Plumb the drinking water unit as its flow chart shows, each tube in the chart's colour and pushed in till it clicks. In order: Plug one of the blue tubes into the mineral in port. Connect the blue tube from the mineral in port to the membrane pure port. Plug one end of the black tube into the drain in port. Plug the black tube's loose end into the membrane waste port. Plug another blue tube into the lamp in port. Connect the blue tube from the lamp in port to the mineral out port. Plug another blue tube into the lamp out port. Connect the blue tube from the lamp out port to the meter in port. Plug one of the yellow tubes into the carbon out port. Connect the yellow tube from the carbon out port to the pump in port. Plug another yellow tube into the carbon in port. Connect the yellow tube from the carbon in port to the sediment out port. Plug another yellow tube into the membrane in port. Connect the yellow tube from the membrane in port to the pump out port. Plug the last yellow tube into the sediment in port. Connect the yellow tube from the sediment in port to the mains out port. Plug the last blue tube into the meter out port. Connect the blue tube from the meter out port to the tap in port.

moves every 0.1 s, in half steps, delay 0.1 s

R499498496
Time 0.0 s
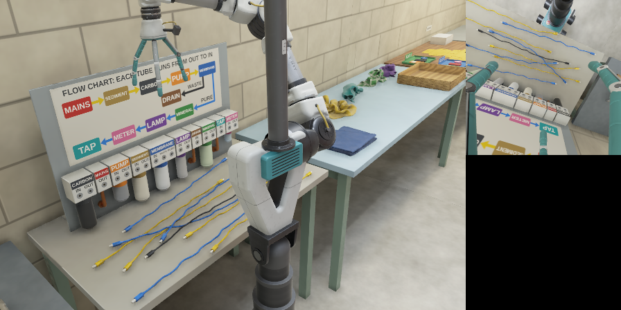C526 R438583553500600500423500436175t500404700i583548700m417548700e525538562

B496503503
B486509509
R500496492 B472517518
B460524525
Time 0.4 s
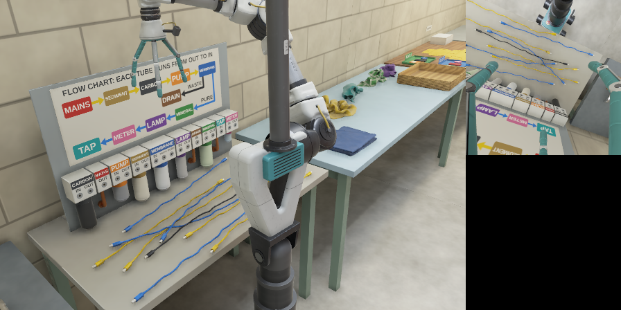C526 R437584549500600499424499435175t500404700i583548700m417548700e524538559

B453528530
B452529530
B457526528
B466519522
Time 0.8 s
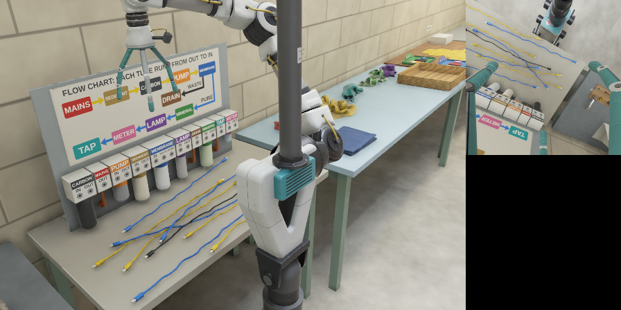C526 R435583516500600500430500429175t500404700i583548700m417548700e520538536

B478511514
hold
hold
hold
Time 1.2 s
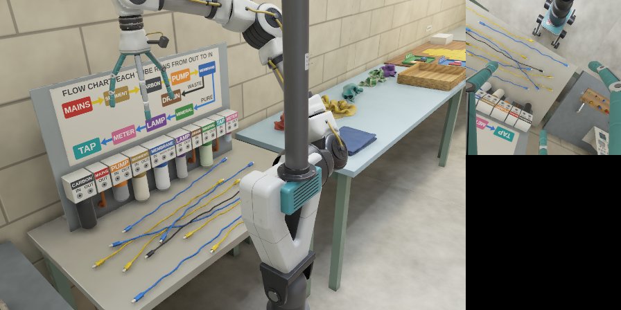C526 R435583504500600500432500426175t500404700i583548700m417548700e521538526

hold
hold
hold
hold
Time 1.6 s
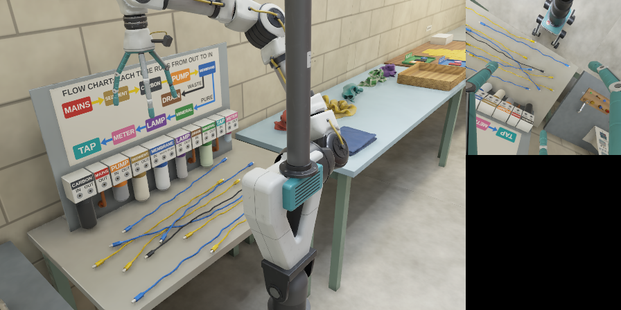C526 R437583507500600499432499426175t500404700i583548700m417548700e521538527

hold
hold
hold
hold
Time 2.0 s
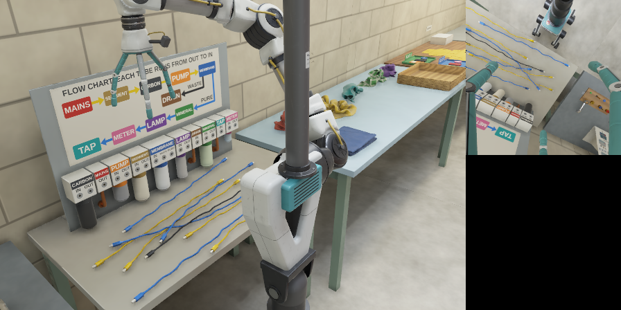C526 R436583506500600500432500426175t500404700i583548700m417548700e521538526

hold
hold
R501500496e494510511
R499510496e476542542
R498526498e456582568
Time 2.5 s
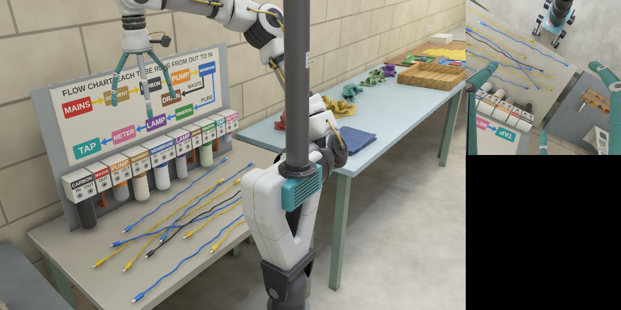C526 R436583506500600500432499426175t500404700i583548700m417548700e521538527

R496544501e443616582
R495560503e437634580
R498568500e442630567
R498566498e457610548
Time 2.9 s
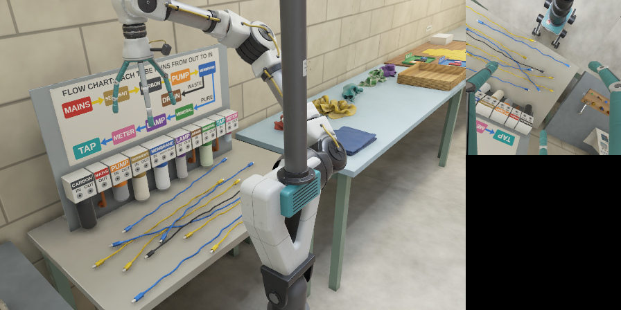C526 R435588506500600500432500426175t500404700i583548700m417548700e513553538

R500562498e473588531
R501556496498500498500e483572521
R501554496e488562518
R501548494e491556514
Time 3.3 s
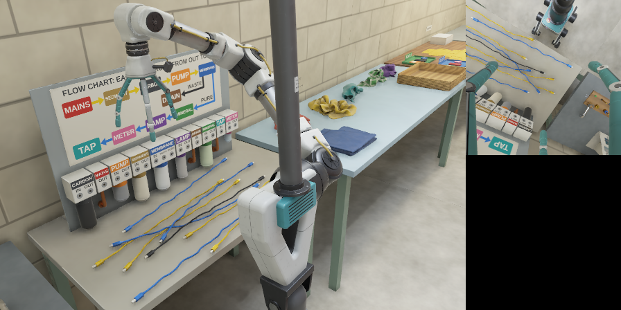C526 R435601507500600499432499426175t500404700i583548700m417548700e508569544

R501546494500500500500e491554514
R504540493e491552512
R504528493502500500500e494542509
R504512493
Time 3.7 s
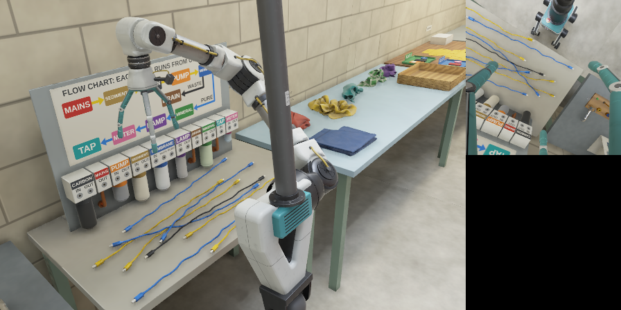C526 R435609506500600499432499426175t500404700i583548700m417548700e506578546

R504500493
hold
hold
R498500498
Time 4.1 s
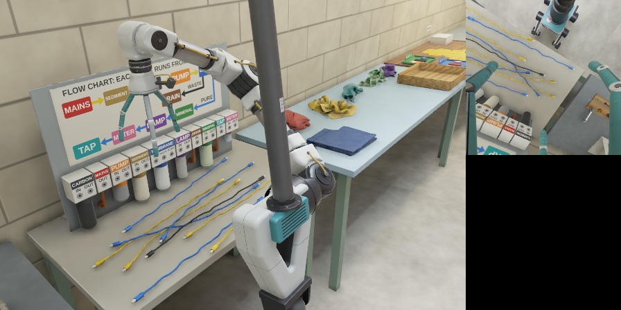C526 R436611506500600500432500426175t500404700i583548700m417548700e506580546

hold
Rt500506500i496498500m504498500
Rt500510501i490494502m510494502
Rt500529507i475486507m525486507
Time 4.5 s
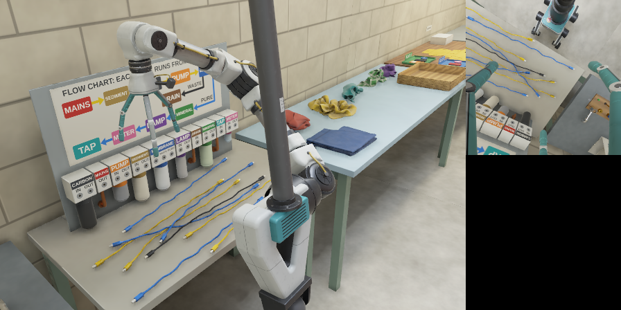C526 R436611506500600500432500426175t500404700i583548700m417548700e506580546

Rt500529505i475486505m525486505
Rt500529504i475485504m525485504
Rt500529501i475485502m525485502
Rt500529499i475485500m525485500
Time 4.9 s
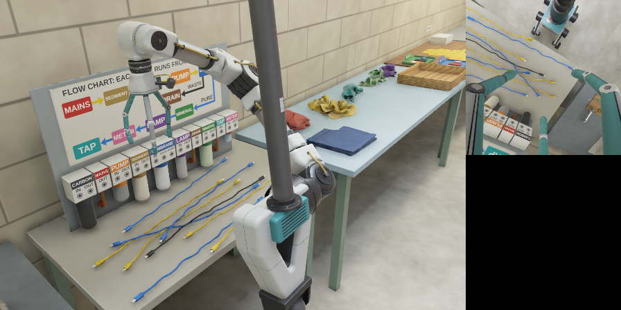C526 R436611506500600500432500426110t500440706i553531706m447531706e506581546

Rt500528497i475486498m525486498
Rt500520496i482490497m518490497
Rt500515495i487493496m513493496
Ri491495495m508495495
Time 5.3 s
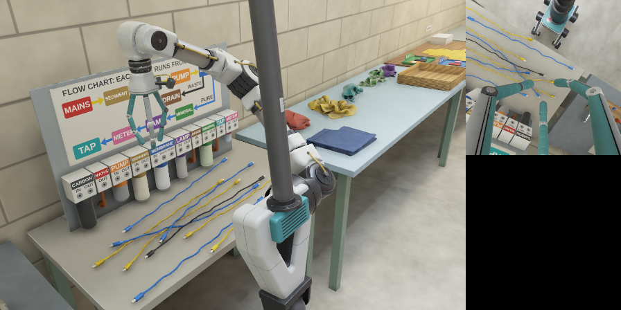C526 R436611506500600500432500426039t500476703i523513705m477513705e506581546

Rt500504498m506497496
Ri497498498m503498498
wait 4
R499496494
R500496492
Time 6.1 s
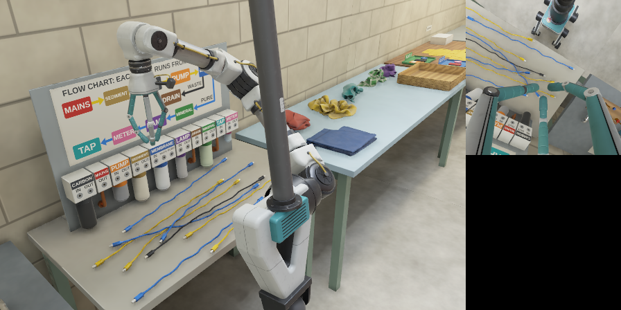C526 R436611506500600500432500426018t500484700i513508700m487508700e506581546

hold
hold
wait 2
R498496498500500502500
R497498497
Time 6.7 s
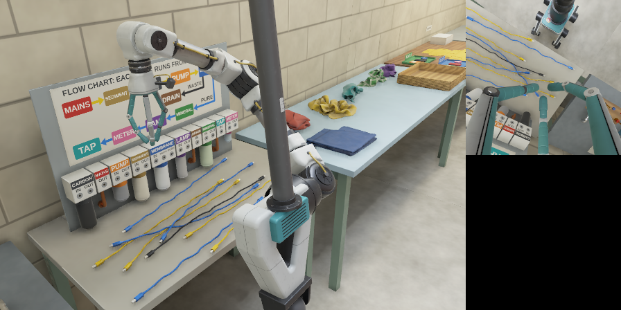C526 R436611505500600500432500426018t500484700i513508700m487508700e506580546

R494498501499502506500
R489502504498504508500e512500511
R482502506497508512500e517500514
R477504511497508516500e523498517
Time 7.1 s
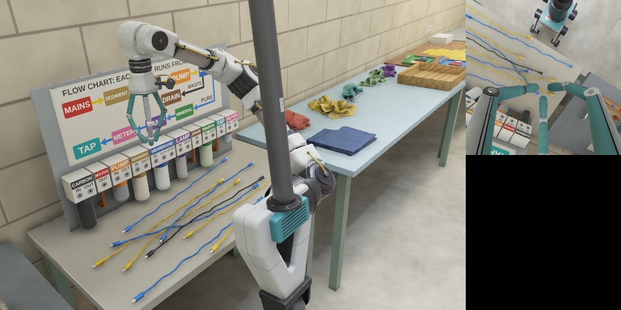C526 R435611506498600499432498427018t500484700i513508700m487508700e506581547

R470504514496510520500e525502524
R465506521495512523500e530504529
R460506524494512527500e536506532
R455504529493512531500e541506536
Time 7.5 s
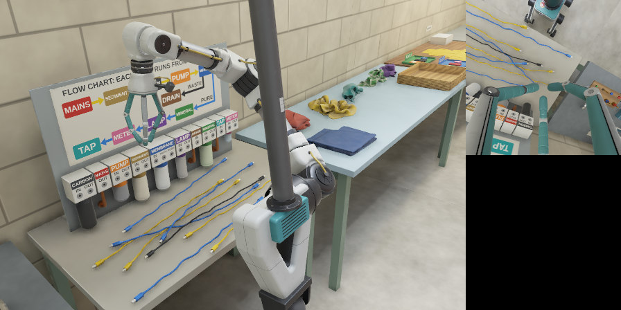C526 R429612508488599497429489431018t500484700i513508700m487508700e510580550

R451502534492512535500e547506537
R450500540492514537500e553508540
R449498546491512541500e558508542
R446496550491512543500e564512543
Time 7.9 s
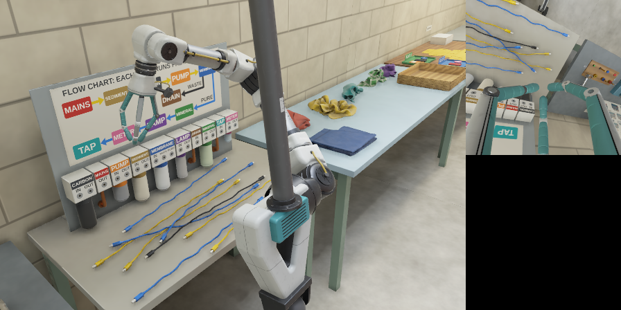C526 R421613514470595494427473437018t500484700i513508700m487508700e517581555

R450492552490510545500e568514544
R451490555490508547500e574520547
R457486556489506551500e580520546
R463484555488502553500e584524547
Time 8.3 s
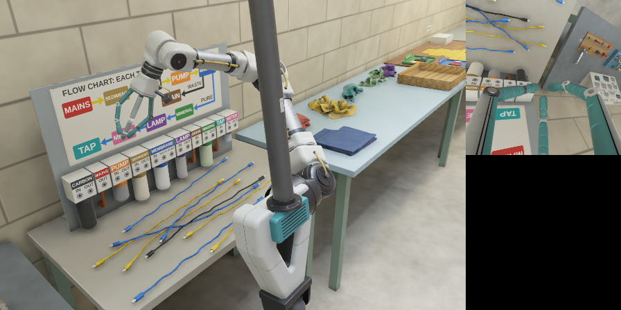C526 R411611523447585492433453443018t500484700i513508700m487508700e528582561

R474482554488500553500e588528546
R481478547488496555500e589534544
R486474538491490558500e586544546
R485460521498482563500e571556548
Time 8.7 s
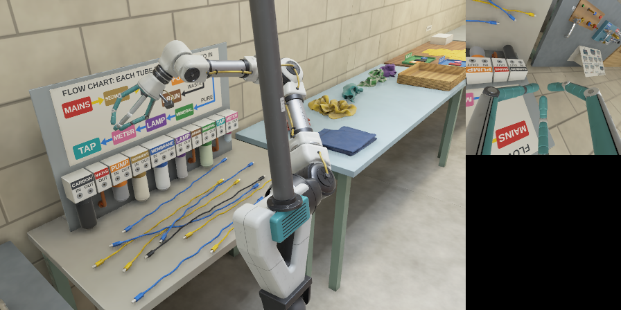C526 R404608531428568488447434447018t500484700i513508700m487508700e542586568

R478444497512472568500e544568551
R473430472526466569500e511578552
R472422451538464570500e483580548
R478416440544464569500e469586546
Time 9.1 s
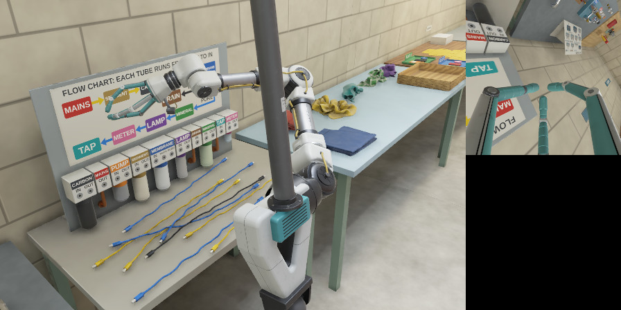C526 R399598533409535478483421440018t500484700i513508700m487508700e550595575

R492414433546466570500e468588544
R511416431548468572500
R528422430548470572500
R544430430549472574500
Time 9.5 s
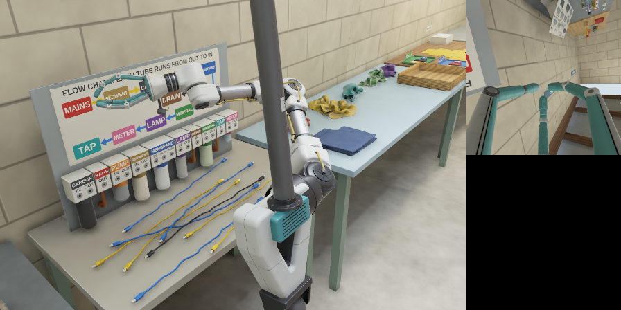C526 R397583523406507466524441423018t500484700i513508700m487508700e544607582

R556440432550474572500
R568456433550476572500
R575470437552478571500
R581490438552480569500
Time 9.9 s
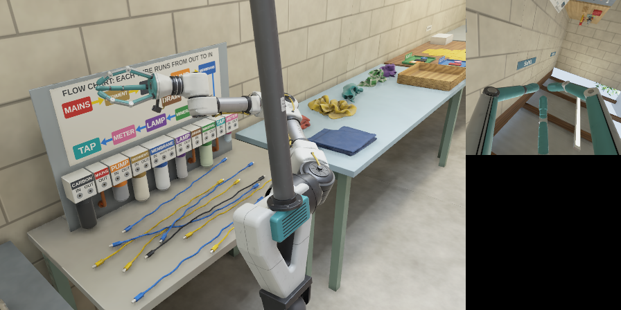C526 R406572511415483451552479417018t500484700i513508700m487508700e540622587

R582506442555484567500e493594515
R580526444556488563500e492592510
R572546450558490560500e496594509
R563564456561492557500e499586506
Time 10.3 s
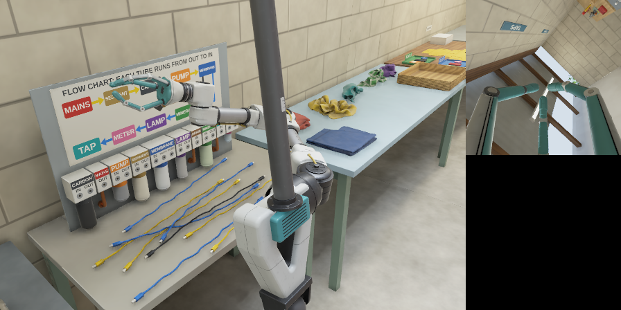C526 R420570501429470436559525423018t500484700i513508700m487508700e538635589

R550580468566494552500e503574503
R531598480574494547500e506558501
R511618494581496540500e504542499
R496638509585496531500e508534502
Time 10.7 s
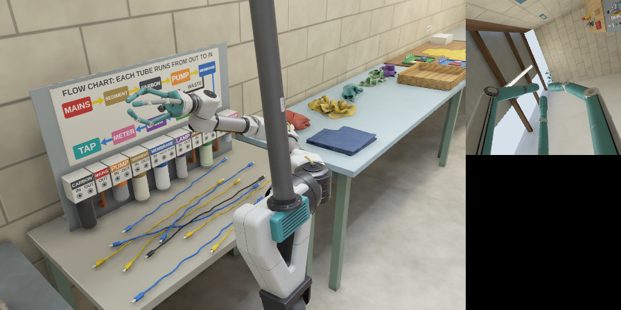C526 R430583495440476424547566442018t500484700i513508700m487508700e538647590

R486650528585498523500e506524499
R480656545583498514500e508520500
R479656559578498507500e508514500
R479654569574498500500e508512502
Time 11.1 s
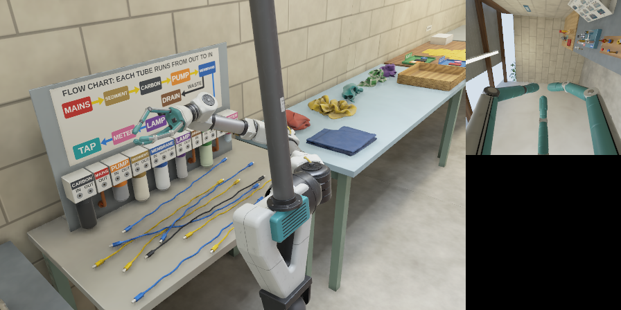C526 R429608498442504418535592480018t500484700i513508700m487508700e539652590

R483648578569498495500e508510502
R486638583563500491500e506508501
R492626582557500490500e508506500
R498614582552500487500e506506499
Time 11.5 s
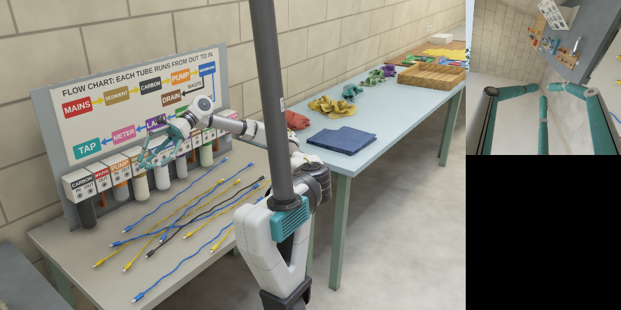C526 R426635511443535425535592516018t500484700i513508700m487508700e540654590

R501600578544500485500e506506499
R505586571538500486500e504506501
R505570561532500486500e504504501
R505556550527500490500e504504501
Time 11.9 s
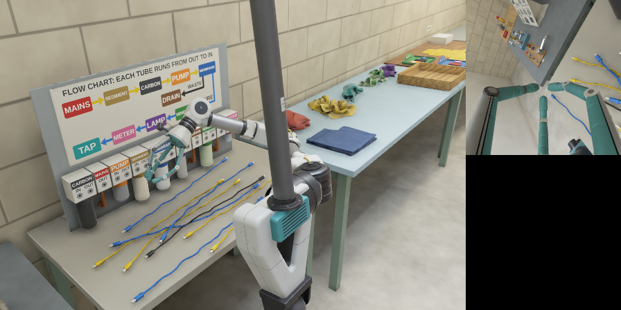C526 R426655525447557437541582539018t500484700i513508700m487508700e541655590

R506540538520500492500e504502501
R505528526514502493500e504504501
R503516515509502496500
hold
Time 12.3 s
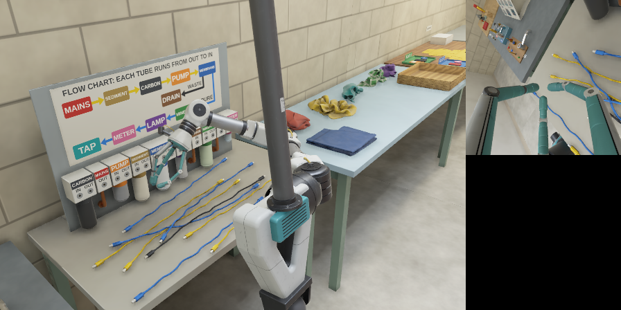C526 R427664533450566445545575549018t500484700i513508700m487508700e541655590

hold
hold
R476506517510504490500t500498500i502501500m499501500
R449518538521506480500
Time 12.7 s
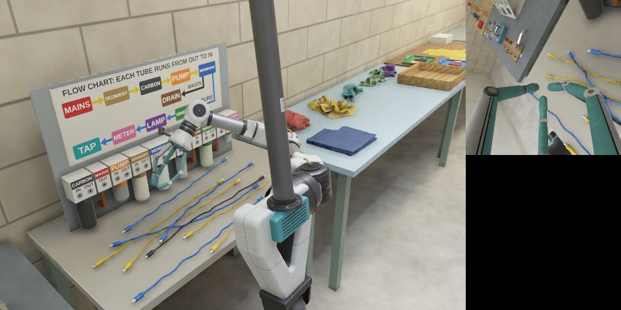C526 R427665535450568446546573550018t500484700i513508700m487508700e541655590

R422530559526510473500t500499500i501501500
R407540570526512473500
R402546581520512482500
R404552583510510492500
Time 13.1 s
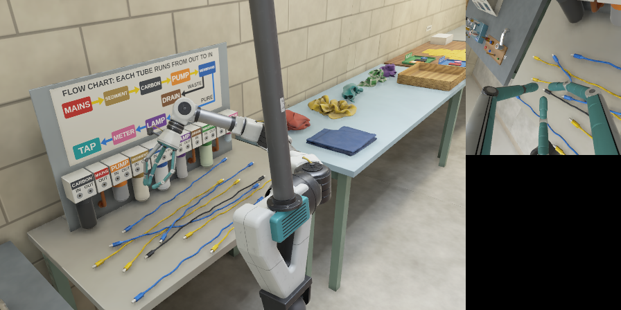C526 R417670544457579457557561555021t500483700i515509700m486508700e528648588

R415572578499510504500
R432594567491510512500
R455618547486508517500
R475628529485508521500
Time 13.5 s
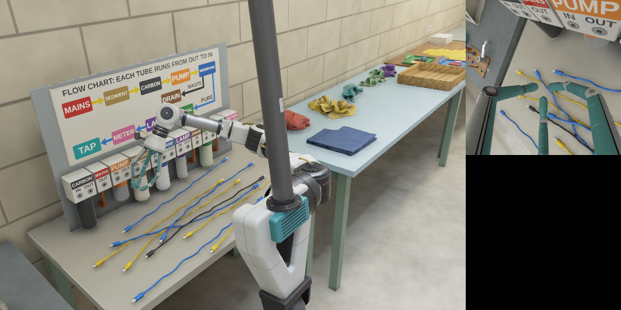C526 R403681557457581460561559553021t500483700i515509700m486508700e519651585

R491628512486506519500
R499616504488506518500
R502594498491504514500
R502574498494504511500
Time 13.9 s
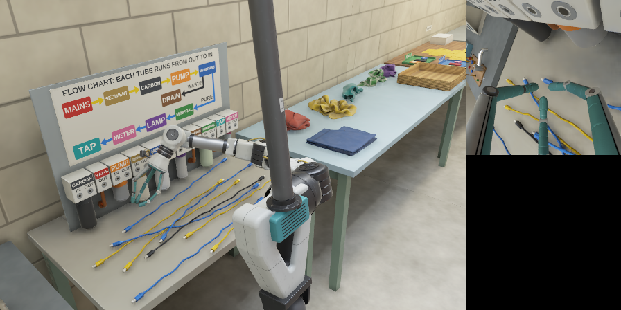C526 R399702561447572455556569546021t500483700i515509700m486508700e524668585

R501546496
hold
hold
hold
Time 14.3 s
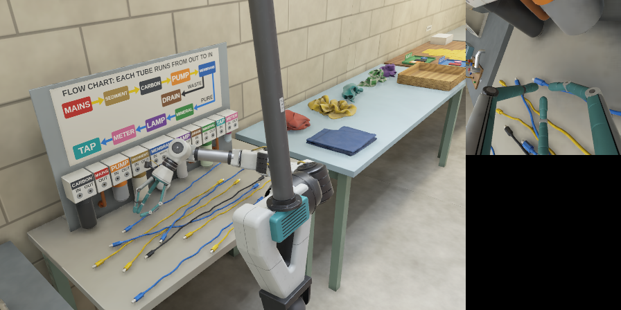C526 R399711561443568454553573543021t500483700i515509700m486508700e528675584

hold
R487506485
R475514474
R467522466
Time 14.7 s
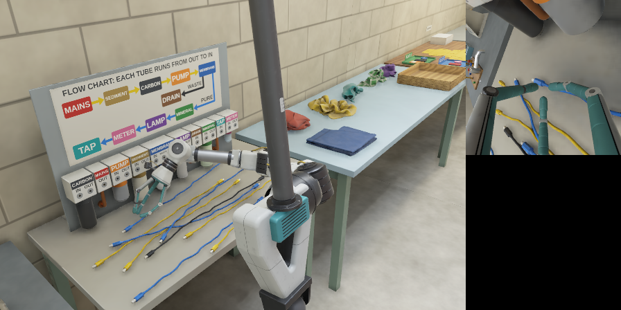C526 R398712560443568454553573543021t500483700i515509700m486508700e528675583

R467526466
R473528472500500500500
R482528478
R489526485
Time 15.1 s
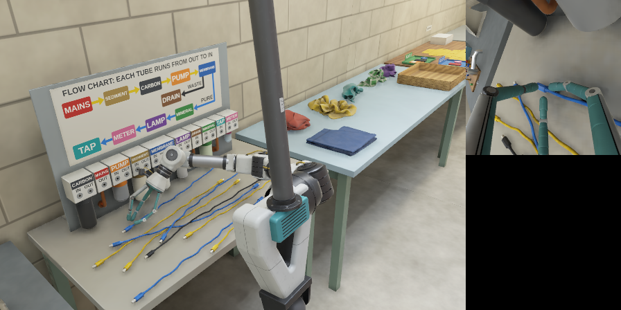C526 R393717555443568454553573543021t500483700i515509700m486508700e523677581

R494522490
R495514493
hold
hold
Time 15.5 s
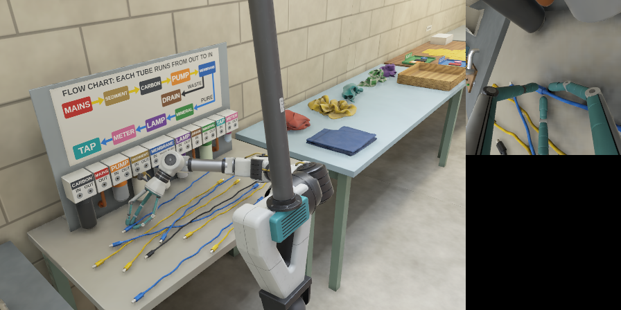C526 R392721554443568454553573543021t500483700i515508700m486508700e522679580

hold
Rt500497500i482490495m518490495
hold
hold
Rm512496496
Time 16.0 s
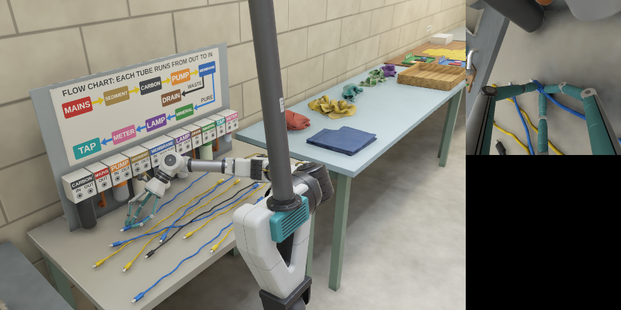C526 R392721554443568454553573543010t500480700i507502698m493501698e521680580

Ri489497496
hold
hold
hold
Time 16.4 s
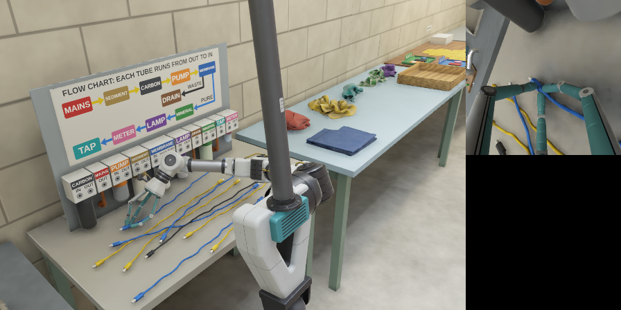C526 R392721554443568454553573543010t500480700i507500698m493499698e521680580

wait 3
R500496498
hold
hold
R503458497500510498500e508474510
R504420493500520498500
R508382481503530497500
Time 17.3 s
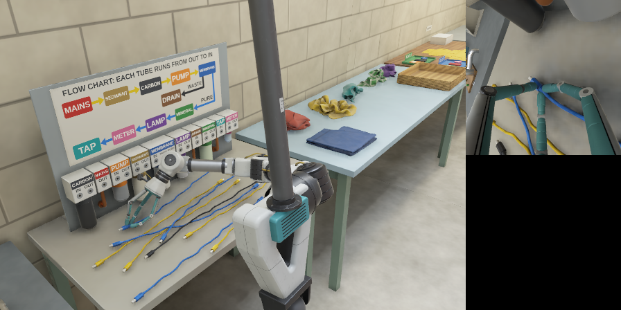C526 R392720554443568454554573542010t500480700i507500698m493499698e522679580

R516372465503536497500
R523372444503540495500
R533380423503542495500
R542396403501542494500
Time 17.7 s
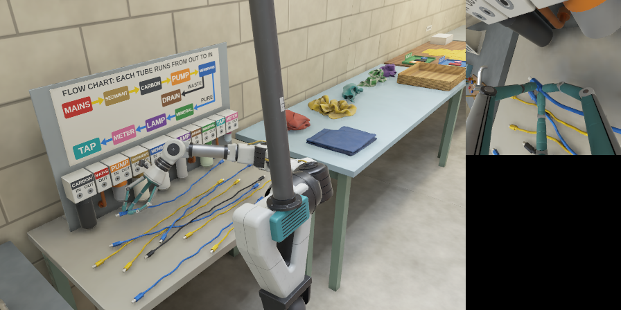C526 R393701551437570467562571533010t500480700i507500698m493499698e526666585

R547412389501540494500
R551426380501538494500
R552430374501538494500
R553434372499538496500
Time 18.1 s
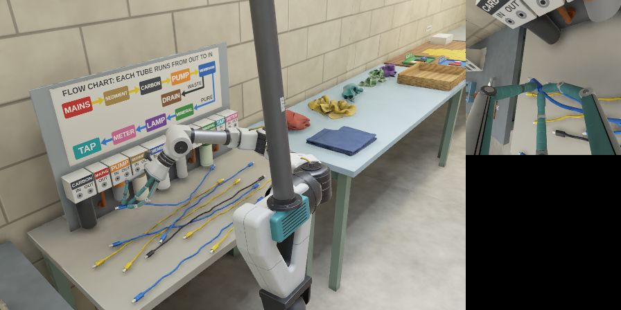C526 R399688538433572481569569520010t500480700i507500698m493499698e526652587

R552434374499538496500
R552436374499538494500e421406460
R554434377499540494500
R561434382499542494500
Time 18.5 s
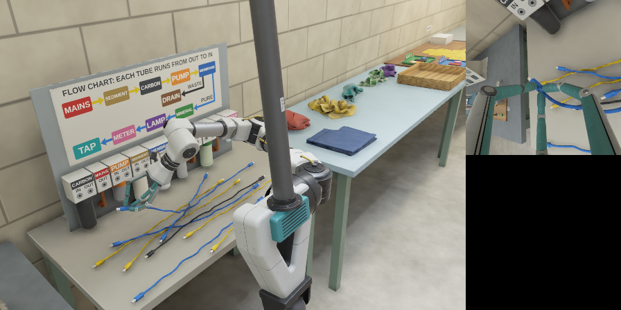C526 R408676516433574497574568503010t500480700i507500698m493499698e515638583

R570432395499542494500
R585438439499542496500
R597444487501540496500
R599460542500536498500
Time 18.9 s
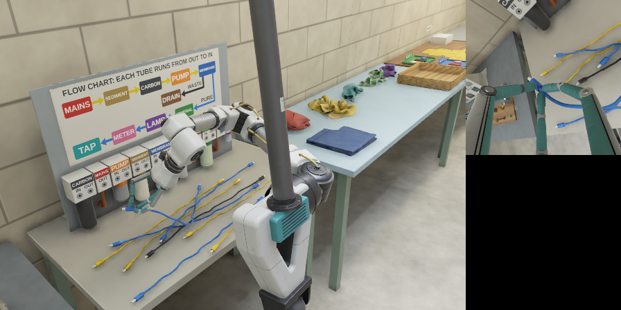C526 R419666500436576512574565486010t500480700i507500698m493499698e501621572

R595472580500528498500
R588482601500522498500
R584486611500520498500e623514564
R582488610500518500500
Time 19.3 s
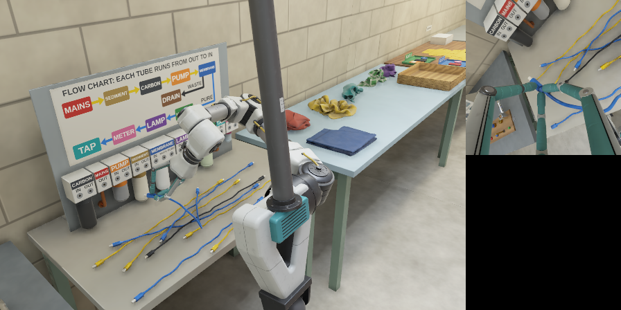C526 R435661511439576523571565473010t500480700i507500698m493499698e511617576

R582488610500518500500
R582488610500518500500
R580488610500518498500
R580488610502518498500
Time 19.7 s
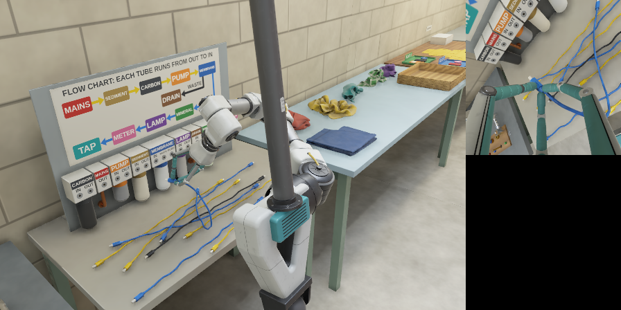C526 R449659530441576528568565466010t500480700i507500698m493499698e533620585

R580488610502518498500e652536515
R580488610502520500500e658536506
R580488610500520500500
R582488610500518500500
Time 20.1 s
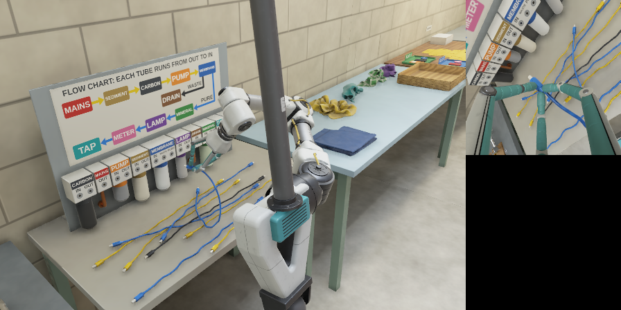C526 R462658549445576534564565460010t500480700i507500698m493499698e557626589

R580488612500518500500
R577488613502518500500
R573490616502516500500
R561494622502514498500
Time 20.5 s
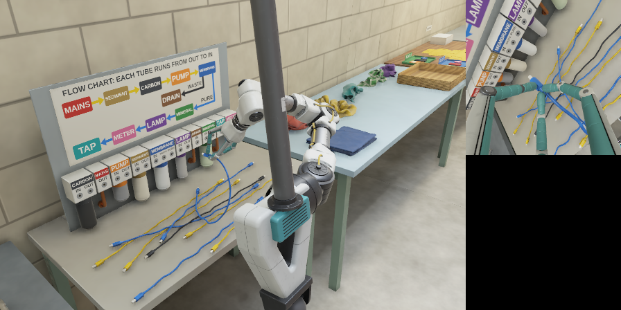C526 R475656568448576540559565453010t500480700i507500698m493499698e580633586

R552500628502512498500
R537506631502510500500
R522510634502508500500
R509514637
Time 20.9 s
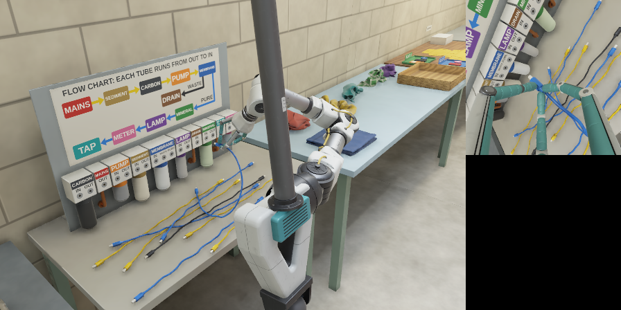C526 R485656589451576543556565449010t500480700i507500698m493499698e596639580

R498518639
R492520638
R488522637
R485526634e488506508
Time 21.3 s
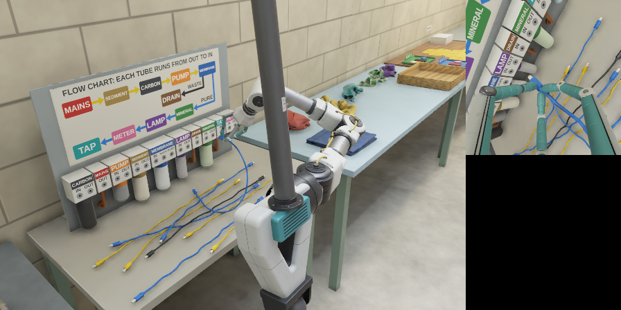C526 R485660612452576544555565448010t500480700i507500698m493499698e600642578

R481532633e481506510
R474542625
R468552616
R461562594
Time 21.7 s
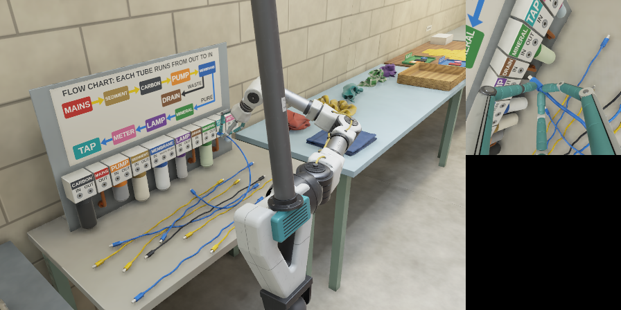C526 R482665634452576544555565448010t500480700i507500698m493499698e597643580

R459564573
R463558549
R468546532
R480530516
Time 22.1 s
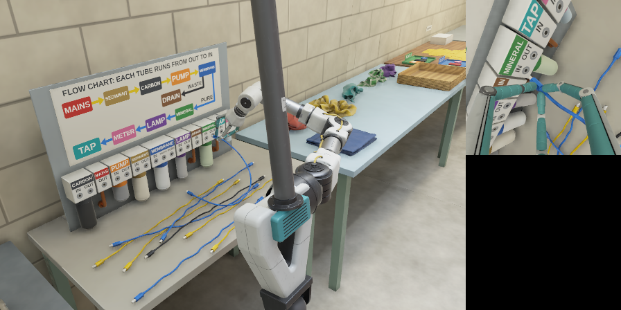C526 R476676649452576544555565448010t500480700i507500698m493499698e590645583

R489514506
hold
hold
hold
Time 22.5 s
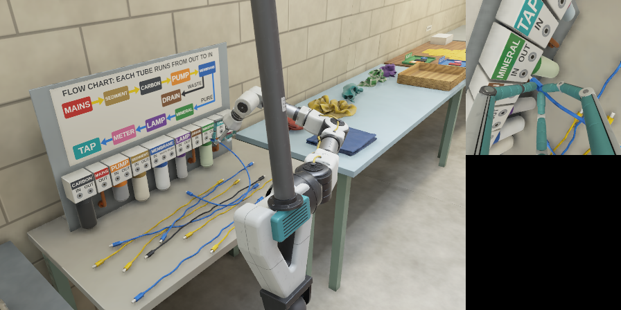C526 R474680651452576545555566448010t500480700i507500698m493499698e588646584

hold
hold
R501494496
hold
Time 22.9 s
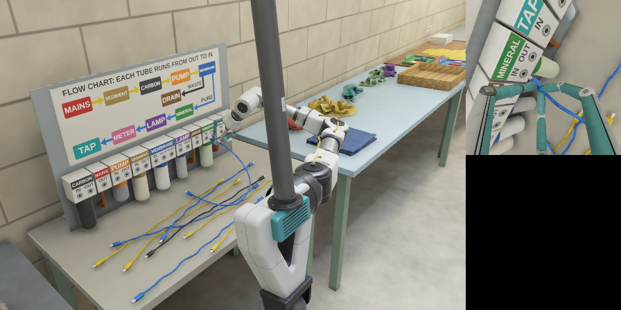C526 R473680651452575545555566448010t500480700i507500698m493499698e588646584

hold
R491494502502498502500
R484494509503494503500
R481496510503494503500
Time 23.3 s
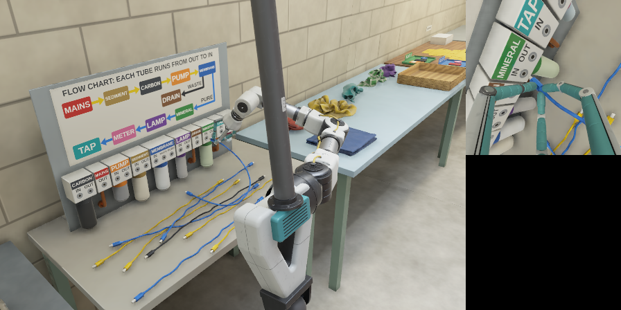C526 R473680651452575545555566449010t500480700i507500698m493499698e588646584

R486496507
R491496504
R493496503
R494496501
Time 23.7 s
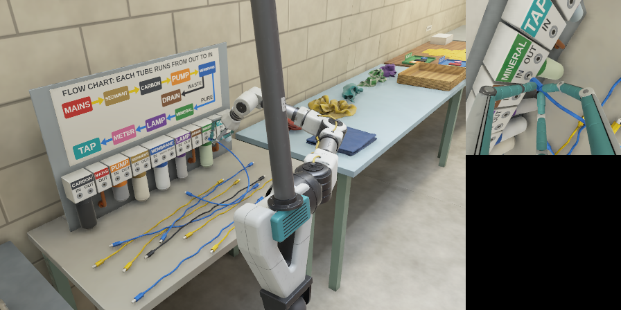C526 R471680653450574545556567451010t500480700i507500698m493499698e586647585

R496496501
hold
hold
R498496498
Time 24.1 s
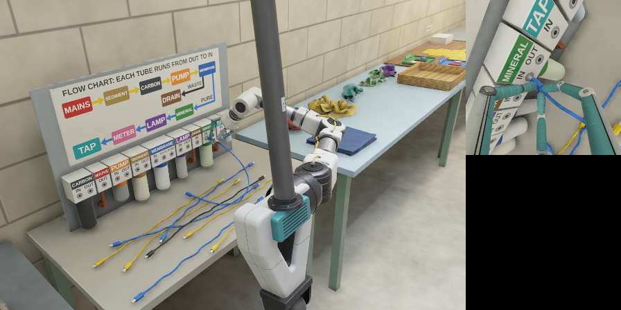C526 R470680654450574545556567451010t500480700i507500698m493499698e585647585

hold
hold
hold
hold
R498494500
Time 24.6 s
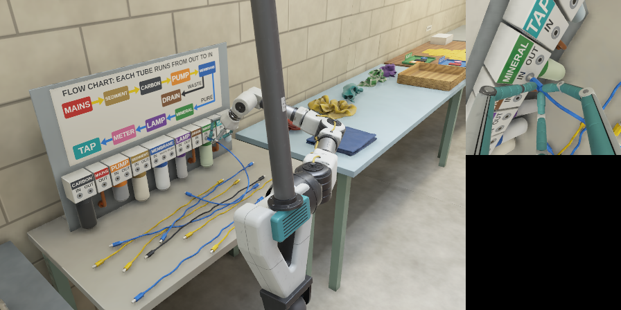C526 R470680654450574545556567451010t500480700i507500698m493499698e585647585

R495496503502498502500
R495498503510498510500
R498500502520500521500
R500502498526502530500
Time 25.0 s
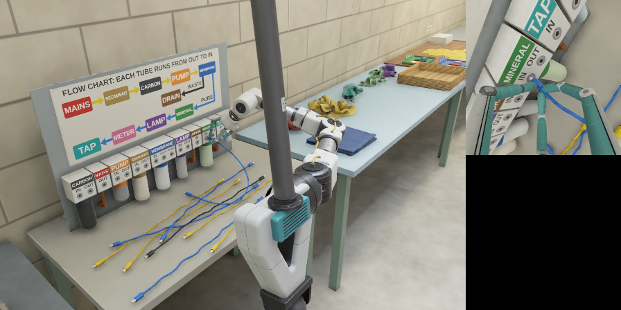C526 R469680655448572546554570453010t500480700i507501698m493500698e586647585

R499502496529502535500m511497496
R497502495531502536500
R495504497531502536500
R495504497531502536500
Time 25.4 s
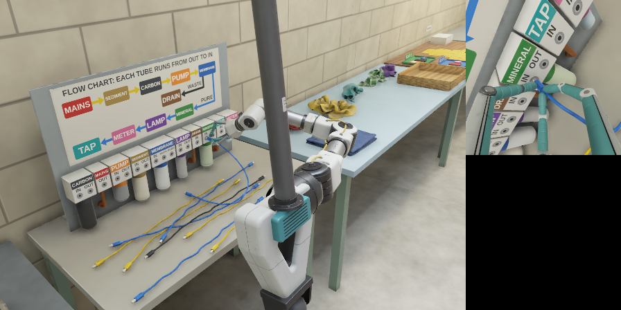C526 R469680655437553557539585465011t500480700i507503698m493502698e596649581

R495504497530500533500
R493502494523500526500i488495496
hold
hold
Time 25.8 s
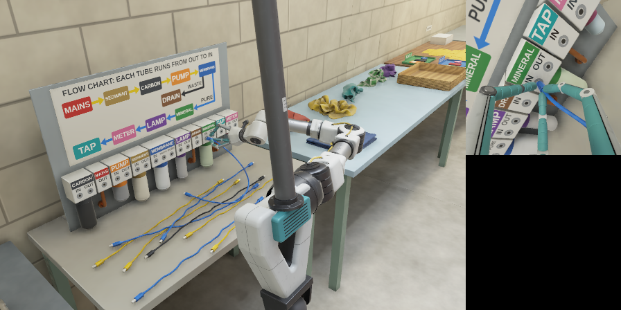C526 R469680656431533564525594477011t500480700i507502698m493502698e602650577

Ri487495496
hold
hold
Ri488495496
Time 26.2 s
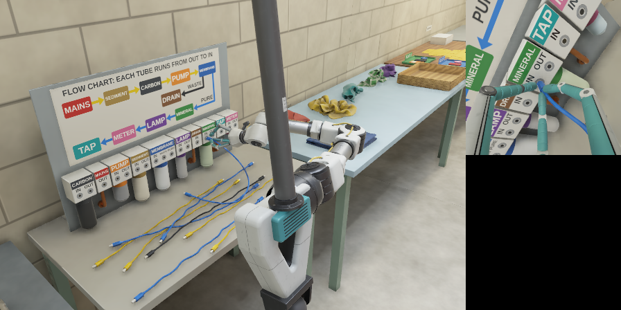C526 R469680655430531565523595479010t500480700i507502698m493502698e603650577

R492492500
R489492504m512496496
R487492505
R484492507
R481492510
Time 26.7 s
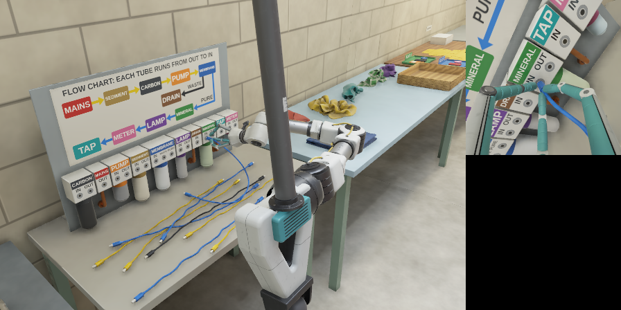C526 R469680656430531565523595479010t500480700i507502698m493502698e602650577

R479492512
R477494513
R474494515
R474494515
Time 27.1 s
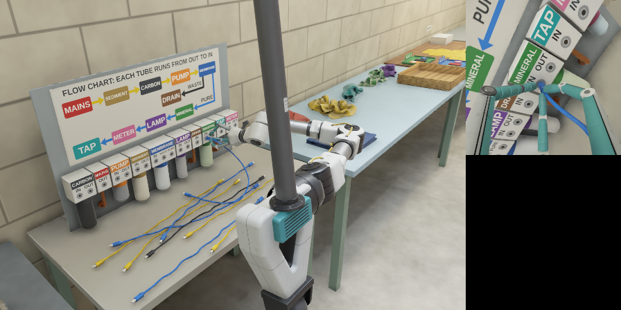C526 R468679656431532565523595478011t500480700i507503697m493503698e601650578

hold
hold
hold
hold
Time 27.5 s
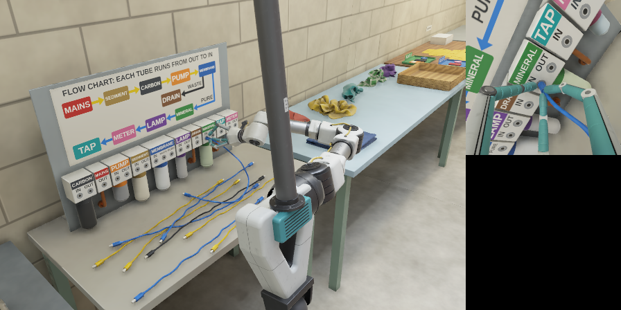C526 R467679657431532565523595478012t500480700i507504697m493504698e600651578

R494492501t500505500i507504503m493504502
R502494492i509505503m492504502
R505494489i510504503m491504502
R512492484498498500500i506503501m497501500
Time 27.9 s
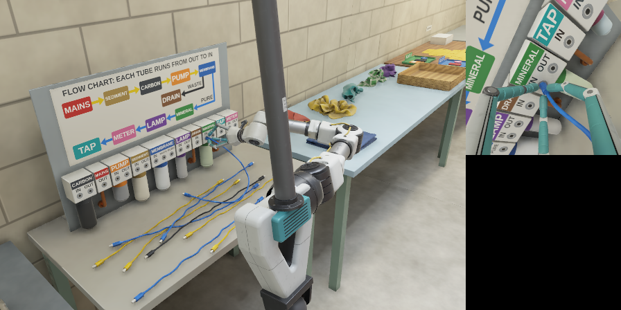C526 R466679657430531565523595479019t500484700i514508700m487508700e601651578

R518464482492498492500i501501500m501500500
R519440480483498482500i498499499
R517422471477498472500i497498499m502499500
R511418457472496467500e472476516
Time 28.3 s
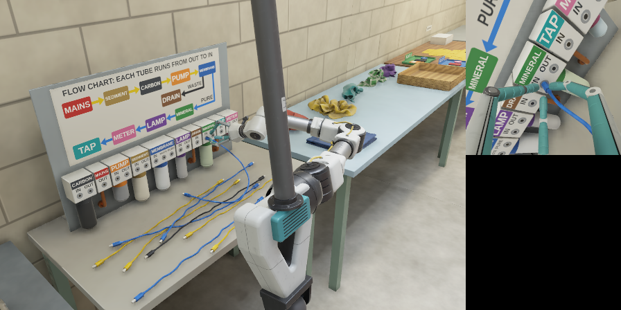C526 R470674655432538563528592474020t500485700i515509700m486508700e602649577

R502430443469496464500
R493448431467494464500i499500500
R481472418465496462500
R471492410467496462500
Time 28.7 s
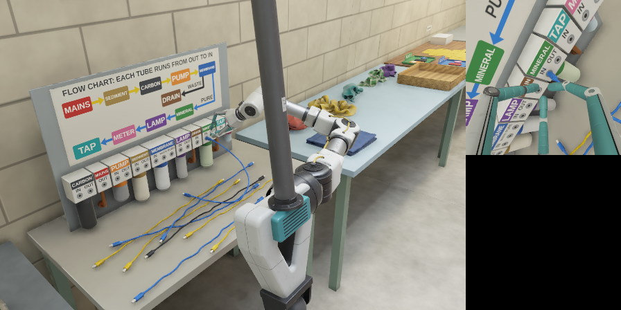C526 R470666646440561553545580460018t500485700i514508699m487508700e597646580

R459508397469496463500
R452520385473496465500
R449528376479496473500
R448536372485498482500e443494516
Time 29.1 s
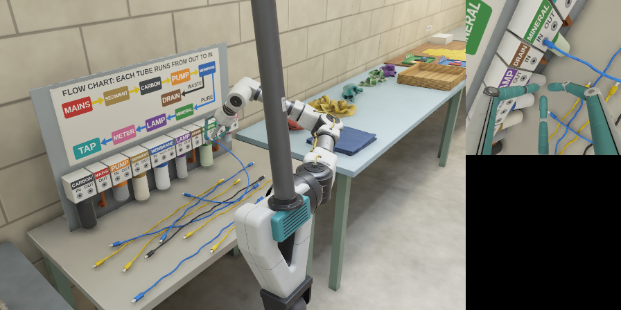C526 R465669628453579539561561449018t500485700i513508699m487508700e582643586

R451540368495498495500
R455548371503498505500
R460568383510496512500
R467590399513496517500
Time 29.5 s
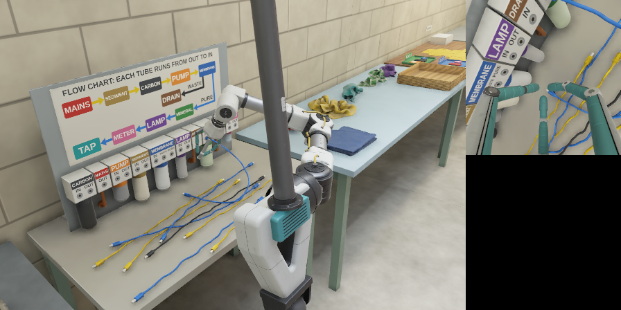C526 R457677608455582537563558448018t500485700i513508699m487508700e574642588

R477612427513496517500
R488624452513496517500
R495622474511496515500e539542490
R501614486509496514500
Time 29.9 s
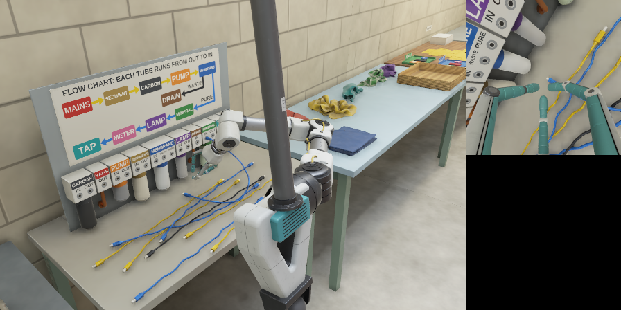C526 R452695597447574542558567454018t500485700i513508699m487508700e575648588

R502592492508496512500
R501574494
R501544496503498505500
hold
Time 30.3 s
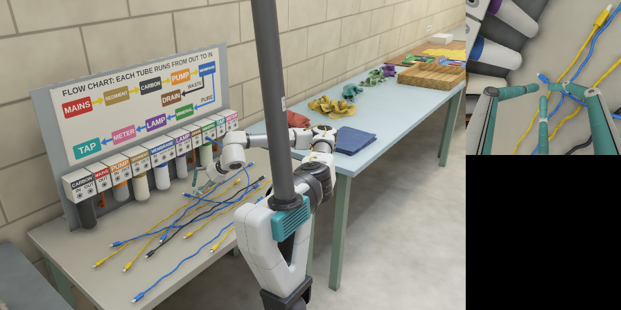C526 R452710596442569544555572458018t500485700i513508699m487508700e580654587

hold
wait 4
R500496500
hold
hold
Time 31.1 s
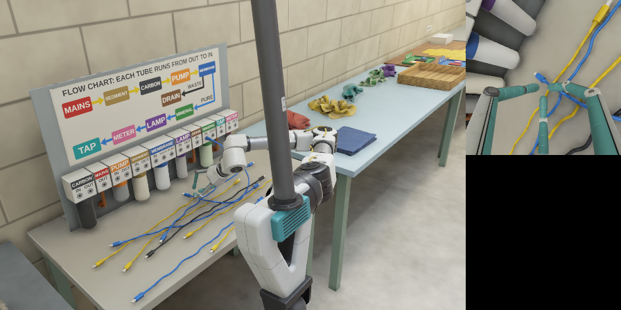C526 R452711596442568544554573458018t500485700i513508699m487508700e580655586

hold
hold
R486506509502496500500
R473514521502494500500
R465522527500490500500
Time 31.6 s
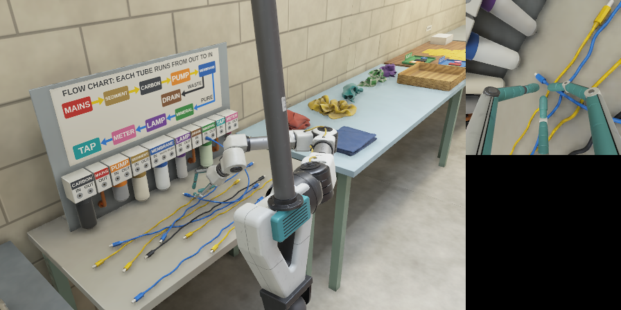C526 R451712597441568544555573459018t500485700i513508699m487508700e580655586

R465526527500492500500
R473528521500492500500
R479530512
R486526507
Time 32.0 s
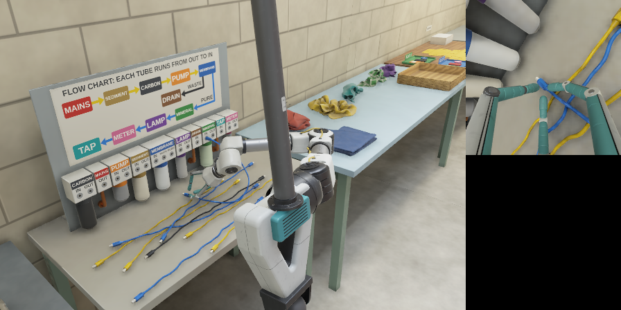C526 R446717602439568541557573462018t500485700i513508699m487508700e577657587

R493522505
hold
R498506498
hold
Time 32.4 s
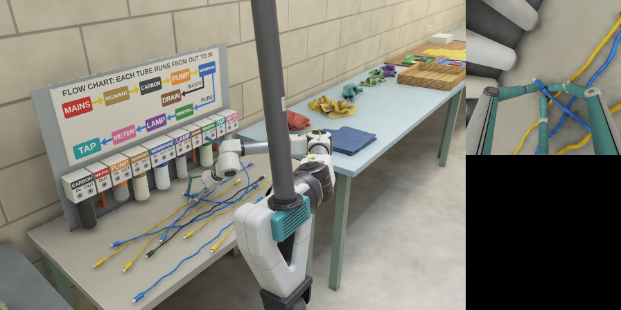C526 R444721603439568540557573462018t500485700i513508699m487507700e576659587

hold
Rm499501500
hold
Rt500495500i492496500m512493497
Ri481490495
hold
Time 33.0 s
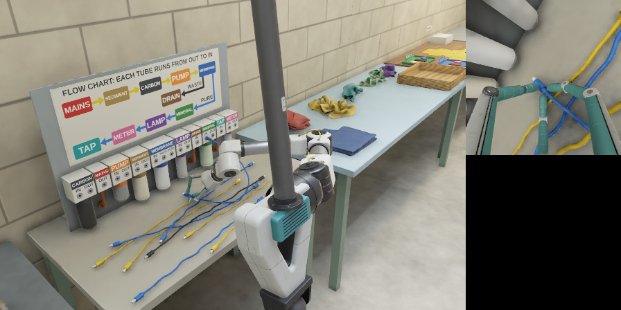C526 R444721603439568540557573462012t500482700i509505700m493504698e576659587

hold
Rm508500498
Ri488496495
hold
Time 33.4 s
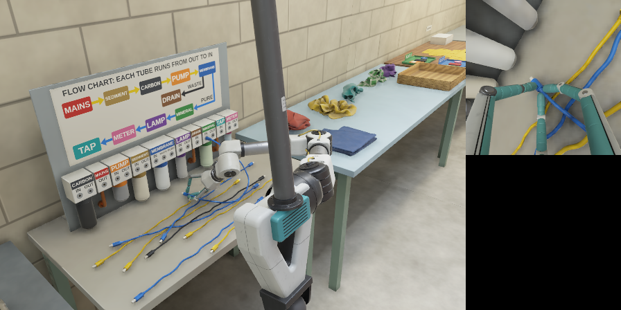C526 R444721603439568540557573462011t500480700i507501699m492500698e576659587

hold
hold
hold
R498462498499502496500e499484504
R498428498495504493500e492470507
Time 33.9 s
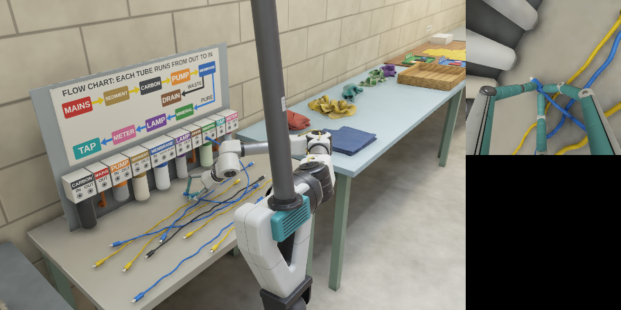C526 R444721603439568540557573462011t500480700i507501699m492500698e576659587

R496392499494504490500e484458509
R498378498492504488500e482454508
R498368498490504488500
R500364498491506486500
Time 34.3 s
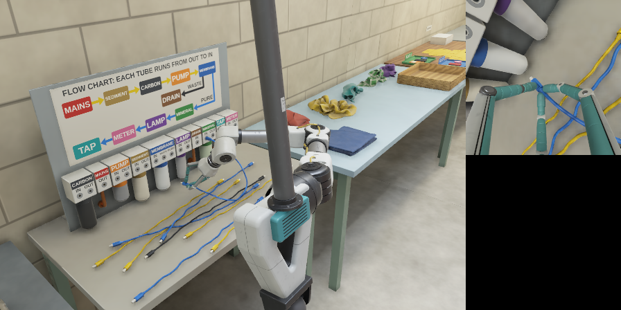C526 R444705603444573539560569458011t500480700i507501699m492500698e573654588

R500364500491506486500
R502364500491506486500
R504364501492506490500
R505372503495506495500
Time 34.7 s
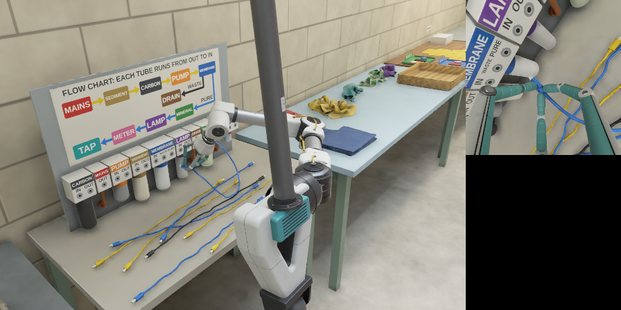C526 R445684603451579537563561453011t500480700i507501699m492500698e567646590

R495416515503510505500e492470500
R482466527512510513500
R470516534517510518500
R466542535517510518500
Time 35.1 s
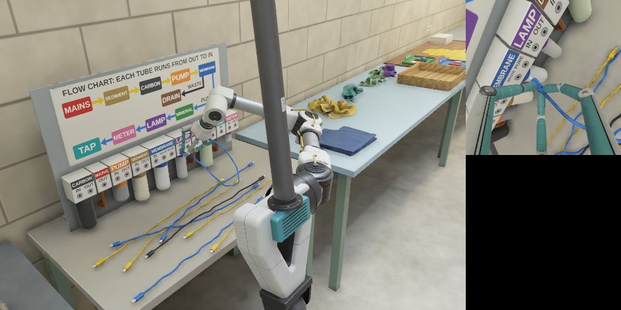C526 R444672607451577541559564451011t500480700i507501699m492500698e564640590

R467550528513508515500
R473544521512506513500
R481526512
hold
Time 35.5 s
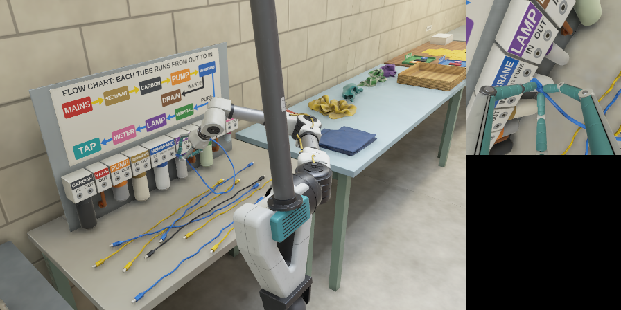C526 R438679612447569548551572453011t500480700i507501699m492500698e564644590

hold
hold
hold
hold
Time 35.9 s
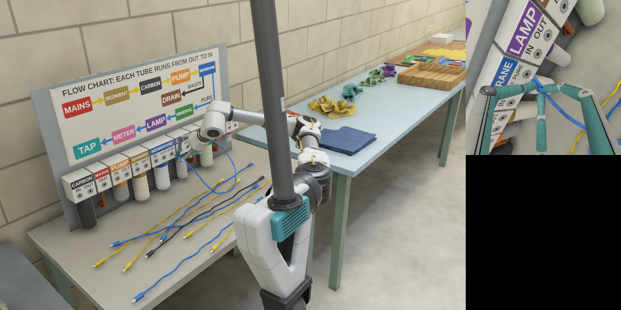C526 R437680613446568549550573454011t500480700i507501699m492500698e563645590

hold
R501498496
hold
hold
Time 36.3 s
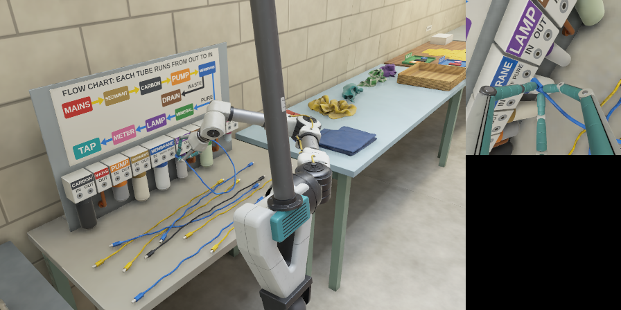C526 R437681613446568549550573454011t500480700i507501699m492500698e563645590

R501496496
hold
hold
hold
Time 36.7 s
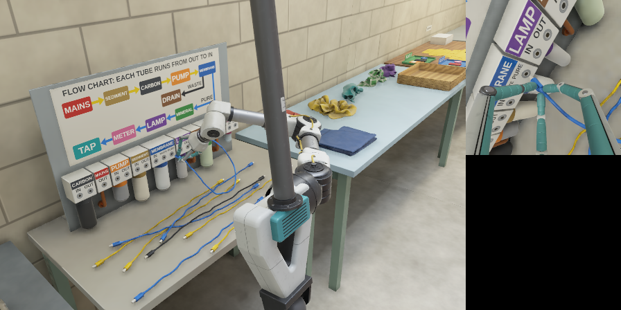C526 R438681613446568549550573454011t500480700i507501699m492500698e564645590

hold
R495494505498494498500
R489494512498488498500
R487494513
R488494510
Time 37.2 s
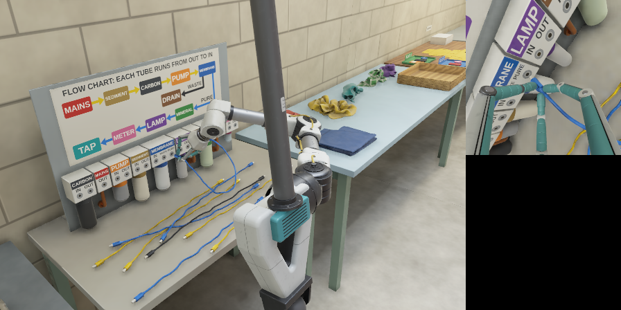C526 R437680614445569547553572455011t500480700i507501699m492500698e563645590

R490494506
R493494503
R496496501
R496496501
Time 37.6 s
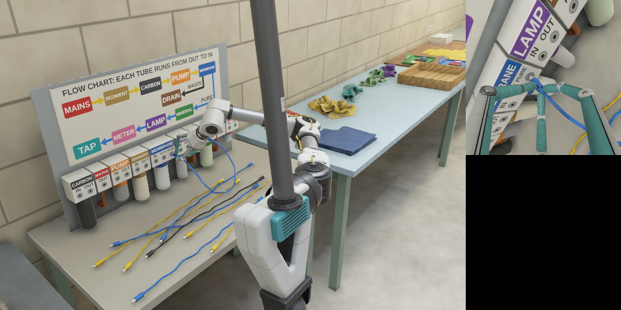C526 R435680616444569546554572456011t500480700i507501699m492500698e563645590

hold
hold
hold
hold
hold
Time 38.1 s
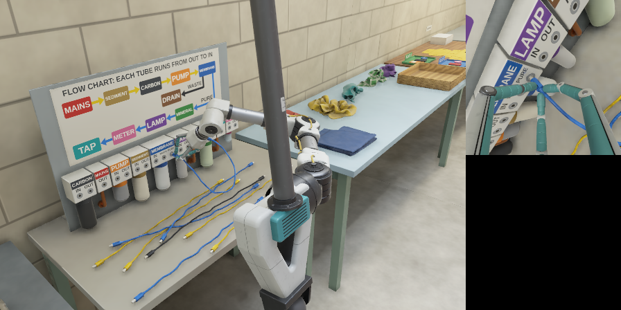C526 R435680616444569546553572456011t500480700i507501699m492500698e562645590

R496496499498498500500
R493496503500498500500
R493498503508500508500
R496500499517504518500
R498502498523506526500
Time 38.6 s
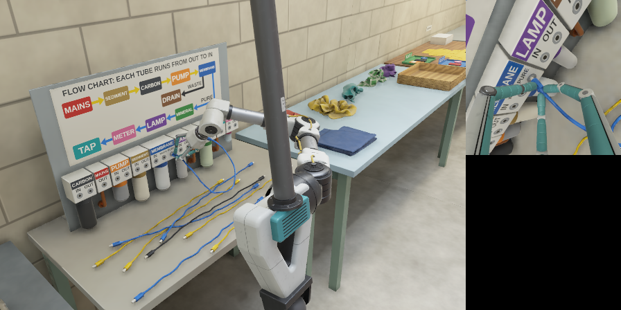C526 R434680617443567547552574458011t500480700i507502699m491501698e562646590

R498502498526506530500
R498504498528506531500
R498502500528506533500
R496502499528506533500
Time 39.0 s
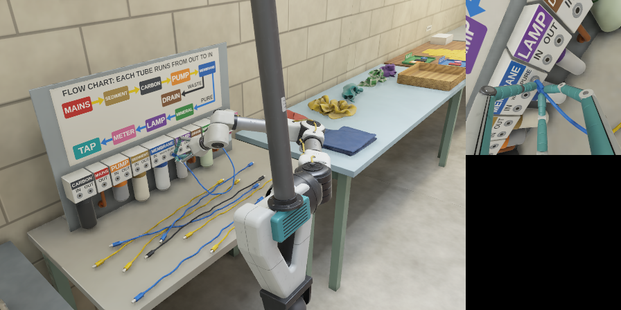C526 R434680617435551557538586467012t500480700i507503699m491502698e567649590

R497502497526504530500e522526495
R497500497520504523500
Ri487493495
Rm511498497
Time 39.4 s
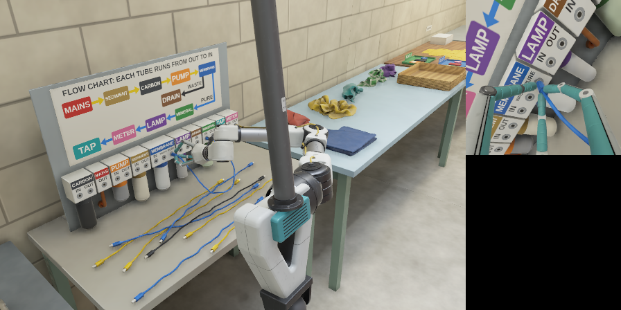C526 R433680617430533564524594478012t500480700i506503699m491502698e571653589

hold
Rm517498495
Rm524497492
R497496505m526499491
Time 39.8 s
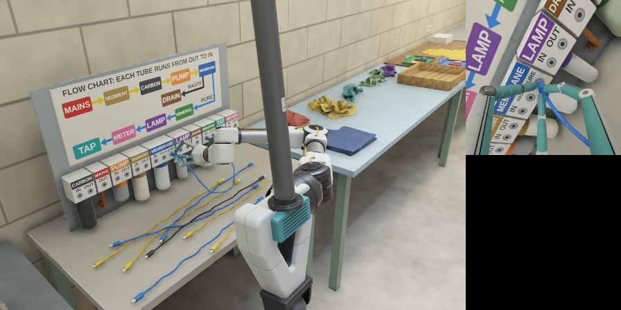C526 R433680617430531565523595479011t500480700i507502699m492501698e571654589

R497496512m528500489
R496494518m530502488
R492494519m530503488
R490494518m530502488
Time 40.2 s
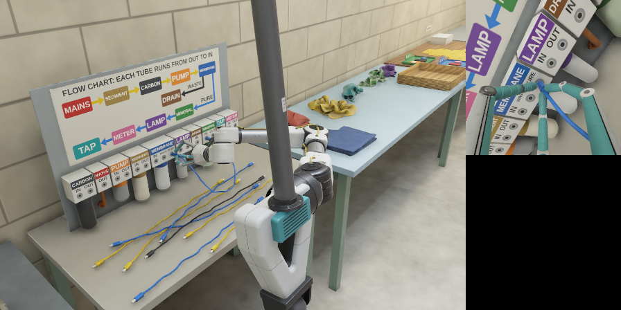C526 R433680618430531564523595479012t500480700i509504699m494503698e571654589

R488494518
Rm528499488
R490496518m527497488
R498500500500500500500m526495488
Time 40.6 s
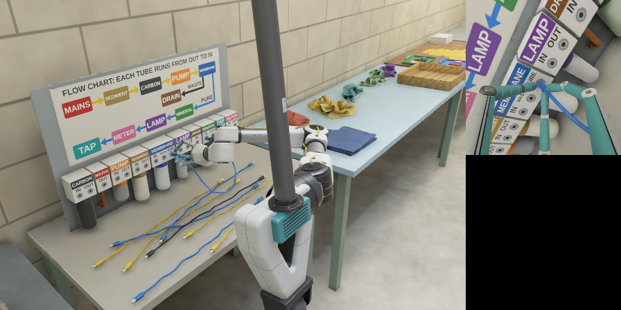C526 R433680618430532564523595478014t500480700i511506700m496505698e571654589

Rm525493489
Rm524491489
Rm524491489
R498494502
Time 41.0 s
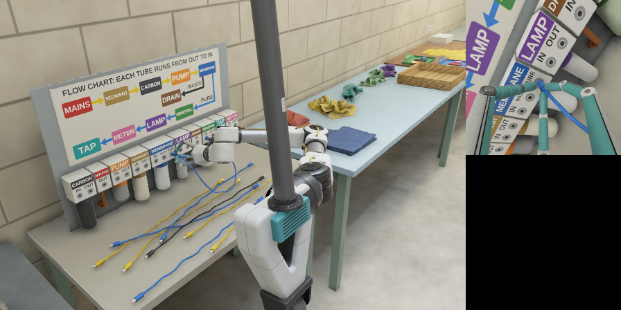C526 R433680617430532563523595478011t500480700i511502699m496502697e572654589

hold
R496492501i482493495
R488492499m525493488
R482490500i482492494m525494488
R479490502m526495488
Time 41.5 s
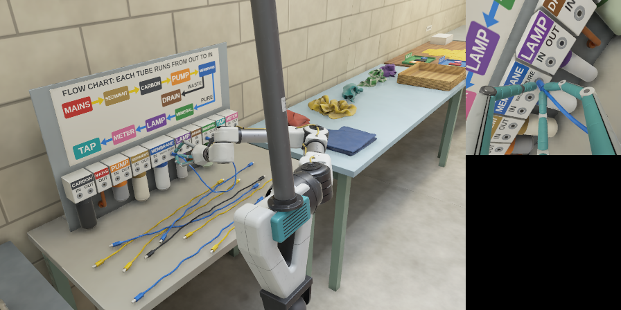C526 R433681617430532563523595478011t500480700i511501699m496501698e571654589

R480490508
R481492512m526496488
R481492512m526496488
R481490512
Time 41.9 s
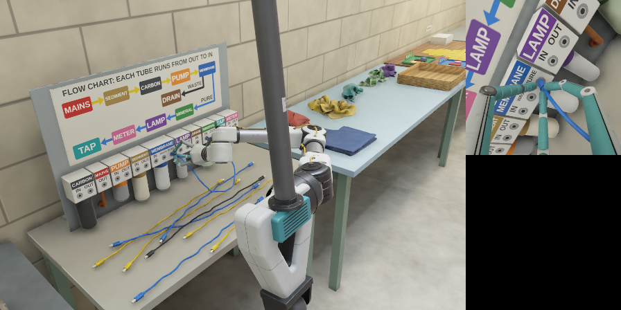C526 R431680617430533564524595478011t500480700i512502699m497502697e569654589

R478490516
R478490518m503497498
R475490519m504493497
R475492519m506489496
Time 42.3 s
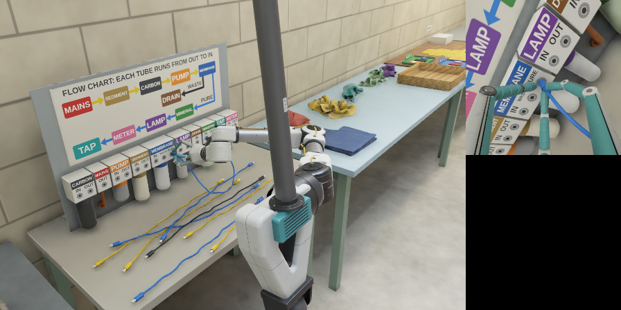C526 R431680618430533564524594477013t500480700i512504699m497504697e568654589

Rm511485495
Rm513483494
Rm512483495
hold
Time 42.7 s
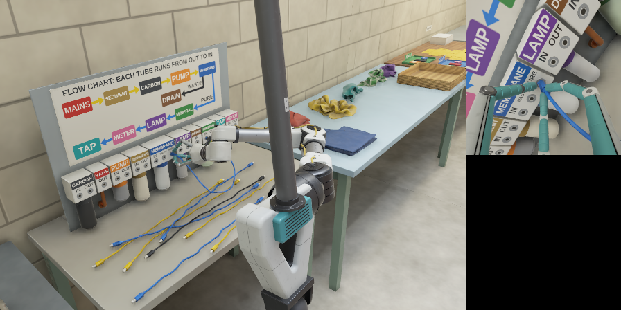C526 R431680618431533564524594477012t500480700i511504698m495503696e568654589

hold
hold
hold
hold
R491488504t500505500i501504502m495503503
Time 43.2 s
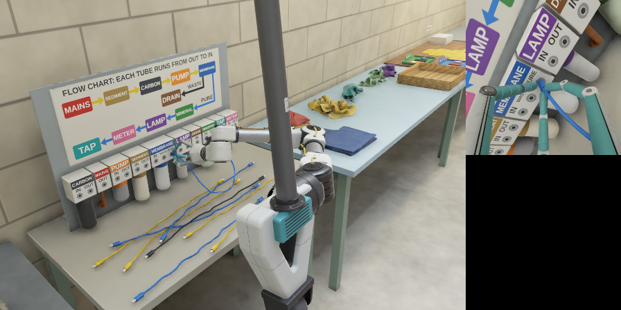C526 R431680618431534564524594477012t500480700i512503698m496503697e568655589

R502488492i502506502m489506503
R507492487i503505502m488507503
R510492484500500500500m492504501
R513470480497508497500i501502501m499500500
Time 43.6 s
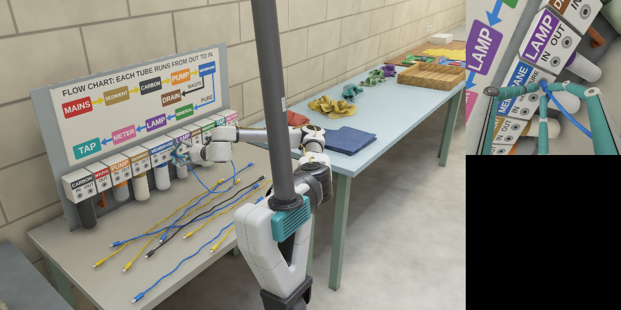C526 R431679617430532564524595478020t500485700i514508700m485509700e569654589

R519444478493520492500m502499499e474470507
R526426473488530489500i500499500
R537422473485538486500i499498499
R550432478481540486500
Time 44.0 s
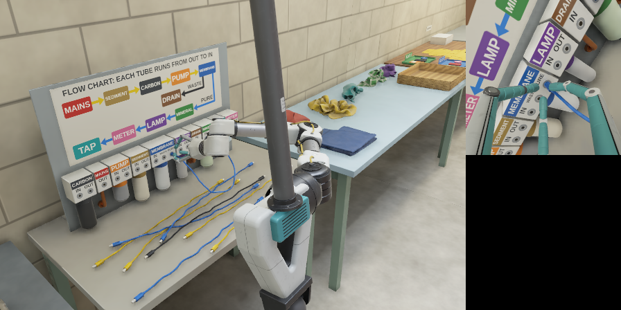C526 R435672615439538569524593471020t500485700i515510700m486508699e565651590

R565446486481542486500
R577468494479542485500i499499500
R587488503478544487500
R594504510478544489500
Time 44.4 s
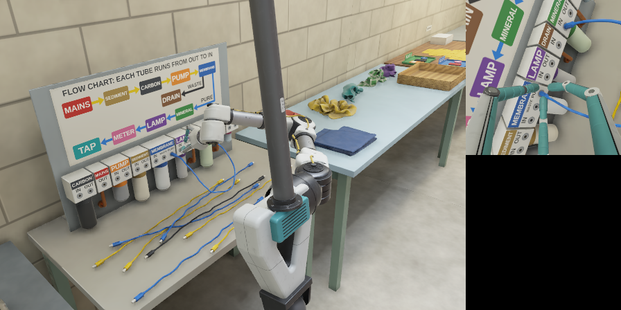C526 R445665613456548576523588458019t500485700i514508700m486508699e558645591

R601512516477544491500
R604516519479544493500e531492497
R610520520479544493500e540498496
R616522521482544496500e551490493
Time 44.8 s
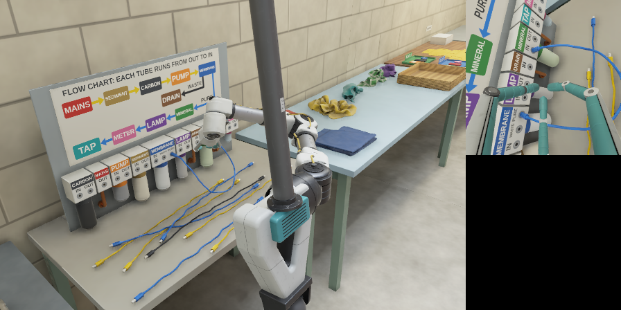C526 R464668616480561577514579440019t500485700i513508700m486508699e559643591

R622526523484546497500e561492493
R626526524490546498500e566496490
R626528522494546499500e570506489
R626534522498544500500e573502483
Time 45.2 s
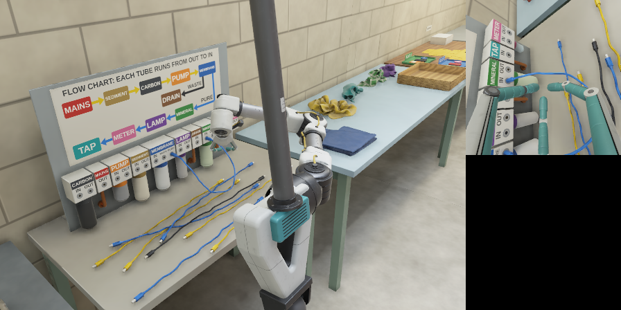C526 R485673620500567574499574433019t500485700i513508700m486508699e568641590

R622540521498546500500e571494483
R606558519500546500500e552492485
R586576517500548500500e526494491
R557600512500548498500e498502502
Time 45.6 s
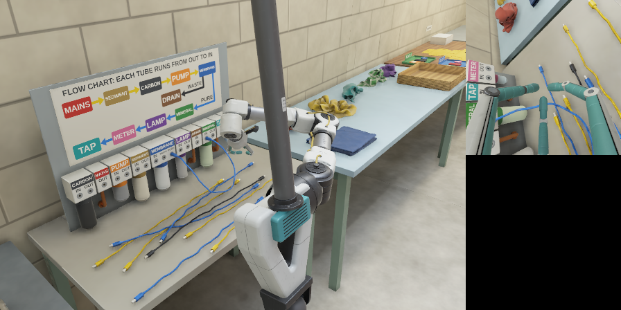C526 R506682624518568571482573435019t500485700i513508700m486508699e579641587

R531614507500546498500e469514510
R512614503500540500500e454520512
R502606500500534500500e448516513
R498588500500528500500e455508510
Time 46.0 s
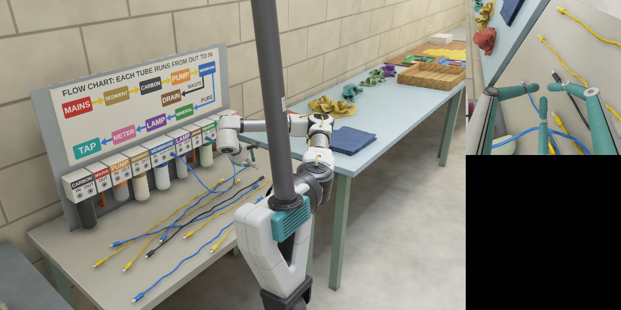C526 R512700625536568564466574441019t500485700i513508700m486508699e576642588

R496566499500522500500e461500508
R498540498e479498504
hold
hold
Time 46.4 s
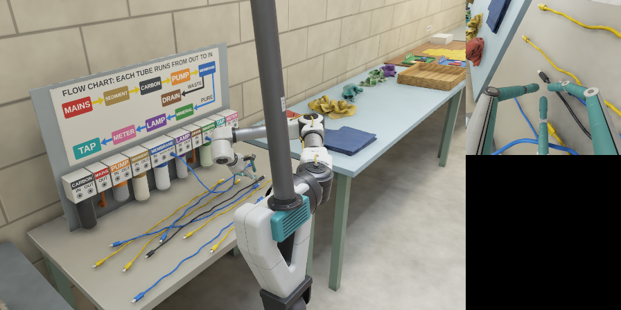C526 R513711625543568560460574446019t500485700i513508700m486508699e568642590

hold
hold
R512504511
R522514523
R530524531500502500500
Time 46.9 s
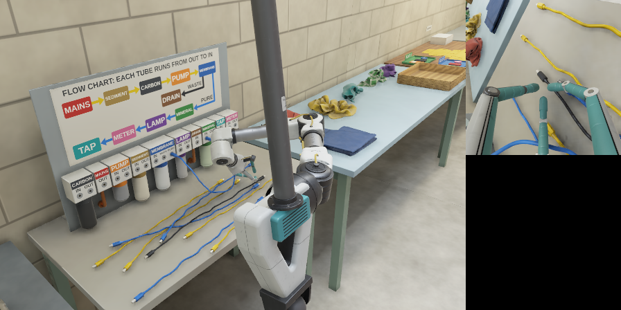C526 R513712626543568559460573446019t500485700i513508700m486508699e568642589

R528528531
R523528524
R517530516
R512526509
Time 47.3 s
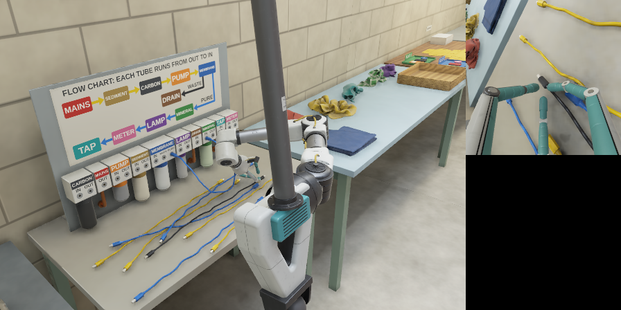C526 R517716631544568559459573446019t500485700i513508700m486508699e572644589

R507522506
R503512503
hold
R500500498
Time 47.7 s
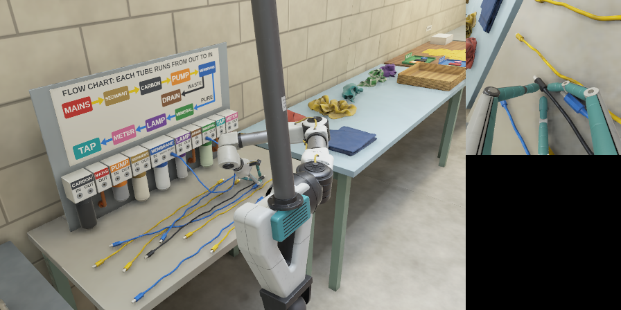C526 R519721633544568559459573446018t500485700i513507700m486508699e573646589

Ri500501500m501500501
hold
Ri500502500m501501501
Rt500495500i482491495m518491495
Ri481491495m519491494
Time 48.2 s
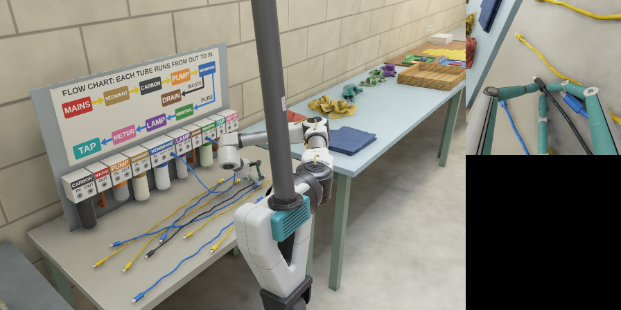C526 R519721633544568559459573446016t500485700i513506699m488506699e573646589

hold
Rm514496495
hold
hold
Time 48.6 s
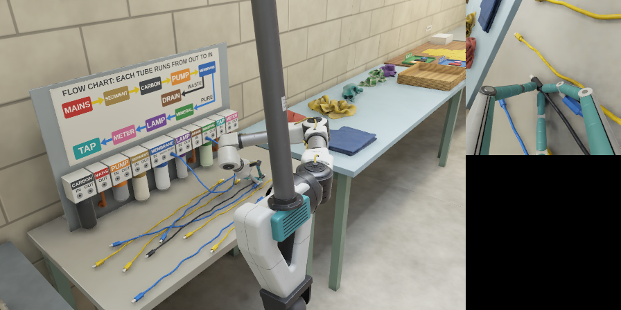C526 R519721633544568559459573446010t500480700i507500698m492499698e573646589

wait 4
R503462497500486500500
R503426495500472500500
R502394492500460502500
R498382491500456502500
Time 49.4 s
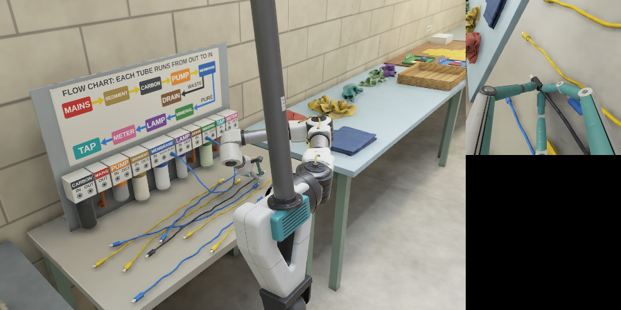C526 R519715633538568562464573442010t500480700i507500698m493499698e576645588

R485382495498454500500
R475386494498452500500
R462390496500452500500e543476481
R452394496500452500500
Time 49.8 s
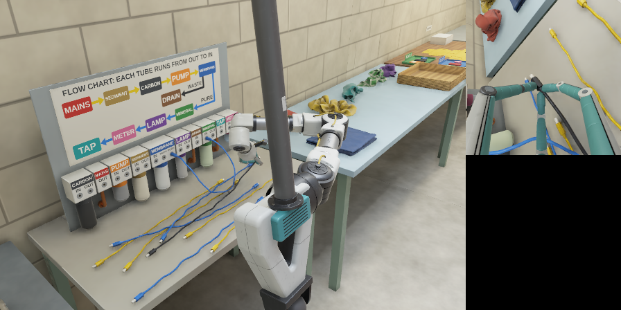C526 R515697633520569569480572434010t500480700i507500698m493499698e588640584

R437400496500452500500
R429406497500450500500
R423414495500450500500
R421422497500450500500
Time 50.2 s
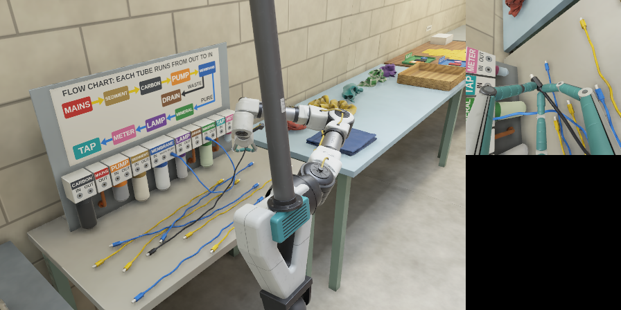C526 R504682633501570572499572430010t500480700i507500698m493499698e592637582

R418432498498452500500
R420442499498452500500
R420452501500452500500
R420464501500450500500
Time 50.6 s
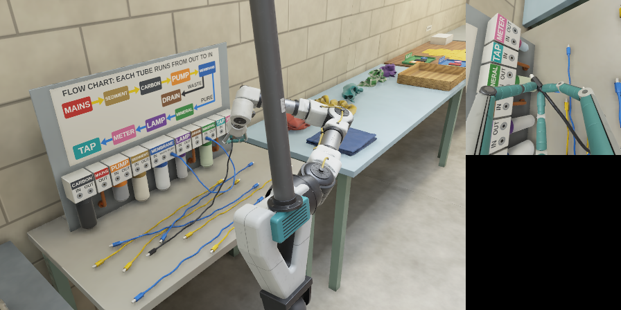C526 R490671633482571569518571432010t500480700i507500698m493499698e590634582

R423478506500450500500
R430492511498450500500
R436508519498450500500e504510501
R441522524500452500500e506512501
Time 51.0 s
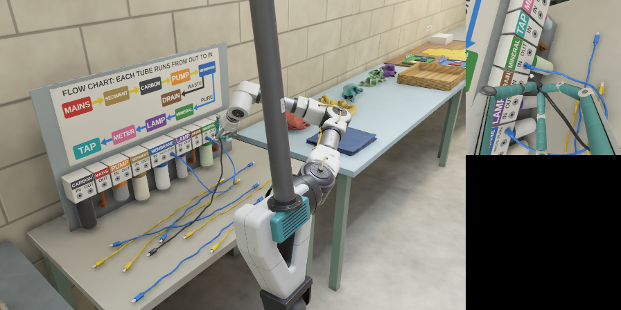C526 R476669634465571561537570439010t500480700i507500698m493499698e588634583

R448536530500452502500
R456546533500454502500
R464548535500458502500
R471542528500464500500
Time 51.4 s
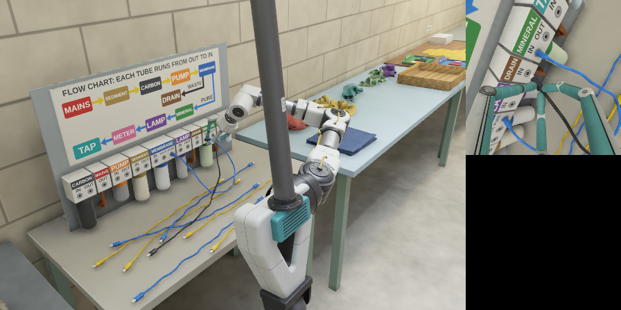C526 R466675638450572548552569450010t500480700i507499698m493499698e588636583

R482528518
R490512506502488500500
Ri485496495
Ri484495495
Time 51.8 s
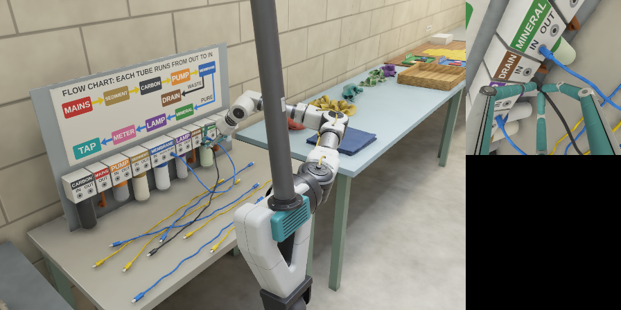C526 R463680641444572542558570457010t500480700i507499698m493499698e588639584

Ri484494494
Ri484494494
Ri483494494
Rt500501499i483493494
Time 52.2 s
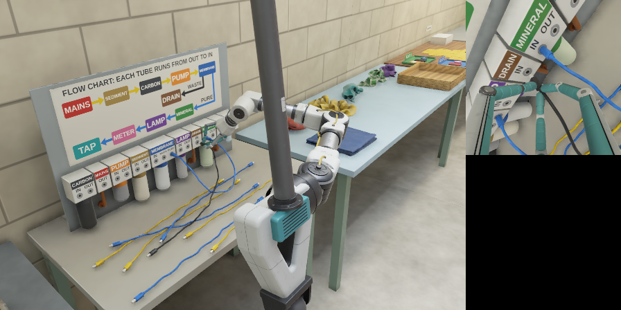C526 R463680641444572542558570458011t500479700i506498699m492498699e588639584

Rt500502499
Rt500503499i483493494
R498498500502498502500
R495500505505498507500t500502500i483493493
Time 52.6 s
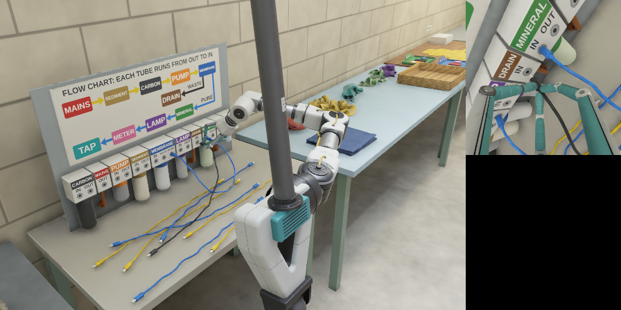C526 R463680641444572542558570458011t500481699i504497699m490497699e588639584

R492502508508498508500t500501501
R492502508507498508500i483493493
R491498504t500500501
Rt500499500
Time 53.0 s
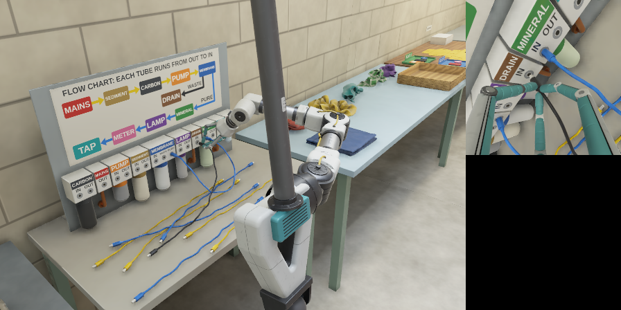C526 R462681643441568543555573461011t500481700i504497699m490497699e589640584

hold
Rt500499498
R501496496
Rt500500498
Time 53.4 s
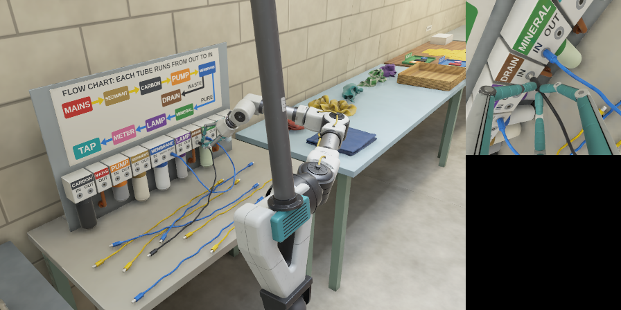C526 R461681643440567543555574461012t500479699i504497699m490497699e589640584

R498498498t500501500
R497498497t500501501
R495498497
Rt500501501
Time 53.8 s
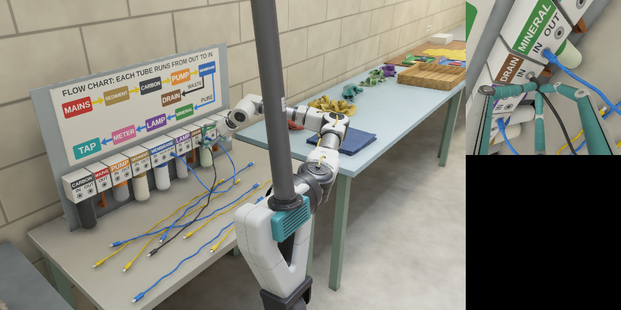C526 R461681643440567543555574461012t500480699i504497699m490496699e589640584

Rt500501501i483493493
Rt500501501
Rt500501501
hold
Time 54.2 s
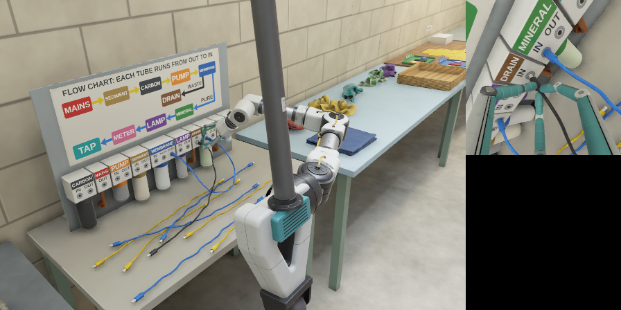C526 R461681643440567544555574461011t500480700i504497699m490497699e588640584

R500496500500496498500t500501499
R499498504500490500500t500501498
R499498506505492505500
R499500506511500515500
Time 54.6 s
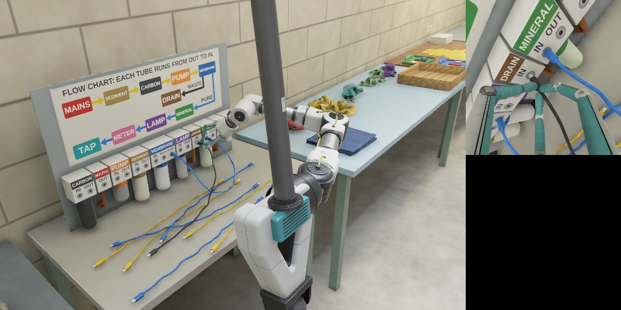C526 R461681644439568542556574463011t500480699i504497699m490497699e588640584

R496500499520508523500t500499501
R495502497523512528500
R495502495524514530500
R493502494524514532500
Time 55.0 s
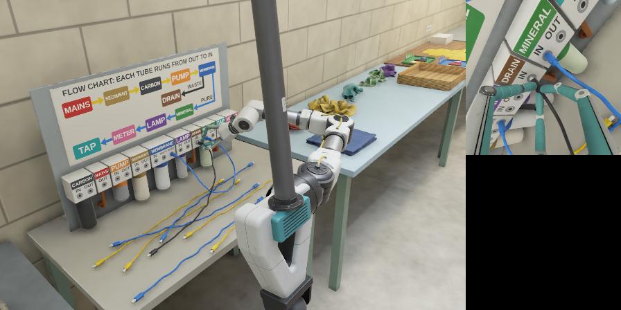C526 R460682645434556550546583468011t500479700i503498699m489498699e593642582

R493500496524514532500
R493498496t500501500
hold
hold
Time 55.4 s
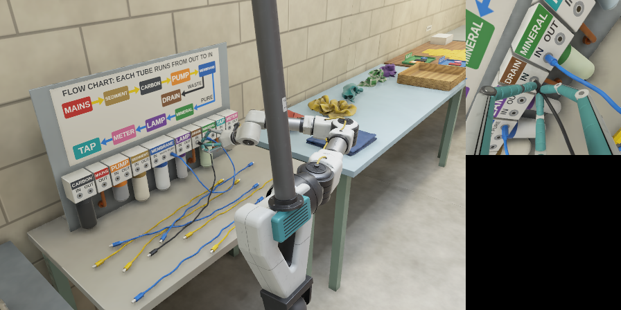C526 R460682645431540560531592475010t500480700i503499699m489499699e597645580

hold
hold
R498496498500500500500
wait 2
Ri483492493
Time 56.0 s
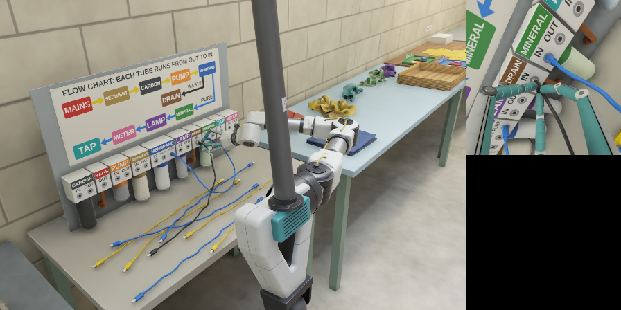C526 R460682645431539561531592475010t500480700i503498699m489498699e597645580

hold
hold
R494494501507504508500i482492493
R489494504511506515500
R489492504513506515500
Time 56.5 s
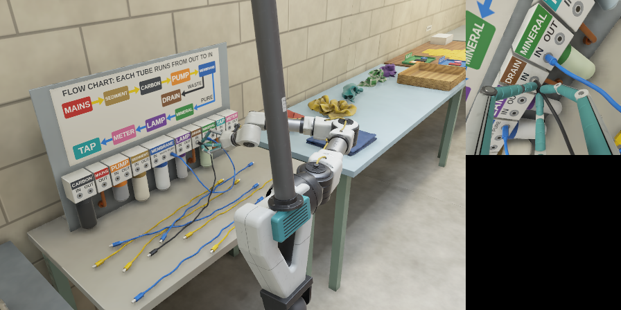C526 R460682645431538562529593476010t500480700i503498699m489498699e597645580

hold
hold
Rm518496494
Rm519495494
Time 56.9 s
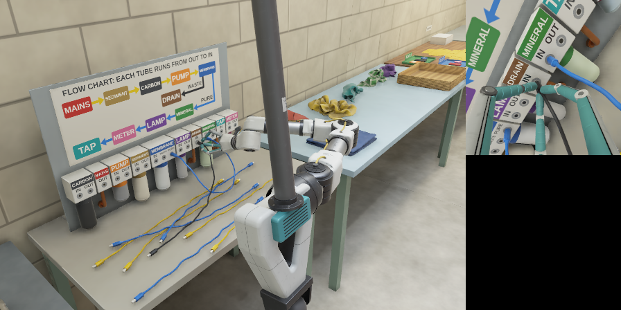C526 R460681645430532565524595479010t500480700i503499699m489499699e597646580

Rm519494494
R491490502m519493494
R489488506
R484486509
R481486512
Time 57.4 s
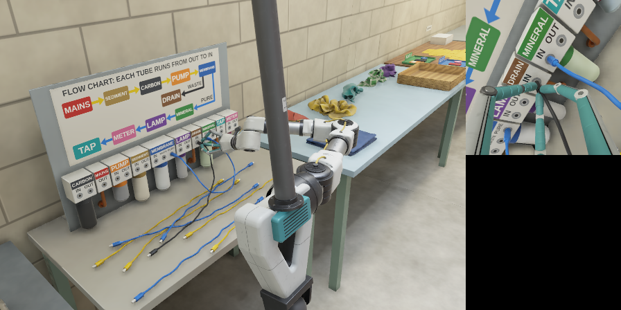C526 R460681645430532565524595479010t500480700i503498699m489498699e597646580

R478488516
R476488517502500502500
R475490519
hold
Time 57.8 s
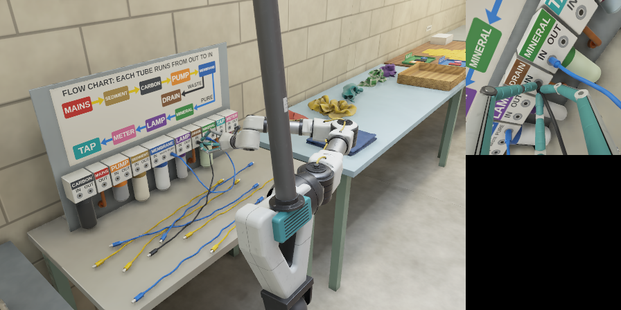C526 R459681646431532565524595479010t500480700i503498700m489498700e596646581

hold
hold
R493488503t500506500i497500498m503504499
R501488494t500504500i512510500m496510500
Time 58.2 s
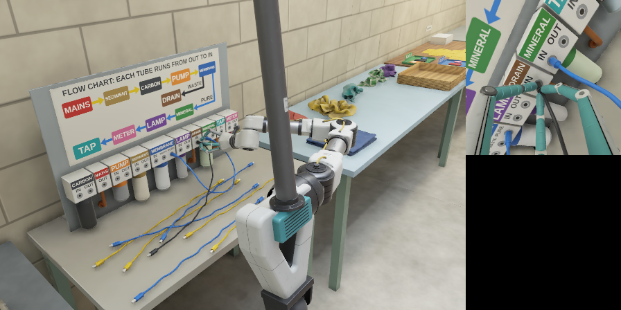C526 R458681646430532564524595479010t500480700i504499700m489499700e595646581

R506490491i514511500m496511500
R511490488500500500500i513509500m495509500
R518468483495492495500i503502500m499501500
R521442478490482488500i497498500m501497500
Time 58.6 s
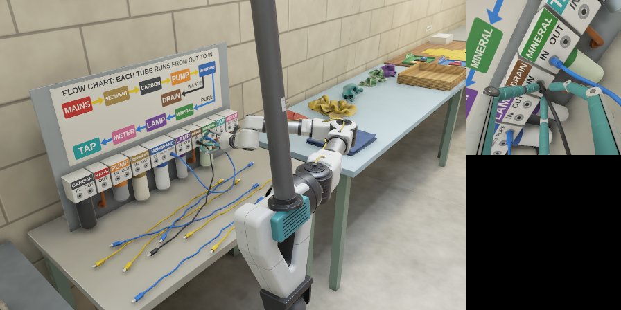C526 R458680646430531565523595480023t500484700i517510699m486511699e596646581

R523420470485474482500i496497500
R521412460484468478500
R509422442483462476500i499499500
R497438428483460474500
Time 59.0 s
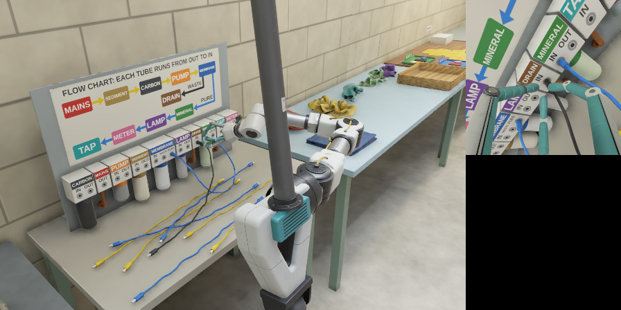C526 R462671641427542554534591476019t500484700i514508699m487508699e601644578

R483462410484458472500
R473482400486458470500
R466496392488460469500e458480522
R461504389488460469500e452476522
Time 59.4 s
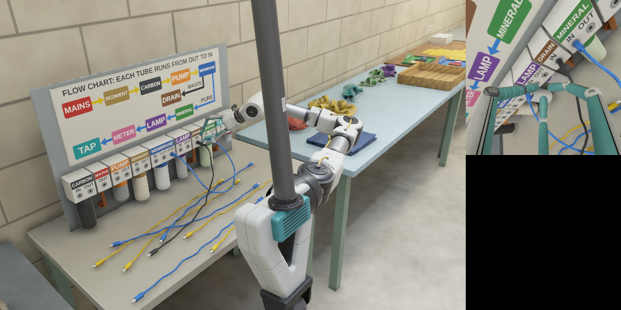C526 R461665628425557533553582478019t500484700i513508699m487508699e598642579

R460508385491462467500
R460510385493462468500
R458510384495462468500
R458510384497460469500
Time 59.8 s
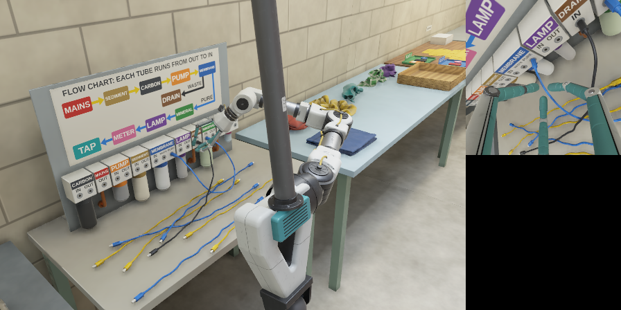C526 R455668609431571514570570487019t500484700i513508699m487508699e589638583

R455512378498458471500
R455514371499458475500e418478519
R454516367500458484500e427486515
R456516365500458492500e438492511
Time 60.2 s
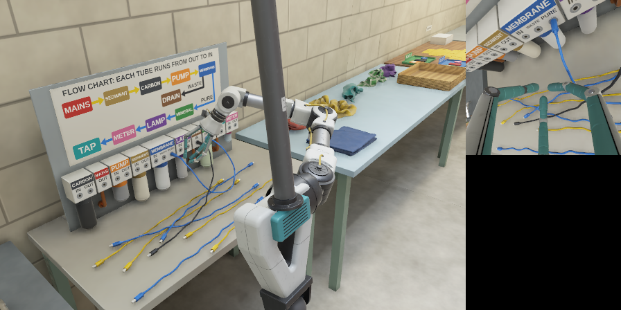C526 R448671588443582499582557504019t500484700i513508699m487508699e575634587

R456518363500460500500e451506510
R458520364498460508500e459510507
R456520363495460511500
R456520363495460513500
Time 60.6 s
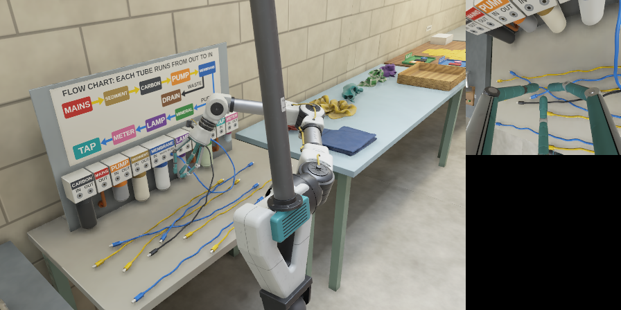C526 R441674566447583486580555523019t500484700i513508699m487508699e565632589

R456522363493460513500
R458528366493458513500
R461546379491456512500
R466568396491456514500
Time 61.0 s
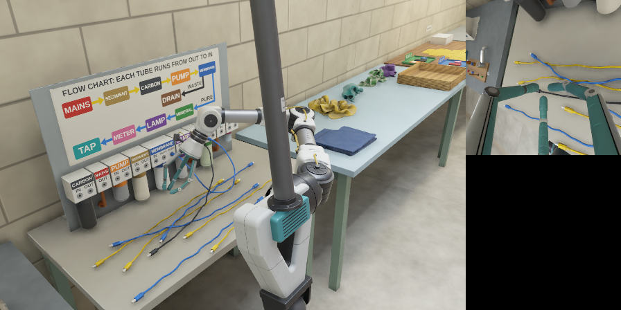C526 R434678543446579471569561538018t500484700i513508699m487508699e556636590

R473596427489456514500e469582503
R481616457489458512500
R490622479490462510500
R495614493490466508500
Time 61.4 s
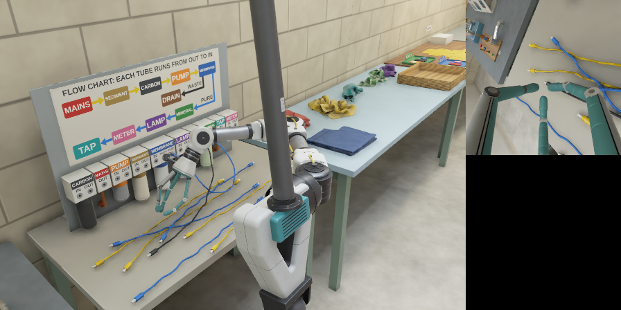C526 R429692529450574454554568550018t500484700i513508699m487508699e549647591

R498596498492474508500
R500574500494480507500
R500546498497488503500
hold
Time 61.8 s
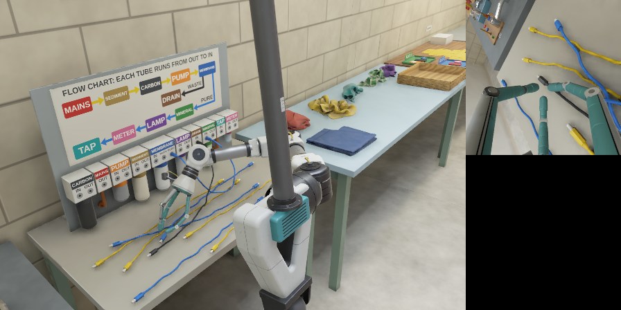C526 R429709528456569443542573554018t500484700i513508699m487508699e547660590

hold
hold
hold
R498498498
R497498495
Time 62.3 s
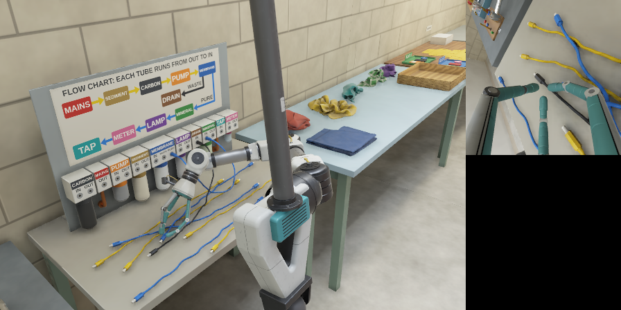C526 R429712527457568441540573555018t500484700i513508699m487508699e547662590

R490506481500502500500
R481516467500504500500
R476524458500504500500
R475528458500506500500e474508496
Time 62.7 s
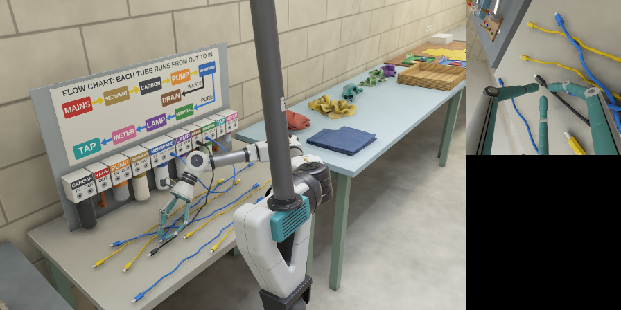C526 R427714525456568442541573555018t500484700i513508699m487508699e545663589

R479528465
R483530474
R490528481
R495524487
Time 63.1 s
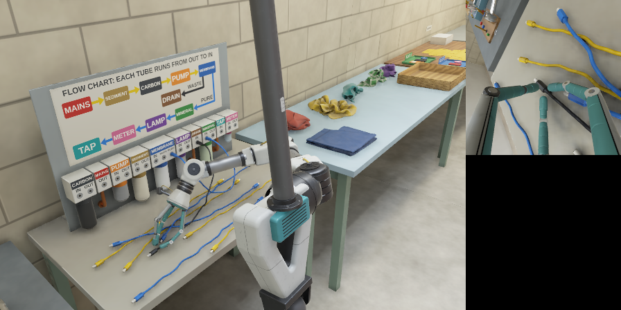C526 R423719520455568442542573554018t500484700i513508699m487508699e541664589

R497514493
R499506496
hold
hold
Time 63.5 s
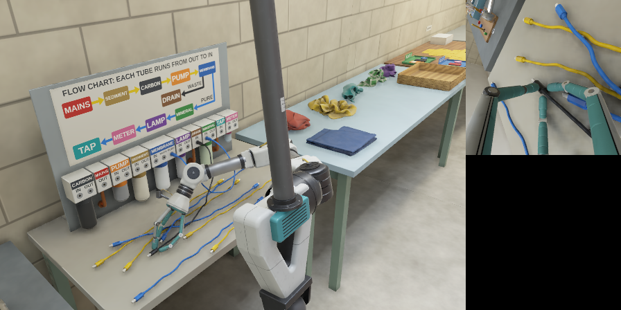C526 R423721519455568442542573554017t500484700i513507699m487507699e540666588

hold
Rt500496500i482491496m518491496
Rm519492495
hold
hold
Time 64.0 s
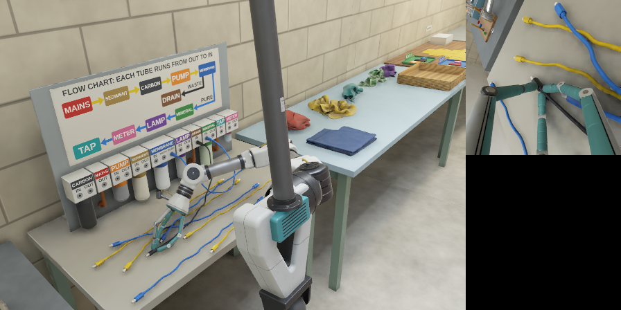C526 R423722519455568442542573554010t500481700i507500699m493500699e540666588

hold
hold
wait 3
R501460496502512498500
R503424495505524497500
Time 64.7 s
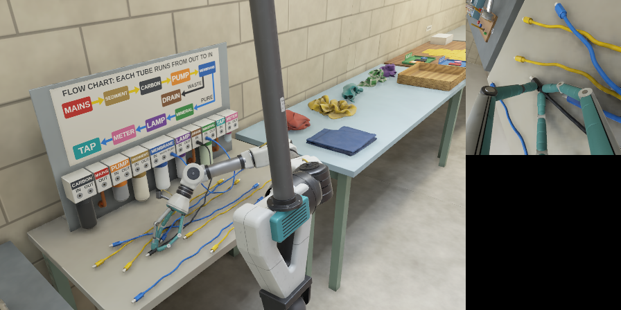C526 R423722519455568443542573553010t500480700i507500699m492500699e540666588

R506388499507536495500
R508378508508542492500
R510378527508544492500e523392507
R513384544508546490500
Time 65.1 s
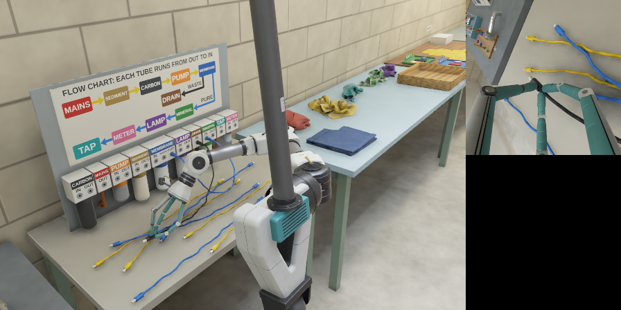C526 R423705521447572455554570547010t500480700i507500699m492500699e542654590

R519394564506546489500
R522402577506546489500
R523412591505546489500
R525420600505546489500
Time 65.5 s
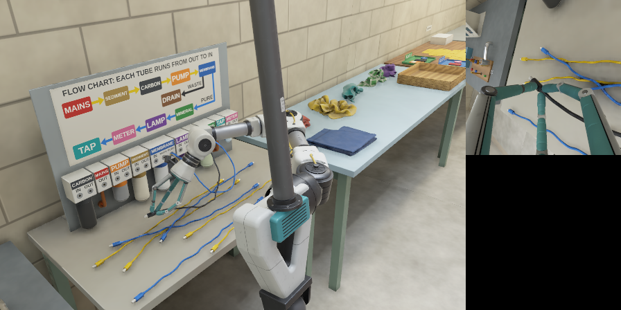C526 R426689532442576472568565533010t500480700i507500699m492500699e547638590

R525426608504546491500
R527432610504548493500e547458492
R526438612501548494500e549466492
R527444610501548496500e549470492
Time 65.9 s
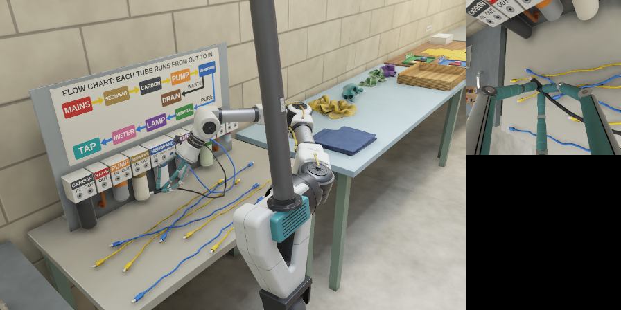C526 R430678551440579489578561515010t500480700i507500699m492500699e555630589

R527452610500548500500t500500499
R525460610502548502500
R525468610501548504500
R521474607503548507500
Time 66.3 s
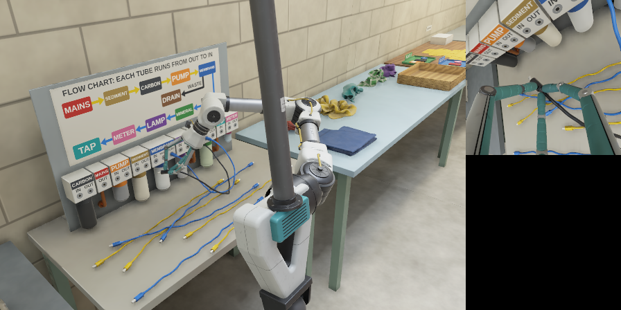C526 R434671571439579505579561493010t500480699i507500699m492500699e562626588

R516482602503548507500
R510492594505548507500
R501508588505548507500
R491522580504546509500
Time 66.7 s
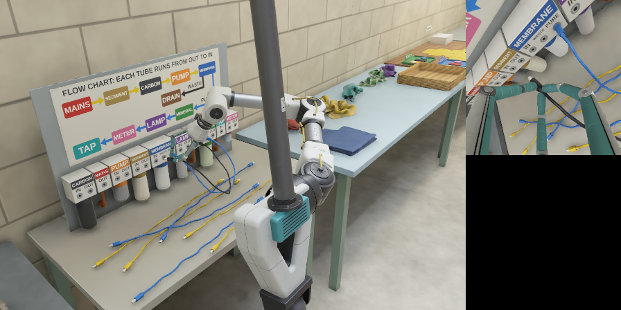C526 R437668589440577522572564474010t500480699i507500699m492500699e566626588

R477538569505544507500e469498503
R468550554505542507500e456500507
R465550539505536505500e450496505
R469544528505528505500
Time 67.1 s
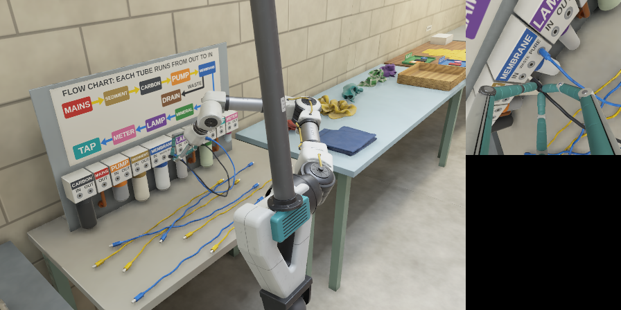C526 R433675602444574538561567458010t500480699i507500699m492500699e562625588

R480526516503518503500
R491514504
hold
hold
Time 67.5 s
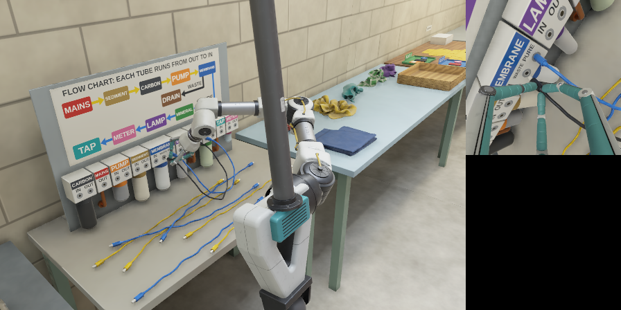C526 R430680606447572544555569453010t500480699i507500699m492500699e556625588

hold
hold
R493496503500504500500
R486496507502506500500
R484496509502506500500
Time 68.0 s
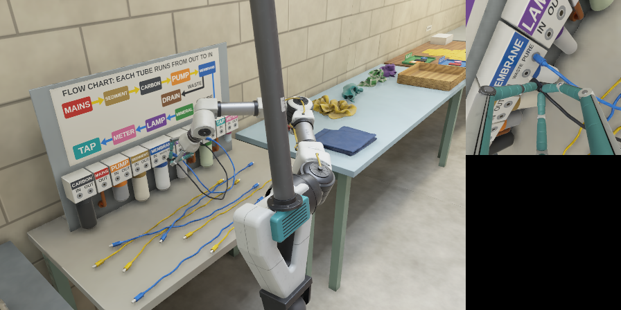C526 R430680606448572545555569453010t500480699i507500699m492500699e556625588

R486496507
R492496507
R495496503
R496496501
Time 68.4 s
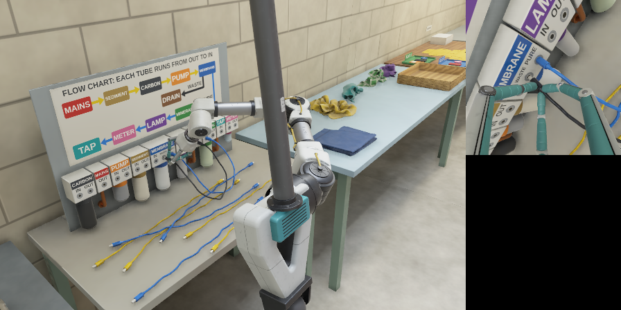C526 R428680608449572547554569452010t500480699i507500699m492500699e553625588

R494496501
hold
hold
hold
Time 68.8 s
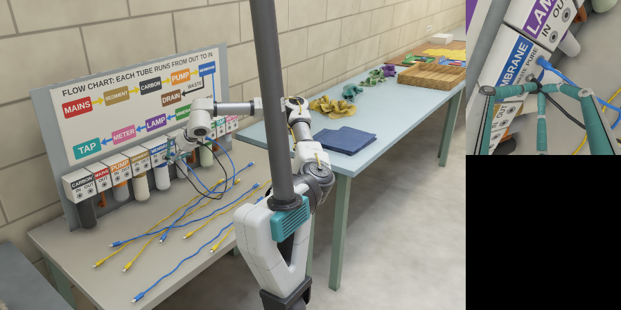C526 R427680608449572547554569452010t500480699i507500699m492500699e552625588

R498496502
R495496503502498502500
R495498503510500510500
R498500502518500520500
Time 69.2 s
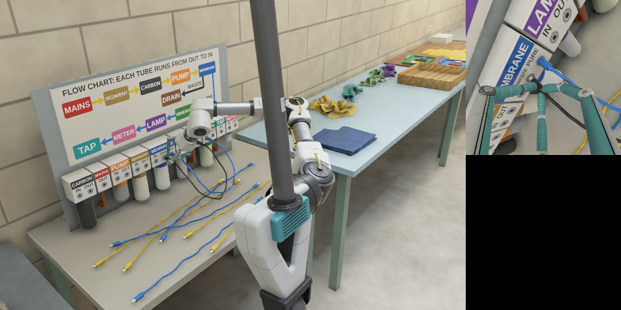C526 R427680609448572547554570453010t500480699i507501699m492501699e552625588

R498502500525502528500
R498504500528502533500
R498504500530502533500m513496495
R498504500532502534500i487494495e520530504
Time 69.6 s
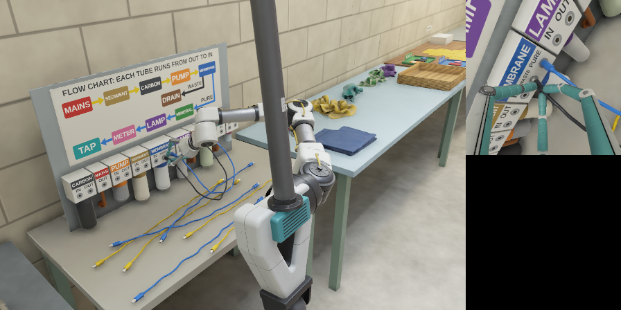C526 R426680609439557555542582462011t500480699i506503699m492503699e556628589

R496502501532502534500i486493495
R494502501530500533500
R494500499521500525500i486494495m514495495
hold
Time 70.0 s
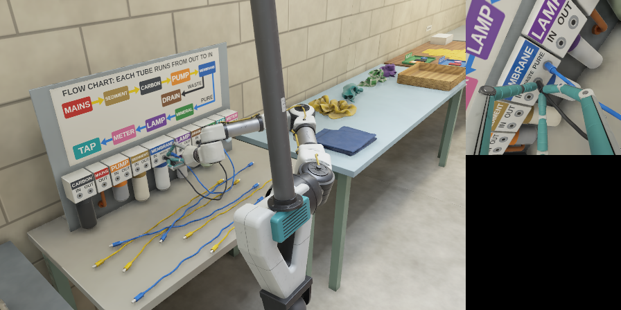C526 R426680609432536563527593476010t500480699i506502699m492502699e558633590

hold
Rm515494495
hold
hold
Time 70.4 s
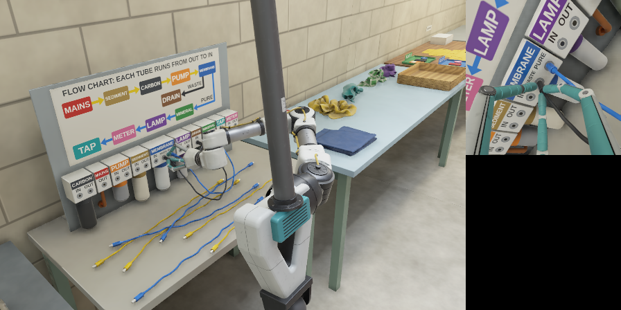C526 R426680609430531564523595479010t500480699i506502699m492502699e559635590

R492492507
R492492510m515494495
R489492514m516494495
R486492515
R484492517
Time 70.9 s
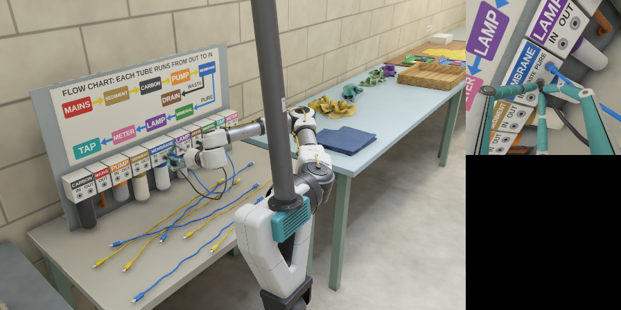C526 R426680609430531564523595479010t500480699i507502699m492502699e559635590

R482492518
R479492520
R477492522
hold
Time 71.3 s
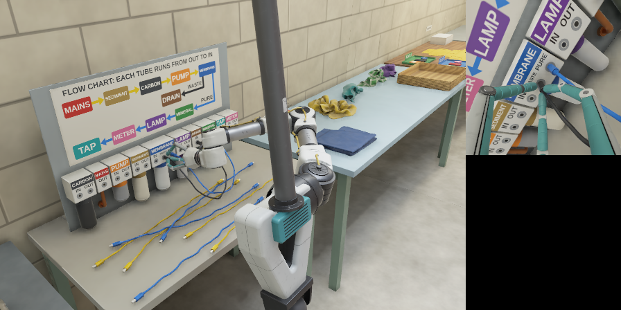C526 R425680610430532564523595478011t500480699i507503699m492503699e558635590

hold
hold
hold
hold
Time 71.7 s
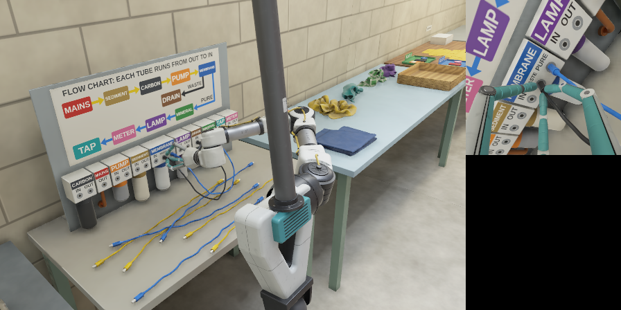C526 R425680610430532564523595478012t500480699i508504699m493504699e558635590

hold
hold
R496492507t500504501i507504501m492504501
R504492499i508505501m491505501
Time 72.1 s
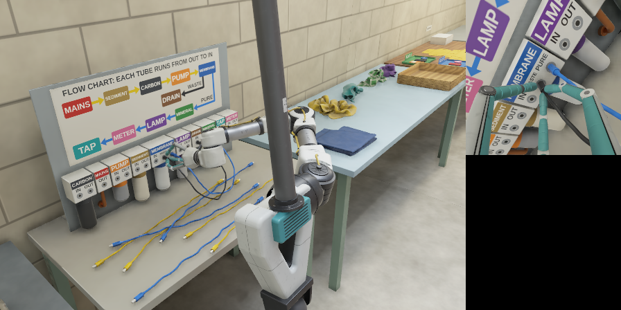C526 R425680610430532564523595478012t500480699i508504699m493504699e558635590

R507494495i509504501m490505501
R513494488500498498500i506502500m494503500
R517476487495488493500i504502500m501500500e542484495
R521456486489476485500m503498500e562468487
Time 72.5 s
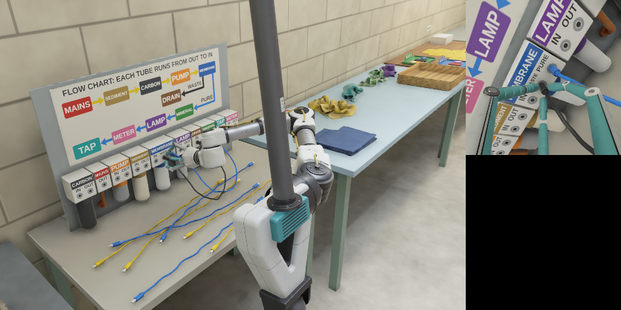C526 R425679611430531564523595479022t500484700i514508699m483510700e559636590

R523440487486468481500e577460484
R522434482484462478500i502500501
R517438477485460476500i498498500
R514442474485458474500i497498500
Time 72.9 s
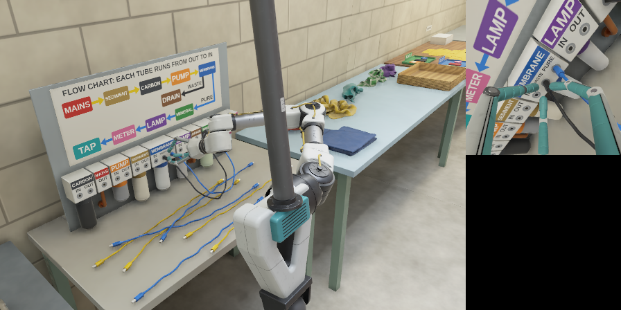C526 R428673608425542551535591477022t500484700i517510700m486508700e569630588

R511450470485458474500i497498500
R508460465487458475500i498499500
R505472458490458473500
R502480453492458472500
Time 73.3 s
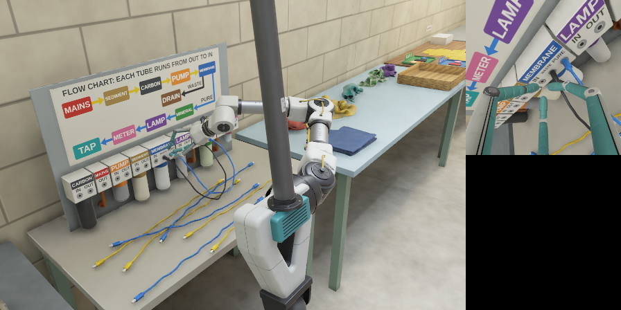C526 R430667604423555533551583479019t500484700i514508700m486508700e575626586

R499490447494458472500
R498498442494458472500
R497506440496458471500
R496510436498458471500e452492506
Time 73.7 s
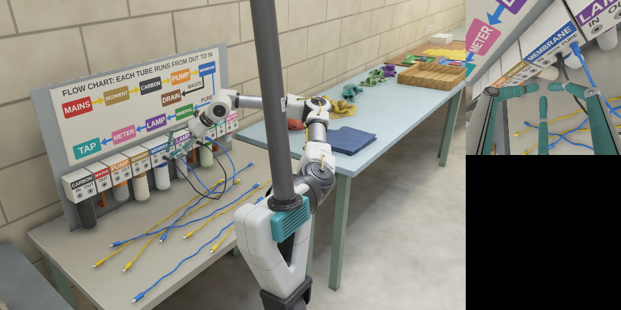C526 R431666594429570511569572491019t500484700i514508700m486508700e571625587

R495516431500456473500e452488504
R496520425501456476500e452492504
R495522421502454482500
R496522417503452486500
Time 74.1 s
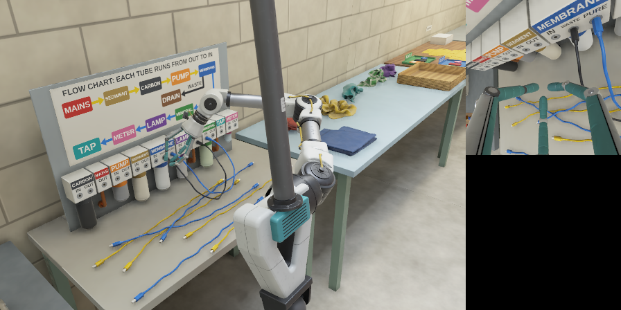C526 R431669583440580494579560508019t500484700i514507700m486508700e563623587

R497526413502452492500
R497528411500450498500
R499532412497452505500
R498536416496452509500
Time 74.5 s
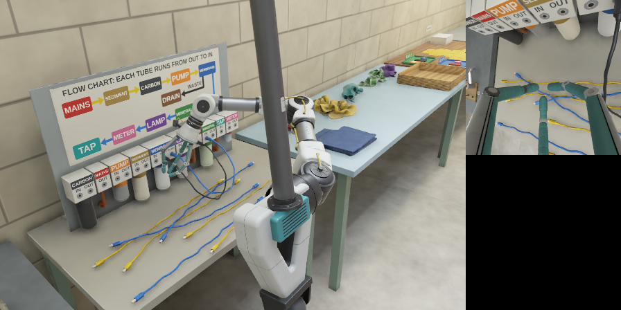C526 R431674568449583480578555530019t500484700i514507700m486508700e556625588

R498544426493452513500
R498552436491452512500
R497562450489452512500
R496570462489452512500e478566507
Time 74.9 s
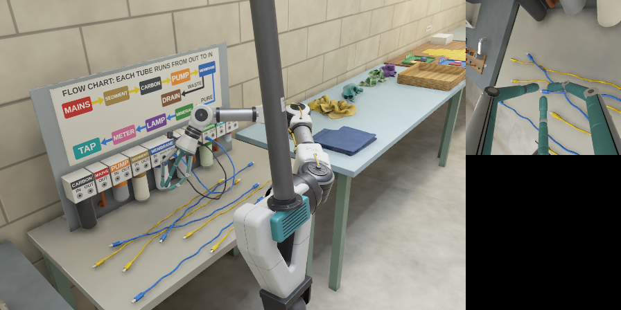C526 R431681555452580464564560548019t500484700i514507700m486508700e554633590

R497580477490452510500
R496588489490452510500
R495594497488452508500
R494594499488454508500
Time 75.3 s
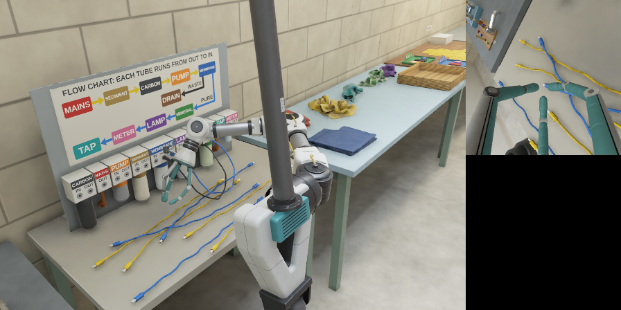C526 R431693549459575447545567559019t500484700i514507700m486508700e549643591

R496584499490460508500
R498568500490468506500
R498542500495478505500
hold
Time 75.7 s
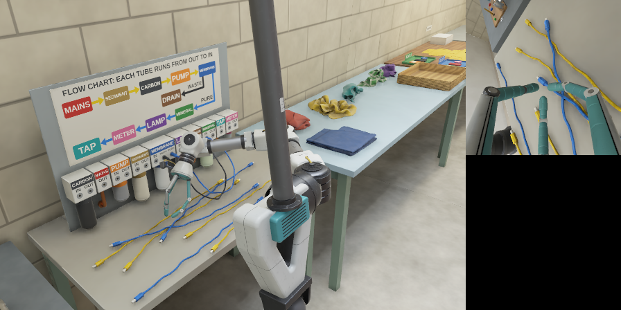C526 R431708549471569434528572563019t500484700i514507700m486508700e541654590

hold
R501498496
hold
hold
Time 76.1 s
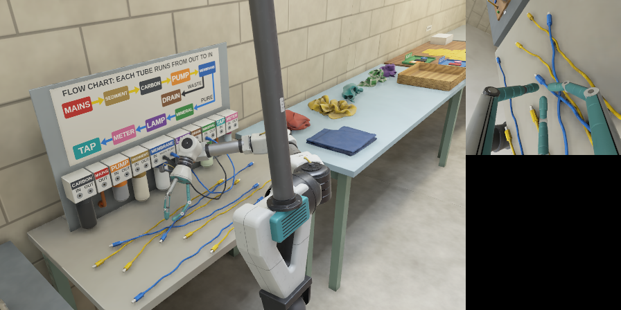C526 R431710549473568432524573564019t500484700i514507700m486508700e539656590

R496510481500502498500
R492520461500504498500e494504499
R489530448500506500500
R486532450
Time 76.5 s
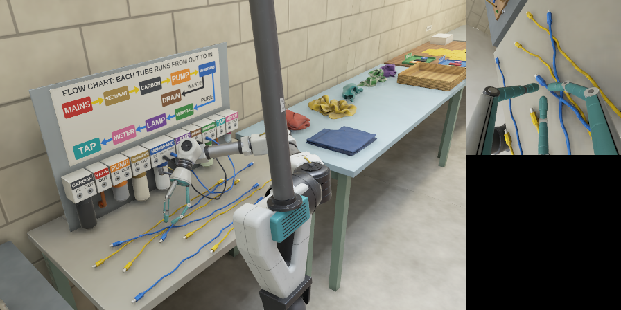C526 R430713546473568432525573564019t500484700i514507700m486508700e539657590

R489534459500504500500
R491534467
R495530476
R497526485
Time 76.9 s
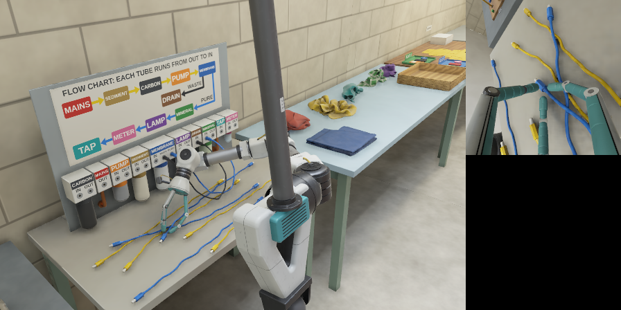C526 R428719539472568433526573563019t500484700i514507700m486508700e538659589

hold
R499508496
hold
Ri499503500m501501500
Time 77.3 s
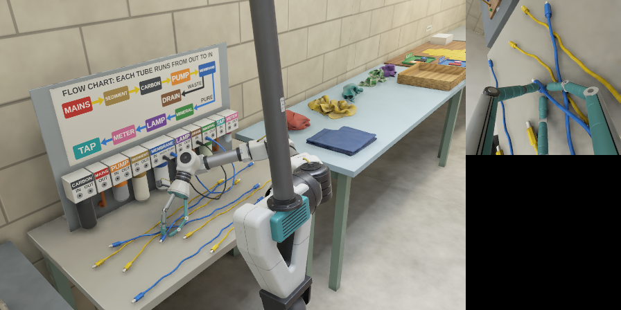C526 R427721539471568433526573563018t500484700i514506699m486507699e537661589

hold
hold
Rt500496500i487495497m513494497
Rm519491494
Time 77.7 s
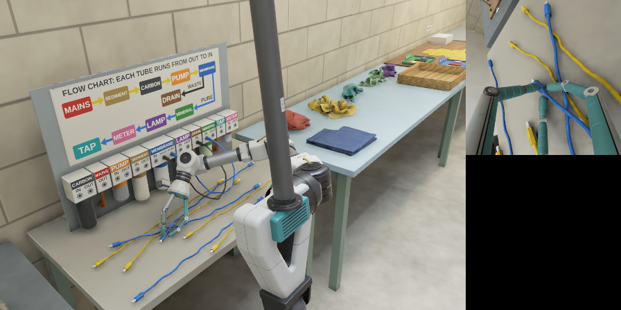C526 R427721539471568433526573563017t500484700i513505699m487506699e537661589

Rm516492495
Ri492499498
hold
hold
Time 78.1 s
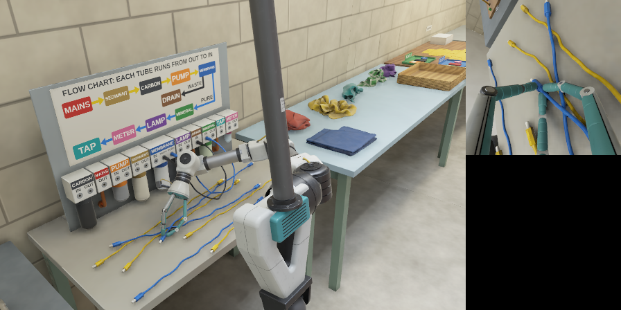C526 R427722538471568433526573563011t500480700i509500698m494502698e537661589

hold
hold
hold
R503466495502516500500
R505434495502530498500
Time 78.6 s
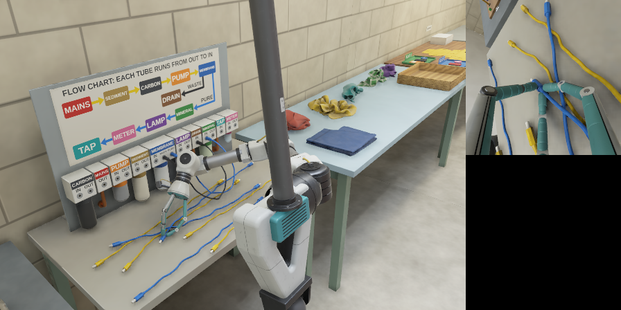C526 R427722538472568433526573563011t500480700i509500698m494501698e537661589

R510406494504542499500
R515398495504546499500
R521400496505548497500e578432507
R529402500503550497500e579430503
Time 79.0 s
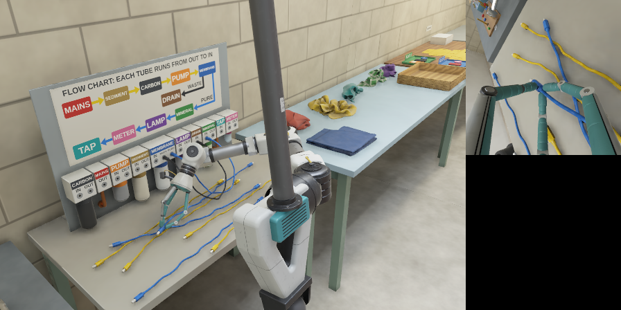C526 R428710539460570441539572558011t500480700i509500698m494502698e546654591

R536406504503550497500e580430499
R543412508503550497500e579438495
R549416511503550497500e584440490
R557418512501550496500e585442484
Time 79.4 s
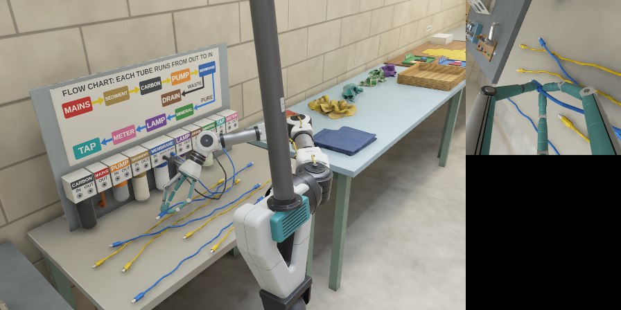C526 R432695541446572456555570546011t500480700i509500698m494502698e558642591

R562420516501550496500e588448481
R568424517501548494500e582458479
R569426521501548494500t500500499
R569428523501550494500
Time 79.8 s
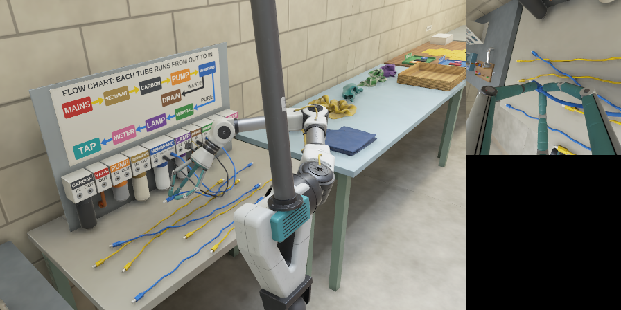C526 R441683545437573473567568530011t500480700i509500698m494502698e572633588

R568430527501550496500t500500499
R562432534501550496500t500500499
R555438547501550496500
R546446561499550496500t500501501
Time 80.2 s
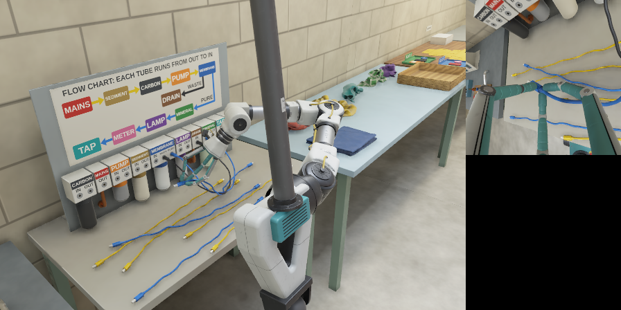C526 R452672551434574491574567510011t500480699i509500698m494502698e584629584

R533456583499550496500
R520466605500548498500t500502502e523494489
R506480620500544498500
R496490630500540500500t500501501
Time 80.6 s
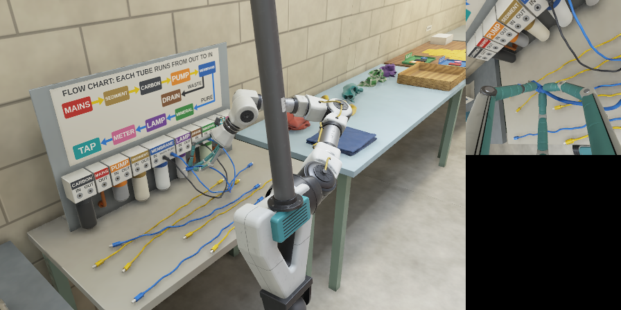C526 R458665565435576509575565489011t500480700i509500698m494502698e589627582

R489498635502538500500t500500499
R482502635502536500500t500499498
R479506635502536500500t500499497
R475512634502538500500t500499497e471492510
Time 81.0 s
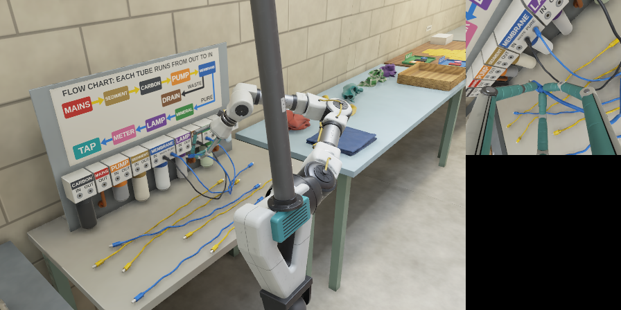C526 R458664585438576521571565475011t500481700i509500698m494502698e588627582

R470526628503538503500e459490511
R462540617503538503500t500500501e450490514
R457552595503536503500
R455560574502532500500t500501502
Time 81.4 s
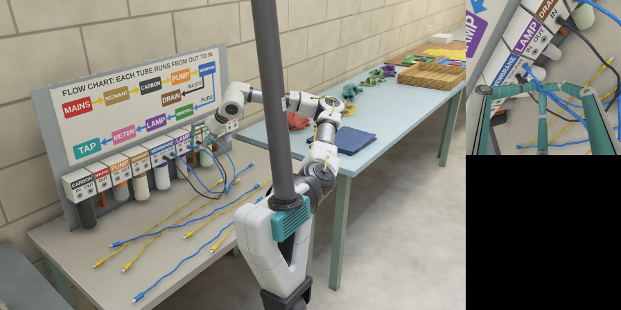C526 R453668610444575535563566459011t500479697i509500698m494502698e581625584

R458556550502526500500
R466548532502518500500
R478530516502512500500
hold
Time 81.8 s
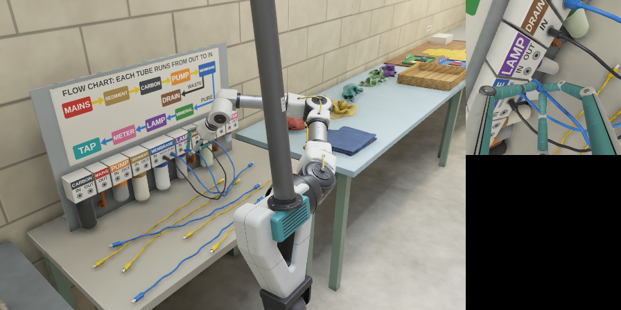C526 R447678621451575544556566450011t500480699i509500698m494502698e572624586

hold
Rt500501501
hold
hold
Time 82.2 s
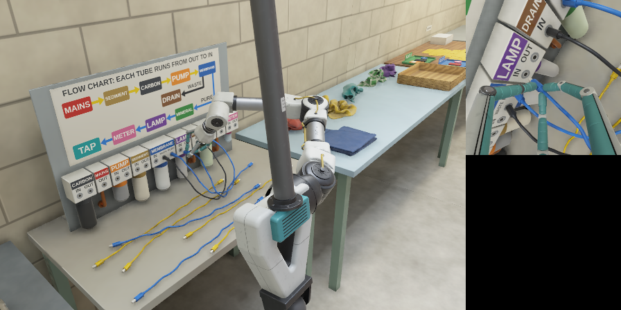C526 R446680623452575546554567449011t500480700i509500698m494502698e570624587

hold
Rt500500499
R500498498502500502500t500499498
R498500498508504510500t500499497
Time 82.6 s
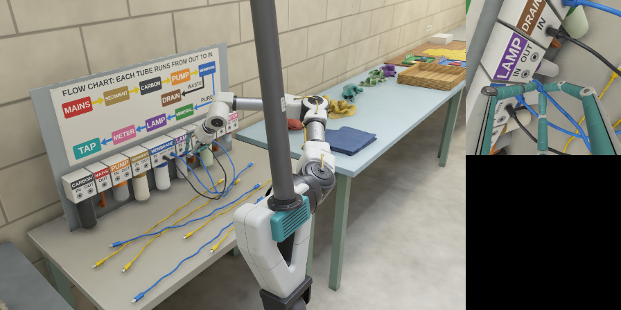C526 R445680623452575546554567449011t500480700i509500698m494502698e570624587

R496504499517508518500
R496506499522512523500t500500501
R495506497522512523500e510510500
R492502498517508518500
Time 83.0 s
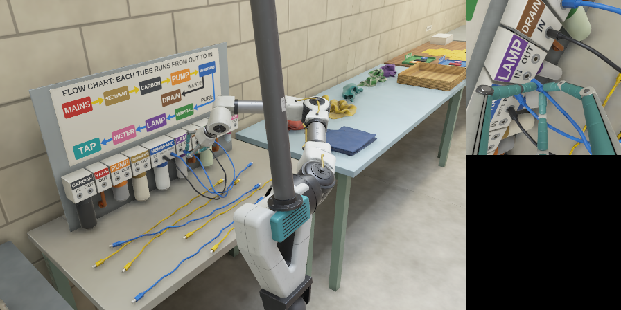C526 R445681623448567552547574452011t500479698i509500698m494502698e571626587

R492498498
hold
hold
R498496498
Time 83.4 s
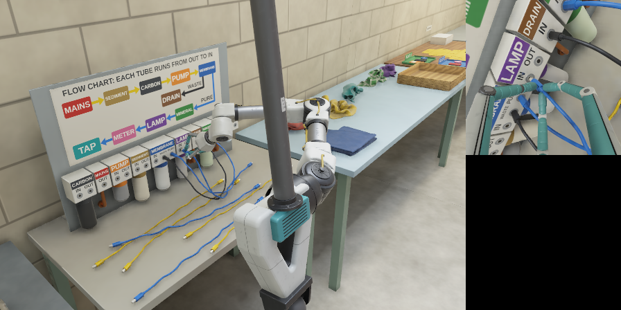C526 R444681624445559559540580456011t500480699i509500698m494502698e572626587

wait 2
R500496498498500498500
R500494500495496493500
R500492502492494490500
R498492502492494492500
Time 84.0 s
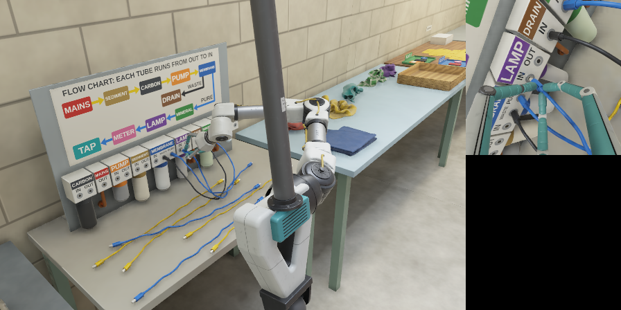C526 R443681624446560558541580455011t500480699i509500698m494502698e571626587

hold
R498494500
R496494499
R496496501
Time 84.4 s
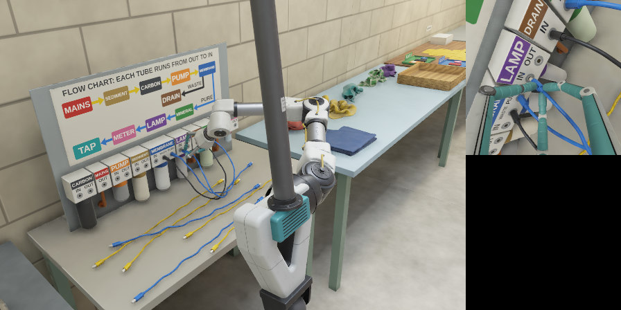C526 R443681625446564554545576453011t500480699i509500698m494502698e571625587

R496496501
hold
hold
hold
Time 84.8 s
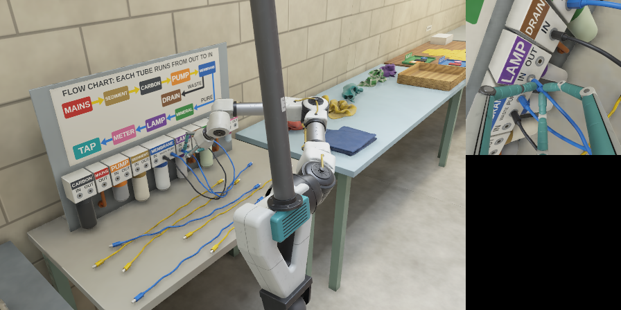C526 R442681625446565554545576453011t500480699i509500698m494502698e570625587

R498496502
R495498503503500503500
R493500503512498511500
R496502501520496521500
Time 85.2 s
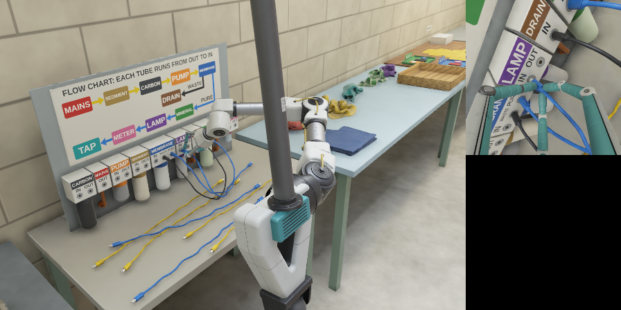C526 R442681626446564555544577454011t500480699i509501698m494502698e570625587

R498502502527494528500
R498502502532494532500m512495496
R498504502532494532500m513494495e535538500
R496504499532494532500m514493495
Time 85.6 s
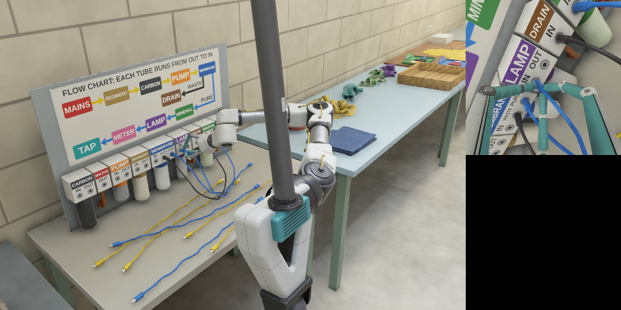C526 R442681627436547561533588467011t500480699i510502698m495503698e575630587

R494500499523496524500
Ri487498497
Ri478497494
R494494501i475499492
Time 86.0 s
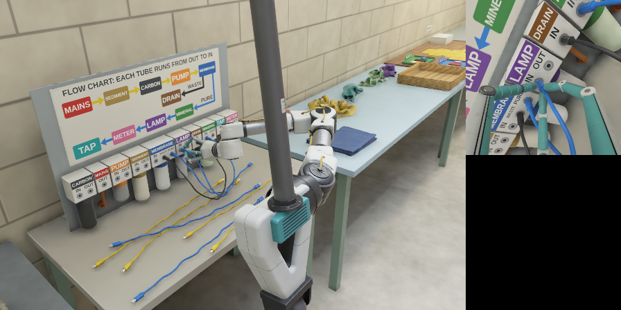C526 R441680627430532565523595478011t500480699i510501698m495502698e578635587

Ri472501491
Ri469503488
R491496502
R489498504
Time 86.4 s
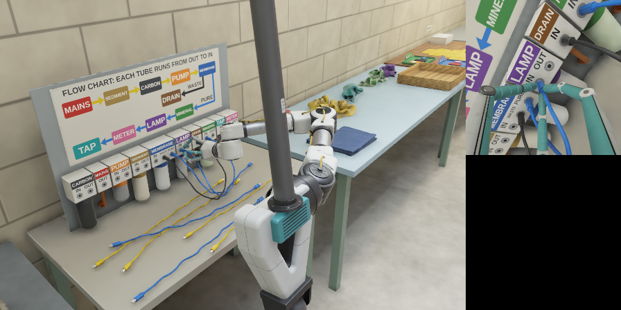C526 R441680627430531565523595479011t500480699i507502699m492503699e578635587

R487500505
R486498509
R483496511i491495496
R483494513i486492494m518491495
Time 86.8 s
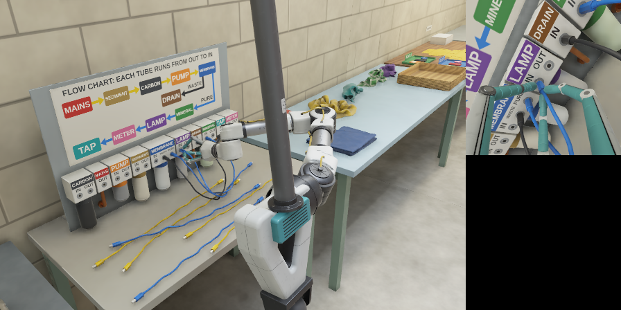C526 R441681627431531565523595479012t500480699i506504698m492505698e578635587

R481492514i481488491
R483494513i476491489
R482490515i474494489
Ri473496489
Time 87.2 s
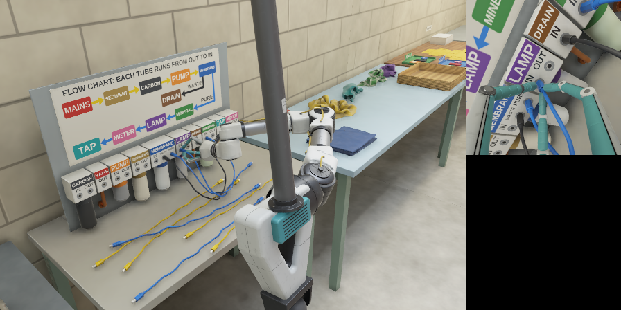C526 R440681628430532565523595478011t500480699i509501698m494502698e577635587

hold
R483492513
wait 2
R493494503t500504500i502503502m498501502
R501494494
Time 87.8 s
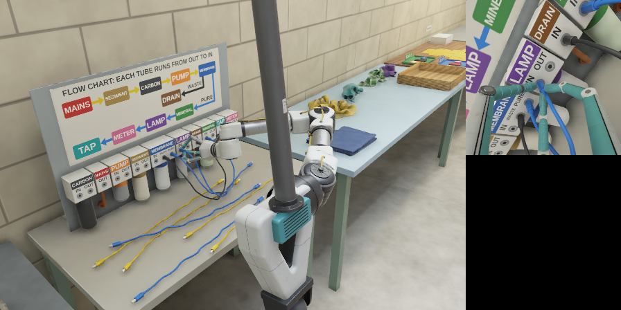C526 R440681628431532565523595478012t500480699i509503698m494504698e576635587

R506496491t500499500i501502501m499500501
R506492489t500502500i505503501m492503500
R512470484497510497500i505503500m492504500
R515444479491520494500i503502500m494503500e484462499
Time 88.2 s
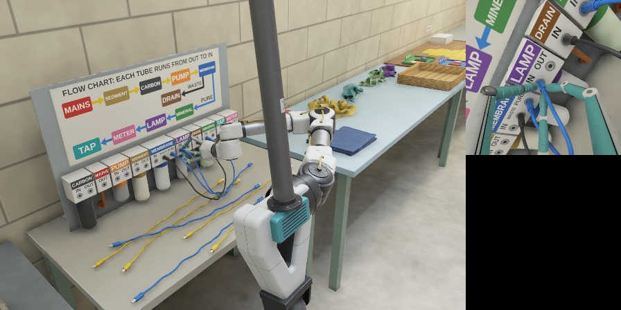C526 R440680627431531565523595479016t500483699i512507699m489506699e577636587

R522428476486532489500m499500500e467450501
R527424479483538486500i499500500m501499500e457442499
R538436488481540484500
R545450500481542486500
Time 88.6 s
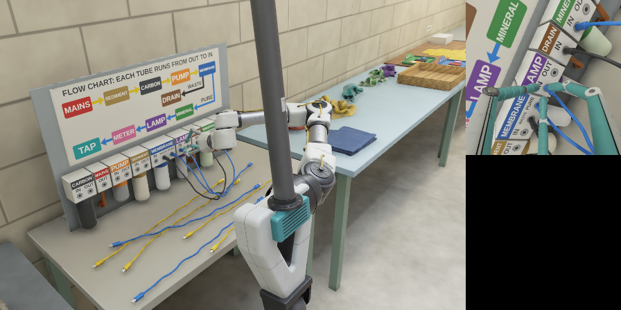C526 R445670625444540573523592468019t500485699i514508699m486508699e573629587

R552466514478542487500
R558480527478542489500
R565496539478542489500
R570508546477542491500e494492499
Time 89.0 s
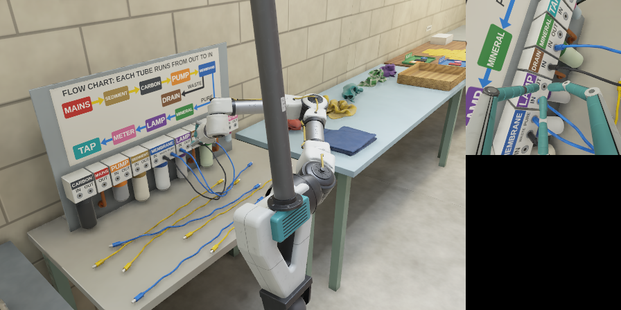C526 R455666628465552578520585452018t500485699i514508699m486508699e568623587

R576514554479544491500
R579518558479544493500
R582520563482546496500
R588524566484546499500
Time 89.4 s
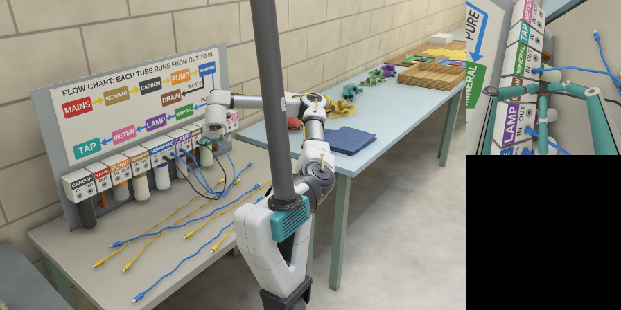C526 R469670637486563577510578438018t500485699i514508699m486508699e567622586

R595526570488546499500
R599530573492548500500e518516500
R599536573496548499500
R591544569500548500500
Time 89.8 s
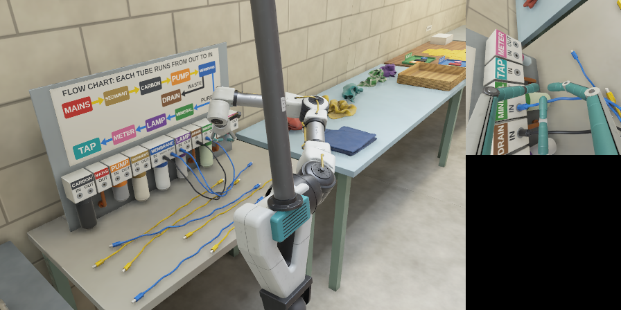C526 R485675649506568573493573432018t500485699i514508699m486508699e570624587

R577560558500548498500
R561576546502548498500
R538598531500548498500
R518610518500546500500e429538515
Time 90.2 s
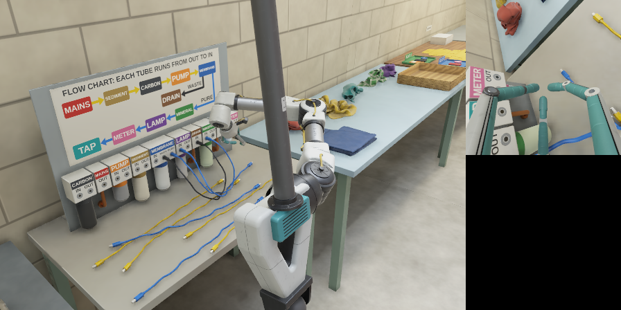C526 R499686659526568568476573436018t500485699i514508699m486508699e568627588

R505610507500542500500e421540513
R500602502502536500500e424536510
R498584500502530500500e437538507
R498566498502524500500e448536505
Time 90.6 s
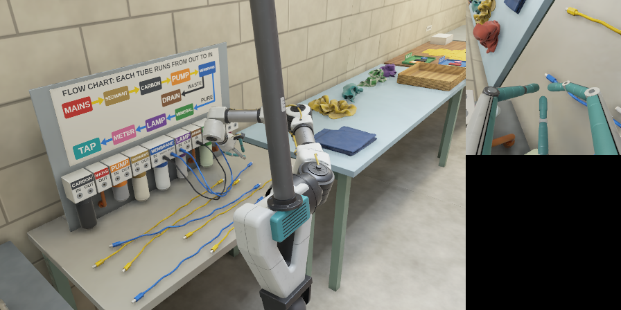C526 R501704660541568560461573444018t500485699i514508699m486508699e557633590

R498540498e467526503
hold
R500504498500502500500
hold
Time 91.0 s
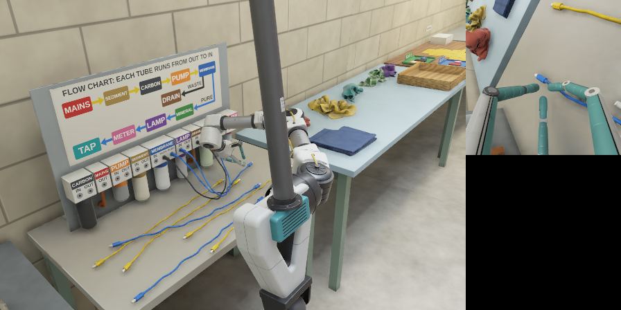C526 R501711660546568557457573447018t500485699i514508699m486507699e550637590

hold
Rm501500500
R506500501500494500500m501501501
R520510511500486500500
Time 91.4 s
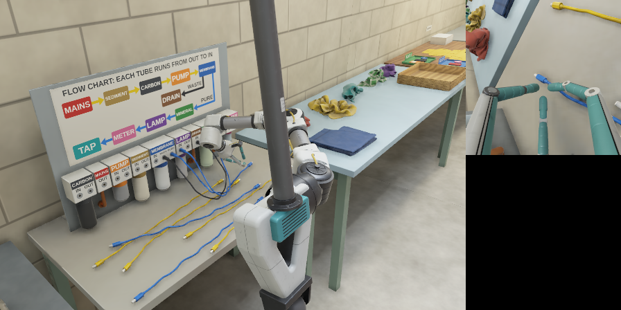C526 R501712660546568557457573447018t500485699i514508699m487507699e550637590

R530520521500480500500
R536526524500478500500
R530530521500480500500
R523530517500484498500m500499499
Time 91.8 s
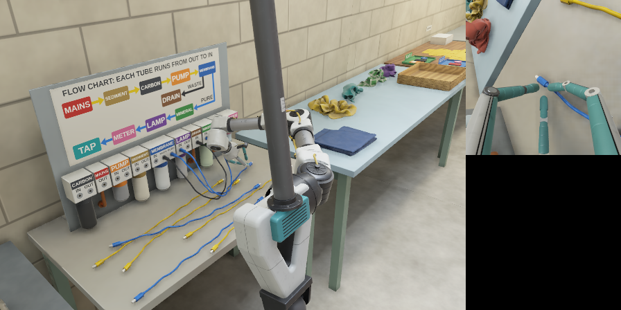C526 R505715664540569561462573443018t500485699i514508699m487508700e557638590

R516528512
R509524506
R505516503502498500500m499500500
hold
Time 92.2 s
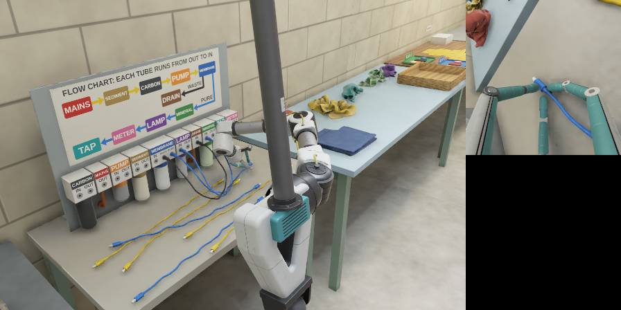C526 R508721666537568563466573441018t500485699i514508699m487507699e561640590

hold
R500500498
hold
Ri501502501m499502501
Rt500495500i486493497m514493497
Ri482492496m518491495
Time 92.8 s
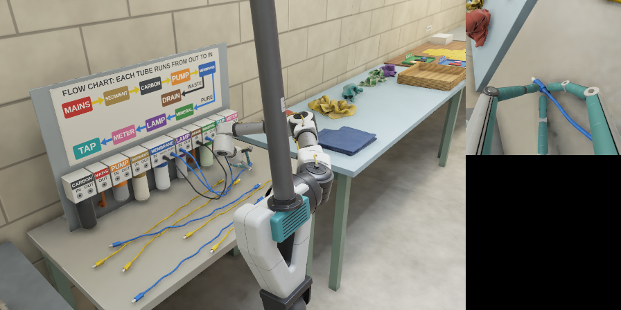C526 R508721666536568564466573441017t500485699i513506699m487506699e561641590

hold
Rm513496496
hold
hold
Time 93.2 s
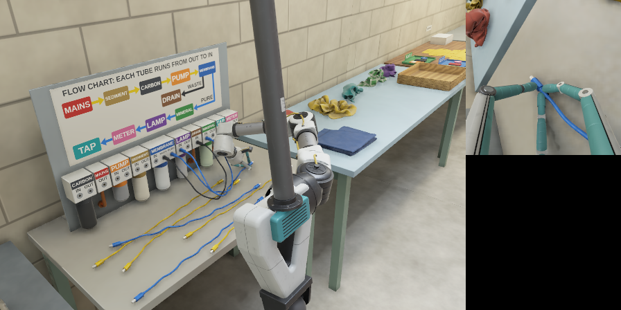C526 R508722667536568564466573441010t500480699i507500699m492500699e561641590

hold
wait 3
R503462497500488500500
R503428495500474500500
R506396493500462500500
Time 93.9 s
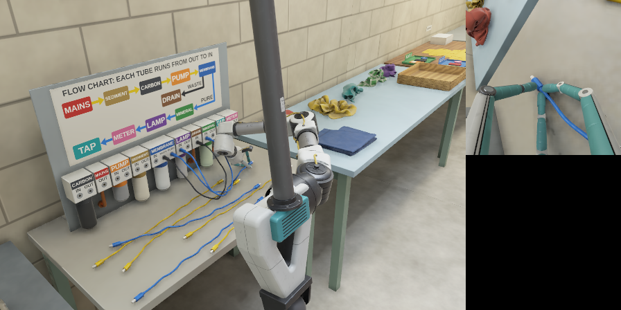C526 R508719667534568565468573440010t500480699i507500699m492500699e562641590

R505384489500456500500e593468479
R499382487498454500500
R494382482498454500500
R487382477500454500500
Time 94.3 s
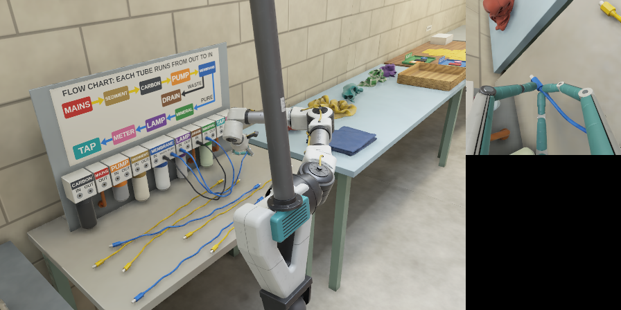C526 R507702666518569571483573434010t500480699i507500699m493500699e576635587

R481384473500454500500
R476388468500454500500
R471394465500454500500
R465402462500452500500
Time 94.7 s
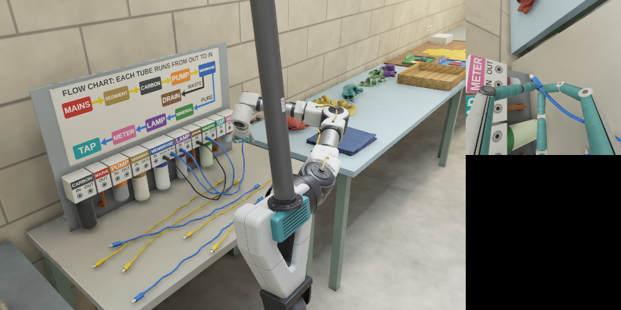C526 R503684662499569572501572431010t500480699i507500699m493500699e588634583

R464414459500452500500e537494481
R462428461500452500500e532498485
R461446463500454500500
R461470473498454500500
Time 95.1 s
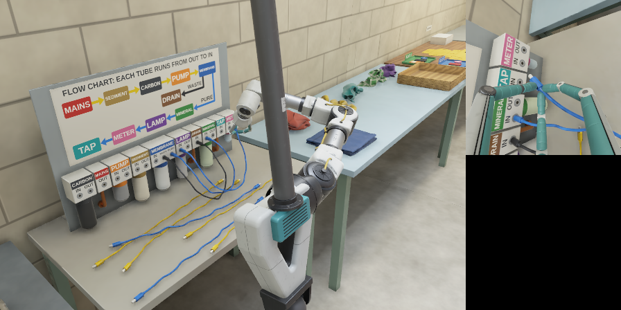C526 R495671656480569569519572434010t500480699i507500699m493500699e594633580

R460490485498452500500
R463510500498452500500
R465524511500452500500
R467536521500454500500
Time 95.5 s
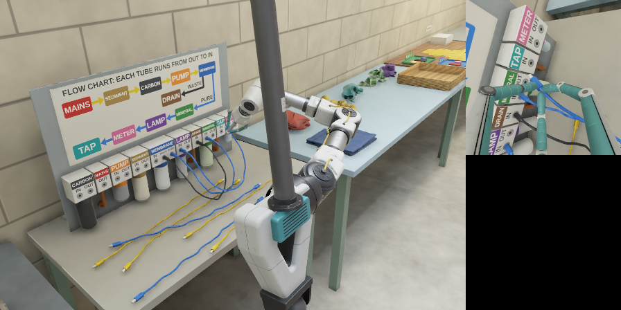C526 R489669653465570562535571439010t500480699i507500699m493500699e597635579

R469544528500454500500
R473542529500458502500
R477538528500464502500
R484524517502476502500
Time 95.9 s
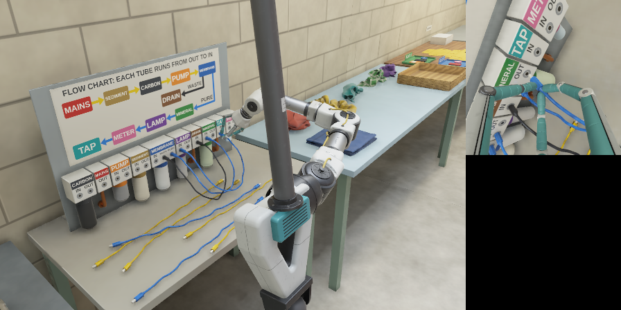C526 R482677657449571549551571451010t500480699i507500699m493500699e597638580

hold
hold
hold
hold
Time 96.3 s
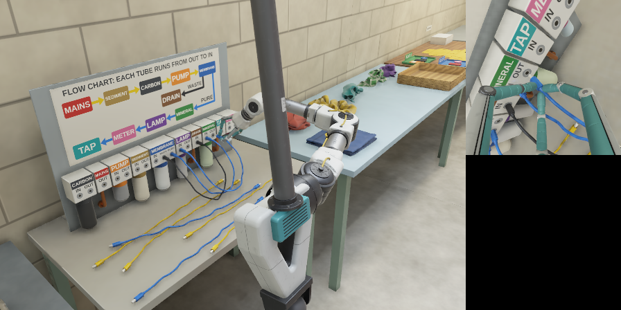C526 R480680659445570546554571455010t500480699i507500699m493500699e596639580

hold
R493496505495494493500
R487494512490488490500
R483494513490488490500
R486494509
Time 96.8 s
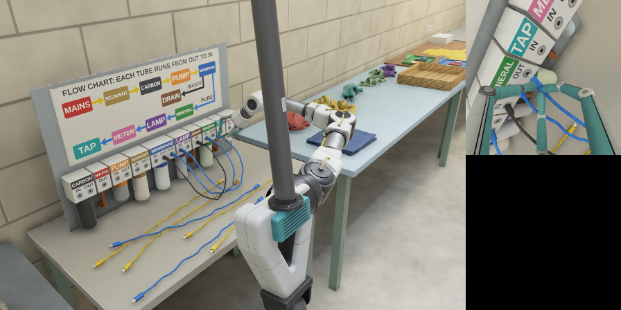C526 R479680660446573541558568455010t500480699i507500699m493500699e594638581

R491494504
R496494501
R496496501
R496496501
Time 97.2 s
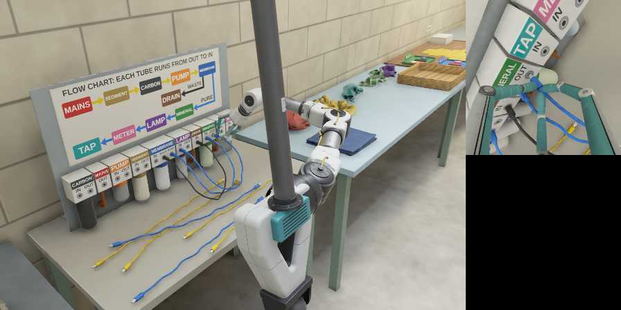C526 R478680662446575539560566455010t500480699i507500699m493500699e590637583

hold
hold
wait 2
R496496499500498500500
R493496503
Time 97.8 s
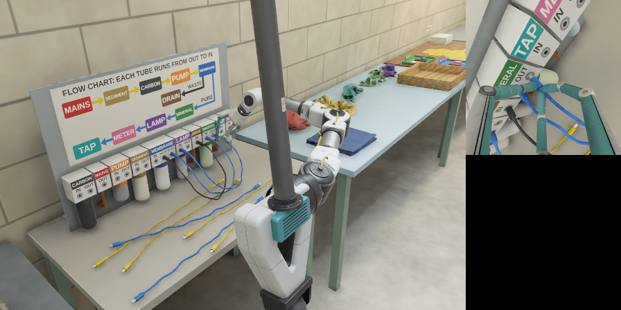C526 R477680662446575539560566455010t500480699i507500699m493500699e589637583

R493496503507500508500
R496498501515504518500
R498500500521508525500
R498500498524508530500
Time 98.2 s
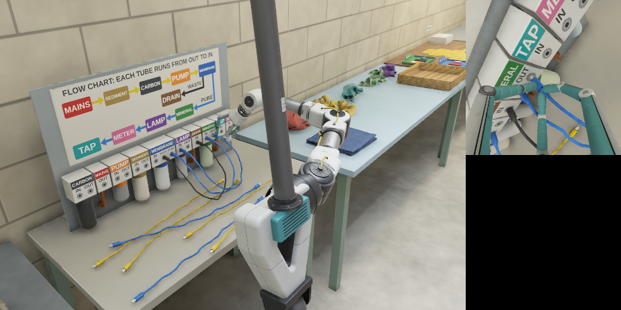C526 R476680663444572541558569457011t500480699i507502699m492502699e590638583

R497502495526508530500
R497502495526508532500
R495502495526508532500
R495502497526510532500
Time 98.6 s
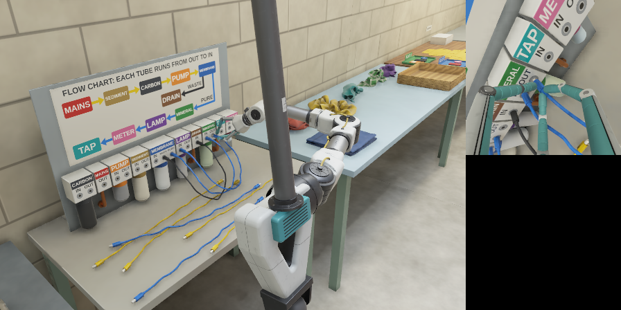C526 R476680663437559551546581463011t500480699i507503699m493503699e599642579

R493500496526510532500m513494495
R493502494524508530500i487494495
R491496494518504522500m514494495
Ri487495496
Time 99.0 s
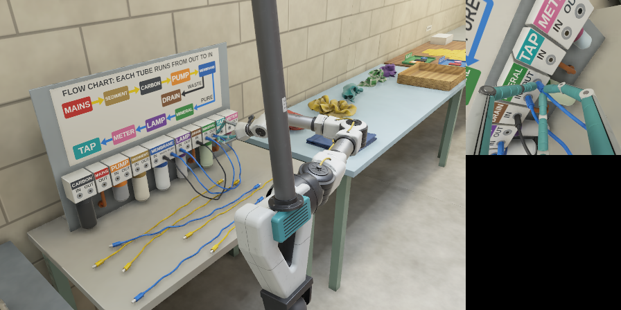C526 R476680664432537563527593475011t500480699i507503699m493503699e604645576

Ri487495496
hold
hold
hold
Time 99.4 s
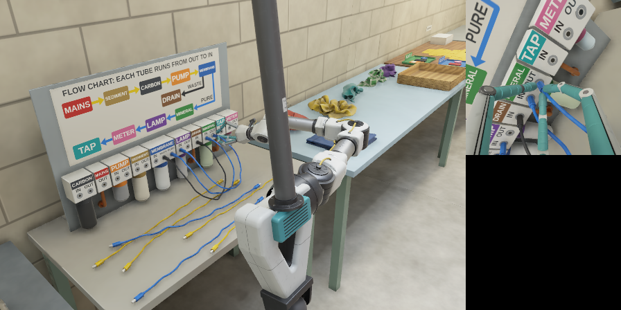C526 R476680663430531564523595478011t500480699i507502699m493503699e605646575

hold
R487494501
R483494502
R480494506
R477492509
R475492511e479490514
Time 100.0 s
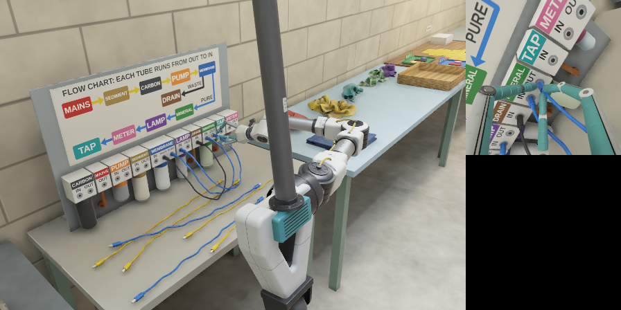C526 R476680664430532565523595478011t500480699i507502699m493503699e605646576

R472490514
hold
hold
hold
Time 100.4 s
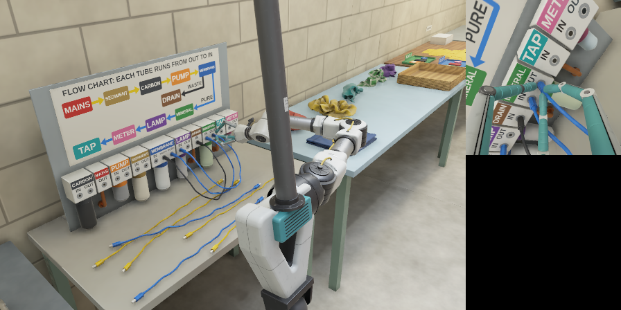C526 R475680664431532565523595478012t500480699i507503698m493504699e603644577

hold
R492494500t500505500i507504501m493503501
R500494492i509505502m492504501
R503496488i510505502m491504501
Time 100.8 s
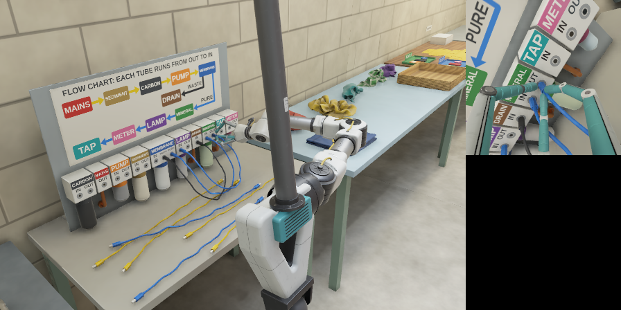C526 R474679664430531565523595478013t500483699i509506698m491507699e603644577

R510494484i506504501
R516478481i501501500m495502500
R517460477i498499500m496502501
R520444476i497498500m497501501
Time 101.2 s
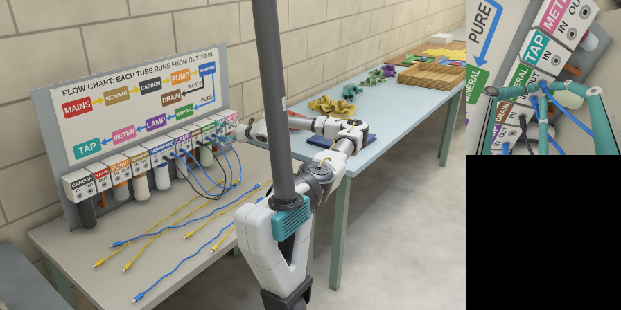C526 R475678663430531564522595479022t500485699i517510700m485509699e605645576

R522438474m500500501
R514452481m503498500
R507472487m504498499
hold
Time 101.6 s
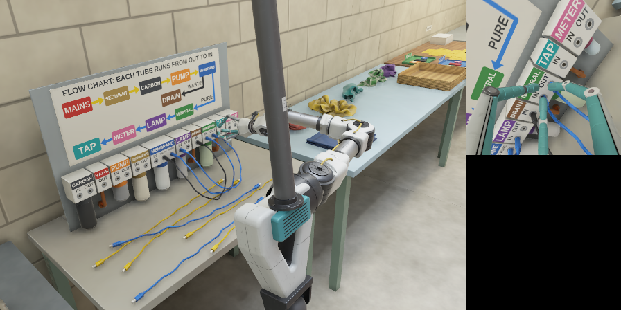C526 R479670660430531565522595479020t500485699i514508700m485509700e609645573

hold
hold
R505500477495512495500t500504500i495497499m504498500
R511502461490526490500
R514500448485536486500t500504500i495497500m504498500
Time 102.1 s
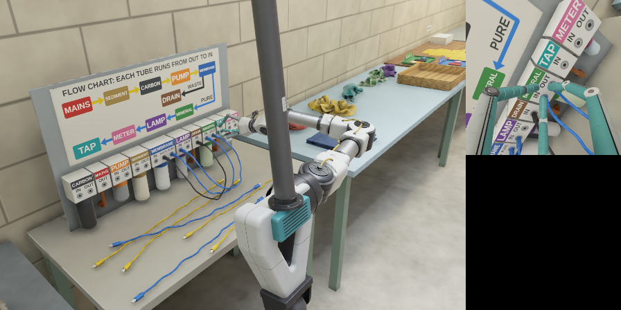C526 R479670659431532565523595478016t500486699i513507700m487507699e609645573

R516496446483542486500t500503499i496498499m504498499
R518498447483544486500t500516494i481489491m520489491
R520500447480544487500t500502500i497498499m503498499
R520500445480542487500t500511496i484491493m515491493
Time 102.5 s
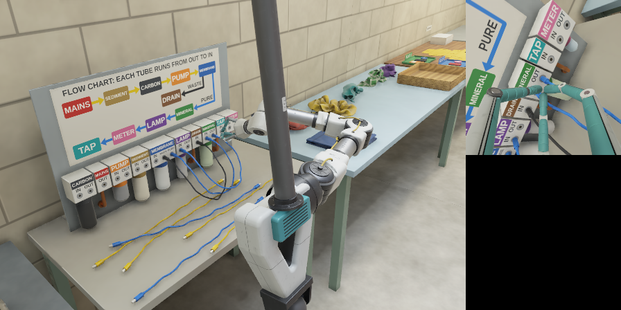C526 R482671652448543574523590464000t500493698i505502697m495503698e606643575

R520500445480542489500t500497502i503502502m497502502e447468527
R521502443480542489500t500500501i499500500m501500500e443464528
R521504441479544491500t500498502i503502502m497502502e439462525
R524504440479544493500
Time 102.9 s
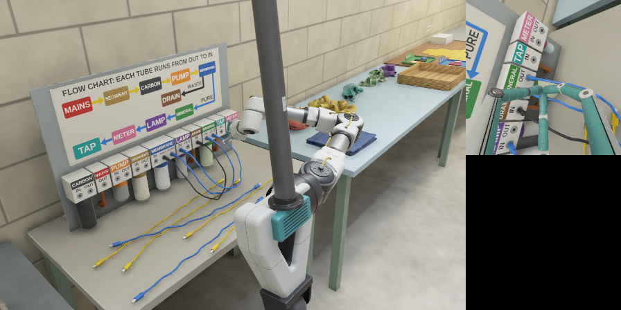C526 R487673644469554578518584449001t500492699i506503699m494503698e598638579

R526506436479544493500t500499500
R530506431482546496500
R531508423484546497500
R536512412488546497500
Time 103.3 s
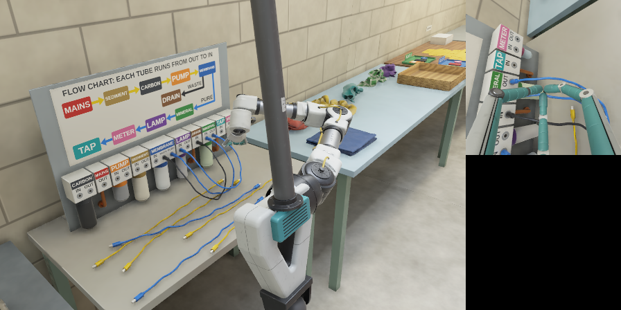C526 R492675634490563577507577437004t500491700i507504700m492504700e588633583

R540516404490546498500
R542526403494548499500e448482511
R539538408498548500500e444476510
R531556423500550500500e434472510
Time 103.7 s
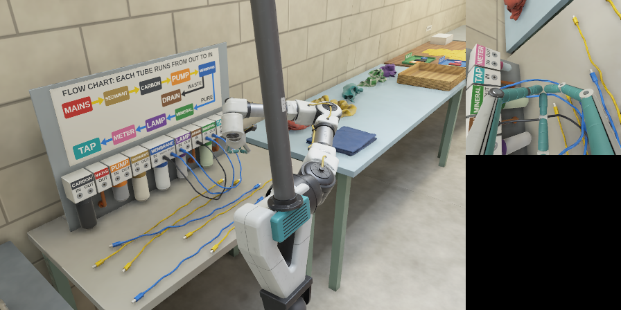C526 R500678619509568573490574433005t500491699i507504700m492504700e579630586

R524572440500550500500e426470508
R514590462498548500500e421474507
R507604479498548500500e413476505
R502606490498544500500e413490505
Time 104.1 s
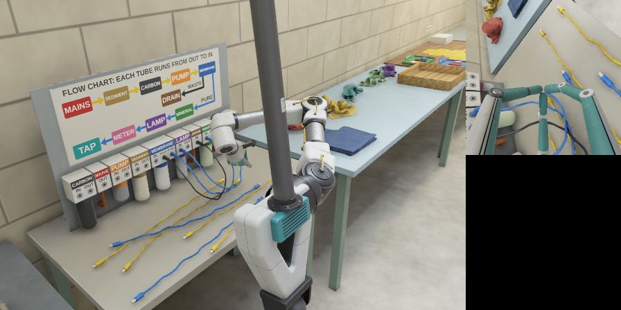C526 R505690608529568568472573438005t500491699i507504700m492504700e567624587

R498600498500540500500e425506508
R498584500500532500500
R498564500500524500500
R498540500500514502500
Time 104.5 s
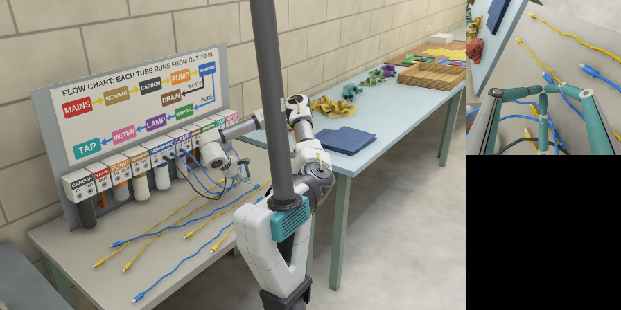C526 R506705607543568560461573445005t500491699i507504700m492504700e554624588

hold
R500504498
R501498496
R501498496500500500500
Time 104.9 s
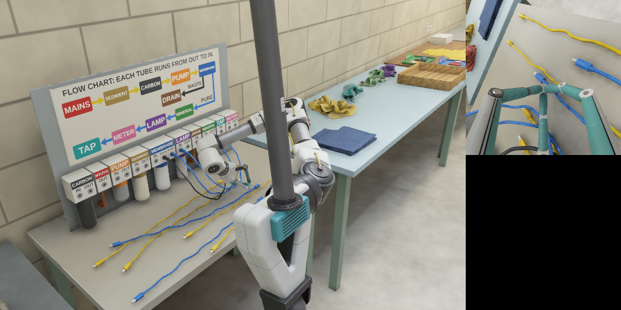C526 R506712607547568556456573448005t500491699i507504700m492504700e551627589

hold
Rt500493500i506504500m494503500
hold
hold
hold
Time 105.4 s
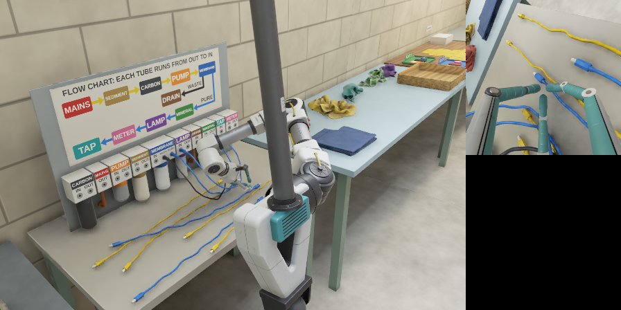C526 R506712607547568556455573448015t500486699i512507700m488507700e551627589

hold
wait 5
R510504512
R519512527
R525520536
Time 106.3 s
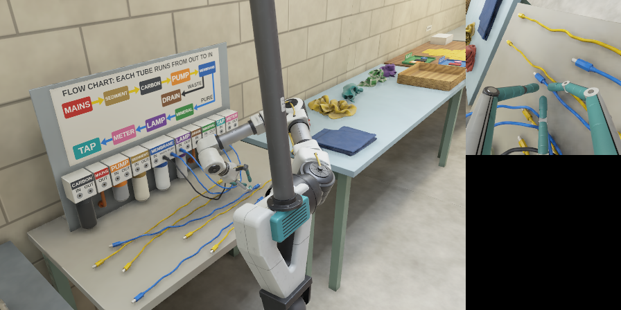C526 R507713608547568556456573448018t500484699i513508700m487507700e551627589

R525524536
R518526529
R514528519
R510526512
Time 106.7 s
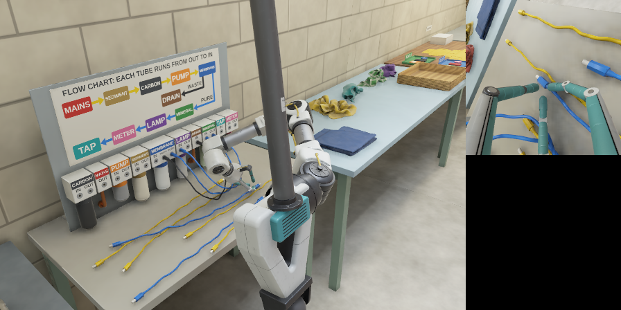C526 R511717614547568556455573448018t500484699i513508700m486507700e555629589

R507522506
hold
R502506500
R502504500
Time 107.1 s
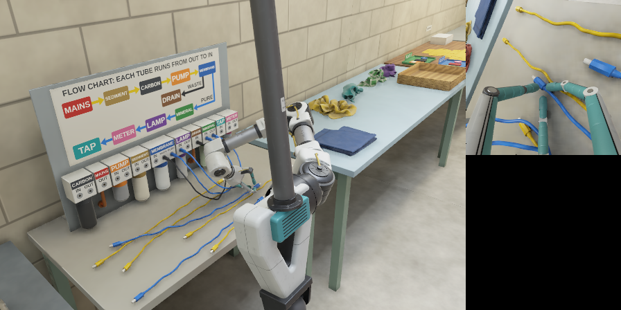C526 R512720615547568556456573448017t500484699i512505699m486507700e556631590

hold
hold
hold
hold
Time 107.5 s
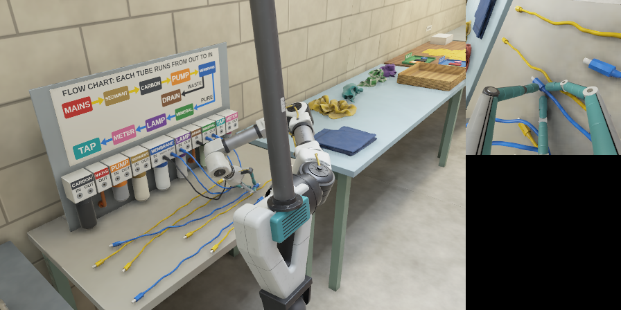C526 R512721615547568556456573448017t500484699i512504698m486507700e556631590

hold
hold
hold
hold
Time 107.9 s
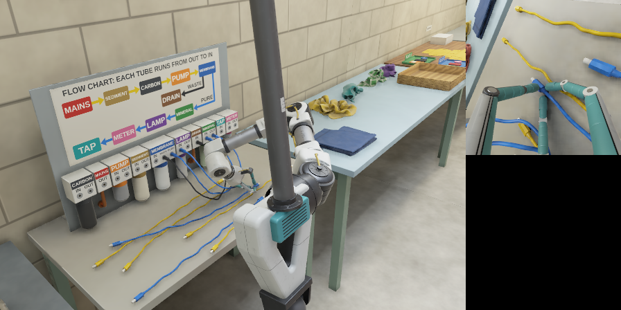C526 R512721615547568556456573448016t500484699i512504698m487507700e556631590

hold
Rt500496500i488497498m513493496
hold
hold
Rt500499500i493498498m508497498
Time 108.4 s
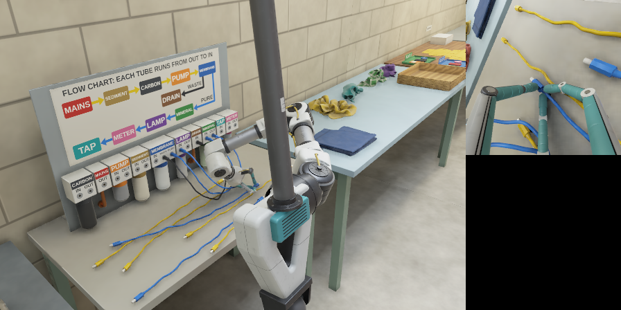C526 R512722616547568556456573448011t500481699i507502698m492503698e556632590

hold
hold
hold
hold
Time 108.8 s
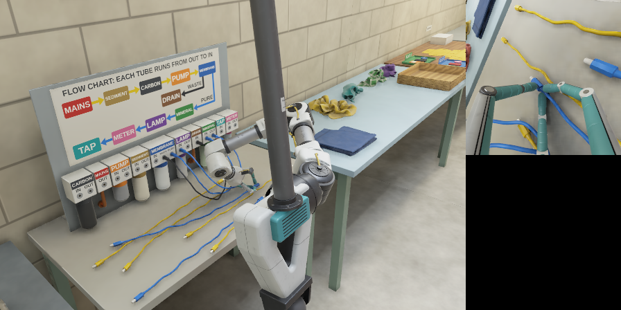C526 R512721616547568556455573448011t500480700i507501698m492502698e556631590

hold
R482470478
R466442458e472474496
R453408445e465458492
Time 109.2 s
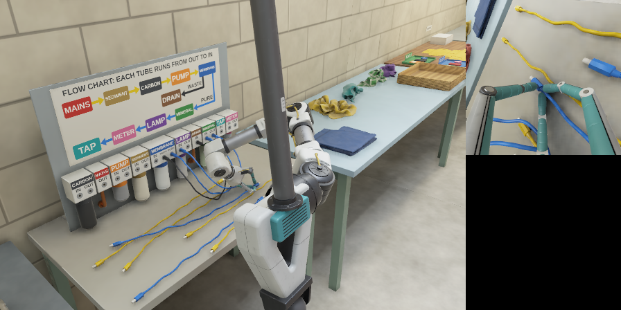C526 R512721615547568556455573448011t500480700i507501698m492502698e556631590

R455386443e468444489
R467370456e480422479
R480360469e497414475
R498354483500496500500e522400466
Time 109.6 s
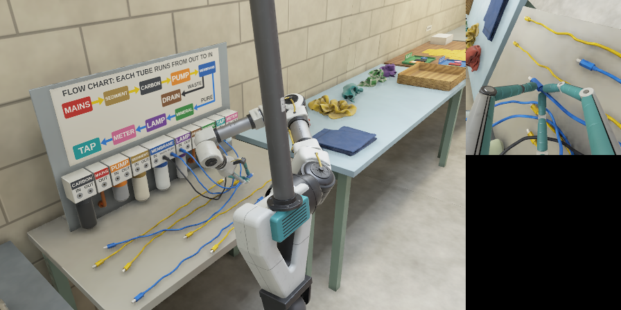C526 R504702606547568556455573448011t500480700i507501698m492502698e550622588

R514354493500490500500e552412466
R534358501498478500500
R552366505498466500500
R566380508498458500500
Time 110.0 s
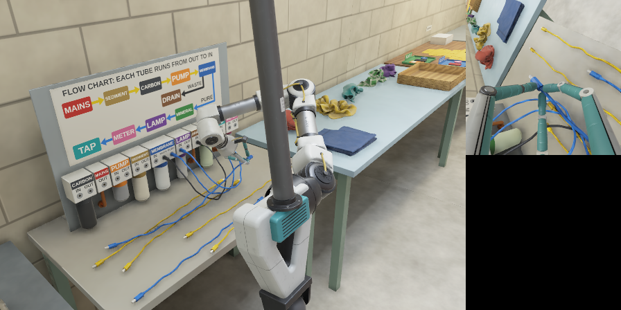C526 R506679606542569559459573445011t500480700i507501698m492502698e557607582

R572394510498454502500
R573406512498452502500
R573416512498452500500
R573420512498450500500e643602474
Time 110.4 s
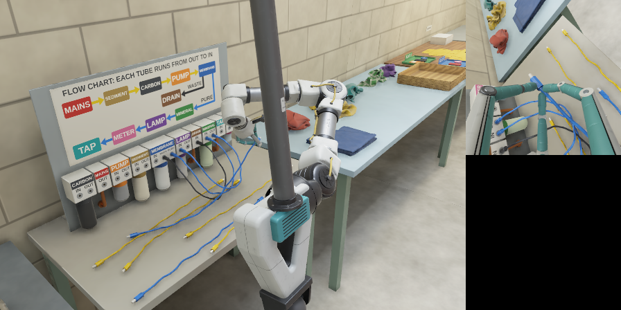C526 R516662609525571566474571434011t500480700i507501698m492502698e582608578

R573422512498450500500e624624476
R573424514498450500500e608632475
R572424516500452500500
R566426515500452498500
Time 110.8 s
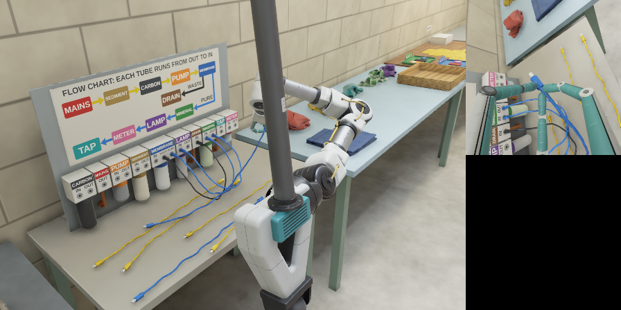C526 R527650611505572569493569428011t500480700i507501698m492502699e603625574

R556430514498452498500
R535442516498450498500
R510456519498450498500
R467480517498452498500
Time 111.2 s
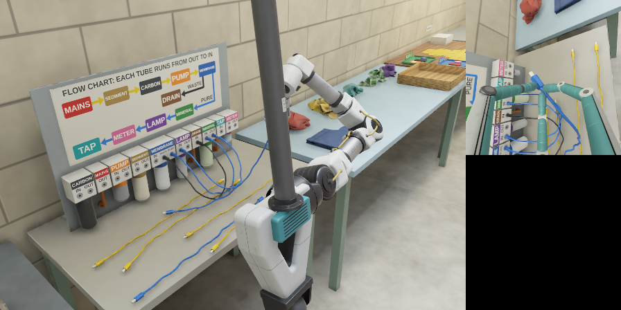C526 R534640614486573567514568428011t500480700i507501698m492502699e613639569

R427504517498458498500
R395526514498466500500
R377538510500472500500t500499500
R371546508500476500500
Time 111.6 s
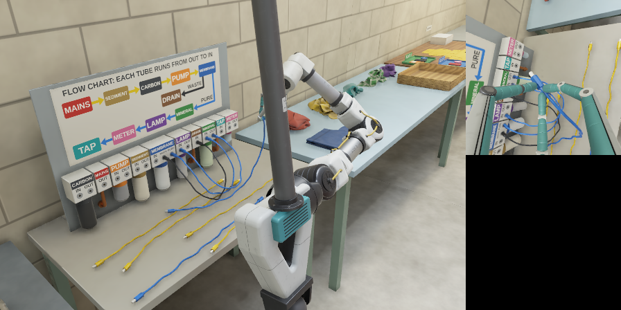C526 R522641617473574561530567433011t500480700i507501698m492502699e613640569

R367548508500476500500e456476531
R367550508498476500500t500501500
R365550507498476502500
R363552509498476502500
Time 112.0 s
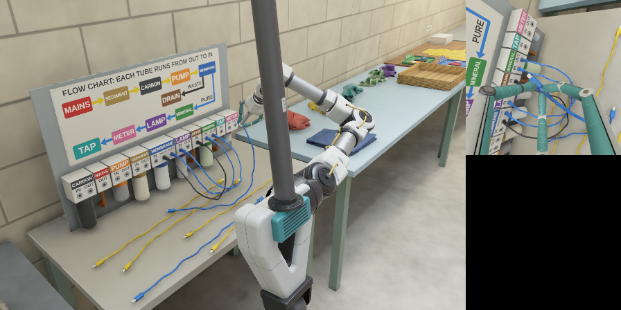C526 R500650619466575557540566437011t500480700i507501698m492502699e606634574

R367550508500478502500
R371554510500478500500
R372558515500478500500
R379564520500476500500
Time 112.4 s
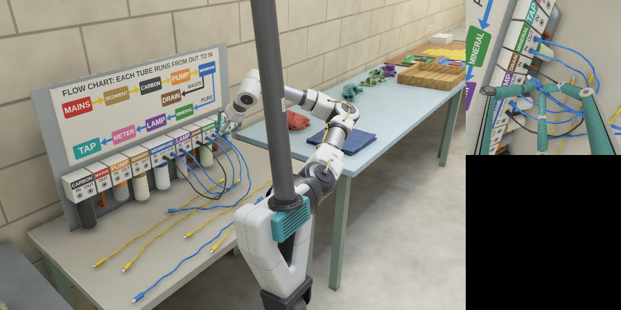C526 R478659621459575551547566441011t500480700i507501698m492502699e594629580

R390570527500476500500
R409574533500478500500
R427572535500482502500
R448562534500486502500e469514512
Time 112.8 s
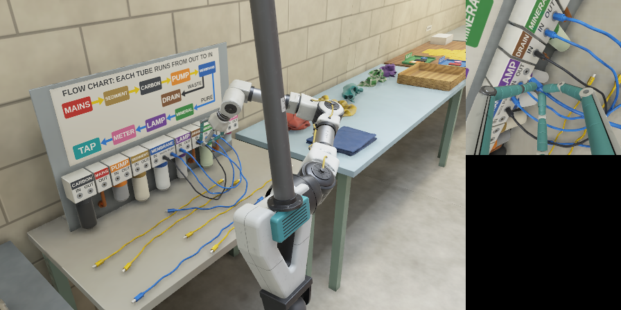C526 R460671625453576545555565448011t500480700i507501698m492502699e582629585

R463550527500488502500
R478530516
hold
hold
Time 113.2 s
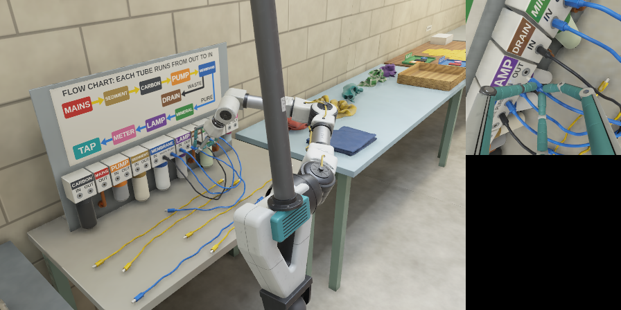C526 R454679630450576542558565451011t500480700i507501698m492502699e578630586

R500496498502500500500
hold
hold
hold
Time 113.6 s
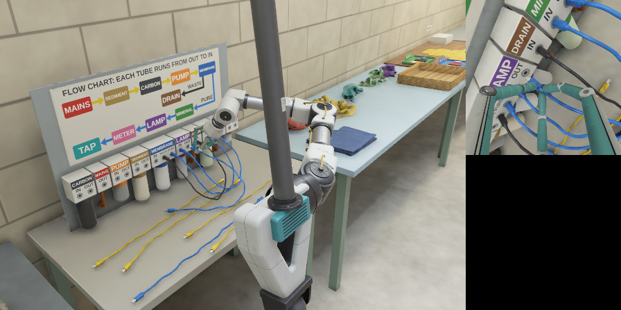C526 R453680630450576542558565451011t500480700i507501698m492502699e577631586

hold
R491496504493506494500
R484494509490510490500
R479494510490510488500
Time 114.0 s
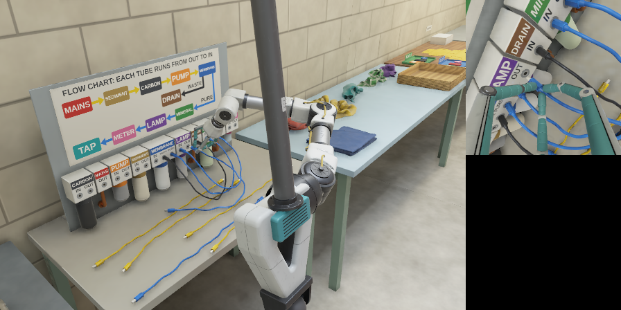C526 R453680631452577542558564449011t500480700i507501698m492502699e577630586

R484496507
R491494504
R495496503500500500500
R495496503
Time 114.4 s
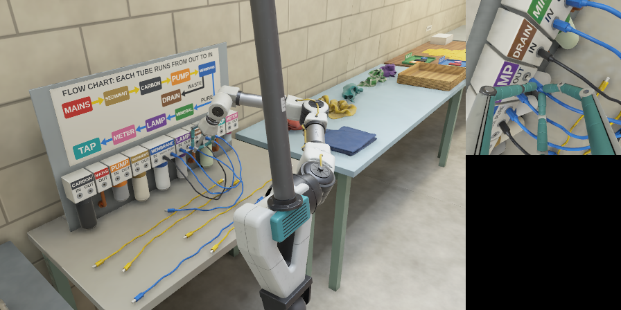C526 R451680632457580541559559445011t500480700i507501698m492502699e570628587

R496496501
hold
hold
R498496498
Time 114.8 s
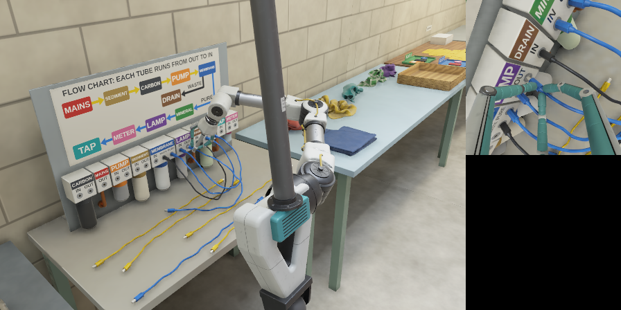C526 R450680633456580541559560445011t500480700i507501698m492502699e569628588

hold
hold
R496496499
R495496503502500502500
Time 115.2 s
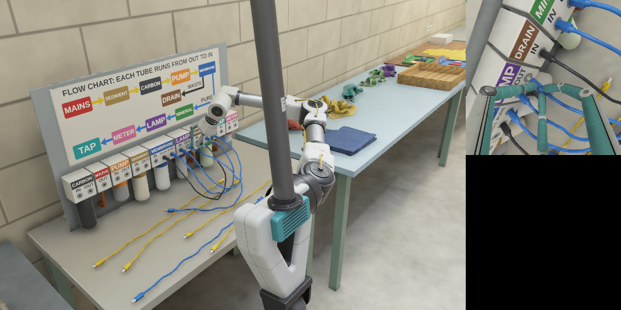C526 R450680633456580541559560445011t500480700i507501698m492502699e569628588

R495498503510500510500
R498500502518500520500
R500502498527500528500
R501502496530500531500
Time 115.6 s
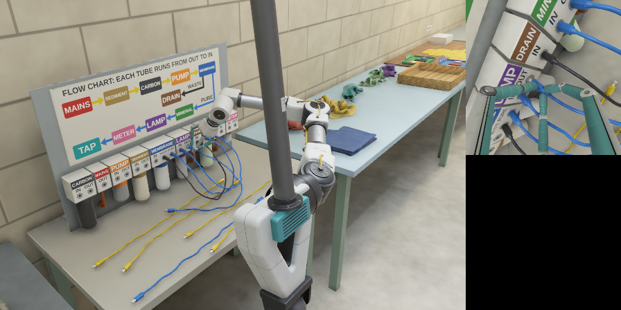C526 R450680634452575545555566449012t500480700i507503698m493504699e571629587

R499502496532500534500
R497502495532500534500
R497502495530500533500
R497504497530498533500
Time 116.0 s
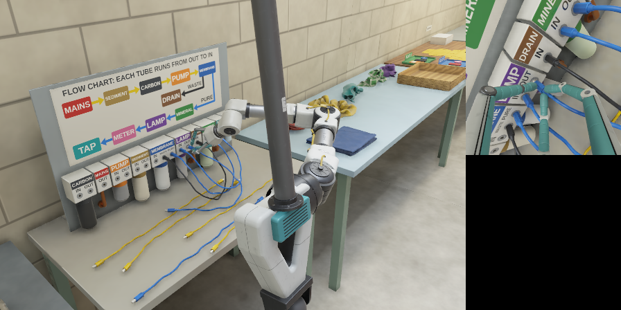C526 R450679634440557557541582461012t500480700i508504699m493506699e581634586

R495504497532498534500
R495504497530498531500e526530493
R495500497522498523500i490496496m509492496
R495496497i488496496m510492496
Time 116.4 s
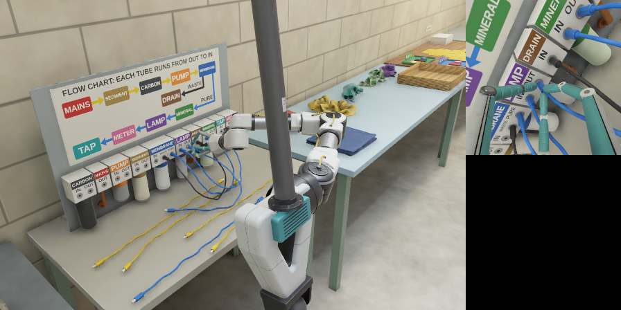C526 R449680635432536564526593475011t500480700i508502698m494505698e586640585

R494494499507500508500i482495494m511492496
Ri478495492m514491494
Ri476497491m520490492
Ri474500490m522491491
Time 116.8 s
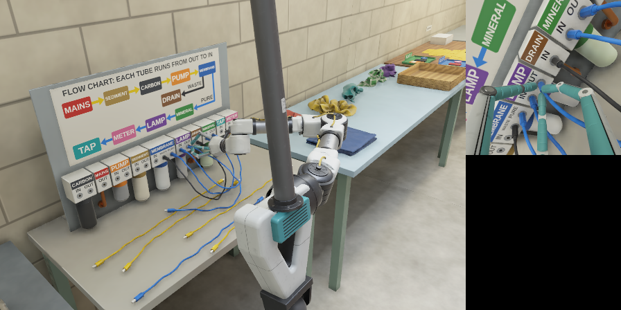C526 R449679634430531565522595479009t500480700i505499697m493501698e588641584

Ri471502489m524493490
Ri470503488m525495489
R494500501m527496489
R489504504
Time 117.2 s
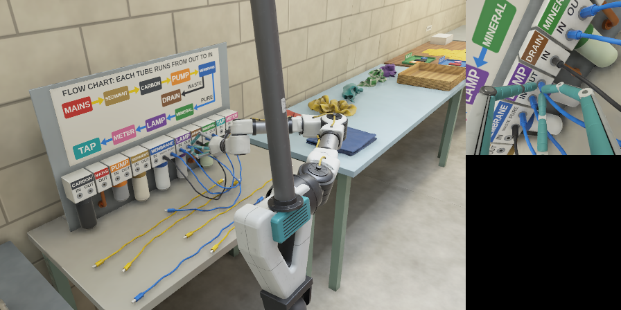C526 R449679634430530565522595479009t500480700i505500697m492503698e588641584

R487508505i492500498m508497498
R484504507i488499496
Ri483498495
R486498507i478497493
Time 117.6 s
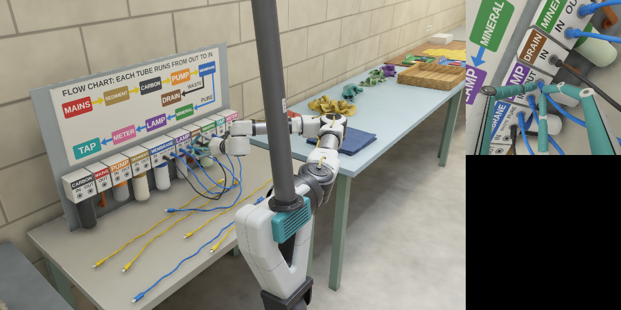C526 R449680634430530565522595479010t500480700i506501697m493503697e587641585

R498498500500500500500i477498493
Ri477499493
R497498497i476499492
Ri475499490
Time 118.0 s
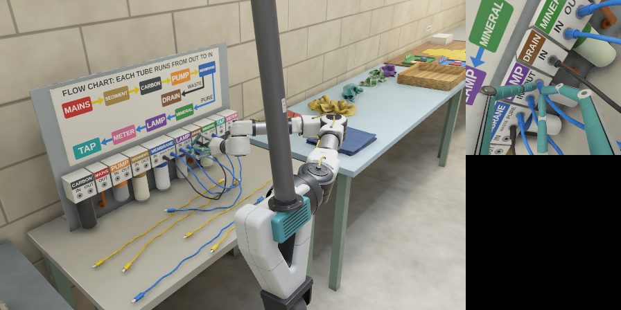C526 R449680635431531565522595479009t500480700i502501697m490503698e587641584

Ri474499488m510497498
hold
R494496501i475500489
R491494504
R488494508i476499489
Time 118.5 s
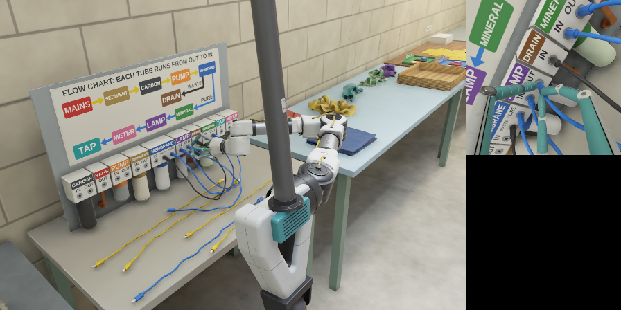C526 R449680634431531565522595479009t500480700i501501697m489504698e587641584

R485494511i477499489
R481494512i479497489
R479494514i480495490m520493495
R478494518i483493491
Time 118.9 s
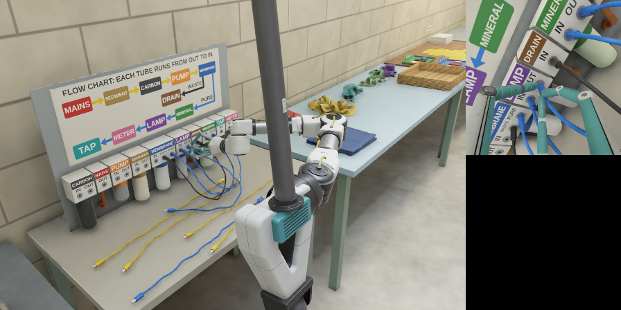C526 R449680635430531565522595479012t500480700i498502695m487505698e587641585

R475494521i485492493
R474494523i486490495
Ri488488496
R476496523i490488499
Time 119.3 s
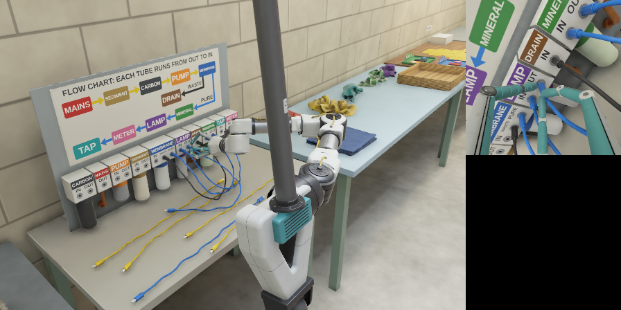C526 R448679635430532564523595478011t500480700i499502694m488505698e586641585

Ri506503504
Ri510510505
Ri510511504
Ri507509503
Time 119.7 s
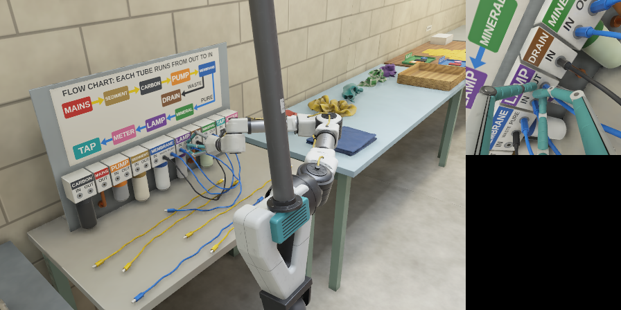C526 R444679637430531564522595479011t500480700i493491693m496501698e583641586

Ri508512504
Rt500504500i520518507m489507501
R508502502i523521508m487507501
R511502498497502495500i523522508m487507502
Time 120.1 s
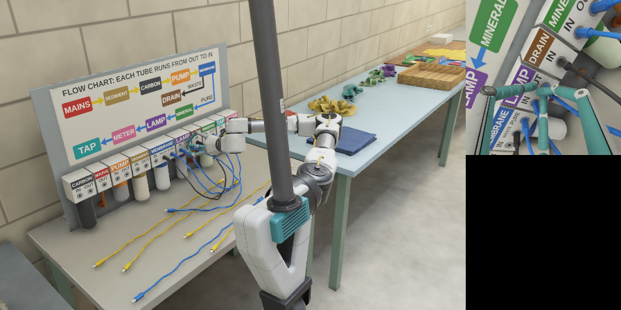C526 R444678637430530565522595479008t500481700i499494694m495503698e584641586

R514494485490500488500t500501500i513516504m492507502
R519478478484500480500i499500500m495505501
R520470474477500474500i493493498m497503500
R518466475473498472500i492492498m499501500e496464499
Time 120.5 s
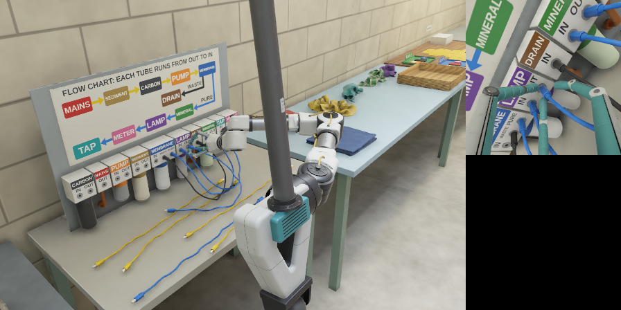C526 R447679637432537564527593475029t500484700i522516702m483511700e585639585

R513464478473498472500m502499500
R510460482473498472500m505497500
R506456483473498472500m505497500
R503456484477498474500
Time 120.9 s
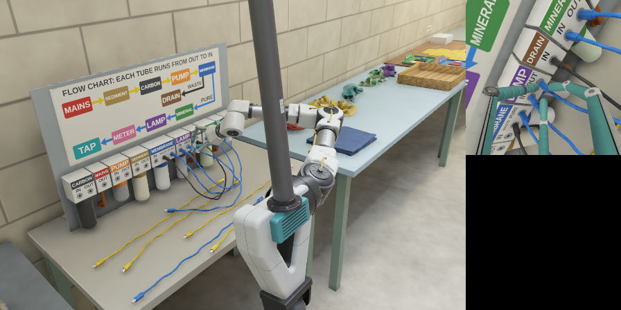C526 R450675634439555557541583462021t500484700i514508700m484510700e583634585

R501468488483498482500
hold
hold
hold
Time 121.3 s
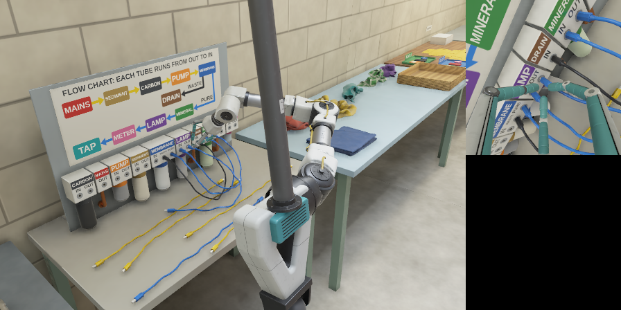C526 R451671631446568550550573454019t500484700i514508700m487508700e578629586

hold
hold
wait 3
R496510507
R490524516
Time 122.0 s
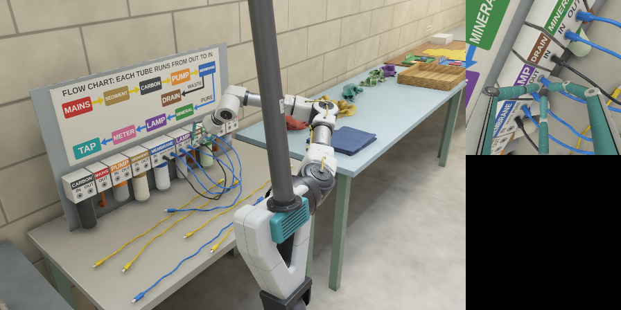C526 R451671632446568549550573454019t500484700i514508700m487508700e578629586

R488534518
R488536516
R492530508
R495524503
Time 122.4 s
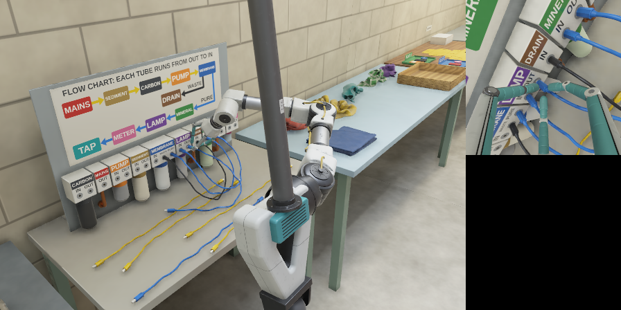C526 R449677635446568549550573454019t500484700i514508700m487508700e577631586

R496514499
hold
hold
hold
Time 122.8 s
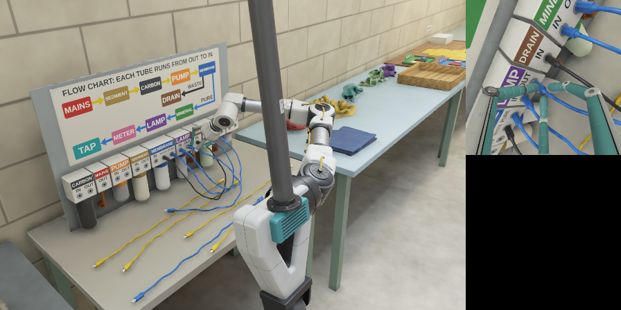C526 R449680635446568549550573454019t500484700i514508700m487508700e576632587

hold
R500496498t500496500i481489492m518489492
hold
hold
Rt500499500m519492492
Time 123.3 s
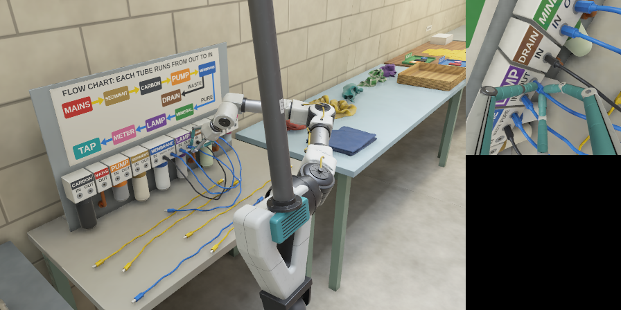C526 R449680635446568549551573454011t500481700i507503697m492502697e576632587

Rm524492489
Rm525494489
Rm525495489
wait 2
R500498498508502508500
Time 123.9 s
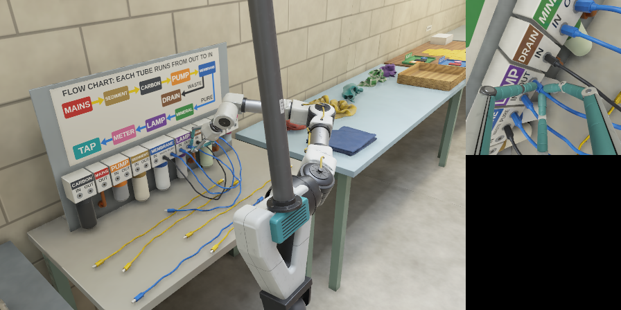C526 R449680635446568549551573454011t500480700i508502696m493501697e576632587

R502500498517502518500e532512495
R502502498523500526500m524494489
R502502498527500528500
R502502498528500529500
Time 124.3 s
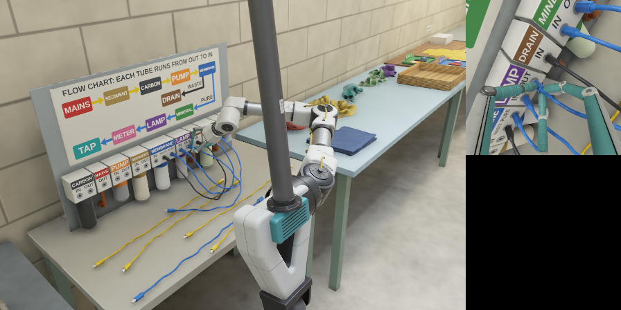C526 R449680635442561554545579459011t500480700i509502696m494502697e580633586

R500502500528500531500
R500502500528500531500
R500502502527500528500
R498498502518500520500
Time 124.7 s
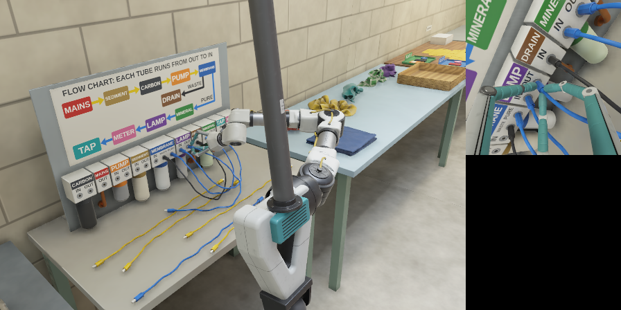C526 R449680635433542561532591472011t500480700i509502696m494502697e586638585

hold
hold
hold
hold
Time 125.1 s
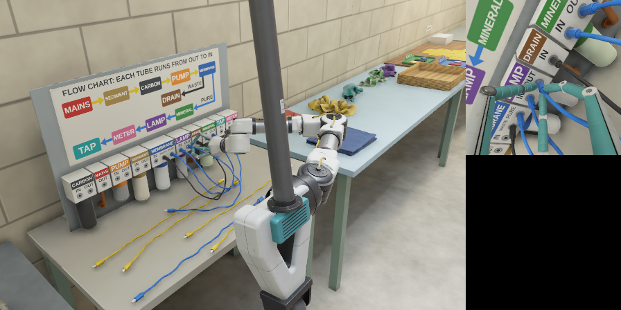C526 R449680635430532564524595479011t500480700i509502696m494502697e588641584

R490494506i486495496
R486496507
R483496511i482494494
R481496514i478494493
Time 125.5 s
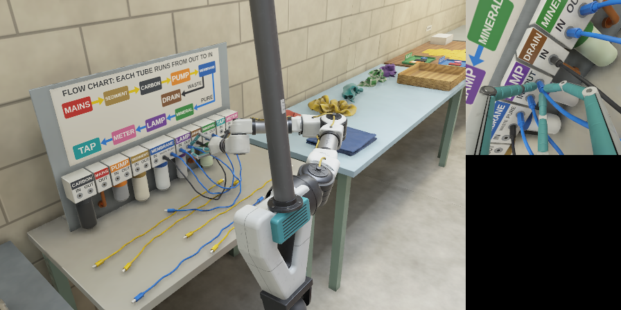C526 R448680635430532564524595479011t500480700i509502696m494502696e587641585

R478494516
R475492519
R473492521
R475492519
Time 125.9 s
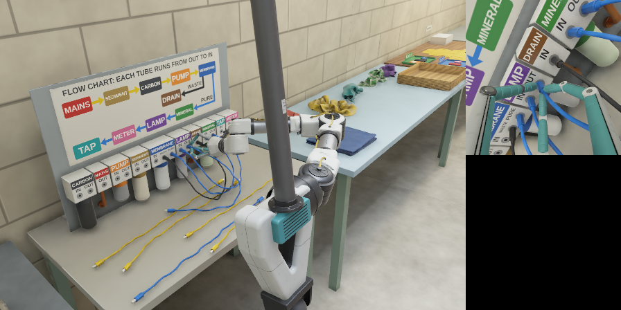C526 R447681636430533564524595478011t500480700i509503695m494503696e585641585

R477490520503500503500
hold
hold
hold
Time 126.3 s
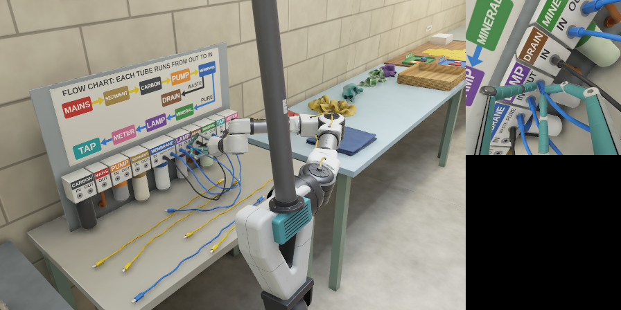C526 R447680636430532564524595478012t500480700i509504695m493504696e585641585

R493492505t500503500i506504504m493503504e507496497
R505492495t500504499i502502503m498501502
R508494492t500512496i491495498m509493497
R511492488500500500500t500514495i484490494m513489495
R516470483495500495500t500506498i491495497m507494498
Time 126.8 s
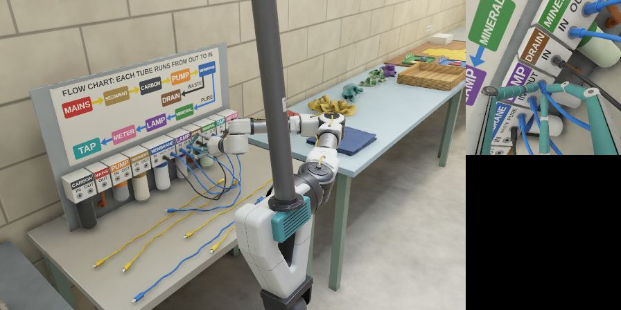C526 R447680635430531564523595479010t500486698i510506698m493506697e586640585

R524440475488500487500t500492504i505505502m492505503
R536408467480502477500t500490505i506506502m490506503
R544384457473500472500t500493503i507505502
R541378454468498466500t500499500i502501501m498501501
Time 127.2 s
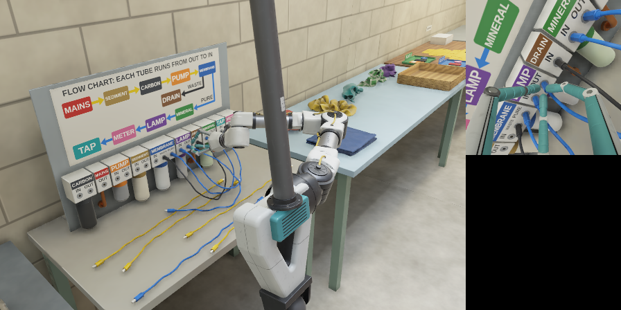C526 R450674633432538563528592474016t500485700i512507699m488507699e589638584

R537382451467496464500t500501499i499499500m501499500e487444495
R529398443469492464500m502499499
R520420437470486467500
R505454431472480467500
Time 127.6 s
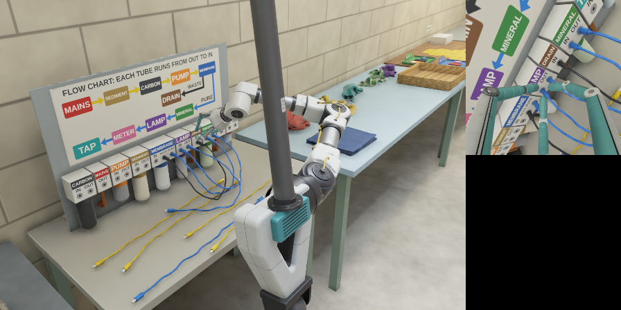C526 R458657626441561554545580460019t500484699i514508700m486508700e587629583

R490484426476474470500
R476516423480468471500
R465538418483464474500
R458556411488462479500
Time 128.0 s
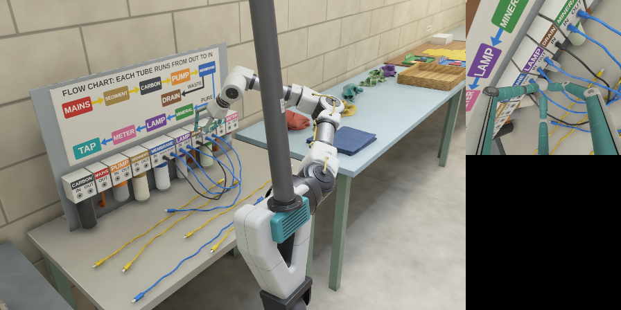C526 R458654613448577537563564457019t500484699i513508700m487508699e580623584

R453564406491464486500e462508512
R452572401495466493500e471512510
R453574399500468500500e484516509
R456580400502470509500
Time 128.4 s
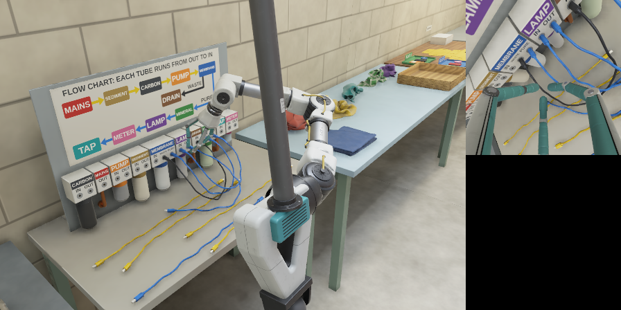C526 R450665598450584522577555468019t500484699i513508700m486508699e573623586

R459588405503472515500
R467600419504474519500
R473612437504474519500
R485620458504476519500
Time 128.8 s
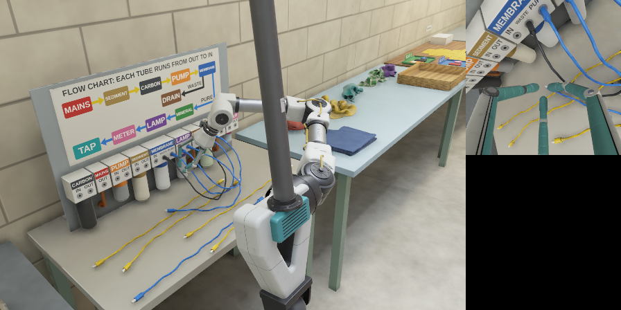C526 R443679583442580515578560481019t500484699i513508700m486508699e572628587

R493622474502476519500e539562500
R499616487502478519500
R503604495500482516500
R502586498501486513500
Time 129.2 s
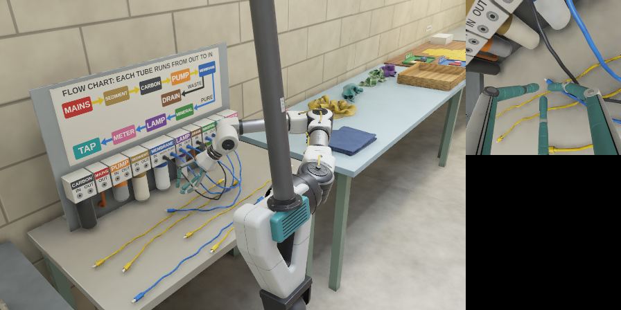C526 R440699577432573507573568493019t500484699i513508700m486508699e576638588

R502566498500488510500
R500540498
hold
hold
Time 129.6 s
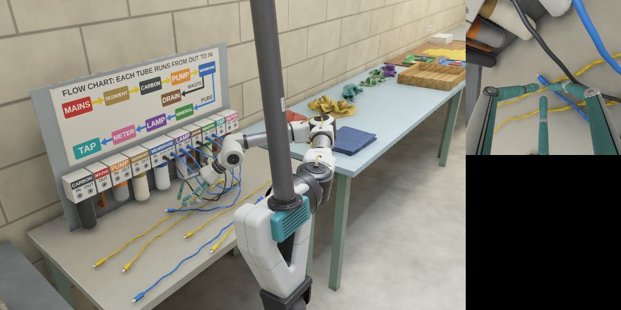C526 R440711577427569502569573498019t500484699i513508700m486508699e579644587

hold
hold
R485506495500502500500
R468516495500504500500
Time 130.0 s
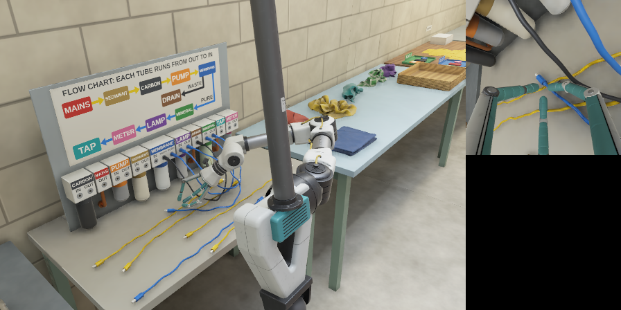C526 R440712577427568502568573498019t500484699i513508700m486508699e579645587

R459524493502506500500
R460526495502506500500
R468526495
R479526495500504500500
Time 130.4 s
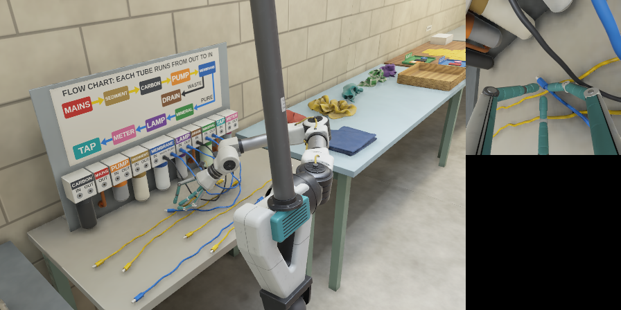C526 R435715577427568504568573497019t500484699i513508700m486508699e573645589

R484526497e476502505
R491522496e487506503
Re491502502
hold
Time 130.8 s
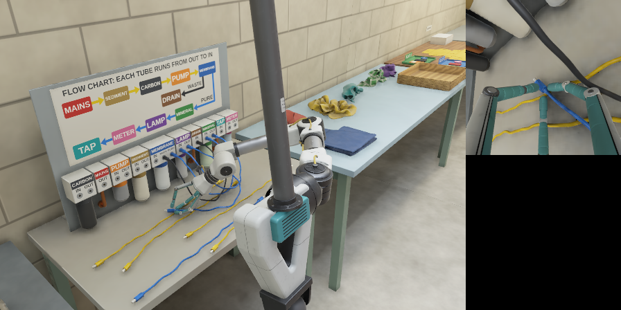C526 R432720577427568505568573495018t500484699i513507699m487508699e568646590

hold
Ri501503501
R499502496i502504501
Ri502505501
Rt500496500i488495497m513492497
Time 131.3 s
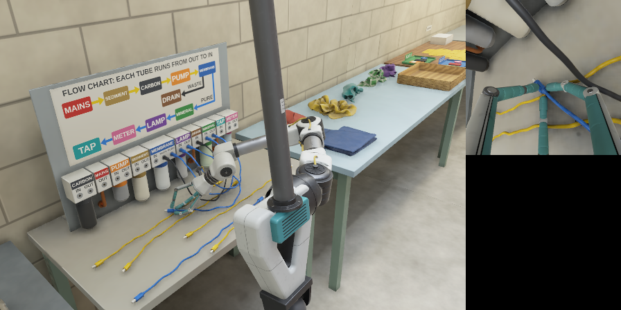C526 R431720577427568505568573495017t500484699i512505699m486508699e568646590

hold
hold
Rt500499500
hold
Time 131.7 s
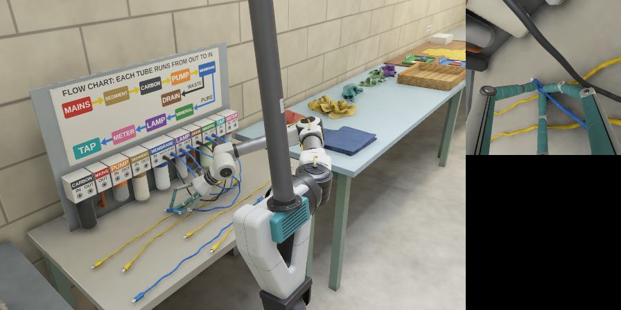C526 R431721577427568505568573495011t500481699i508501698m493502698e568646590

hold
hold
hold
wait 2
R499460496500504498500
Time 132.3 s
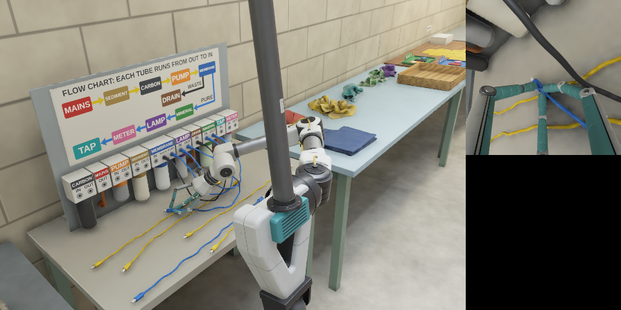C526 R431721577427568505568573495011t500480699i508501698m493502698e568646590

R500422498499508496500
R505386505500512492500
R515372516500514490500
R532374534498516489500e527454490
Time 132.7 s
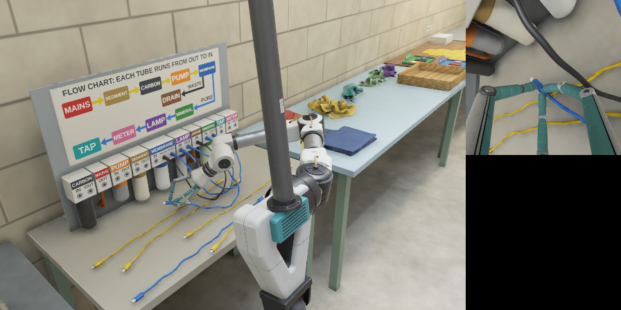C526 R432710578429570508570571492011t500480699i508501698m493502698e568643590

R546384553498518489500
R562402573498518489500
R571420585498516489500
R578432593498516489500
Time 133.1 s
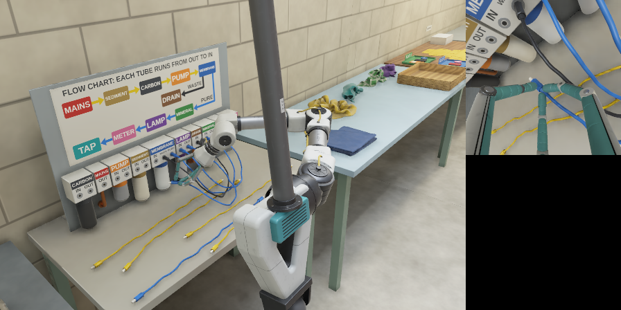C526 R440692587435574514573567484011t500480699i508501698m493502698e574636588

R579440597498514489500
R581442598498516491500e553498483
R581444598498516491500
R582446600498516491500m510498497
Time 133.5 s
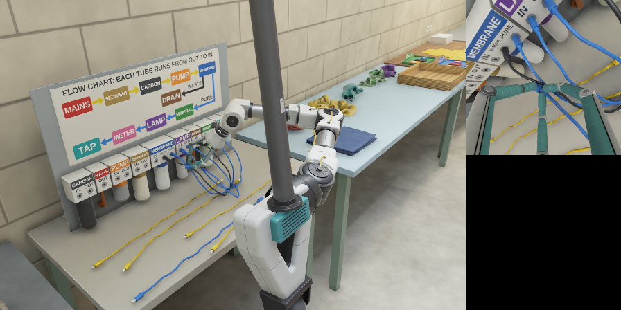C526 R453683604440578518575563477011t500480699i508501698m493502698e583636585

R582450600498516491500m511497496
R582454600499516494500i492500498m508498497
R584456600500516498500i492500498m507498498
R584460600502516500500
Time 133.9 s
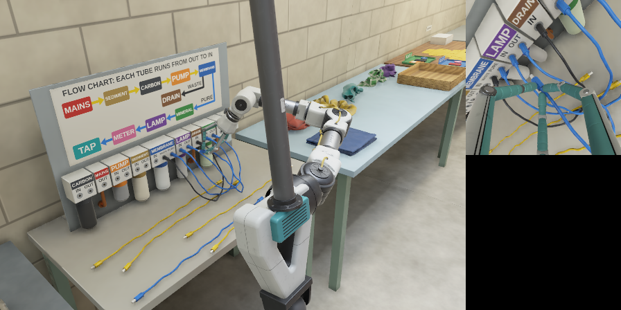C526 R467676621445581522575559470010t500480699i508500698m493502698e590636583

R586466603502516502500
R586472603503516503500
R588476603503518505500
R588476603505518505500m507498497
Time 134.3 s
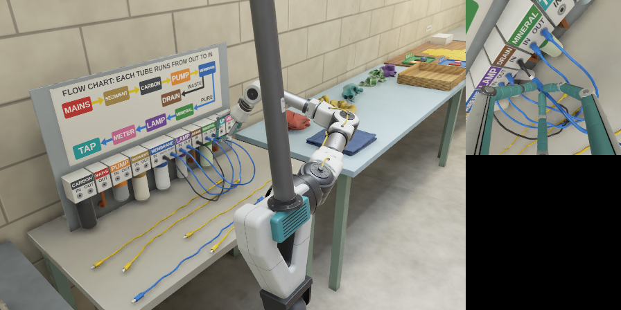C526 R479671636446580527571560464011t500480699i508501698m493502699e596638580

R590478604505518505500
R585482605505518505500
R583486606507520508500
R568502609507520508500
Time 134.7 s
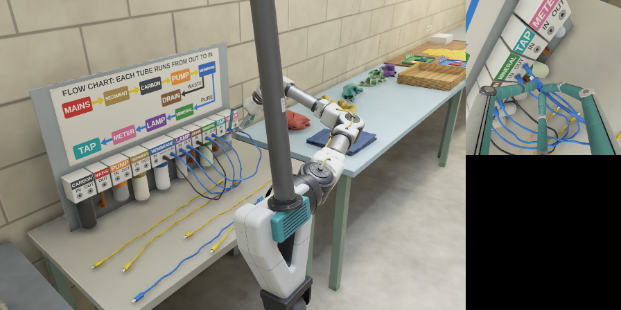C526 R495668657447577534565563458011t500480699i508501698m493502698e600640579

R550520607507522508500
R521542593507520508500
R492554574507518506500e479498514
R477554550505514503500
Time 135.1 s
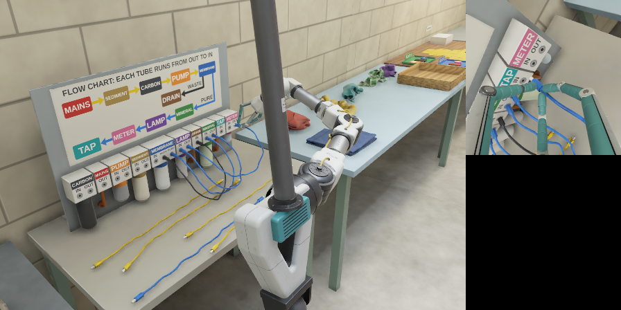C526 R503672674448574542557567453011t500480699i507501698m493502698e599641579

R474544533505510503500
R482528517
hold
hold
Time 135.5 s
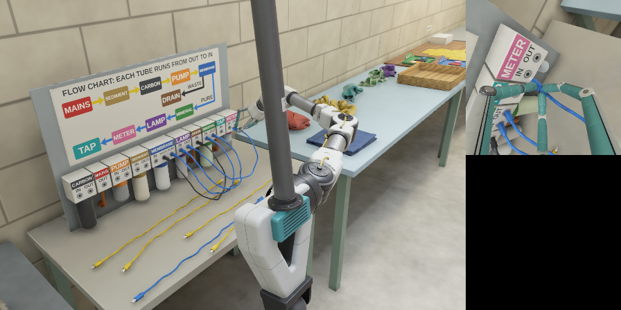C526 R499679681449572547553569452011t500480699i507501698m493502698e596641581

R499496496
hold
hold
hold
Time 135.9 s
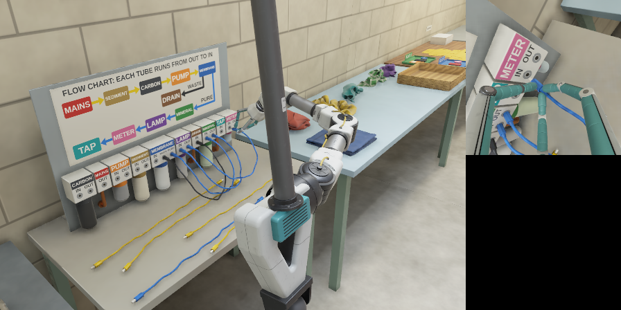C526 R499680681449572547553570452011t500480699i507501698m493502698e596641581

hold
hold
R494496501500504500500
R489496504502508500500
R487496505
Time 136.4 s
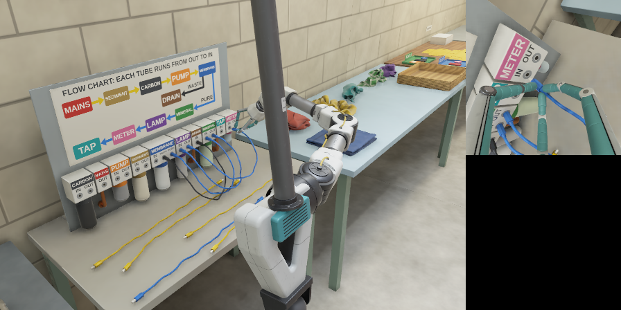C526 R499680681449572547553570452011t500480699i507501698m493502698e596641581

R489496504
R491494502
R493496503
R494494501
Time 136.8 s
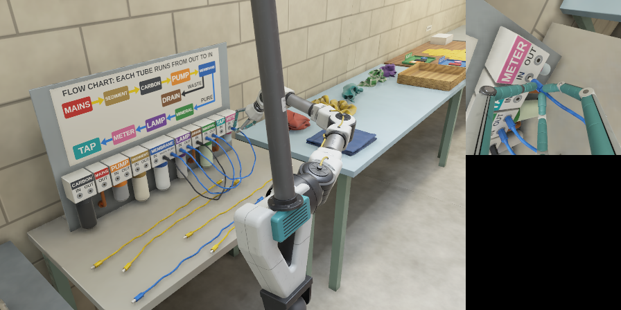C526 R497680683450571549551570450011t500480699i507501698m493502698e594640582

R496496501
hold
hold
hold
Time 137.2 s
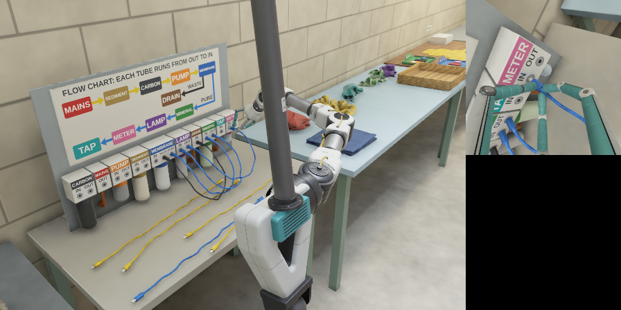C526 R496680683450571549551570450011t500480699i507501698m493502698e593640582

hold
hold
R497494495
hold
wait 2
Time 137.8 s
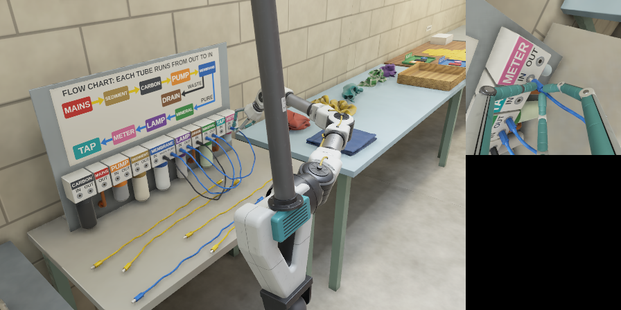C526 R496680683450571549551570450011t500480699i507501698m493502698e593640582

hold
R496496499500500502500
R493496503503498505500
R493498503510498510500
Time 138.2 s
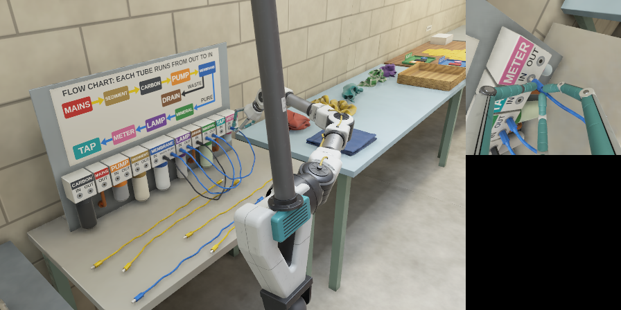C526 R496680683450571549551570450011t500480699i507501698m493503698e593640582

R496500501518498520500
R498502500525498526500i490497496
R497500497528496531500i485494494
R497500497530496531500i479491491
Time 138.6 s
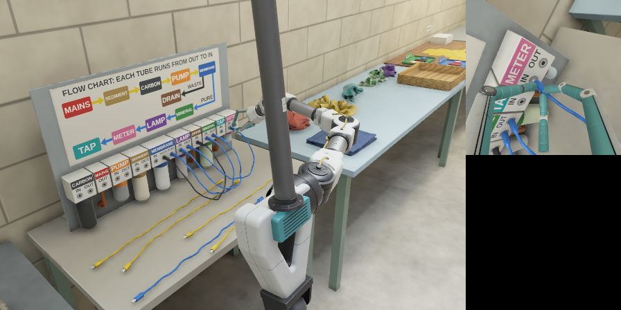C526 R495680684443561555544579458012t500480699i507504698m492505698e597643580

R495500497530496531500i479490490
R495498495530498531500i478489489
R491498496528498531500i478488489m509496498
R492496498522500523500i478488489
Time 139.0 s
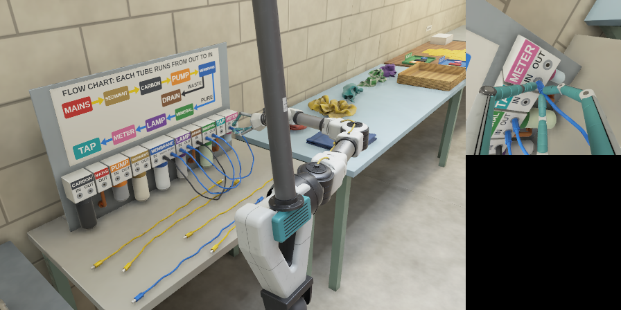C526 R495680684433541562531591472011t500480699i504503697m490503698e605647576

R494496501i478488489
Ri478488488
Ri478489488m515499497
Rm519499496
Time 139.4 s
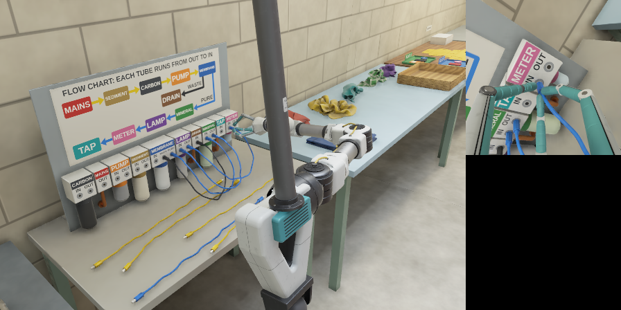C526 R495680685430532564524595479010t500480699i502500697m488500698e608649574

R486488497502500502500
Ri477491488
Ri476492488
Ri476493488
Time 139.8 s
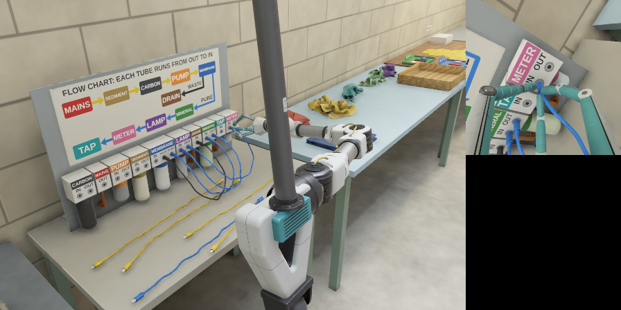C526 R495680685430531564523595479010t500480699i503500697m489500698e608649574

hold
R488490497
R486492499
R485494503
R482496506
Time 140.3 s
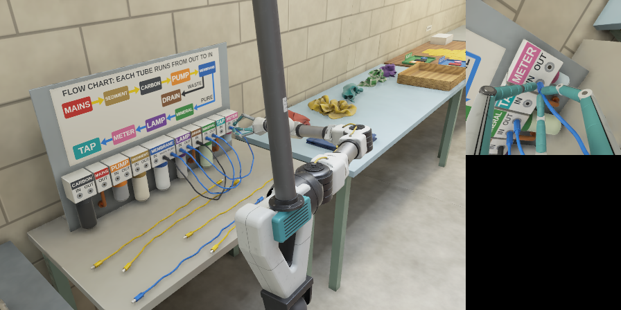C526 R495680685430531564523595479010t500480699i503501697m489501698e608649574

R480494508
R475492511i496499499
R473488512i495498498
R474490509i491497497
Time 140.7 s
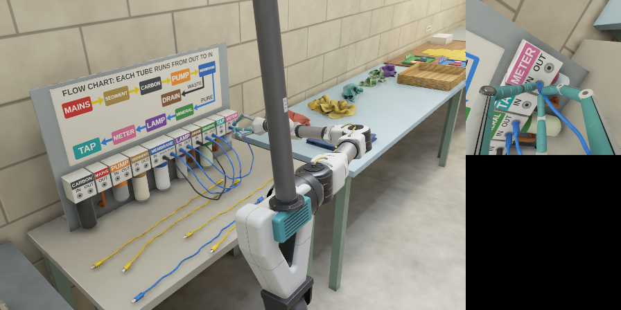C526 R494680686430531564523595479010t500480699i504502697m490502698e607649574

R477490509i486495496
Ri483492495
hold
hold
hold
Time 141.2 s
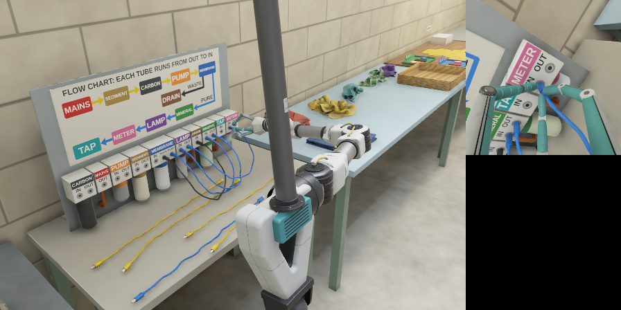C526 R495680686430531564523595479011t500480699i504503697m490503698e606649575

R488492497t500504500i511506503m496506501
R498492489i512507503m495507502
R501494486i514507503
R508488481500500500500t500501500i505503501
R517460477497494495500i499499500m500499500
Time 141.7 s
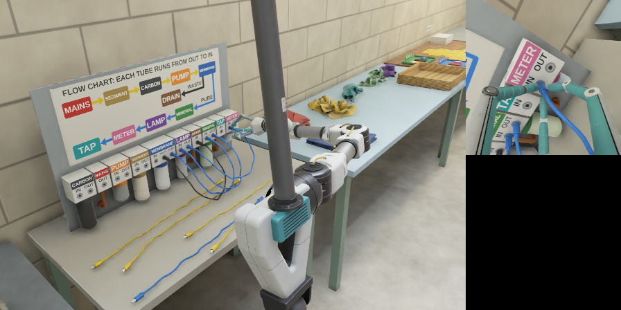C526 R493681686430531564523595479021t500484699i515509700m486509700e607650574

R516434473494486490500
R515410460489476485500i497498499
R511402441486468481500
R492420416483462476500i499499500
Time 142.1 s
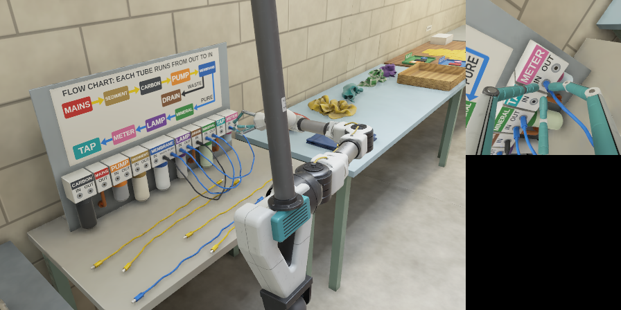C526 R496673683427535559528594478020t500484699i514508700m486508700e609648573

R471444399483460474500
R449472386485462474500
R438490380487462475500m501499500
R431500376490464473500
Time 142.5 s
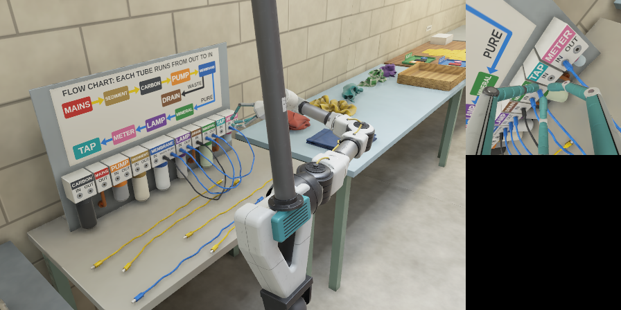C526 R493664667423550539544587478019t500484699i513507700m486508700e608646573

R429504378491464474500
R427506377491464474500
R427506377493464474500
R427504375494464472500e448478530
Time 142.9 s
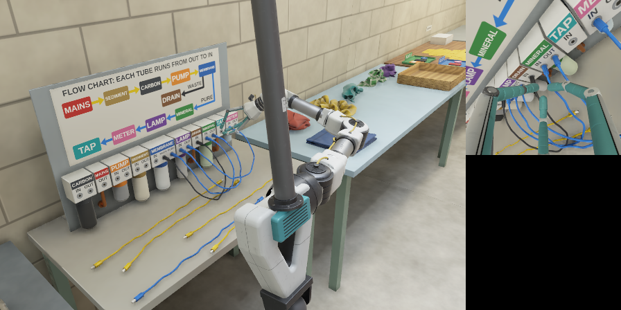C526 R481666646425562521560578484018t500484699i513507700m487507700e603645577

R425504375496464472500e440474530
R425504375498464473500e434470530
R425506375498464473500e430470530
R425508375500464473500e420472529
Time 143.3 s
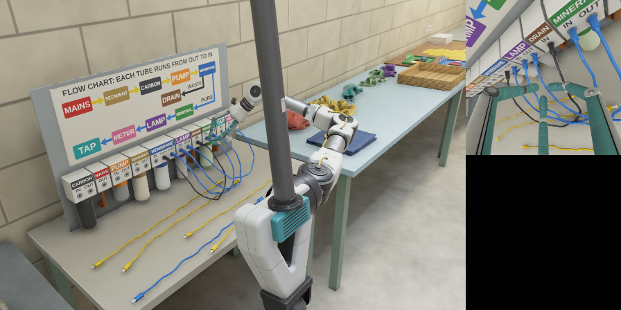C526 R470668626433574505573568495018t500484699i513507700m487507700e594641582

R425508375502464474500
R426506373503464478500
R426508373502466482500
R428510373500466490500
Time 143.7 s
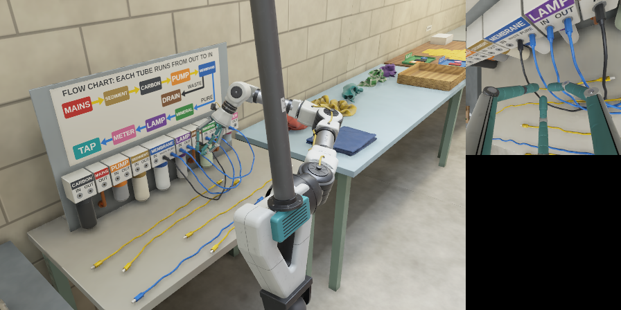C526 R458671605444583493582556512018t500484699i513507700m487507700e581636586

R428510373501466496500e431490514
R429510374500468502500e443494510
R429510374499468506500
R429512374496468509500
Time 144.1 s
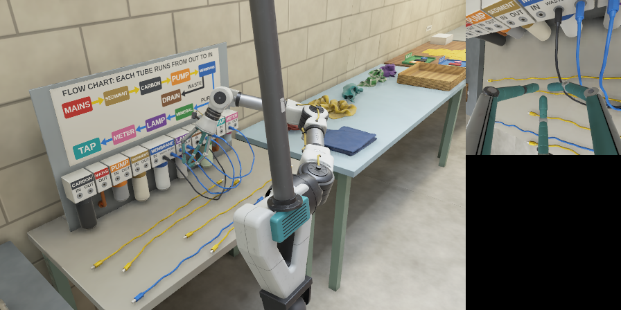C526 R447673584450585483581553527018t500484699i513507700m487507700e568634589

R429512374494468509500
R429512374494468509500
R429512374494468509500e423512504
R428512373494468509500e420512501
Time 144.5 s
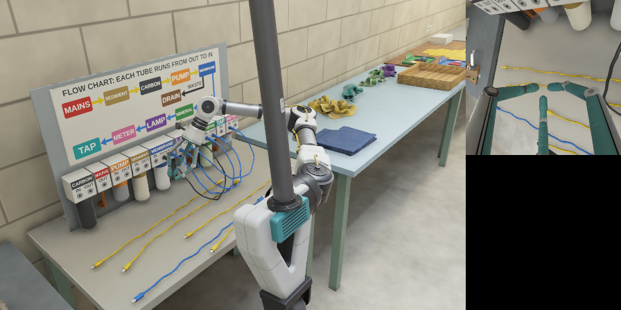C526 R435675564451583473572557540018t500484699i513507700m487507700e557634590

R429512374494468509500
R427512375494468509500
R427512375492468508500
R427512375492468508500
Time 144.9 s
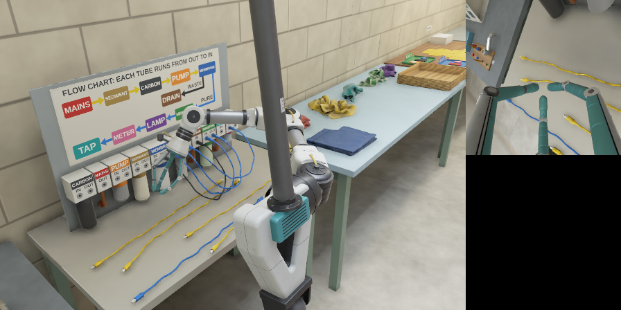C526 R423678543453579461561561550018t500484699i513507700m487507700e543636590

R429518376492466508500e396528479
R433538385492464508500
R440564399490462508500
R455594427490464508500
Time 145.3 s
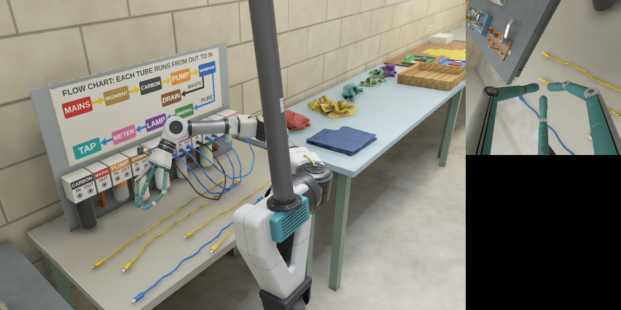C526 R412681522459575449548566558018t500484699i513507700m487507700e525640587

R471614455490466508500
R484618478490470506500
R494612490493474505500
R497594497495478503500
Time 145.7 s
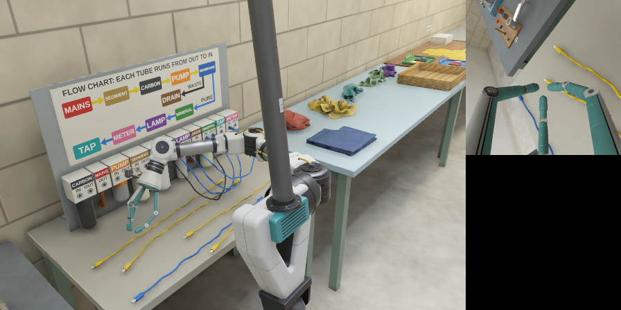C526 R406697512467571438534570563018t500484699i513507700m487507700e515654583

R500574498495484503500
R500544498498490502500
R500522498
hold
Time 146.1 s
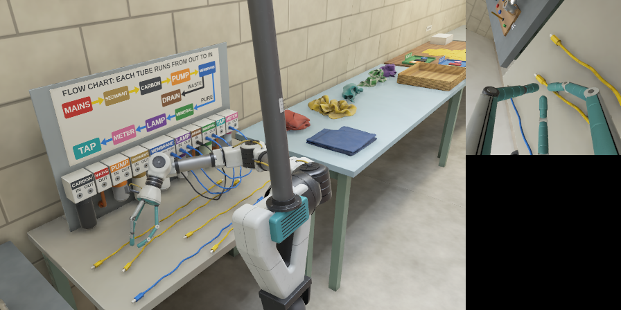C526 R406711512473568432526573563018t500484699i513507700m487507700e513665581

hold
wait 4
R502498498
hold
hold
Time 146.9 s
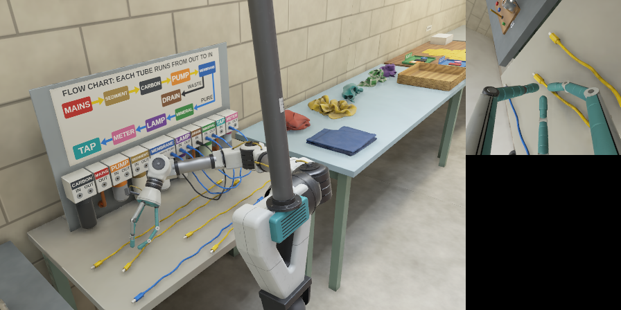C526 R406712512473568432525573564018t500484699i513507700m487507700e513665581

hold
hold
R494506480
R488514462e481504492
R483524449
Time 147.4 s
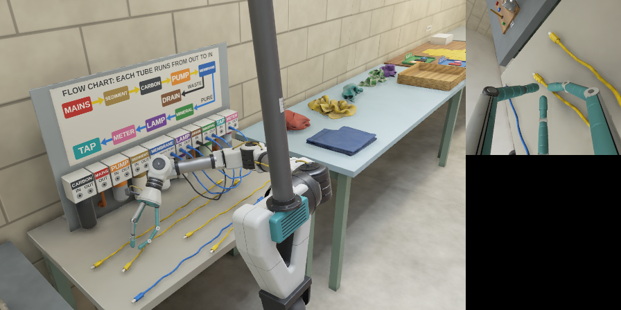C526 R406712512473568432525573564018t500484699i513507700m487507700e513665581

R483526449
R487528458
R491530467
R494528480
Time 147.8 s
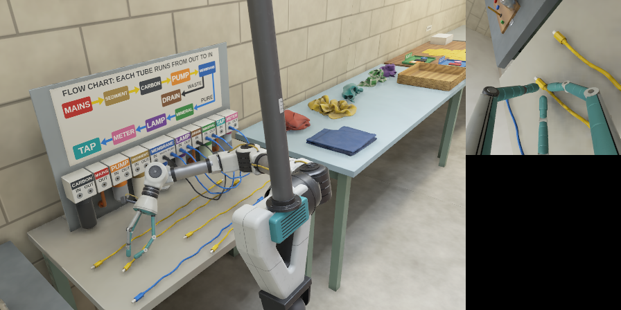C526 R404717504474568432525573564018t500484699i513507700m487507700e509667578

R495524487
hold
R499506494
R501502496i500501500
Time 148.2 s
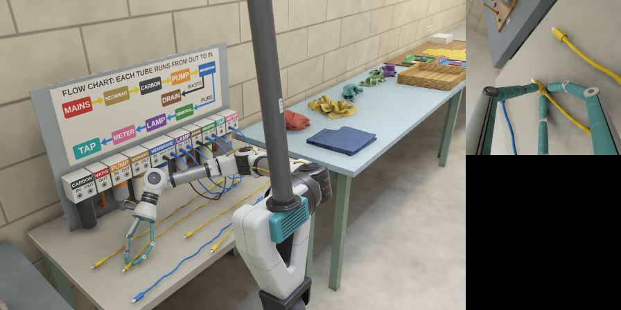C526 R403721502473568432525573563017t500484699i513507699m487506700e507669577

Rm500502500
Ri501502500m499503500
Ri501503501
Rt500496500i482492495m519491494
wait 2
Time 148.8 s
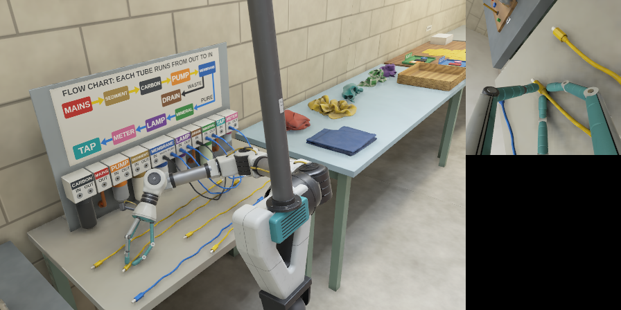C526 R403721502473568432525573563013t500483699i510505698m491505698e507669577

Ri487497496m513496496
hold
hold
hold
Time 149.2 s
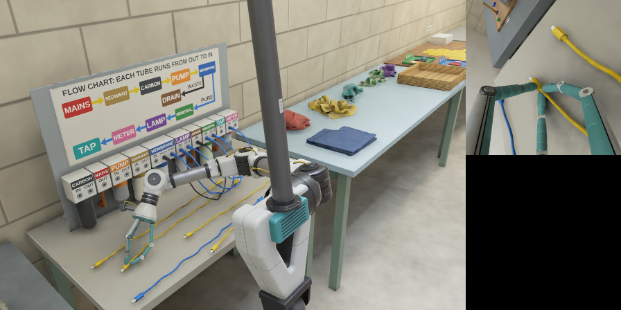C526 R403722502473568432525573564010t500480699i508500698m493500698e507669577

hold
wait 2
R501460496502510500500
R503420497502520500500
R505382495502528498500
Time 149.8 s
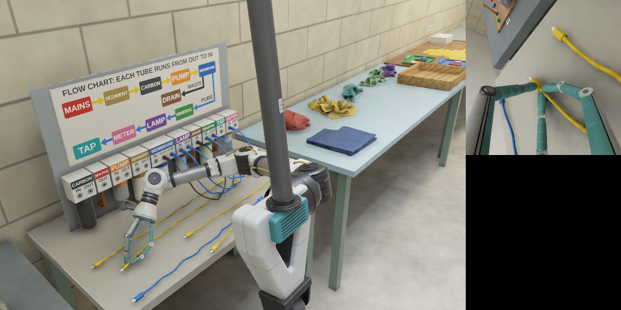C526 R402719502472569433527573563010t500480699i508500698m493500698e508669577

R506364493502534498500
R505356495502536498500e524394522
R505352495502538498500e525386518
R505350495503538497500
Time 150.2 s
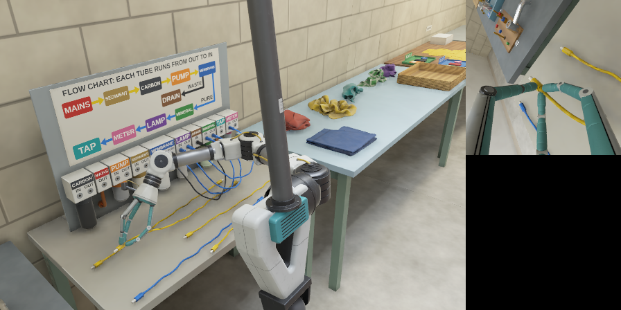C526 R402698502460570441539572558010t500480699i508500698m493500698e512655582

R506350493503538497500
R505350495503538497500
R505352495503538497500
R505352495503538497500
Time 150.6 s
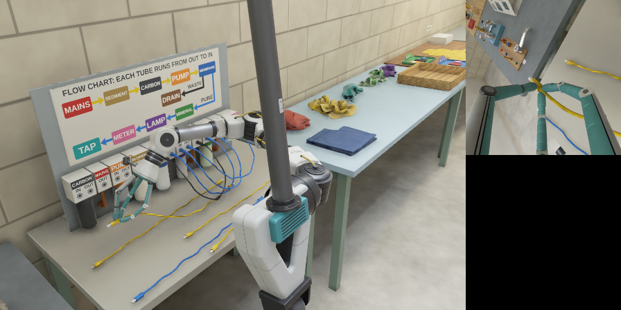C526 R402674503449571451552570549010t500480699i508500698m493500698e515635583

R503352495503536497500e518380473
R504350493502536498500
R503350495502538498500
R503352495503538497500
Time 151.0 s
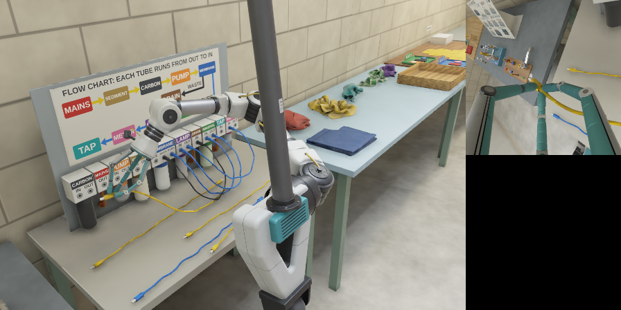C526 R402651503442573464562569538010t500480699i508500698m493500698e517615578

R503352495503538497500
R502350492501538496500
R502350492501538496500e511400433
R501350494501538496500t500499501
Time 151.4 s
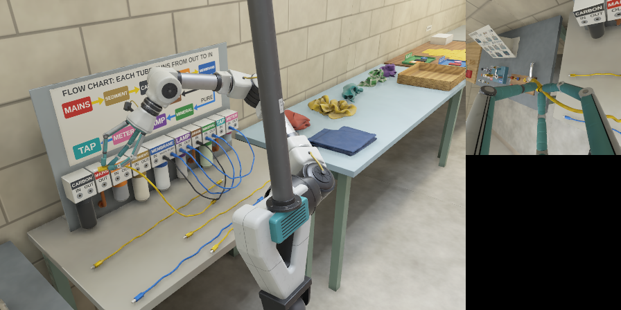C526 R402627504437574477570567525010t500480699i508500698m493500698e519597570

R501352494503538497500
R501354496503540497500
R496366499502544498500t500500499
R488408510500546498500t500501499
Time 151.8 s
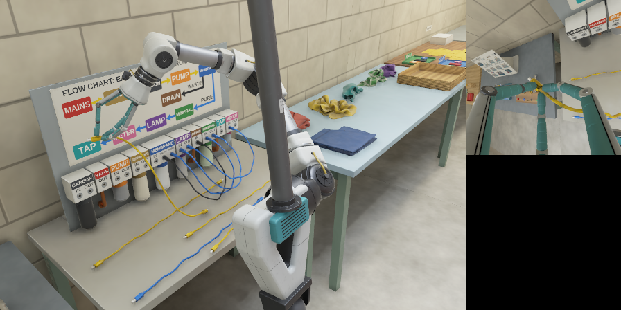C526 R402603505435576492575565509011t500479700i508500698m493500698e519582556

R479462520500548498500t500502498
R470528532500544498500
R465580537502538500500t500502499
R462612541502532502500e488510508
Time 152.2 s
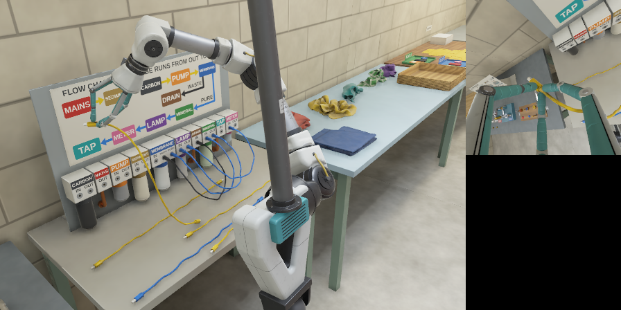C526 R399599510437577509576564490010t500481698i508500698m493500698e517574545

R463626539502528502500t500501502e485514511
R463630539500526500500t500500503
R465630537500526500500t500499503
R463632537500526500500
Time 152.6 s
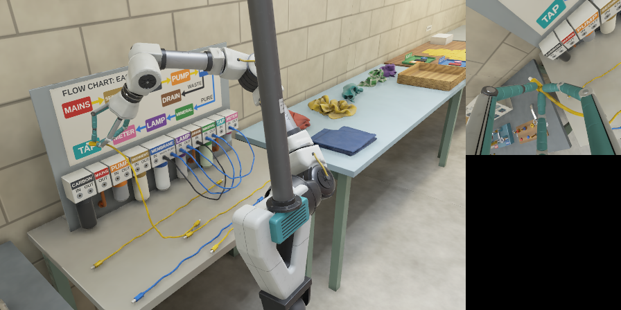C526 R393619517438576519573565478010t500481701i508500698m493500698e515575546

R463632537500526500500t500499499
R463630537502526500500t500499497
R463630537502526500500t500498496e449526491
R463630539502526500500t500499496e443530488
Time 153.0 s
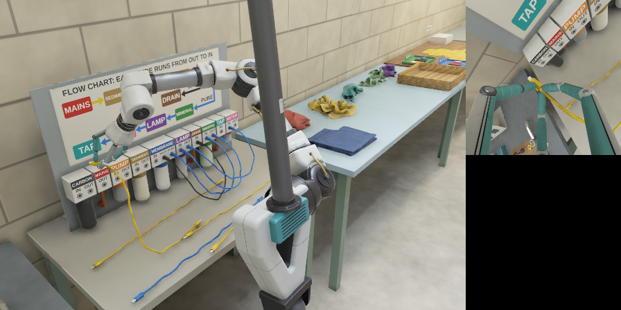C526 R387641525442576528569565467011t500479699i508500698m493500698e509579547

R460628540500526502500t500501499e439536487
R456626543500526502500t500502502
R453620545500524500500
R452606543502522500500
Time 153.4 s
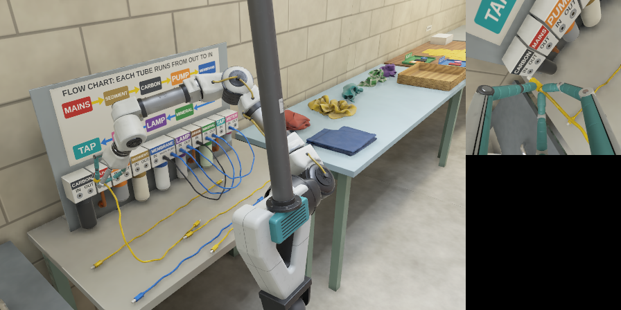C526 R380662533446576536563565457011t500480699i508500698m493500698e499584544

R455592539502520500500
R460572532502518500500t500500501
R468556526502514500500
R480532516
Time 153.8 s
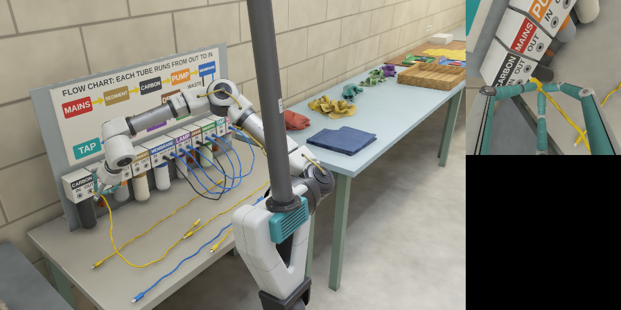C526 R373677540451576543558565451010t500480700i508500698m493500698e489593542

R490514506t500501500
Rt500501499
hold
R500498498t500500498
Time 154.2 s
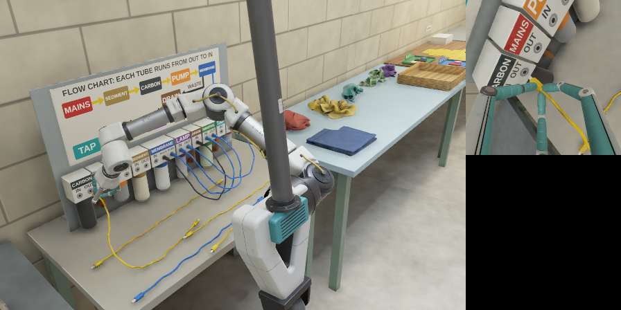C526 R371681542451575544556566450010t500480700i508500698m493500698e485596541

hold
hold
Rt500500501
hold
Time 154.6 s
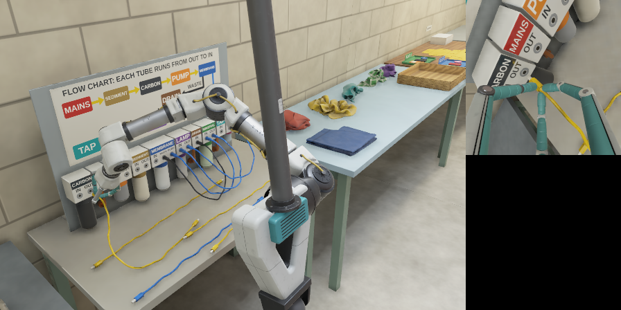C526 R371681542451575544556566450010t500480698i508500698m493500698e485596541

hold
Rt500500501
hold
R496496501
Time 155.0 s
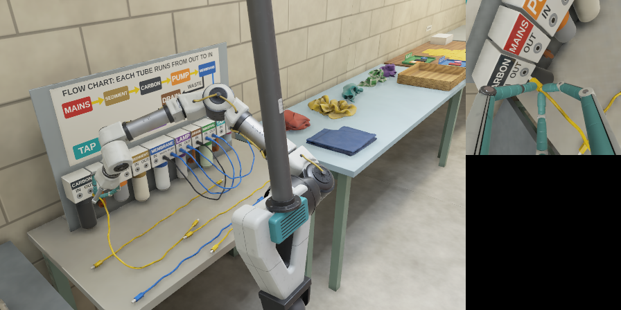C526 R371681542451575544556566450010t500480700i508500698m493500698e485596541

R490494508
R487494512500500502500t500501500
R487494512
R490496508t500501499
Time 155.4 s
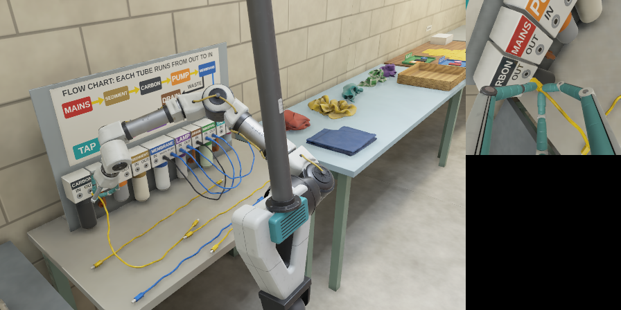C526 R370681543451575544556566450010t500480700i508500698m493500698e485597541

R493496505502500500500t500500499
Rt500500499
R496496501
R496496501
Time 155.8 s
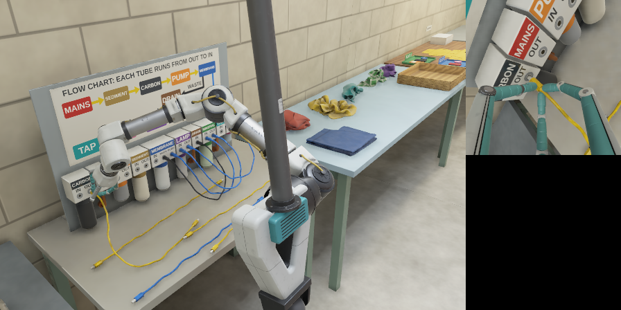C526 R369680545451575545556566450010t500480699i508500698m493500698e484598541

Rt500500501
hold
hold
hold
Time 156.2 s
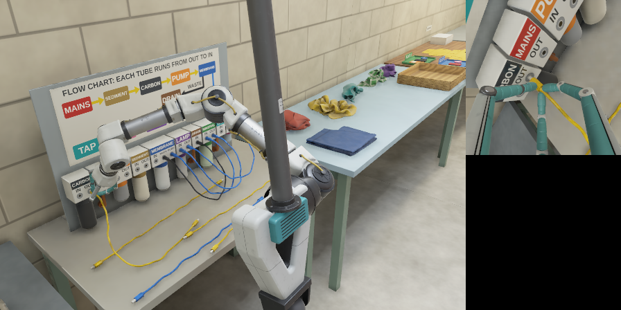C526 R368680545451575545556566450010t500480700i508500698m493500698e484598541

R498498502498498500500
R495498505500496500500
R495500505508496510500
R497502503520498521500t500499500
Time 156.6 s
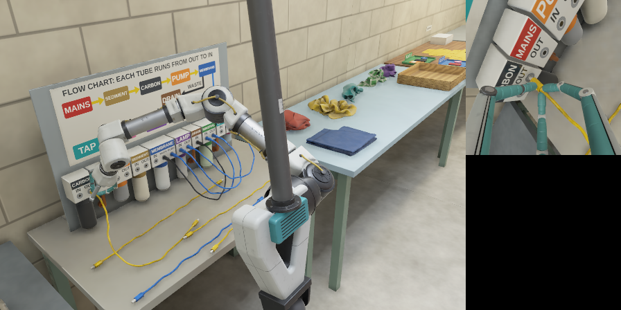C526 R368680545450575544556566450010t500480700i508501699m493501698e484598542

R498504500528500529500t500499499i486496495
R498504498532502534500t500500499i485494495
R498506500533502536500e479492454
R498506500533502538500t500501500i484494495e473510465
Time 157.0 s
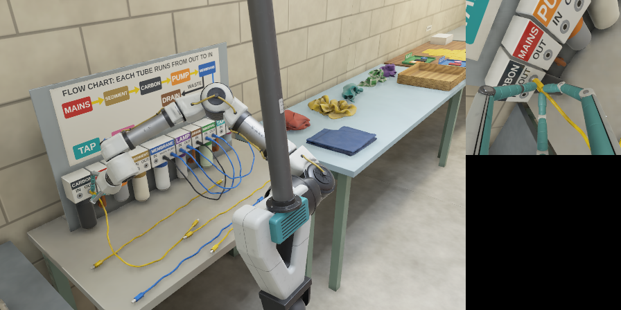C526 R367681546440560554545580461011t500480699i507501699m493502698e484594537

R498504500533502538500e467530481
R496502499531502536500e464540486
R494500501523502528500
R492496500515502518500
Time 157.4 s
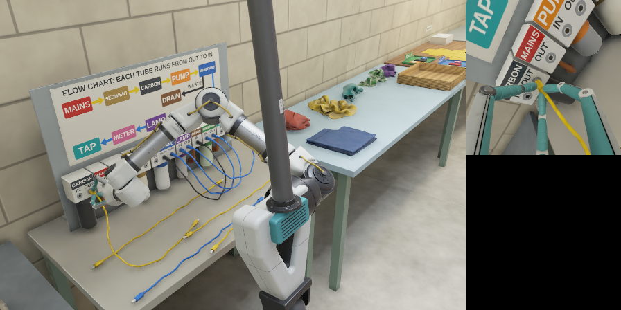C526 R367681546432538563528593475010t500480699i507502699m493502699e480596532

hold
hold
hold
hold
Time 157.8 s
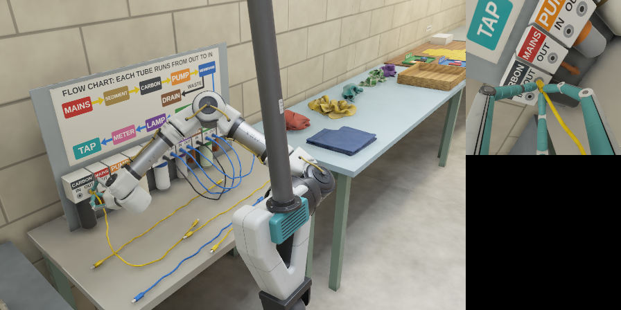C526 R367681546430532564523595479010t500480699i507502699m493502699e478599531

R490492508e500512516
R487490512e501518525
R484490515e501522531
R482490518e502522529
R479490520e500518520
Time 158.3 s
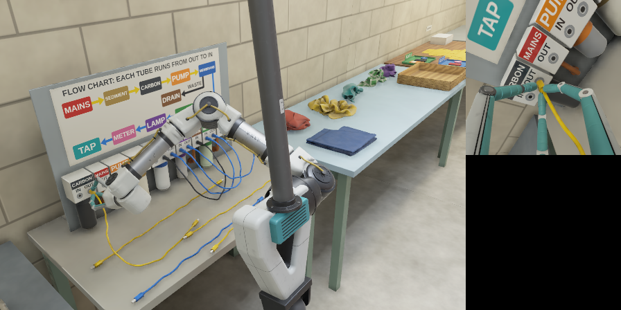C526 R367680546430532564524595478010t500480699i507502699m493502699e478600533

R480492518m514495495e499516514
R480490516m514495495
hold
hold
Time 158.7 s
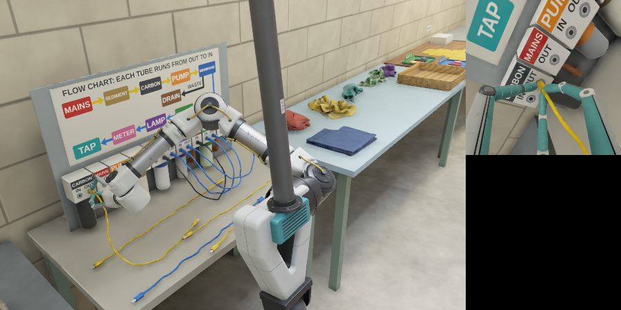C526 R366680547430532564524595478011t500480699i508503699m493503698e478602535

hold
R492492507t500504501i506505501m493505502
R502492498i507506501m491506502
R505494495t500503500i508506501m490506502
R511494488500500500500i506503501
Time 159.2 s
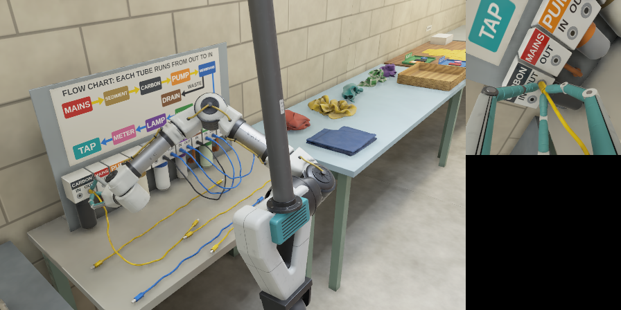C526 R366679548430531565523595479016t500484700i511507699m489507699e478602536

R516466481497508497500i500499500m500500499
R520440476492518492500i498498500m502498499
R529422472487530487500
R542420468481536484500e508466473
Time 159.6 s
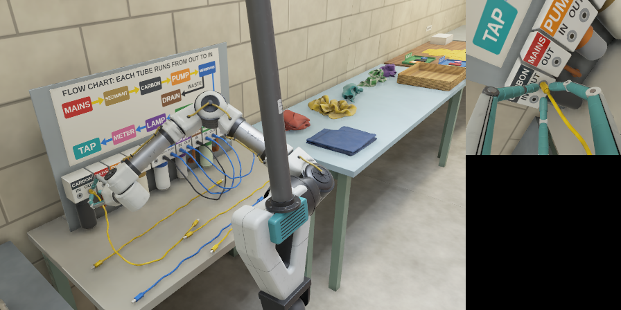C526 R368676546433533567524594477021t500484699i515509700m485509699e479599535

R560434470479540483500i499500500m501500500
R575452476477540483500
R590478483475542484500
R598498491474542486500
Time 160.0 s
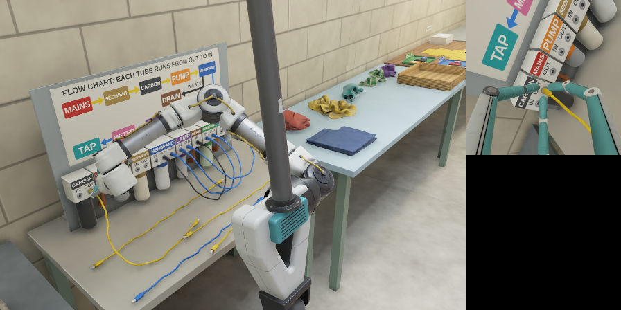C526 R378666542452546574525589461019t500484699i513508700m486508699e481594531

R610512495474542488500
R615520497475542491500
R623524498477544491500
R630528498481544494500
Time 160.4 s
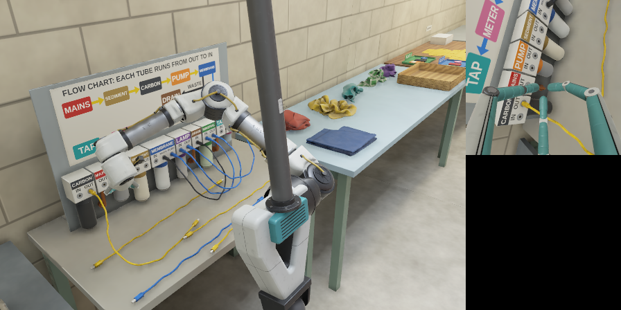C526 R396668541473560575520580443019t500484699i513508699m486508699e484592535

R633530499487544495500e524498532
R636532497490544498500e523496528
R636534497495542497500e523486515
R632540496498542498500e520482504
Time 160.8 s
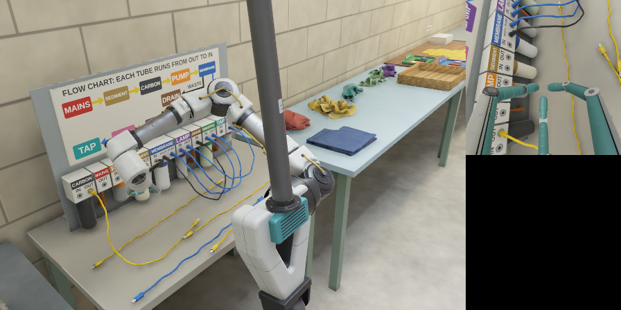C526 R418674541492567574507574433019t500484699i513508699m487508699e489591540

R619558498500544498500e503498503
R601580498500548500500e482526506
R570606499500548500500
R541620499498544498500
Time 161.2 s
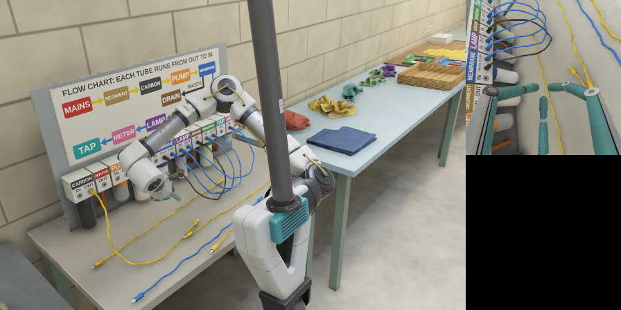C526 R440683541510568573490573433019t500484699i513508699m487508699e490590541

R516620500500538498500
R504612499500534500500
R498592498500526500500
R498572498500520500500
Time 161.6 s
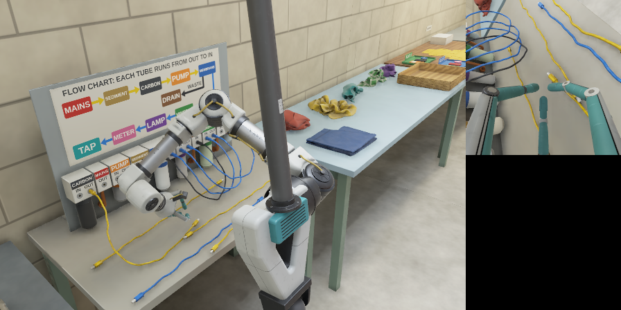C526 R446702541527568569476574437019t500484699i513508699m487508699e481603542

R498544498500512500500
hold
hold
hold
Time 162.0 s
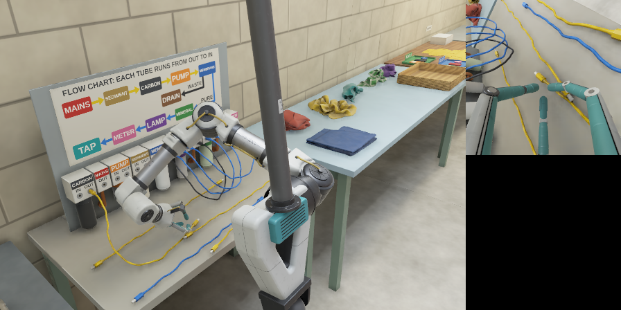C526 R446712541533568566470574439019t500484699i513508699m487508699e477611541

hold
R510506512
R518514529
R524522538500498500500
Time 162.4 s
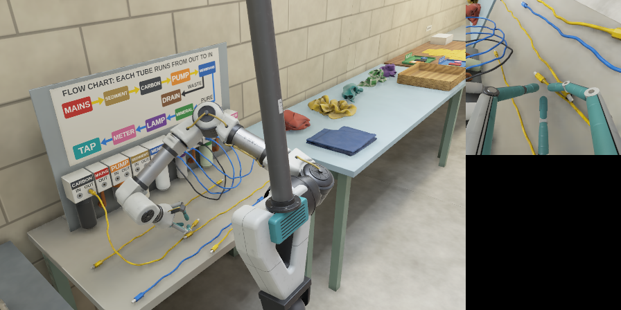C526 R446713542533568566470574439019t500484699i513508699m487508699e477611542

R522524538
R518526529
R514528519
R508526512
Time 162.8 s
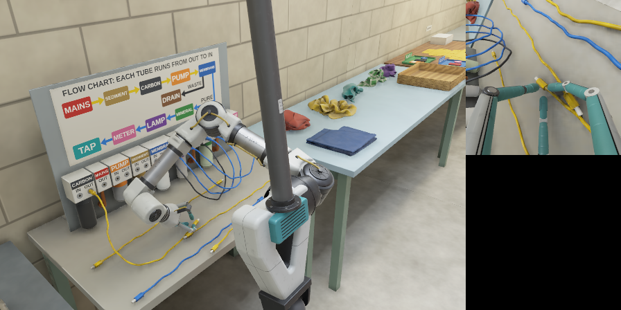C526 R450717548532568566470573439019t500484699i513508699m487508699e479612546

R505524507
hold
R502506500
hold
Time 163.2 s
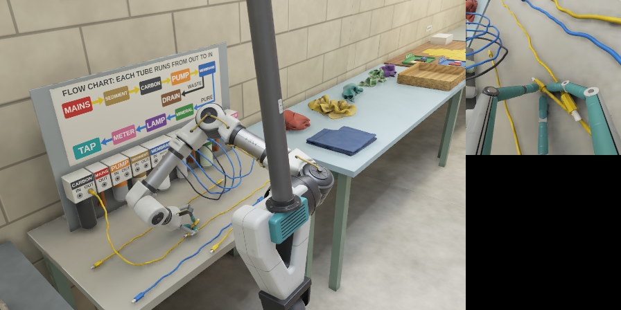C526 R451721550532568566470573439017t500484699i513506699m487507699e479615548

hold
Rm500502501
Ri501503501
Rt500496500i486493497m514494497
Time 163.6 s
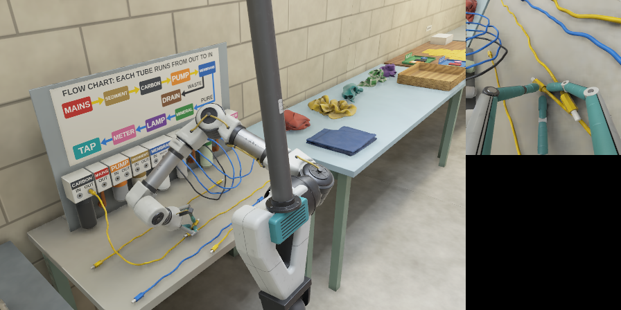C526 R451721550532568566470573439017t500484699i513506699m487506699e479615548

Ri481492495m518492495
Ri482492495
Rt500499500i490498497m513496496
Ri493500498
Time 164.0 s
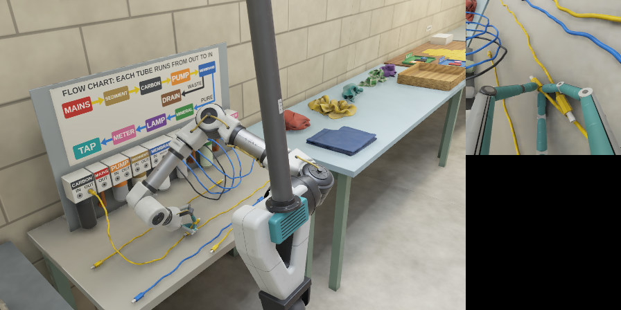C526 R451722550532568566470573439010t500481699i506500698m492500698e479615548

hold
hold
hold
Ri492500498
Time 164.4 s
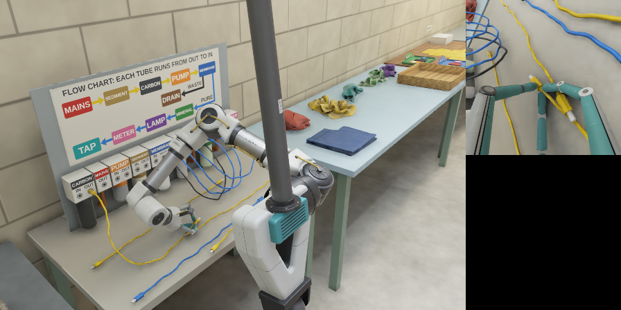C526 R451722550532568566470573439010t500480699i508500698m493500699e479615548

hold
hold
R501462496500488500500
R503426497498476502500
R499390496498466502500
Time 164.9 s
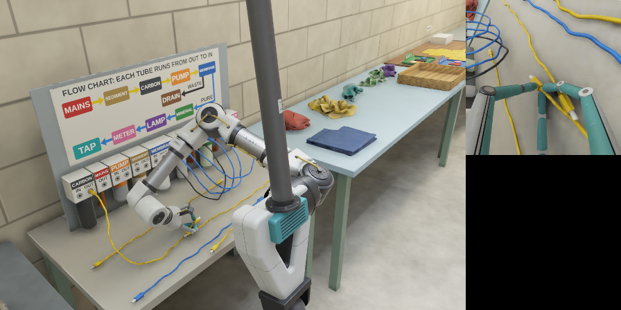C526 R451719550531568567472573438010t500480699i508500699m493500699e479614548

R493376496498460502500e563402502
R478372499498456500500
R461374500498454500500
R444380502498454500500
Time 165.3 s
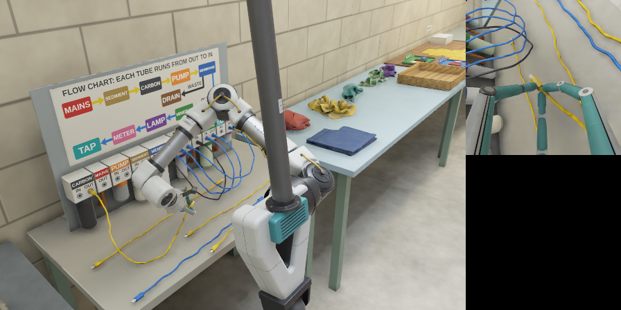C526 R448700550514569571486572432010t500480699i508500699m493500699e489599548

R429388505498454500500
R417398506498454500500
R408406506498454500500
R404416508498454500500
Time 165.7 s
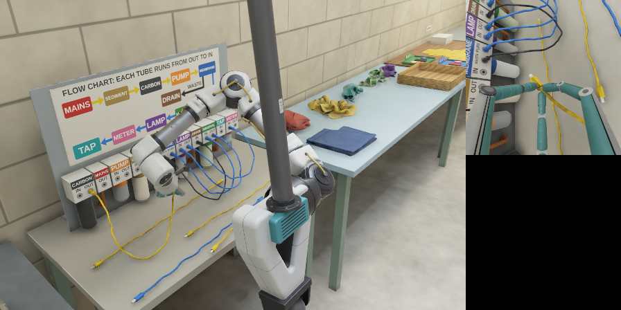C526 R435683552496571571505571429010t500480699i508500699m494500699e498589549

R402426509498454502500e526488512
R402438509498452502500e521496515
R403450511498452500500
R407466514498452500500
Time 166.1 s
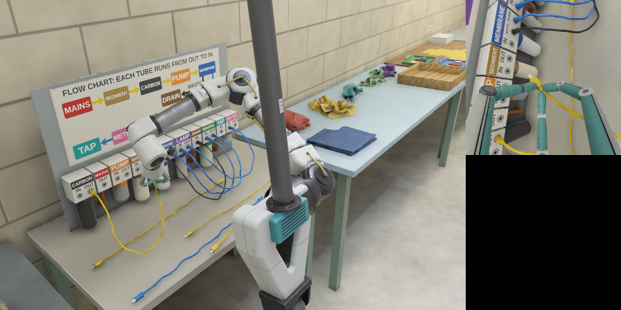C526 R418672553478572566523569432010t500480699i508500699m493500699e503586550

R410482519498452500500
R417502525498454500500
R426520531498454500500
R435536535498454500500
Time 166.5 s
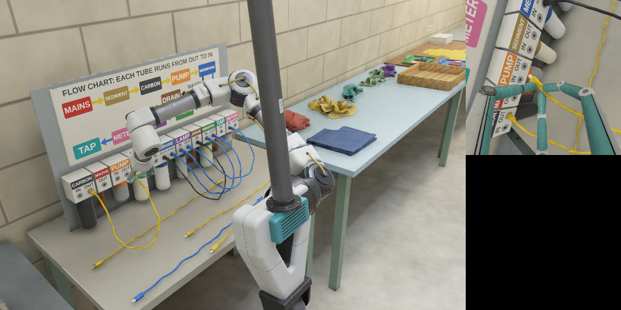C526 R402670556463573557541568439010t500480699i508500699m493500699e504590555

R447548537498458500500
R460550534498464500500
R469544528498472500500e510542537
R482528517500482500500
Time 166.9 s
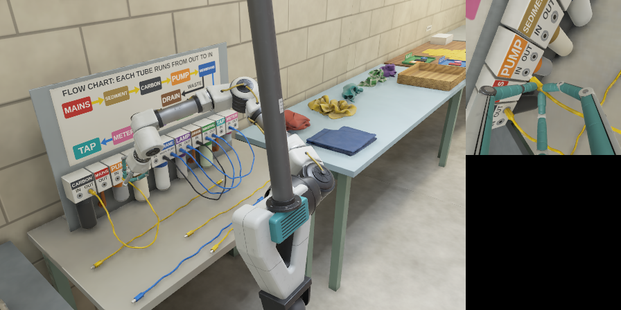C526 R393678562452575546554567449010t500480699i508500699m493500699e506598563

R490512506500490500500
hold
hold
hold
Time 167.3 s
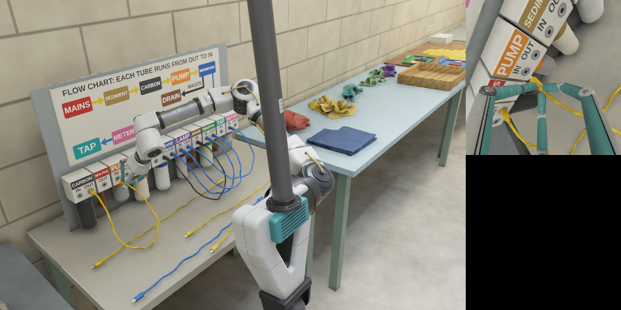C526 R391681563449575543558566452010t500480699i508500699m493500699e507601565

hold
R495496503500498500500
R492494508
R489494512
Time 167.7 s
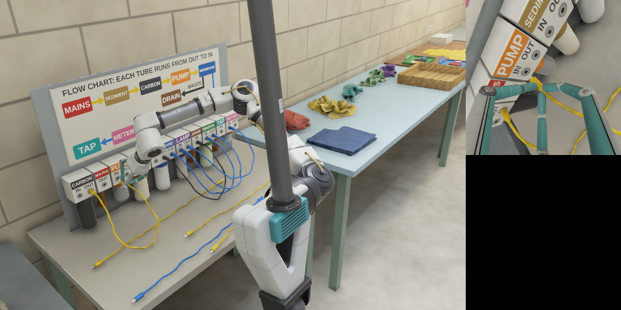C526 R391681564449575543558566453010t500480699i508500699m493500699e507601565

R490496508
R493496505
R493496503
R495496503
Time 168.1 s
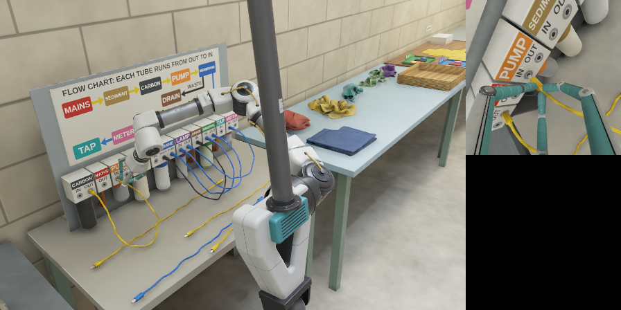C526 R389680565449575542558566453010t500480699i508500699m493500699e506602566

R496496501
hold
R498496498
hold
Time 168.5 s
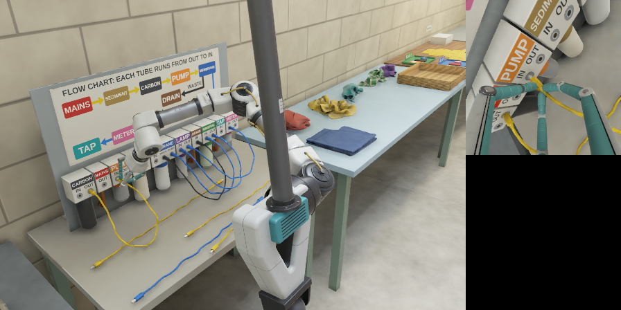C526 R388680566449575542558566453010t500480699i508500699m493501699e506602566

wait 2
R496498501500498500500
R495498503502498502500
R495500503510500512500
R498502502520502523500
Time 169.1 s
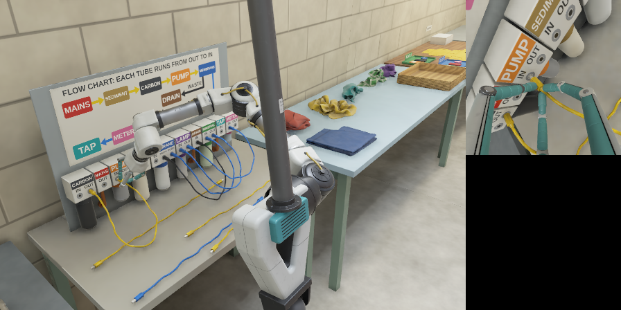C526 R388680566448574542558567453010t500480699i508501699m494502699e506603566

R498502498528504531500
R497502497532506534500
R497504497531506536500i492498497e473492476
R495504497531506537500
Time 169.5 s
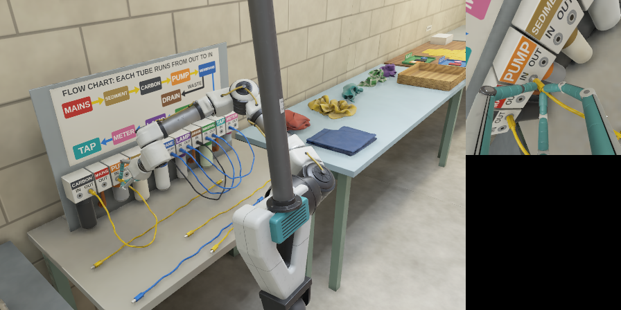C526 R388680567439559553545581463011t500480699i508503699m494503699e505600564

R496502499531506537500
R494502499531506536500
R494500501523504528500i489496497
Ri488497497
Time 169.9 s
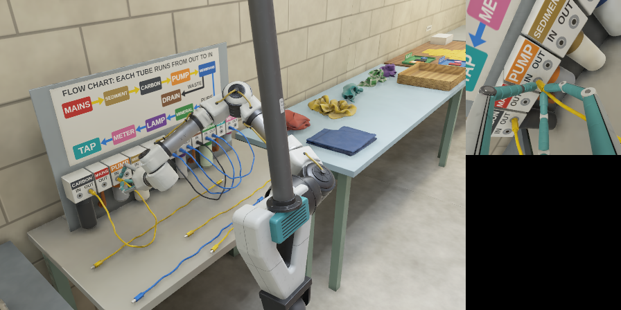C526 R387680567432537563528593476011t500480699i510503698m495504698e500601561

Ri480495494
Ri477495492
Ri475496491
Ri473497489
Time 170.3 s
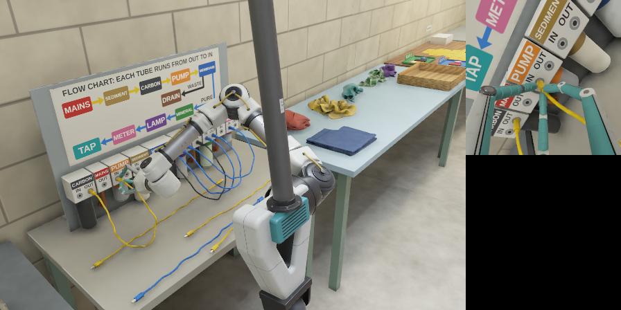C526 R387680567430532564523595479010t500480699i507502698m493503698e498603560

Ri472498488
Ri472499488
Ri472499488
R489494504i472499488
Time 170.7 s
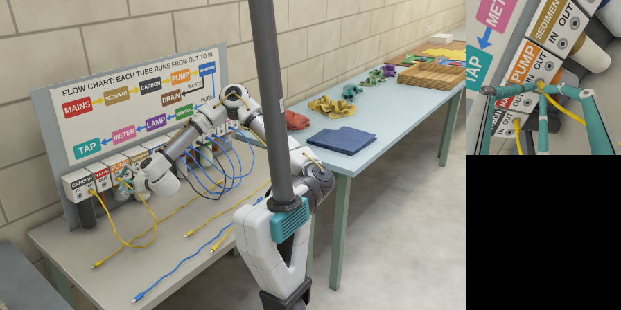C526 R387680567430531565523595479011t500480699i506503698m492504698e497603560

R487494505i472499488
R484494509
R483494511i473497488e498502500
R481494512i473496488
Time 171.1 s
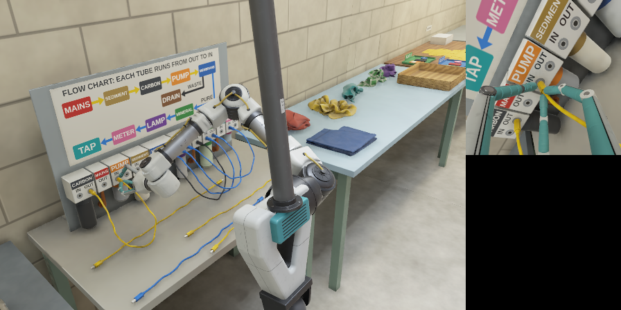C526 R387680568431532565523595479012t500480699i505505698m491506698e497603560

R478492516i474494488
R476492517i475493488
R475492519i476492489
Ri476491489
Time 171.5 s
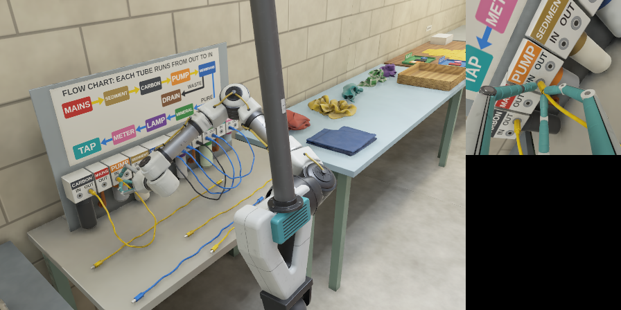C526 R387680568431532564524595478012t500480699i506505697m492506698e497603559

Ri477491489
hold
Ri477492490m514493496
Ri478492491m514493497
Ri485496495m507496499
R487494505i504503502m496501502
R497494497t500504499i498499501m501498500
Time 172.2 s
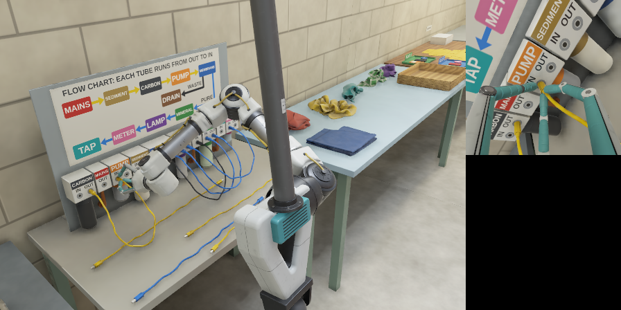C526 R386680569431532565524595478012t500480699i507504697m493505697e497603559

R501496494t500507498i495497499m505495498
R504496491
R509484488t500500501i504503501m494503501
R514464483t500498502i505505502m493505502e515478497
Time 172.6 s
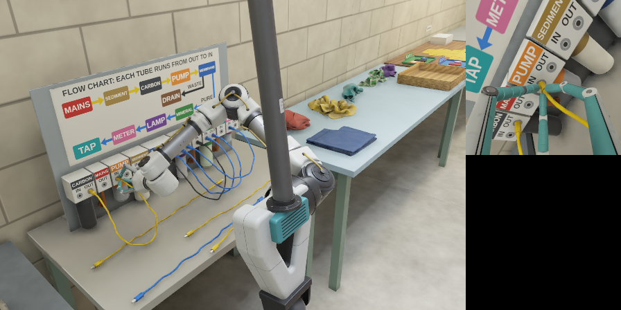C526 R386680569430531565523595479009t500486698i510504698m492504698e497603560

R521448478i505504502m492505502e524466495
R524438475i502501501m498502501e528458492
R519448480m501500500
R511466486i499499500
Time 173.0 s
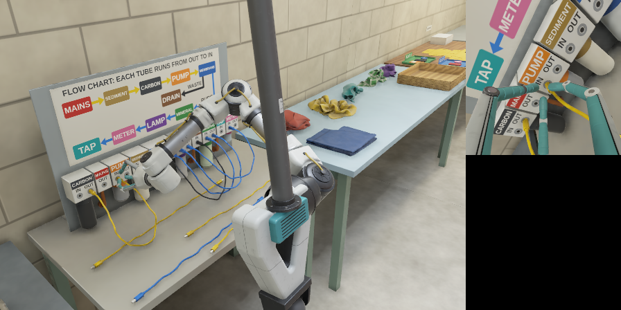C526 R388673566430531564523595479020t500484700i514509700m485509700e500598559

hold
hold
hold
R501496488493488492500t500504500i496498500m503498500
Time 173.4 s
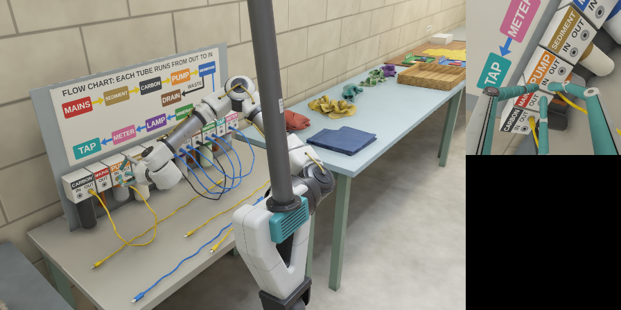C526 R390669565430531564523595479019t500484700i513508700m487508700e502595558

R500498480487478485500t500505500i495497500m505497500
R500498473484468478500t500505500i495497500m505497500
R499498469483466476500t500505498i493496497m507496497
R497498467483464474500t500515494i481489491m518489491
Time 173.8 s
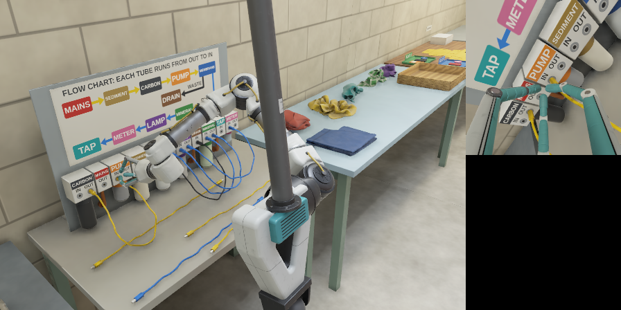C526 R390670562427539556531592477008t500489700i509505700m491506700e507594561

R495498466484464472500t500501500i501500500m500500501e547492521
R495498468486464472500t500498502i503502502m497502502e539494517
R495498468486464472500e531500517
R493498466488462473500
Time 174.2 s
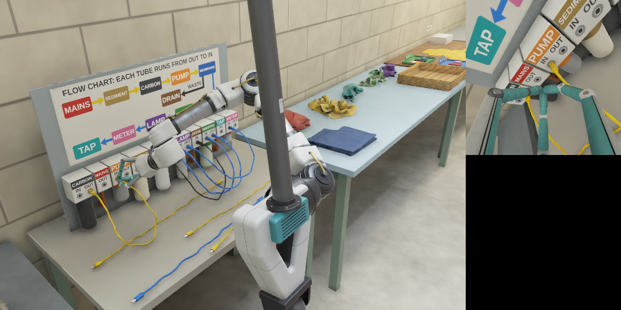C526 R389672556425555538549584477002t500492699i506503699m494504699e515592564

R491498465490462473500
R492500463492462472500
R490502461494462472500
R491502457496460472500
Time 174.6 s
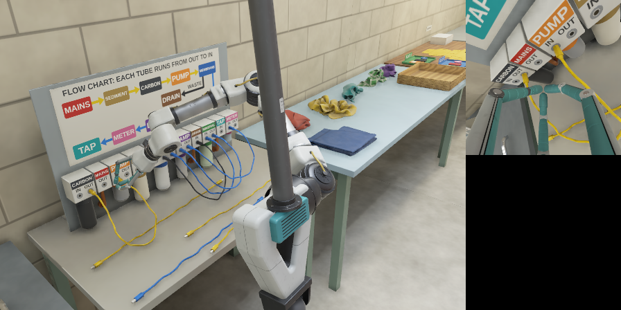C526 R388673550429568519566573483005t500491700i507504700m492505699e518595567

R490504455495458474500
R491506449497458477500
R490508444498456479500
R489510436500456484500
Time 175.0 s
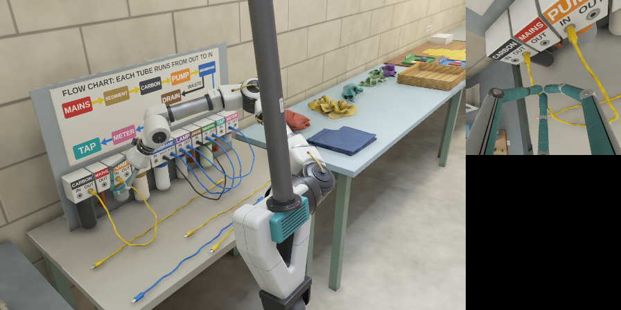C526 R387675542438579502579562498005t500491700i507504700m492505699e514603571

R489512430501454488500
R489518422501454496500
R489526418499454506500
R492538425497454512500
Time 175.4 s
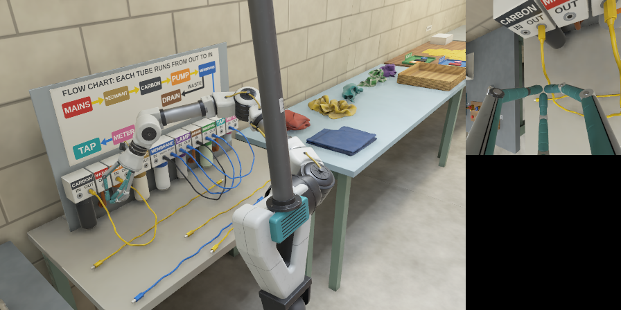C526 R386678531446583488581555518005t500491700i507504700m492505699e508610571

R494550435495456515500e491578525
R494562452493456515500
R495574466491456514500
R498584481491456514500
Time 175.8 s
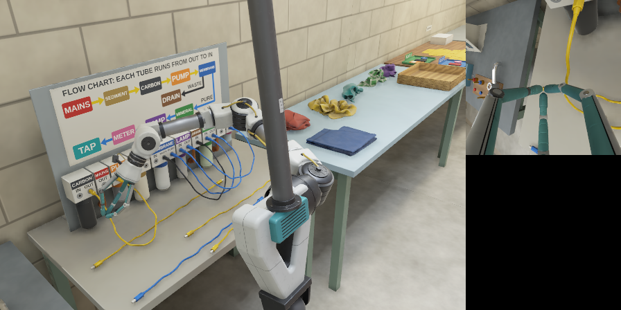C526 R384685519446579472570561536005t500491700i507504700m492505699e505621574

R497594493491456514500
R498596500491456512500
R498594502489458512500
R498582502490464510500
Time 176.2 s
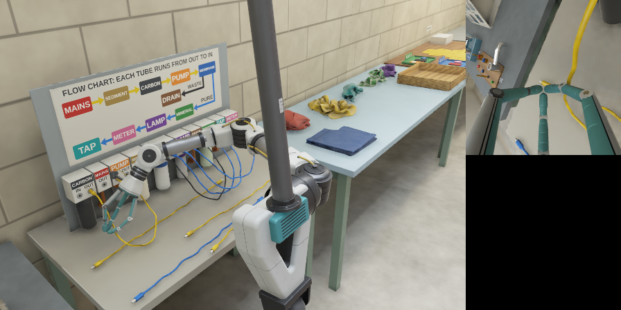C526 R384699516449574455555568549005t500491700i507504700m492505699e505642578

R500568502492472508500
R500542500495482505500
hold
hold
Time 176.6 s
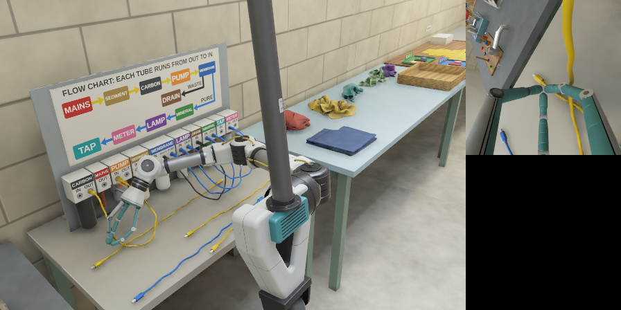C526 R384711516455569443543573554005t500491700i507504700m492505699e504658577

hold
hold
Rt500493500i506504500m494503500
hold
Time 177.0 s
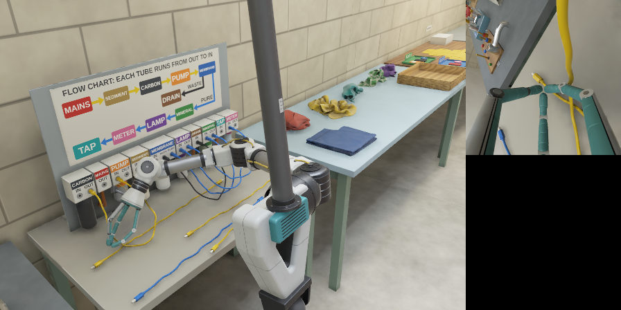C526 R384712516456568442542573554005t500491700i507504700m492505699e504659577

hold
hold
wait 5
R490506479
R477516464502498500500
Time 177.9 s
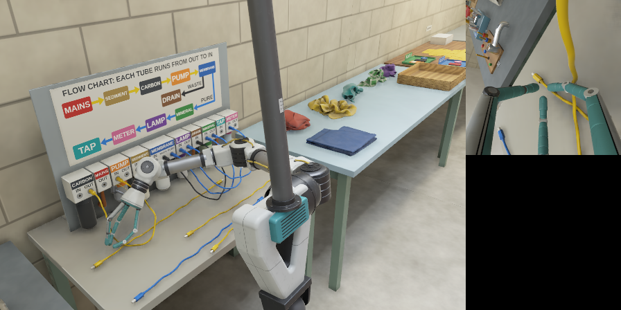C526 R384712516456568442542573554018t500485700i513508700m486508699e504659577

R470524452502496500500
R470526452
R476530460500498500500
R484530470500498500500
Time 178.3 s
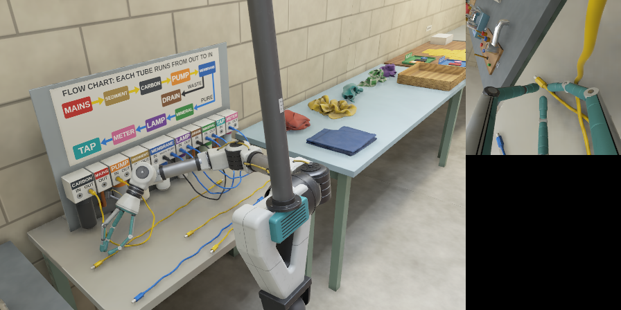C526 R380715510456569442541573555018t500485700i513508700m486508699e499661573

R490530481
R493524486
R495516493
R499508496
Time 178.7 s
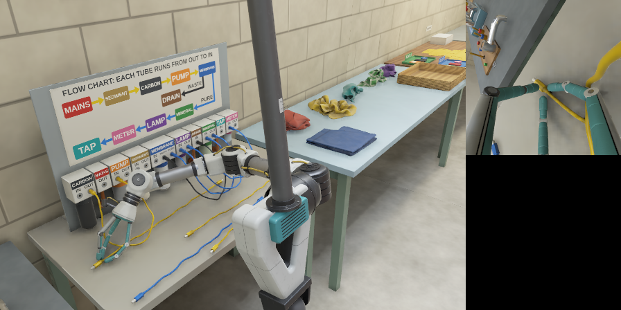C526 R378720506457569441541573555018t500485700i513508700m486508699e496664571

hold
Ri501502501m501502501
Ri502504501m501504501
Ri502505501m501505501
Rt500496500i482493495m519494495
Ri480492495m520493495
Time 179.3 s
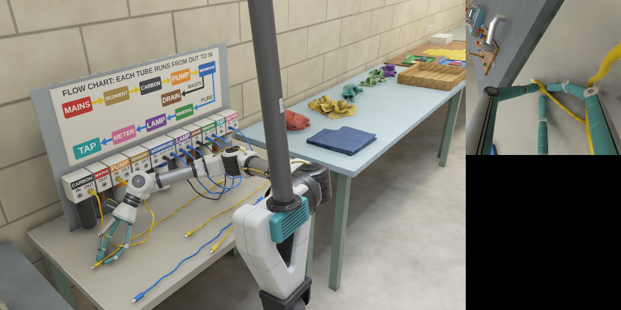C526 R378721506457568441540573555017t500485700i513507699m487506699e495665570

hold
Rt500499500
Ri486497495
hold
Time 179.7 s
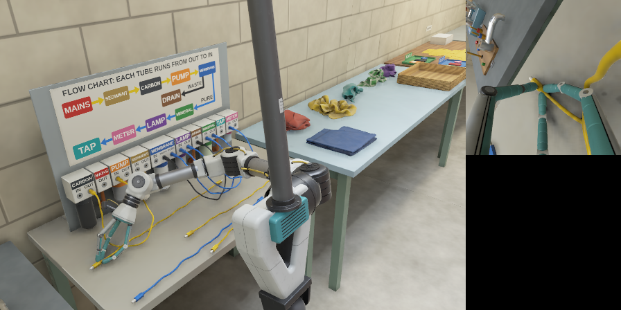C526 R378722506457569441541573555010t500481700i508502699m493502699e495665570

hold
hold
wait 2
R515472518e515484516
R529444537
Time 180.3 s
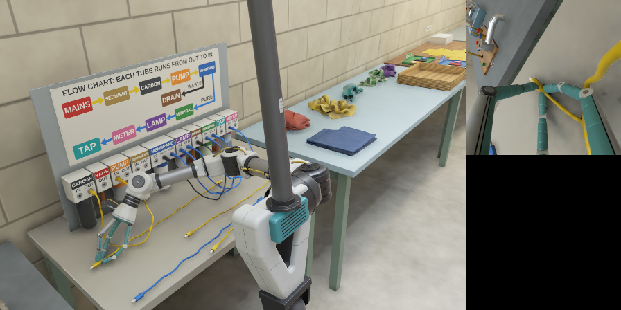C526 R378722506457569441541573555010t500480700i508502699m493502699e495665570

R539412554
R542390552
R532374540
R523364526500500500500
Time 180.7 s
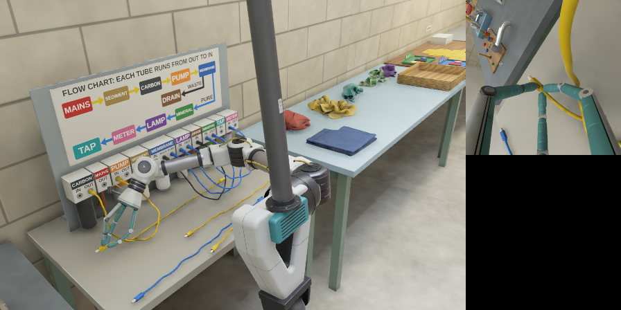C526 R383708514456568441540573555010t500480700i508502699m493502699e501658576

R513358507500504500500
R506356489500508498500e507416504
R503358470502518498500
R500362453503528497500
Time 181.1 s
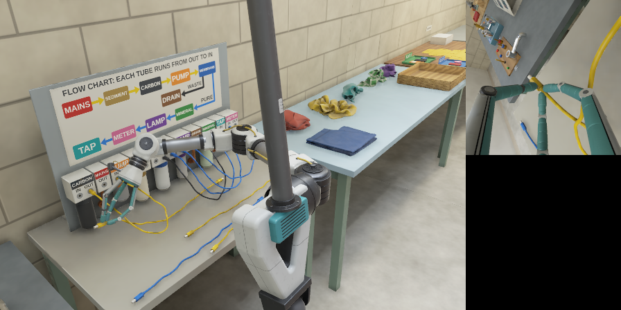C526 R386686516455568443542573554010t500480700i508502699m493502699e505647578

R501372439503536497500
R501382429503542497500
R502394425503546497500
R501404422503548497500
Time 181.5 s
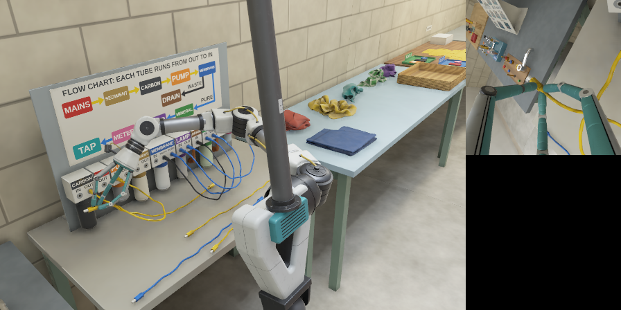C526 R385666507446570454554571545010t500480700i508502699m493502699e505628576

R501408422503548495500e499354432
R499412422503548495500e498354418
R499410422503550495500
R499412422503550495500
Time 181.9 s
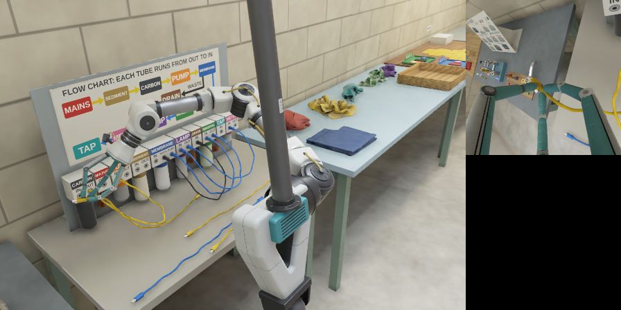C526 R384651496437572471566569530010t500480700i508502699m493502699e505604566

R499412422501550494500
R498414424501548494500
R495418429501548496500
R495426438501548496500
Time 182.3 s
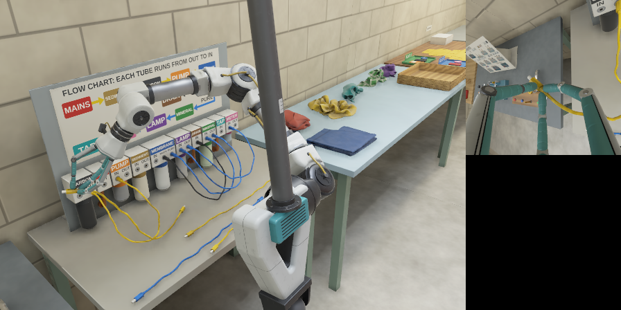C526 R384637485434575489574567512010t500480700i508502699m493502699e504583547

R491442455501550496500
R489462475501550496500
R486494509500548498500
R483526541500546498500
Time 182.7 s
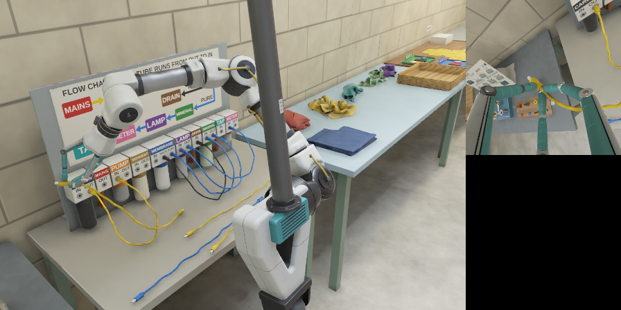C526 R382629480436576508576565491010t500480700i508502699m493502699e502572527

R480554571500540500500
R480574590500534500500
R480584598500530500500e481516510
R480586600500528500500
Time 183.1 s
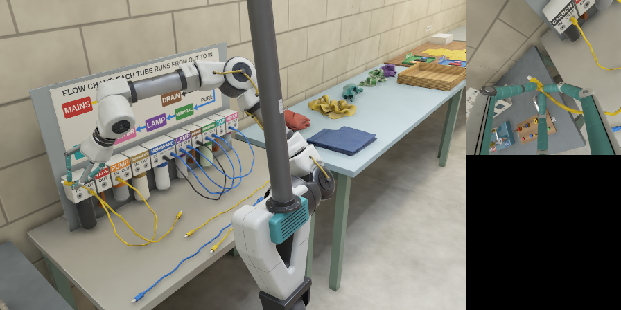C526 R380636490439576520573564476010t500480700i508502699m493502699e500572522

R480586600502528500500
R480588600502526500500
R477592597502526500500
R473592594500528500500e454548521
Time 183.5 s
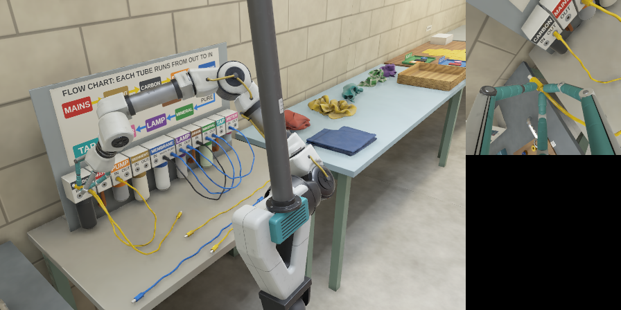C526 R376653510443576531567565464010t500480700i508502699m493502699e497575524

R468592589500528500500e443562524
R462592582500528500500e438570521
R458588571502524500500e438578523
R457580554502522500500e440584524
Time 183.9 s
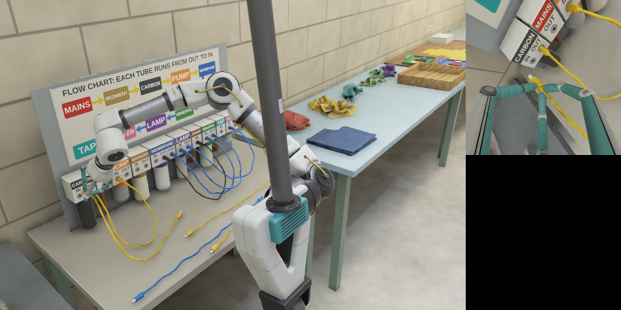C526 R371668526449577539561564453010t500480700i508502699m493502699e489583528

R462566541502518500500e446582523
R469552528502514500500e454570514
R480532516e468546505
hold
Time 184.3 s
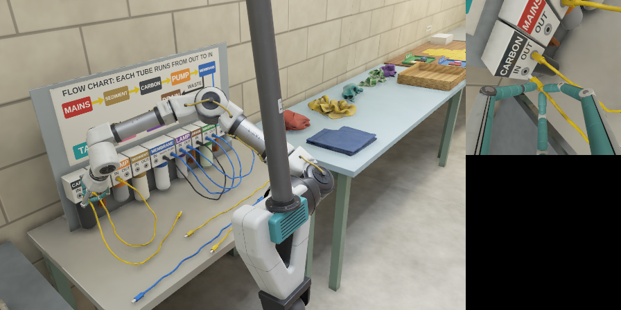C526 R365679533453576544556564448010t500480700i508502699m493502699e480595531

hold
hold
hold
hold
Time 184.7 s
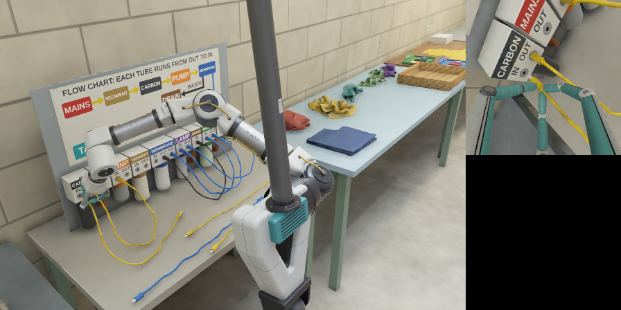C526 R364681534453576545556565448010t500480700i508502699m493502699e478598531

R495494505500492502500
R492492510500486502500
R491494514
R492496510500492500500
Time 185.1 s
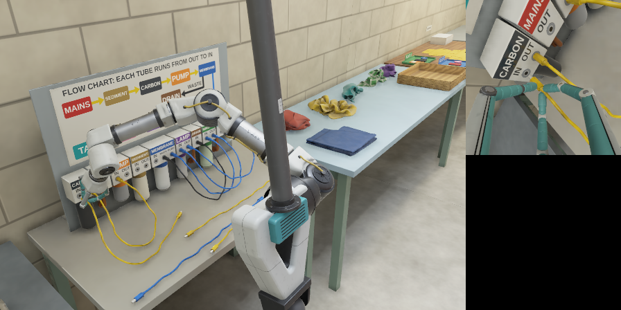C526 R363680535451576543557565450010t500480700i508502699m493502699e479598532

R493496505
R493496503
R495496503
R496498501
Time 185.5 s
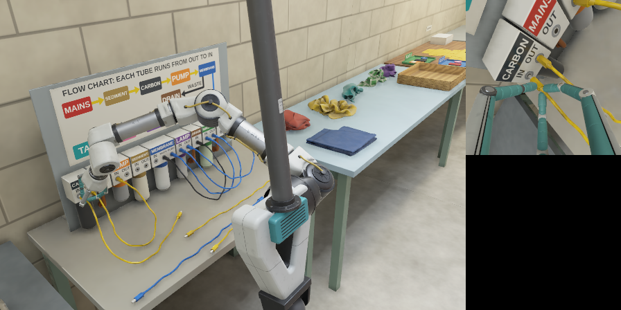C526 R362680537450576542558565452010t500480700i508502699m493502699e479599534

hold
hold
hold
R497496503498498498500
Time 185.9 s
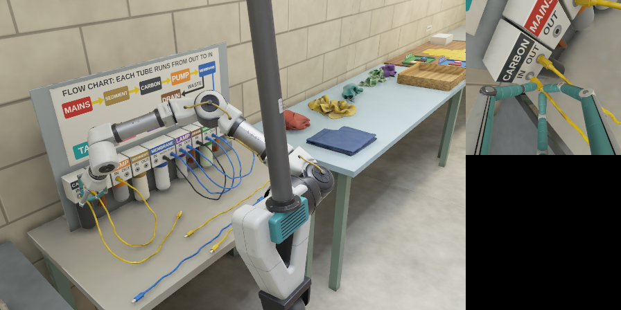C526 R361680537450576542559565452010t500480700i508502699m493502699e479599534

R494496507498496498500
R494496507507498508500
R497498503515500518500e500490490
R500500498523502526500e498486481
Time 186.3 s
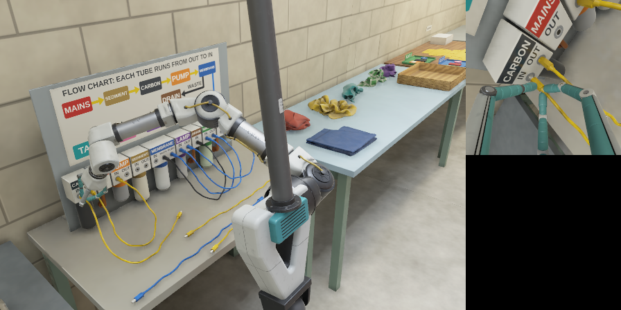C526 R361680538449575542559566453011t500480700i508503699m493503699e479600535

R500502498526504530500m514496495e498490481
R498504500526504530500e492498480
R498504500528506533500e484510480
R498502500528506531500e480518481
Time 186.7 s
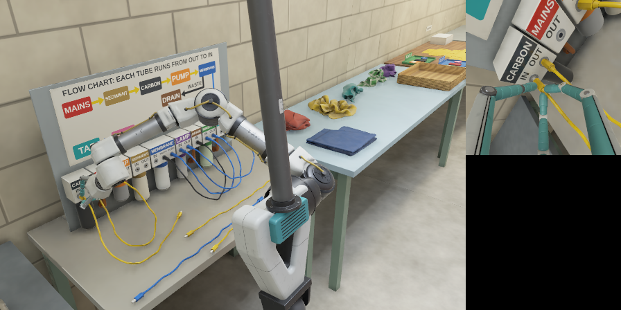C526 R361680538439560552546580462012t500480700i508504699m493504699e479597532

R496502499528506533500e475528484
R496502501528506533500e472536488
R494502501526504532500i486494495e470542489
R494498501519504525500i484494495
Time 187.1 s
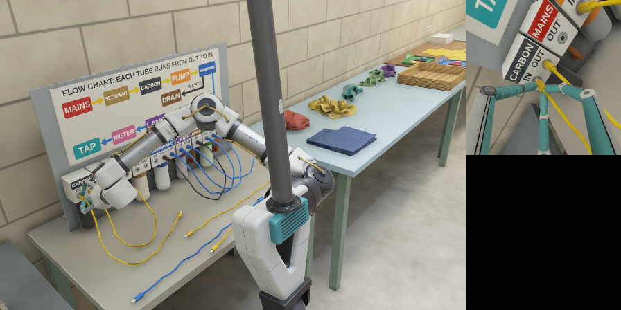C526 R361680538432541561531591473011t500480700i507504699m493504699e476600529

R496496499513502515500
Ri484494495
hold
hold
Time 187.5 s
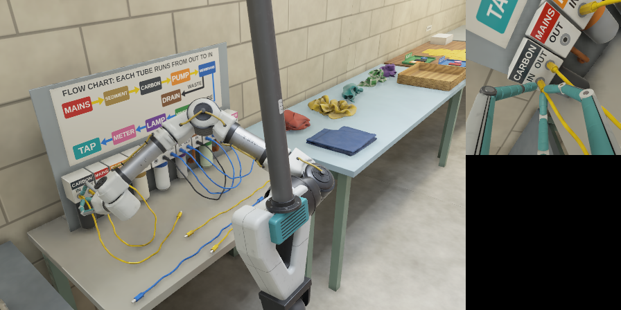C526 R360680538430532564523595479011t500480700i507504699m493504699e474603528

hold
hold
R494494509e499514516
R492494510e499522524
R489494514e500524529
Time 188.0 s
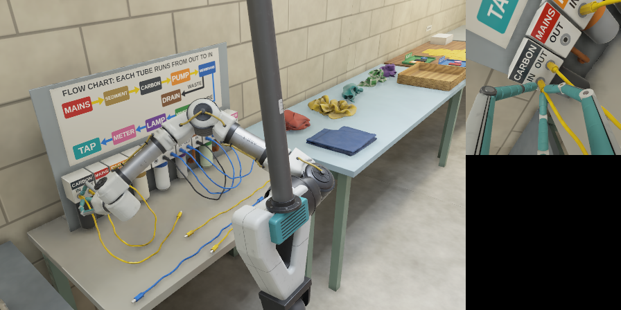C526 R360680538430531564523595479011t500480700i507504699m493504699e473604528

R486494517e500524527
R484492517
R482492518
R481492520
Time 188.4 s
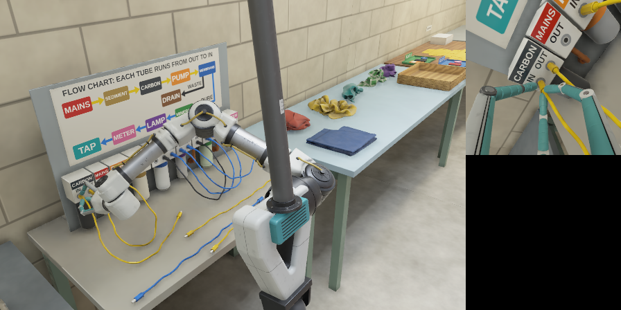C526 R360680538430532564524595479012t500480700i507504699m493504699e474606531

R479492522
hold
Rm515494495
R484496515m516494495
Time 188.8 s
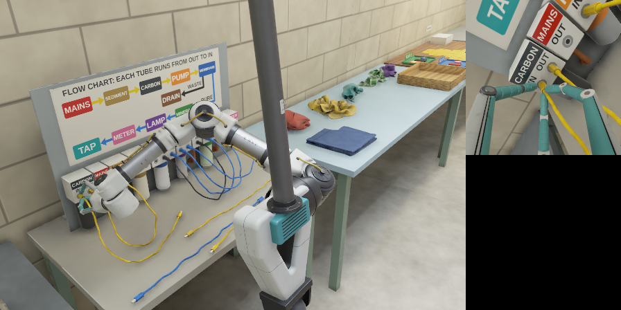C526 R359679539430532564524595479012t500480700i508505699m493505699e473607532

hold
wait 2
R494494507t500504500i507503501m492503501
R502494498i508503501m490503501
R505496497i509503501m489503501
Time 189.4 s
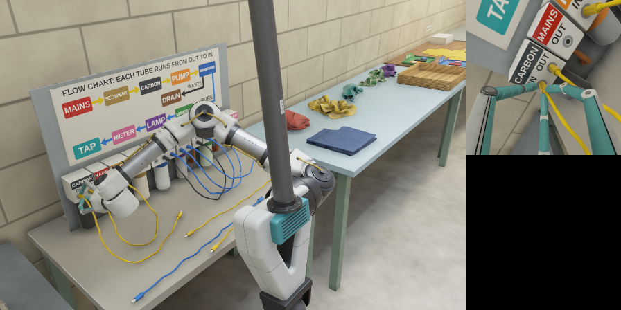C526 R359679540430531564523595479014t500483700i509507699m491507699e473607532

R511492488500500500500
R518468482493500492500i504502500m501500500
R526442475487500485500m504499500
R536412467478500477500
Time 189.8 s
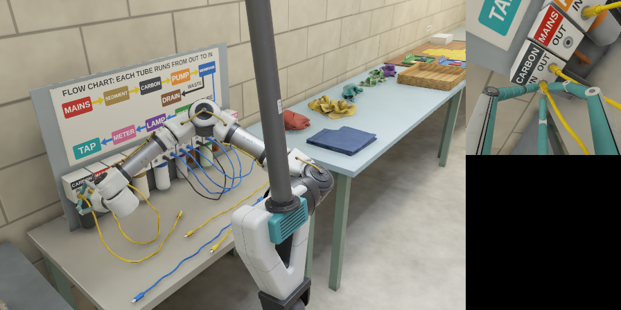C526 R360677539431534564525594477022t500484700i516509699m484509700e474606532

R544390460472500469500i499499500
R549380455468500466500i497498500
R554380459467502466500e547452521
R572402471468512468500i498499500
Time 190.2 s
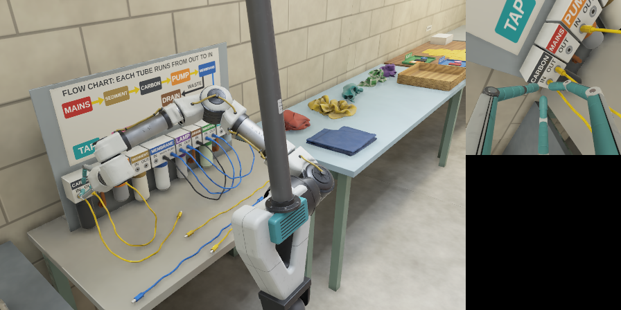C526 R368662532439553558539585464019t500484700i515508700m487508700e482597537

R587430486473522476500
R601478506481534484500
R607516524492542492500
R609544536498546498500
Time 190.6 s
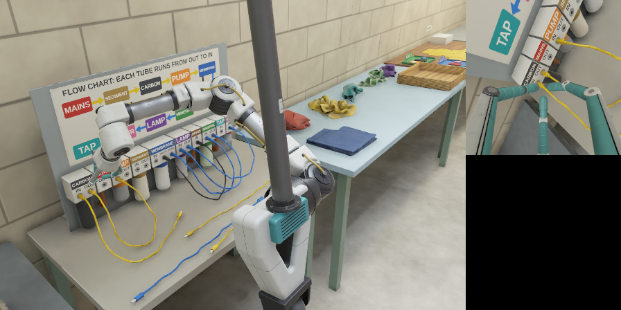C526 R383654531453569556544573447018t500484700i514507699m487508700e489590539

R609554543502548500500
R609560546502546500500
R610560549502542498500
R610562549502538498500e520504529
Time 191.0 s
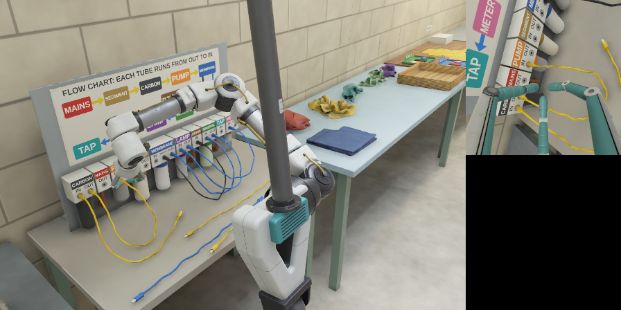C526 R402663539469569566528573438018t500484700i514507699m487508700e493589542

R611562547502534498500e524504532
R611564547500532498500
R607570546500530498500
R593584543500530500500
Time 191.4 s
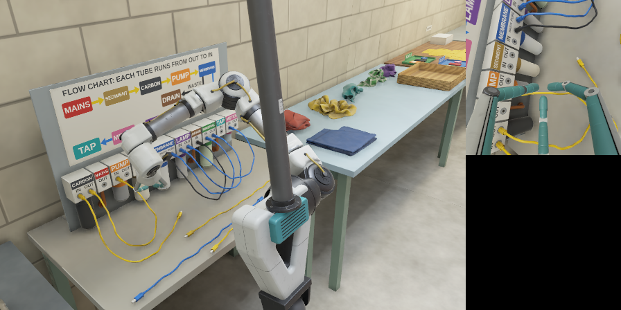C526 R420673547482568571516573434018t500484700i514507699m487508700e497589547

R576600535500532500500
R551614521500532500500
R528624510500530498500e441574506
R512620503500526498500e436574494
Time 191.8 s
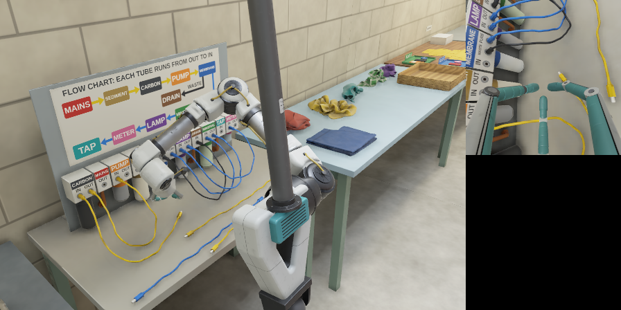C526 R433690553494568573505573432018t500484700i514507699m487508700e496595552

R502608498500522498500
R500588498500518500500
R498568498500514500500
R500542498
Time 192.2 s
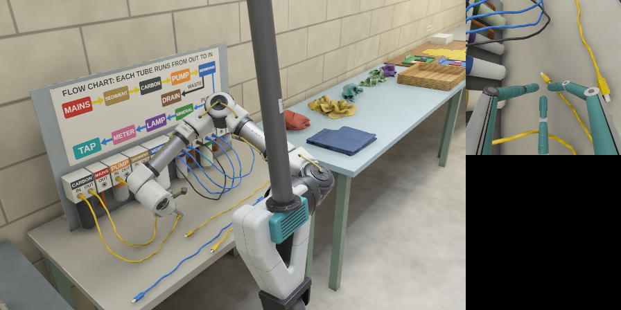C526 R435708554504568573497573432018t500484700i514507699m487508700e486607551

hold
hold
hold
hold
R499508516500506500500
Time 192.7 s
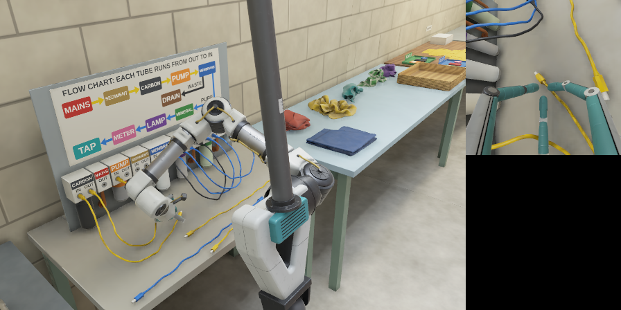C526 R435712554506568573495573432018t500484700i514507699m487508700e483611551

R497516532500510500500
R496526544500512500500
R499528543500512500500
R499528534500510500500
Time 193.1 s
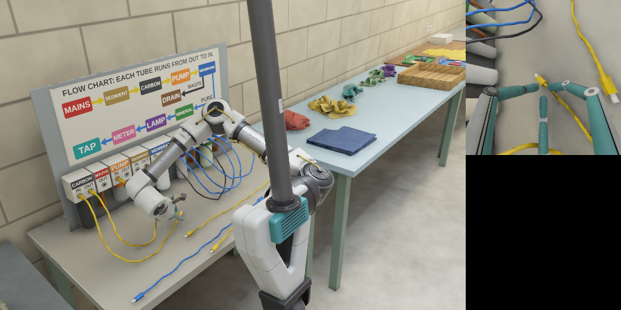C526 R435714558509568573492573432018t500484700i514507699m487508700e484613552

R501528525
R501528515
R502524509
hold
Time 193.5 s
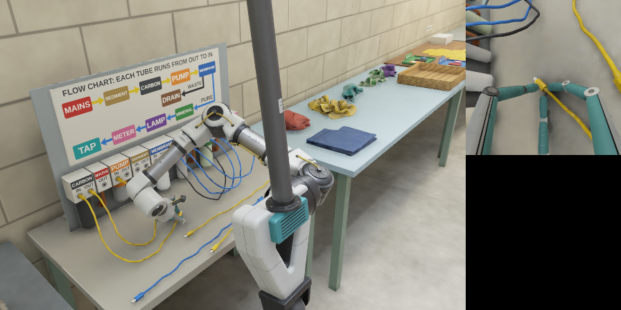C526 R435720563513568572489573433018t500484700i514507699m487508700e483617554

R500506500
hold
Ri500502500
Ri500503501m499503501
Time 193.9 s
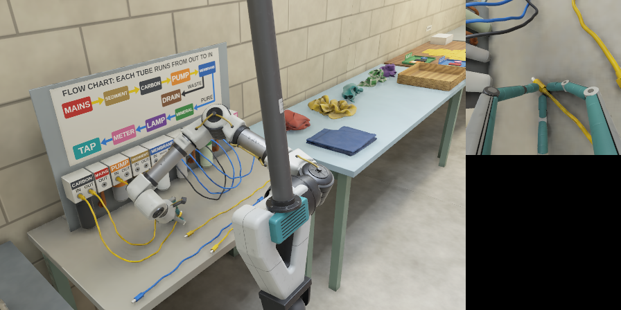C526 R435721564512568572489573433016t500484700i513505699m488505699e483618555

Rm498504501
Rt500496500i481493496m518492495
Rm519492495
hold
hold
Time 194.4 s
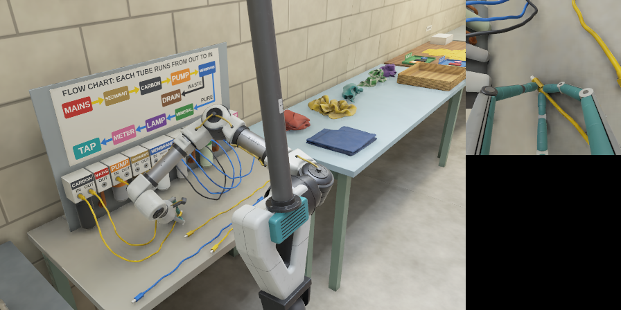C526 R435722564513568572489573433010t500481700i507501699m493501699e483619555

Rm514497495
hold
hold
hold
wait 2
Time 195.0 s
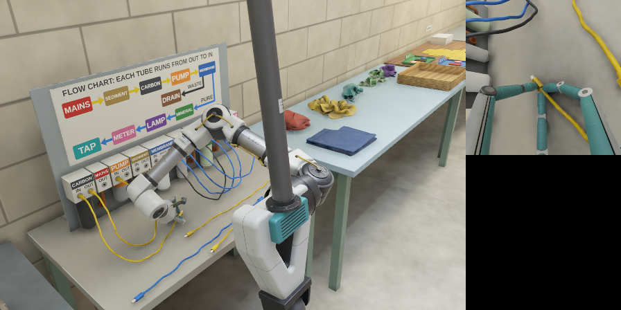C526 R435722564512568572489573433010t500480700i507500699m493500699e483618555

R503462497500490500500
R503424497500478500500
R504386499500468502500e564410516
R503368503500462502500e578402517
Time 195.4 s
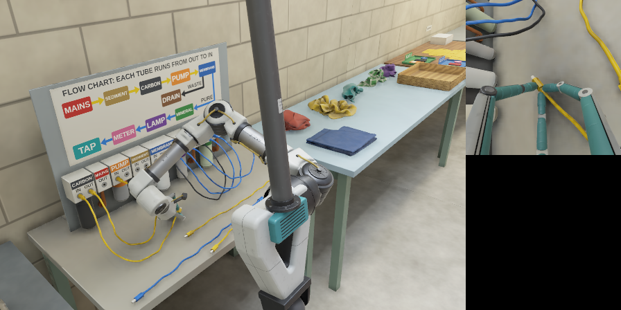C526 R435715564507568573494573432010t500480700i507500699m493500699e485615555

R500362510500458500500e592404520
R495362515500458500500e601414524
R488364526500458500500e609426528
R480366535500456500500
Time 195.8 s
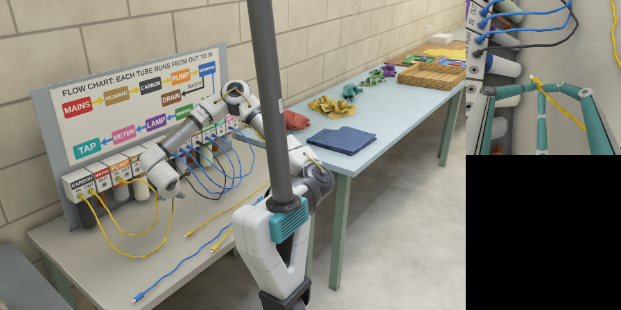C526 R433694566490569572509573432010t500480700i507500699m493500699e499599558

R476372544500456498500
R471384549500454498500
R468412554500454500500
R465440558500452500500
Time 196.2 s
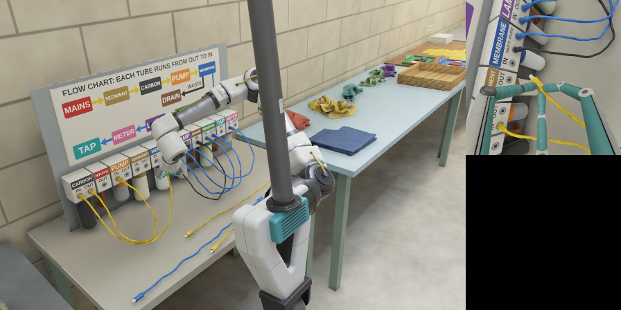C526 R428674573473569567527572436010t500480700i507500699m493500699e518590564

R463476557500452500500e575530549
R462506553500452500500e561544550
R461534549500452500500e548554550
R461548545500454500500t500499500e542562550
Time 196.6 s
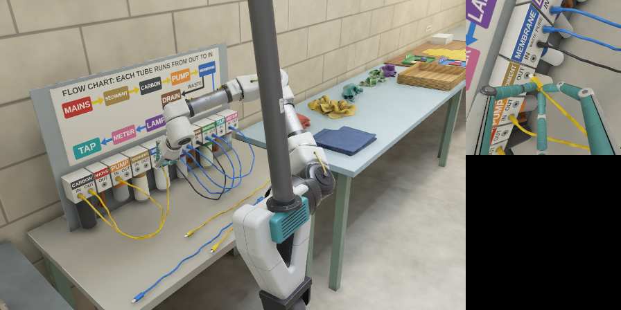C526 R421671582456570557543572445010t500480700i507500699m493500699e531593571

R467552538500460500500e532558542
R473544531500468500500t500499499
R482528518500478500500t500501500
Rt500501500
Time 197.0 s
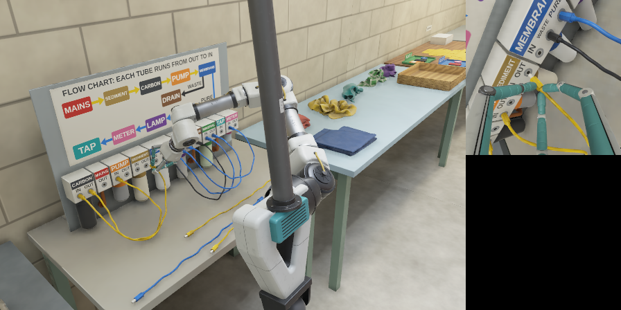C526 R415679588446570546554571455011t500479699i507500699m493500699e536602578

hold
hold
hold
hold
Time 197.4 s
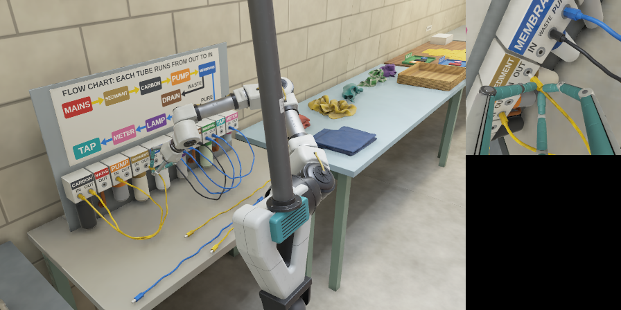C526 R414681588444570544556571457010t500480699i507500699m493500699e537604579

Rt500501500
R501496496
hold
Ri487498495
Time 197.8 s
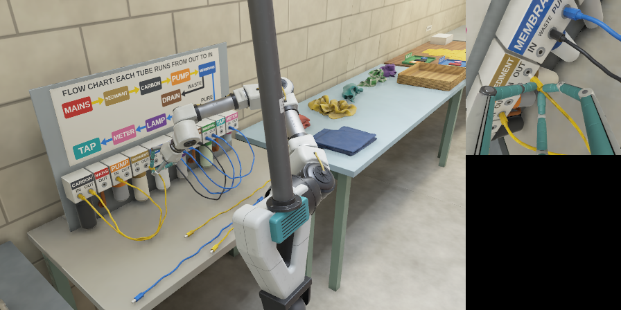C526 R414681588444570544555571457010t500480700i507501699m493500699e537604579

hold
hold
R498494502495496495500
R494492507490494490500
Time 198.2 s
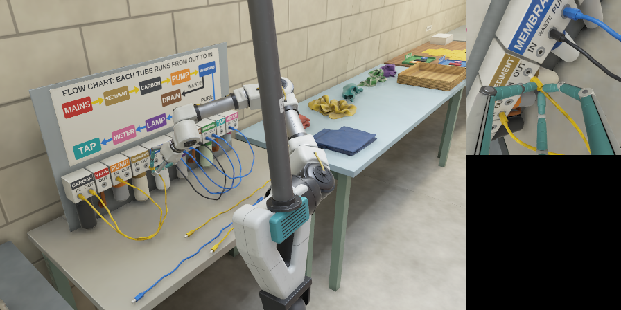C526 R414681588444570544556571457010t500480700i507501699m493500699e537604579

R492490510487490487500
R490490510485490484500
R490492508
R490494506
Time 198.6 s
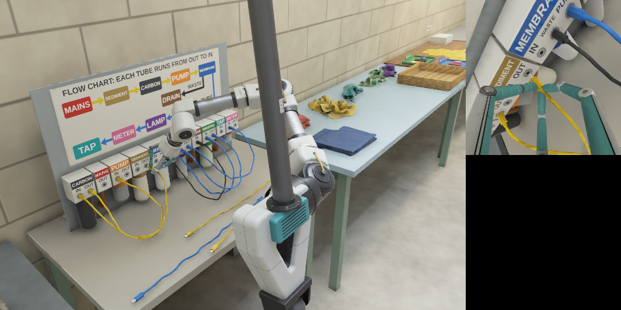C526 R413680590448577536563564455010t500480700i507501699m493500699e537606580

R493496505498498498500t500500501
R493496503t500499500
R495496503
R496496501t500500499
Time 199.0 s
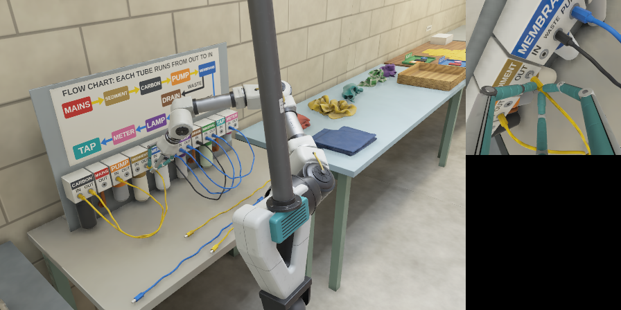C526 R412680591449579534564562455011t500480700i507500699m493500699e536607580

Rt500501499
R498496498
R498496498t500501500i486497495
Ri485496495
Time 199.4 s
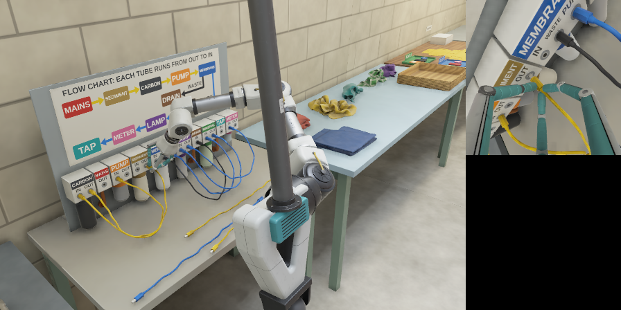C526 R411680591449579534564562455010t500480699i507501699m493500699e535607580

Rt500500501i484495495
Ri483494495
R498496500500498500500t500499501
R495498503498496500500i483494494
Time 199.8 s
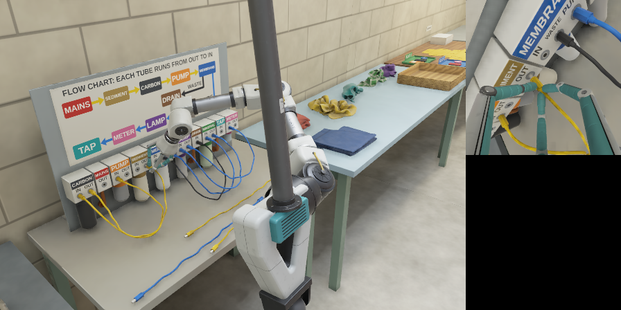C526 R411680591449579534564562455010t500480700i506500699m492500699e535607580

R493498505503498505500i483494494
R495500503511504515500t500501499
R496502499521508525500i483493494
R498502498524510530500e508484493
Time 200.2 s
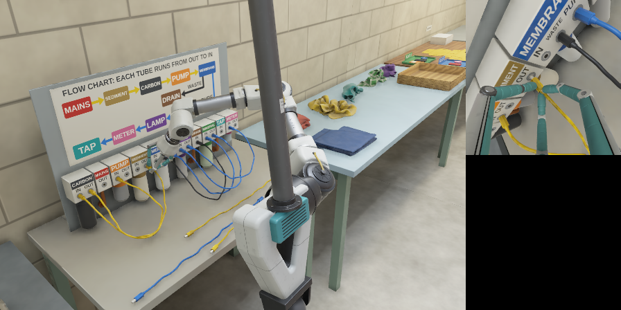C526 R411680592446576536562565457011t500480700i505502700m491502700e536608581

R497502497526510532500
R497500497522510529500
R496498499516506520500
hold
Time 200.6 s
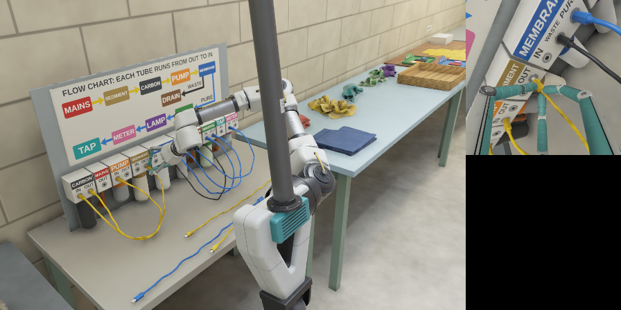C526 R410681592437561548548579463011t500481699i505503700m490503700e537605580

hold
hold
R493494503
R498498498500500500500
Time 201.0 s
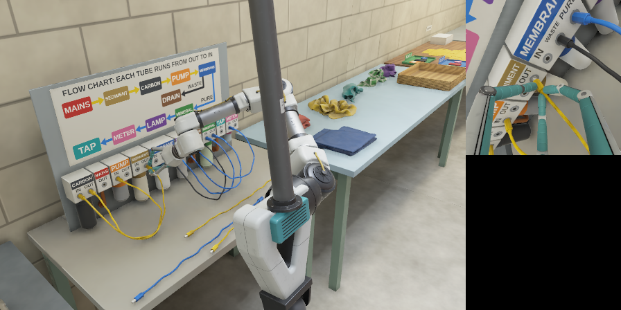C526 R411681592436558550546581464011t500481699i505503700m490503700e536605580

hold
hold
hold
R498494500
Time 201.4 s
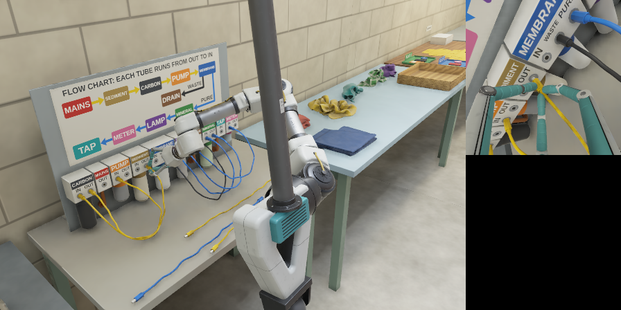C526 R411681592436559550546581464010t500481699i504502700m490501700e536605580

hold
R498492502505502505500
R497488503510504512500
R495490503516508520500
R496494501521510527500
R494500501524510532500e474532509
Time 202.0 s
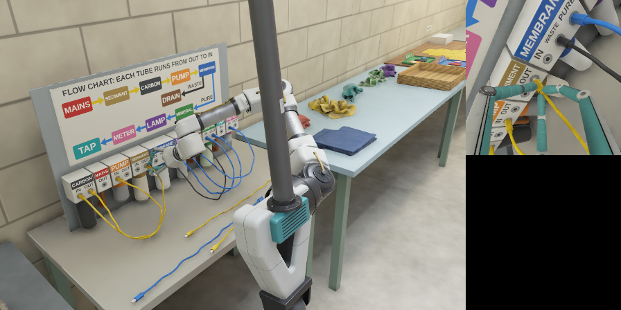C526 R411680592434554553542584466010t500481699i504502700m490502700e536606580

R494502499525512534500
R492498498522508529500
R492496498514506519500
Rm517495494
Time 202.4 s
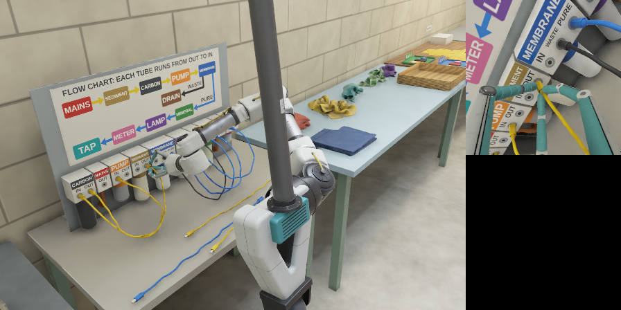C526 R411680593431536563526593476010t500480699i504502700m490502700e532611581

hold
hold
Rm518494494
hold
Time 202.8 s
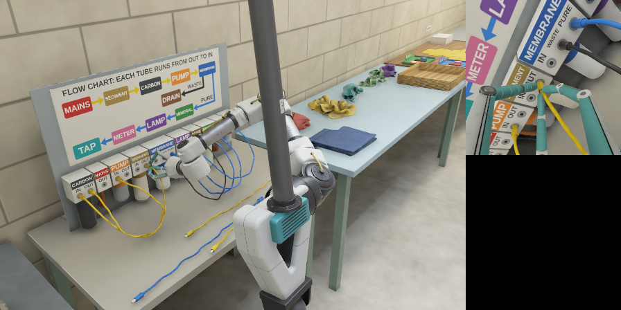C526 R411680592430531564522595478010t500480699i505502700m490501700e530612582

R491494504
R490498508
R485500511m518494495
R482498515i483493494
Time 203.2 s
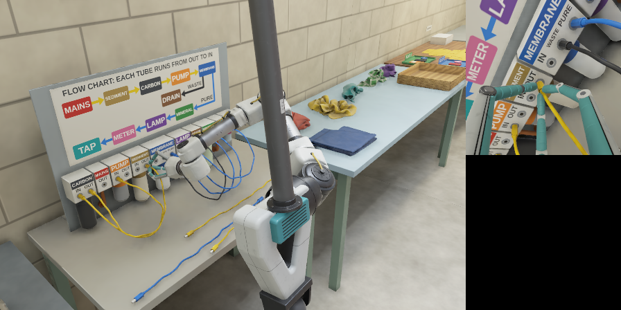C526 R410680592430531564522595478010t500480699i505501700m490501700e530613582

R480496518
R477492520
R475492521
hold
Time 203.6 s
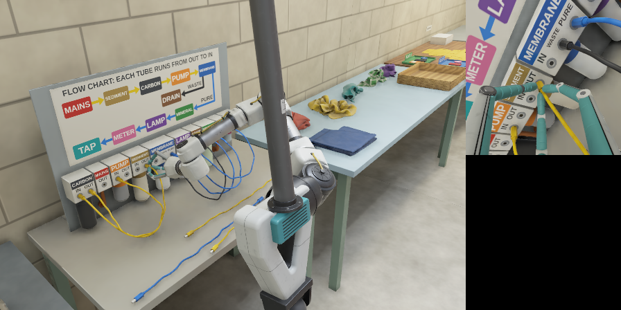C526 R409680593430532564522595478010t500480699i506501700m491501700e530613582

R480492516
hold
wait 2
R492492507t500504500i508506499m494507499e502500500
R503492497i509508499m493508499e510498502
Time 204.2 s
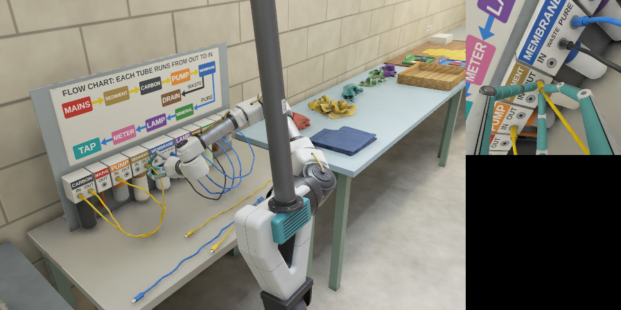C526 R409680593430532564522595477010t500480699i506502700m492501700e530613582

R508494492i510507499m492508500e510498502
R513494487500498500500i505503500e512494501
R518472485495490493500i500499500m500500501e545478502
R519452486489480485500i498498500m502498500e578460499
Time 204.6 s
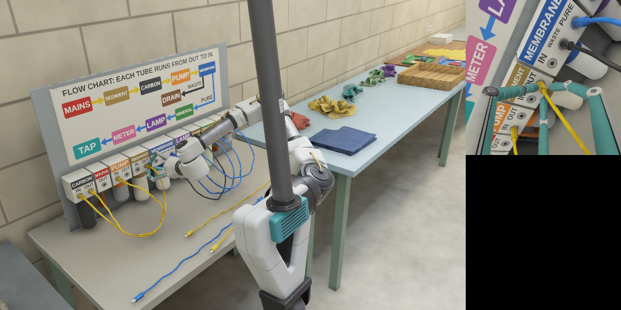C526 R410680593430531564522595478022t500484699i516510699m484510699e530613582

R526436483482470478500e604450494
R531430478481466473500e609444487
R532434474481464473500m501499500e603458488
R533444472482462471500e593486496
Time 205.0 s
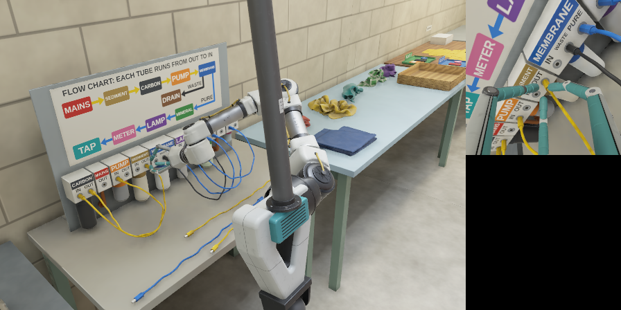C526 R413673590426543552535590475019t500484699i514508699m486508699e544605581

R534456468484462472500e582504502
R536466467484462470500e569514505
R539476463486462470500
R542486460488460469500
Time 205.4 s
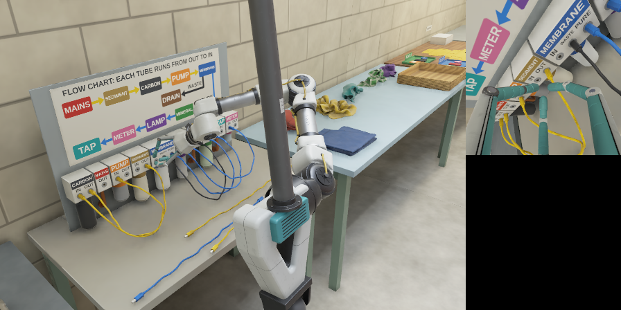C526 R419667585426559532554581476019t500484699i514508699m487508699e557603580

R547498455491460467500
R552508450493460468500
R557514447494460470500
R562518442496458472500
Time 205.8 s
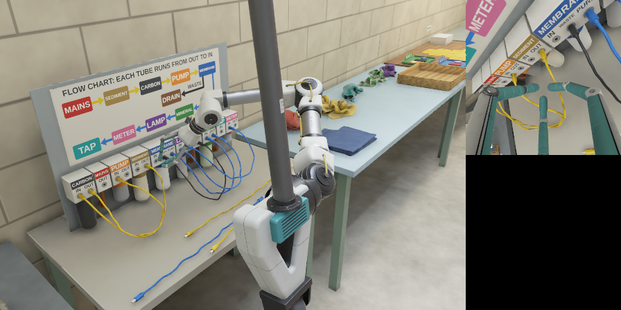C526 R427667578433573514572568485018t500484699i514508699m487508699e563606581

R569524437499454477500
R576528433500452482500e543540509
R584532426502452490500e562548507
R588536425500452500500e579562505
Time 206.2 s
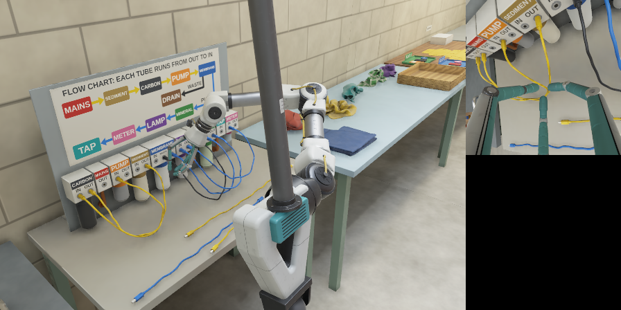C526 R438672567443582498582557503018t500484699i514508699m487508699e568612583

R585544429498452508500e587576503
R577552437497452514500
R563566448495452515500
R548580459493452515500
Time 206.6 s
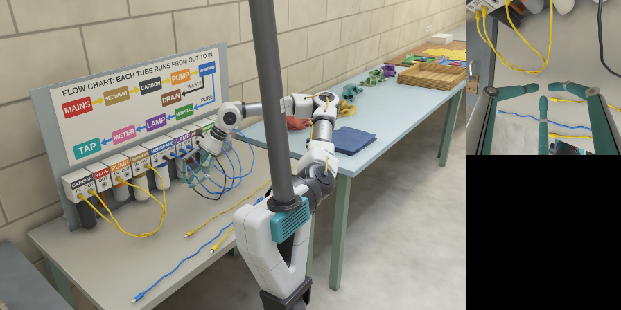C526 R452679555444581482577559524018t500484699i514508699m487508699e580622583

R530596476493452515500
R517606487491454514500
R507610497491456514500
R502606500491460514500e488552510
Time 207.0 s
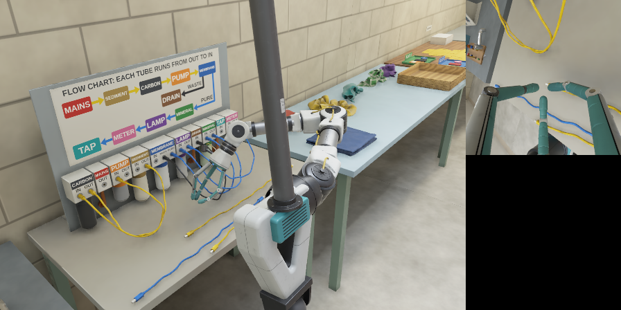C526 R459693549444575464563566541018t500484699i514508699m487508699e587635584

R500592502494466511500
R498572502494474509500
R498546500497484505500
hold
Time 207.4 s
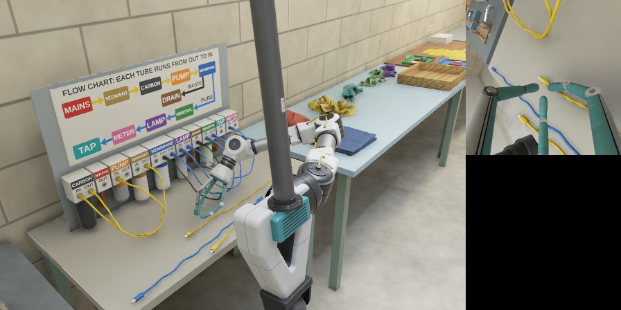C526 R459709549449569449549572549018t500484699i514508699m487508699e584643586

hold
R501498496
hold
hold
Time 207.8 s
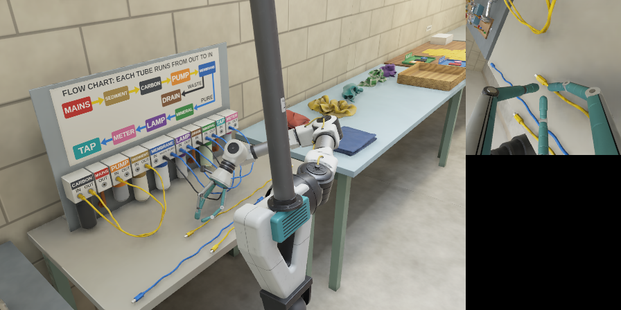C526 R459712549450568447547573550018t500484699i514508699m487508699e583644586

R488506487500498500500
R477516476500496500500
R470524471500494500500
R471528473
R478528477502496500500
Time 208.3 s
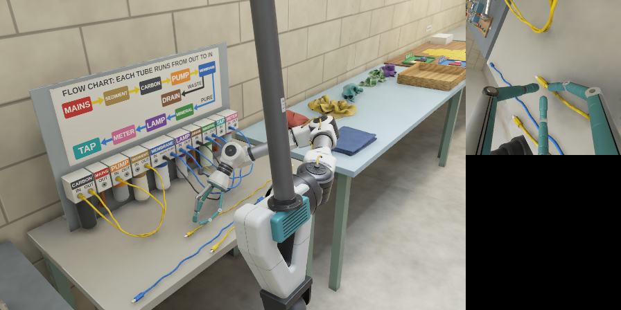C526 R456715546451568446546573550018t500484699i514508699m487508699e579645587

R485528482
R488524487
R494520490
R497512493
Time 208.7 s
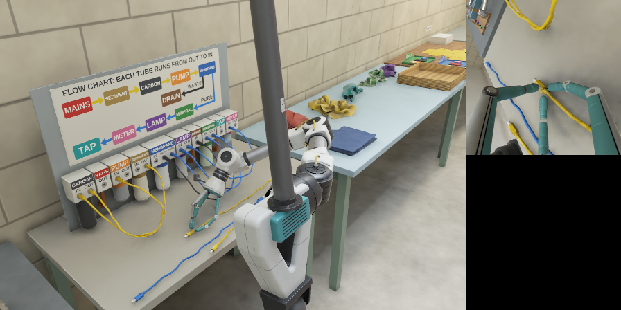C526 R453720543452568445545573552018t500484699i514508699m487508699e575646589

hold
Ri500501501
hold
Rm499502501
Ri500502501
Rt500496500i482492495m518492495
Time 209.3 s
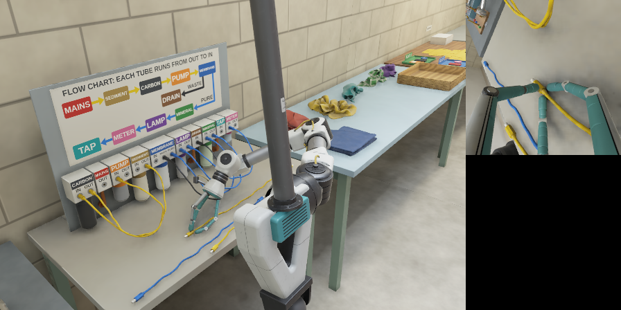C526 R453721543451568445545573552017t500484699i513506699m487506699e574647589

R499500496
Rm515493496
hold
hold
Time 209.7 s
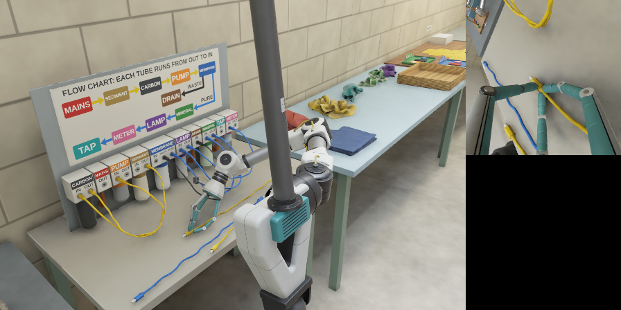C526 R453722543452568445545573552010t500481699i508501698m493501698e574647589

Ri487497496
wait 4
R501460496502512498500
R503424495505526495500e533454491
R501392496508538493500e540434486
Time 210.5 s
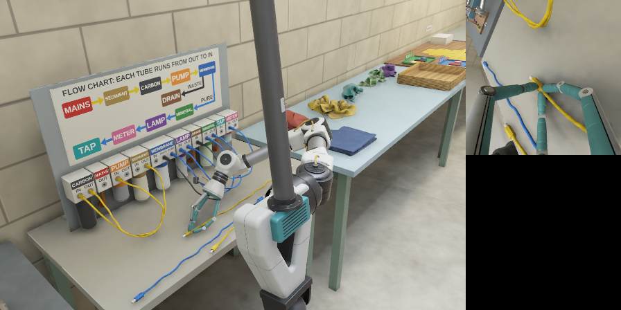C526 R453721543451569446546573551010t500481699i508500698m493500699e574647589

R500382500508544492500
R494382511506548489500
R487384520506548489500
R481390533505548489500e503442488
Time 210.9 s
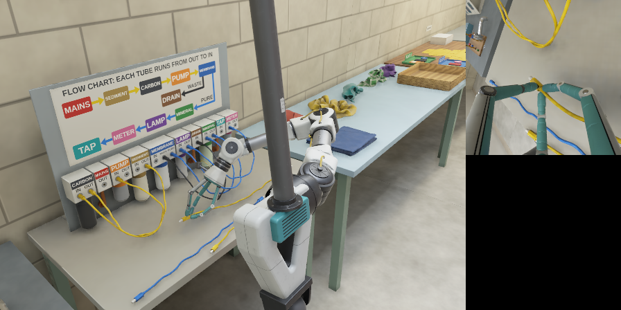C526 R452704544443573461559569542010t500480699i508500698m493500699e580635586

R476394544505548489500e492446490
R471402557503548488500e482442490
R467408566503550488500e475440491
R462416571502550490500e470436489
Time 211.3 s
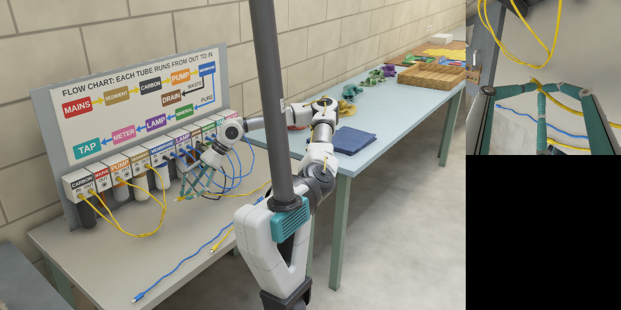C526 R448687553440577479573564526010t500480699i508500698m493500699e579625585

R461424575502550492500
R461432575501550496500
R460440577502550500500
R461452575502550502500
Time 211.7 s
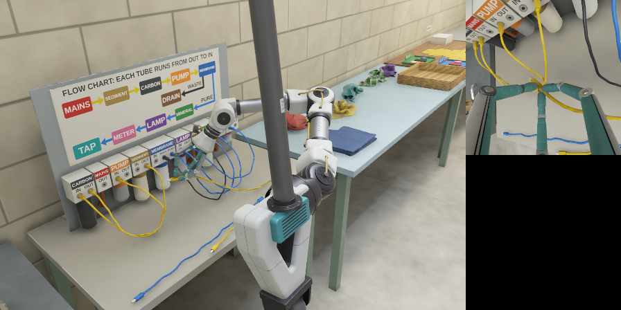C526 R443676564440580494580560508010t500480699i507500698m493500699e573614583

R461462575503548507500
R460478571503548507500
R459492567504548509500e460480497
R458508560504550509500e449484499
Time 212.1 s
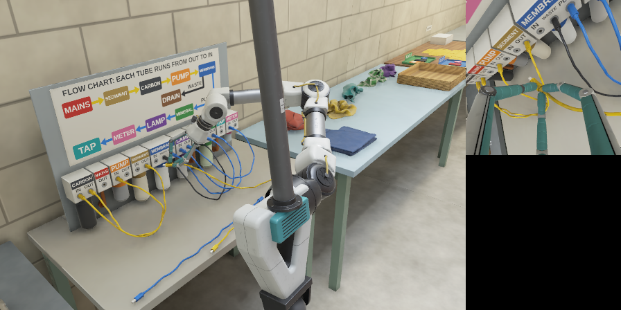C526 R436669580440579513577562483010t500480699i507500698m493500699e568608581

R455522554504550509500e439480497
R455536545504548509500
R455546539505546507500
R458548532505542507500e421494497
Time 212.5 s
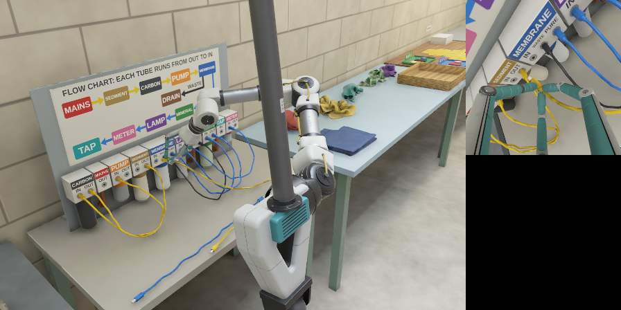C526 R429672591442576531567565464010t500480699i508500698m493500699e558604580

R466546525505536505500e427514504
R479530514
R489514506502512502500
hold
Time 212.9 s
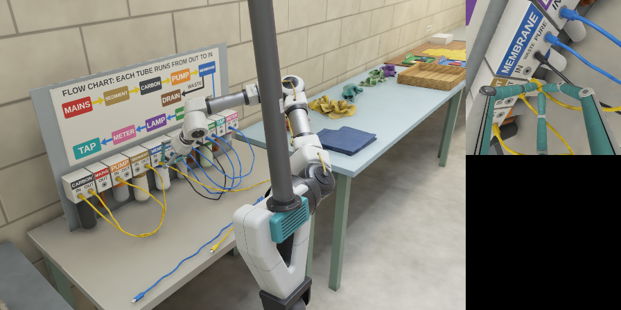C526 R423680597448573544556568453010t500480699i508500698m493500699e546603580

hold
R501496496
hold
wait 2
R501496496
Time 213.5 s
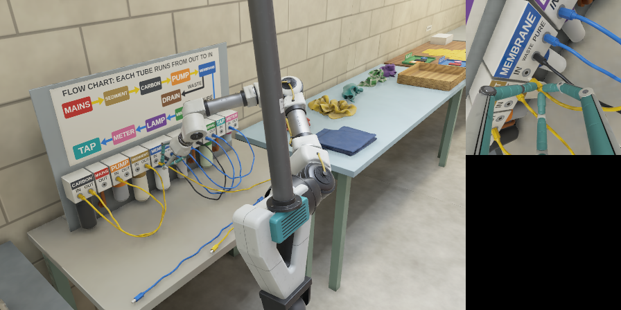C526 R423680597448573545555569452010t500480699i507500698m493500699e545604580

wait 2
R496496501502508500500
R488496508502514500500
R486496509502514500500
R486496507
R491496504
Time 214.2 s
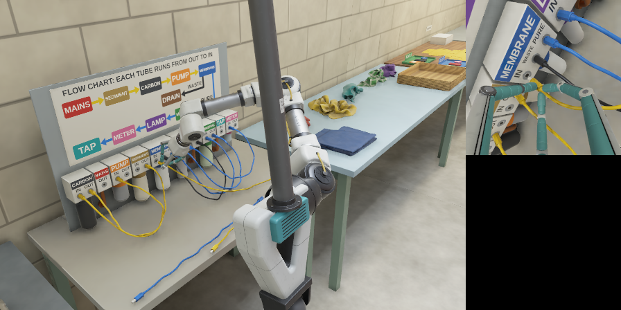C526 R422680599450572548552569450010t500480699i507500698m493500699e542603580

R495496503
R496496501
R496496501
hold
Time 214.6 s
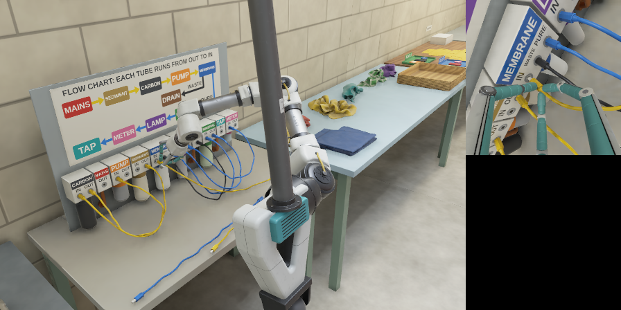C526 R421680600451572549551569449010t500480699i507500698m493500699e541603579

hold
hold
hold
hold
R503494497497496497500
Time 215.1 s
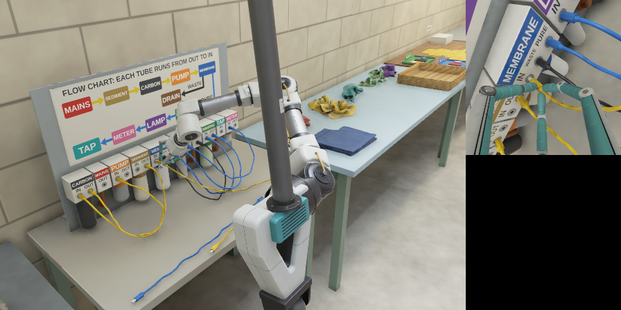C526 R420680600451572549551569449010t500480699i507500698m493500699e540603579

R505494495495492495500
R505492495495492495500
R503494497
R498494498498498498500
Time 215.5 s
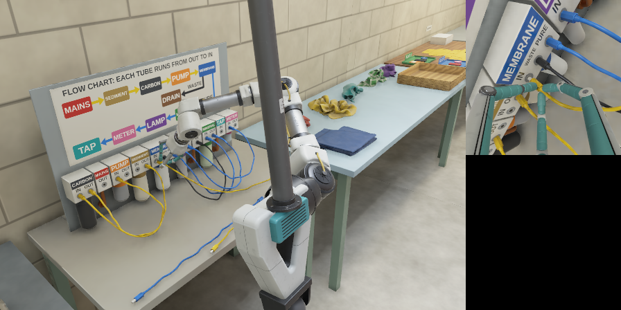C526 R421680600451574546554567449010t500480699i507500698m493500699e542604580

R496496499
R496496499
R496496499
hold
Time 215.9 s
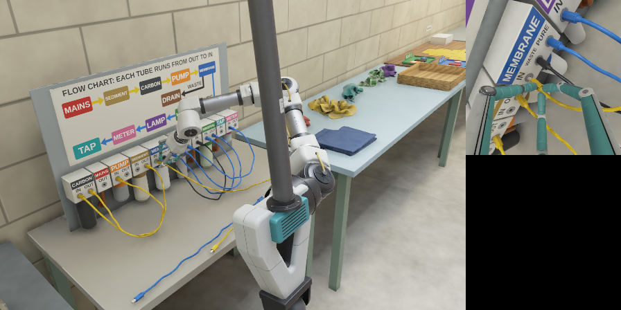C526 R420680600451575545555566449010t500480699i507500698m493500699e542604580

hold
hold
hold
hold
R498498500503500503500
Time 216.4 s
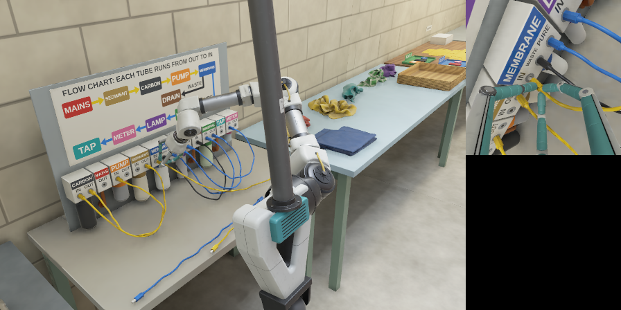C526 R420680600451575545555566449010t500480699i507500698m493500699e541604580

R496500501507500508500
R496502501515500516500
R498504500522502523500e510502502
R498504500528502529500
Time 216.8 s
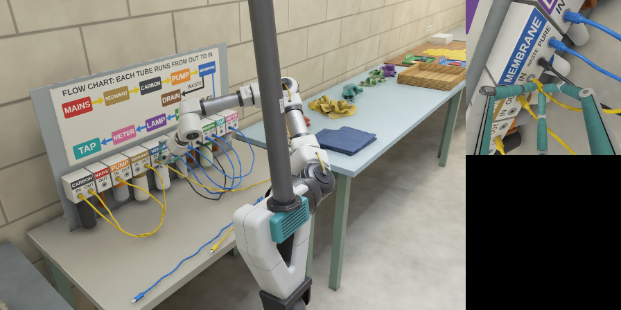C526 R420680601448570548552571452010t500480699i507501699m493501699e542604580

R498504498530500533500
R498504500532500534500e504522511
R496504499532500534500
R496504501532500534500
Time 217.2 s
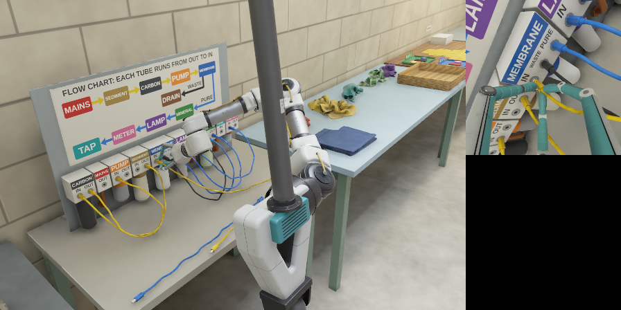C526 R420680601438552558539585465010t500480699i507502699m493502699e543606581

R494502501530500533500i487495496e491548521
R494500501521500525500i486495495
R494494499
R494494499507500508500i486494495
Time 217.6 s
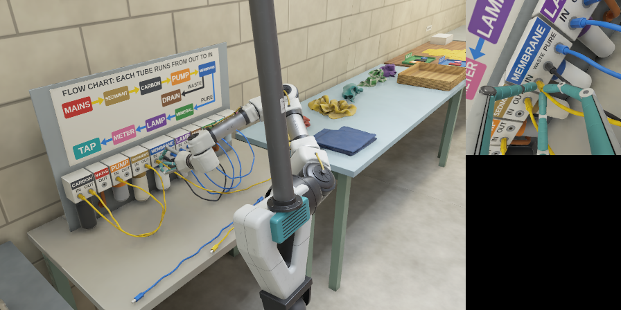C526 R419680602431533564525594478010t500480699i507502699m494502699e542611583

R494494501
hold
hold
hold
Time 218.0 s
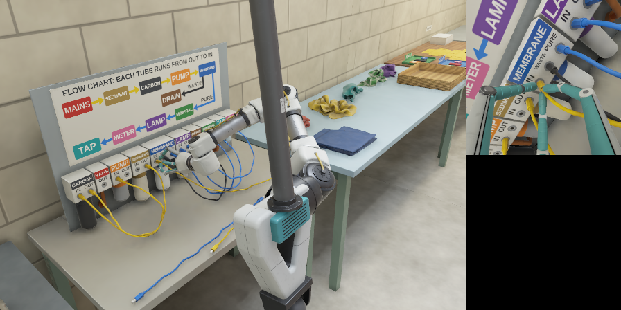C526 R419680602430531565523595479010t500480699i507501698m493502699e542613584

R489494504
R487494505
R484494507i486495496
R481494510
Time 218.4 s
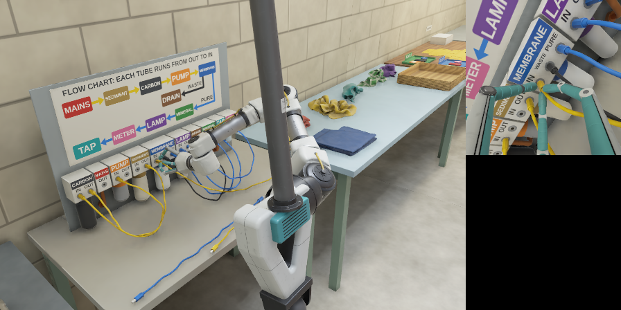C526 R419680602430531565523595479010t500480699i507501698m493502699e542613584

R481494512
R478494516
R476494517
R474494517m512495496e492498498
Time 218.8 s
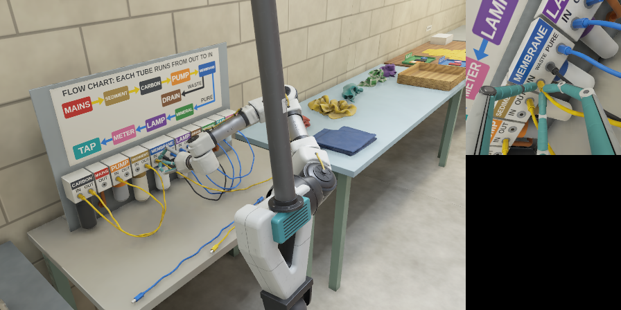C526 R418679602431531565523595479010t500480699i507502698m494502698e541613584

R479494514m513495496e492500498
Rm513494496
hold
hold
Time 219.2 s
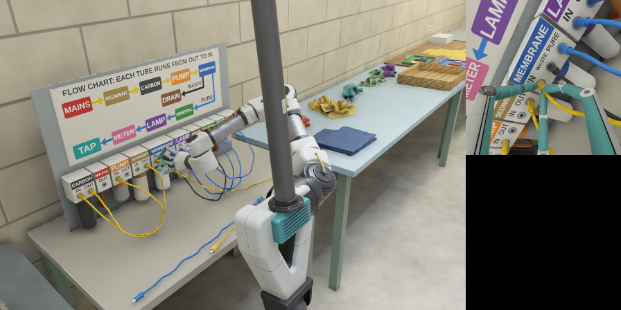C526 R418680602431532565523595479010t500480699i508503698m494503698e540612583

hold
R493492505t500504500i507506501m491505501
R501492494i508507502m490506501
R506494491i509507502m489506501
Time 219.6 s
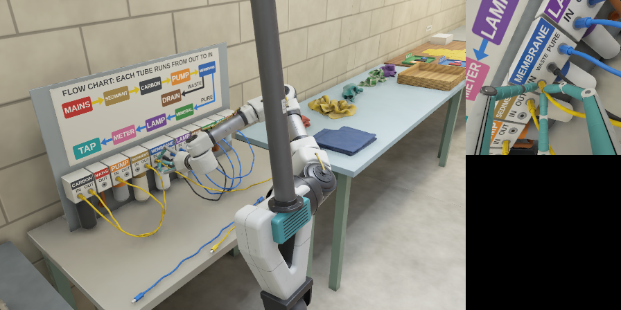C526 R417679603431531565523595479013t500483699i509506698m491506699e540612583

R514494485500500500500i506504502m497502501
R518470482498508498500m501499500
R521444478495518495500e494462482
R530422476490528492500e488442471
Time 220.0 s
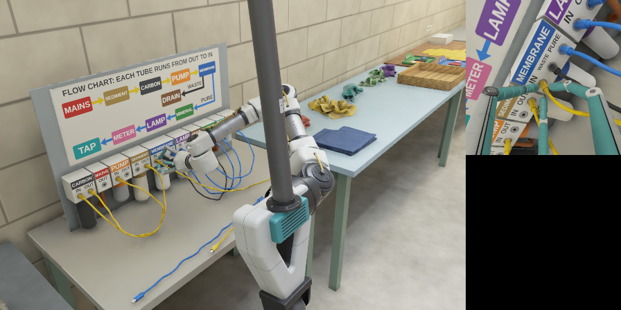C526 R419677601432532566523595478022t500484699i516510700m485509700e541612583

R542416476486536489500i498498499m501499500e491434467
R560428487482540488500i497497499m501500500e500446471
R576446498482544488500i497497499e511460480
R591472514482544488500e524478491
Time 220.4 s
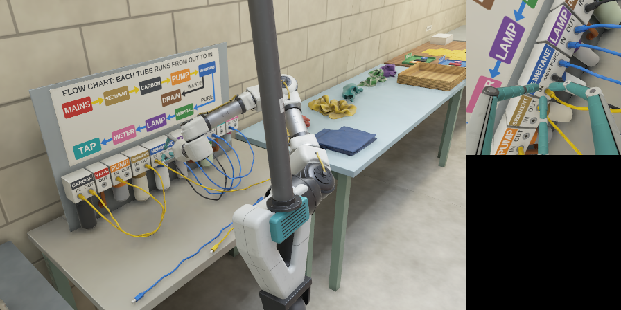C526 R425667599445539574523592468020t500484699i515509700m486508699e540602579

R603490527482544490500e535492500
R611502537480544489500e546502506
R616510542479544491500e551508509
R616512542479544493500
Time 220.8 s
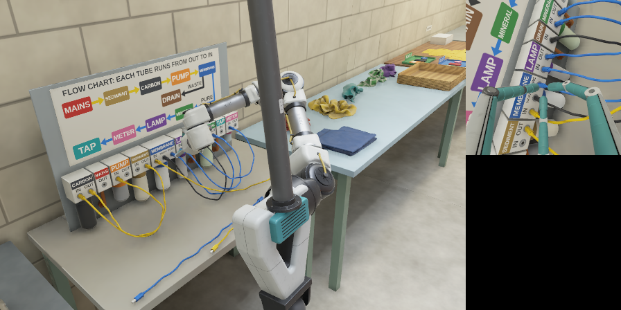C526 R445665604469551580518586452019t500484699i514508699m487508699e545599577

R617514544479544493500
R617514544479544495500
R619514545480544498500
R621514545484544499500e567528511
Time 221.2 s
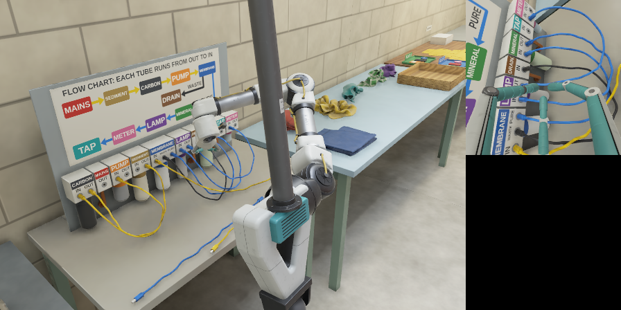C526 R466669612490562578507579439019t500484699i514508699m487508699e554601579

R623516546486544499500e570528507
R623516546492542500500e571530505
R623518546494542499500e571536505
R623518546498540500500e571538503
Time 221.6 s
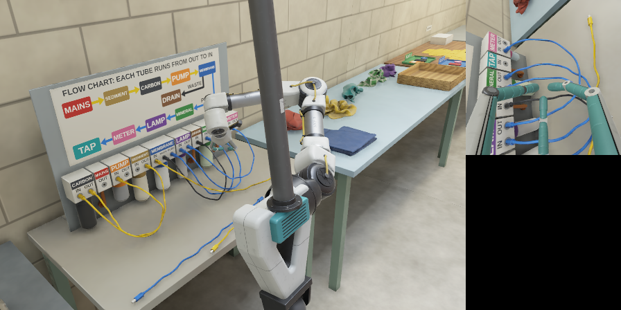C526 R487672620509568573491574433019t500484699i514508699m487508699e566606581

R623516546498540500500
R625518546500540500500
R625518548500540500500
R623522547500540498500
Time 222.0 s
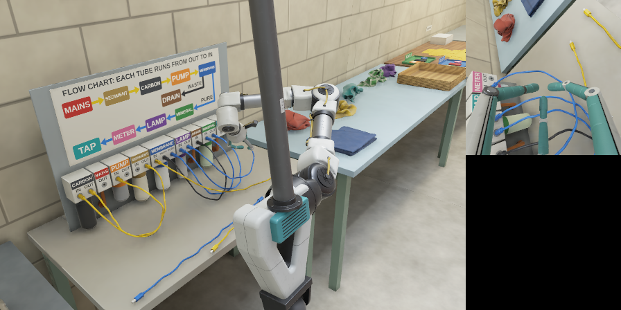C526 R509676627524568569476573436019t500484699i514508699m487508699e578612581

R619528547500540498500e556546496
R606550540500544498500e537540500
R587574533502546500500e511534506
R556600525500546500500
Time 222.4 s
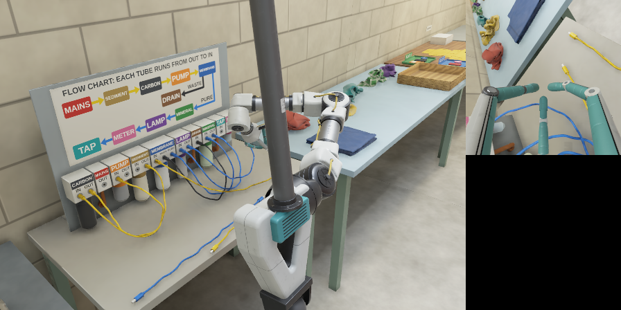C526 R528682635540569561462573443019t500484699i514508699m487508699e587620580

R531614515500542500500
R513614507500536498500
R502604502502532500500
R498586500502526500500
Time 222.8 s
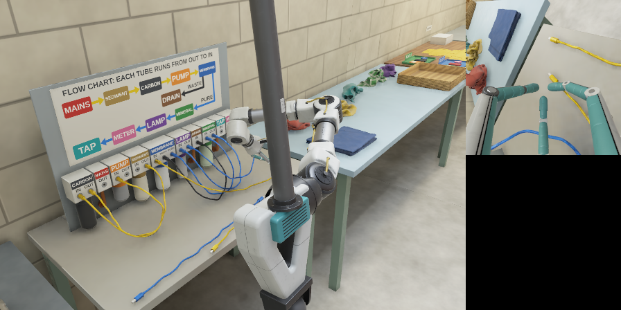C526 R535701637553568550450573453019t500484699i514508699m487508699e582624583

R498566500500520500500e453518516
R498540498
hold
hold
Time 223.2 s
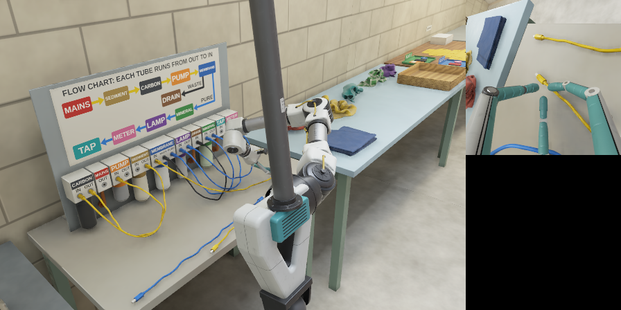C526 R535711637559568544446573459019t500484699i514508699m487508699e573627586

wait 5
R498496498
hold
hold
R512506509e512516501
R527514518502502500500e524530501
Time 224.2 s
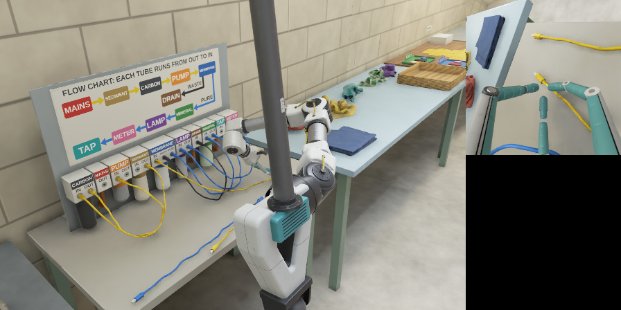C526 R535712637559568544446573459019t500484699i514508699m487508699e573627587

R536524524
R536526524
R528528521500502500500
R520528513e508528502
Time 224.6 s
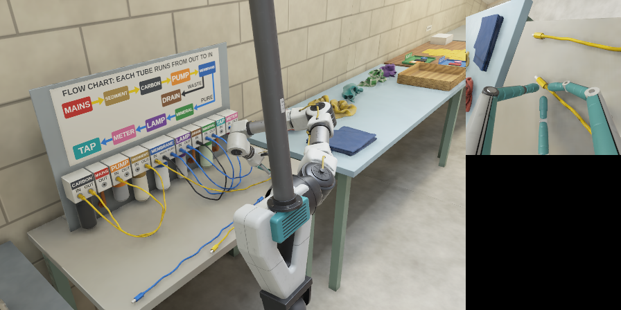C526 R540716641559568544445573460019t500484699i514508699m487508699e576631587

R512524509e503526503
R507520504e503526503
R504512501
hold
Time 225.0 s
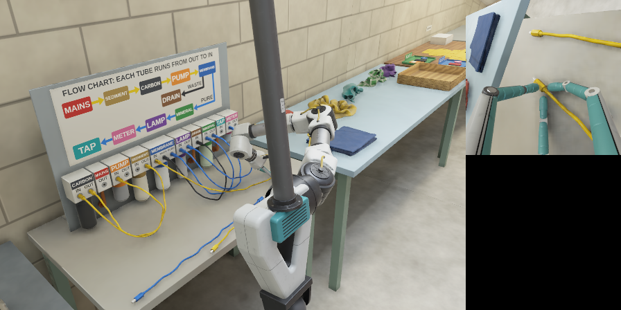C526 R542721643559568543445573460019t500484699i514508699m487508699e578634587

hold
hold
Rt500496500i486494497m513494497
Ri482492495m518492495
Ri485493496
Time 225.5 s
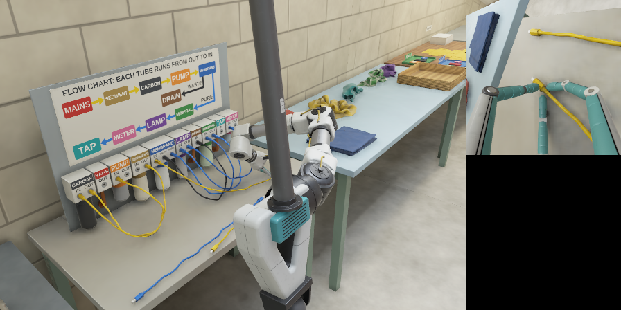C526 R542721643559568543445573460014t500483699i511505699m489505699e578635587

hold
R501494496
hold
Rm513497496
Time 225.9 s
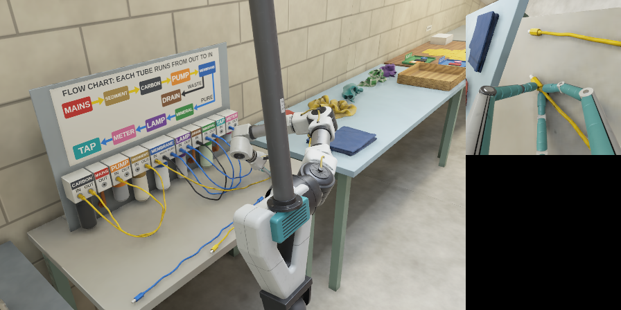C526 R542722643559568543445573460010t500480699i507501698m493500698e578635587

hold
hold
Ri488498496
R501476496500496500500
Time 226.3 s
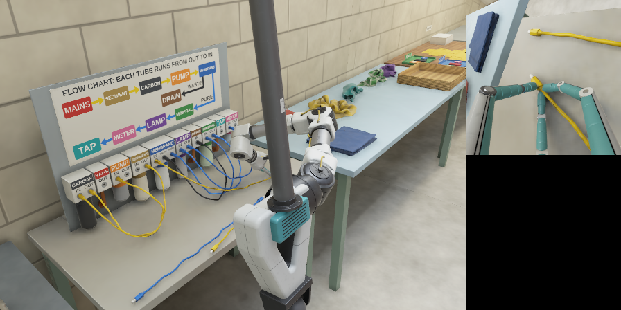C526 R542721643559568543445573460010t500480699i508500698m493500698e578635587

R501442496500486500500
R496406491500476502500
R488380481500468502500
R470374469500462502500
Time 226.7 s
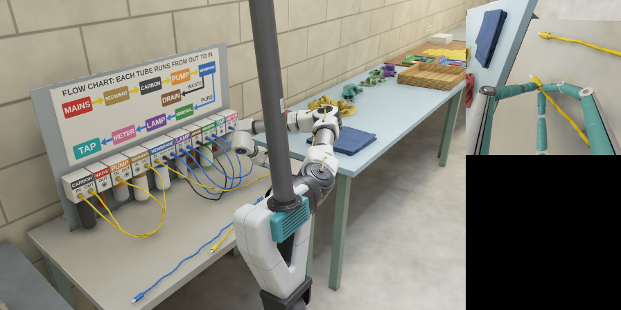C526 R542712643555569548448573455010t500480699i508500698m493500698e582634585

R448382458500460500500
R426400445500458500500e506468491
R408420435500460500500
R397436428500462500500
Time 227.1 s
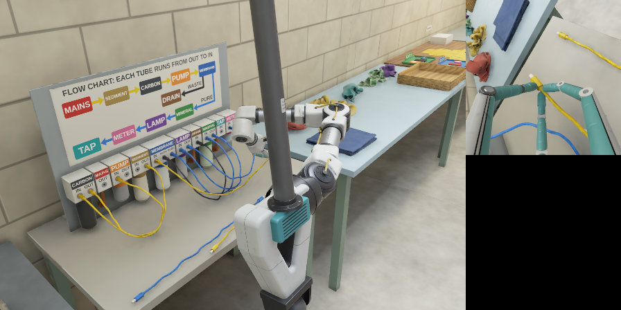C526 R532695637542569559459572444010t500480699i508500698m493500698e589631582

R392446425500464500500
R392452425498464500500
R389454426498464500500e439458507
R392456425498464500500e438458505
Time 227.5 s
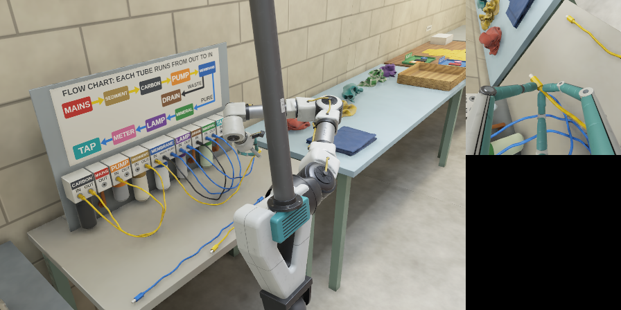C526 R514686626529569566471572437010t500480699i508500698m493500698e582624583

R389456426498464500500e434454502
R390456424498464502500e433460499
R389454426498464502500e433462498
R390458424498464502500e433464496
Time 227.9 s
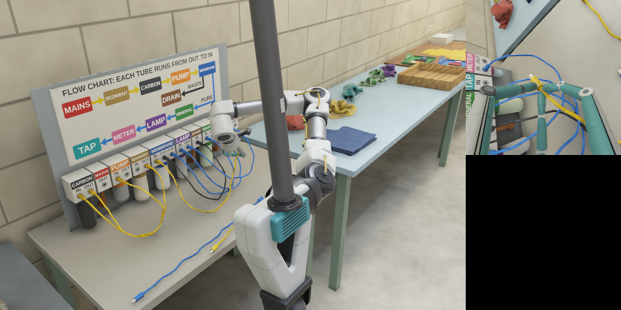C526 R495680615516570570485571432010t500480699i508500698m493500698e570616584

R389460426498464500500e432462493
R389464426498464500500
R388468424498464502500
R388472424500462502500
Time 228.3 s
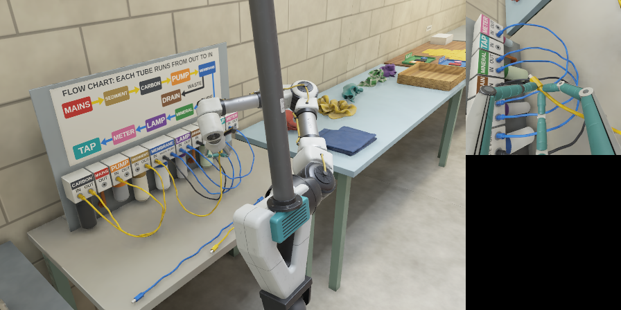C526 R476674603502571571499571429010t500480699i508500698m493500698e558609583

R387476426498462502500e433478487
R387478426498460500500
R385480426498460500500
R385482426500460500500
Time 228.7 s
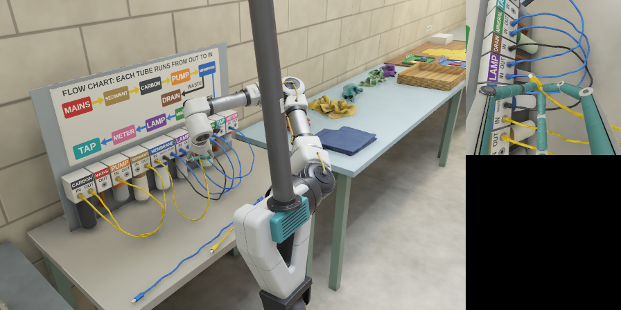C526 R456670592487571569514570430010t500480699i508500698m493500698e546604581

R385482426500460502500t500500501
R385482426498460502500e436492482
R385482426498460500500
R385484428498460500500t500500499
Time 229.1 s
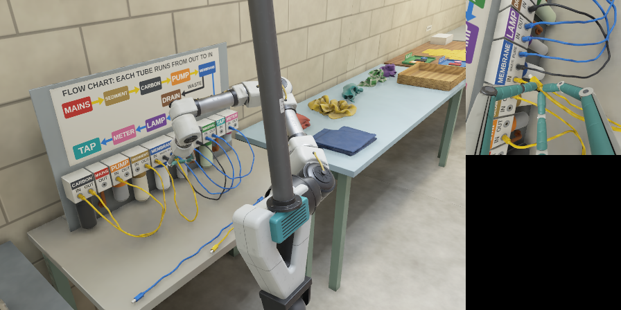C526 R436668580472572563529569434010t500480700i508500698m493500698e534602578

R384488431500460500500
R383500444498458500500t500500498
R384516458498454500500t500500499
R394534481498456500500t500500501e465542509
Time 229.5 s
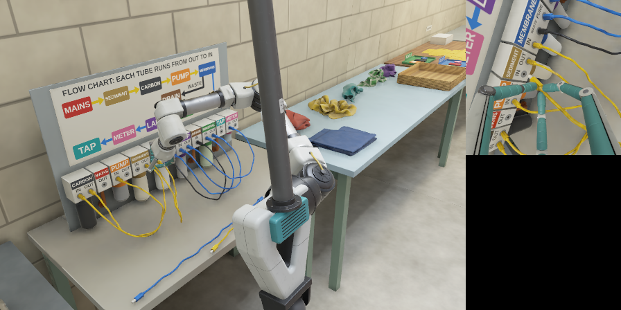C526 R416667569459573555544568442010t500480698i508500698m493500698e522602574

R413550503500460502500t500500501e480548516
R435556518500466502500
R456552525500474502500
R472538523500482502500
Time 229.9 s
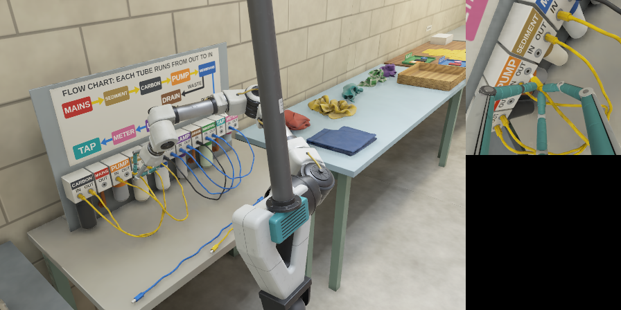C526 R401676569449574544556568452010t500480699i508500698m493500698e517609576

R485522511
hold
hold
hold
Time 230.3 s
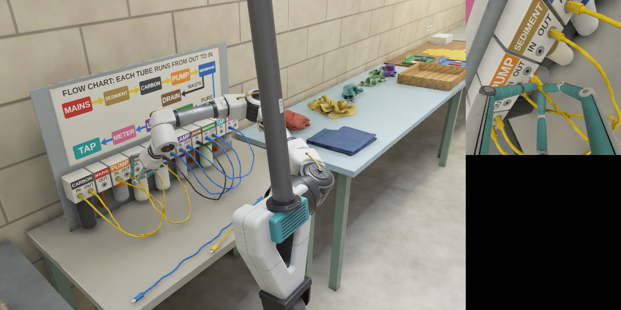C526 R398680571446573541558568455010t500480699i508500698m493500698e518613578

R500496498
hold
hold
hold
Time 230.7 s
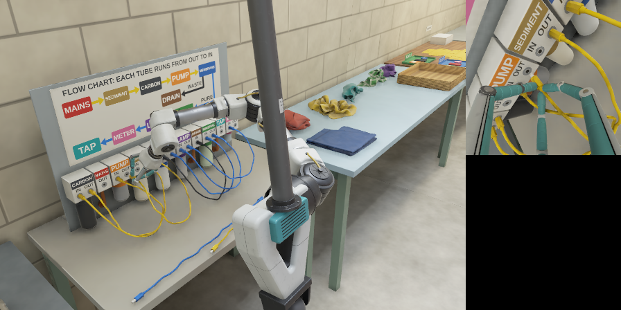C526 R398680571446573541558568455010t500480699i508500698m493500698e518614578

hold
hold
hold
hold
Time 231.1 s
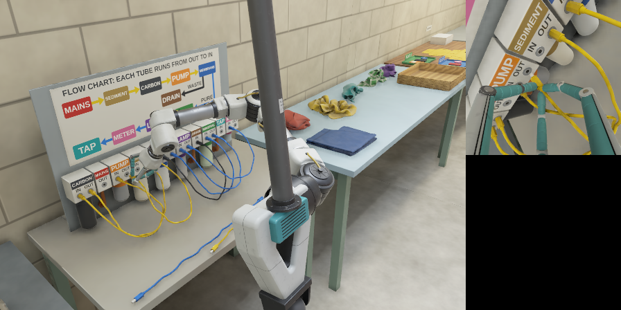C526 R398680571446573541558568455010t500480699i508500698m493500698e518614578

hold
hold
hold
R497498503502492500500
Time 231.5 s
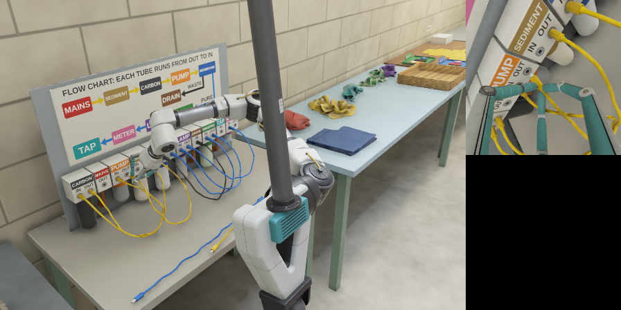C526 R398680571446573541558568455010t500480699i508500698m493500698e518614578

R492500508503484503500
R491500512
R492498508
R493496505502496500500
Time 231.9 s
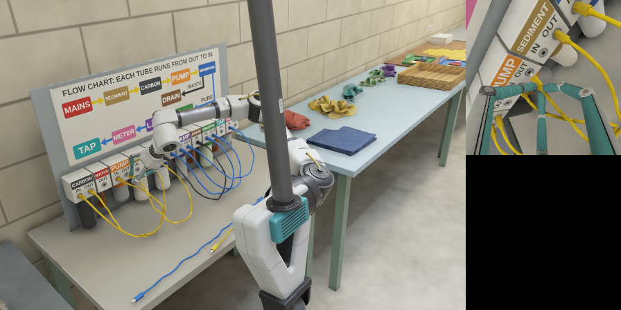C526 R397680573442572538560569460010t500480699i508500698m493500698e520615579

R493496503
R493498503
hold
R496498499
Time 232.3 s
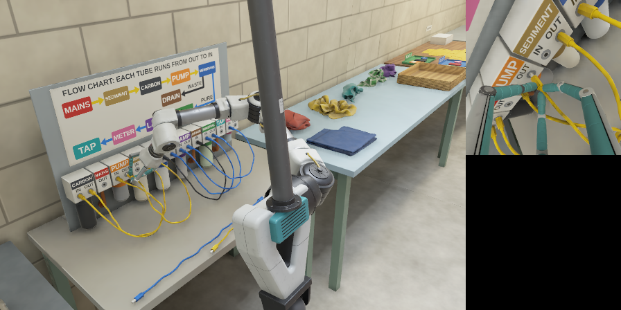C526 R396680574442572538561569461010t500480699i508500698m493500698e520616580

R498496498
hold
hold
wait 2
R496498501502500502500
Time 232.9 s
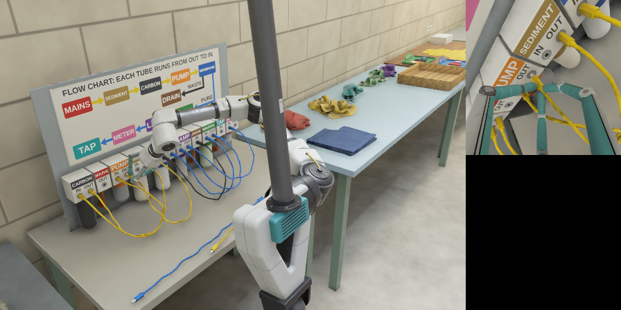C526 R396680574442572538561569461010t500480699i508500698m493500698e519616579

R493498503503500505500
R495502503510504512500
R496502501518508522500
R496504499524512530500
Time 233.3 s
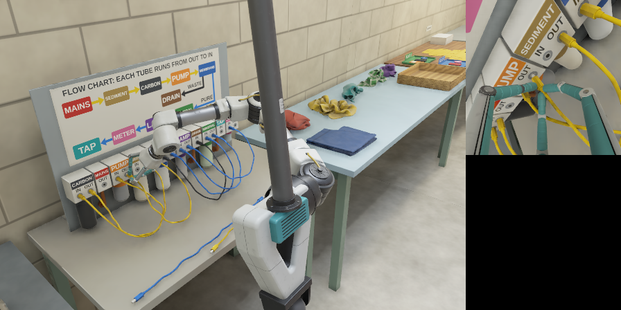C526 R395680574440569541557573462010t500480699i508501698m493501699e520616580

R497504497526514532500e481500494
R495504497527516535500
R495502497527516535500
R495500497527516535500
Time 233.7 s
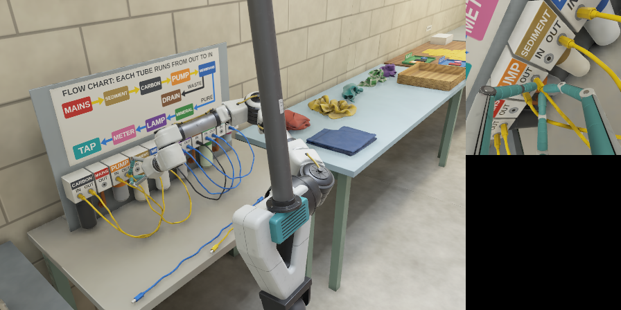C526 R395681575433551554541586470010t500480699i507502698m493502699e517616579

R494500499525514534500
R494498501519510525500
Ri488496496
R495494503507504508500i487495496
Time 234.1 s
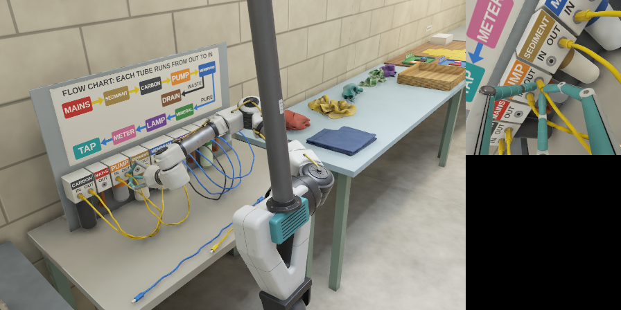C526 R394680575430534563526594478010t500480699i507502698m493502699e512620577

Ri485495496
Ri485494495
Ri484494495
R493496505i484494495
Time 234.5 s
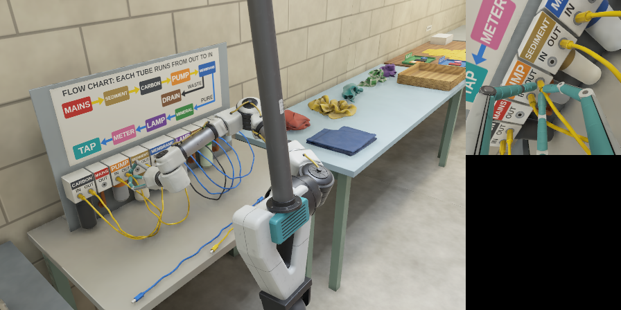C526 R394680575430531564523595480010t500480699i506501699m493501699e511621577

Ri484494495
hold
hold
hold
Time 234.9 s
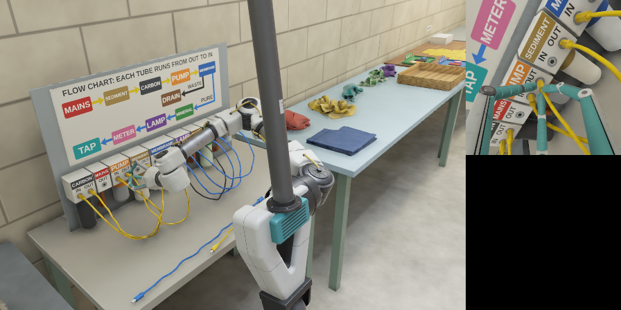C526 R394680575430531564523595480010t500480699i506501699m492501699e510621577

hold
R492496508
R487498512
R484498515
R482496518
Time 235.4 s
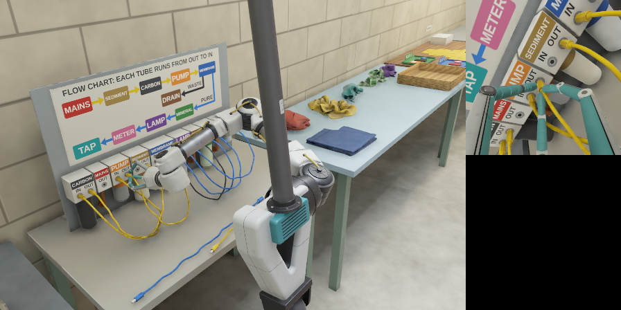C526 R394680575430531564523595480010t500480699i506501699m492501699e510621577

R479494520
R477494520
R481492514
hold
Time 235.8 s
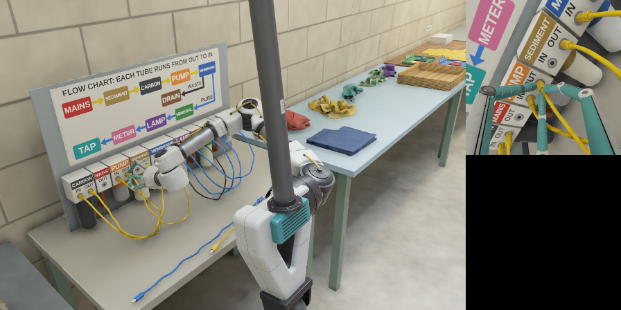C526 R393680576430531564523595479010t500480699i506502699m492502699e510621577

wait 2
R482494515
R488494510t500504500i508506501m493506501e502496500
R498494500i509507501m492507501
R504496493i510507501m491507501
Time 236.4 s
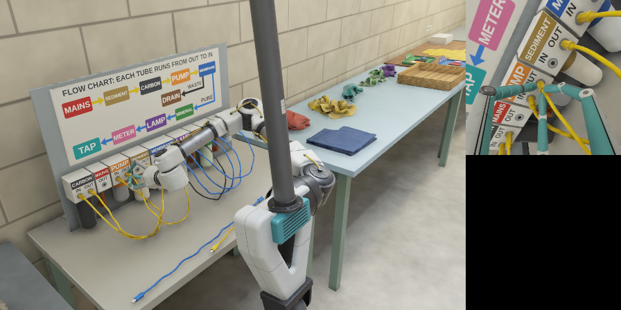C526 R393680576430531564523595479011t500481699i507504699m492504698e510621577

R511500488m492504502
R516484485497496497500i499500500
R518462483492486490500i497498500
R527438481487476483500e582452518
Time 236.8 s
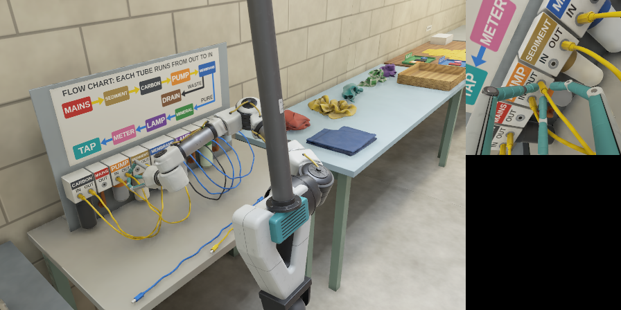C526 R394679576430531564523595479022t500484699i516510700m486508699e511620577

R533424479484468478500e606446521
R542426476485464476500m502499499e613450519
R547436473483462474500m504497499e613460517
R554450471485462474500
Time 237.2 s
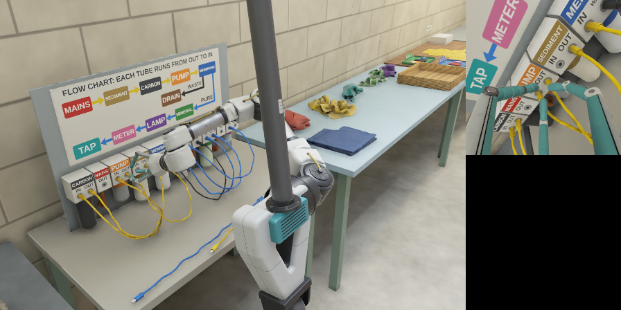C526 R398671572426543551537590477022t500484699i514508699m483511700e525612580

R560462470485462474500
R567476468488462473500m501499500
R571488466488462471500
R576498463490460471500
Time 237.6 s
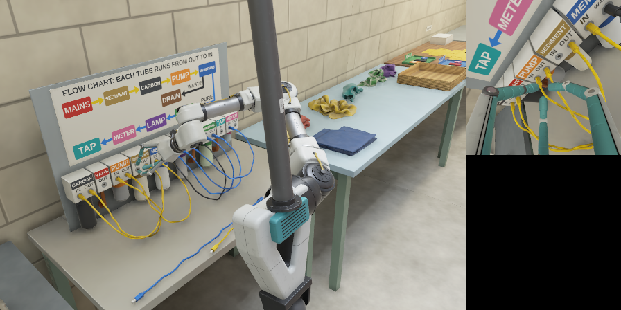C526 R408665567425558531554582479019t500484699i514508699m486508699e541608582

R576504461492460472500
R580508462494460470500e563528512
R580510462495462468500e551524509
R583512459497460469500e545526508
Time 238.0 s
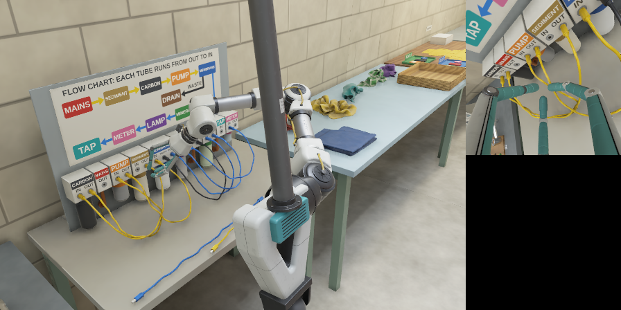C526 R421667560431571512570571489019t500484699i514508699m486508699e553612584

R586514455498460471500e547532510
R594516453501456478500e554538508
R603518451502454482500e570542507
R612520449500452490500e587550503
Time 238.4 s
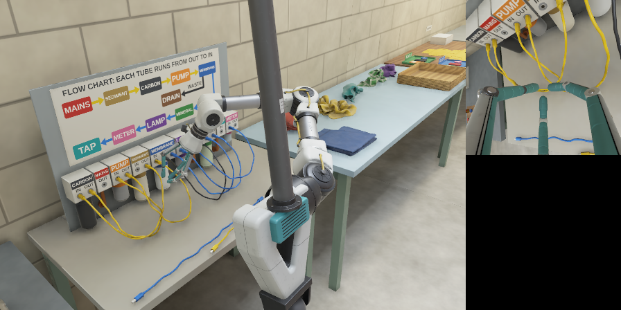C526 R435670553442581497581558505019t500484699i514508699m487508699e561616585

R618524446498452498500
R621526445497452505500
R623526445496454509500
R618528446495454513500
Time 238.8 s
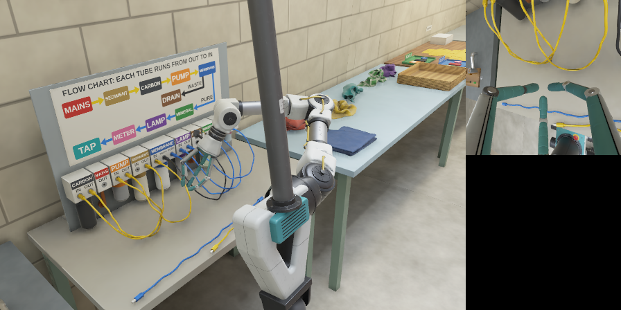C526 R454675544447583483578556527019t500484699i514508699m487508699e576625585

R610536448493454513500
R596548456491454512500
R578566464490452510500
R555584475490452510500
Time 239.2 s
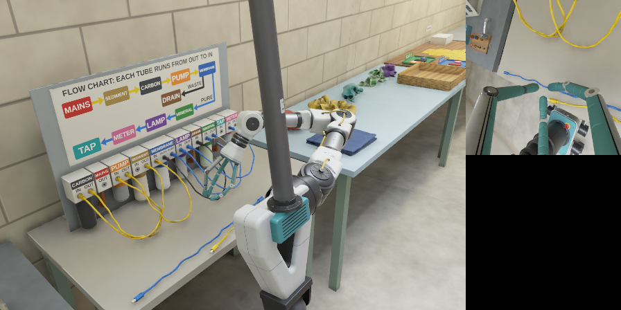C526 R473680535447578466565563543019t500484699i514508699m487508699e595638581

R532602486490454510500
R513610495490456510500e506526499
R504610499490460508500
R500598500492466507500
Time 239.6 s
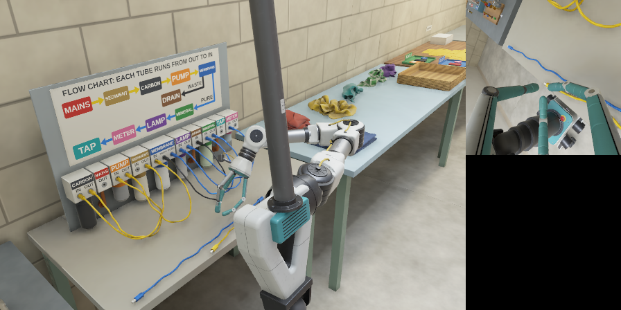C526 R480695531454573449548569554019t500484699i514508699m487508699e602646578

R498582502495472505500
R498558500497480505500
hold
hold
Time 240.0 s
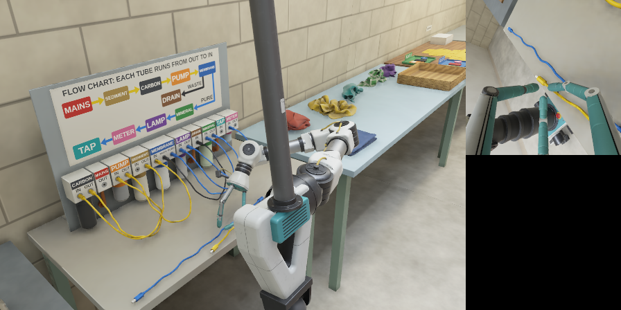C526 R481710531462569438536573558019t500484699i514508699m487508699e597648580

hold
hold
hold
R492506482
R483516466
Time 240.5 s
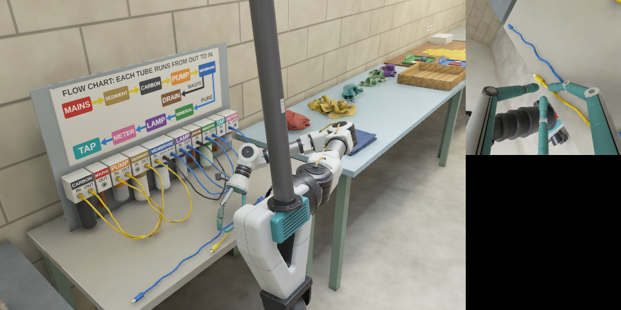C526 R481711530462568437534573559019t500484699i514508699m487508699e596648581

R479526454
R479528454
R484530462500498500500
R486530470
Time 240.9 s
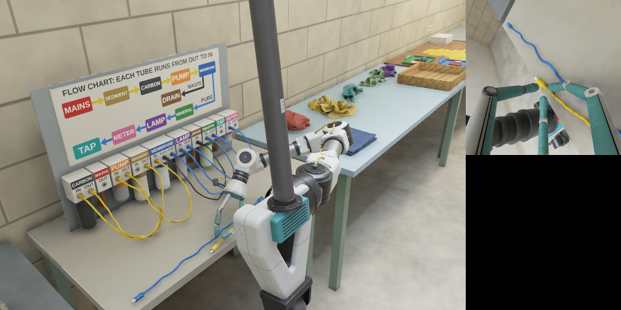C526 R478715525462568437534573559019t500484699i514508699m487508699e592649583

R490530479
R495524487
R498516491
R499506496
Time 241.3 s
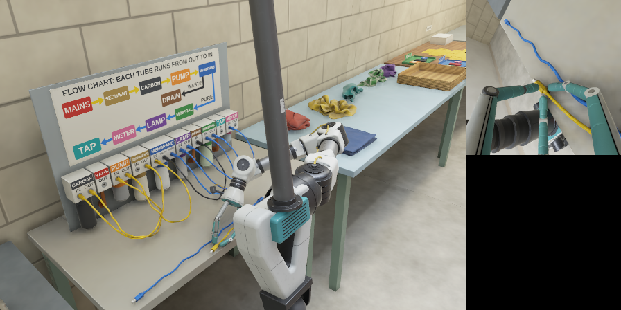C526 R476720521463568437534573559019t500484699i514508699m487508699e588651584

hold
hold
Rt500496500i487494497m513494497
Ri482492495m519492495
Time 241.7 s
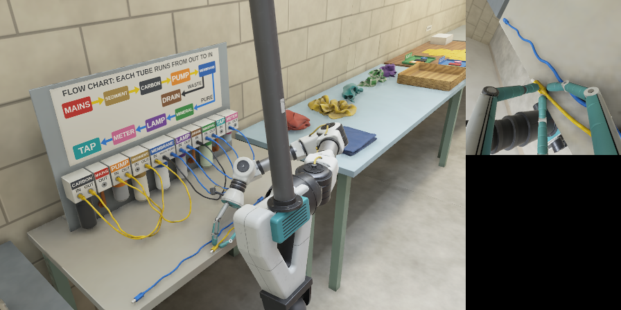C526 R476721521463568437534573559017t500484699i513506699m487506699e588651584

hold
hold
Ri487497496
hold
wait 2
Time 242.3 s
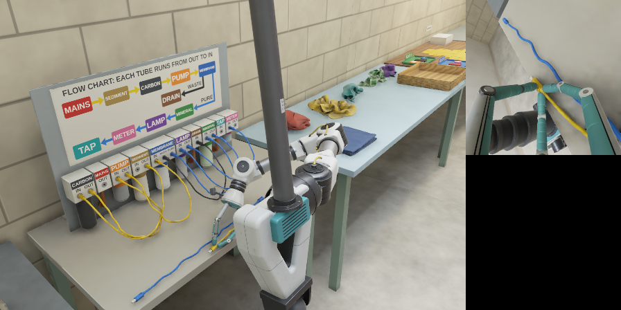C526 R476721521463568437534573559010t500480699i507500698m493500698e588651585

hold
R501462496502514498500
R501426494505526495500
R499396496507536495500e550464478
R494386501508542493500
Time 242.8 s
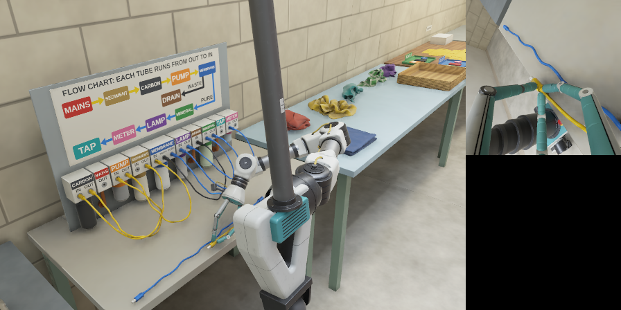C526 R476715521459570441540572557010t500480699i507500698m493500698e590650584

R481386510508544493500
R469392518508546492500
R455400529508546492500
R445408537506546491500
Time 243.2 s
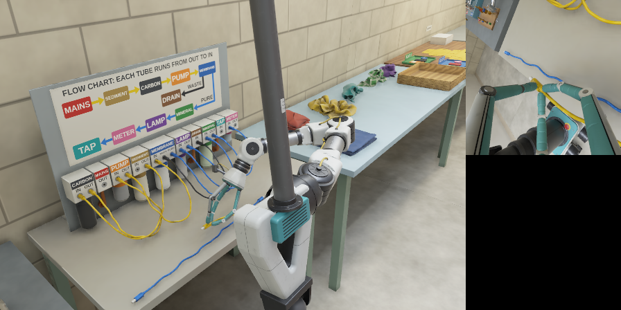C526 R472698525449574456555567549010t500480699i507500698m493500698e594643582

R432414547506548491500
R425420553504548491500e440434513
R420426558504548491500e432430512
R417432562504548493500e431430507
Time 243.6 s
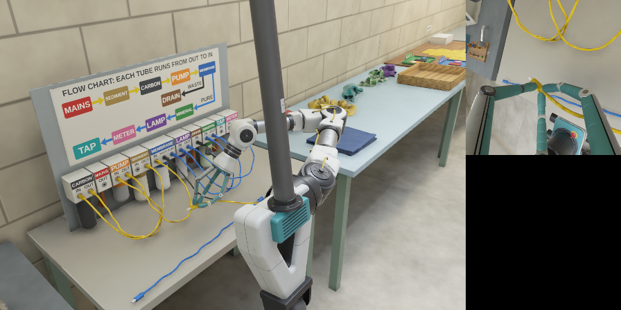C526 R461685534443578473570563534010t500480699i507500698m493500698e586634584

R414436563503548495500e431436505
R414442563503548497500e432438501
R415448561500548498500e435440498
R417456562500548500500
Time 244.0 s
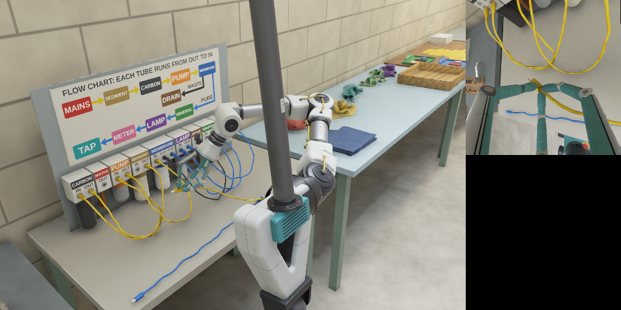C526 R447675546441580489579560515010t500480699i507500698m493500698e573622585

R417460562501548504500
R417466562503548507500
R417474560503548507500
R418480558503548507500e429458486
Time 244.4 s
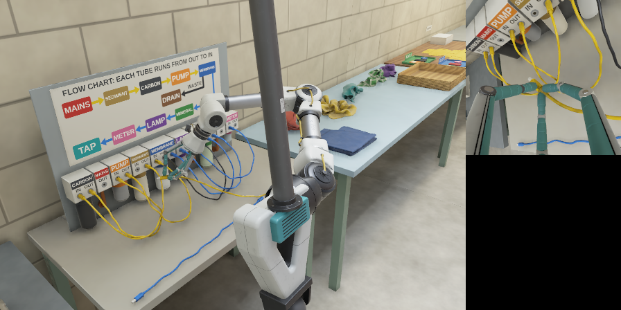C526 R433669558439579505579561494010t500480699i507500698m493500698e562613584

R420490556502548509500e424458481
R422498555502548509500
R427510554504548509500t500500501
R430522550505546507500
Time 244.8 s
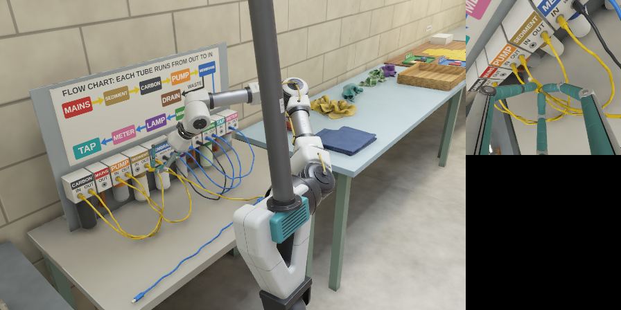C526 R420668568440577522572564473010t500480699i507500698m493500698e549606581

R437538545505546507500
R444548541505544507500t500500499
R454548531505538507500
R464544523505530505500t500500498e434502483
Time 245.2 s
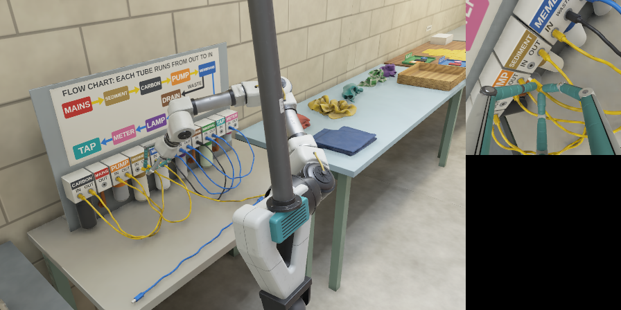C526 R410675577445574538561567458010t500480700i507500698m493500698e535603578

R479528514
Rt500500501
Rt500500501
R500498498
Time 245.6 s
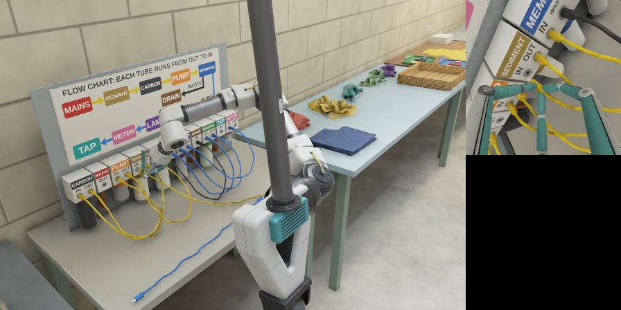C526 R407680581448572545555569453010t500480699i507500698m493500698e526603576

hold
hold
Rt500500501
R498496498500502500500t500501501
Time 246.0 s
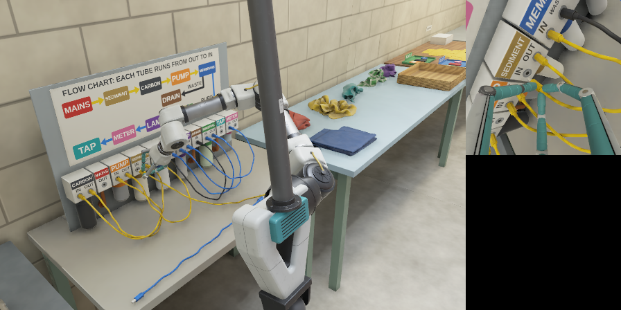C526 R407680581448572545555569453010t500480699i507500698m493500698e526603576

R493496503498512498500
R487496505497520495500
R484496507497518497500
R487496505498512498500t500500499
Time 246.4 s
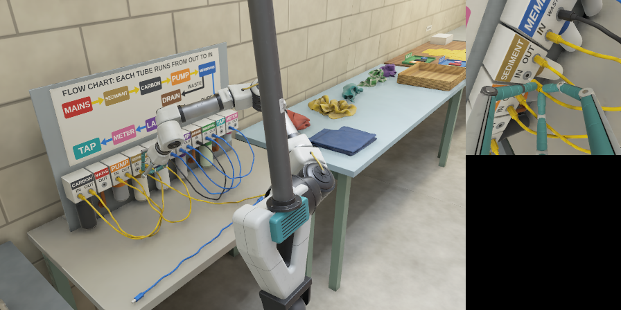C526 R406680582452574547553568449010t500480700i507500698m493500698e523602575

R492496507t500500498
R495496503t500499498
R495496503500500500500
R494496501
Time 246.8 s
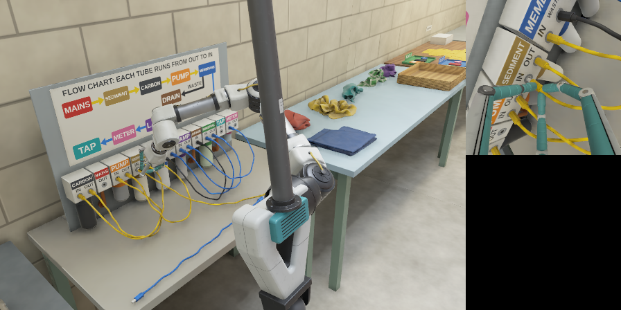C526 R404680583454574549551567446011t500480698i507500698m493500698e520602573

R496496501t500500501
hold
Rt500501501m514496495
Rm516494495
hold
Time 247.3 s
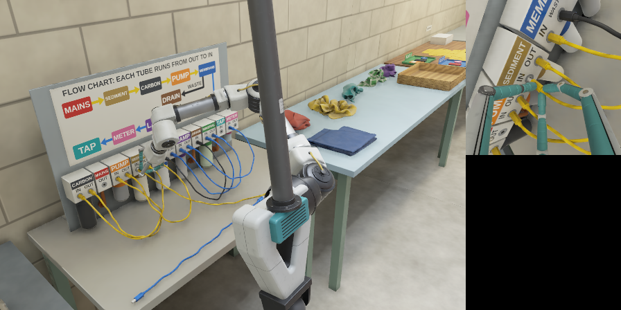C526 R404680583454574548552567446011t500480699i507501699m493501699e520603574

Rm517493495
Rm517493494
Rt500501501
Rt500500501m517492494
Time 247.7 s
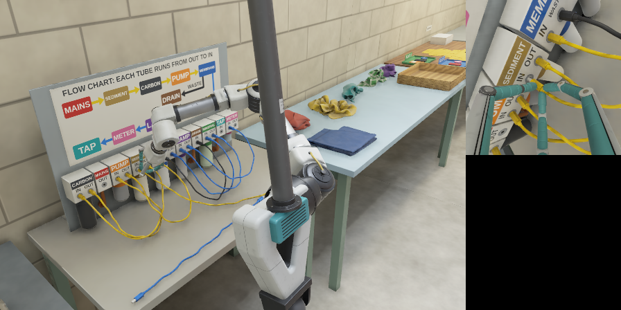C526 R404680583454574548552567446010t500480699i509501699m495501699e520603574

R498496500500502500500
R499494496497504495500t500500499m518492494
R499492494493506492500
Rt500500498
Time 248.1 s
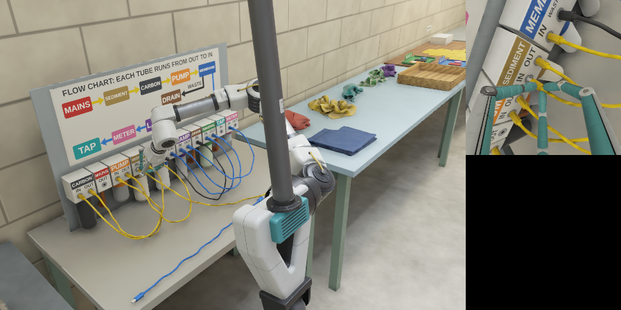C526 R404680583454575548551566446010t500480700i510501700m496500700e520603573

R498494498t500500499m517493493
R498496500t500500501
R496496501t500500501m518493494
hold
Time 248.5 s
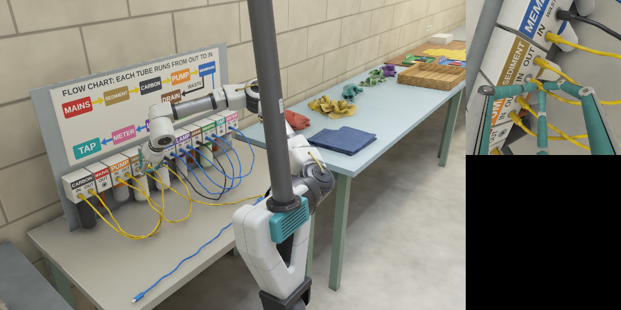C526 R404680583458577547552563443010t500480699i511499700m497499700e518603573

R496496501
R496496499m518492493
hold
hold
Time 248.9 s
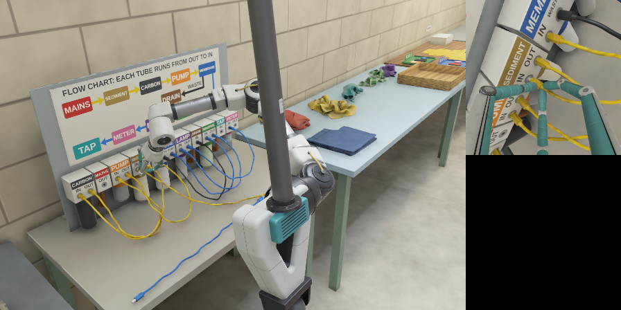C526 R404679583458577547552563443010t500480699i512499700m498499700e518603573

Rm518492493
hold
hold
R494498499503506503500
R491500496507512508500
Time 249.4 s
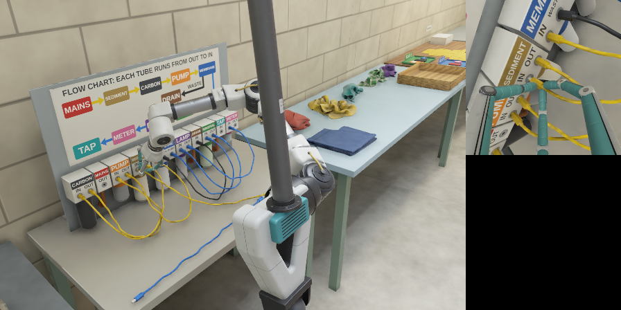C526 R404679583458577547552563443010t500480699i513499700m499499701e518603573

R489502494515510516500
R493504496524502522500e495482487
R498506500531494527500
R502504500534490532500
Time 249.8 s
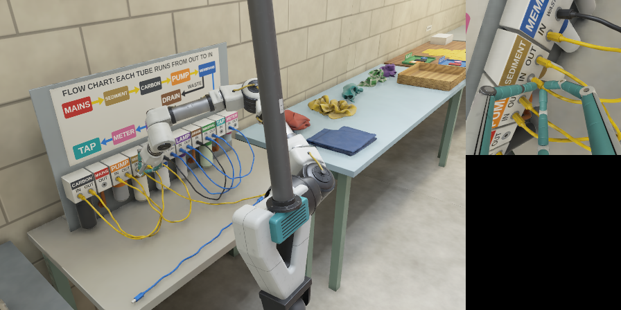C526 R402680583455572554546570445010t500480699i513500700m499500701e516601571

R502506502534488532500m517490493
R500504502535488534500
R497504503535486534500
R498504502535486534500e490524510
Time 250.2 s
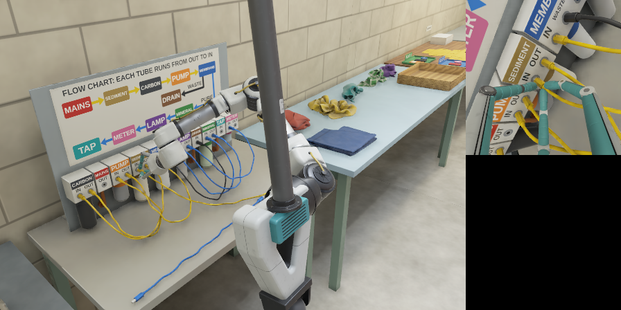C526 R402680583441552562535585462010t500480699i513501700m500501701e517600571

R497502503527490526500i482496494
R493498503517494518500
hold
hold
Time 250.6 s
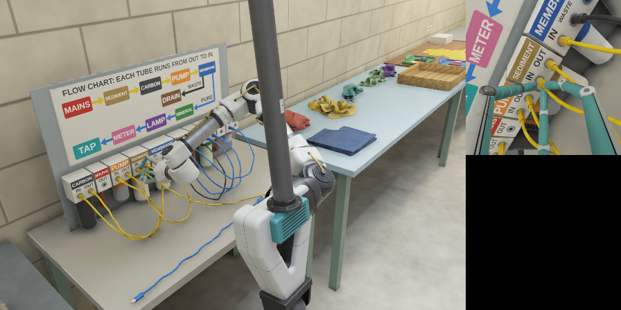C526 R402680583431533565524594477010t500480699i513501700m500501701e516603572

Ri481497494
hold
hold
hold
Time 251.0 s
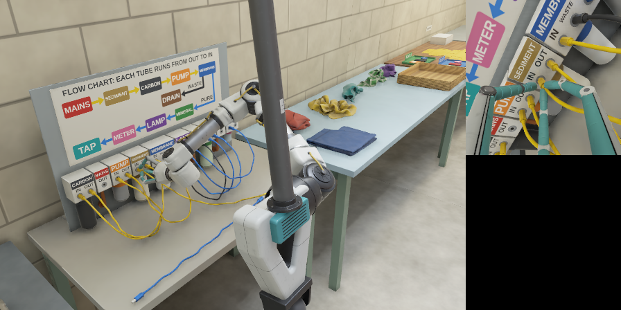C526 R402680583431531565522595478010t500480699i514500700m500501701e515603572

hold
R487496505
R482500506502498500500
R479498510
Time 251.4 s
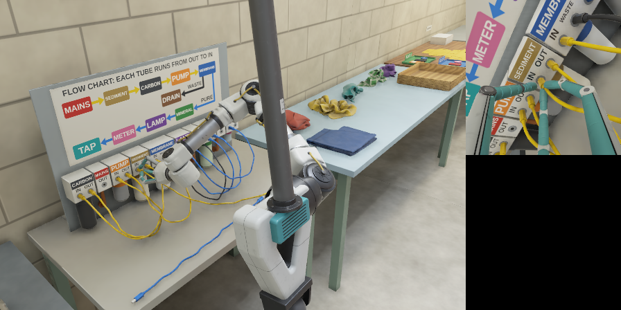C526 R402680583431531565522595478010t500480699i514500700m500501701e515603572

R479496512
R476494515
R475492519
hold
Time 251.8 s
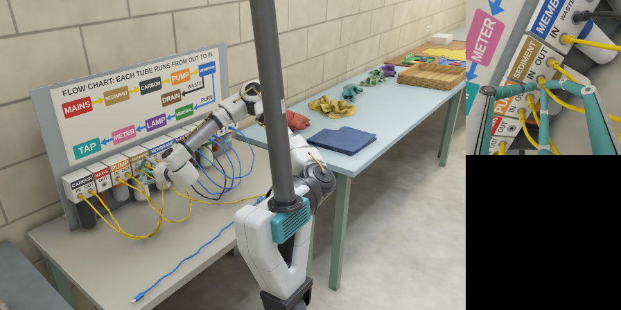C526 R401680583431531565523595478012t500480699i515500700m501501700e514604572

hold
hold
hold
R491494504t500505500i499506500m490503499
R501494496i499507500m481508499
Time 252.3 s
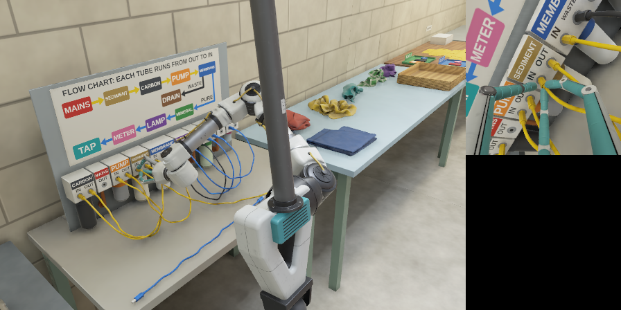C526 R401680584431532565523595478012t500480699i515501700m501501700e514604572

R504494493i498508500m479508499
R507494487500500500500i497507501m489505500
R513472480498508498500m496503500e499480487
R518446473495518495500i497504500m499501501e493464474
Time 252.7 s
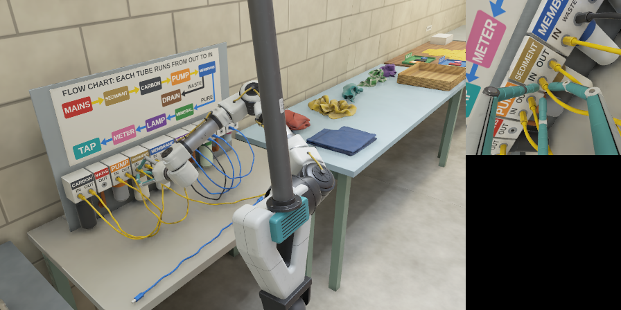C526 R401680584431531565522595479021t500485699i514510700m484508699e515604572

R527424469492530492500m499501501e494448464
R539414470488538489500i497496498m500500501e496446462
R556428478484542488500i499496499m503498500e501454467
R568446490484544488500i501496500
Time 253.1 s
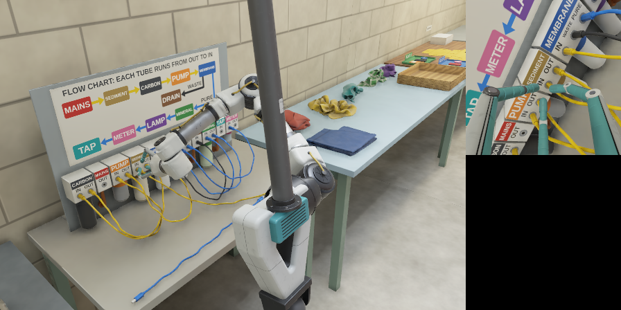C526 R406669580443537573522593470021t500485699i512511699m483510700e513597567

R584468500482544490500m503498500
R596484511484544490500
R605498517481544492500m501500500
R608506522481544492500
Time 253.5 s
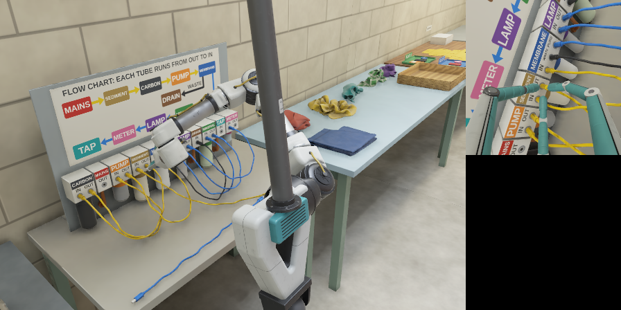C526 R422665581465547581518588456018t500485699i513508700m487507700e516592564

R609508524481544494500e537502518
R609510524482544496500
R611510525482546496500
R611510525482546498500
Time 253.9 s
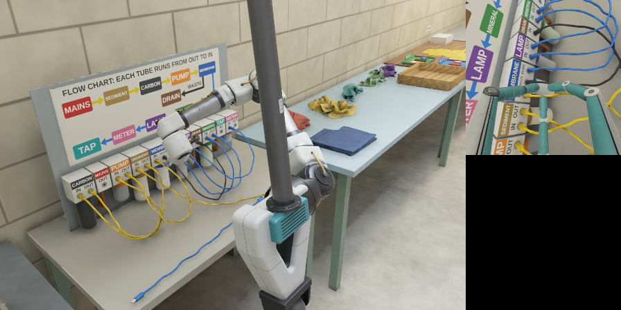C526 R441668586486557581509582444018t500485699i513508700m487508699e522592567

R615512527482546498500
R619512528484546500500
R623514527486546499500e565516529
R625514528488546499500
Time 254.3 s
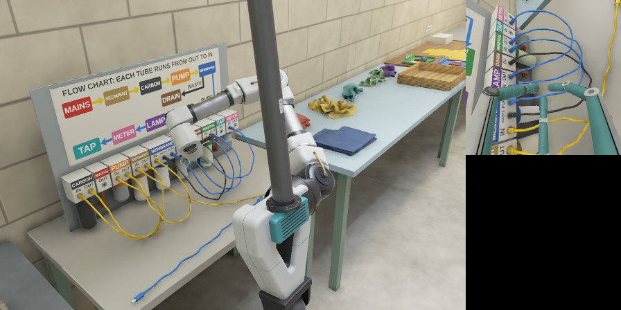C526 R461671590506565576493576436018t500485699i513508700m487508699e531594572

R625516528492544500500
R627516530496544501500
R628516530498544500500
R628516530500544498500e577528521
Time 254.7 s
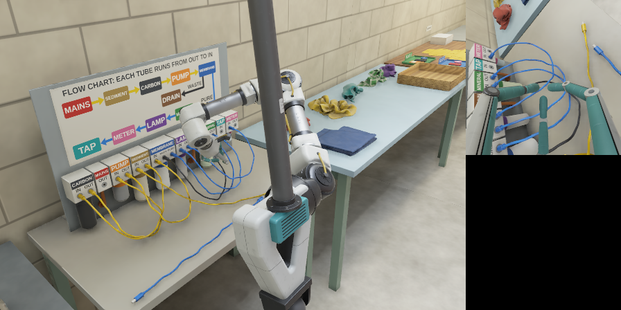C526 R483674595523568569477573436018t500485699i513508700m487508699e543597576

R627516530500544498500e578528517
R627518528500544498500
R625522528500544500500
R621532529500546500500
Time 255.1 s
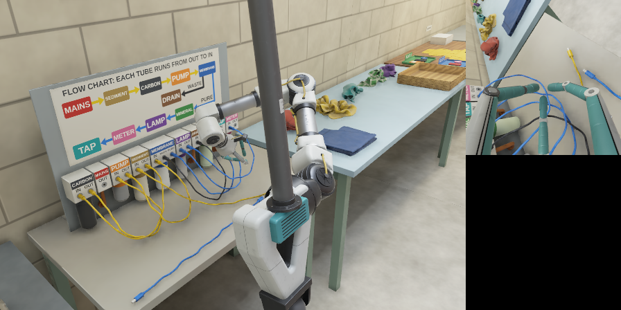C526 R505677600540568561462573443018t500485699i513508700m487508699e556601579

R603552527500546500500
R581572522500548498500
R550596515500546498500e493550523
R526610510500544498500
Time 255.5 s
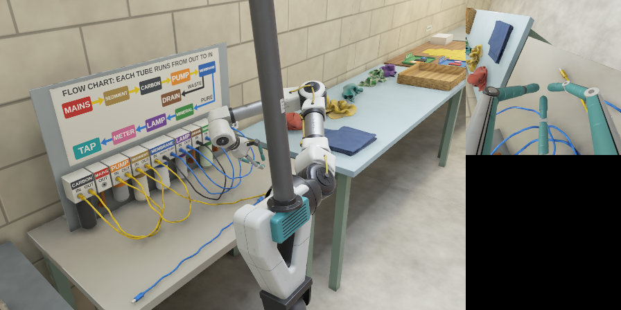C526 R522687604554569548448573455018t500485699i513508700m487508699e567610582

R509610504502538500500
R502602502502534500500
R500584500500528500500
R500566500500522500500
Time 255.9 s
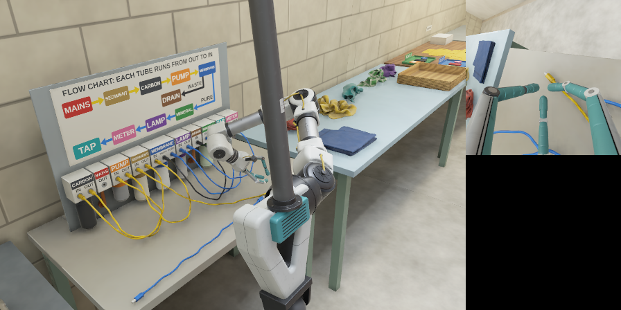C526 R525705604564568536440573467018t500485699i513508700m487508699e560617586

R500540498
R500520498
hold
hold
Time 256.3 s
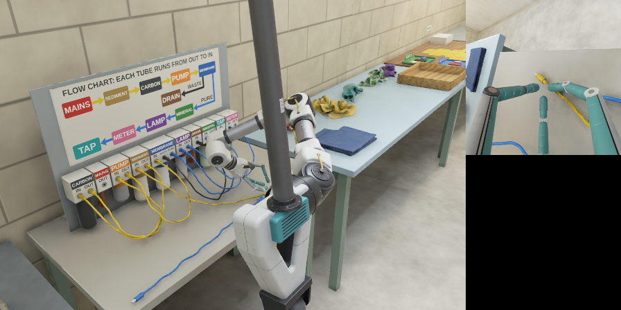C526 R525712604567568531438573472018t500485699i513508700m487508699e556622588

hold
R516506503
R530514511
R542522515e534514501
R542526513e533514501
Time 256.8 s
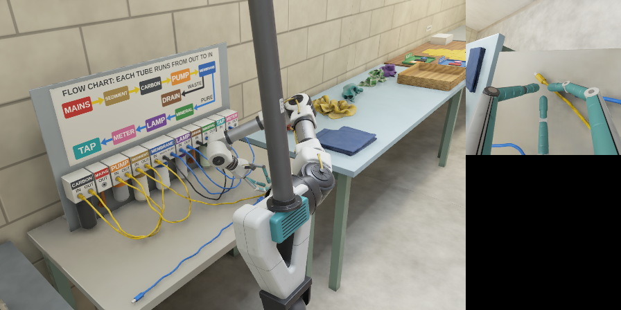C526 R527713605567568531438573472018t500485699i513508700m487508699e558623588

R532528511e524514501
R525528508500502500500e518514502
R515526505
R508520502
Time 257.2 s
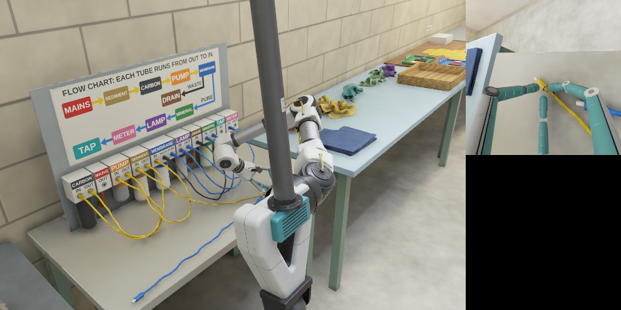C526 R533718607567568531438573472018t500485699i513508700m487508699e562625588

R504512499
hold
hold
hold
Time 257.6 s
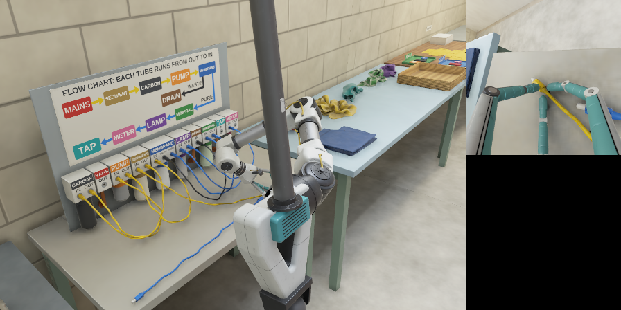C526 R534721608567568530438573472017t500485699i513507699m487507699e562626588

Rt500495500i482491495m518491495
Ri481491495
hold
R501496496
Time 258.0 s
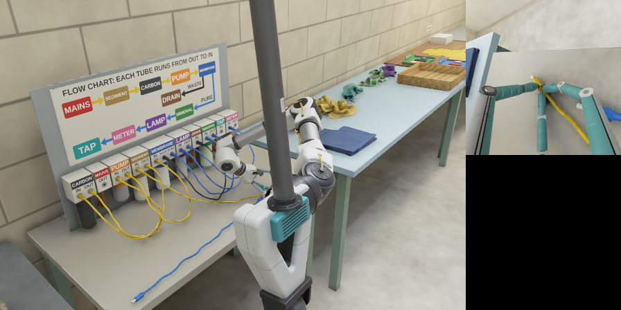C526 R534721608567568530438573472010t500480699i507500698m493500698e562626588

hold
hold
hold
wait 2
R501460496500490500500
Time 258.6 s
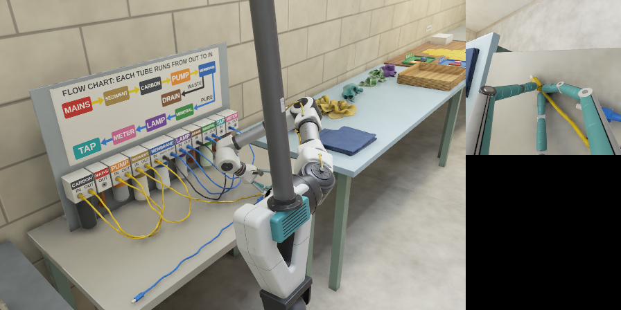C526 R534721608567568530438573472010t500480699i507500698m492500698e563626588

R499422494500478500500
R491388486500466502500
R478374479500460502500e544446477
R454378467500456500500
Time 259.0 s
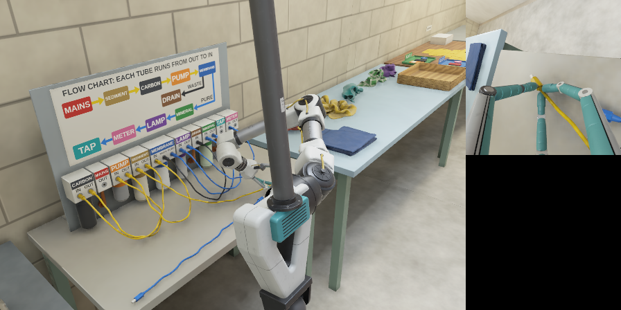C526 R533712608563569536440573466010t500480699i507500698m492500698e567623587

R431390458500454498500
R409410449500454498500
R396428442500456500500
R387442438500460500500e417448486
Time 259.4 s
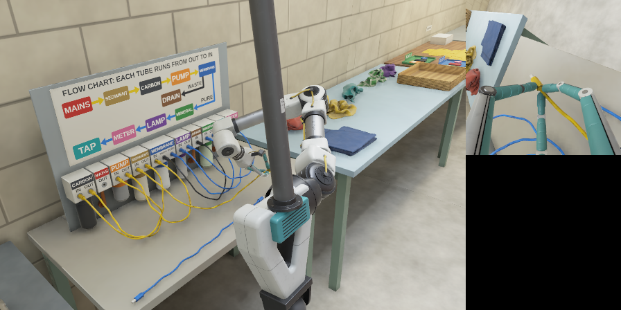C526 R523695603552569551451572452010t500480699i507500698m492500698e567613583

R383450437500460500500e412450483
R381454437500460500500e411450478
R381456437500460502500
R383456437500460502500
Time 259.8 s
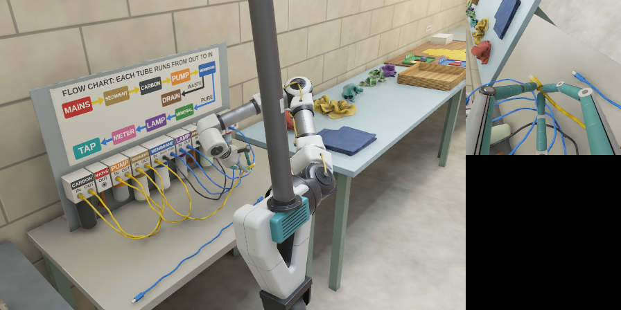C526 R503686594539569561463573442010t500480699i507500698m492500698e552604581

R382456439500460502500
R382456439500460500500
R382456439498460500500e429472468
R382460439498460500500e434470465
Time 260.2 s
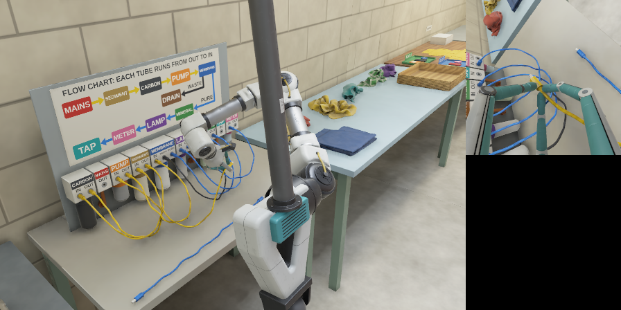C526 R483679585524569568477572435010t500480699i507500698m492500698e538598576

R382462439500460500500
R380466439500458502500
R380470439500458502500
R380474439500456502500
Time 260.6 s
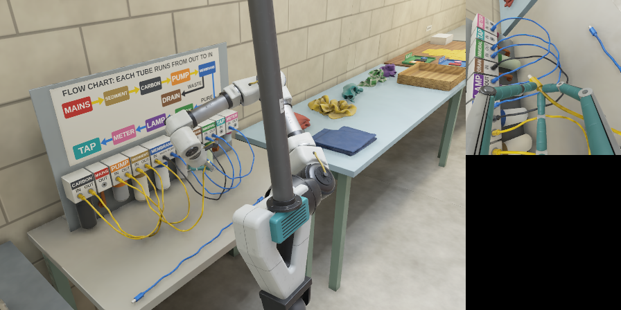C526 R463674576508569572492572431010t500480699i507500698m492500698e526593570

R380478441500456500500
R378480440500456500500e447496472
R378482440500456500500t500501500e447500472
R378482440498456502500e451502473
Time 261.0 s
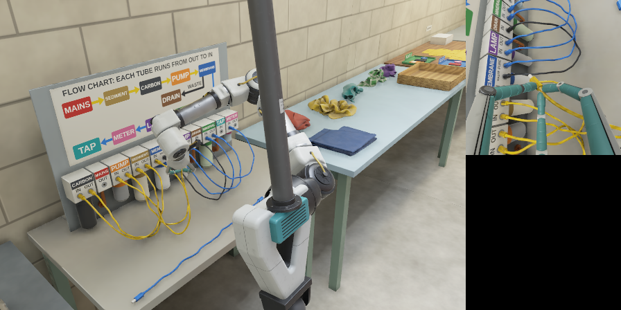C526 R442670567491570571509572431011t500480699i507500698m492500698e517592565

R378484440498456502500
R378482442500456502500
R378484442500456500500
R377488444500454500500t500499500
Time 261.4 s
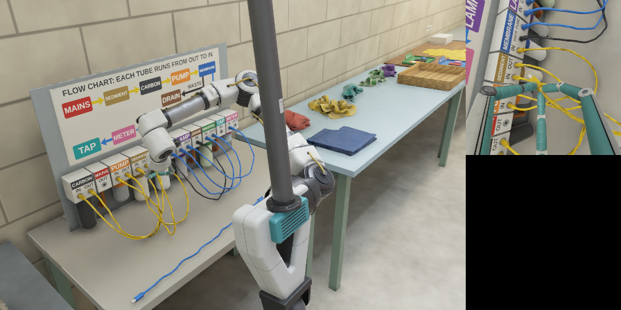C526 R420668558474570566525571434010t500480700i507500699m492500698e508592560

R378494451500452500500
R381510466500452502500
R389526482500452502500e473544512
R405544504500456502500t500501500e485548523
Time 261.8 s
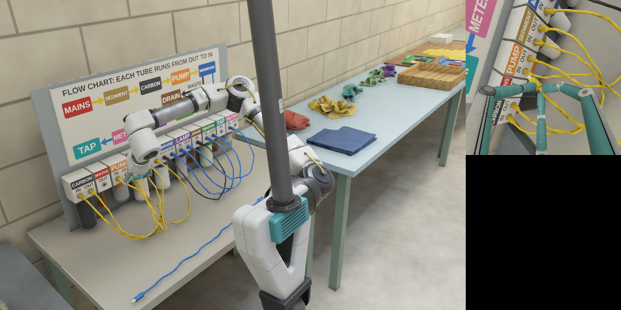C526 R399668549459571558542571443011t500479700i507500698m492500698e500596557

R424554518500460502500e497552534
R447554527500468502500e502552537
R463546527500476502500
R480530516500484500500
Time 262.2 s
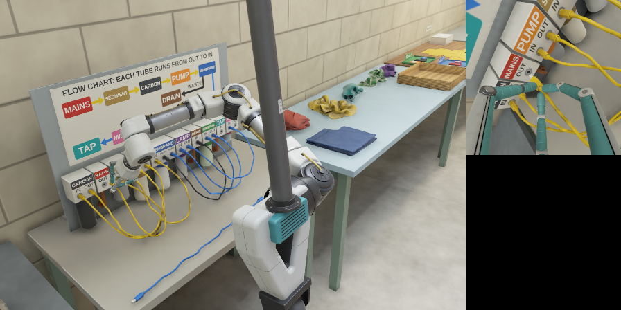C526 R385676550447571546554571454010t500480700i507500698m492500698e498604561

hold
hold
hold
R500496498
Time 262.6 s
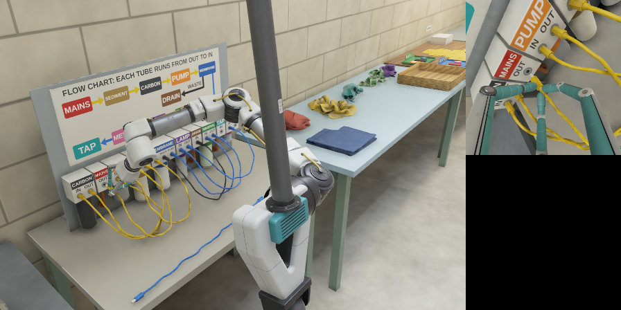C526 R382680553444571543557570457010t500480700i507500698m492500698e498607563

hold
hold
hold
R497498503502494500500
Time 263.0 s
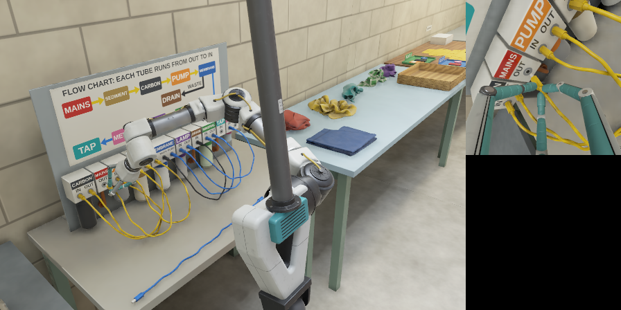C526 R382680553444571543557570457010t500480700i507500698m492500698e499607563

R494498511502486502500
R491498512
R492498510
R491498504500496500500
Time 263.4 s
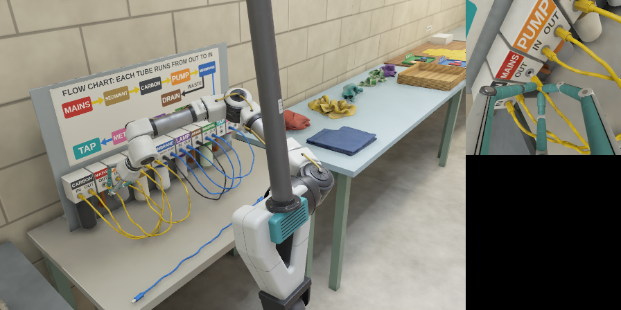C526 R381680554441570540558571461010t500480700i507500698m492500698e500608565

hold
R494496501
R496496501
hold
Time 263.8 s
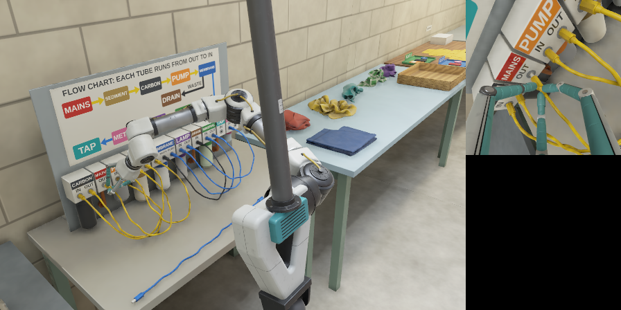C526 R379680555441570539559571462010t500480700i507500698m492500698e500609566

hold
hold
R497496503500498500500
R494496507502496500500
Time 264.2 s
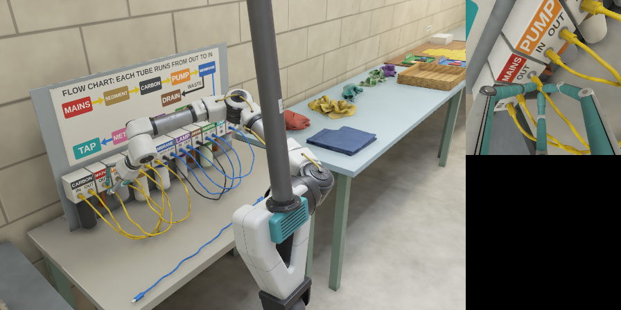C526 R379680555441570539559571462010t500480700i507500698m492500698e500609566

R494498507508500510500
R495502503516508520500
R496504499522514529500
R495504497526516532500
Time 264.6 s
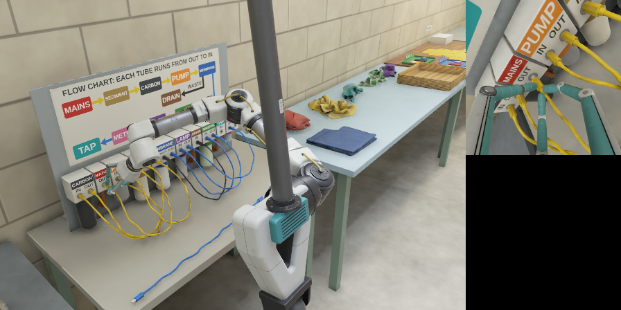C526 R379680557437565543554576464010t500480700i506502699m492502699e500609566

R492502498525516534500
R492502500527516535500e458506468
R492502500527518537500e452512465
R494502499525516534500
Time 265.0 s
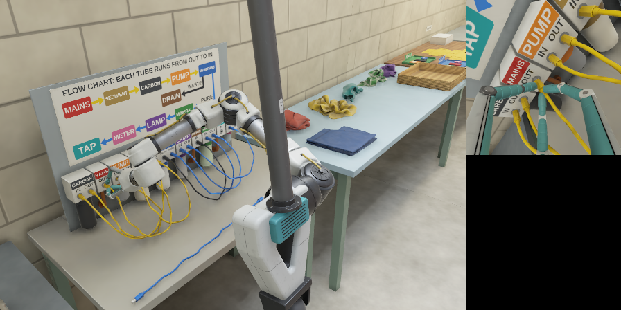C526 R378680557432549555539587471010t500480700i506502699m492502699e496608562

R494498501519512527500
R493498503
hold
Ri487494495
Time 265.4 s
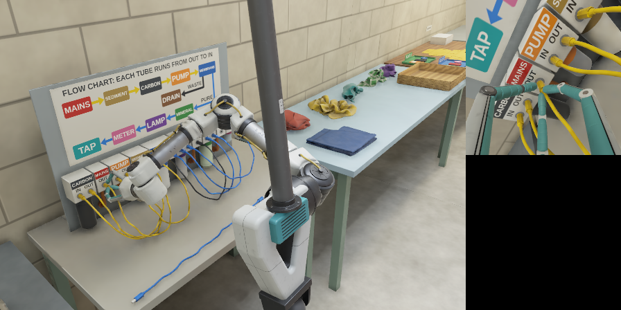C526 R378680557430532564523595479010t500480700i506502698m492502698e490610557

Ri485493495
hold
hold
hold
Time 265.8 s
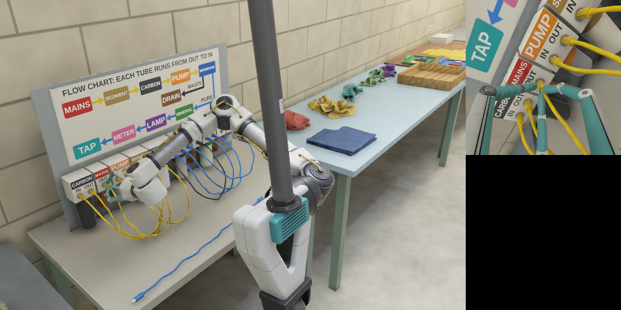C526 R378680557430531564523595479010t500480700i505501698m492501698e489611557

hold
R494496511
R490496516
R487496520
R483496521
R481494522m514496496
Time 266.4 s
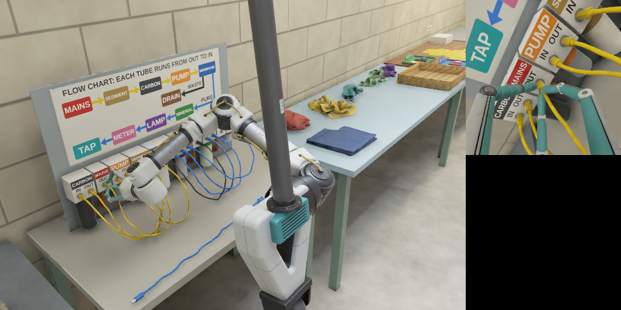C526 R378680557430531564523595479010t500480700i505501698m492501698e489611558

R479494522
R482494518m515495496
R484492517
hold
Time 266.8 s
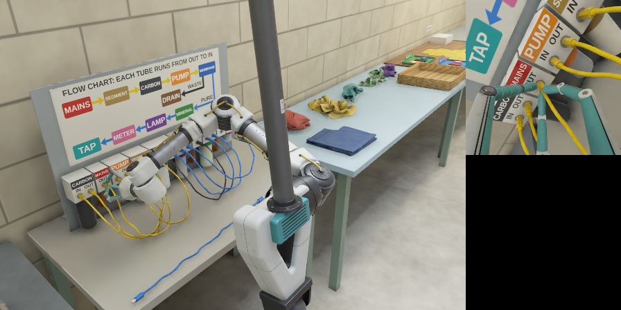C526 R377680558430532564523595479010t500480700i505502698m492502698e489611558

hold
R494494509t500504500i510506501m494506501
R502494500i511507501m493508501
R507496497i512507501m492507501
R513492488500502500500t500501500i504502501m495505501
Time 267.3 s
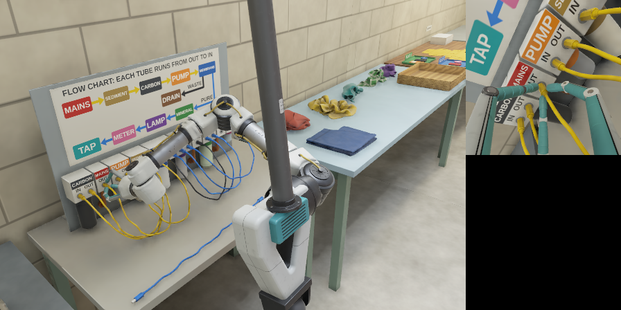C526 R376680559430531564523595479019t500484700i514508699m486508699e490611558

R516468481498508498500i498499500m499500500e499478485
R522442476495516495500m502498500
R537418471490526490500m503497500
R557410474485534486500
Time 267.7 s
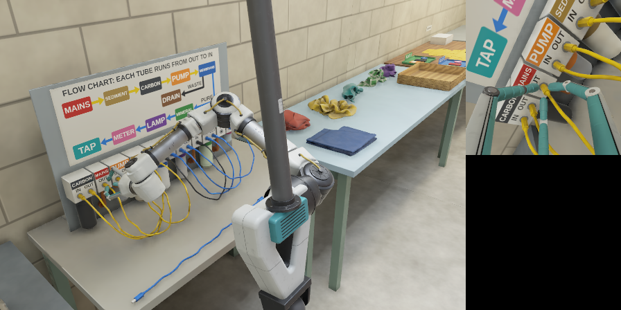C526 R379675557434533567523594476020t500484700i514508699m485509699e490608556

R585426486483538486500
R605452499481540486500
R620478512480540487500e535476516
R628496522480540487500e541486527
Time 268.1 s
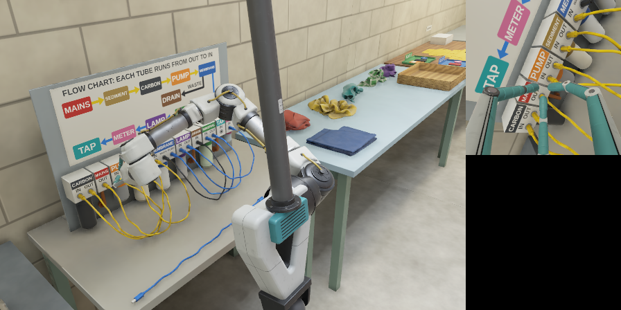C526 R394665556452544575523590462019t500484700i514508699m487508699e493601554

R632506525480538489500e546490533
R633512527480538489500
R631514529479538491500e556488535
R631512529481538492500e563478530
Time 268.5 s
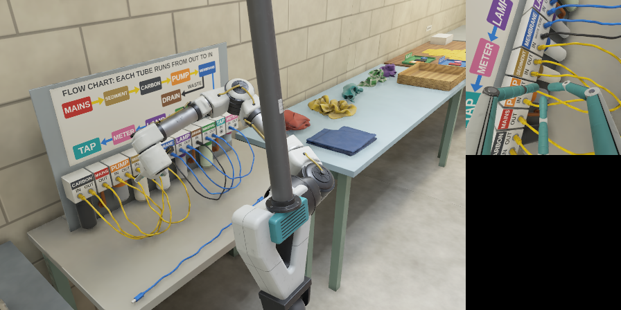C526 R417667560471556578519583448019t500484700i514508699m487508699e500598559

R631512527481538494500e569466521
R633514527482536496500e573468520
R633514529484536497500e575474523
R633514529488536497500e576470517
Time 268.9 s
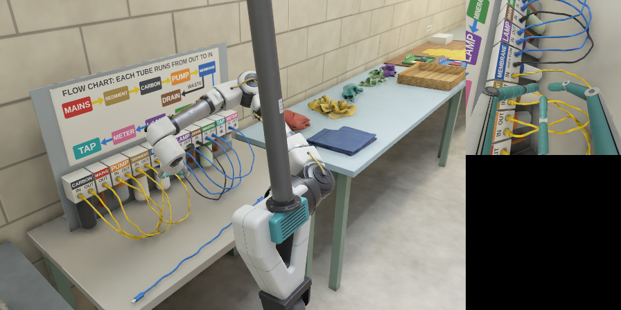C526 R439670565488564576509577436019t500484700i514508699m487508699e511594563

R633516529492536498500e574478516
R633516527494534499500e575488521
R633516527496534499500
R633516527498534500500
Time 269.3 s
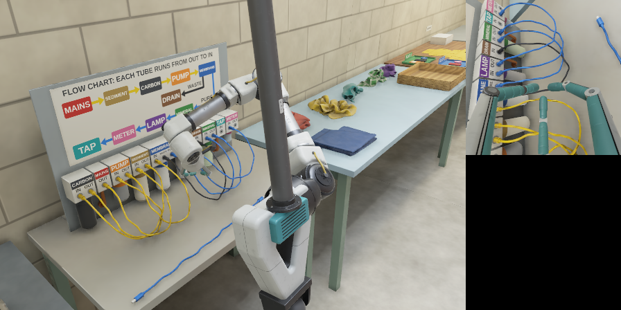C526 R462673570502568573497573432019t500484700i514508699m487508699e524589566

R633516527500534498500
R633518527500532498500
R633518529500532498500e587524532
R631524529500534498500e587528532
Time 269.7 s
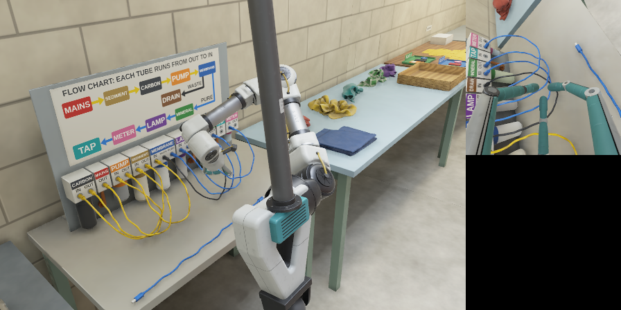C526 R485677575515568572485573434019t500484700i514508699m487508699e537591571

R619544526500536500500e571540532
R602568522500538500500e542548532
R570598515500538498500
R541614509500536498500
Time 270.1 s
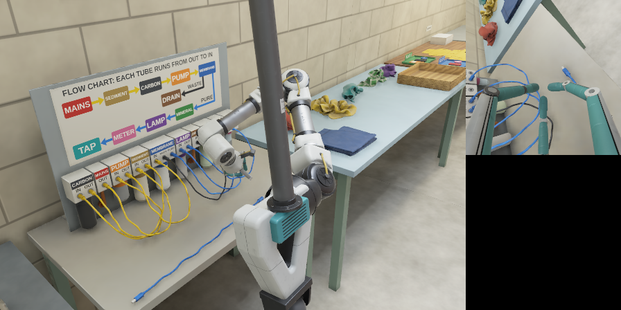C526 R505685580529568567471573438019t500484700i514508699m487508699e549597576

R518616502500532498500
R504608501500528500500
R500588500500522500500
R500568498500516500500
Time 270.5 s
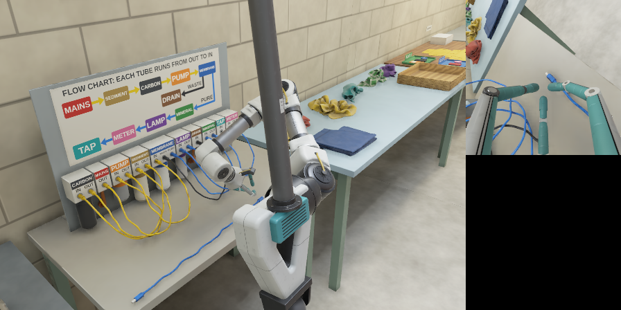C526 R509702581540568561462573443019t500484700i514508699m487508699e541607581

R498542498e488540516
R501520496500504502500
hold
hold
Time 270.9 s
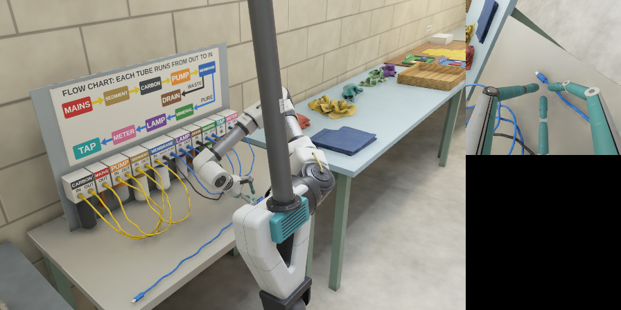C526 R509711581545568558458573446019t500484700i514508699m487508699e536614584

hold
R510508510
R522518523
R528526531500502500500
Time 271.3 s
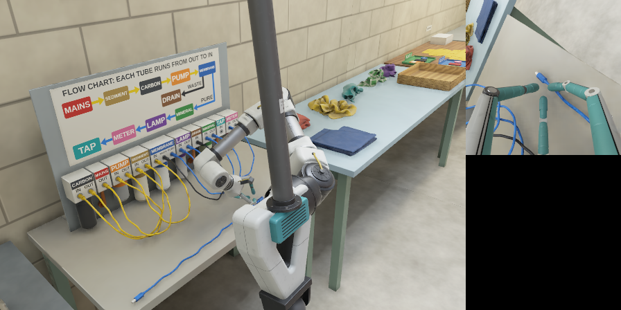C526 R510712581544568558458573446019t500484700i514508699m487508699e537614584

R528528531
R523530524
R517530516
R512528511
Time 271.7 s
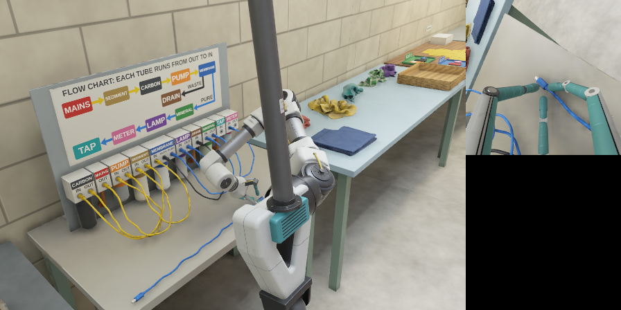C526 R514717586545568558458573446019t500484700i514508699m487508699e543618586

R507522506
hold
R500504498
hold
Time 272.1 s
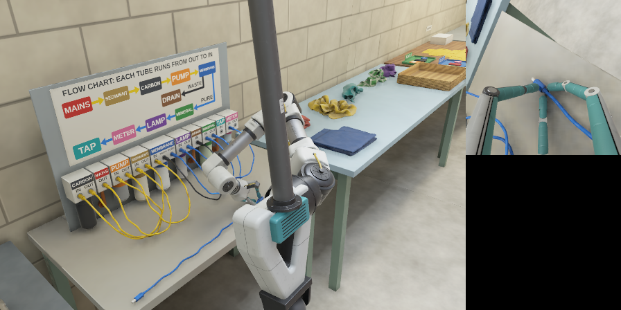C526 R515721588545568558458573447018t500484700i514507699m487507699e543620587

R500500498
Ri500502501
Rm500502501
Rt500496500i482492496m519492495
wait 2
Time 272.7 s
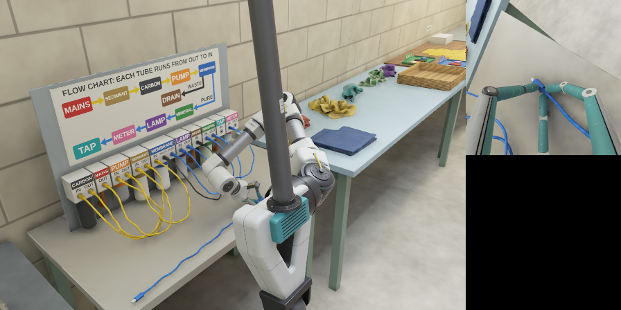C526 R515721588545568558458573446010t500482700i508503698m493503698e543620587

Rt500499500
hold
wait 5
R501460496500490500500e520474492
R503422497500478500500e550450486
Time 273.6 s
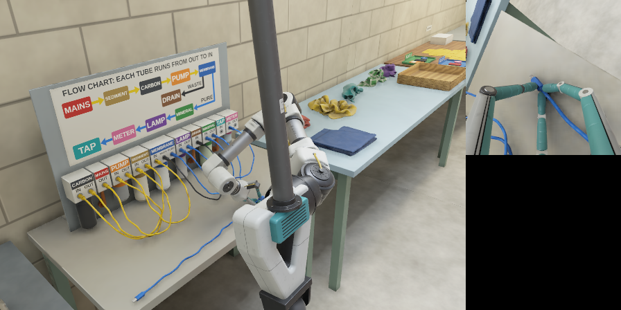C526 R515721588545568558458573446010t500480700i507501699m493500699e543620587

R505386505500466500500e590434481
R508372518500460500500e622436476
R509374541500456500500e654454472
R509382563500454500500e678498474
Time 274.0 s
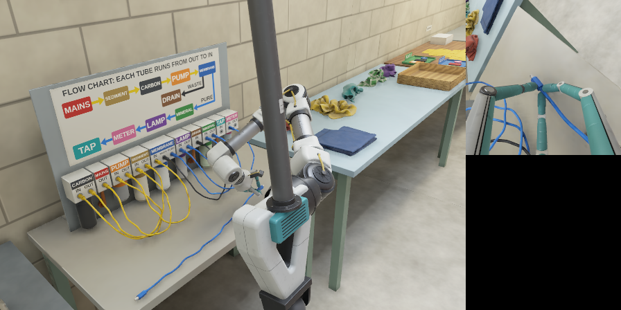C526 R515707589535569564466573440010t500480700i507501699m493500699e554611584

R508394586500454500500e691558481
R506408602500454500500e686610484
R508418614500456500500e666634479
R510426621500458498500e639630473
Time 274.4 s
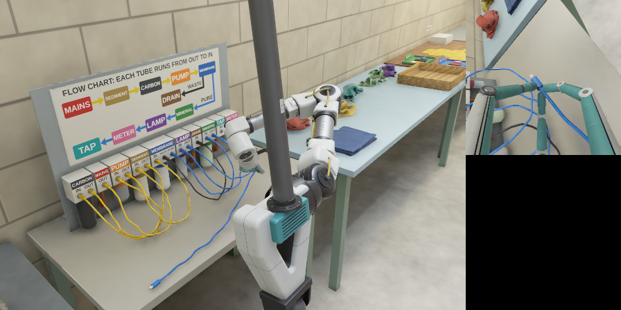C526 R515690602517570569482571432010t500480700i507501699m493500699e583616580

R511430625502458498500
R511434627502456498500
R510440629502454498500
R510444631502454500500
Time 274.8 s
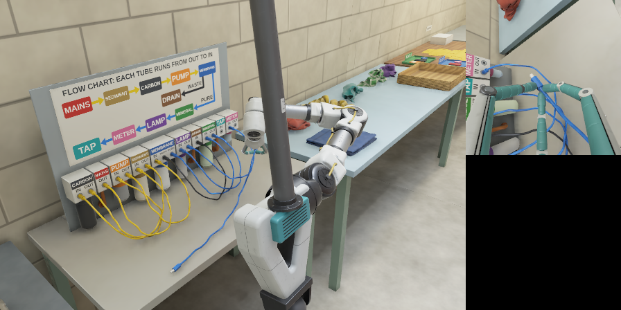C526 R515679623501571571499571429010t500480700i507500699m493500699e603634576

R510450633502454500500
R509456635502452500500
R509464637502452500500
R508470639500450500500
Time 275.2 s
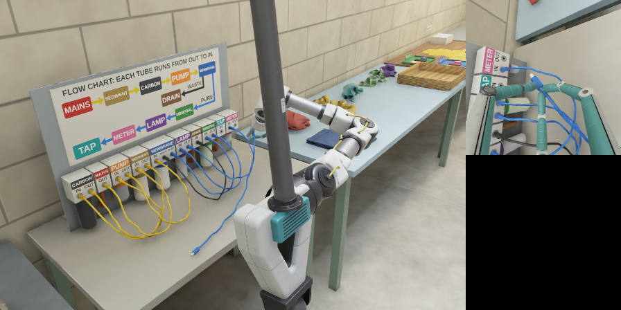C526 R515672642485571568515570430010t500480700i507500699m493500699e611642572

R505478636500450500500
R502486631502450500500
R491500623502450500500
R485516613502452500500
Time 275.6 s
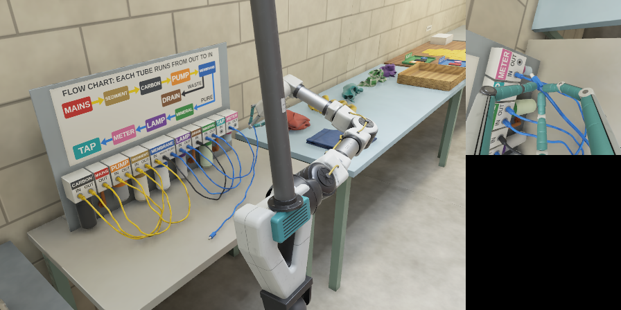C526 R515668664467573560534569436010t500480700i507500699m493500699e609641573

R475534595504456501500
R469546577504460501500
R469548557504468501500
R473542539504476501500
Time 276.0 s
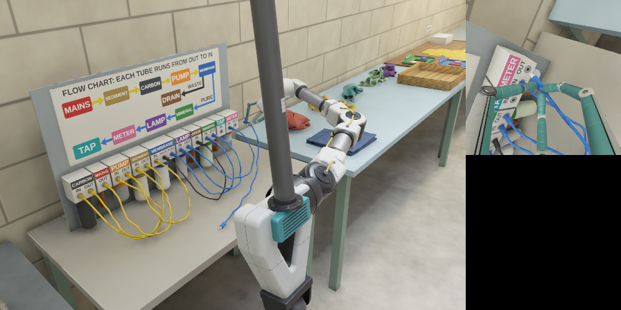C526 R511674683451573548551568448010t500480700i507500699m493500699e600637578

R481526520504484501500
R490510506502492500500
hold
hold
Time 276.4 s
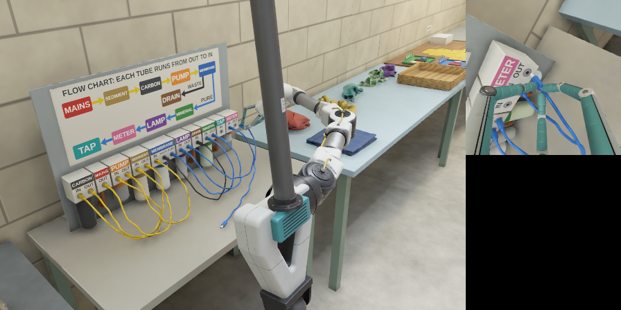C526 R507680688446572543556569455010t500480700i507500699m493500699e594637581

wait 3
R501496494
R500496492
hold
hold
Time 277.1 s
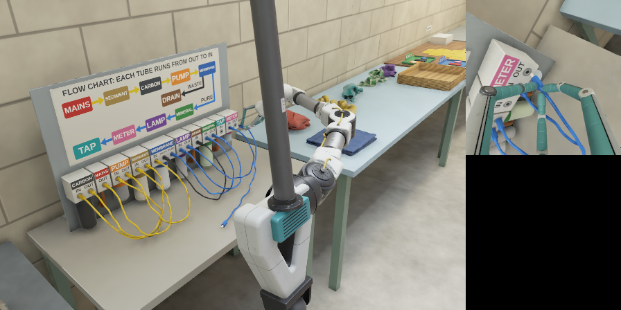C526 R507680688446572543556569455010t500480700i507500699m493500699e594637581

hold
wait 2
R497496503502488500500
R494498511503480503500
R491498514503480503500
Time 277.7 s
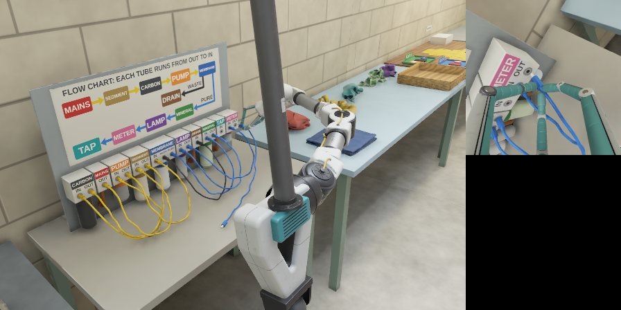C526 R506680688444572542558569457010t500480700i507500699m493500699e594637581

R490498510
R491494504
R494494501
R496496501
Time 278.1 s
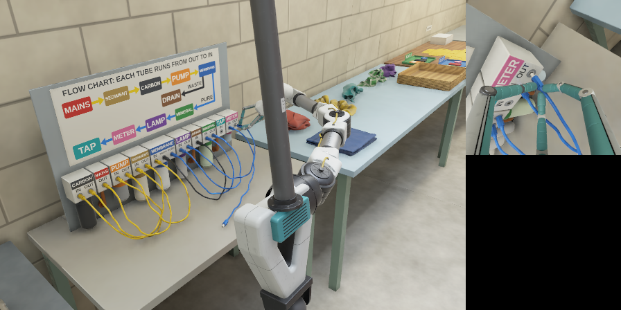C526 R505680690441571538560571462010t500480700i507500699m493500699e591638583

hold
R496496499
R497494495e491498504
Re490498506
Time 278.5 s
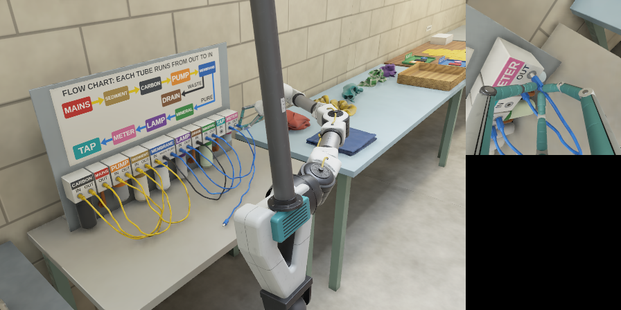C526 R504680691441571538560571462010t500480700i507500699m493500699e589638583

hold
hold
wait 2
R496496499502498500500
R496496501503498503500
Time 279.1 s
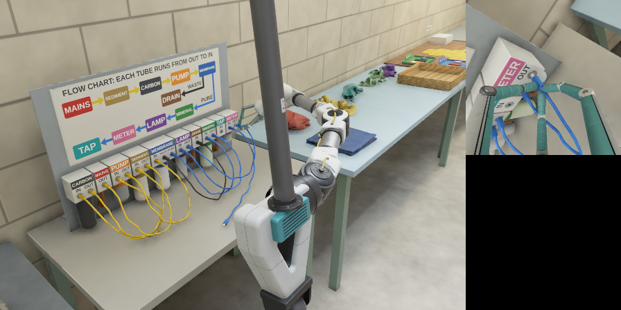C526 R504680691441571538560571462010t500480700i507501699m493500699e589637583

R494498501510502512500
R494498499516508522500i487497496
R497500495522514529500i486495495
R497500495526516532500i485494495
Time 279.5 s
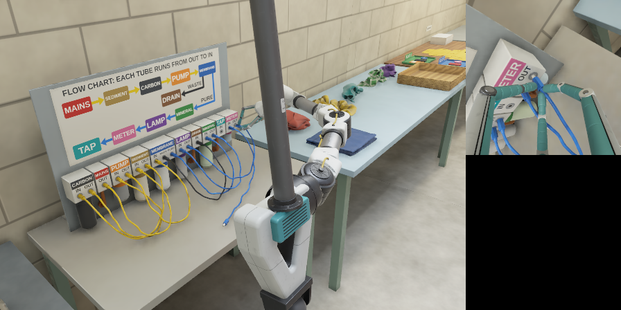C526 R503680692438566542556575464010t500480700i507502699m493502699e592639582

R495500495525516534500i484493495
R491498494527516535500
R489496494525516534500i484492495
R491496494526514532500
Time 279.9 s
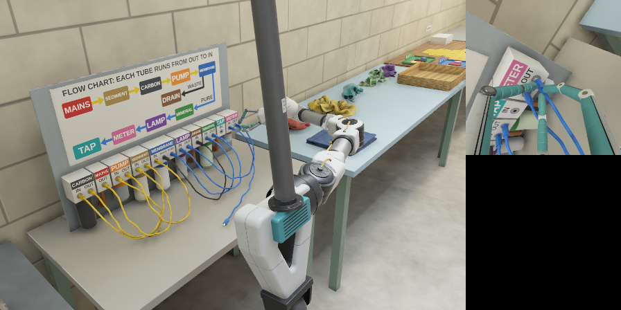C526 R503680692432548555539588471010t500480700i506502699m491502699e603646577

R495496497519512525500
hold
hold
R494488499
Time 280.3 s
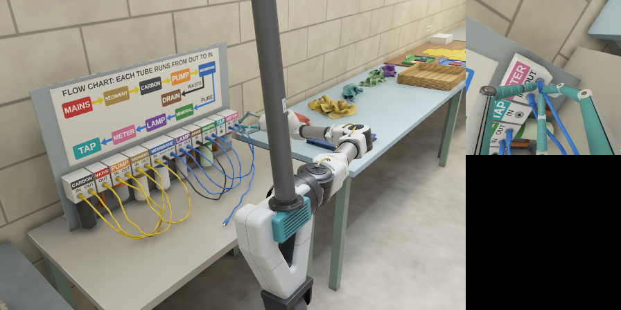C526 R503680692430532564524595479010t500480700i505502699m491501699e608649574

hold
hold
hold
R489486502i485493495
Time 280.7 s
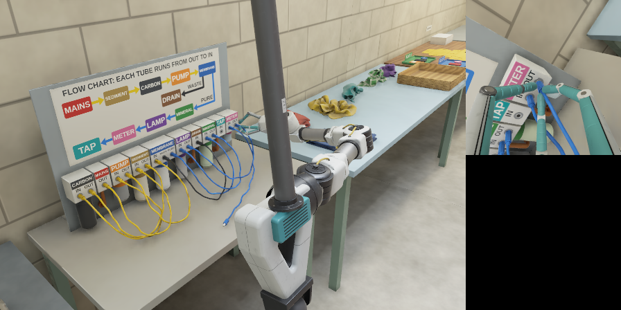C526 R503681692430531565523595480010t500480700i505501699m490501699e608650573

R487486505i484493494
R484486509m516496495
R479486512
R477484513
R474484515
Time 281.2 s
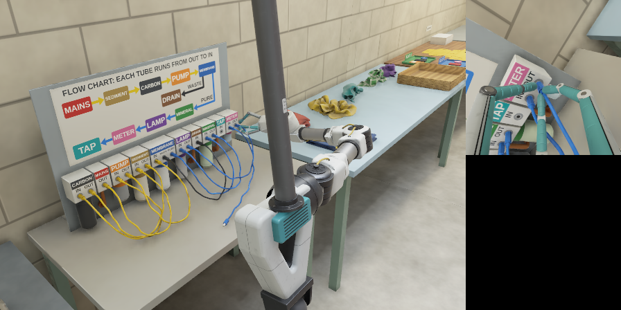C526 R503680693430531564523595480011t500480700i504502699m490502699e607650574

R477486509
hold
hold
R488486497t500504500i511506501m497506501
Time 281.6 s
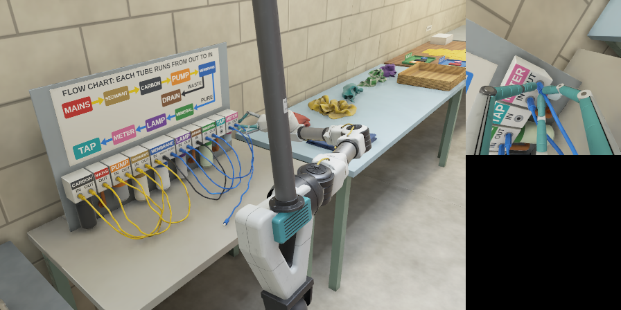C526 R502680694430531564523595479011t500480700i504502699m489502699e606649575

R498486489i513507501m497507501
R503488488i513507501m496507501
R507484485500500500500t500501500i505503500m495505501
R514460481497490495500i499499500
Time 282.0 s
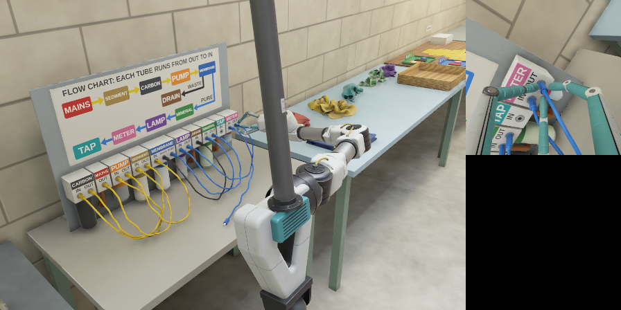C526 R501680693430531564523595480021t500484700i516509700m487508699e607650574

R519434478492480490500i497498500
R525418471485472482500m498500500
R527418461482466478500m501498500
R520430447483462474500m502497500
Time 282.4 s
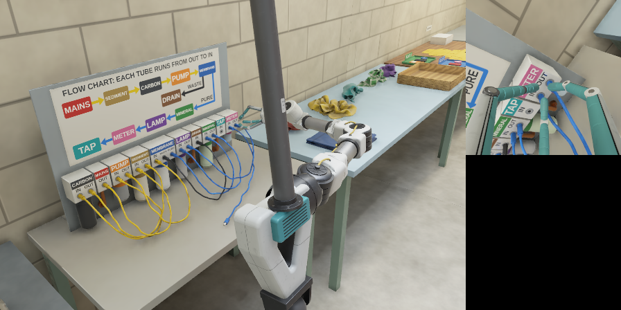C526 R504671690425537555530593479021t500484700i514508700m484511700e608648574

R512446435484460472500
R503464421486460470500
R495478409486460470500
R489492401488460471500
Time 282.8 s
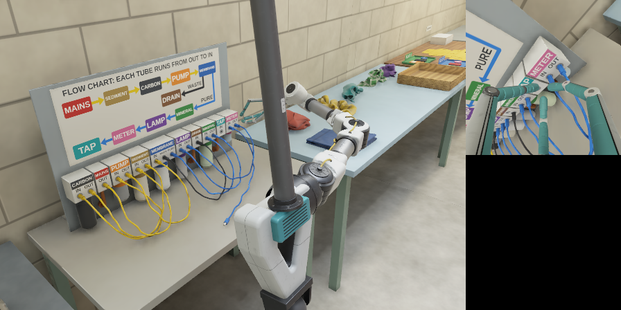C526 R506664678423553535549585480019t500484700i514508700m486508700e605645576

R484500396490460469500
R480506393492458470500e483480511
R481508391494458470500e483480511
R479508391495460468500e481480510
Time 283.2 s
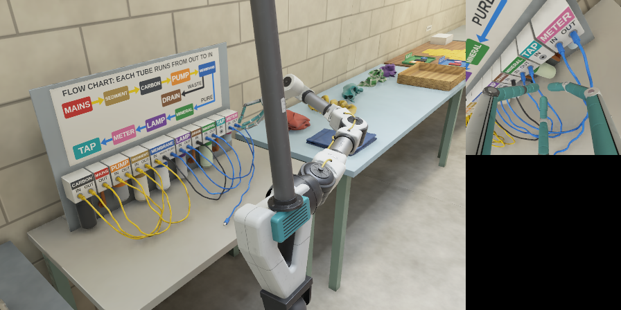C526 R503666661427567515566574489019t500484700i514508700m487508700e603642577

R477510390497460469500e479484512
R475510390499460469500e480486508
R476512384500458471500e482488506
R478512376501456476500e491492504
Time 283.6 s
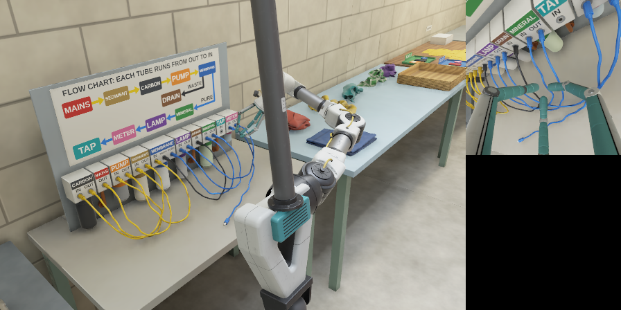C526 R500669642438578499578562504019t500484700i514508700m487508700e601639578

R475514370502454482500e498498502
R477516364500452490500e507506497
R477518362498452498500e514512493
R478518360497454505500
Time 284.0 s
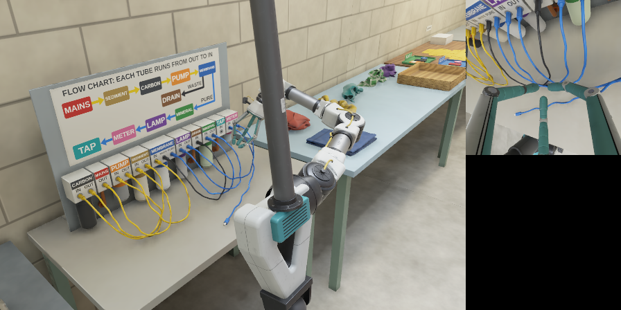C526 R497672624447584487581554522019t500484700i514508700m487508700e600638578

R478520360496454509500
R478520360494454511500
R476520359491454512500
R475524363489454512500
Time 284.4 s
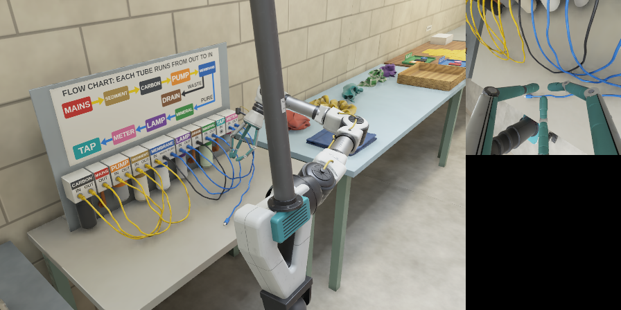C526 R493676598450582470569558543019t500484700i514508700m487508700e604641576

R476532368490454510500
R478550385490454510500
R482570406488452510500
R487596438488454510500
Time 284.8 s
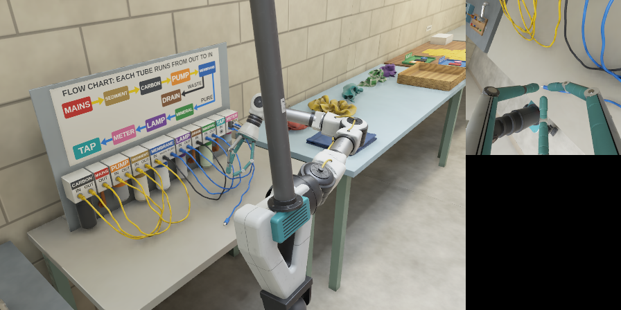C526 R490682576456577454552564556019t500484700i514508700m487508700e603643576

R489614465488454510500e460508524
R493618484488458508500
R495610495490464506500
R497592497493472505500
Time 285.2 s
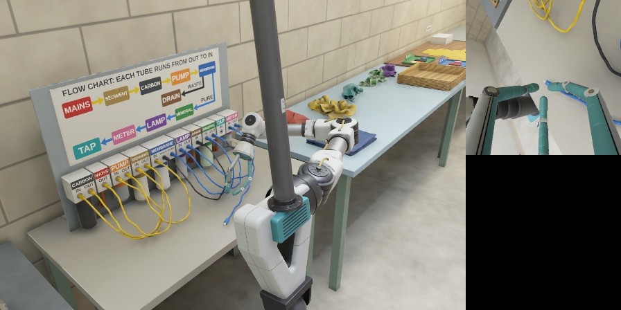C526 R489700569466571438534570562019t500484700i514508700m487508700e598644580

R498572498495478503500
R498546498498486502500
hold
hold
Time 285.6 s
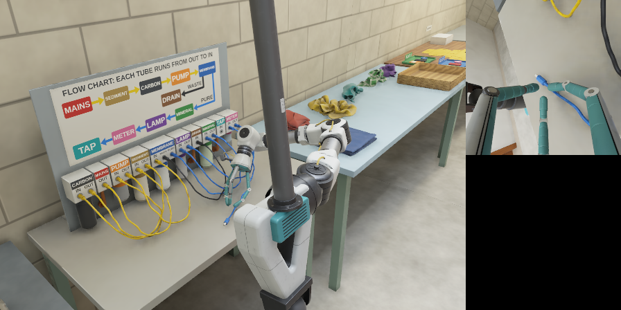C526 R489711569473568432525573563019t500484700i514508700m487508700e591646583

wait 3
R500496498
R500496500
hold
hold
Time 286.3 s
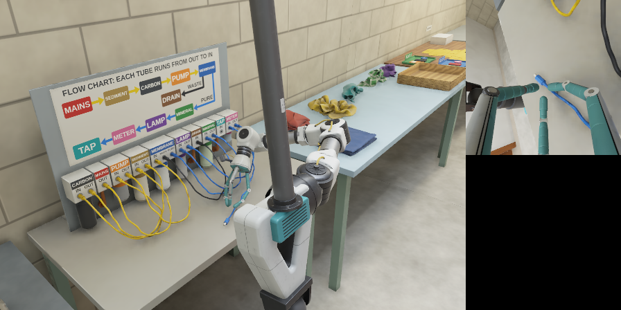C526 R489712569473568432525573564019t500484700i514508700m487508700e590647584

hold
R494506480
R489516465
R487524456
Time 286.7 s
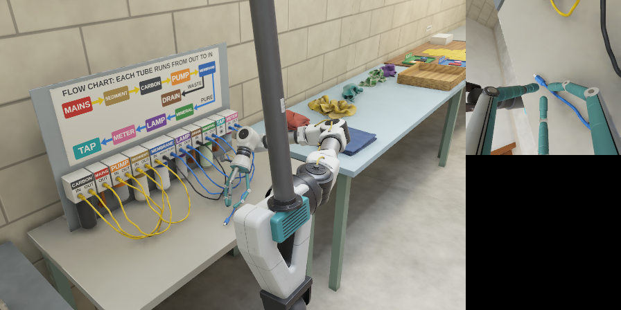C526 R488713568473568432525573564019t500484700i514508700m487508700e590647584

R487526458
R489528465
R491528474
R496526481e493502503
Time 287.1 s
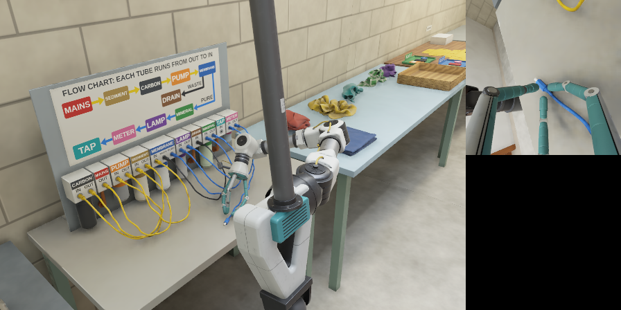C526 R486717562473568432525573564019t500484700i514508700m487508700e589648584

R497522487
R500514492
hold
hold
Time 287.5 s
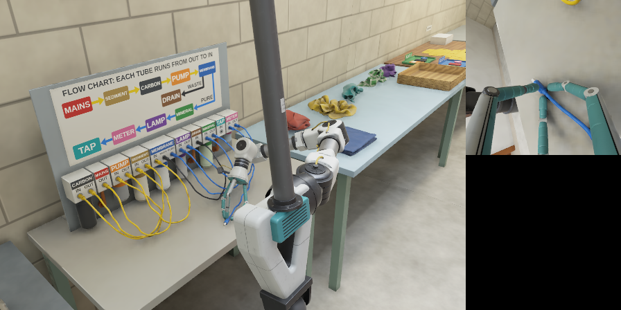C526 R486721561473568432525573564018t500484700i513507699m487507699e588648584

hold
Rt500496500i487494497m513494497
Ri481491495m519491495
hold
hold
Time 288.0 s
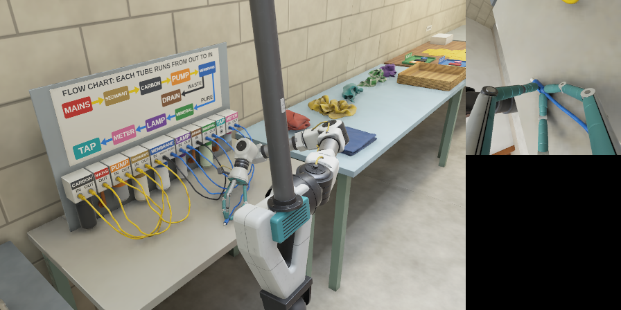C526 R486722561473568432525573564010t500481700i508502698m493502698e588648584

hold
hold
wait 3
R501460496502514498500
R503422497505526497500
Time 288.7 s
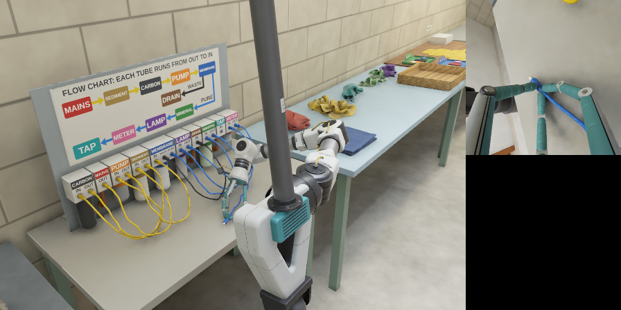C526 R486721561473568432525573564010t500480700i507500699m493500699e588648584

R506390501507538497500
R510380510509544496500
R510386529507546495500
R512392546508548493500
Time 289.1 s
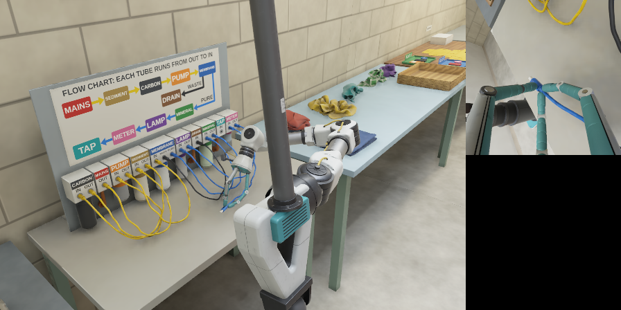C526 R486708562463571440537570561010t500480700i507500699m493500699e598646580

R514404565508548493500
R515414579508548493500
R516422594506548493500
R518428606506548493500
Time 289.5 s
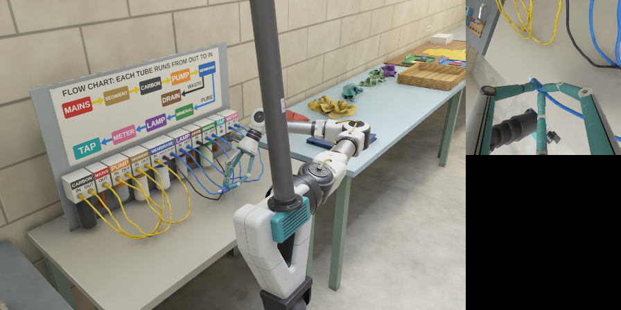C526 R487691574450575457557566550010t500480700i507499699m493500699e606646575

R519434611506548491500
R518436615506548491500
R518440615504548493500
R518442615503548495500
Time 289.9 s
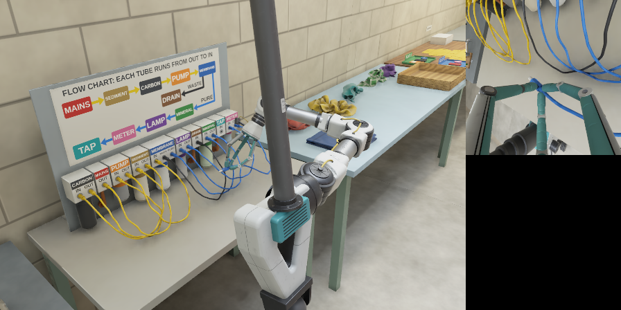C526 R490681594444579474571562534010t500480700i507499699m493500699e608645574

R518450613501548494500i487498495
R518454613501550496500
R516460612500550500500
R516466612502550502500
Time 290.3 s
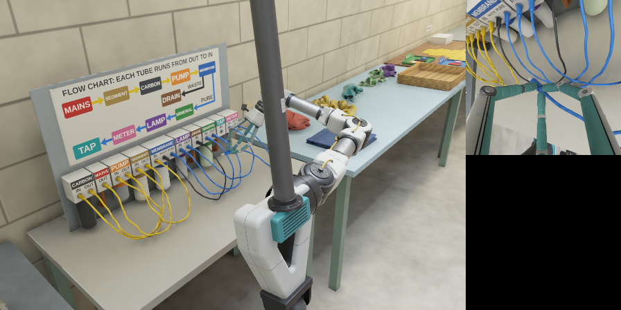C526 R492673614441580490579560513010t500480700i507499699m493500699e606643575

R516472612501550504500
R516474612503550505500
R515478610503550507500
R513482607503548507500
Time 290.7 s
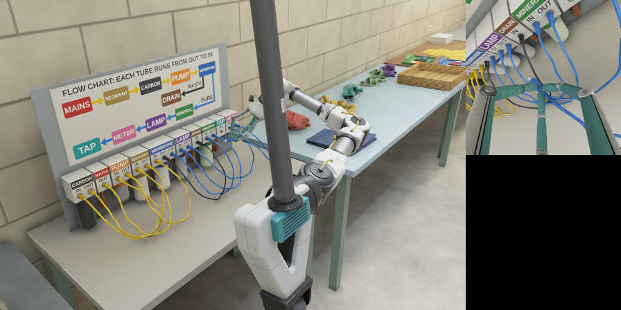C526 R495669634439579507578561491010t500480700i507499699m493500699e604642576

R510488603503548507500
R503496599503550507500
R494510591505550507500
R484524582505550505500
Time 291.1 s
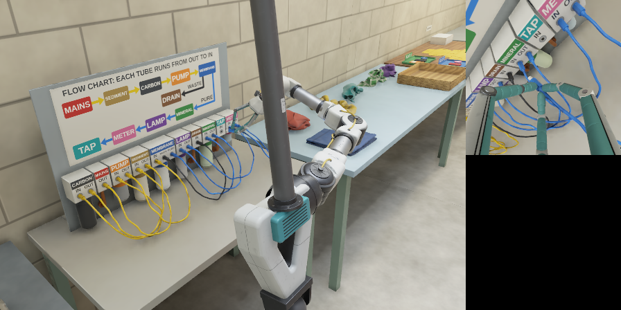C526 R496668653440577524571564471010t500480700i507499699m493500699e602641577

R475540568505546505500
R465548556505544505500t500499499
R464550541505538505500
R467546528503530503500
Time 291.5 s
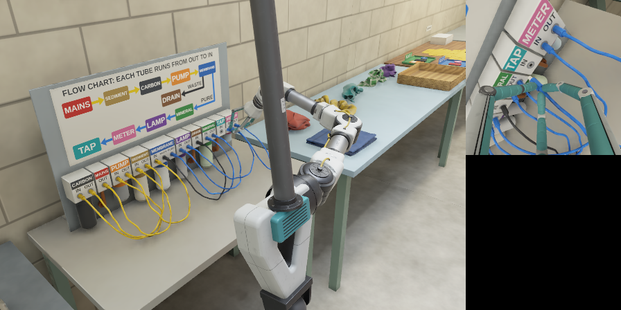C526 R493675666446574540559567455011t500480699i507499699m493500699e598641579

R478528516503518503500t500500501
Rt500501501
hold
hold
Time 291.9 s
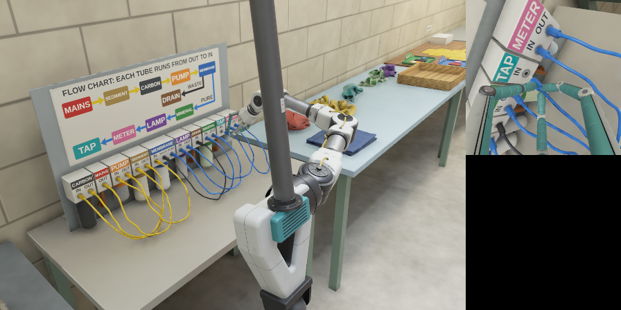C526 R489680670450573547553569450011t500480700i507499699m493500699e596641581

R499496496
hold
hold
Rt500501499
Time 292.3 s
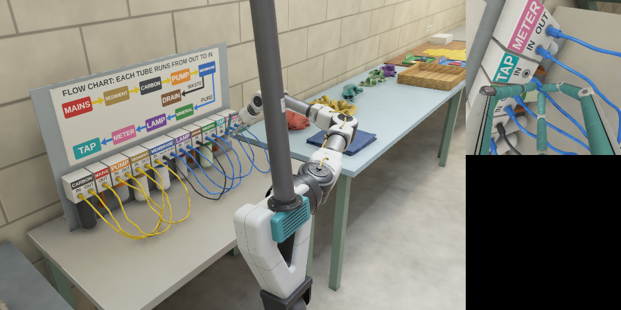C526 R489680670450573547553569450010t500480700i507499699m493500699e596641581

hold
Rt500501499
Rt500501500
Rt500501501
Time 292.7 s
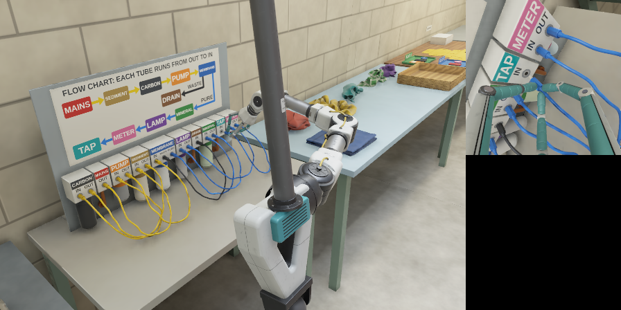C526 R489680670450573547553569450010t500481699i507499699m493500699e595641581

Rt500500501
Rt500500501
Rt500499501
hold
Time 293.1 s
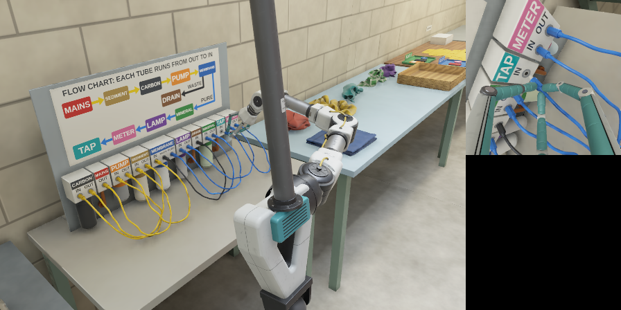C526 R489680670450573547553569450010t500480700i507499699m493500699e595641581

Rt500499500
R498496498502500500500t500500498
R495498505505498505500
R492500508507498508500t500501498
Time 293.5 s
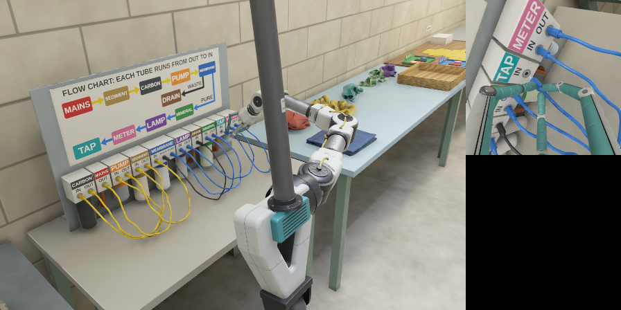C526 R489680670450572547553569451011t500479699i507499699m493500699e596641581

R492500508t500501500
R492498507t500500501
R493496503
R494494501
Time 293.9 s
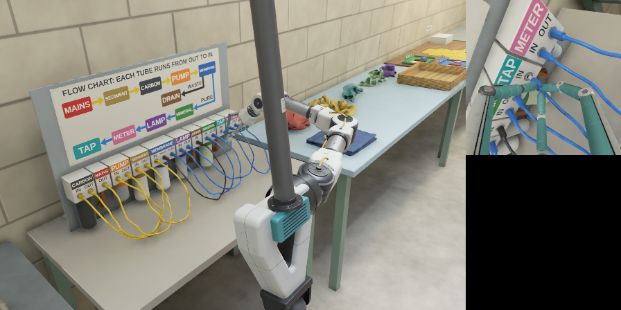C526 R488680672447570548551572453010t500480699i507499699m493500699e596642581

R494494501502500500500
R494494501
hold
hold
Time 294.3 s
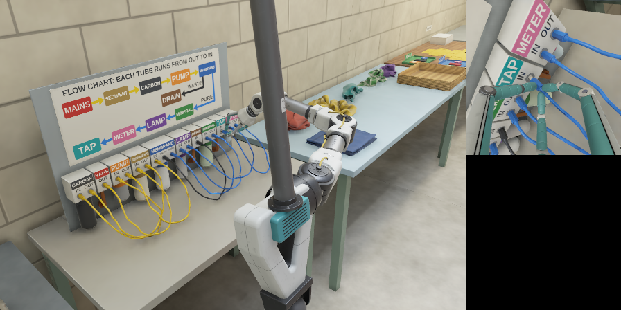C526 R487680672447569549551572453010t500480699i507500699m493500699e595641581

R501496496497496497500
R501496494495494495500
R501494496495494495500
R499494496
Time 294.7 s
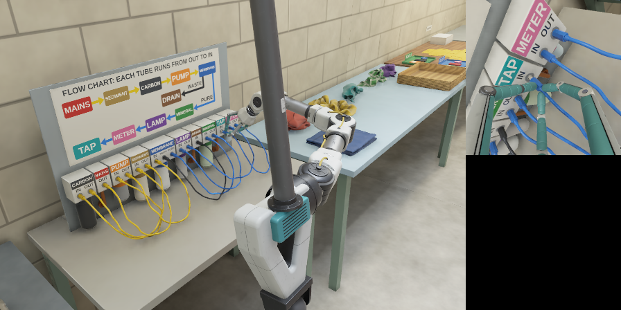C526 R487680672447571547553571453010t500480699i507499699m493500699e594641581

R498494498
hold
R496496499
R496496499
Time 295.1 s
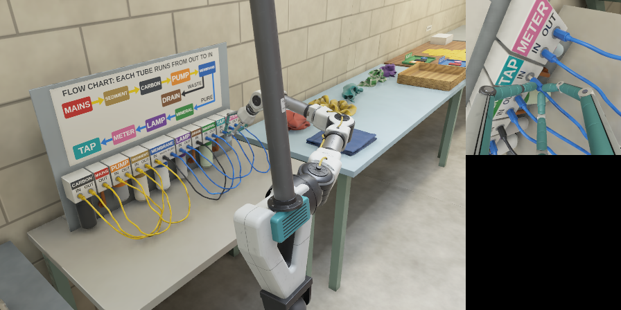C526 R487680672447572546554570453010t500480699i507499699m493500699e593641582

hold
hold
hold
R496496499
R493496503502500502500
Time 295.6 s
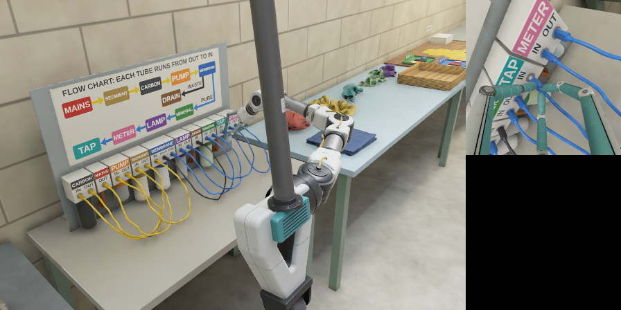C526 R486680673447572546554570453010t500480699i507500699m493500699e593641582

R493498503510502510500
R496500501518502520500
R498502498527502528500i486496495
R497502497528502531500i484494494
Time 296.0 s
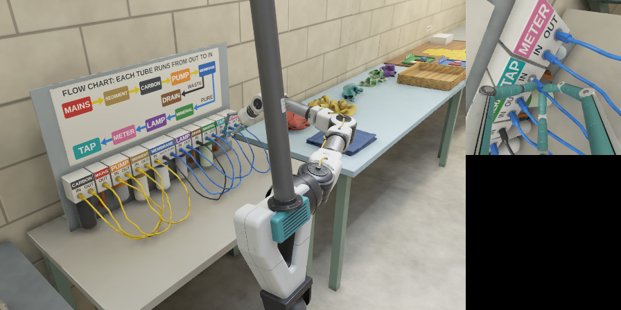C526 R486680673444566550549575456011t500480699i508501699m493502699e595642581

R497502497530502533500
R495502497530502533500i483493494
R495504497530502533500i483493494m514495495
R493502496530502533500m515494495
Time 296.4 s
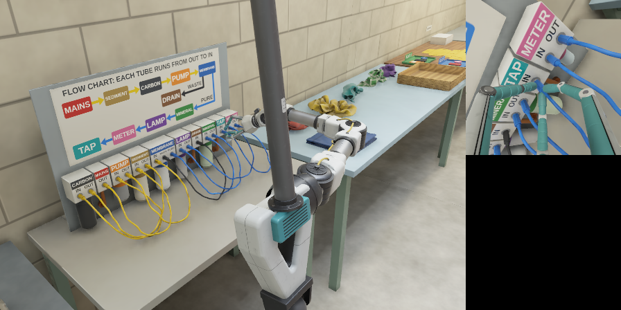C526 R486680674435547560535589469010t500480699i507502699m493502699e603646577

R491498496521502525500
R489496495513500515500
hold
hold
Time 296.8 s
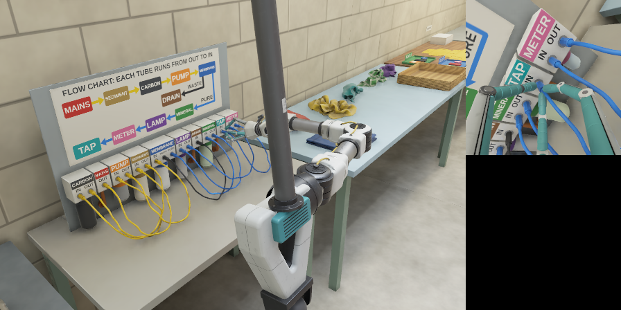C526 R486680674431532565523595478010t500480699i507501699m493502699e607648574

R488492497
hold
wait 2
R482492496
R476492497
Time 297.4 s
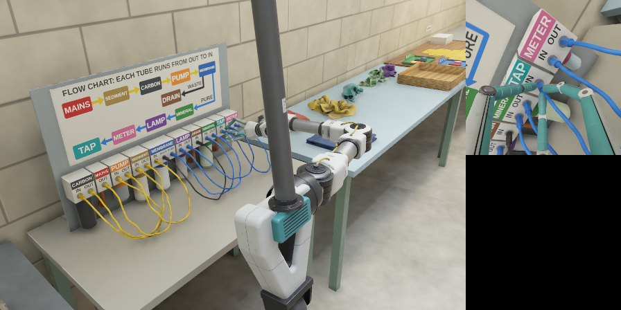C526 R486680674430531565523595479010t500480699i507501699m493502699e608648574

R472492498
R471492502
R468492505
R468490507
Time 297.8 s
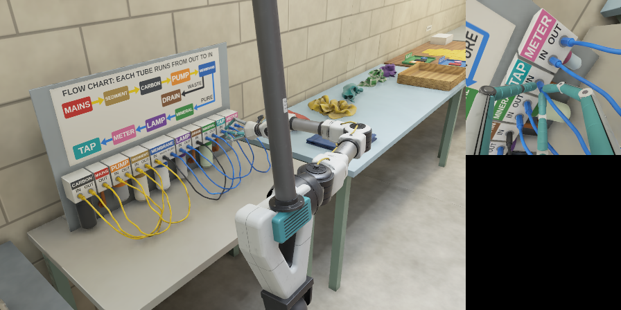C526 R486680674431531565523595479010t500480699i507501699m493502699e607648574

hold
R475490503
hold
hold
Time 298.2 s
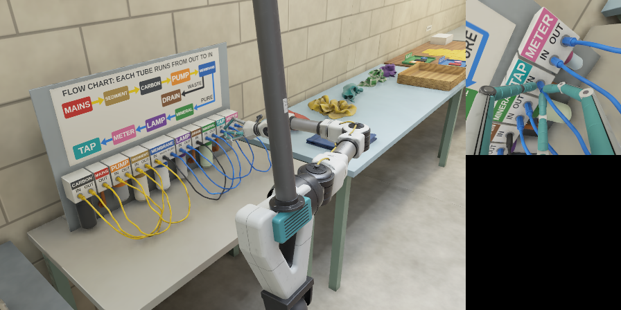C526 R484680675431531565523595478011t500480699i507502698m493503699e606648575

hold
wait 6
R485492493i512509501m489508501
R495492485t500495500i519514501m481512500
R500494482t500494500i522515501m478513500
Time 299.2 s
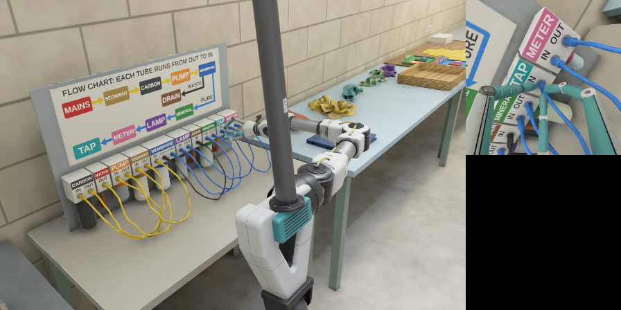C526 R484679675430531565522595479018t500480699i511506698m489507699e606648575

R511492478500500500500i511507500m490506500
R515468477497500497500i500499500m497502501
R516442475493500492500i496496500
R523410470489500485500m500499501
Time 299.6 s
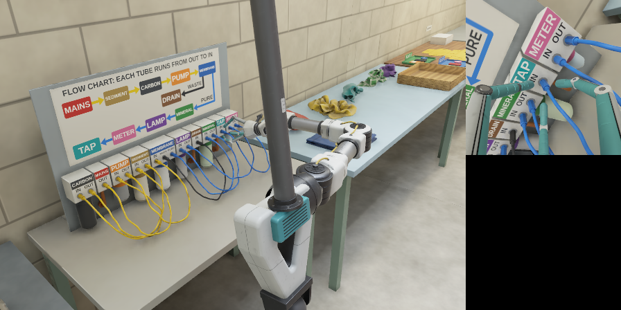C526 R485678673430532564523595478044t500474699i525515699m475516699e608648574

R531388462483500482500i498499500m502498500
R541376454480500479500m503498500
R546376449480498479500
R553380444480498477500
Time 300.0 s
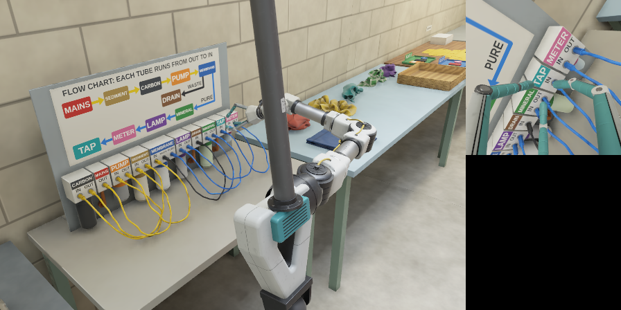C526 R490662667434544561532590470041t500474699i523513699m476514700e610646572

R558388443480500477500
R555400445482500480500
R550414450483500482500
R542430458487500487500
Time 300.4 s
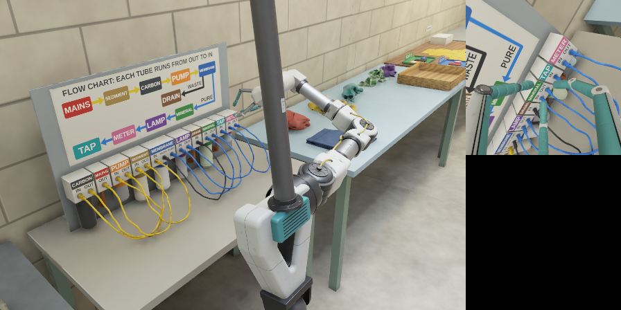C526 R500645658440557556542582461040t500474699i523513699m477513700e609643572

R532444466490500490500
R521464478
R509480488497500495500
hold
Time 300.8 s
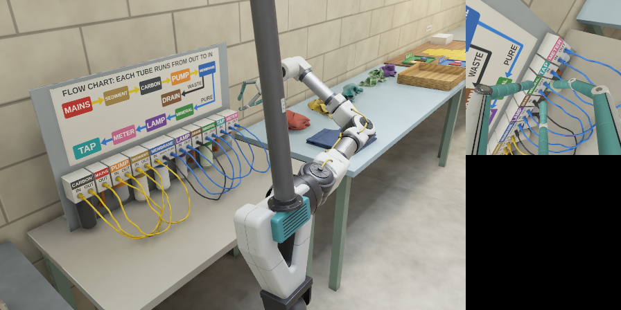C526 R505638653443563552546577457040t500474699i523513699m477513700e608641574

hold
R501496496
hold
hold
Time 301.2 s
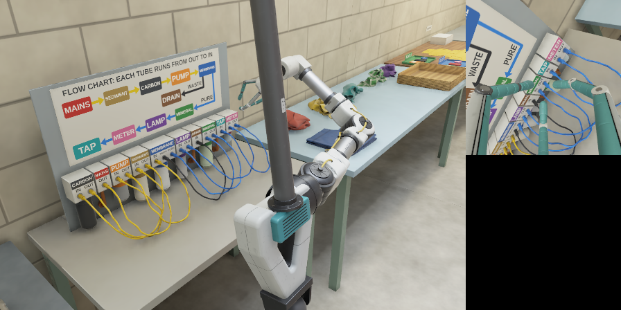C526 R505637653443564552547577457040t500474699i523513699m477513700e607640574

hold
hold
hold
hold
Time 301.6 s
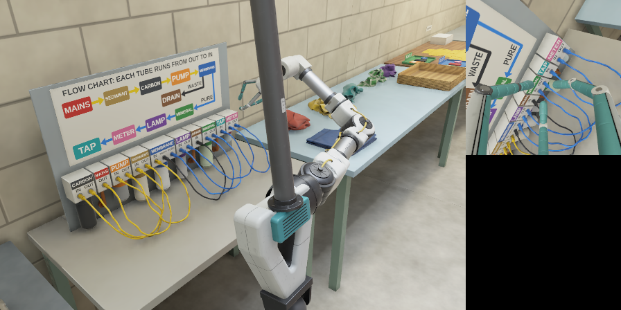C526 R505637653443564552547577457040t500474699i523513699m477513700e607641574

hold
hold
hold
hold
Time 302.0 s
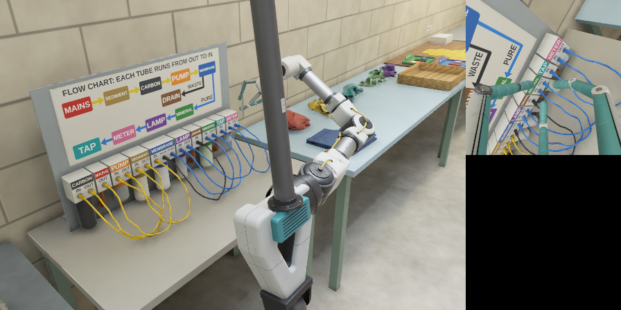C526 R505637653444564552547577457040t500474699i523513699m477513700e607641574

done
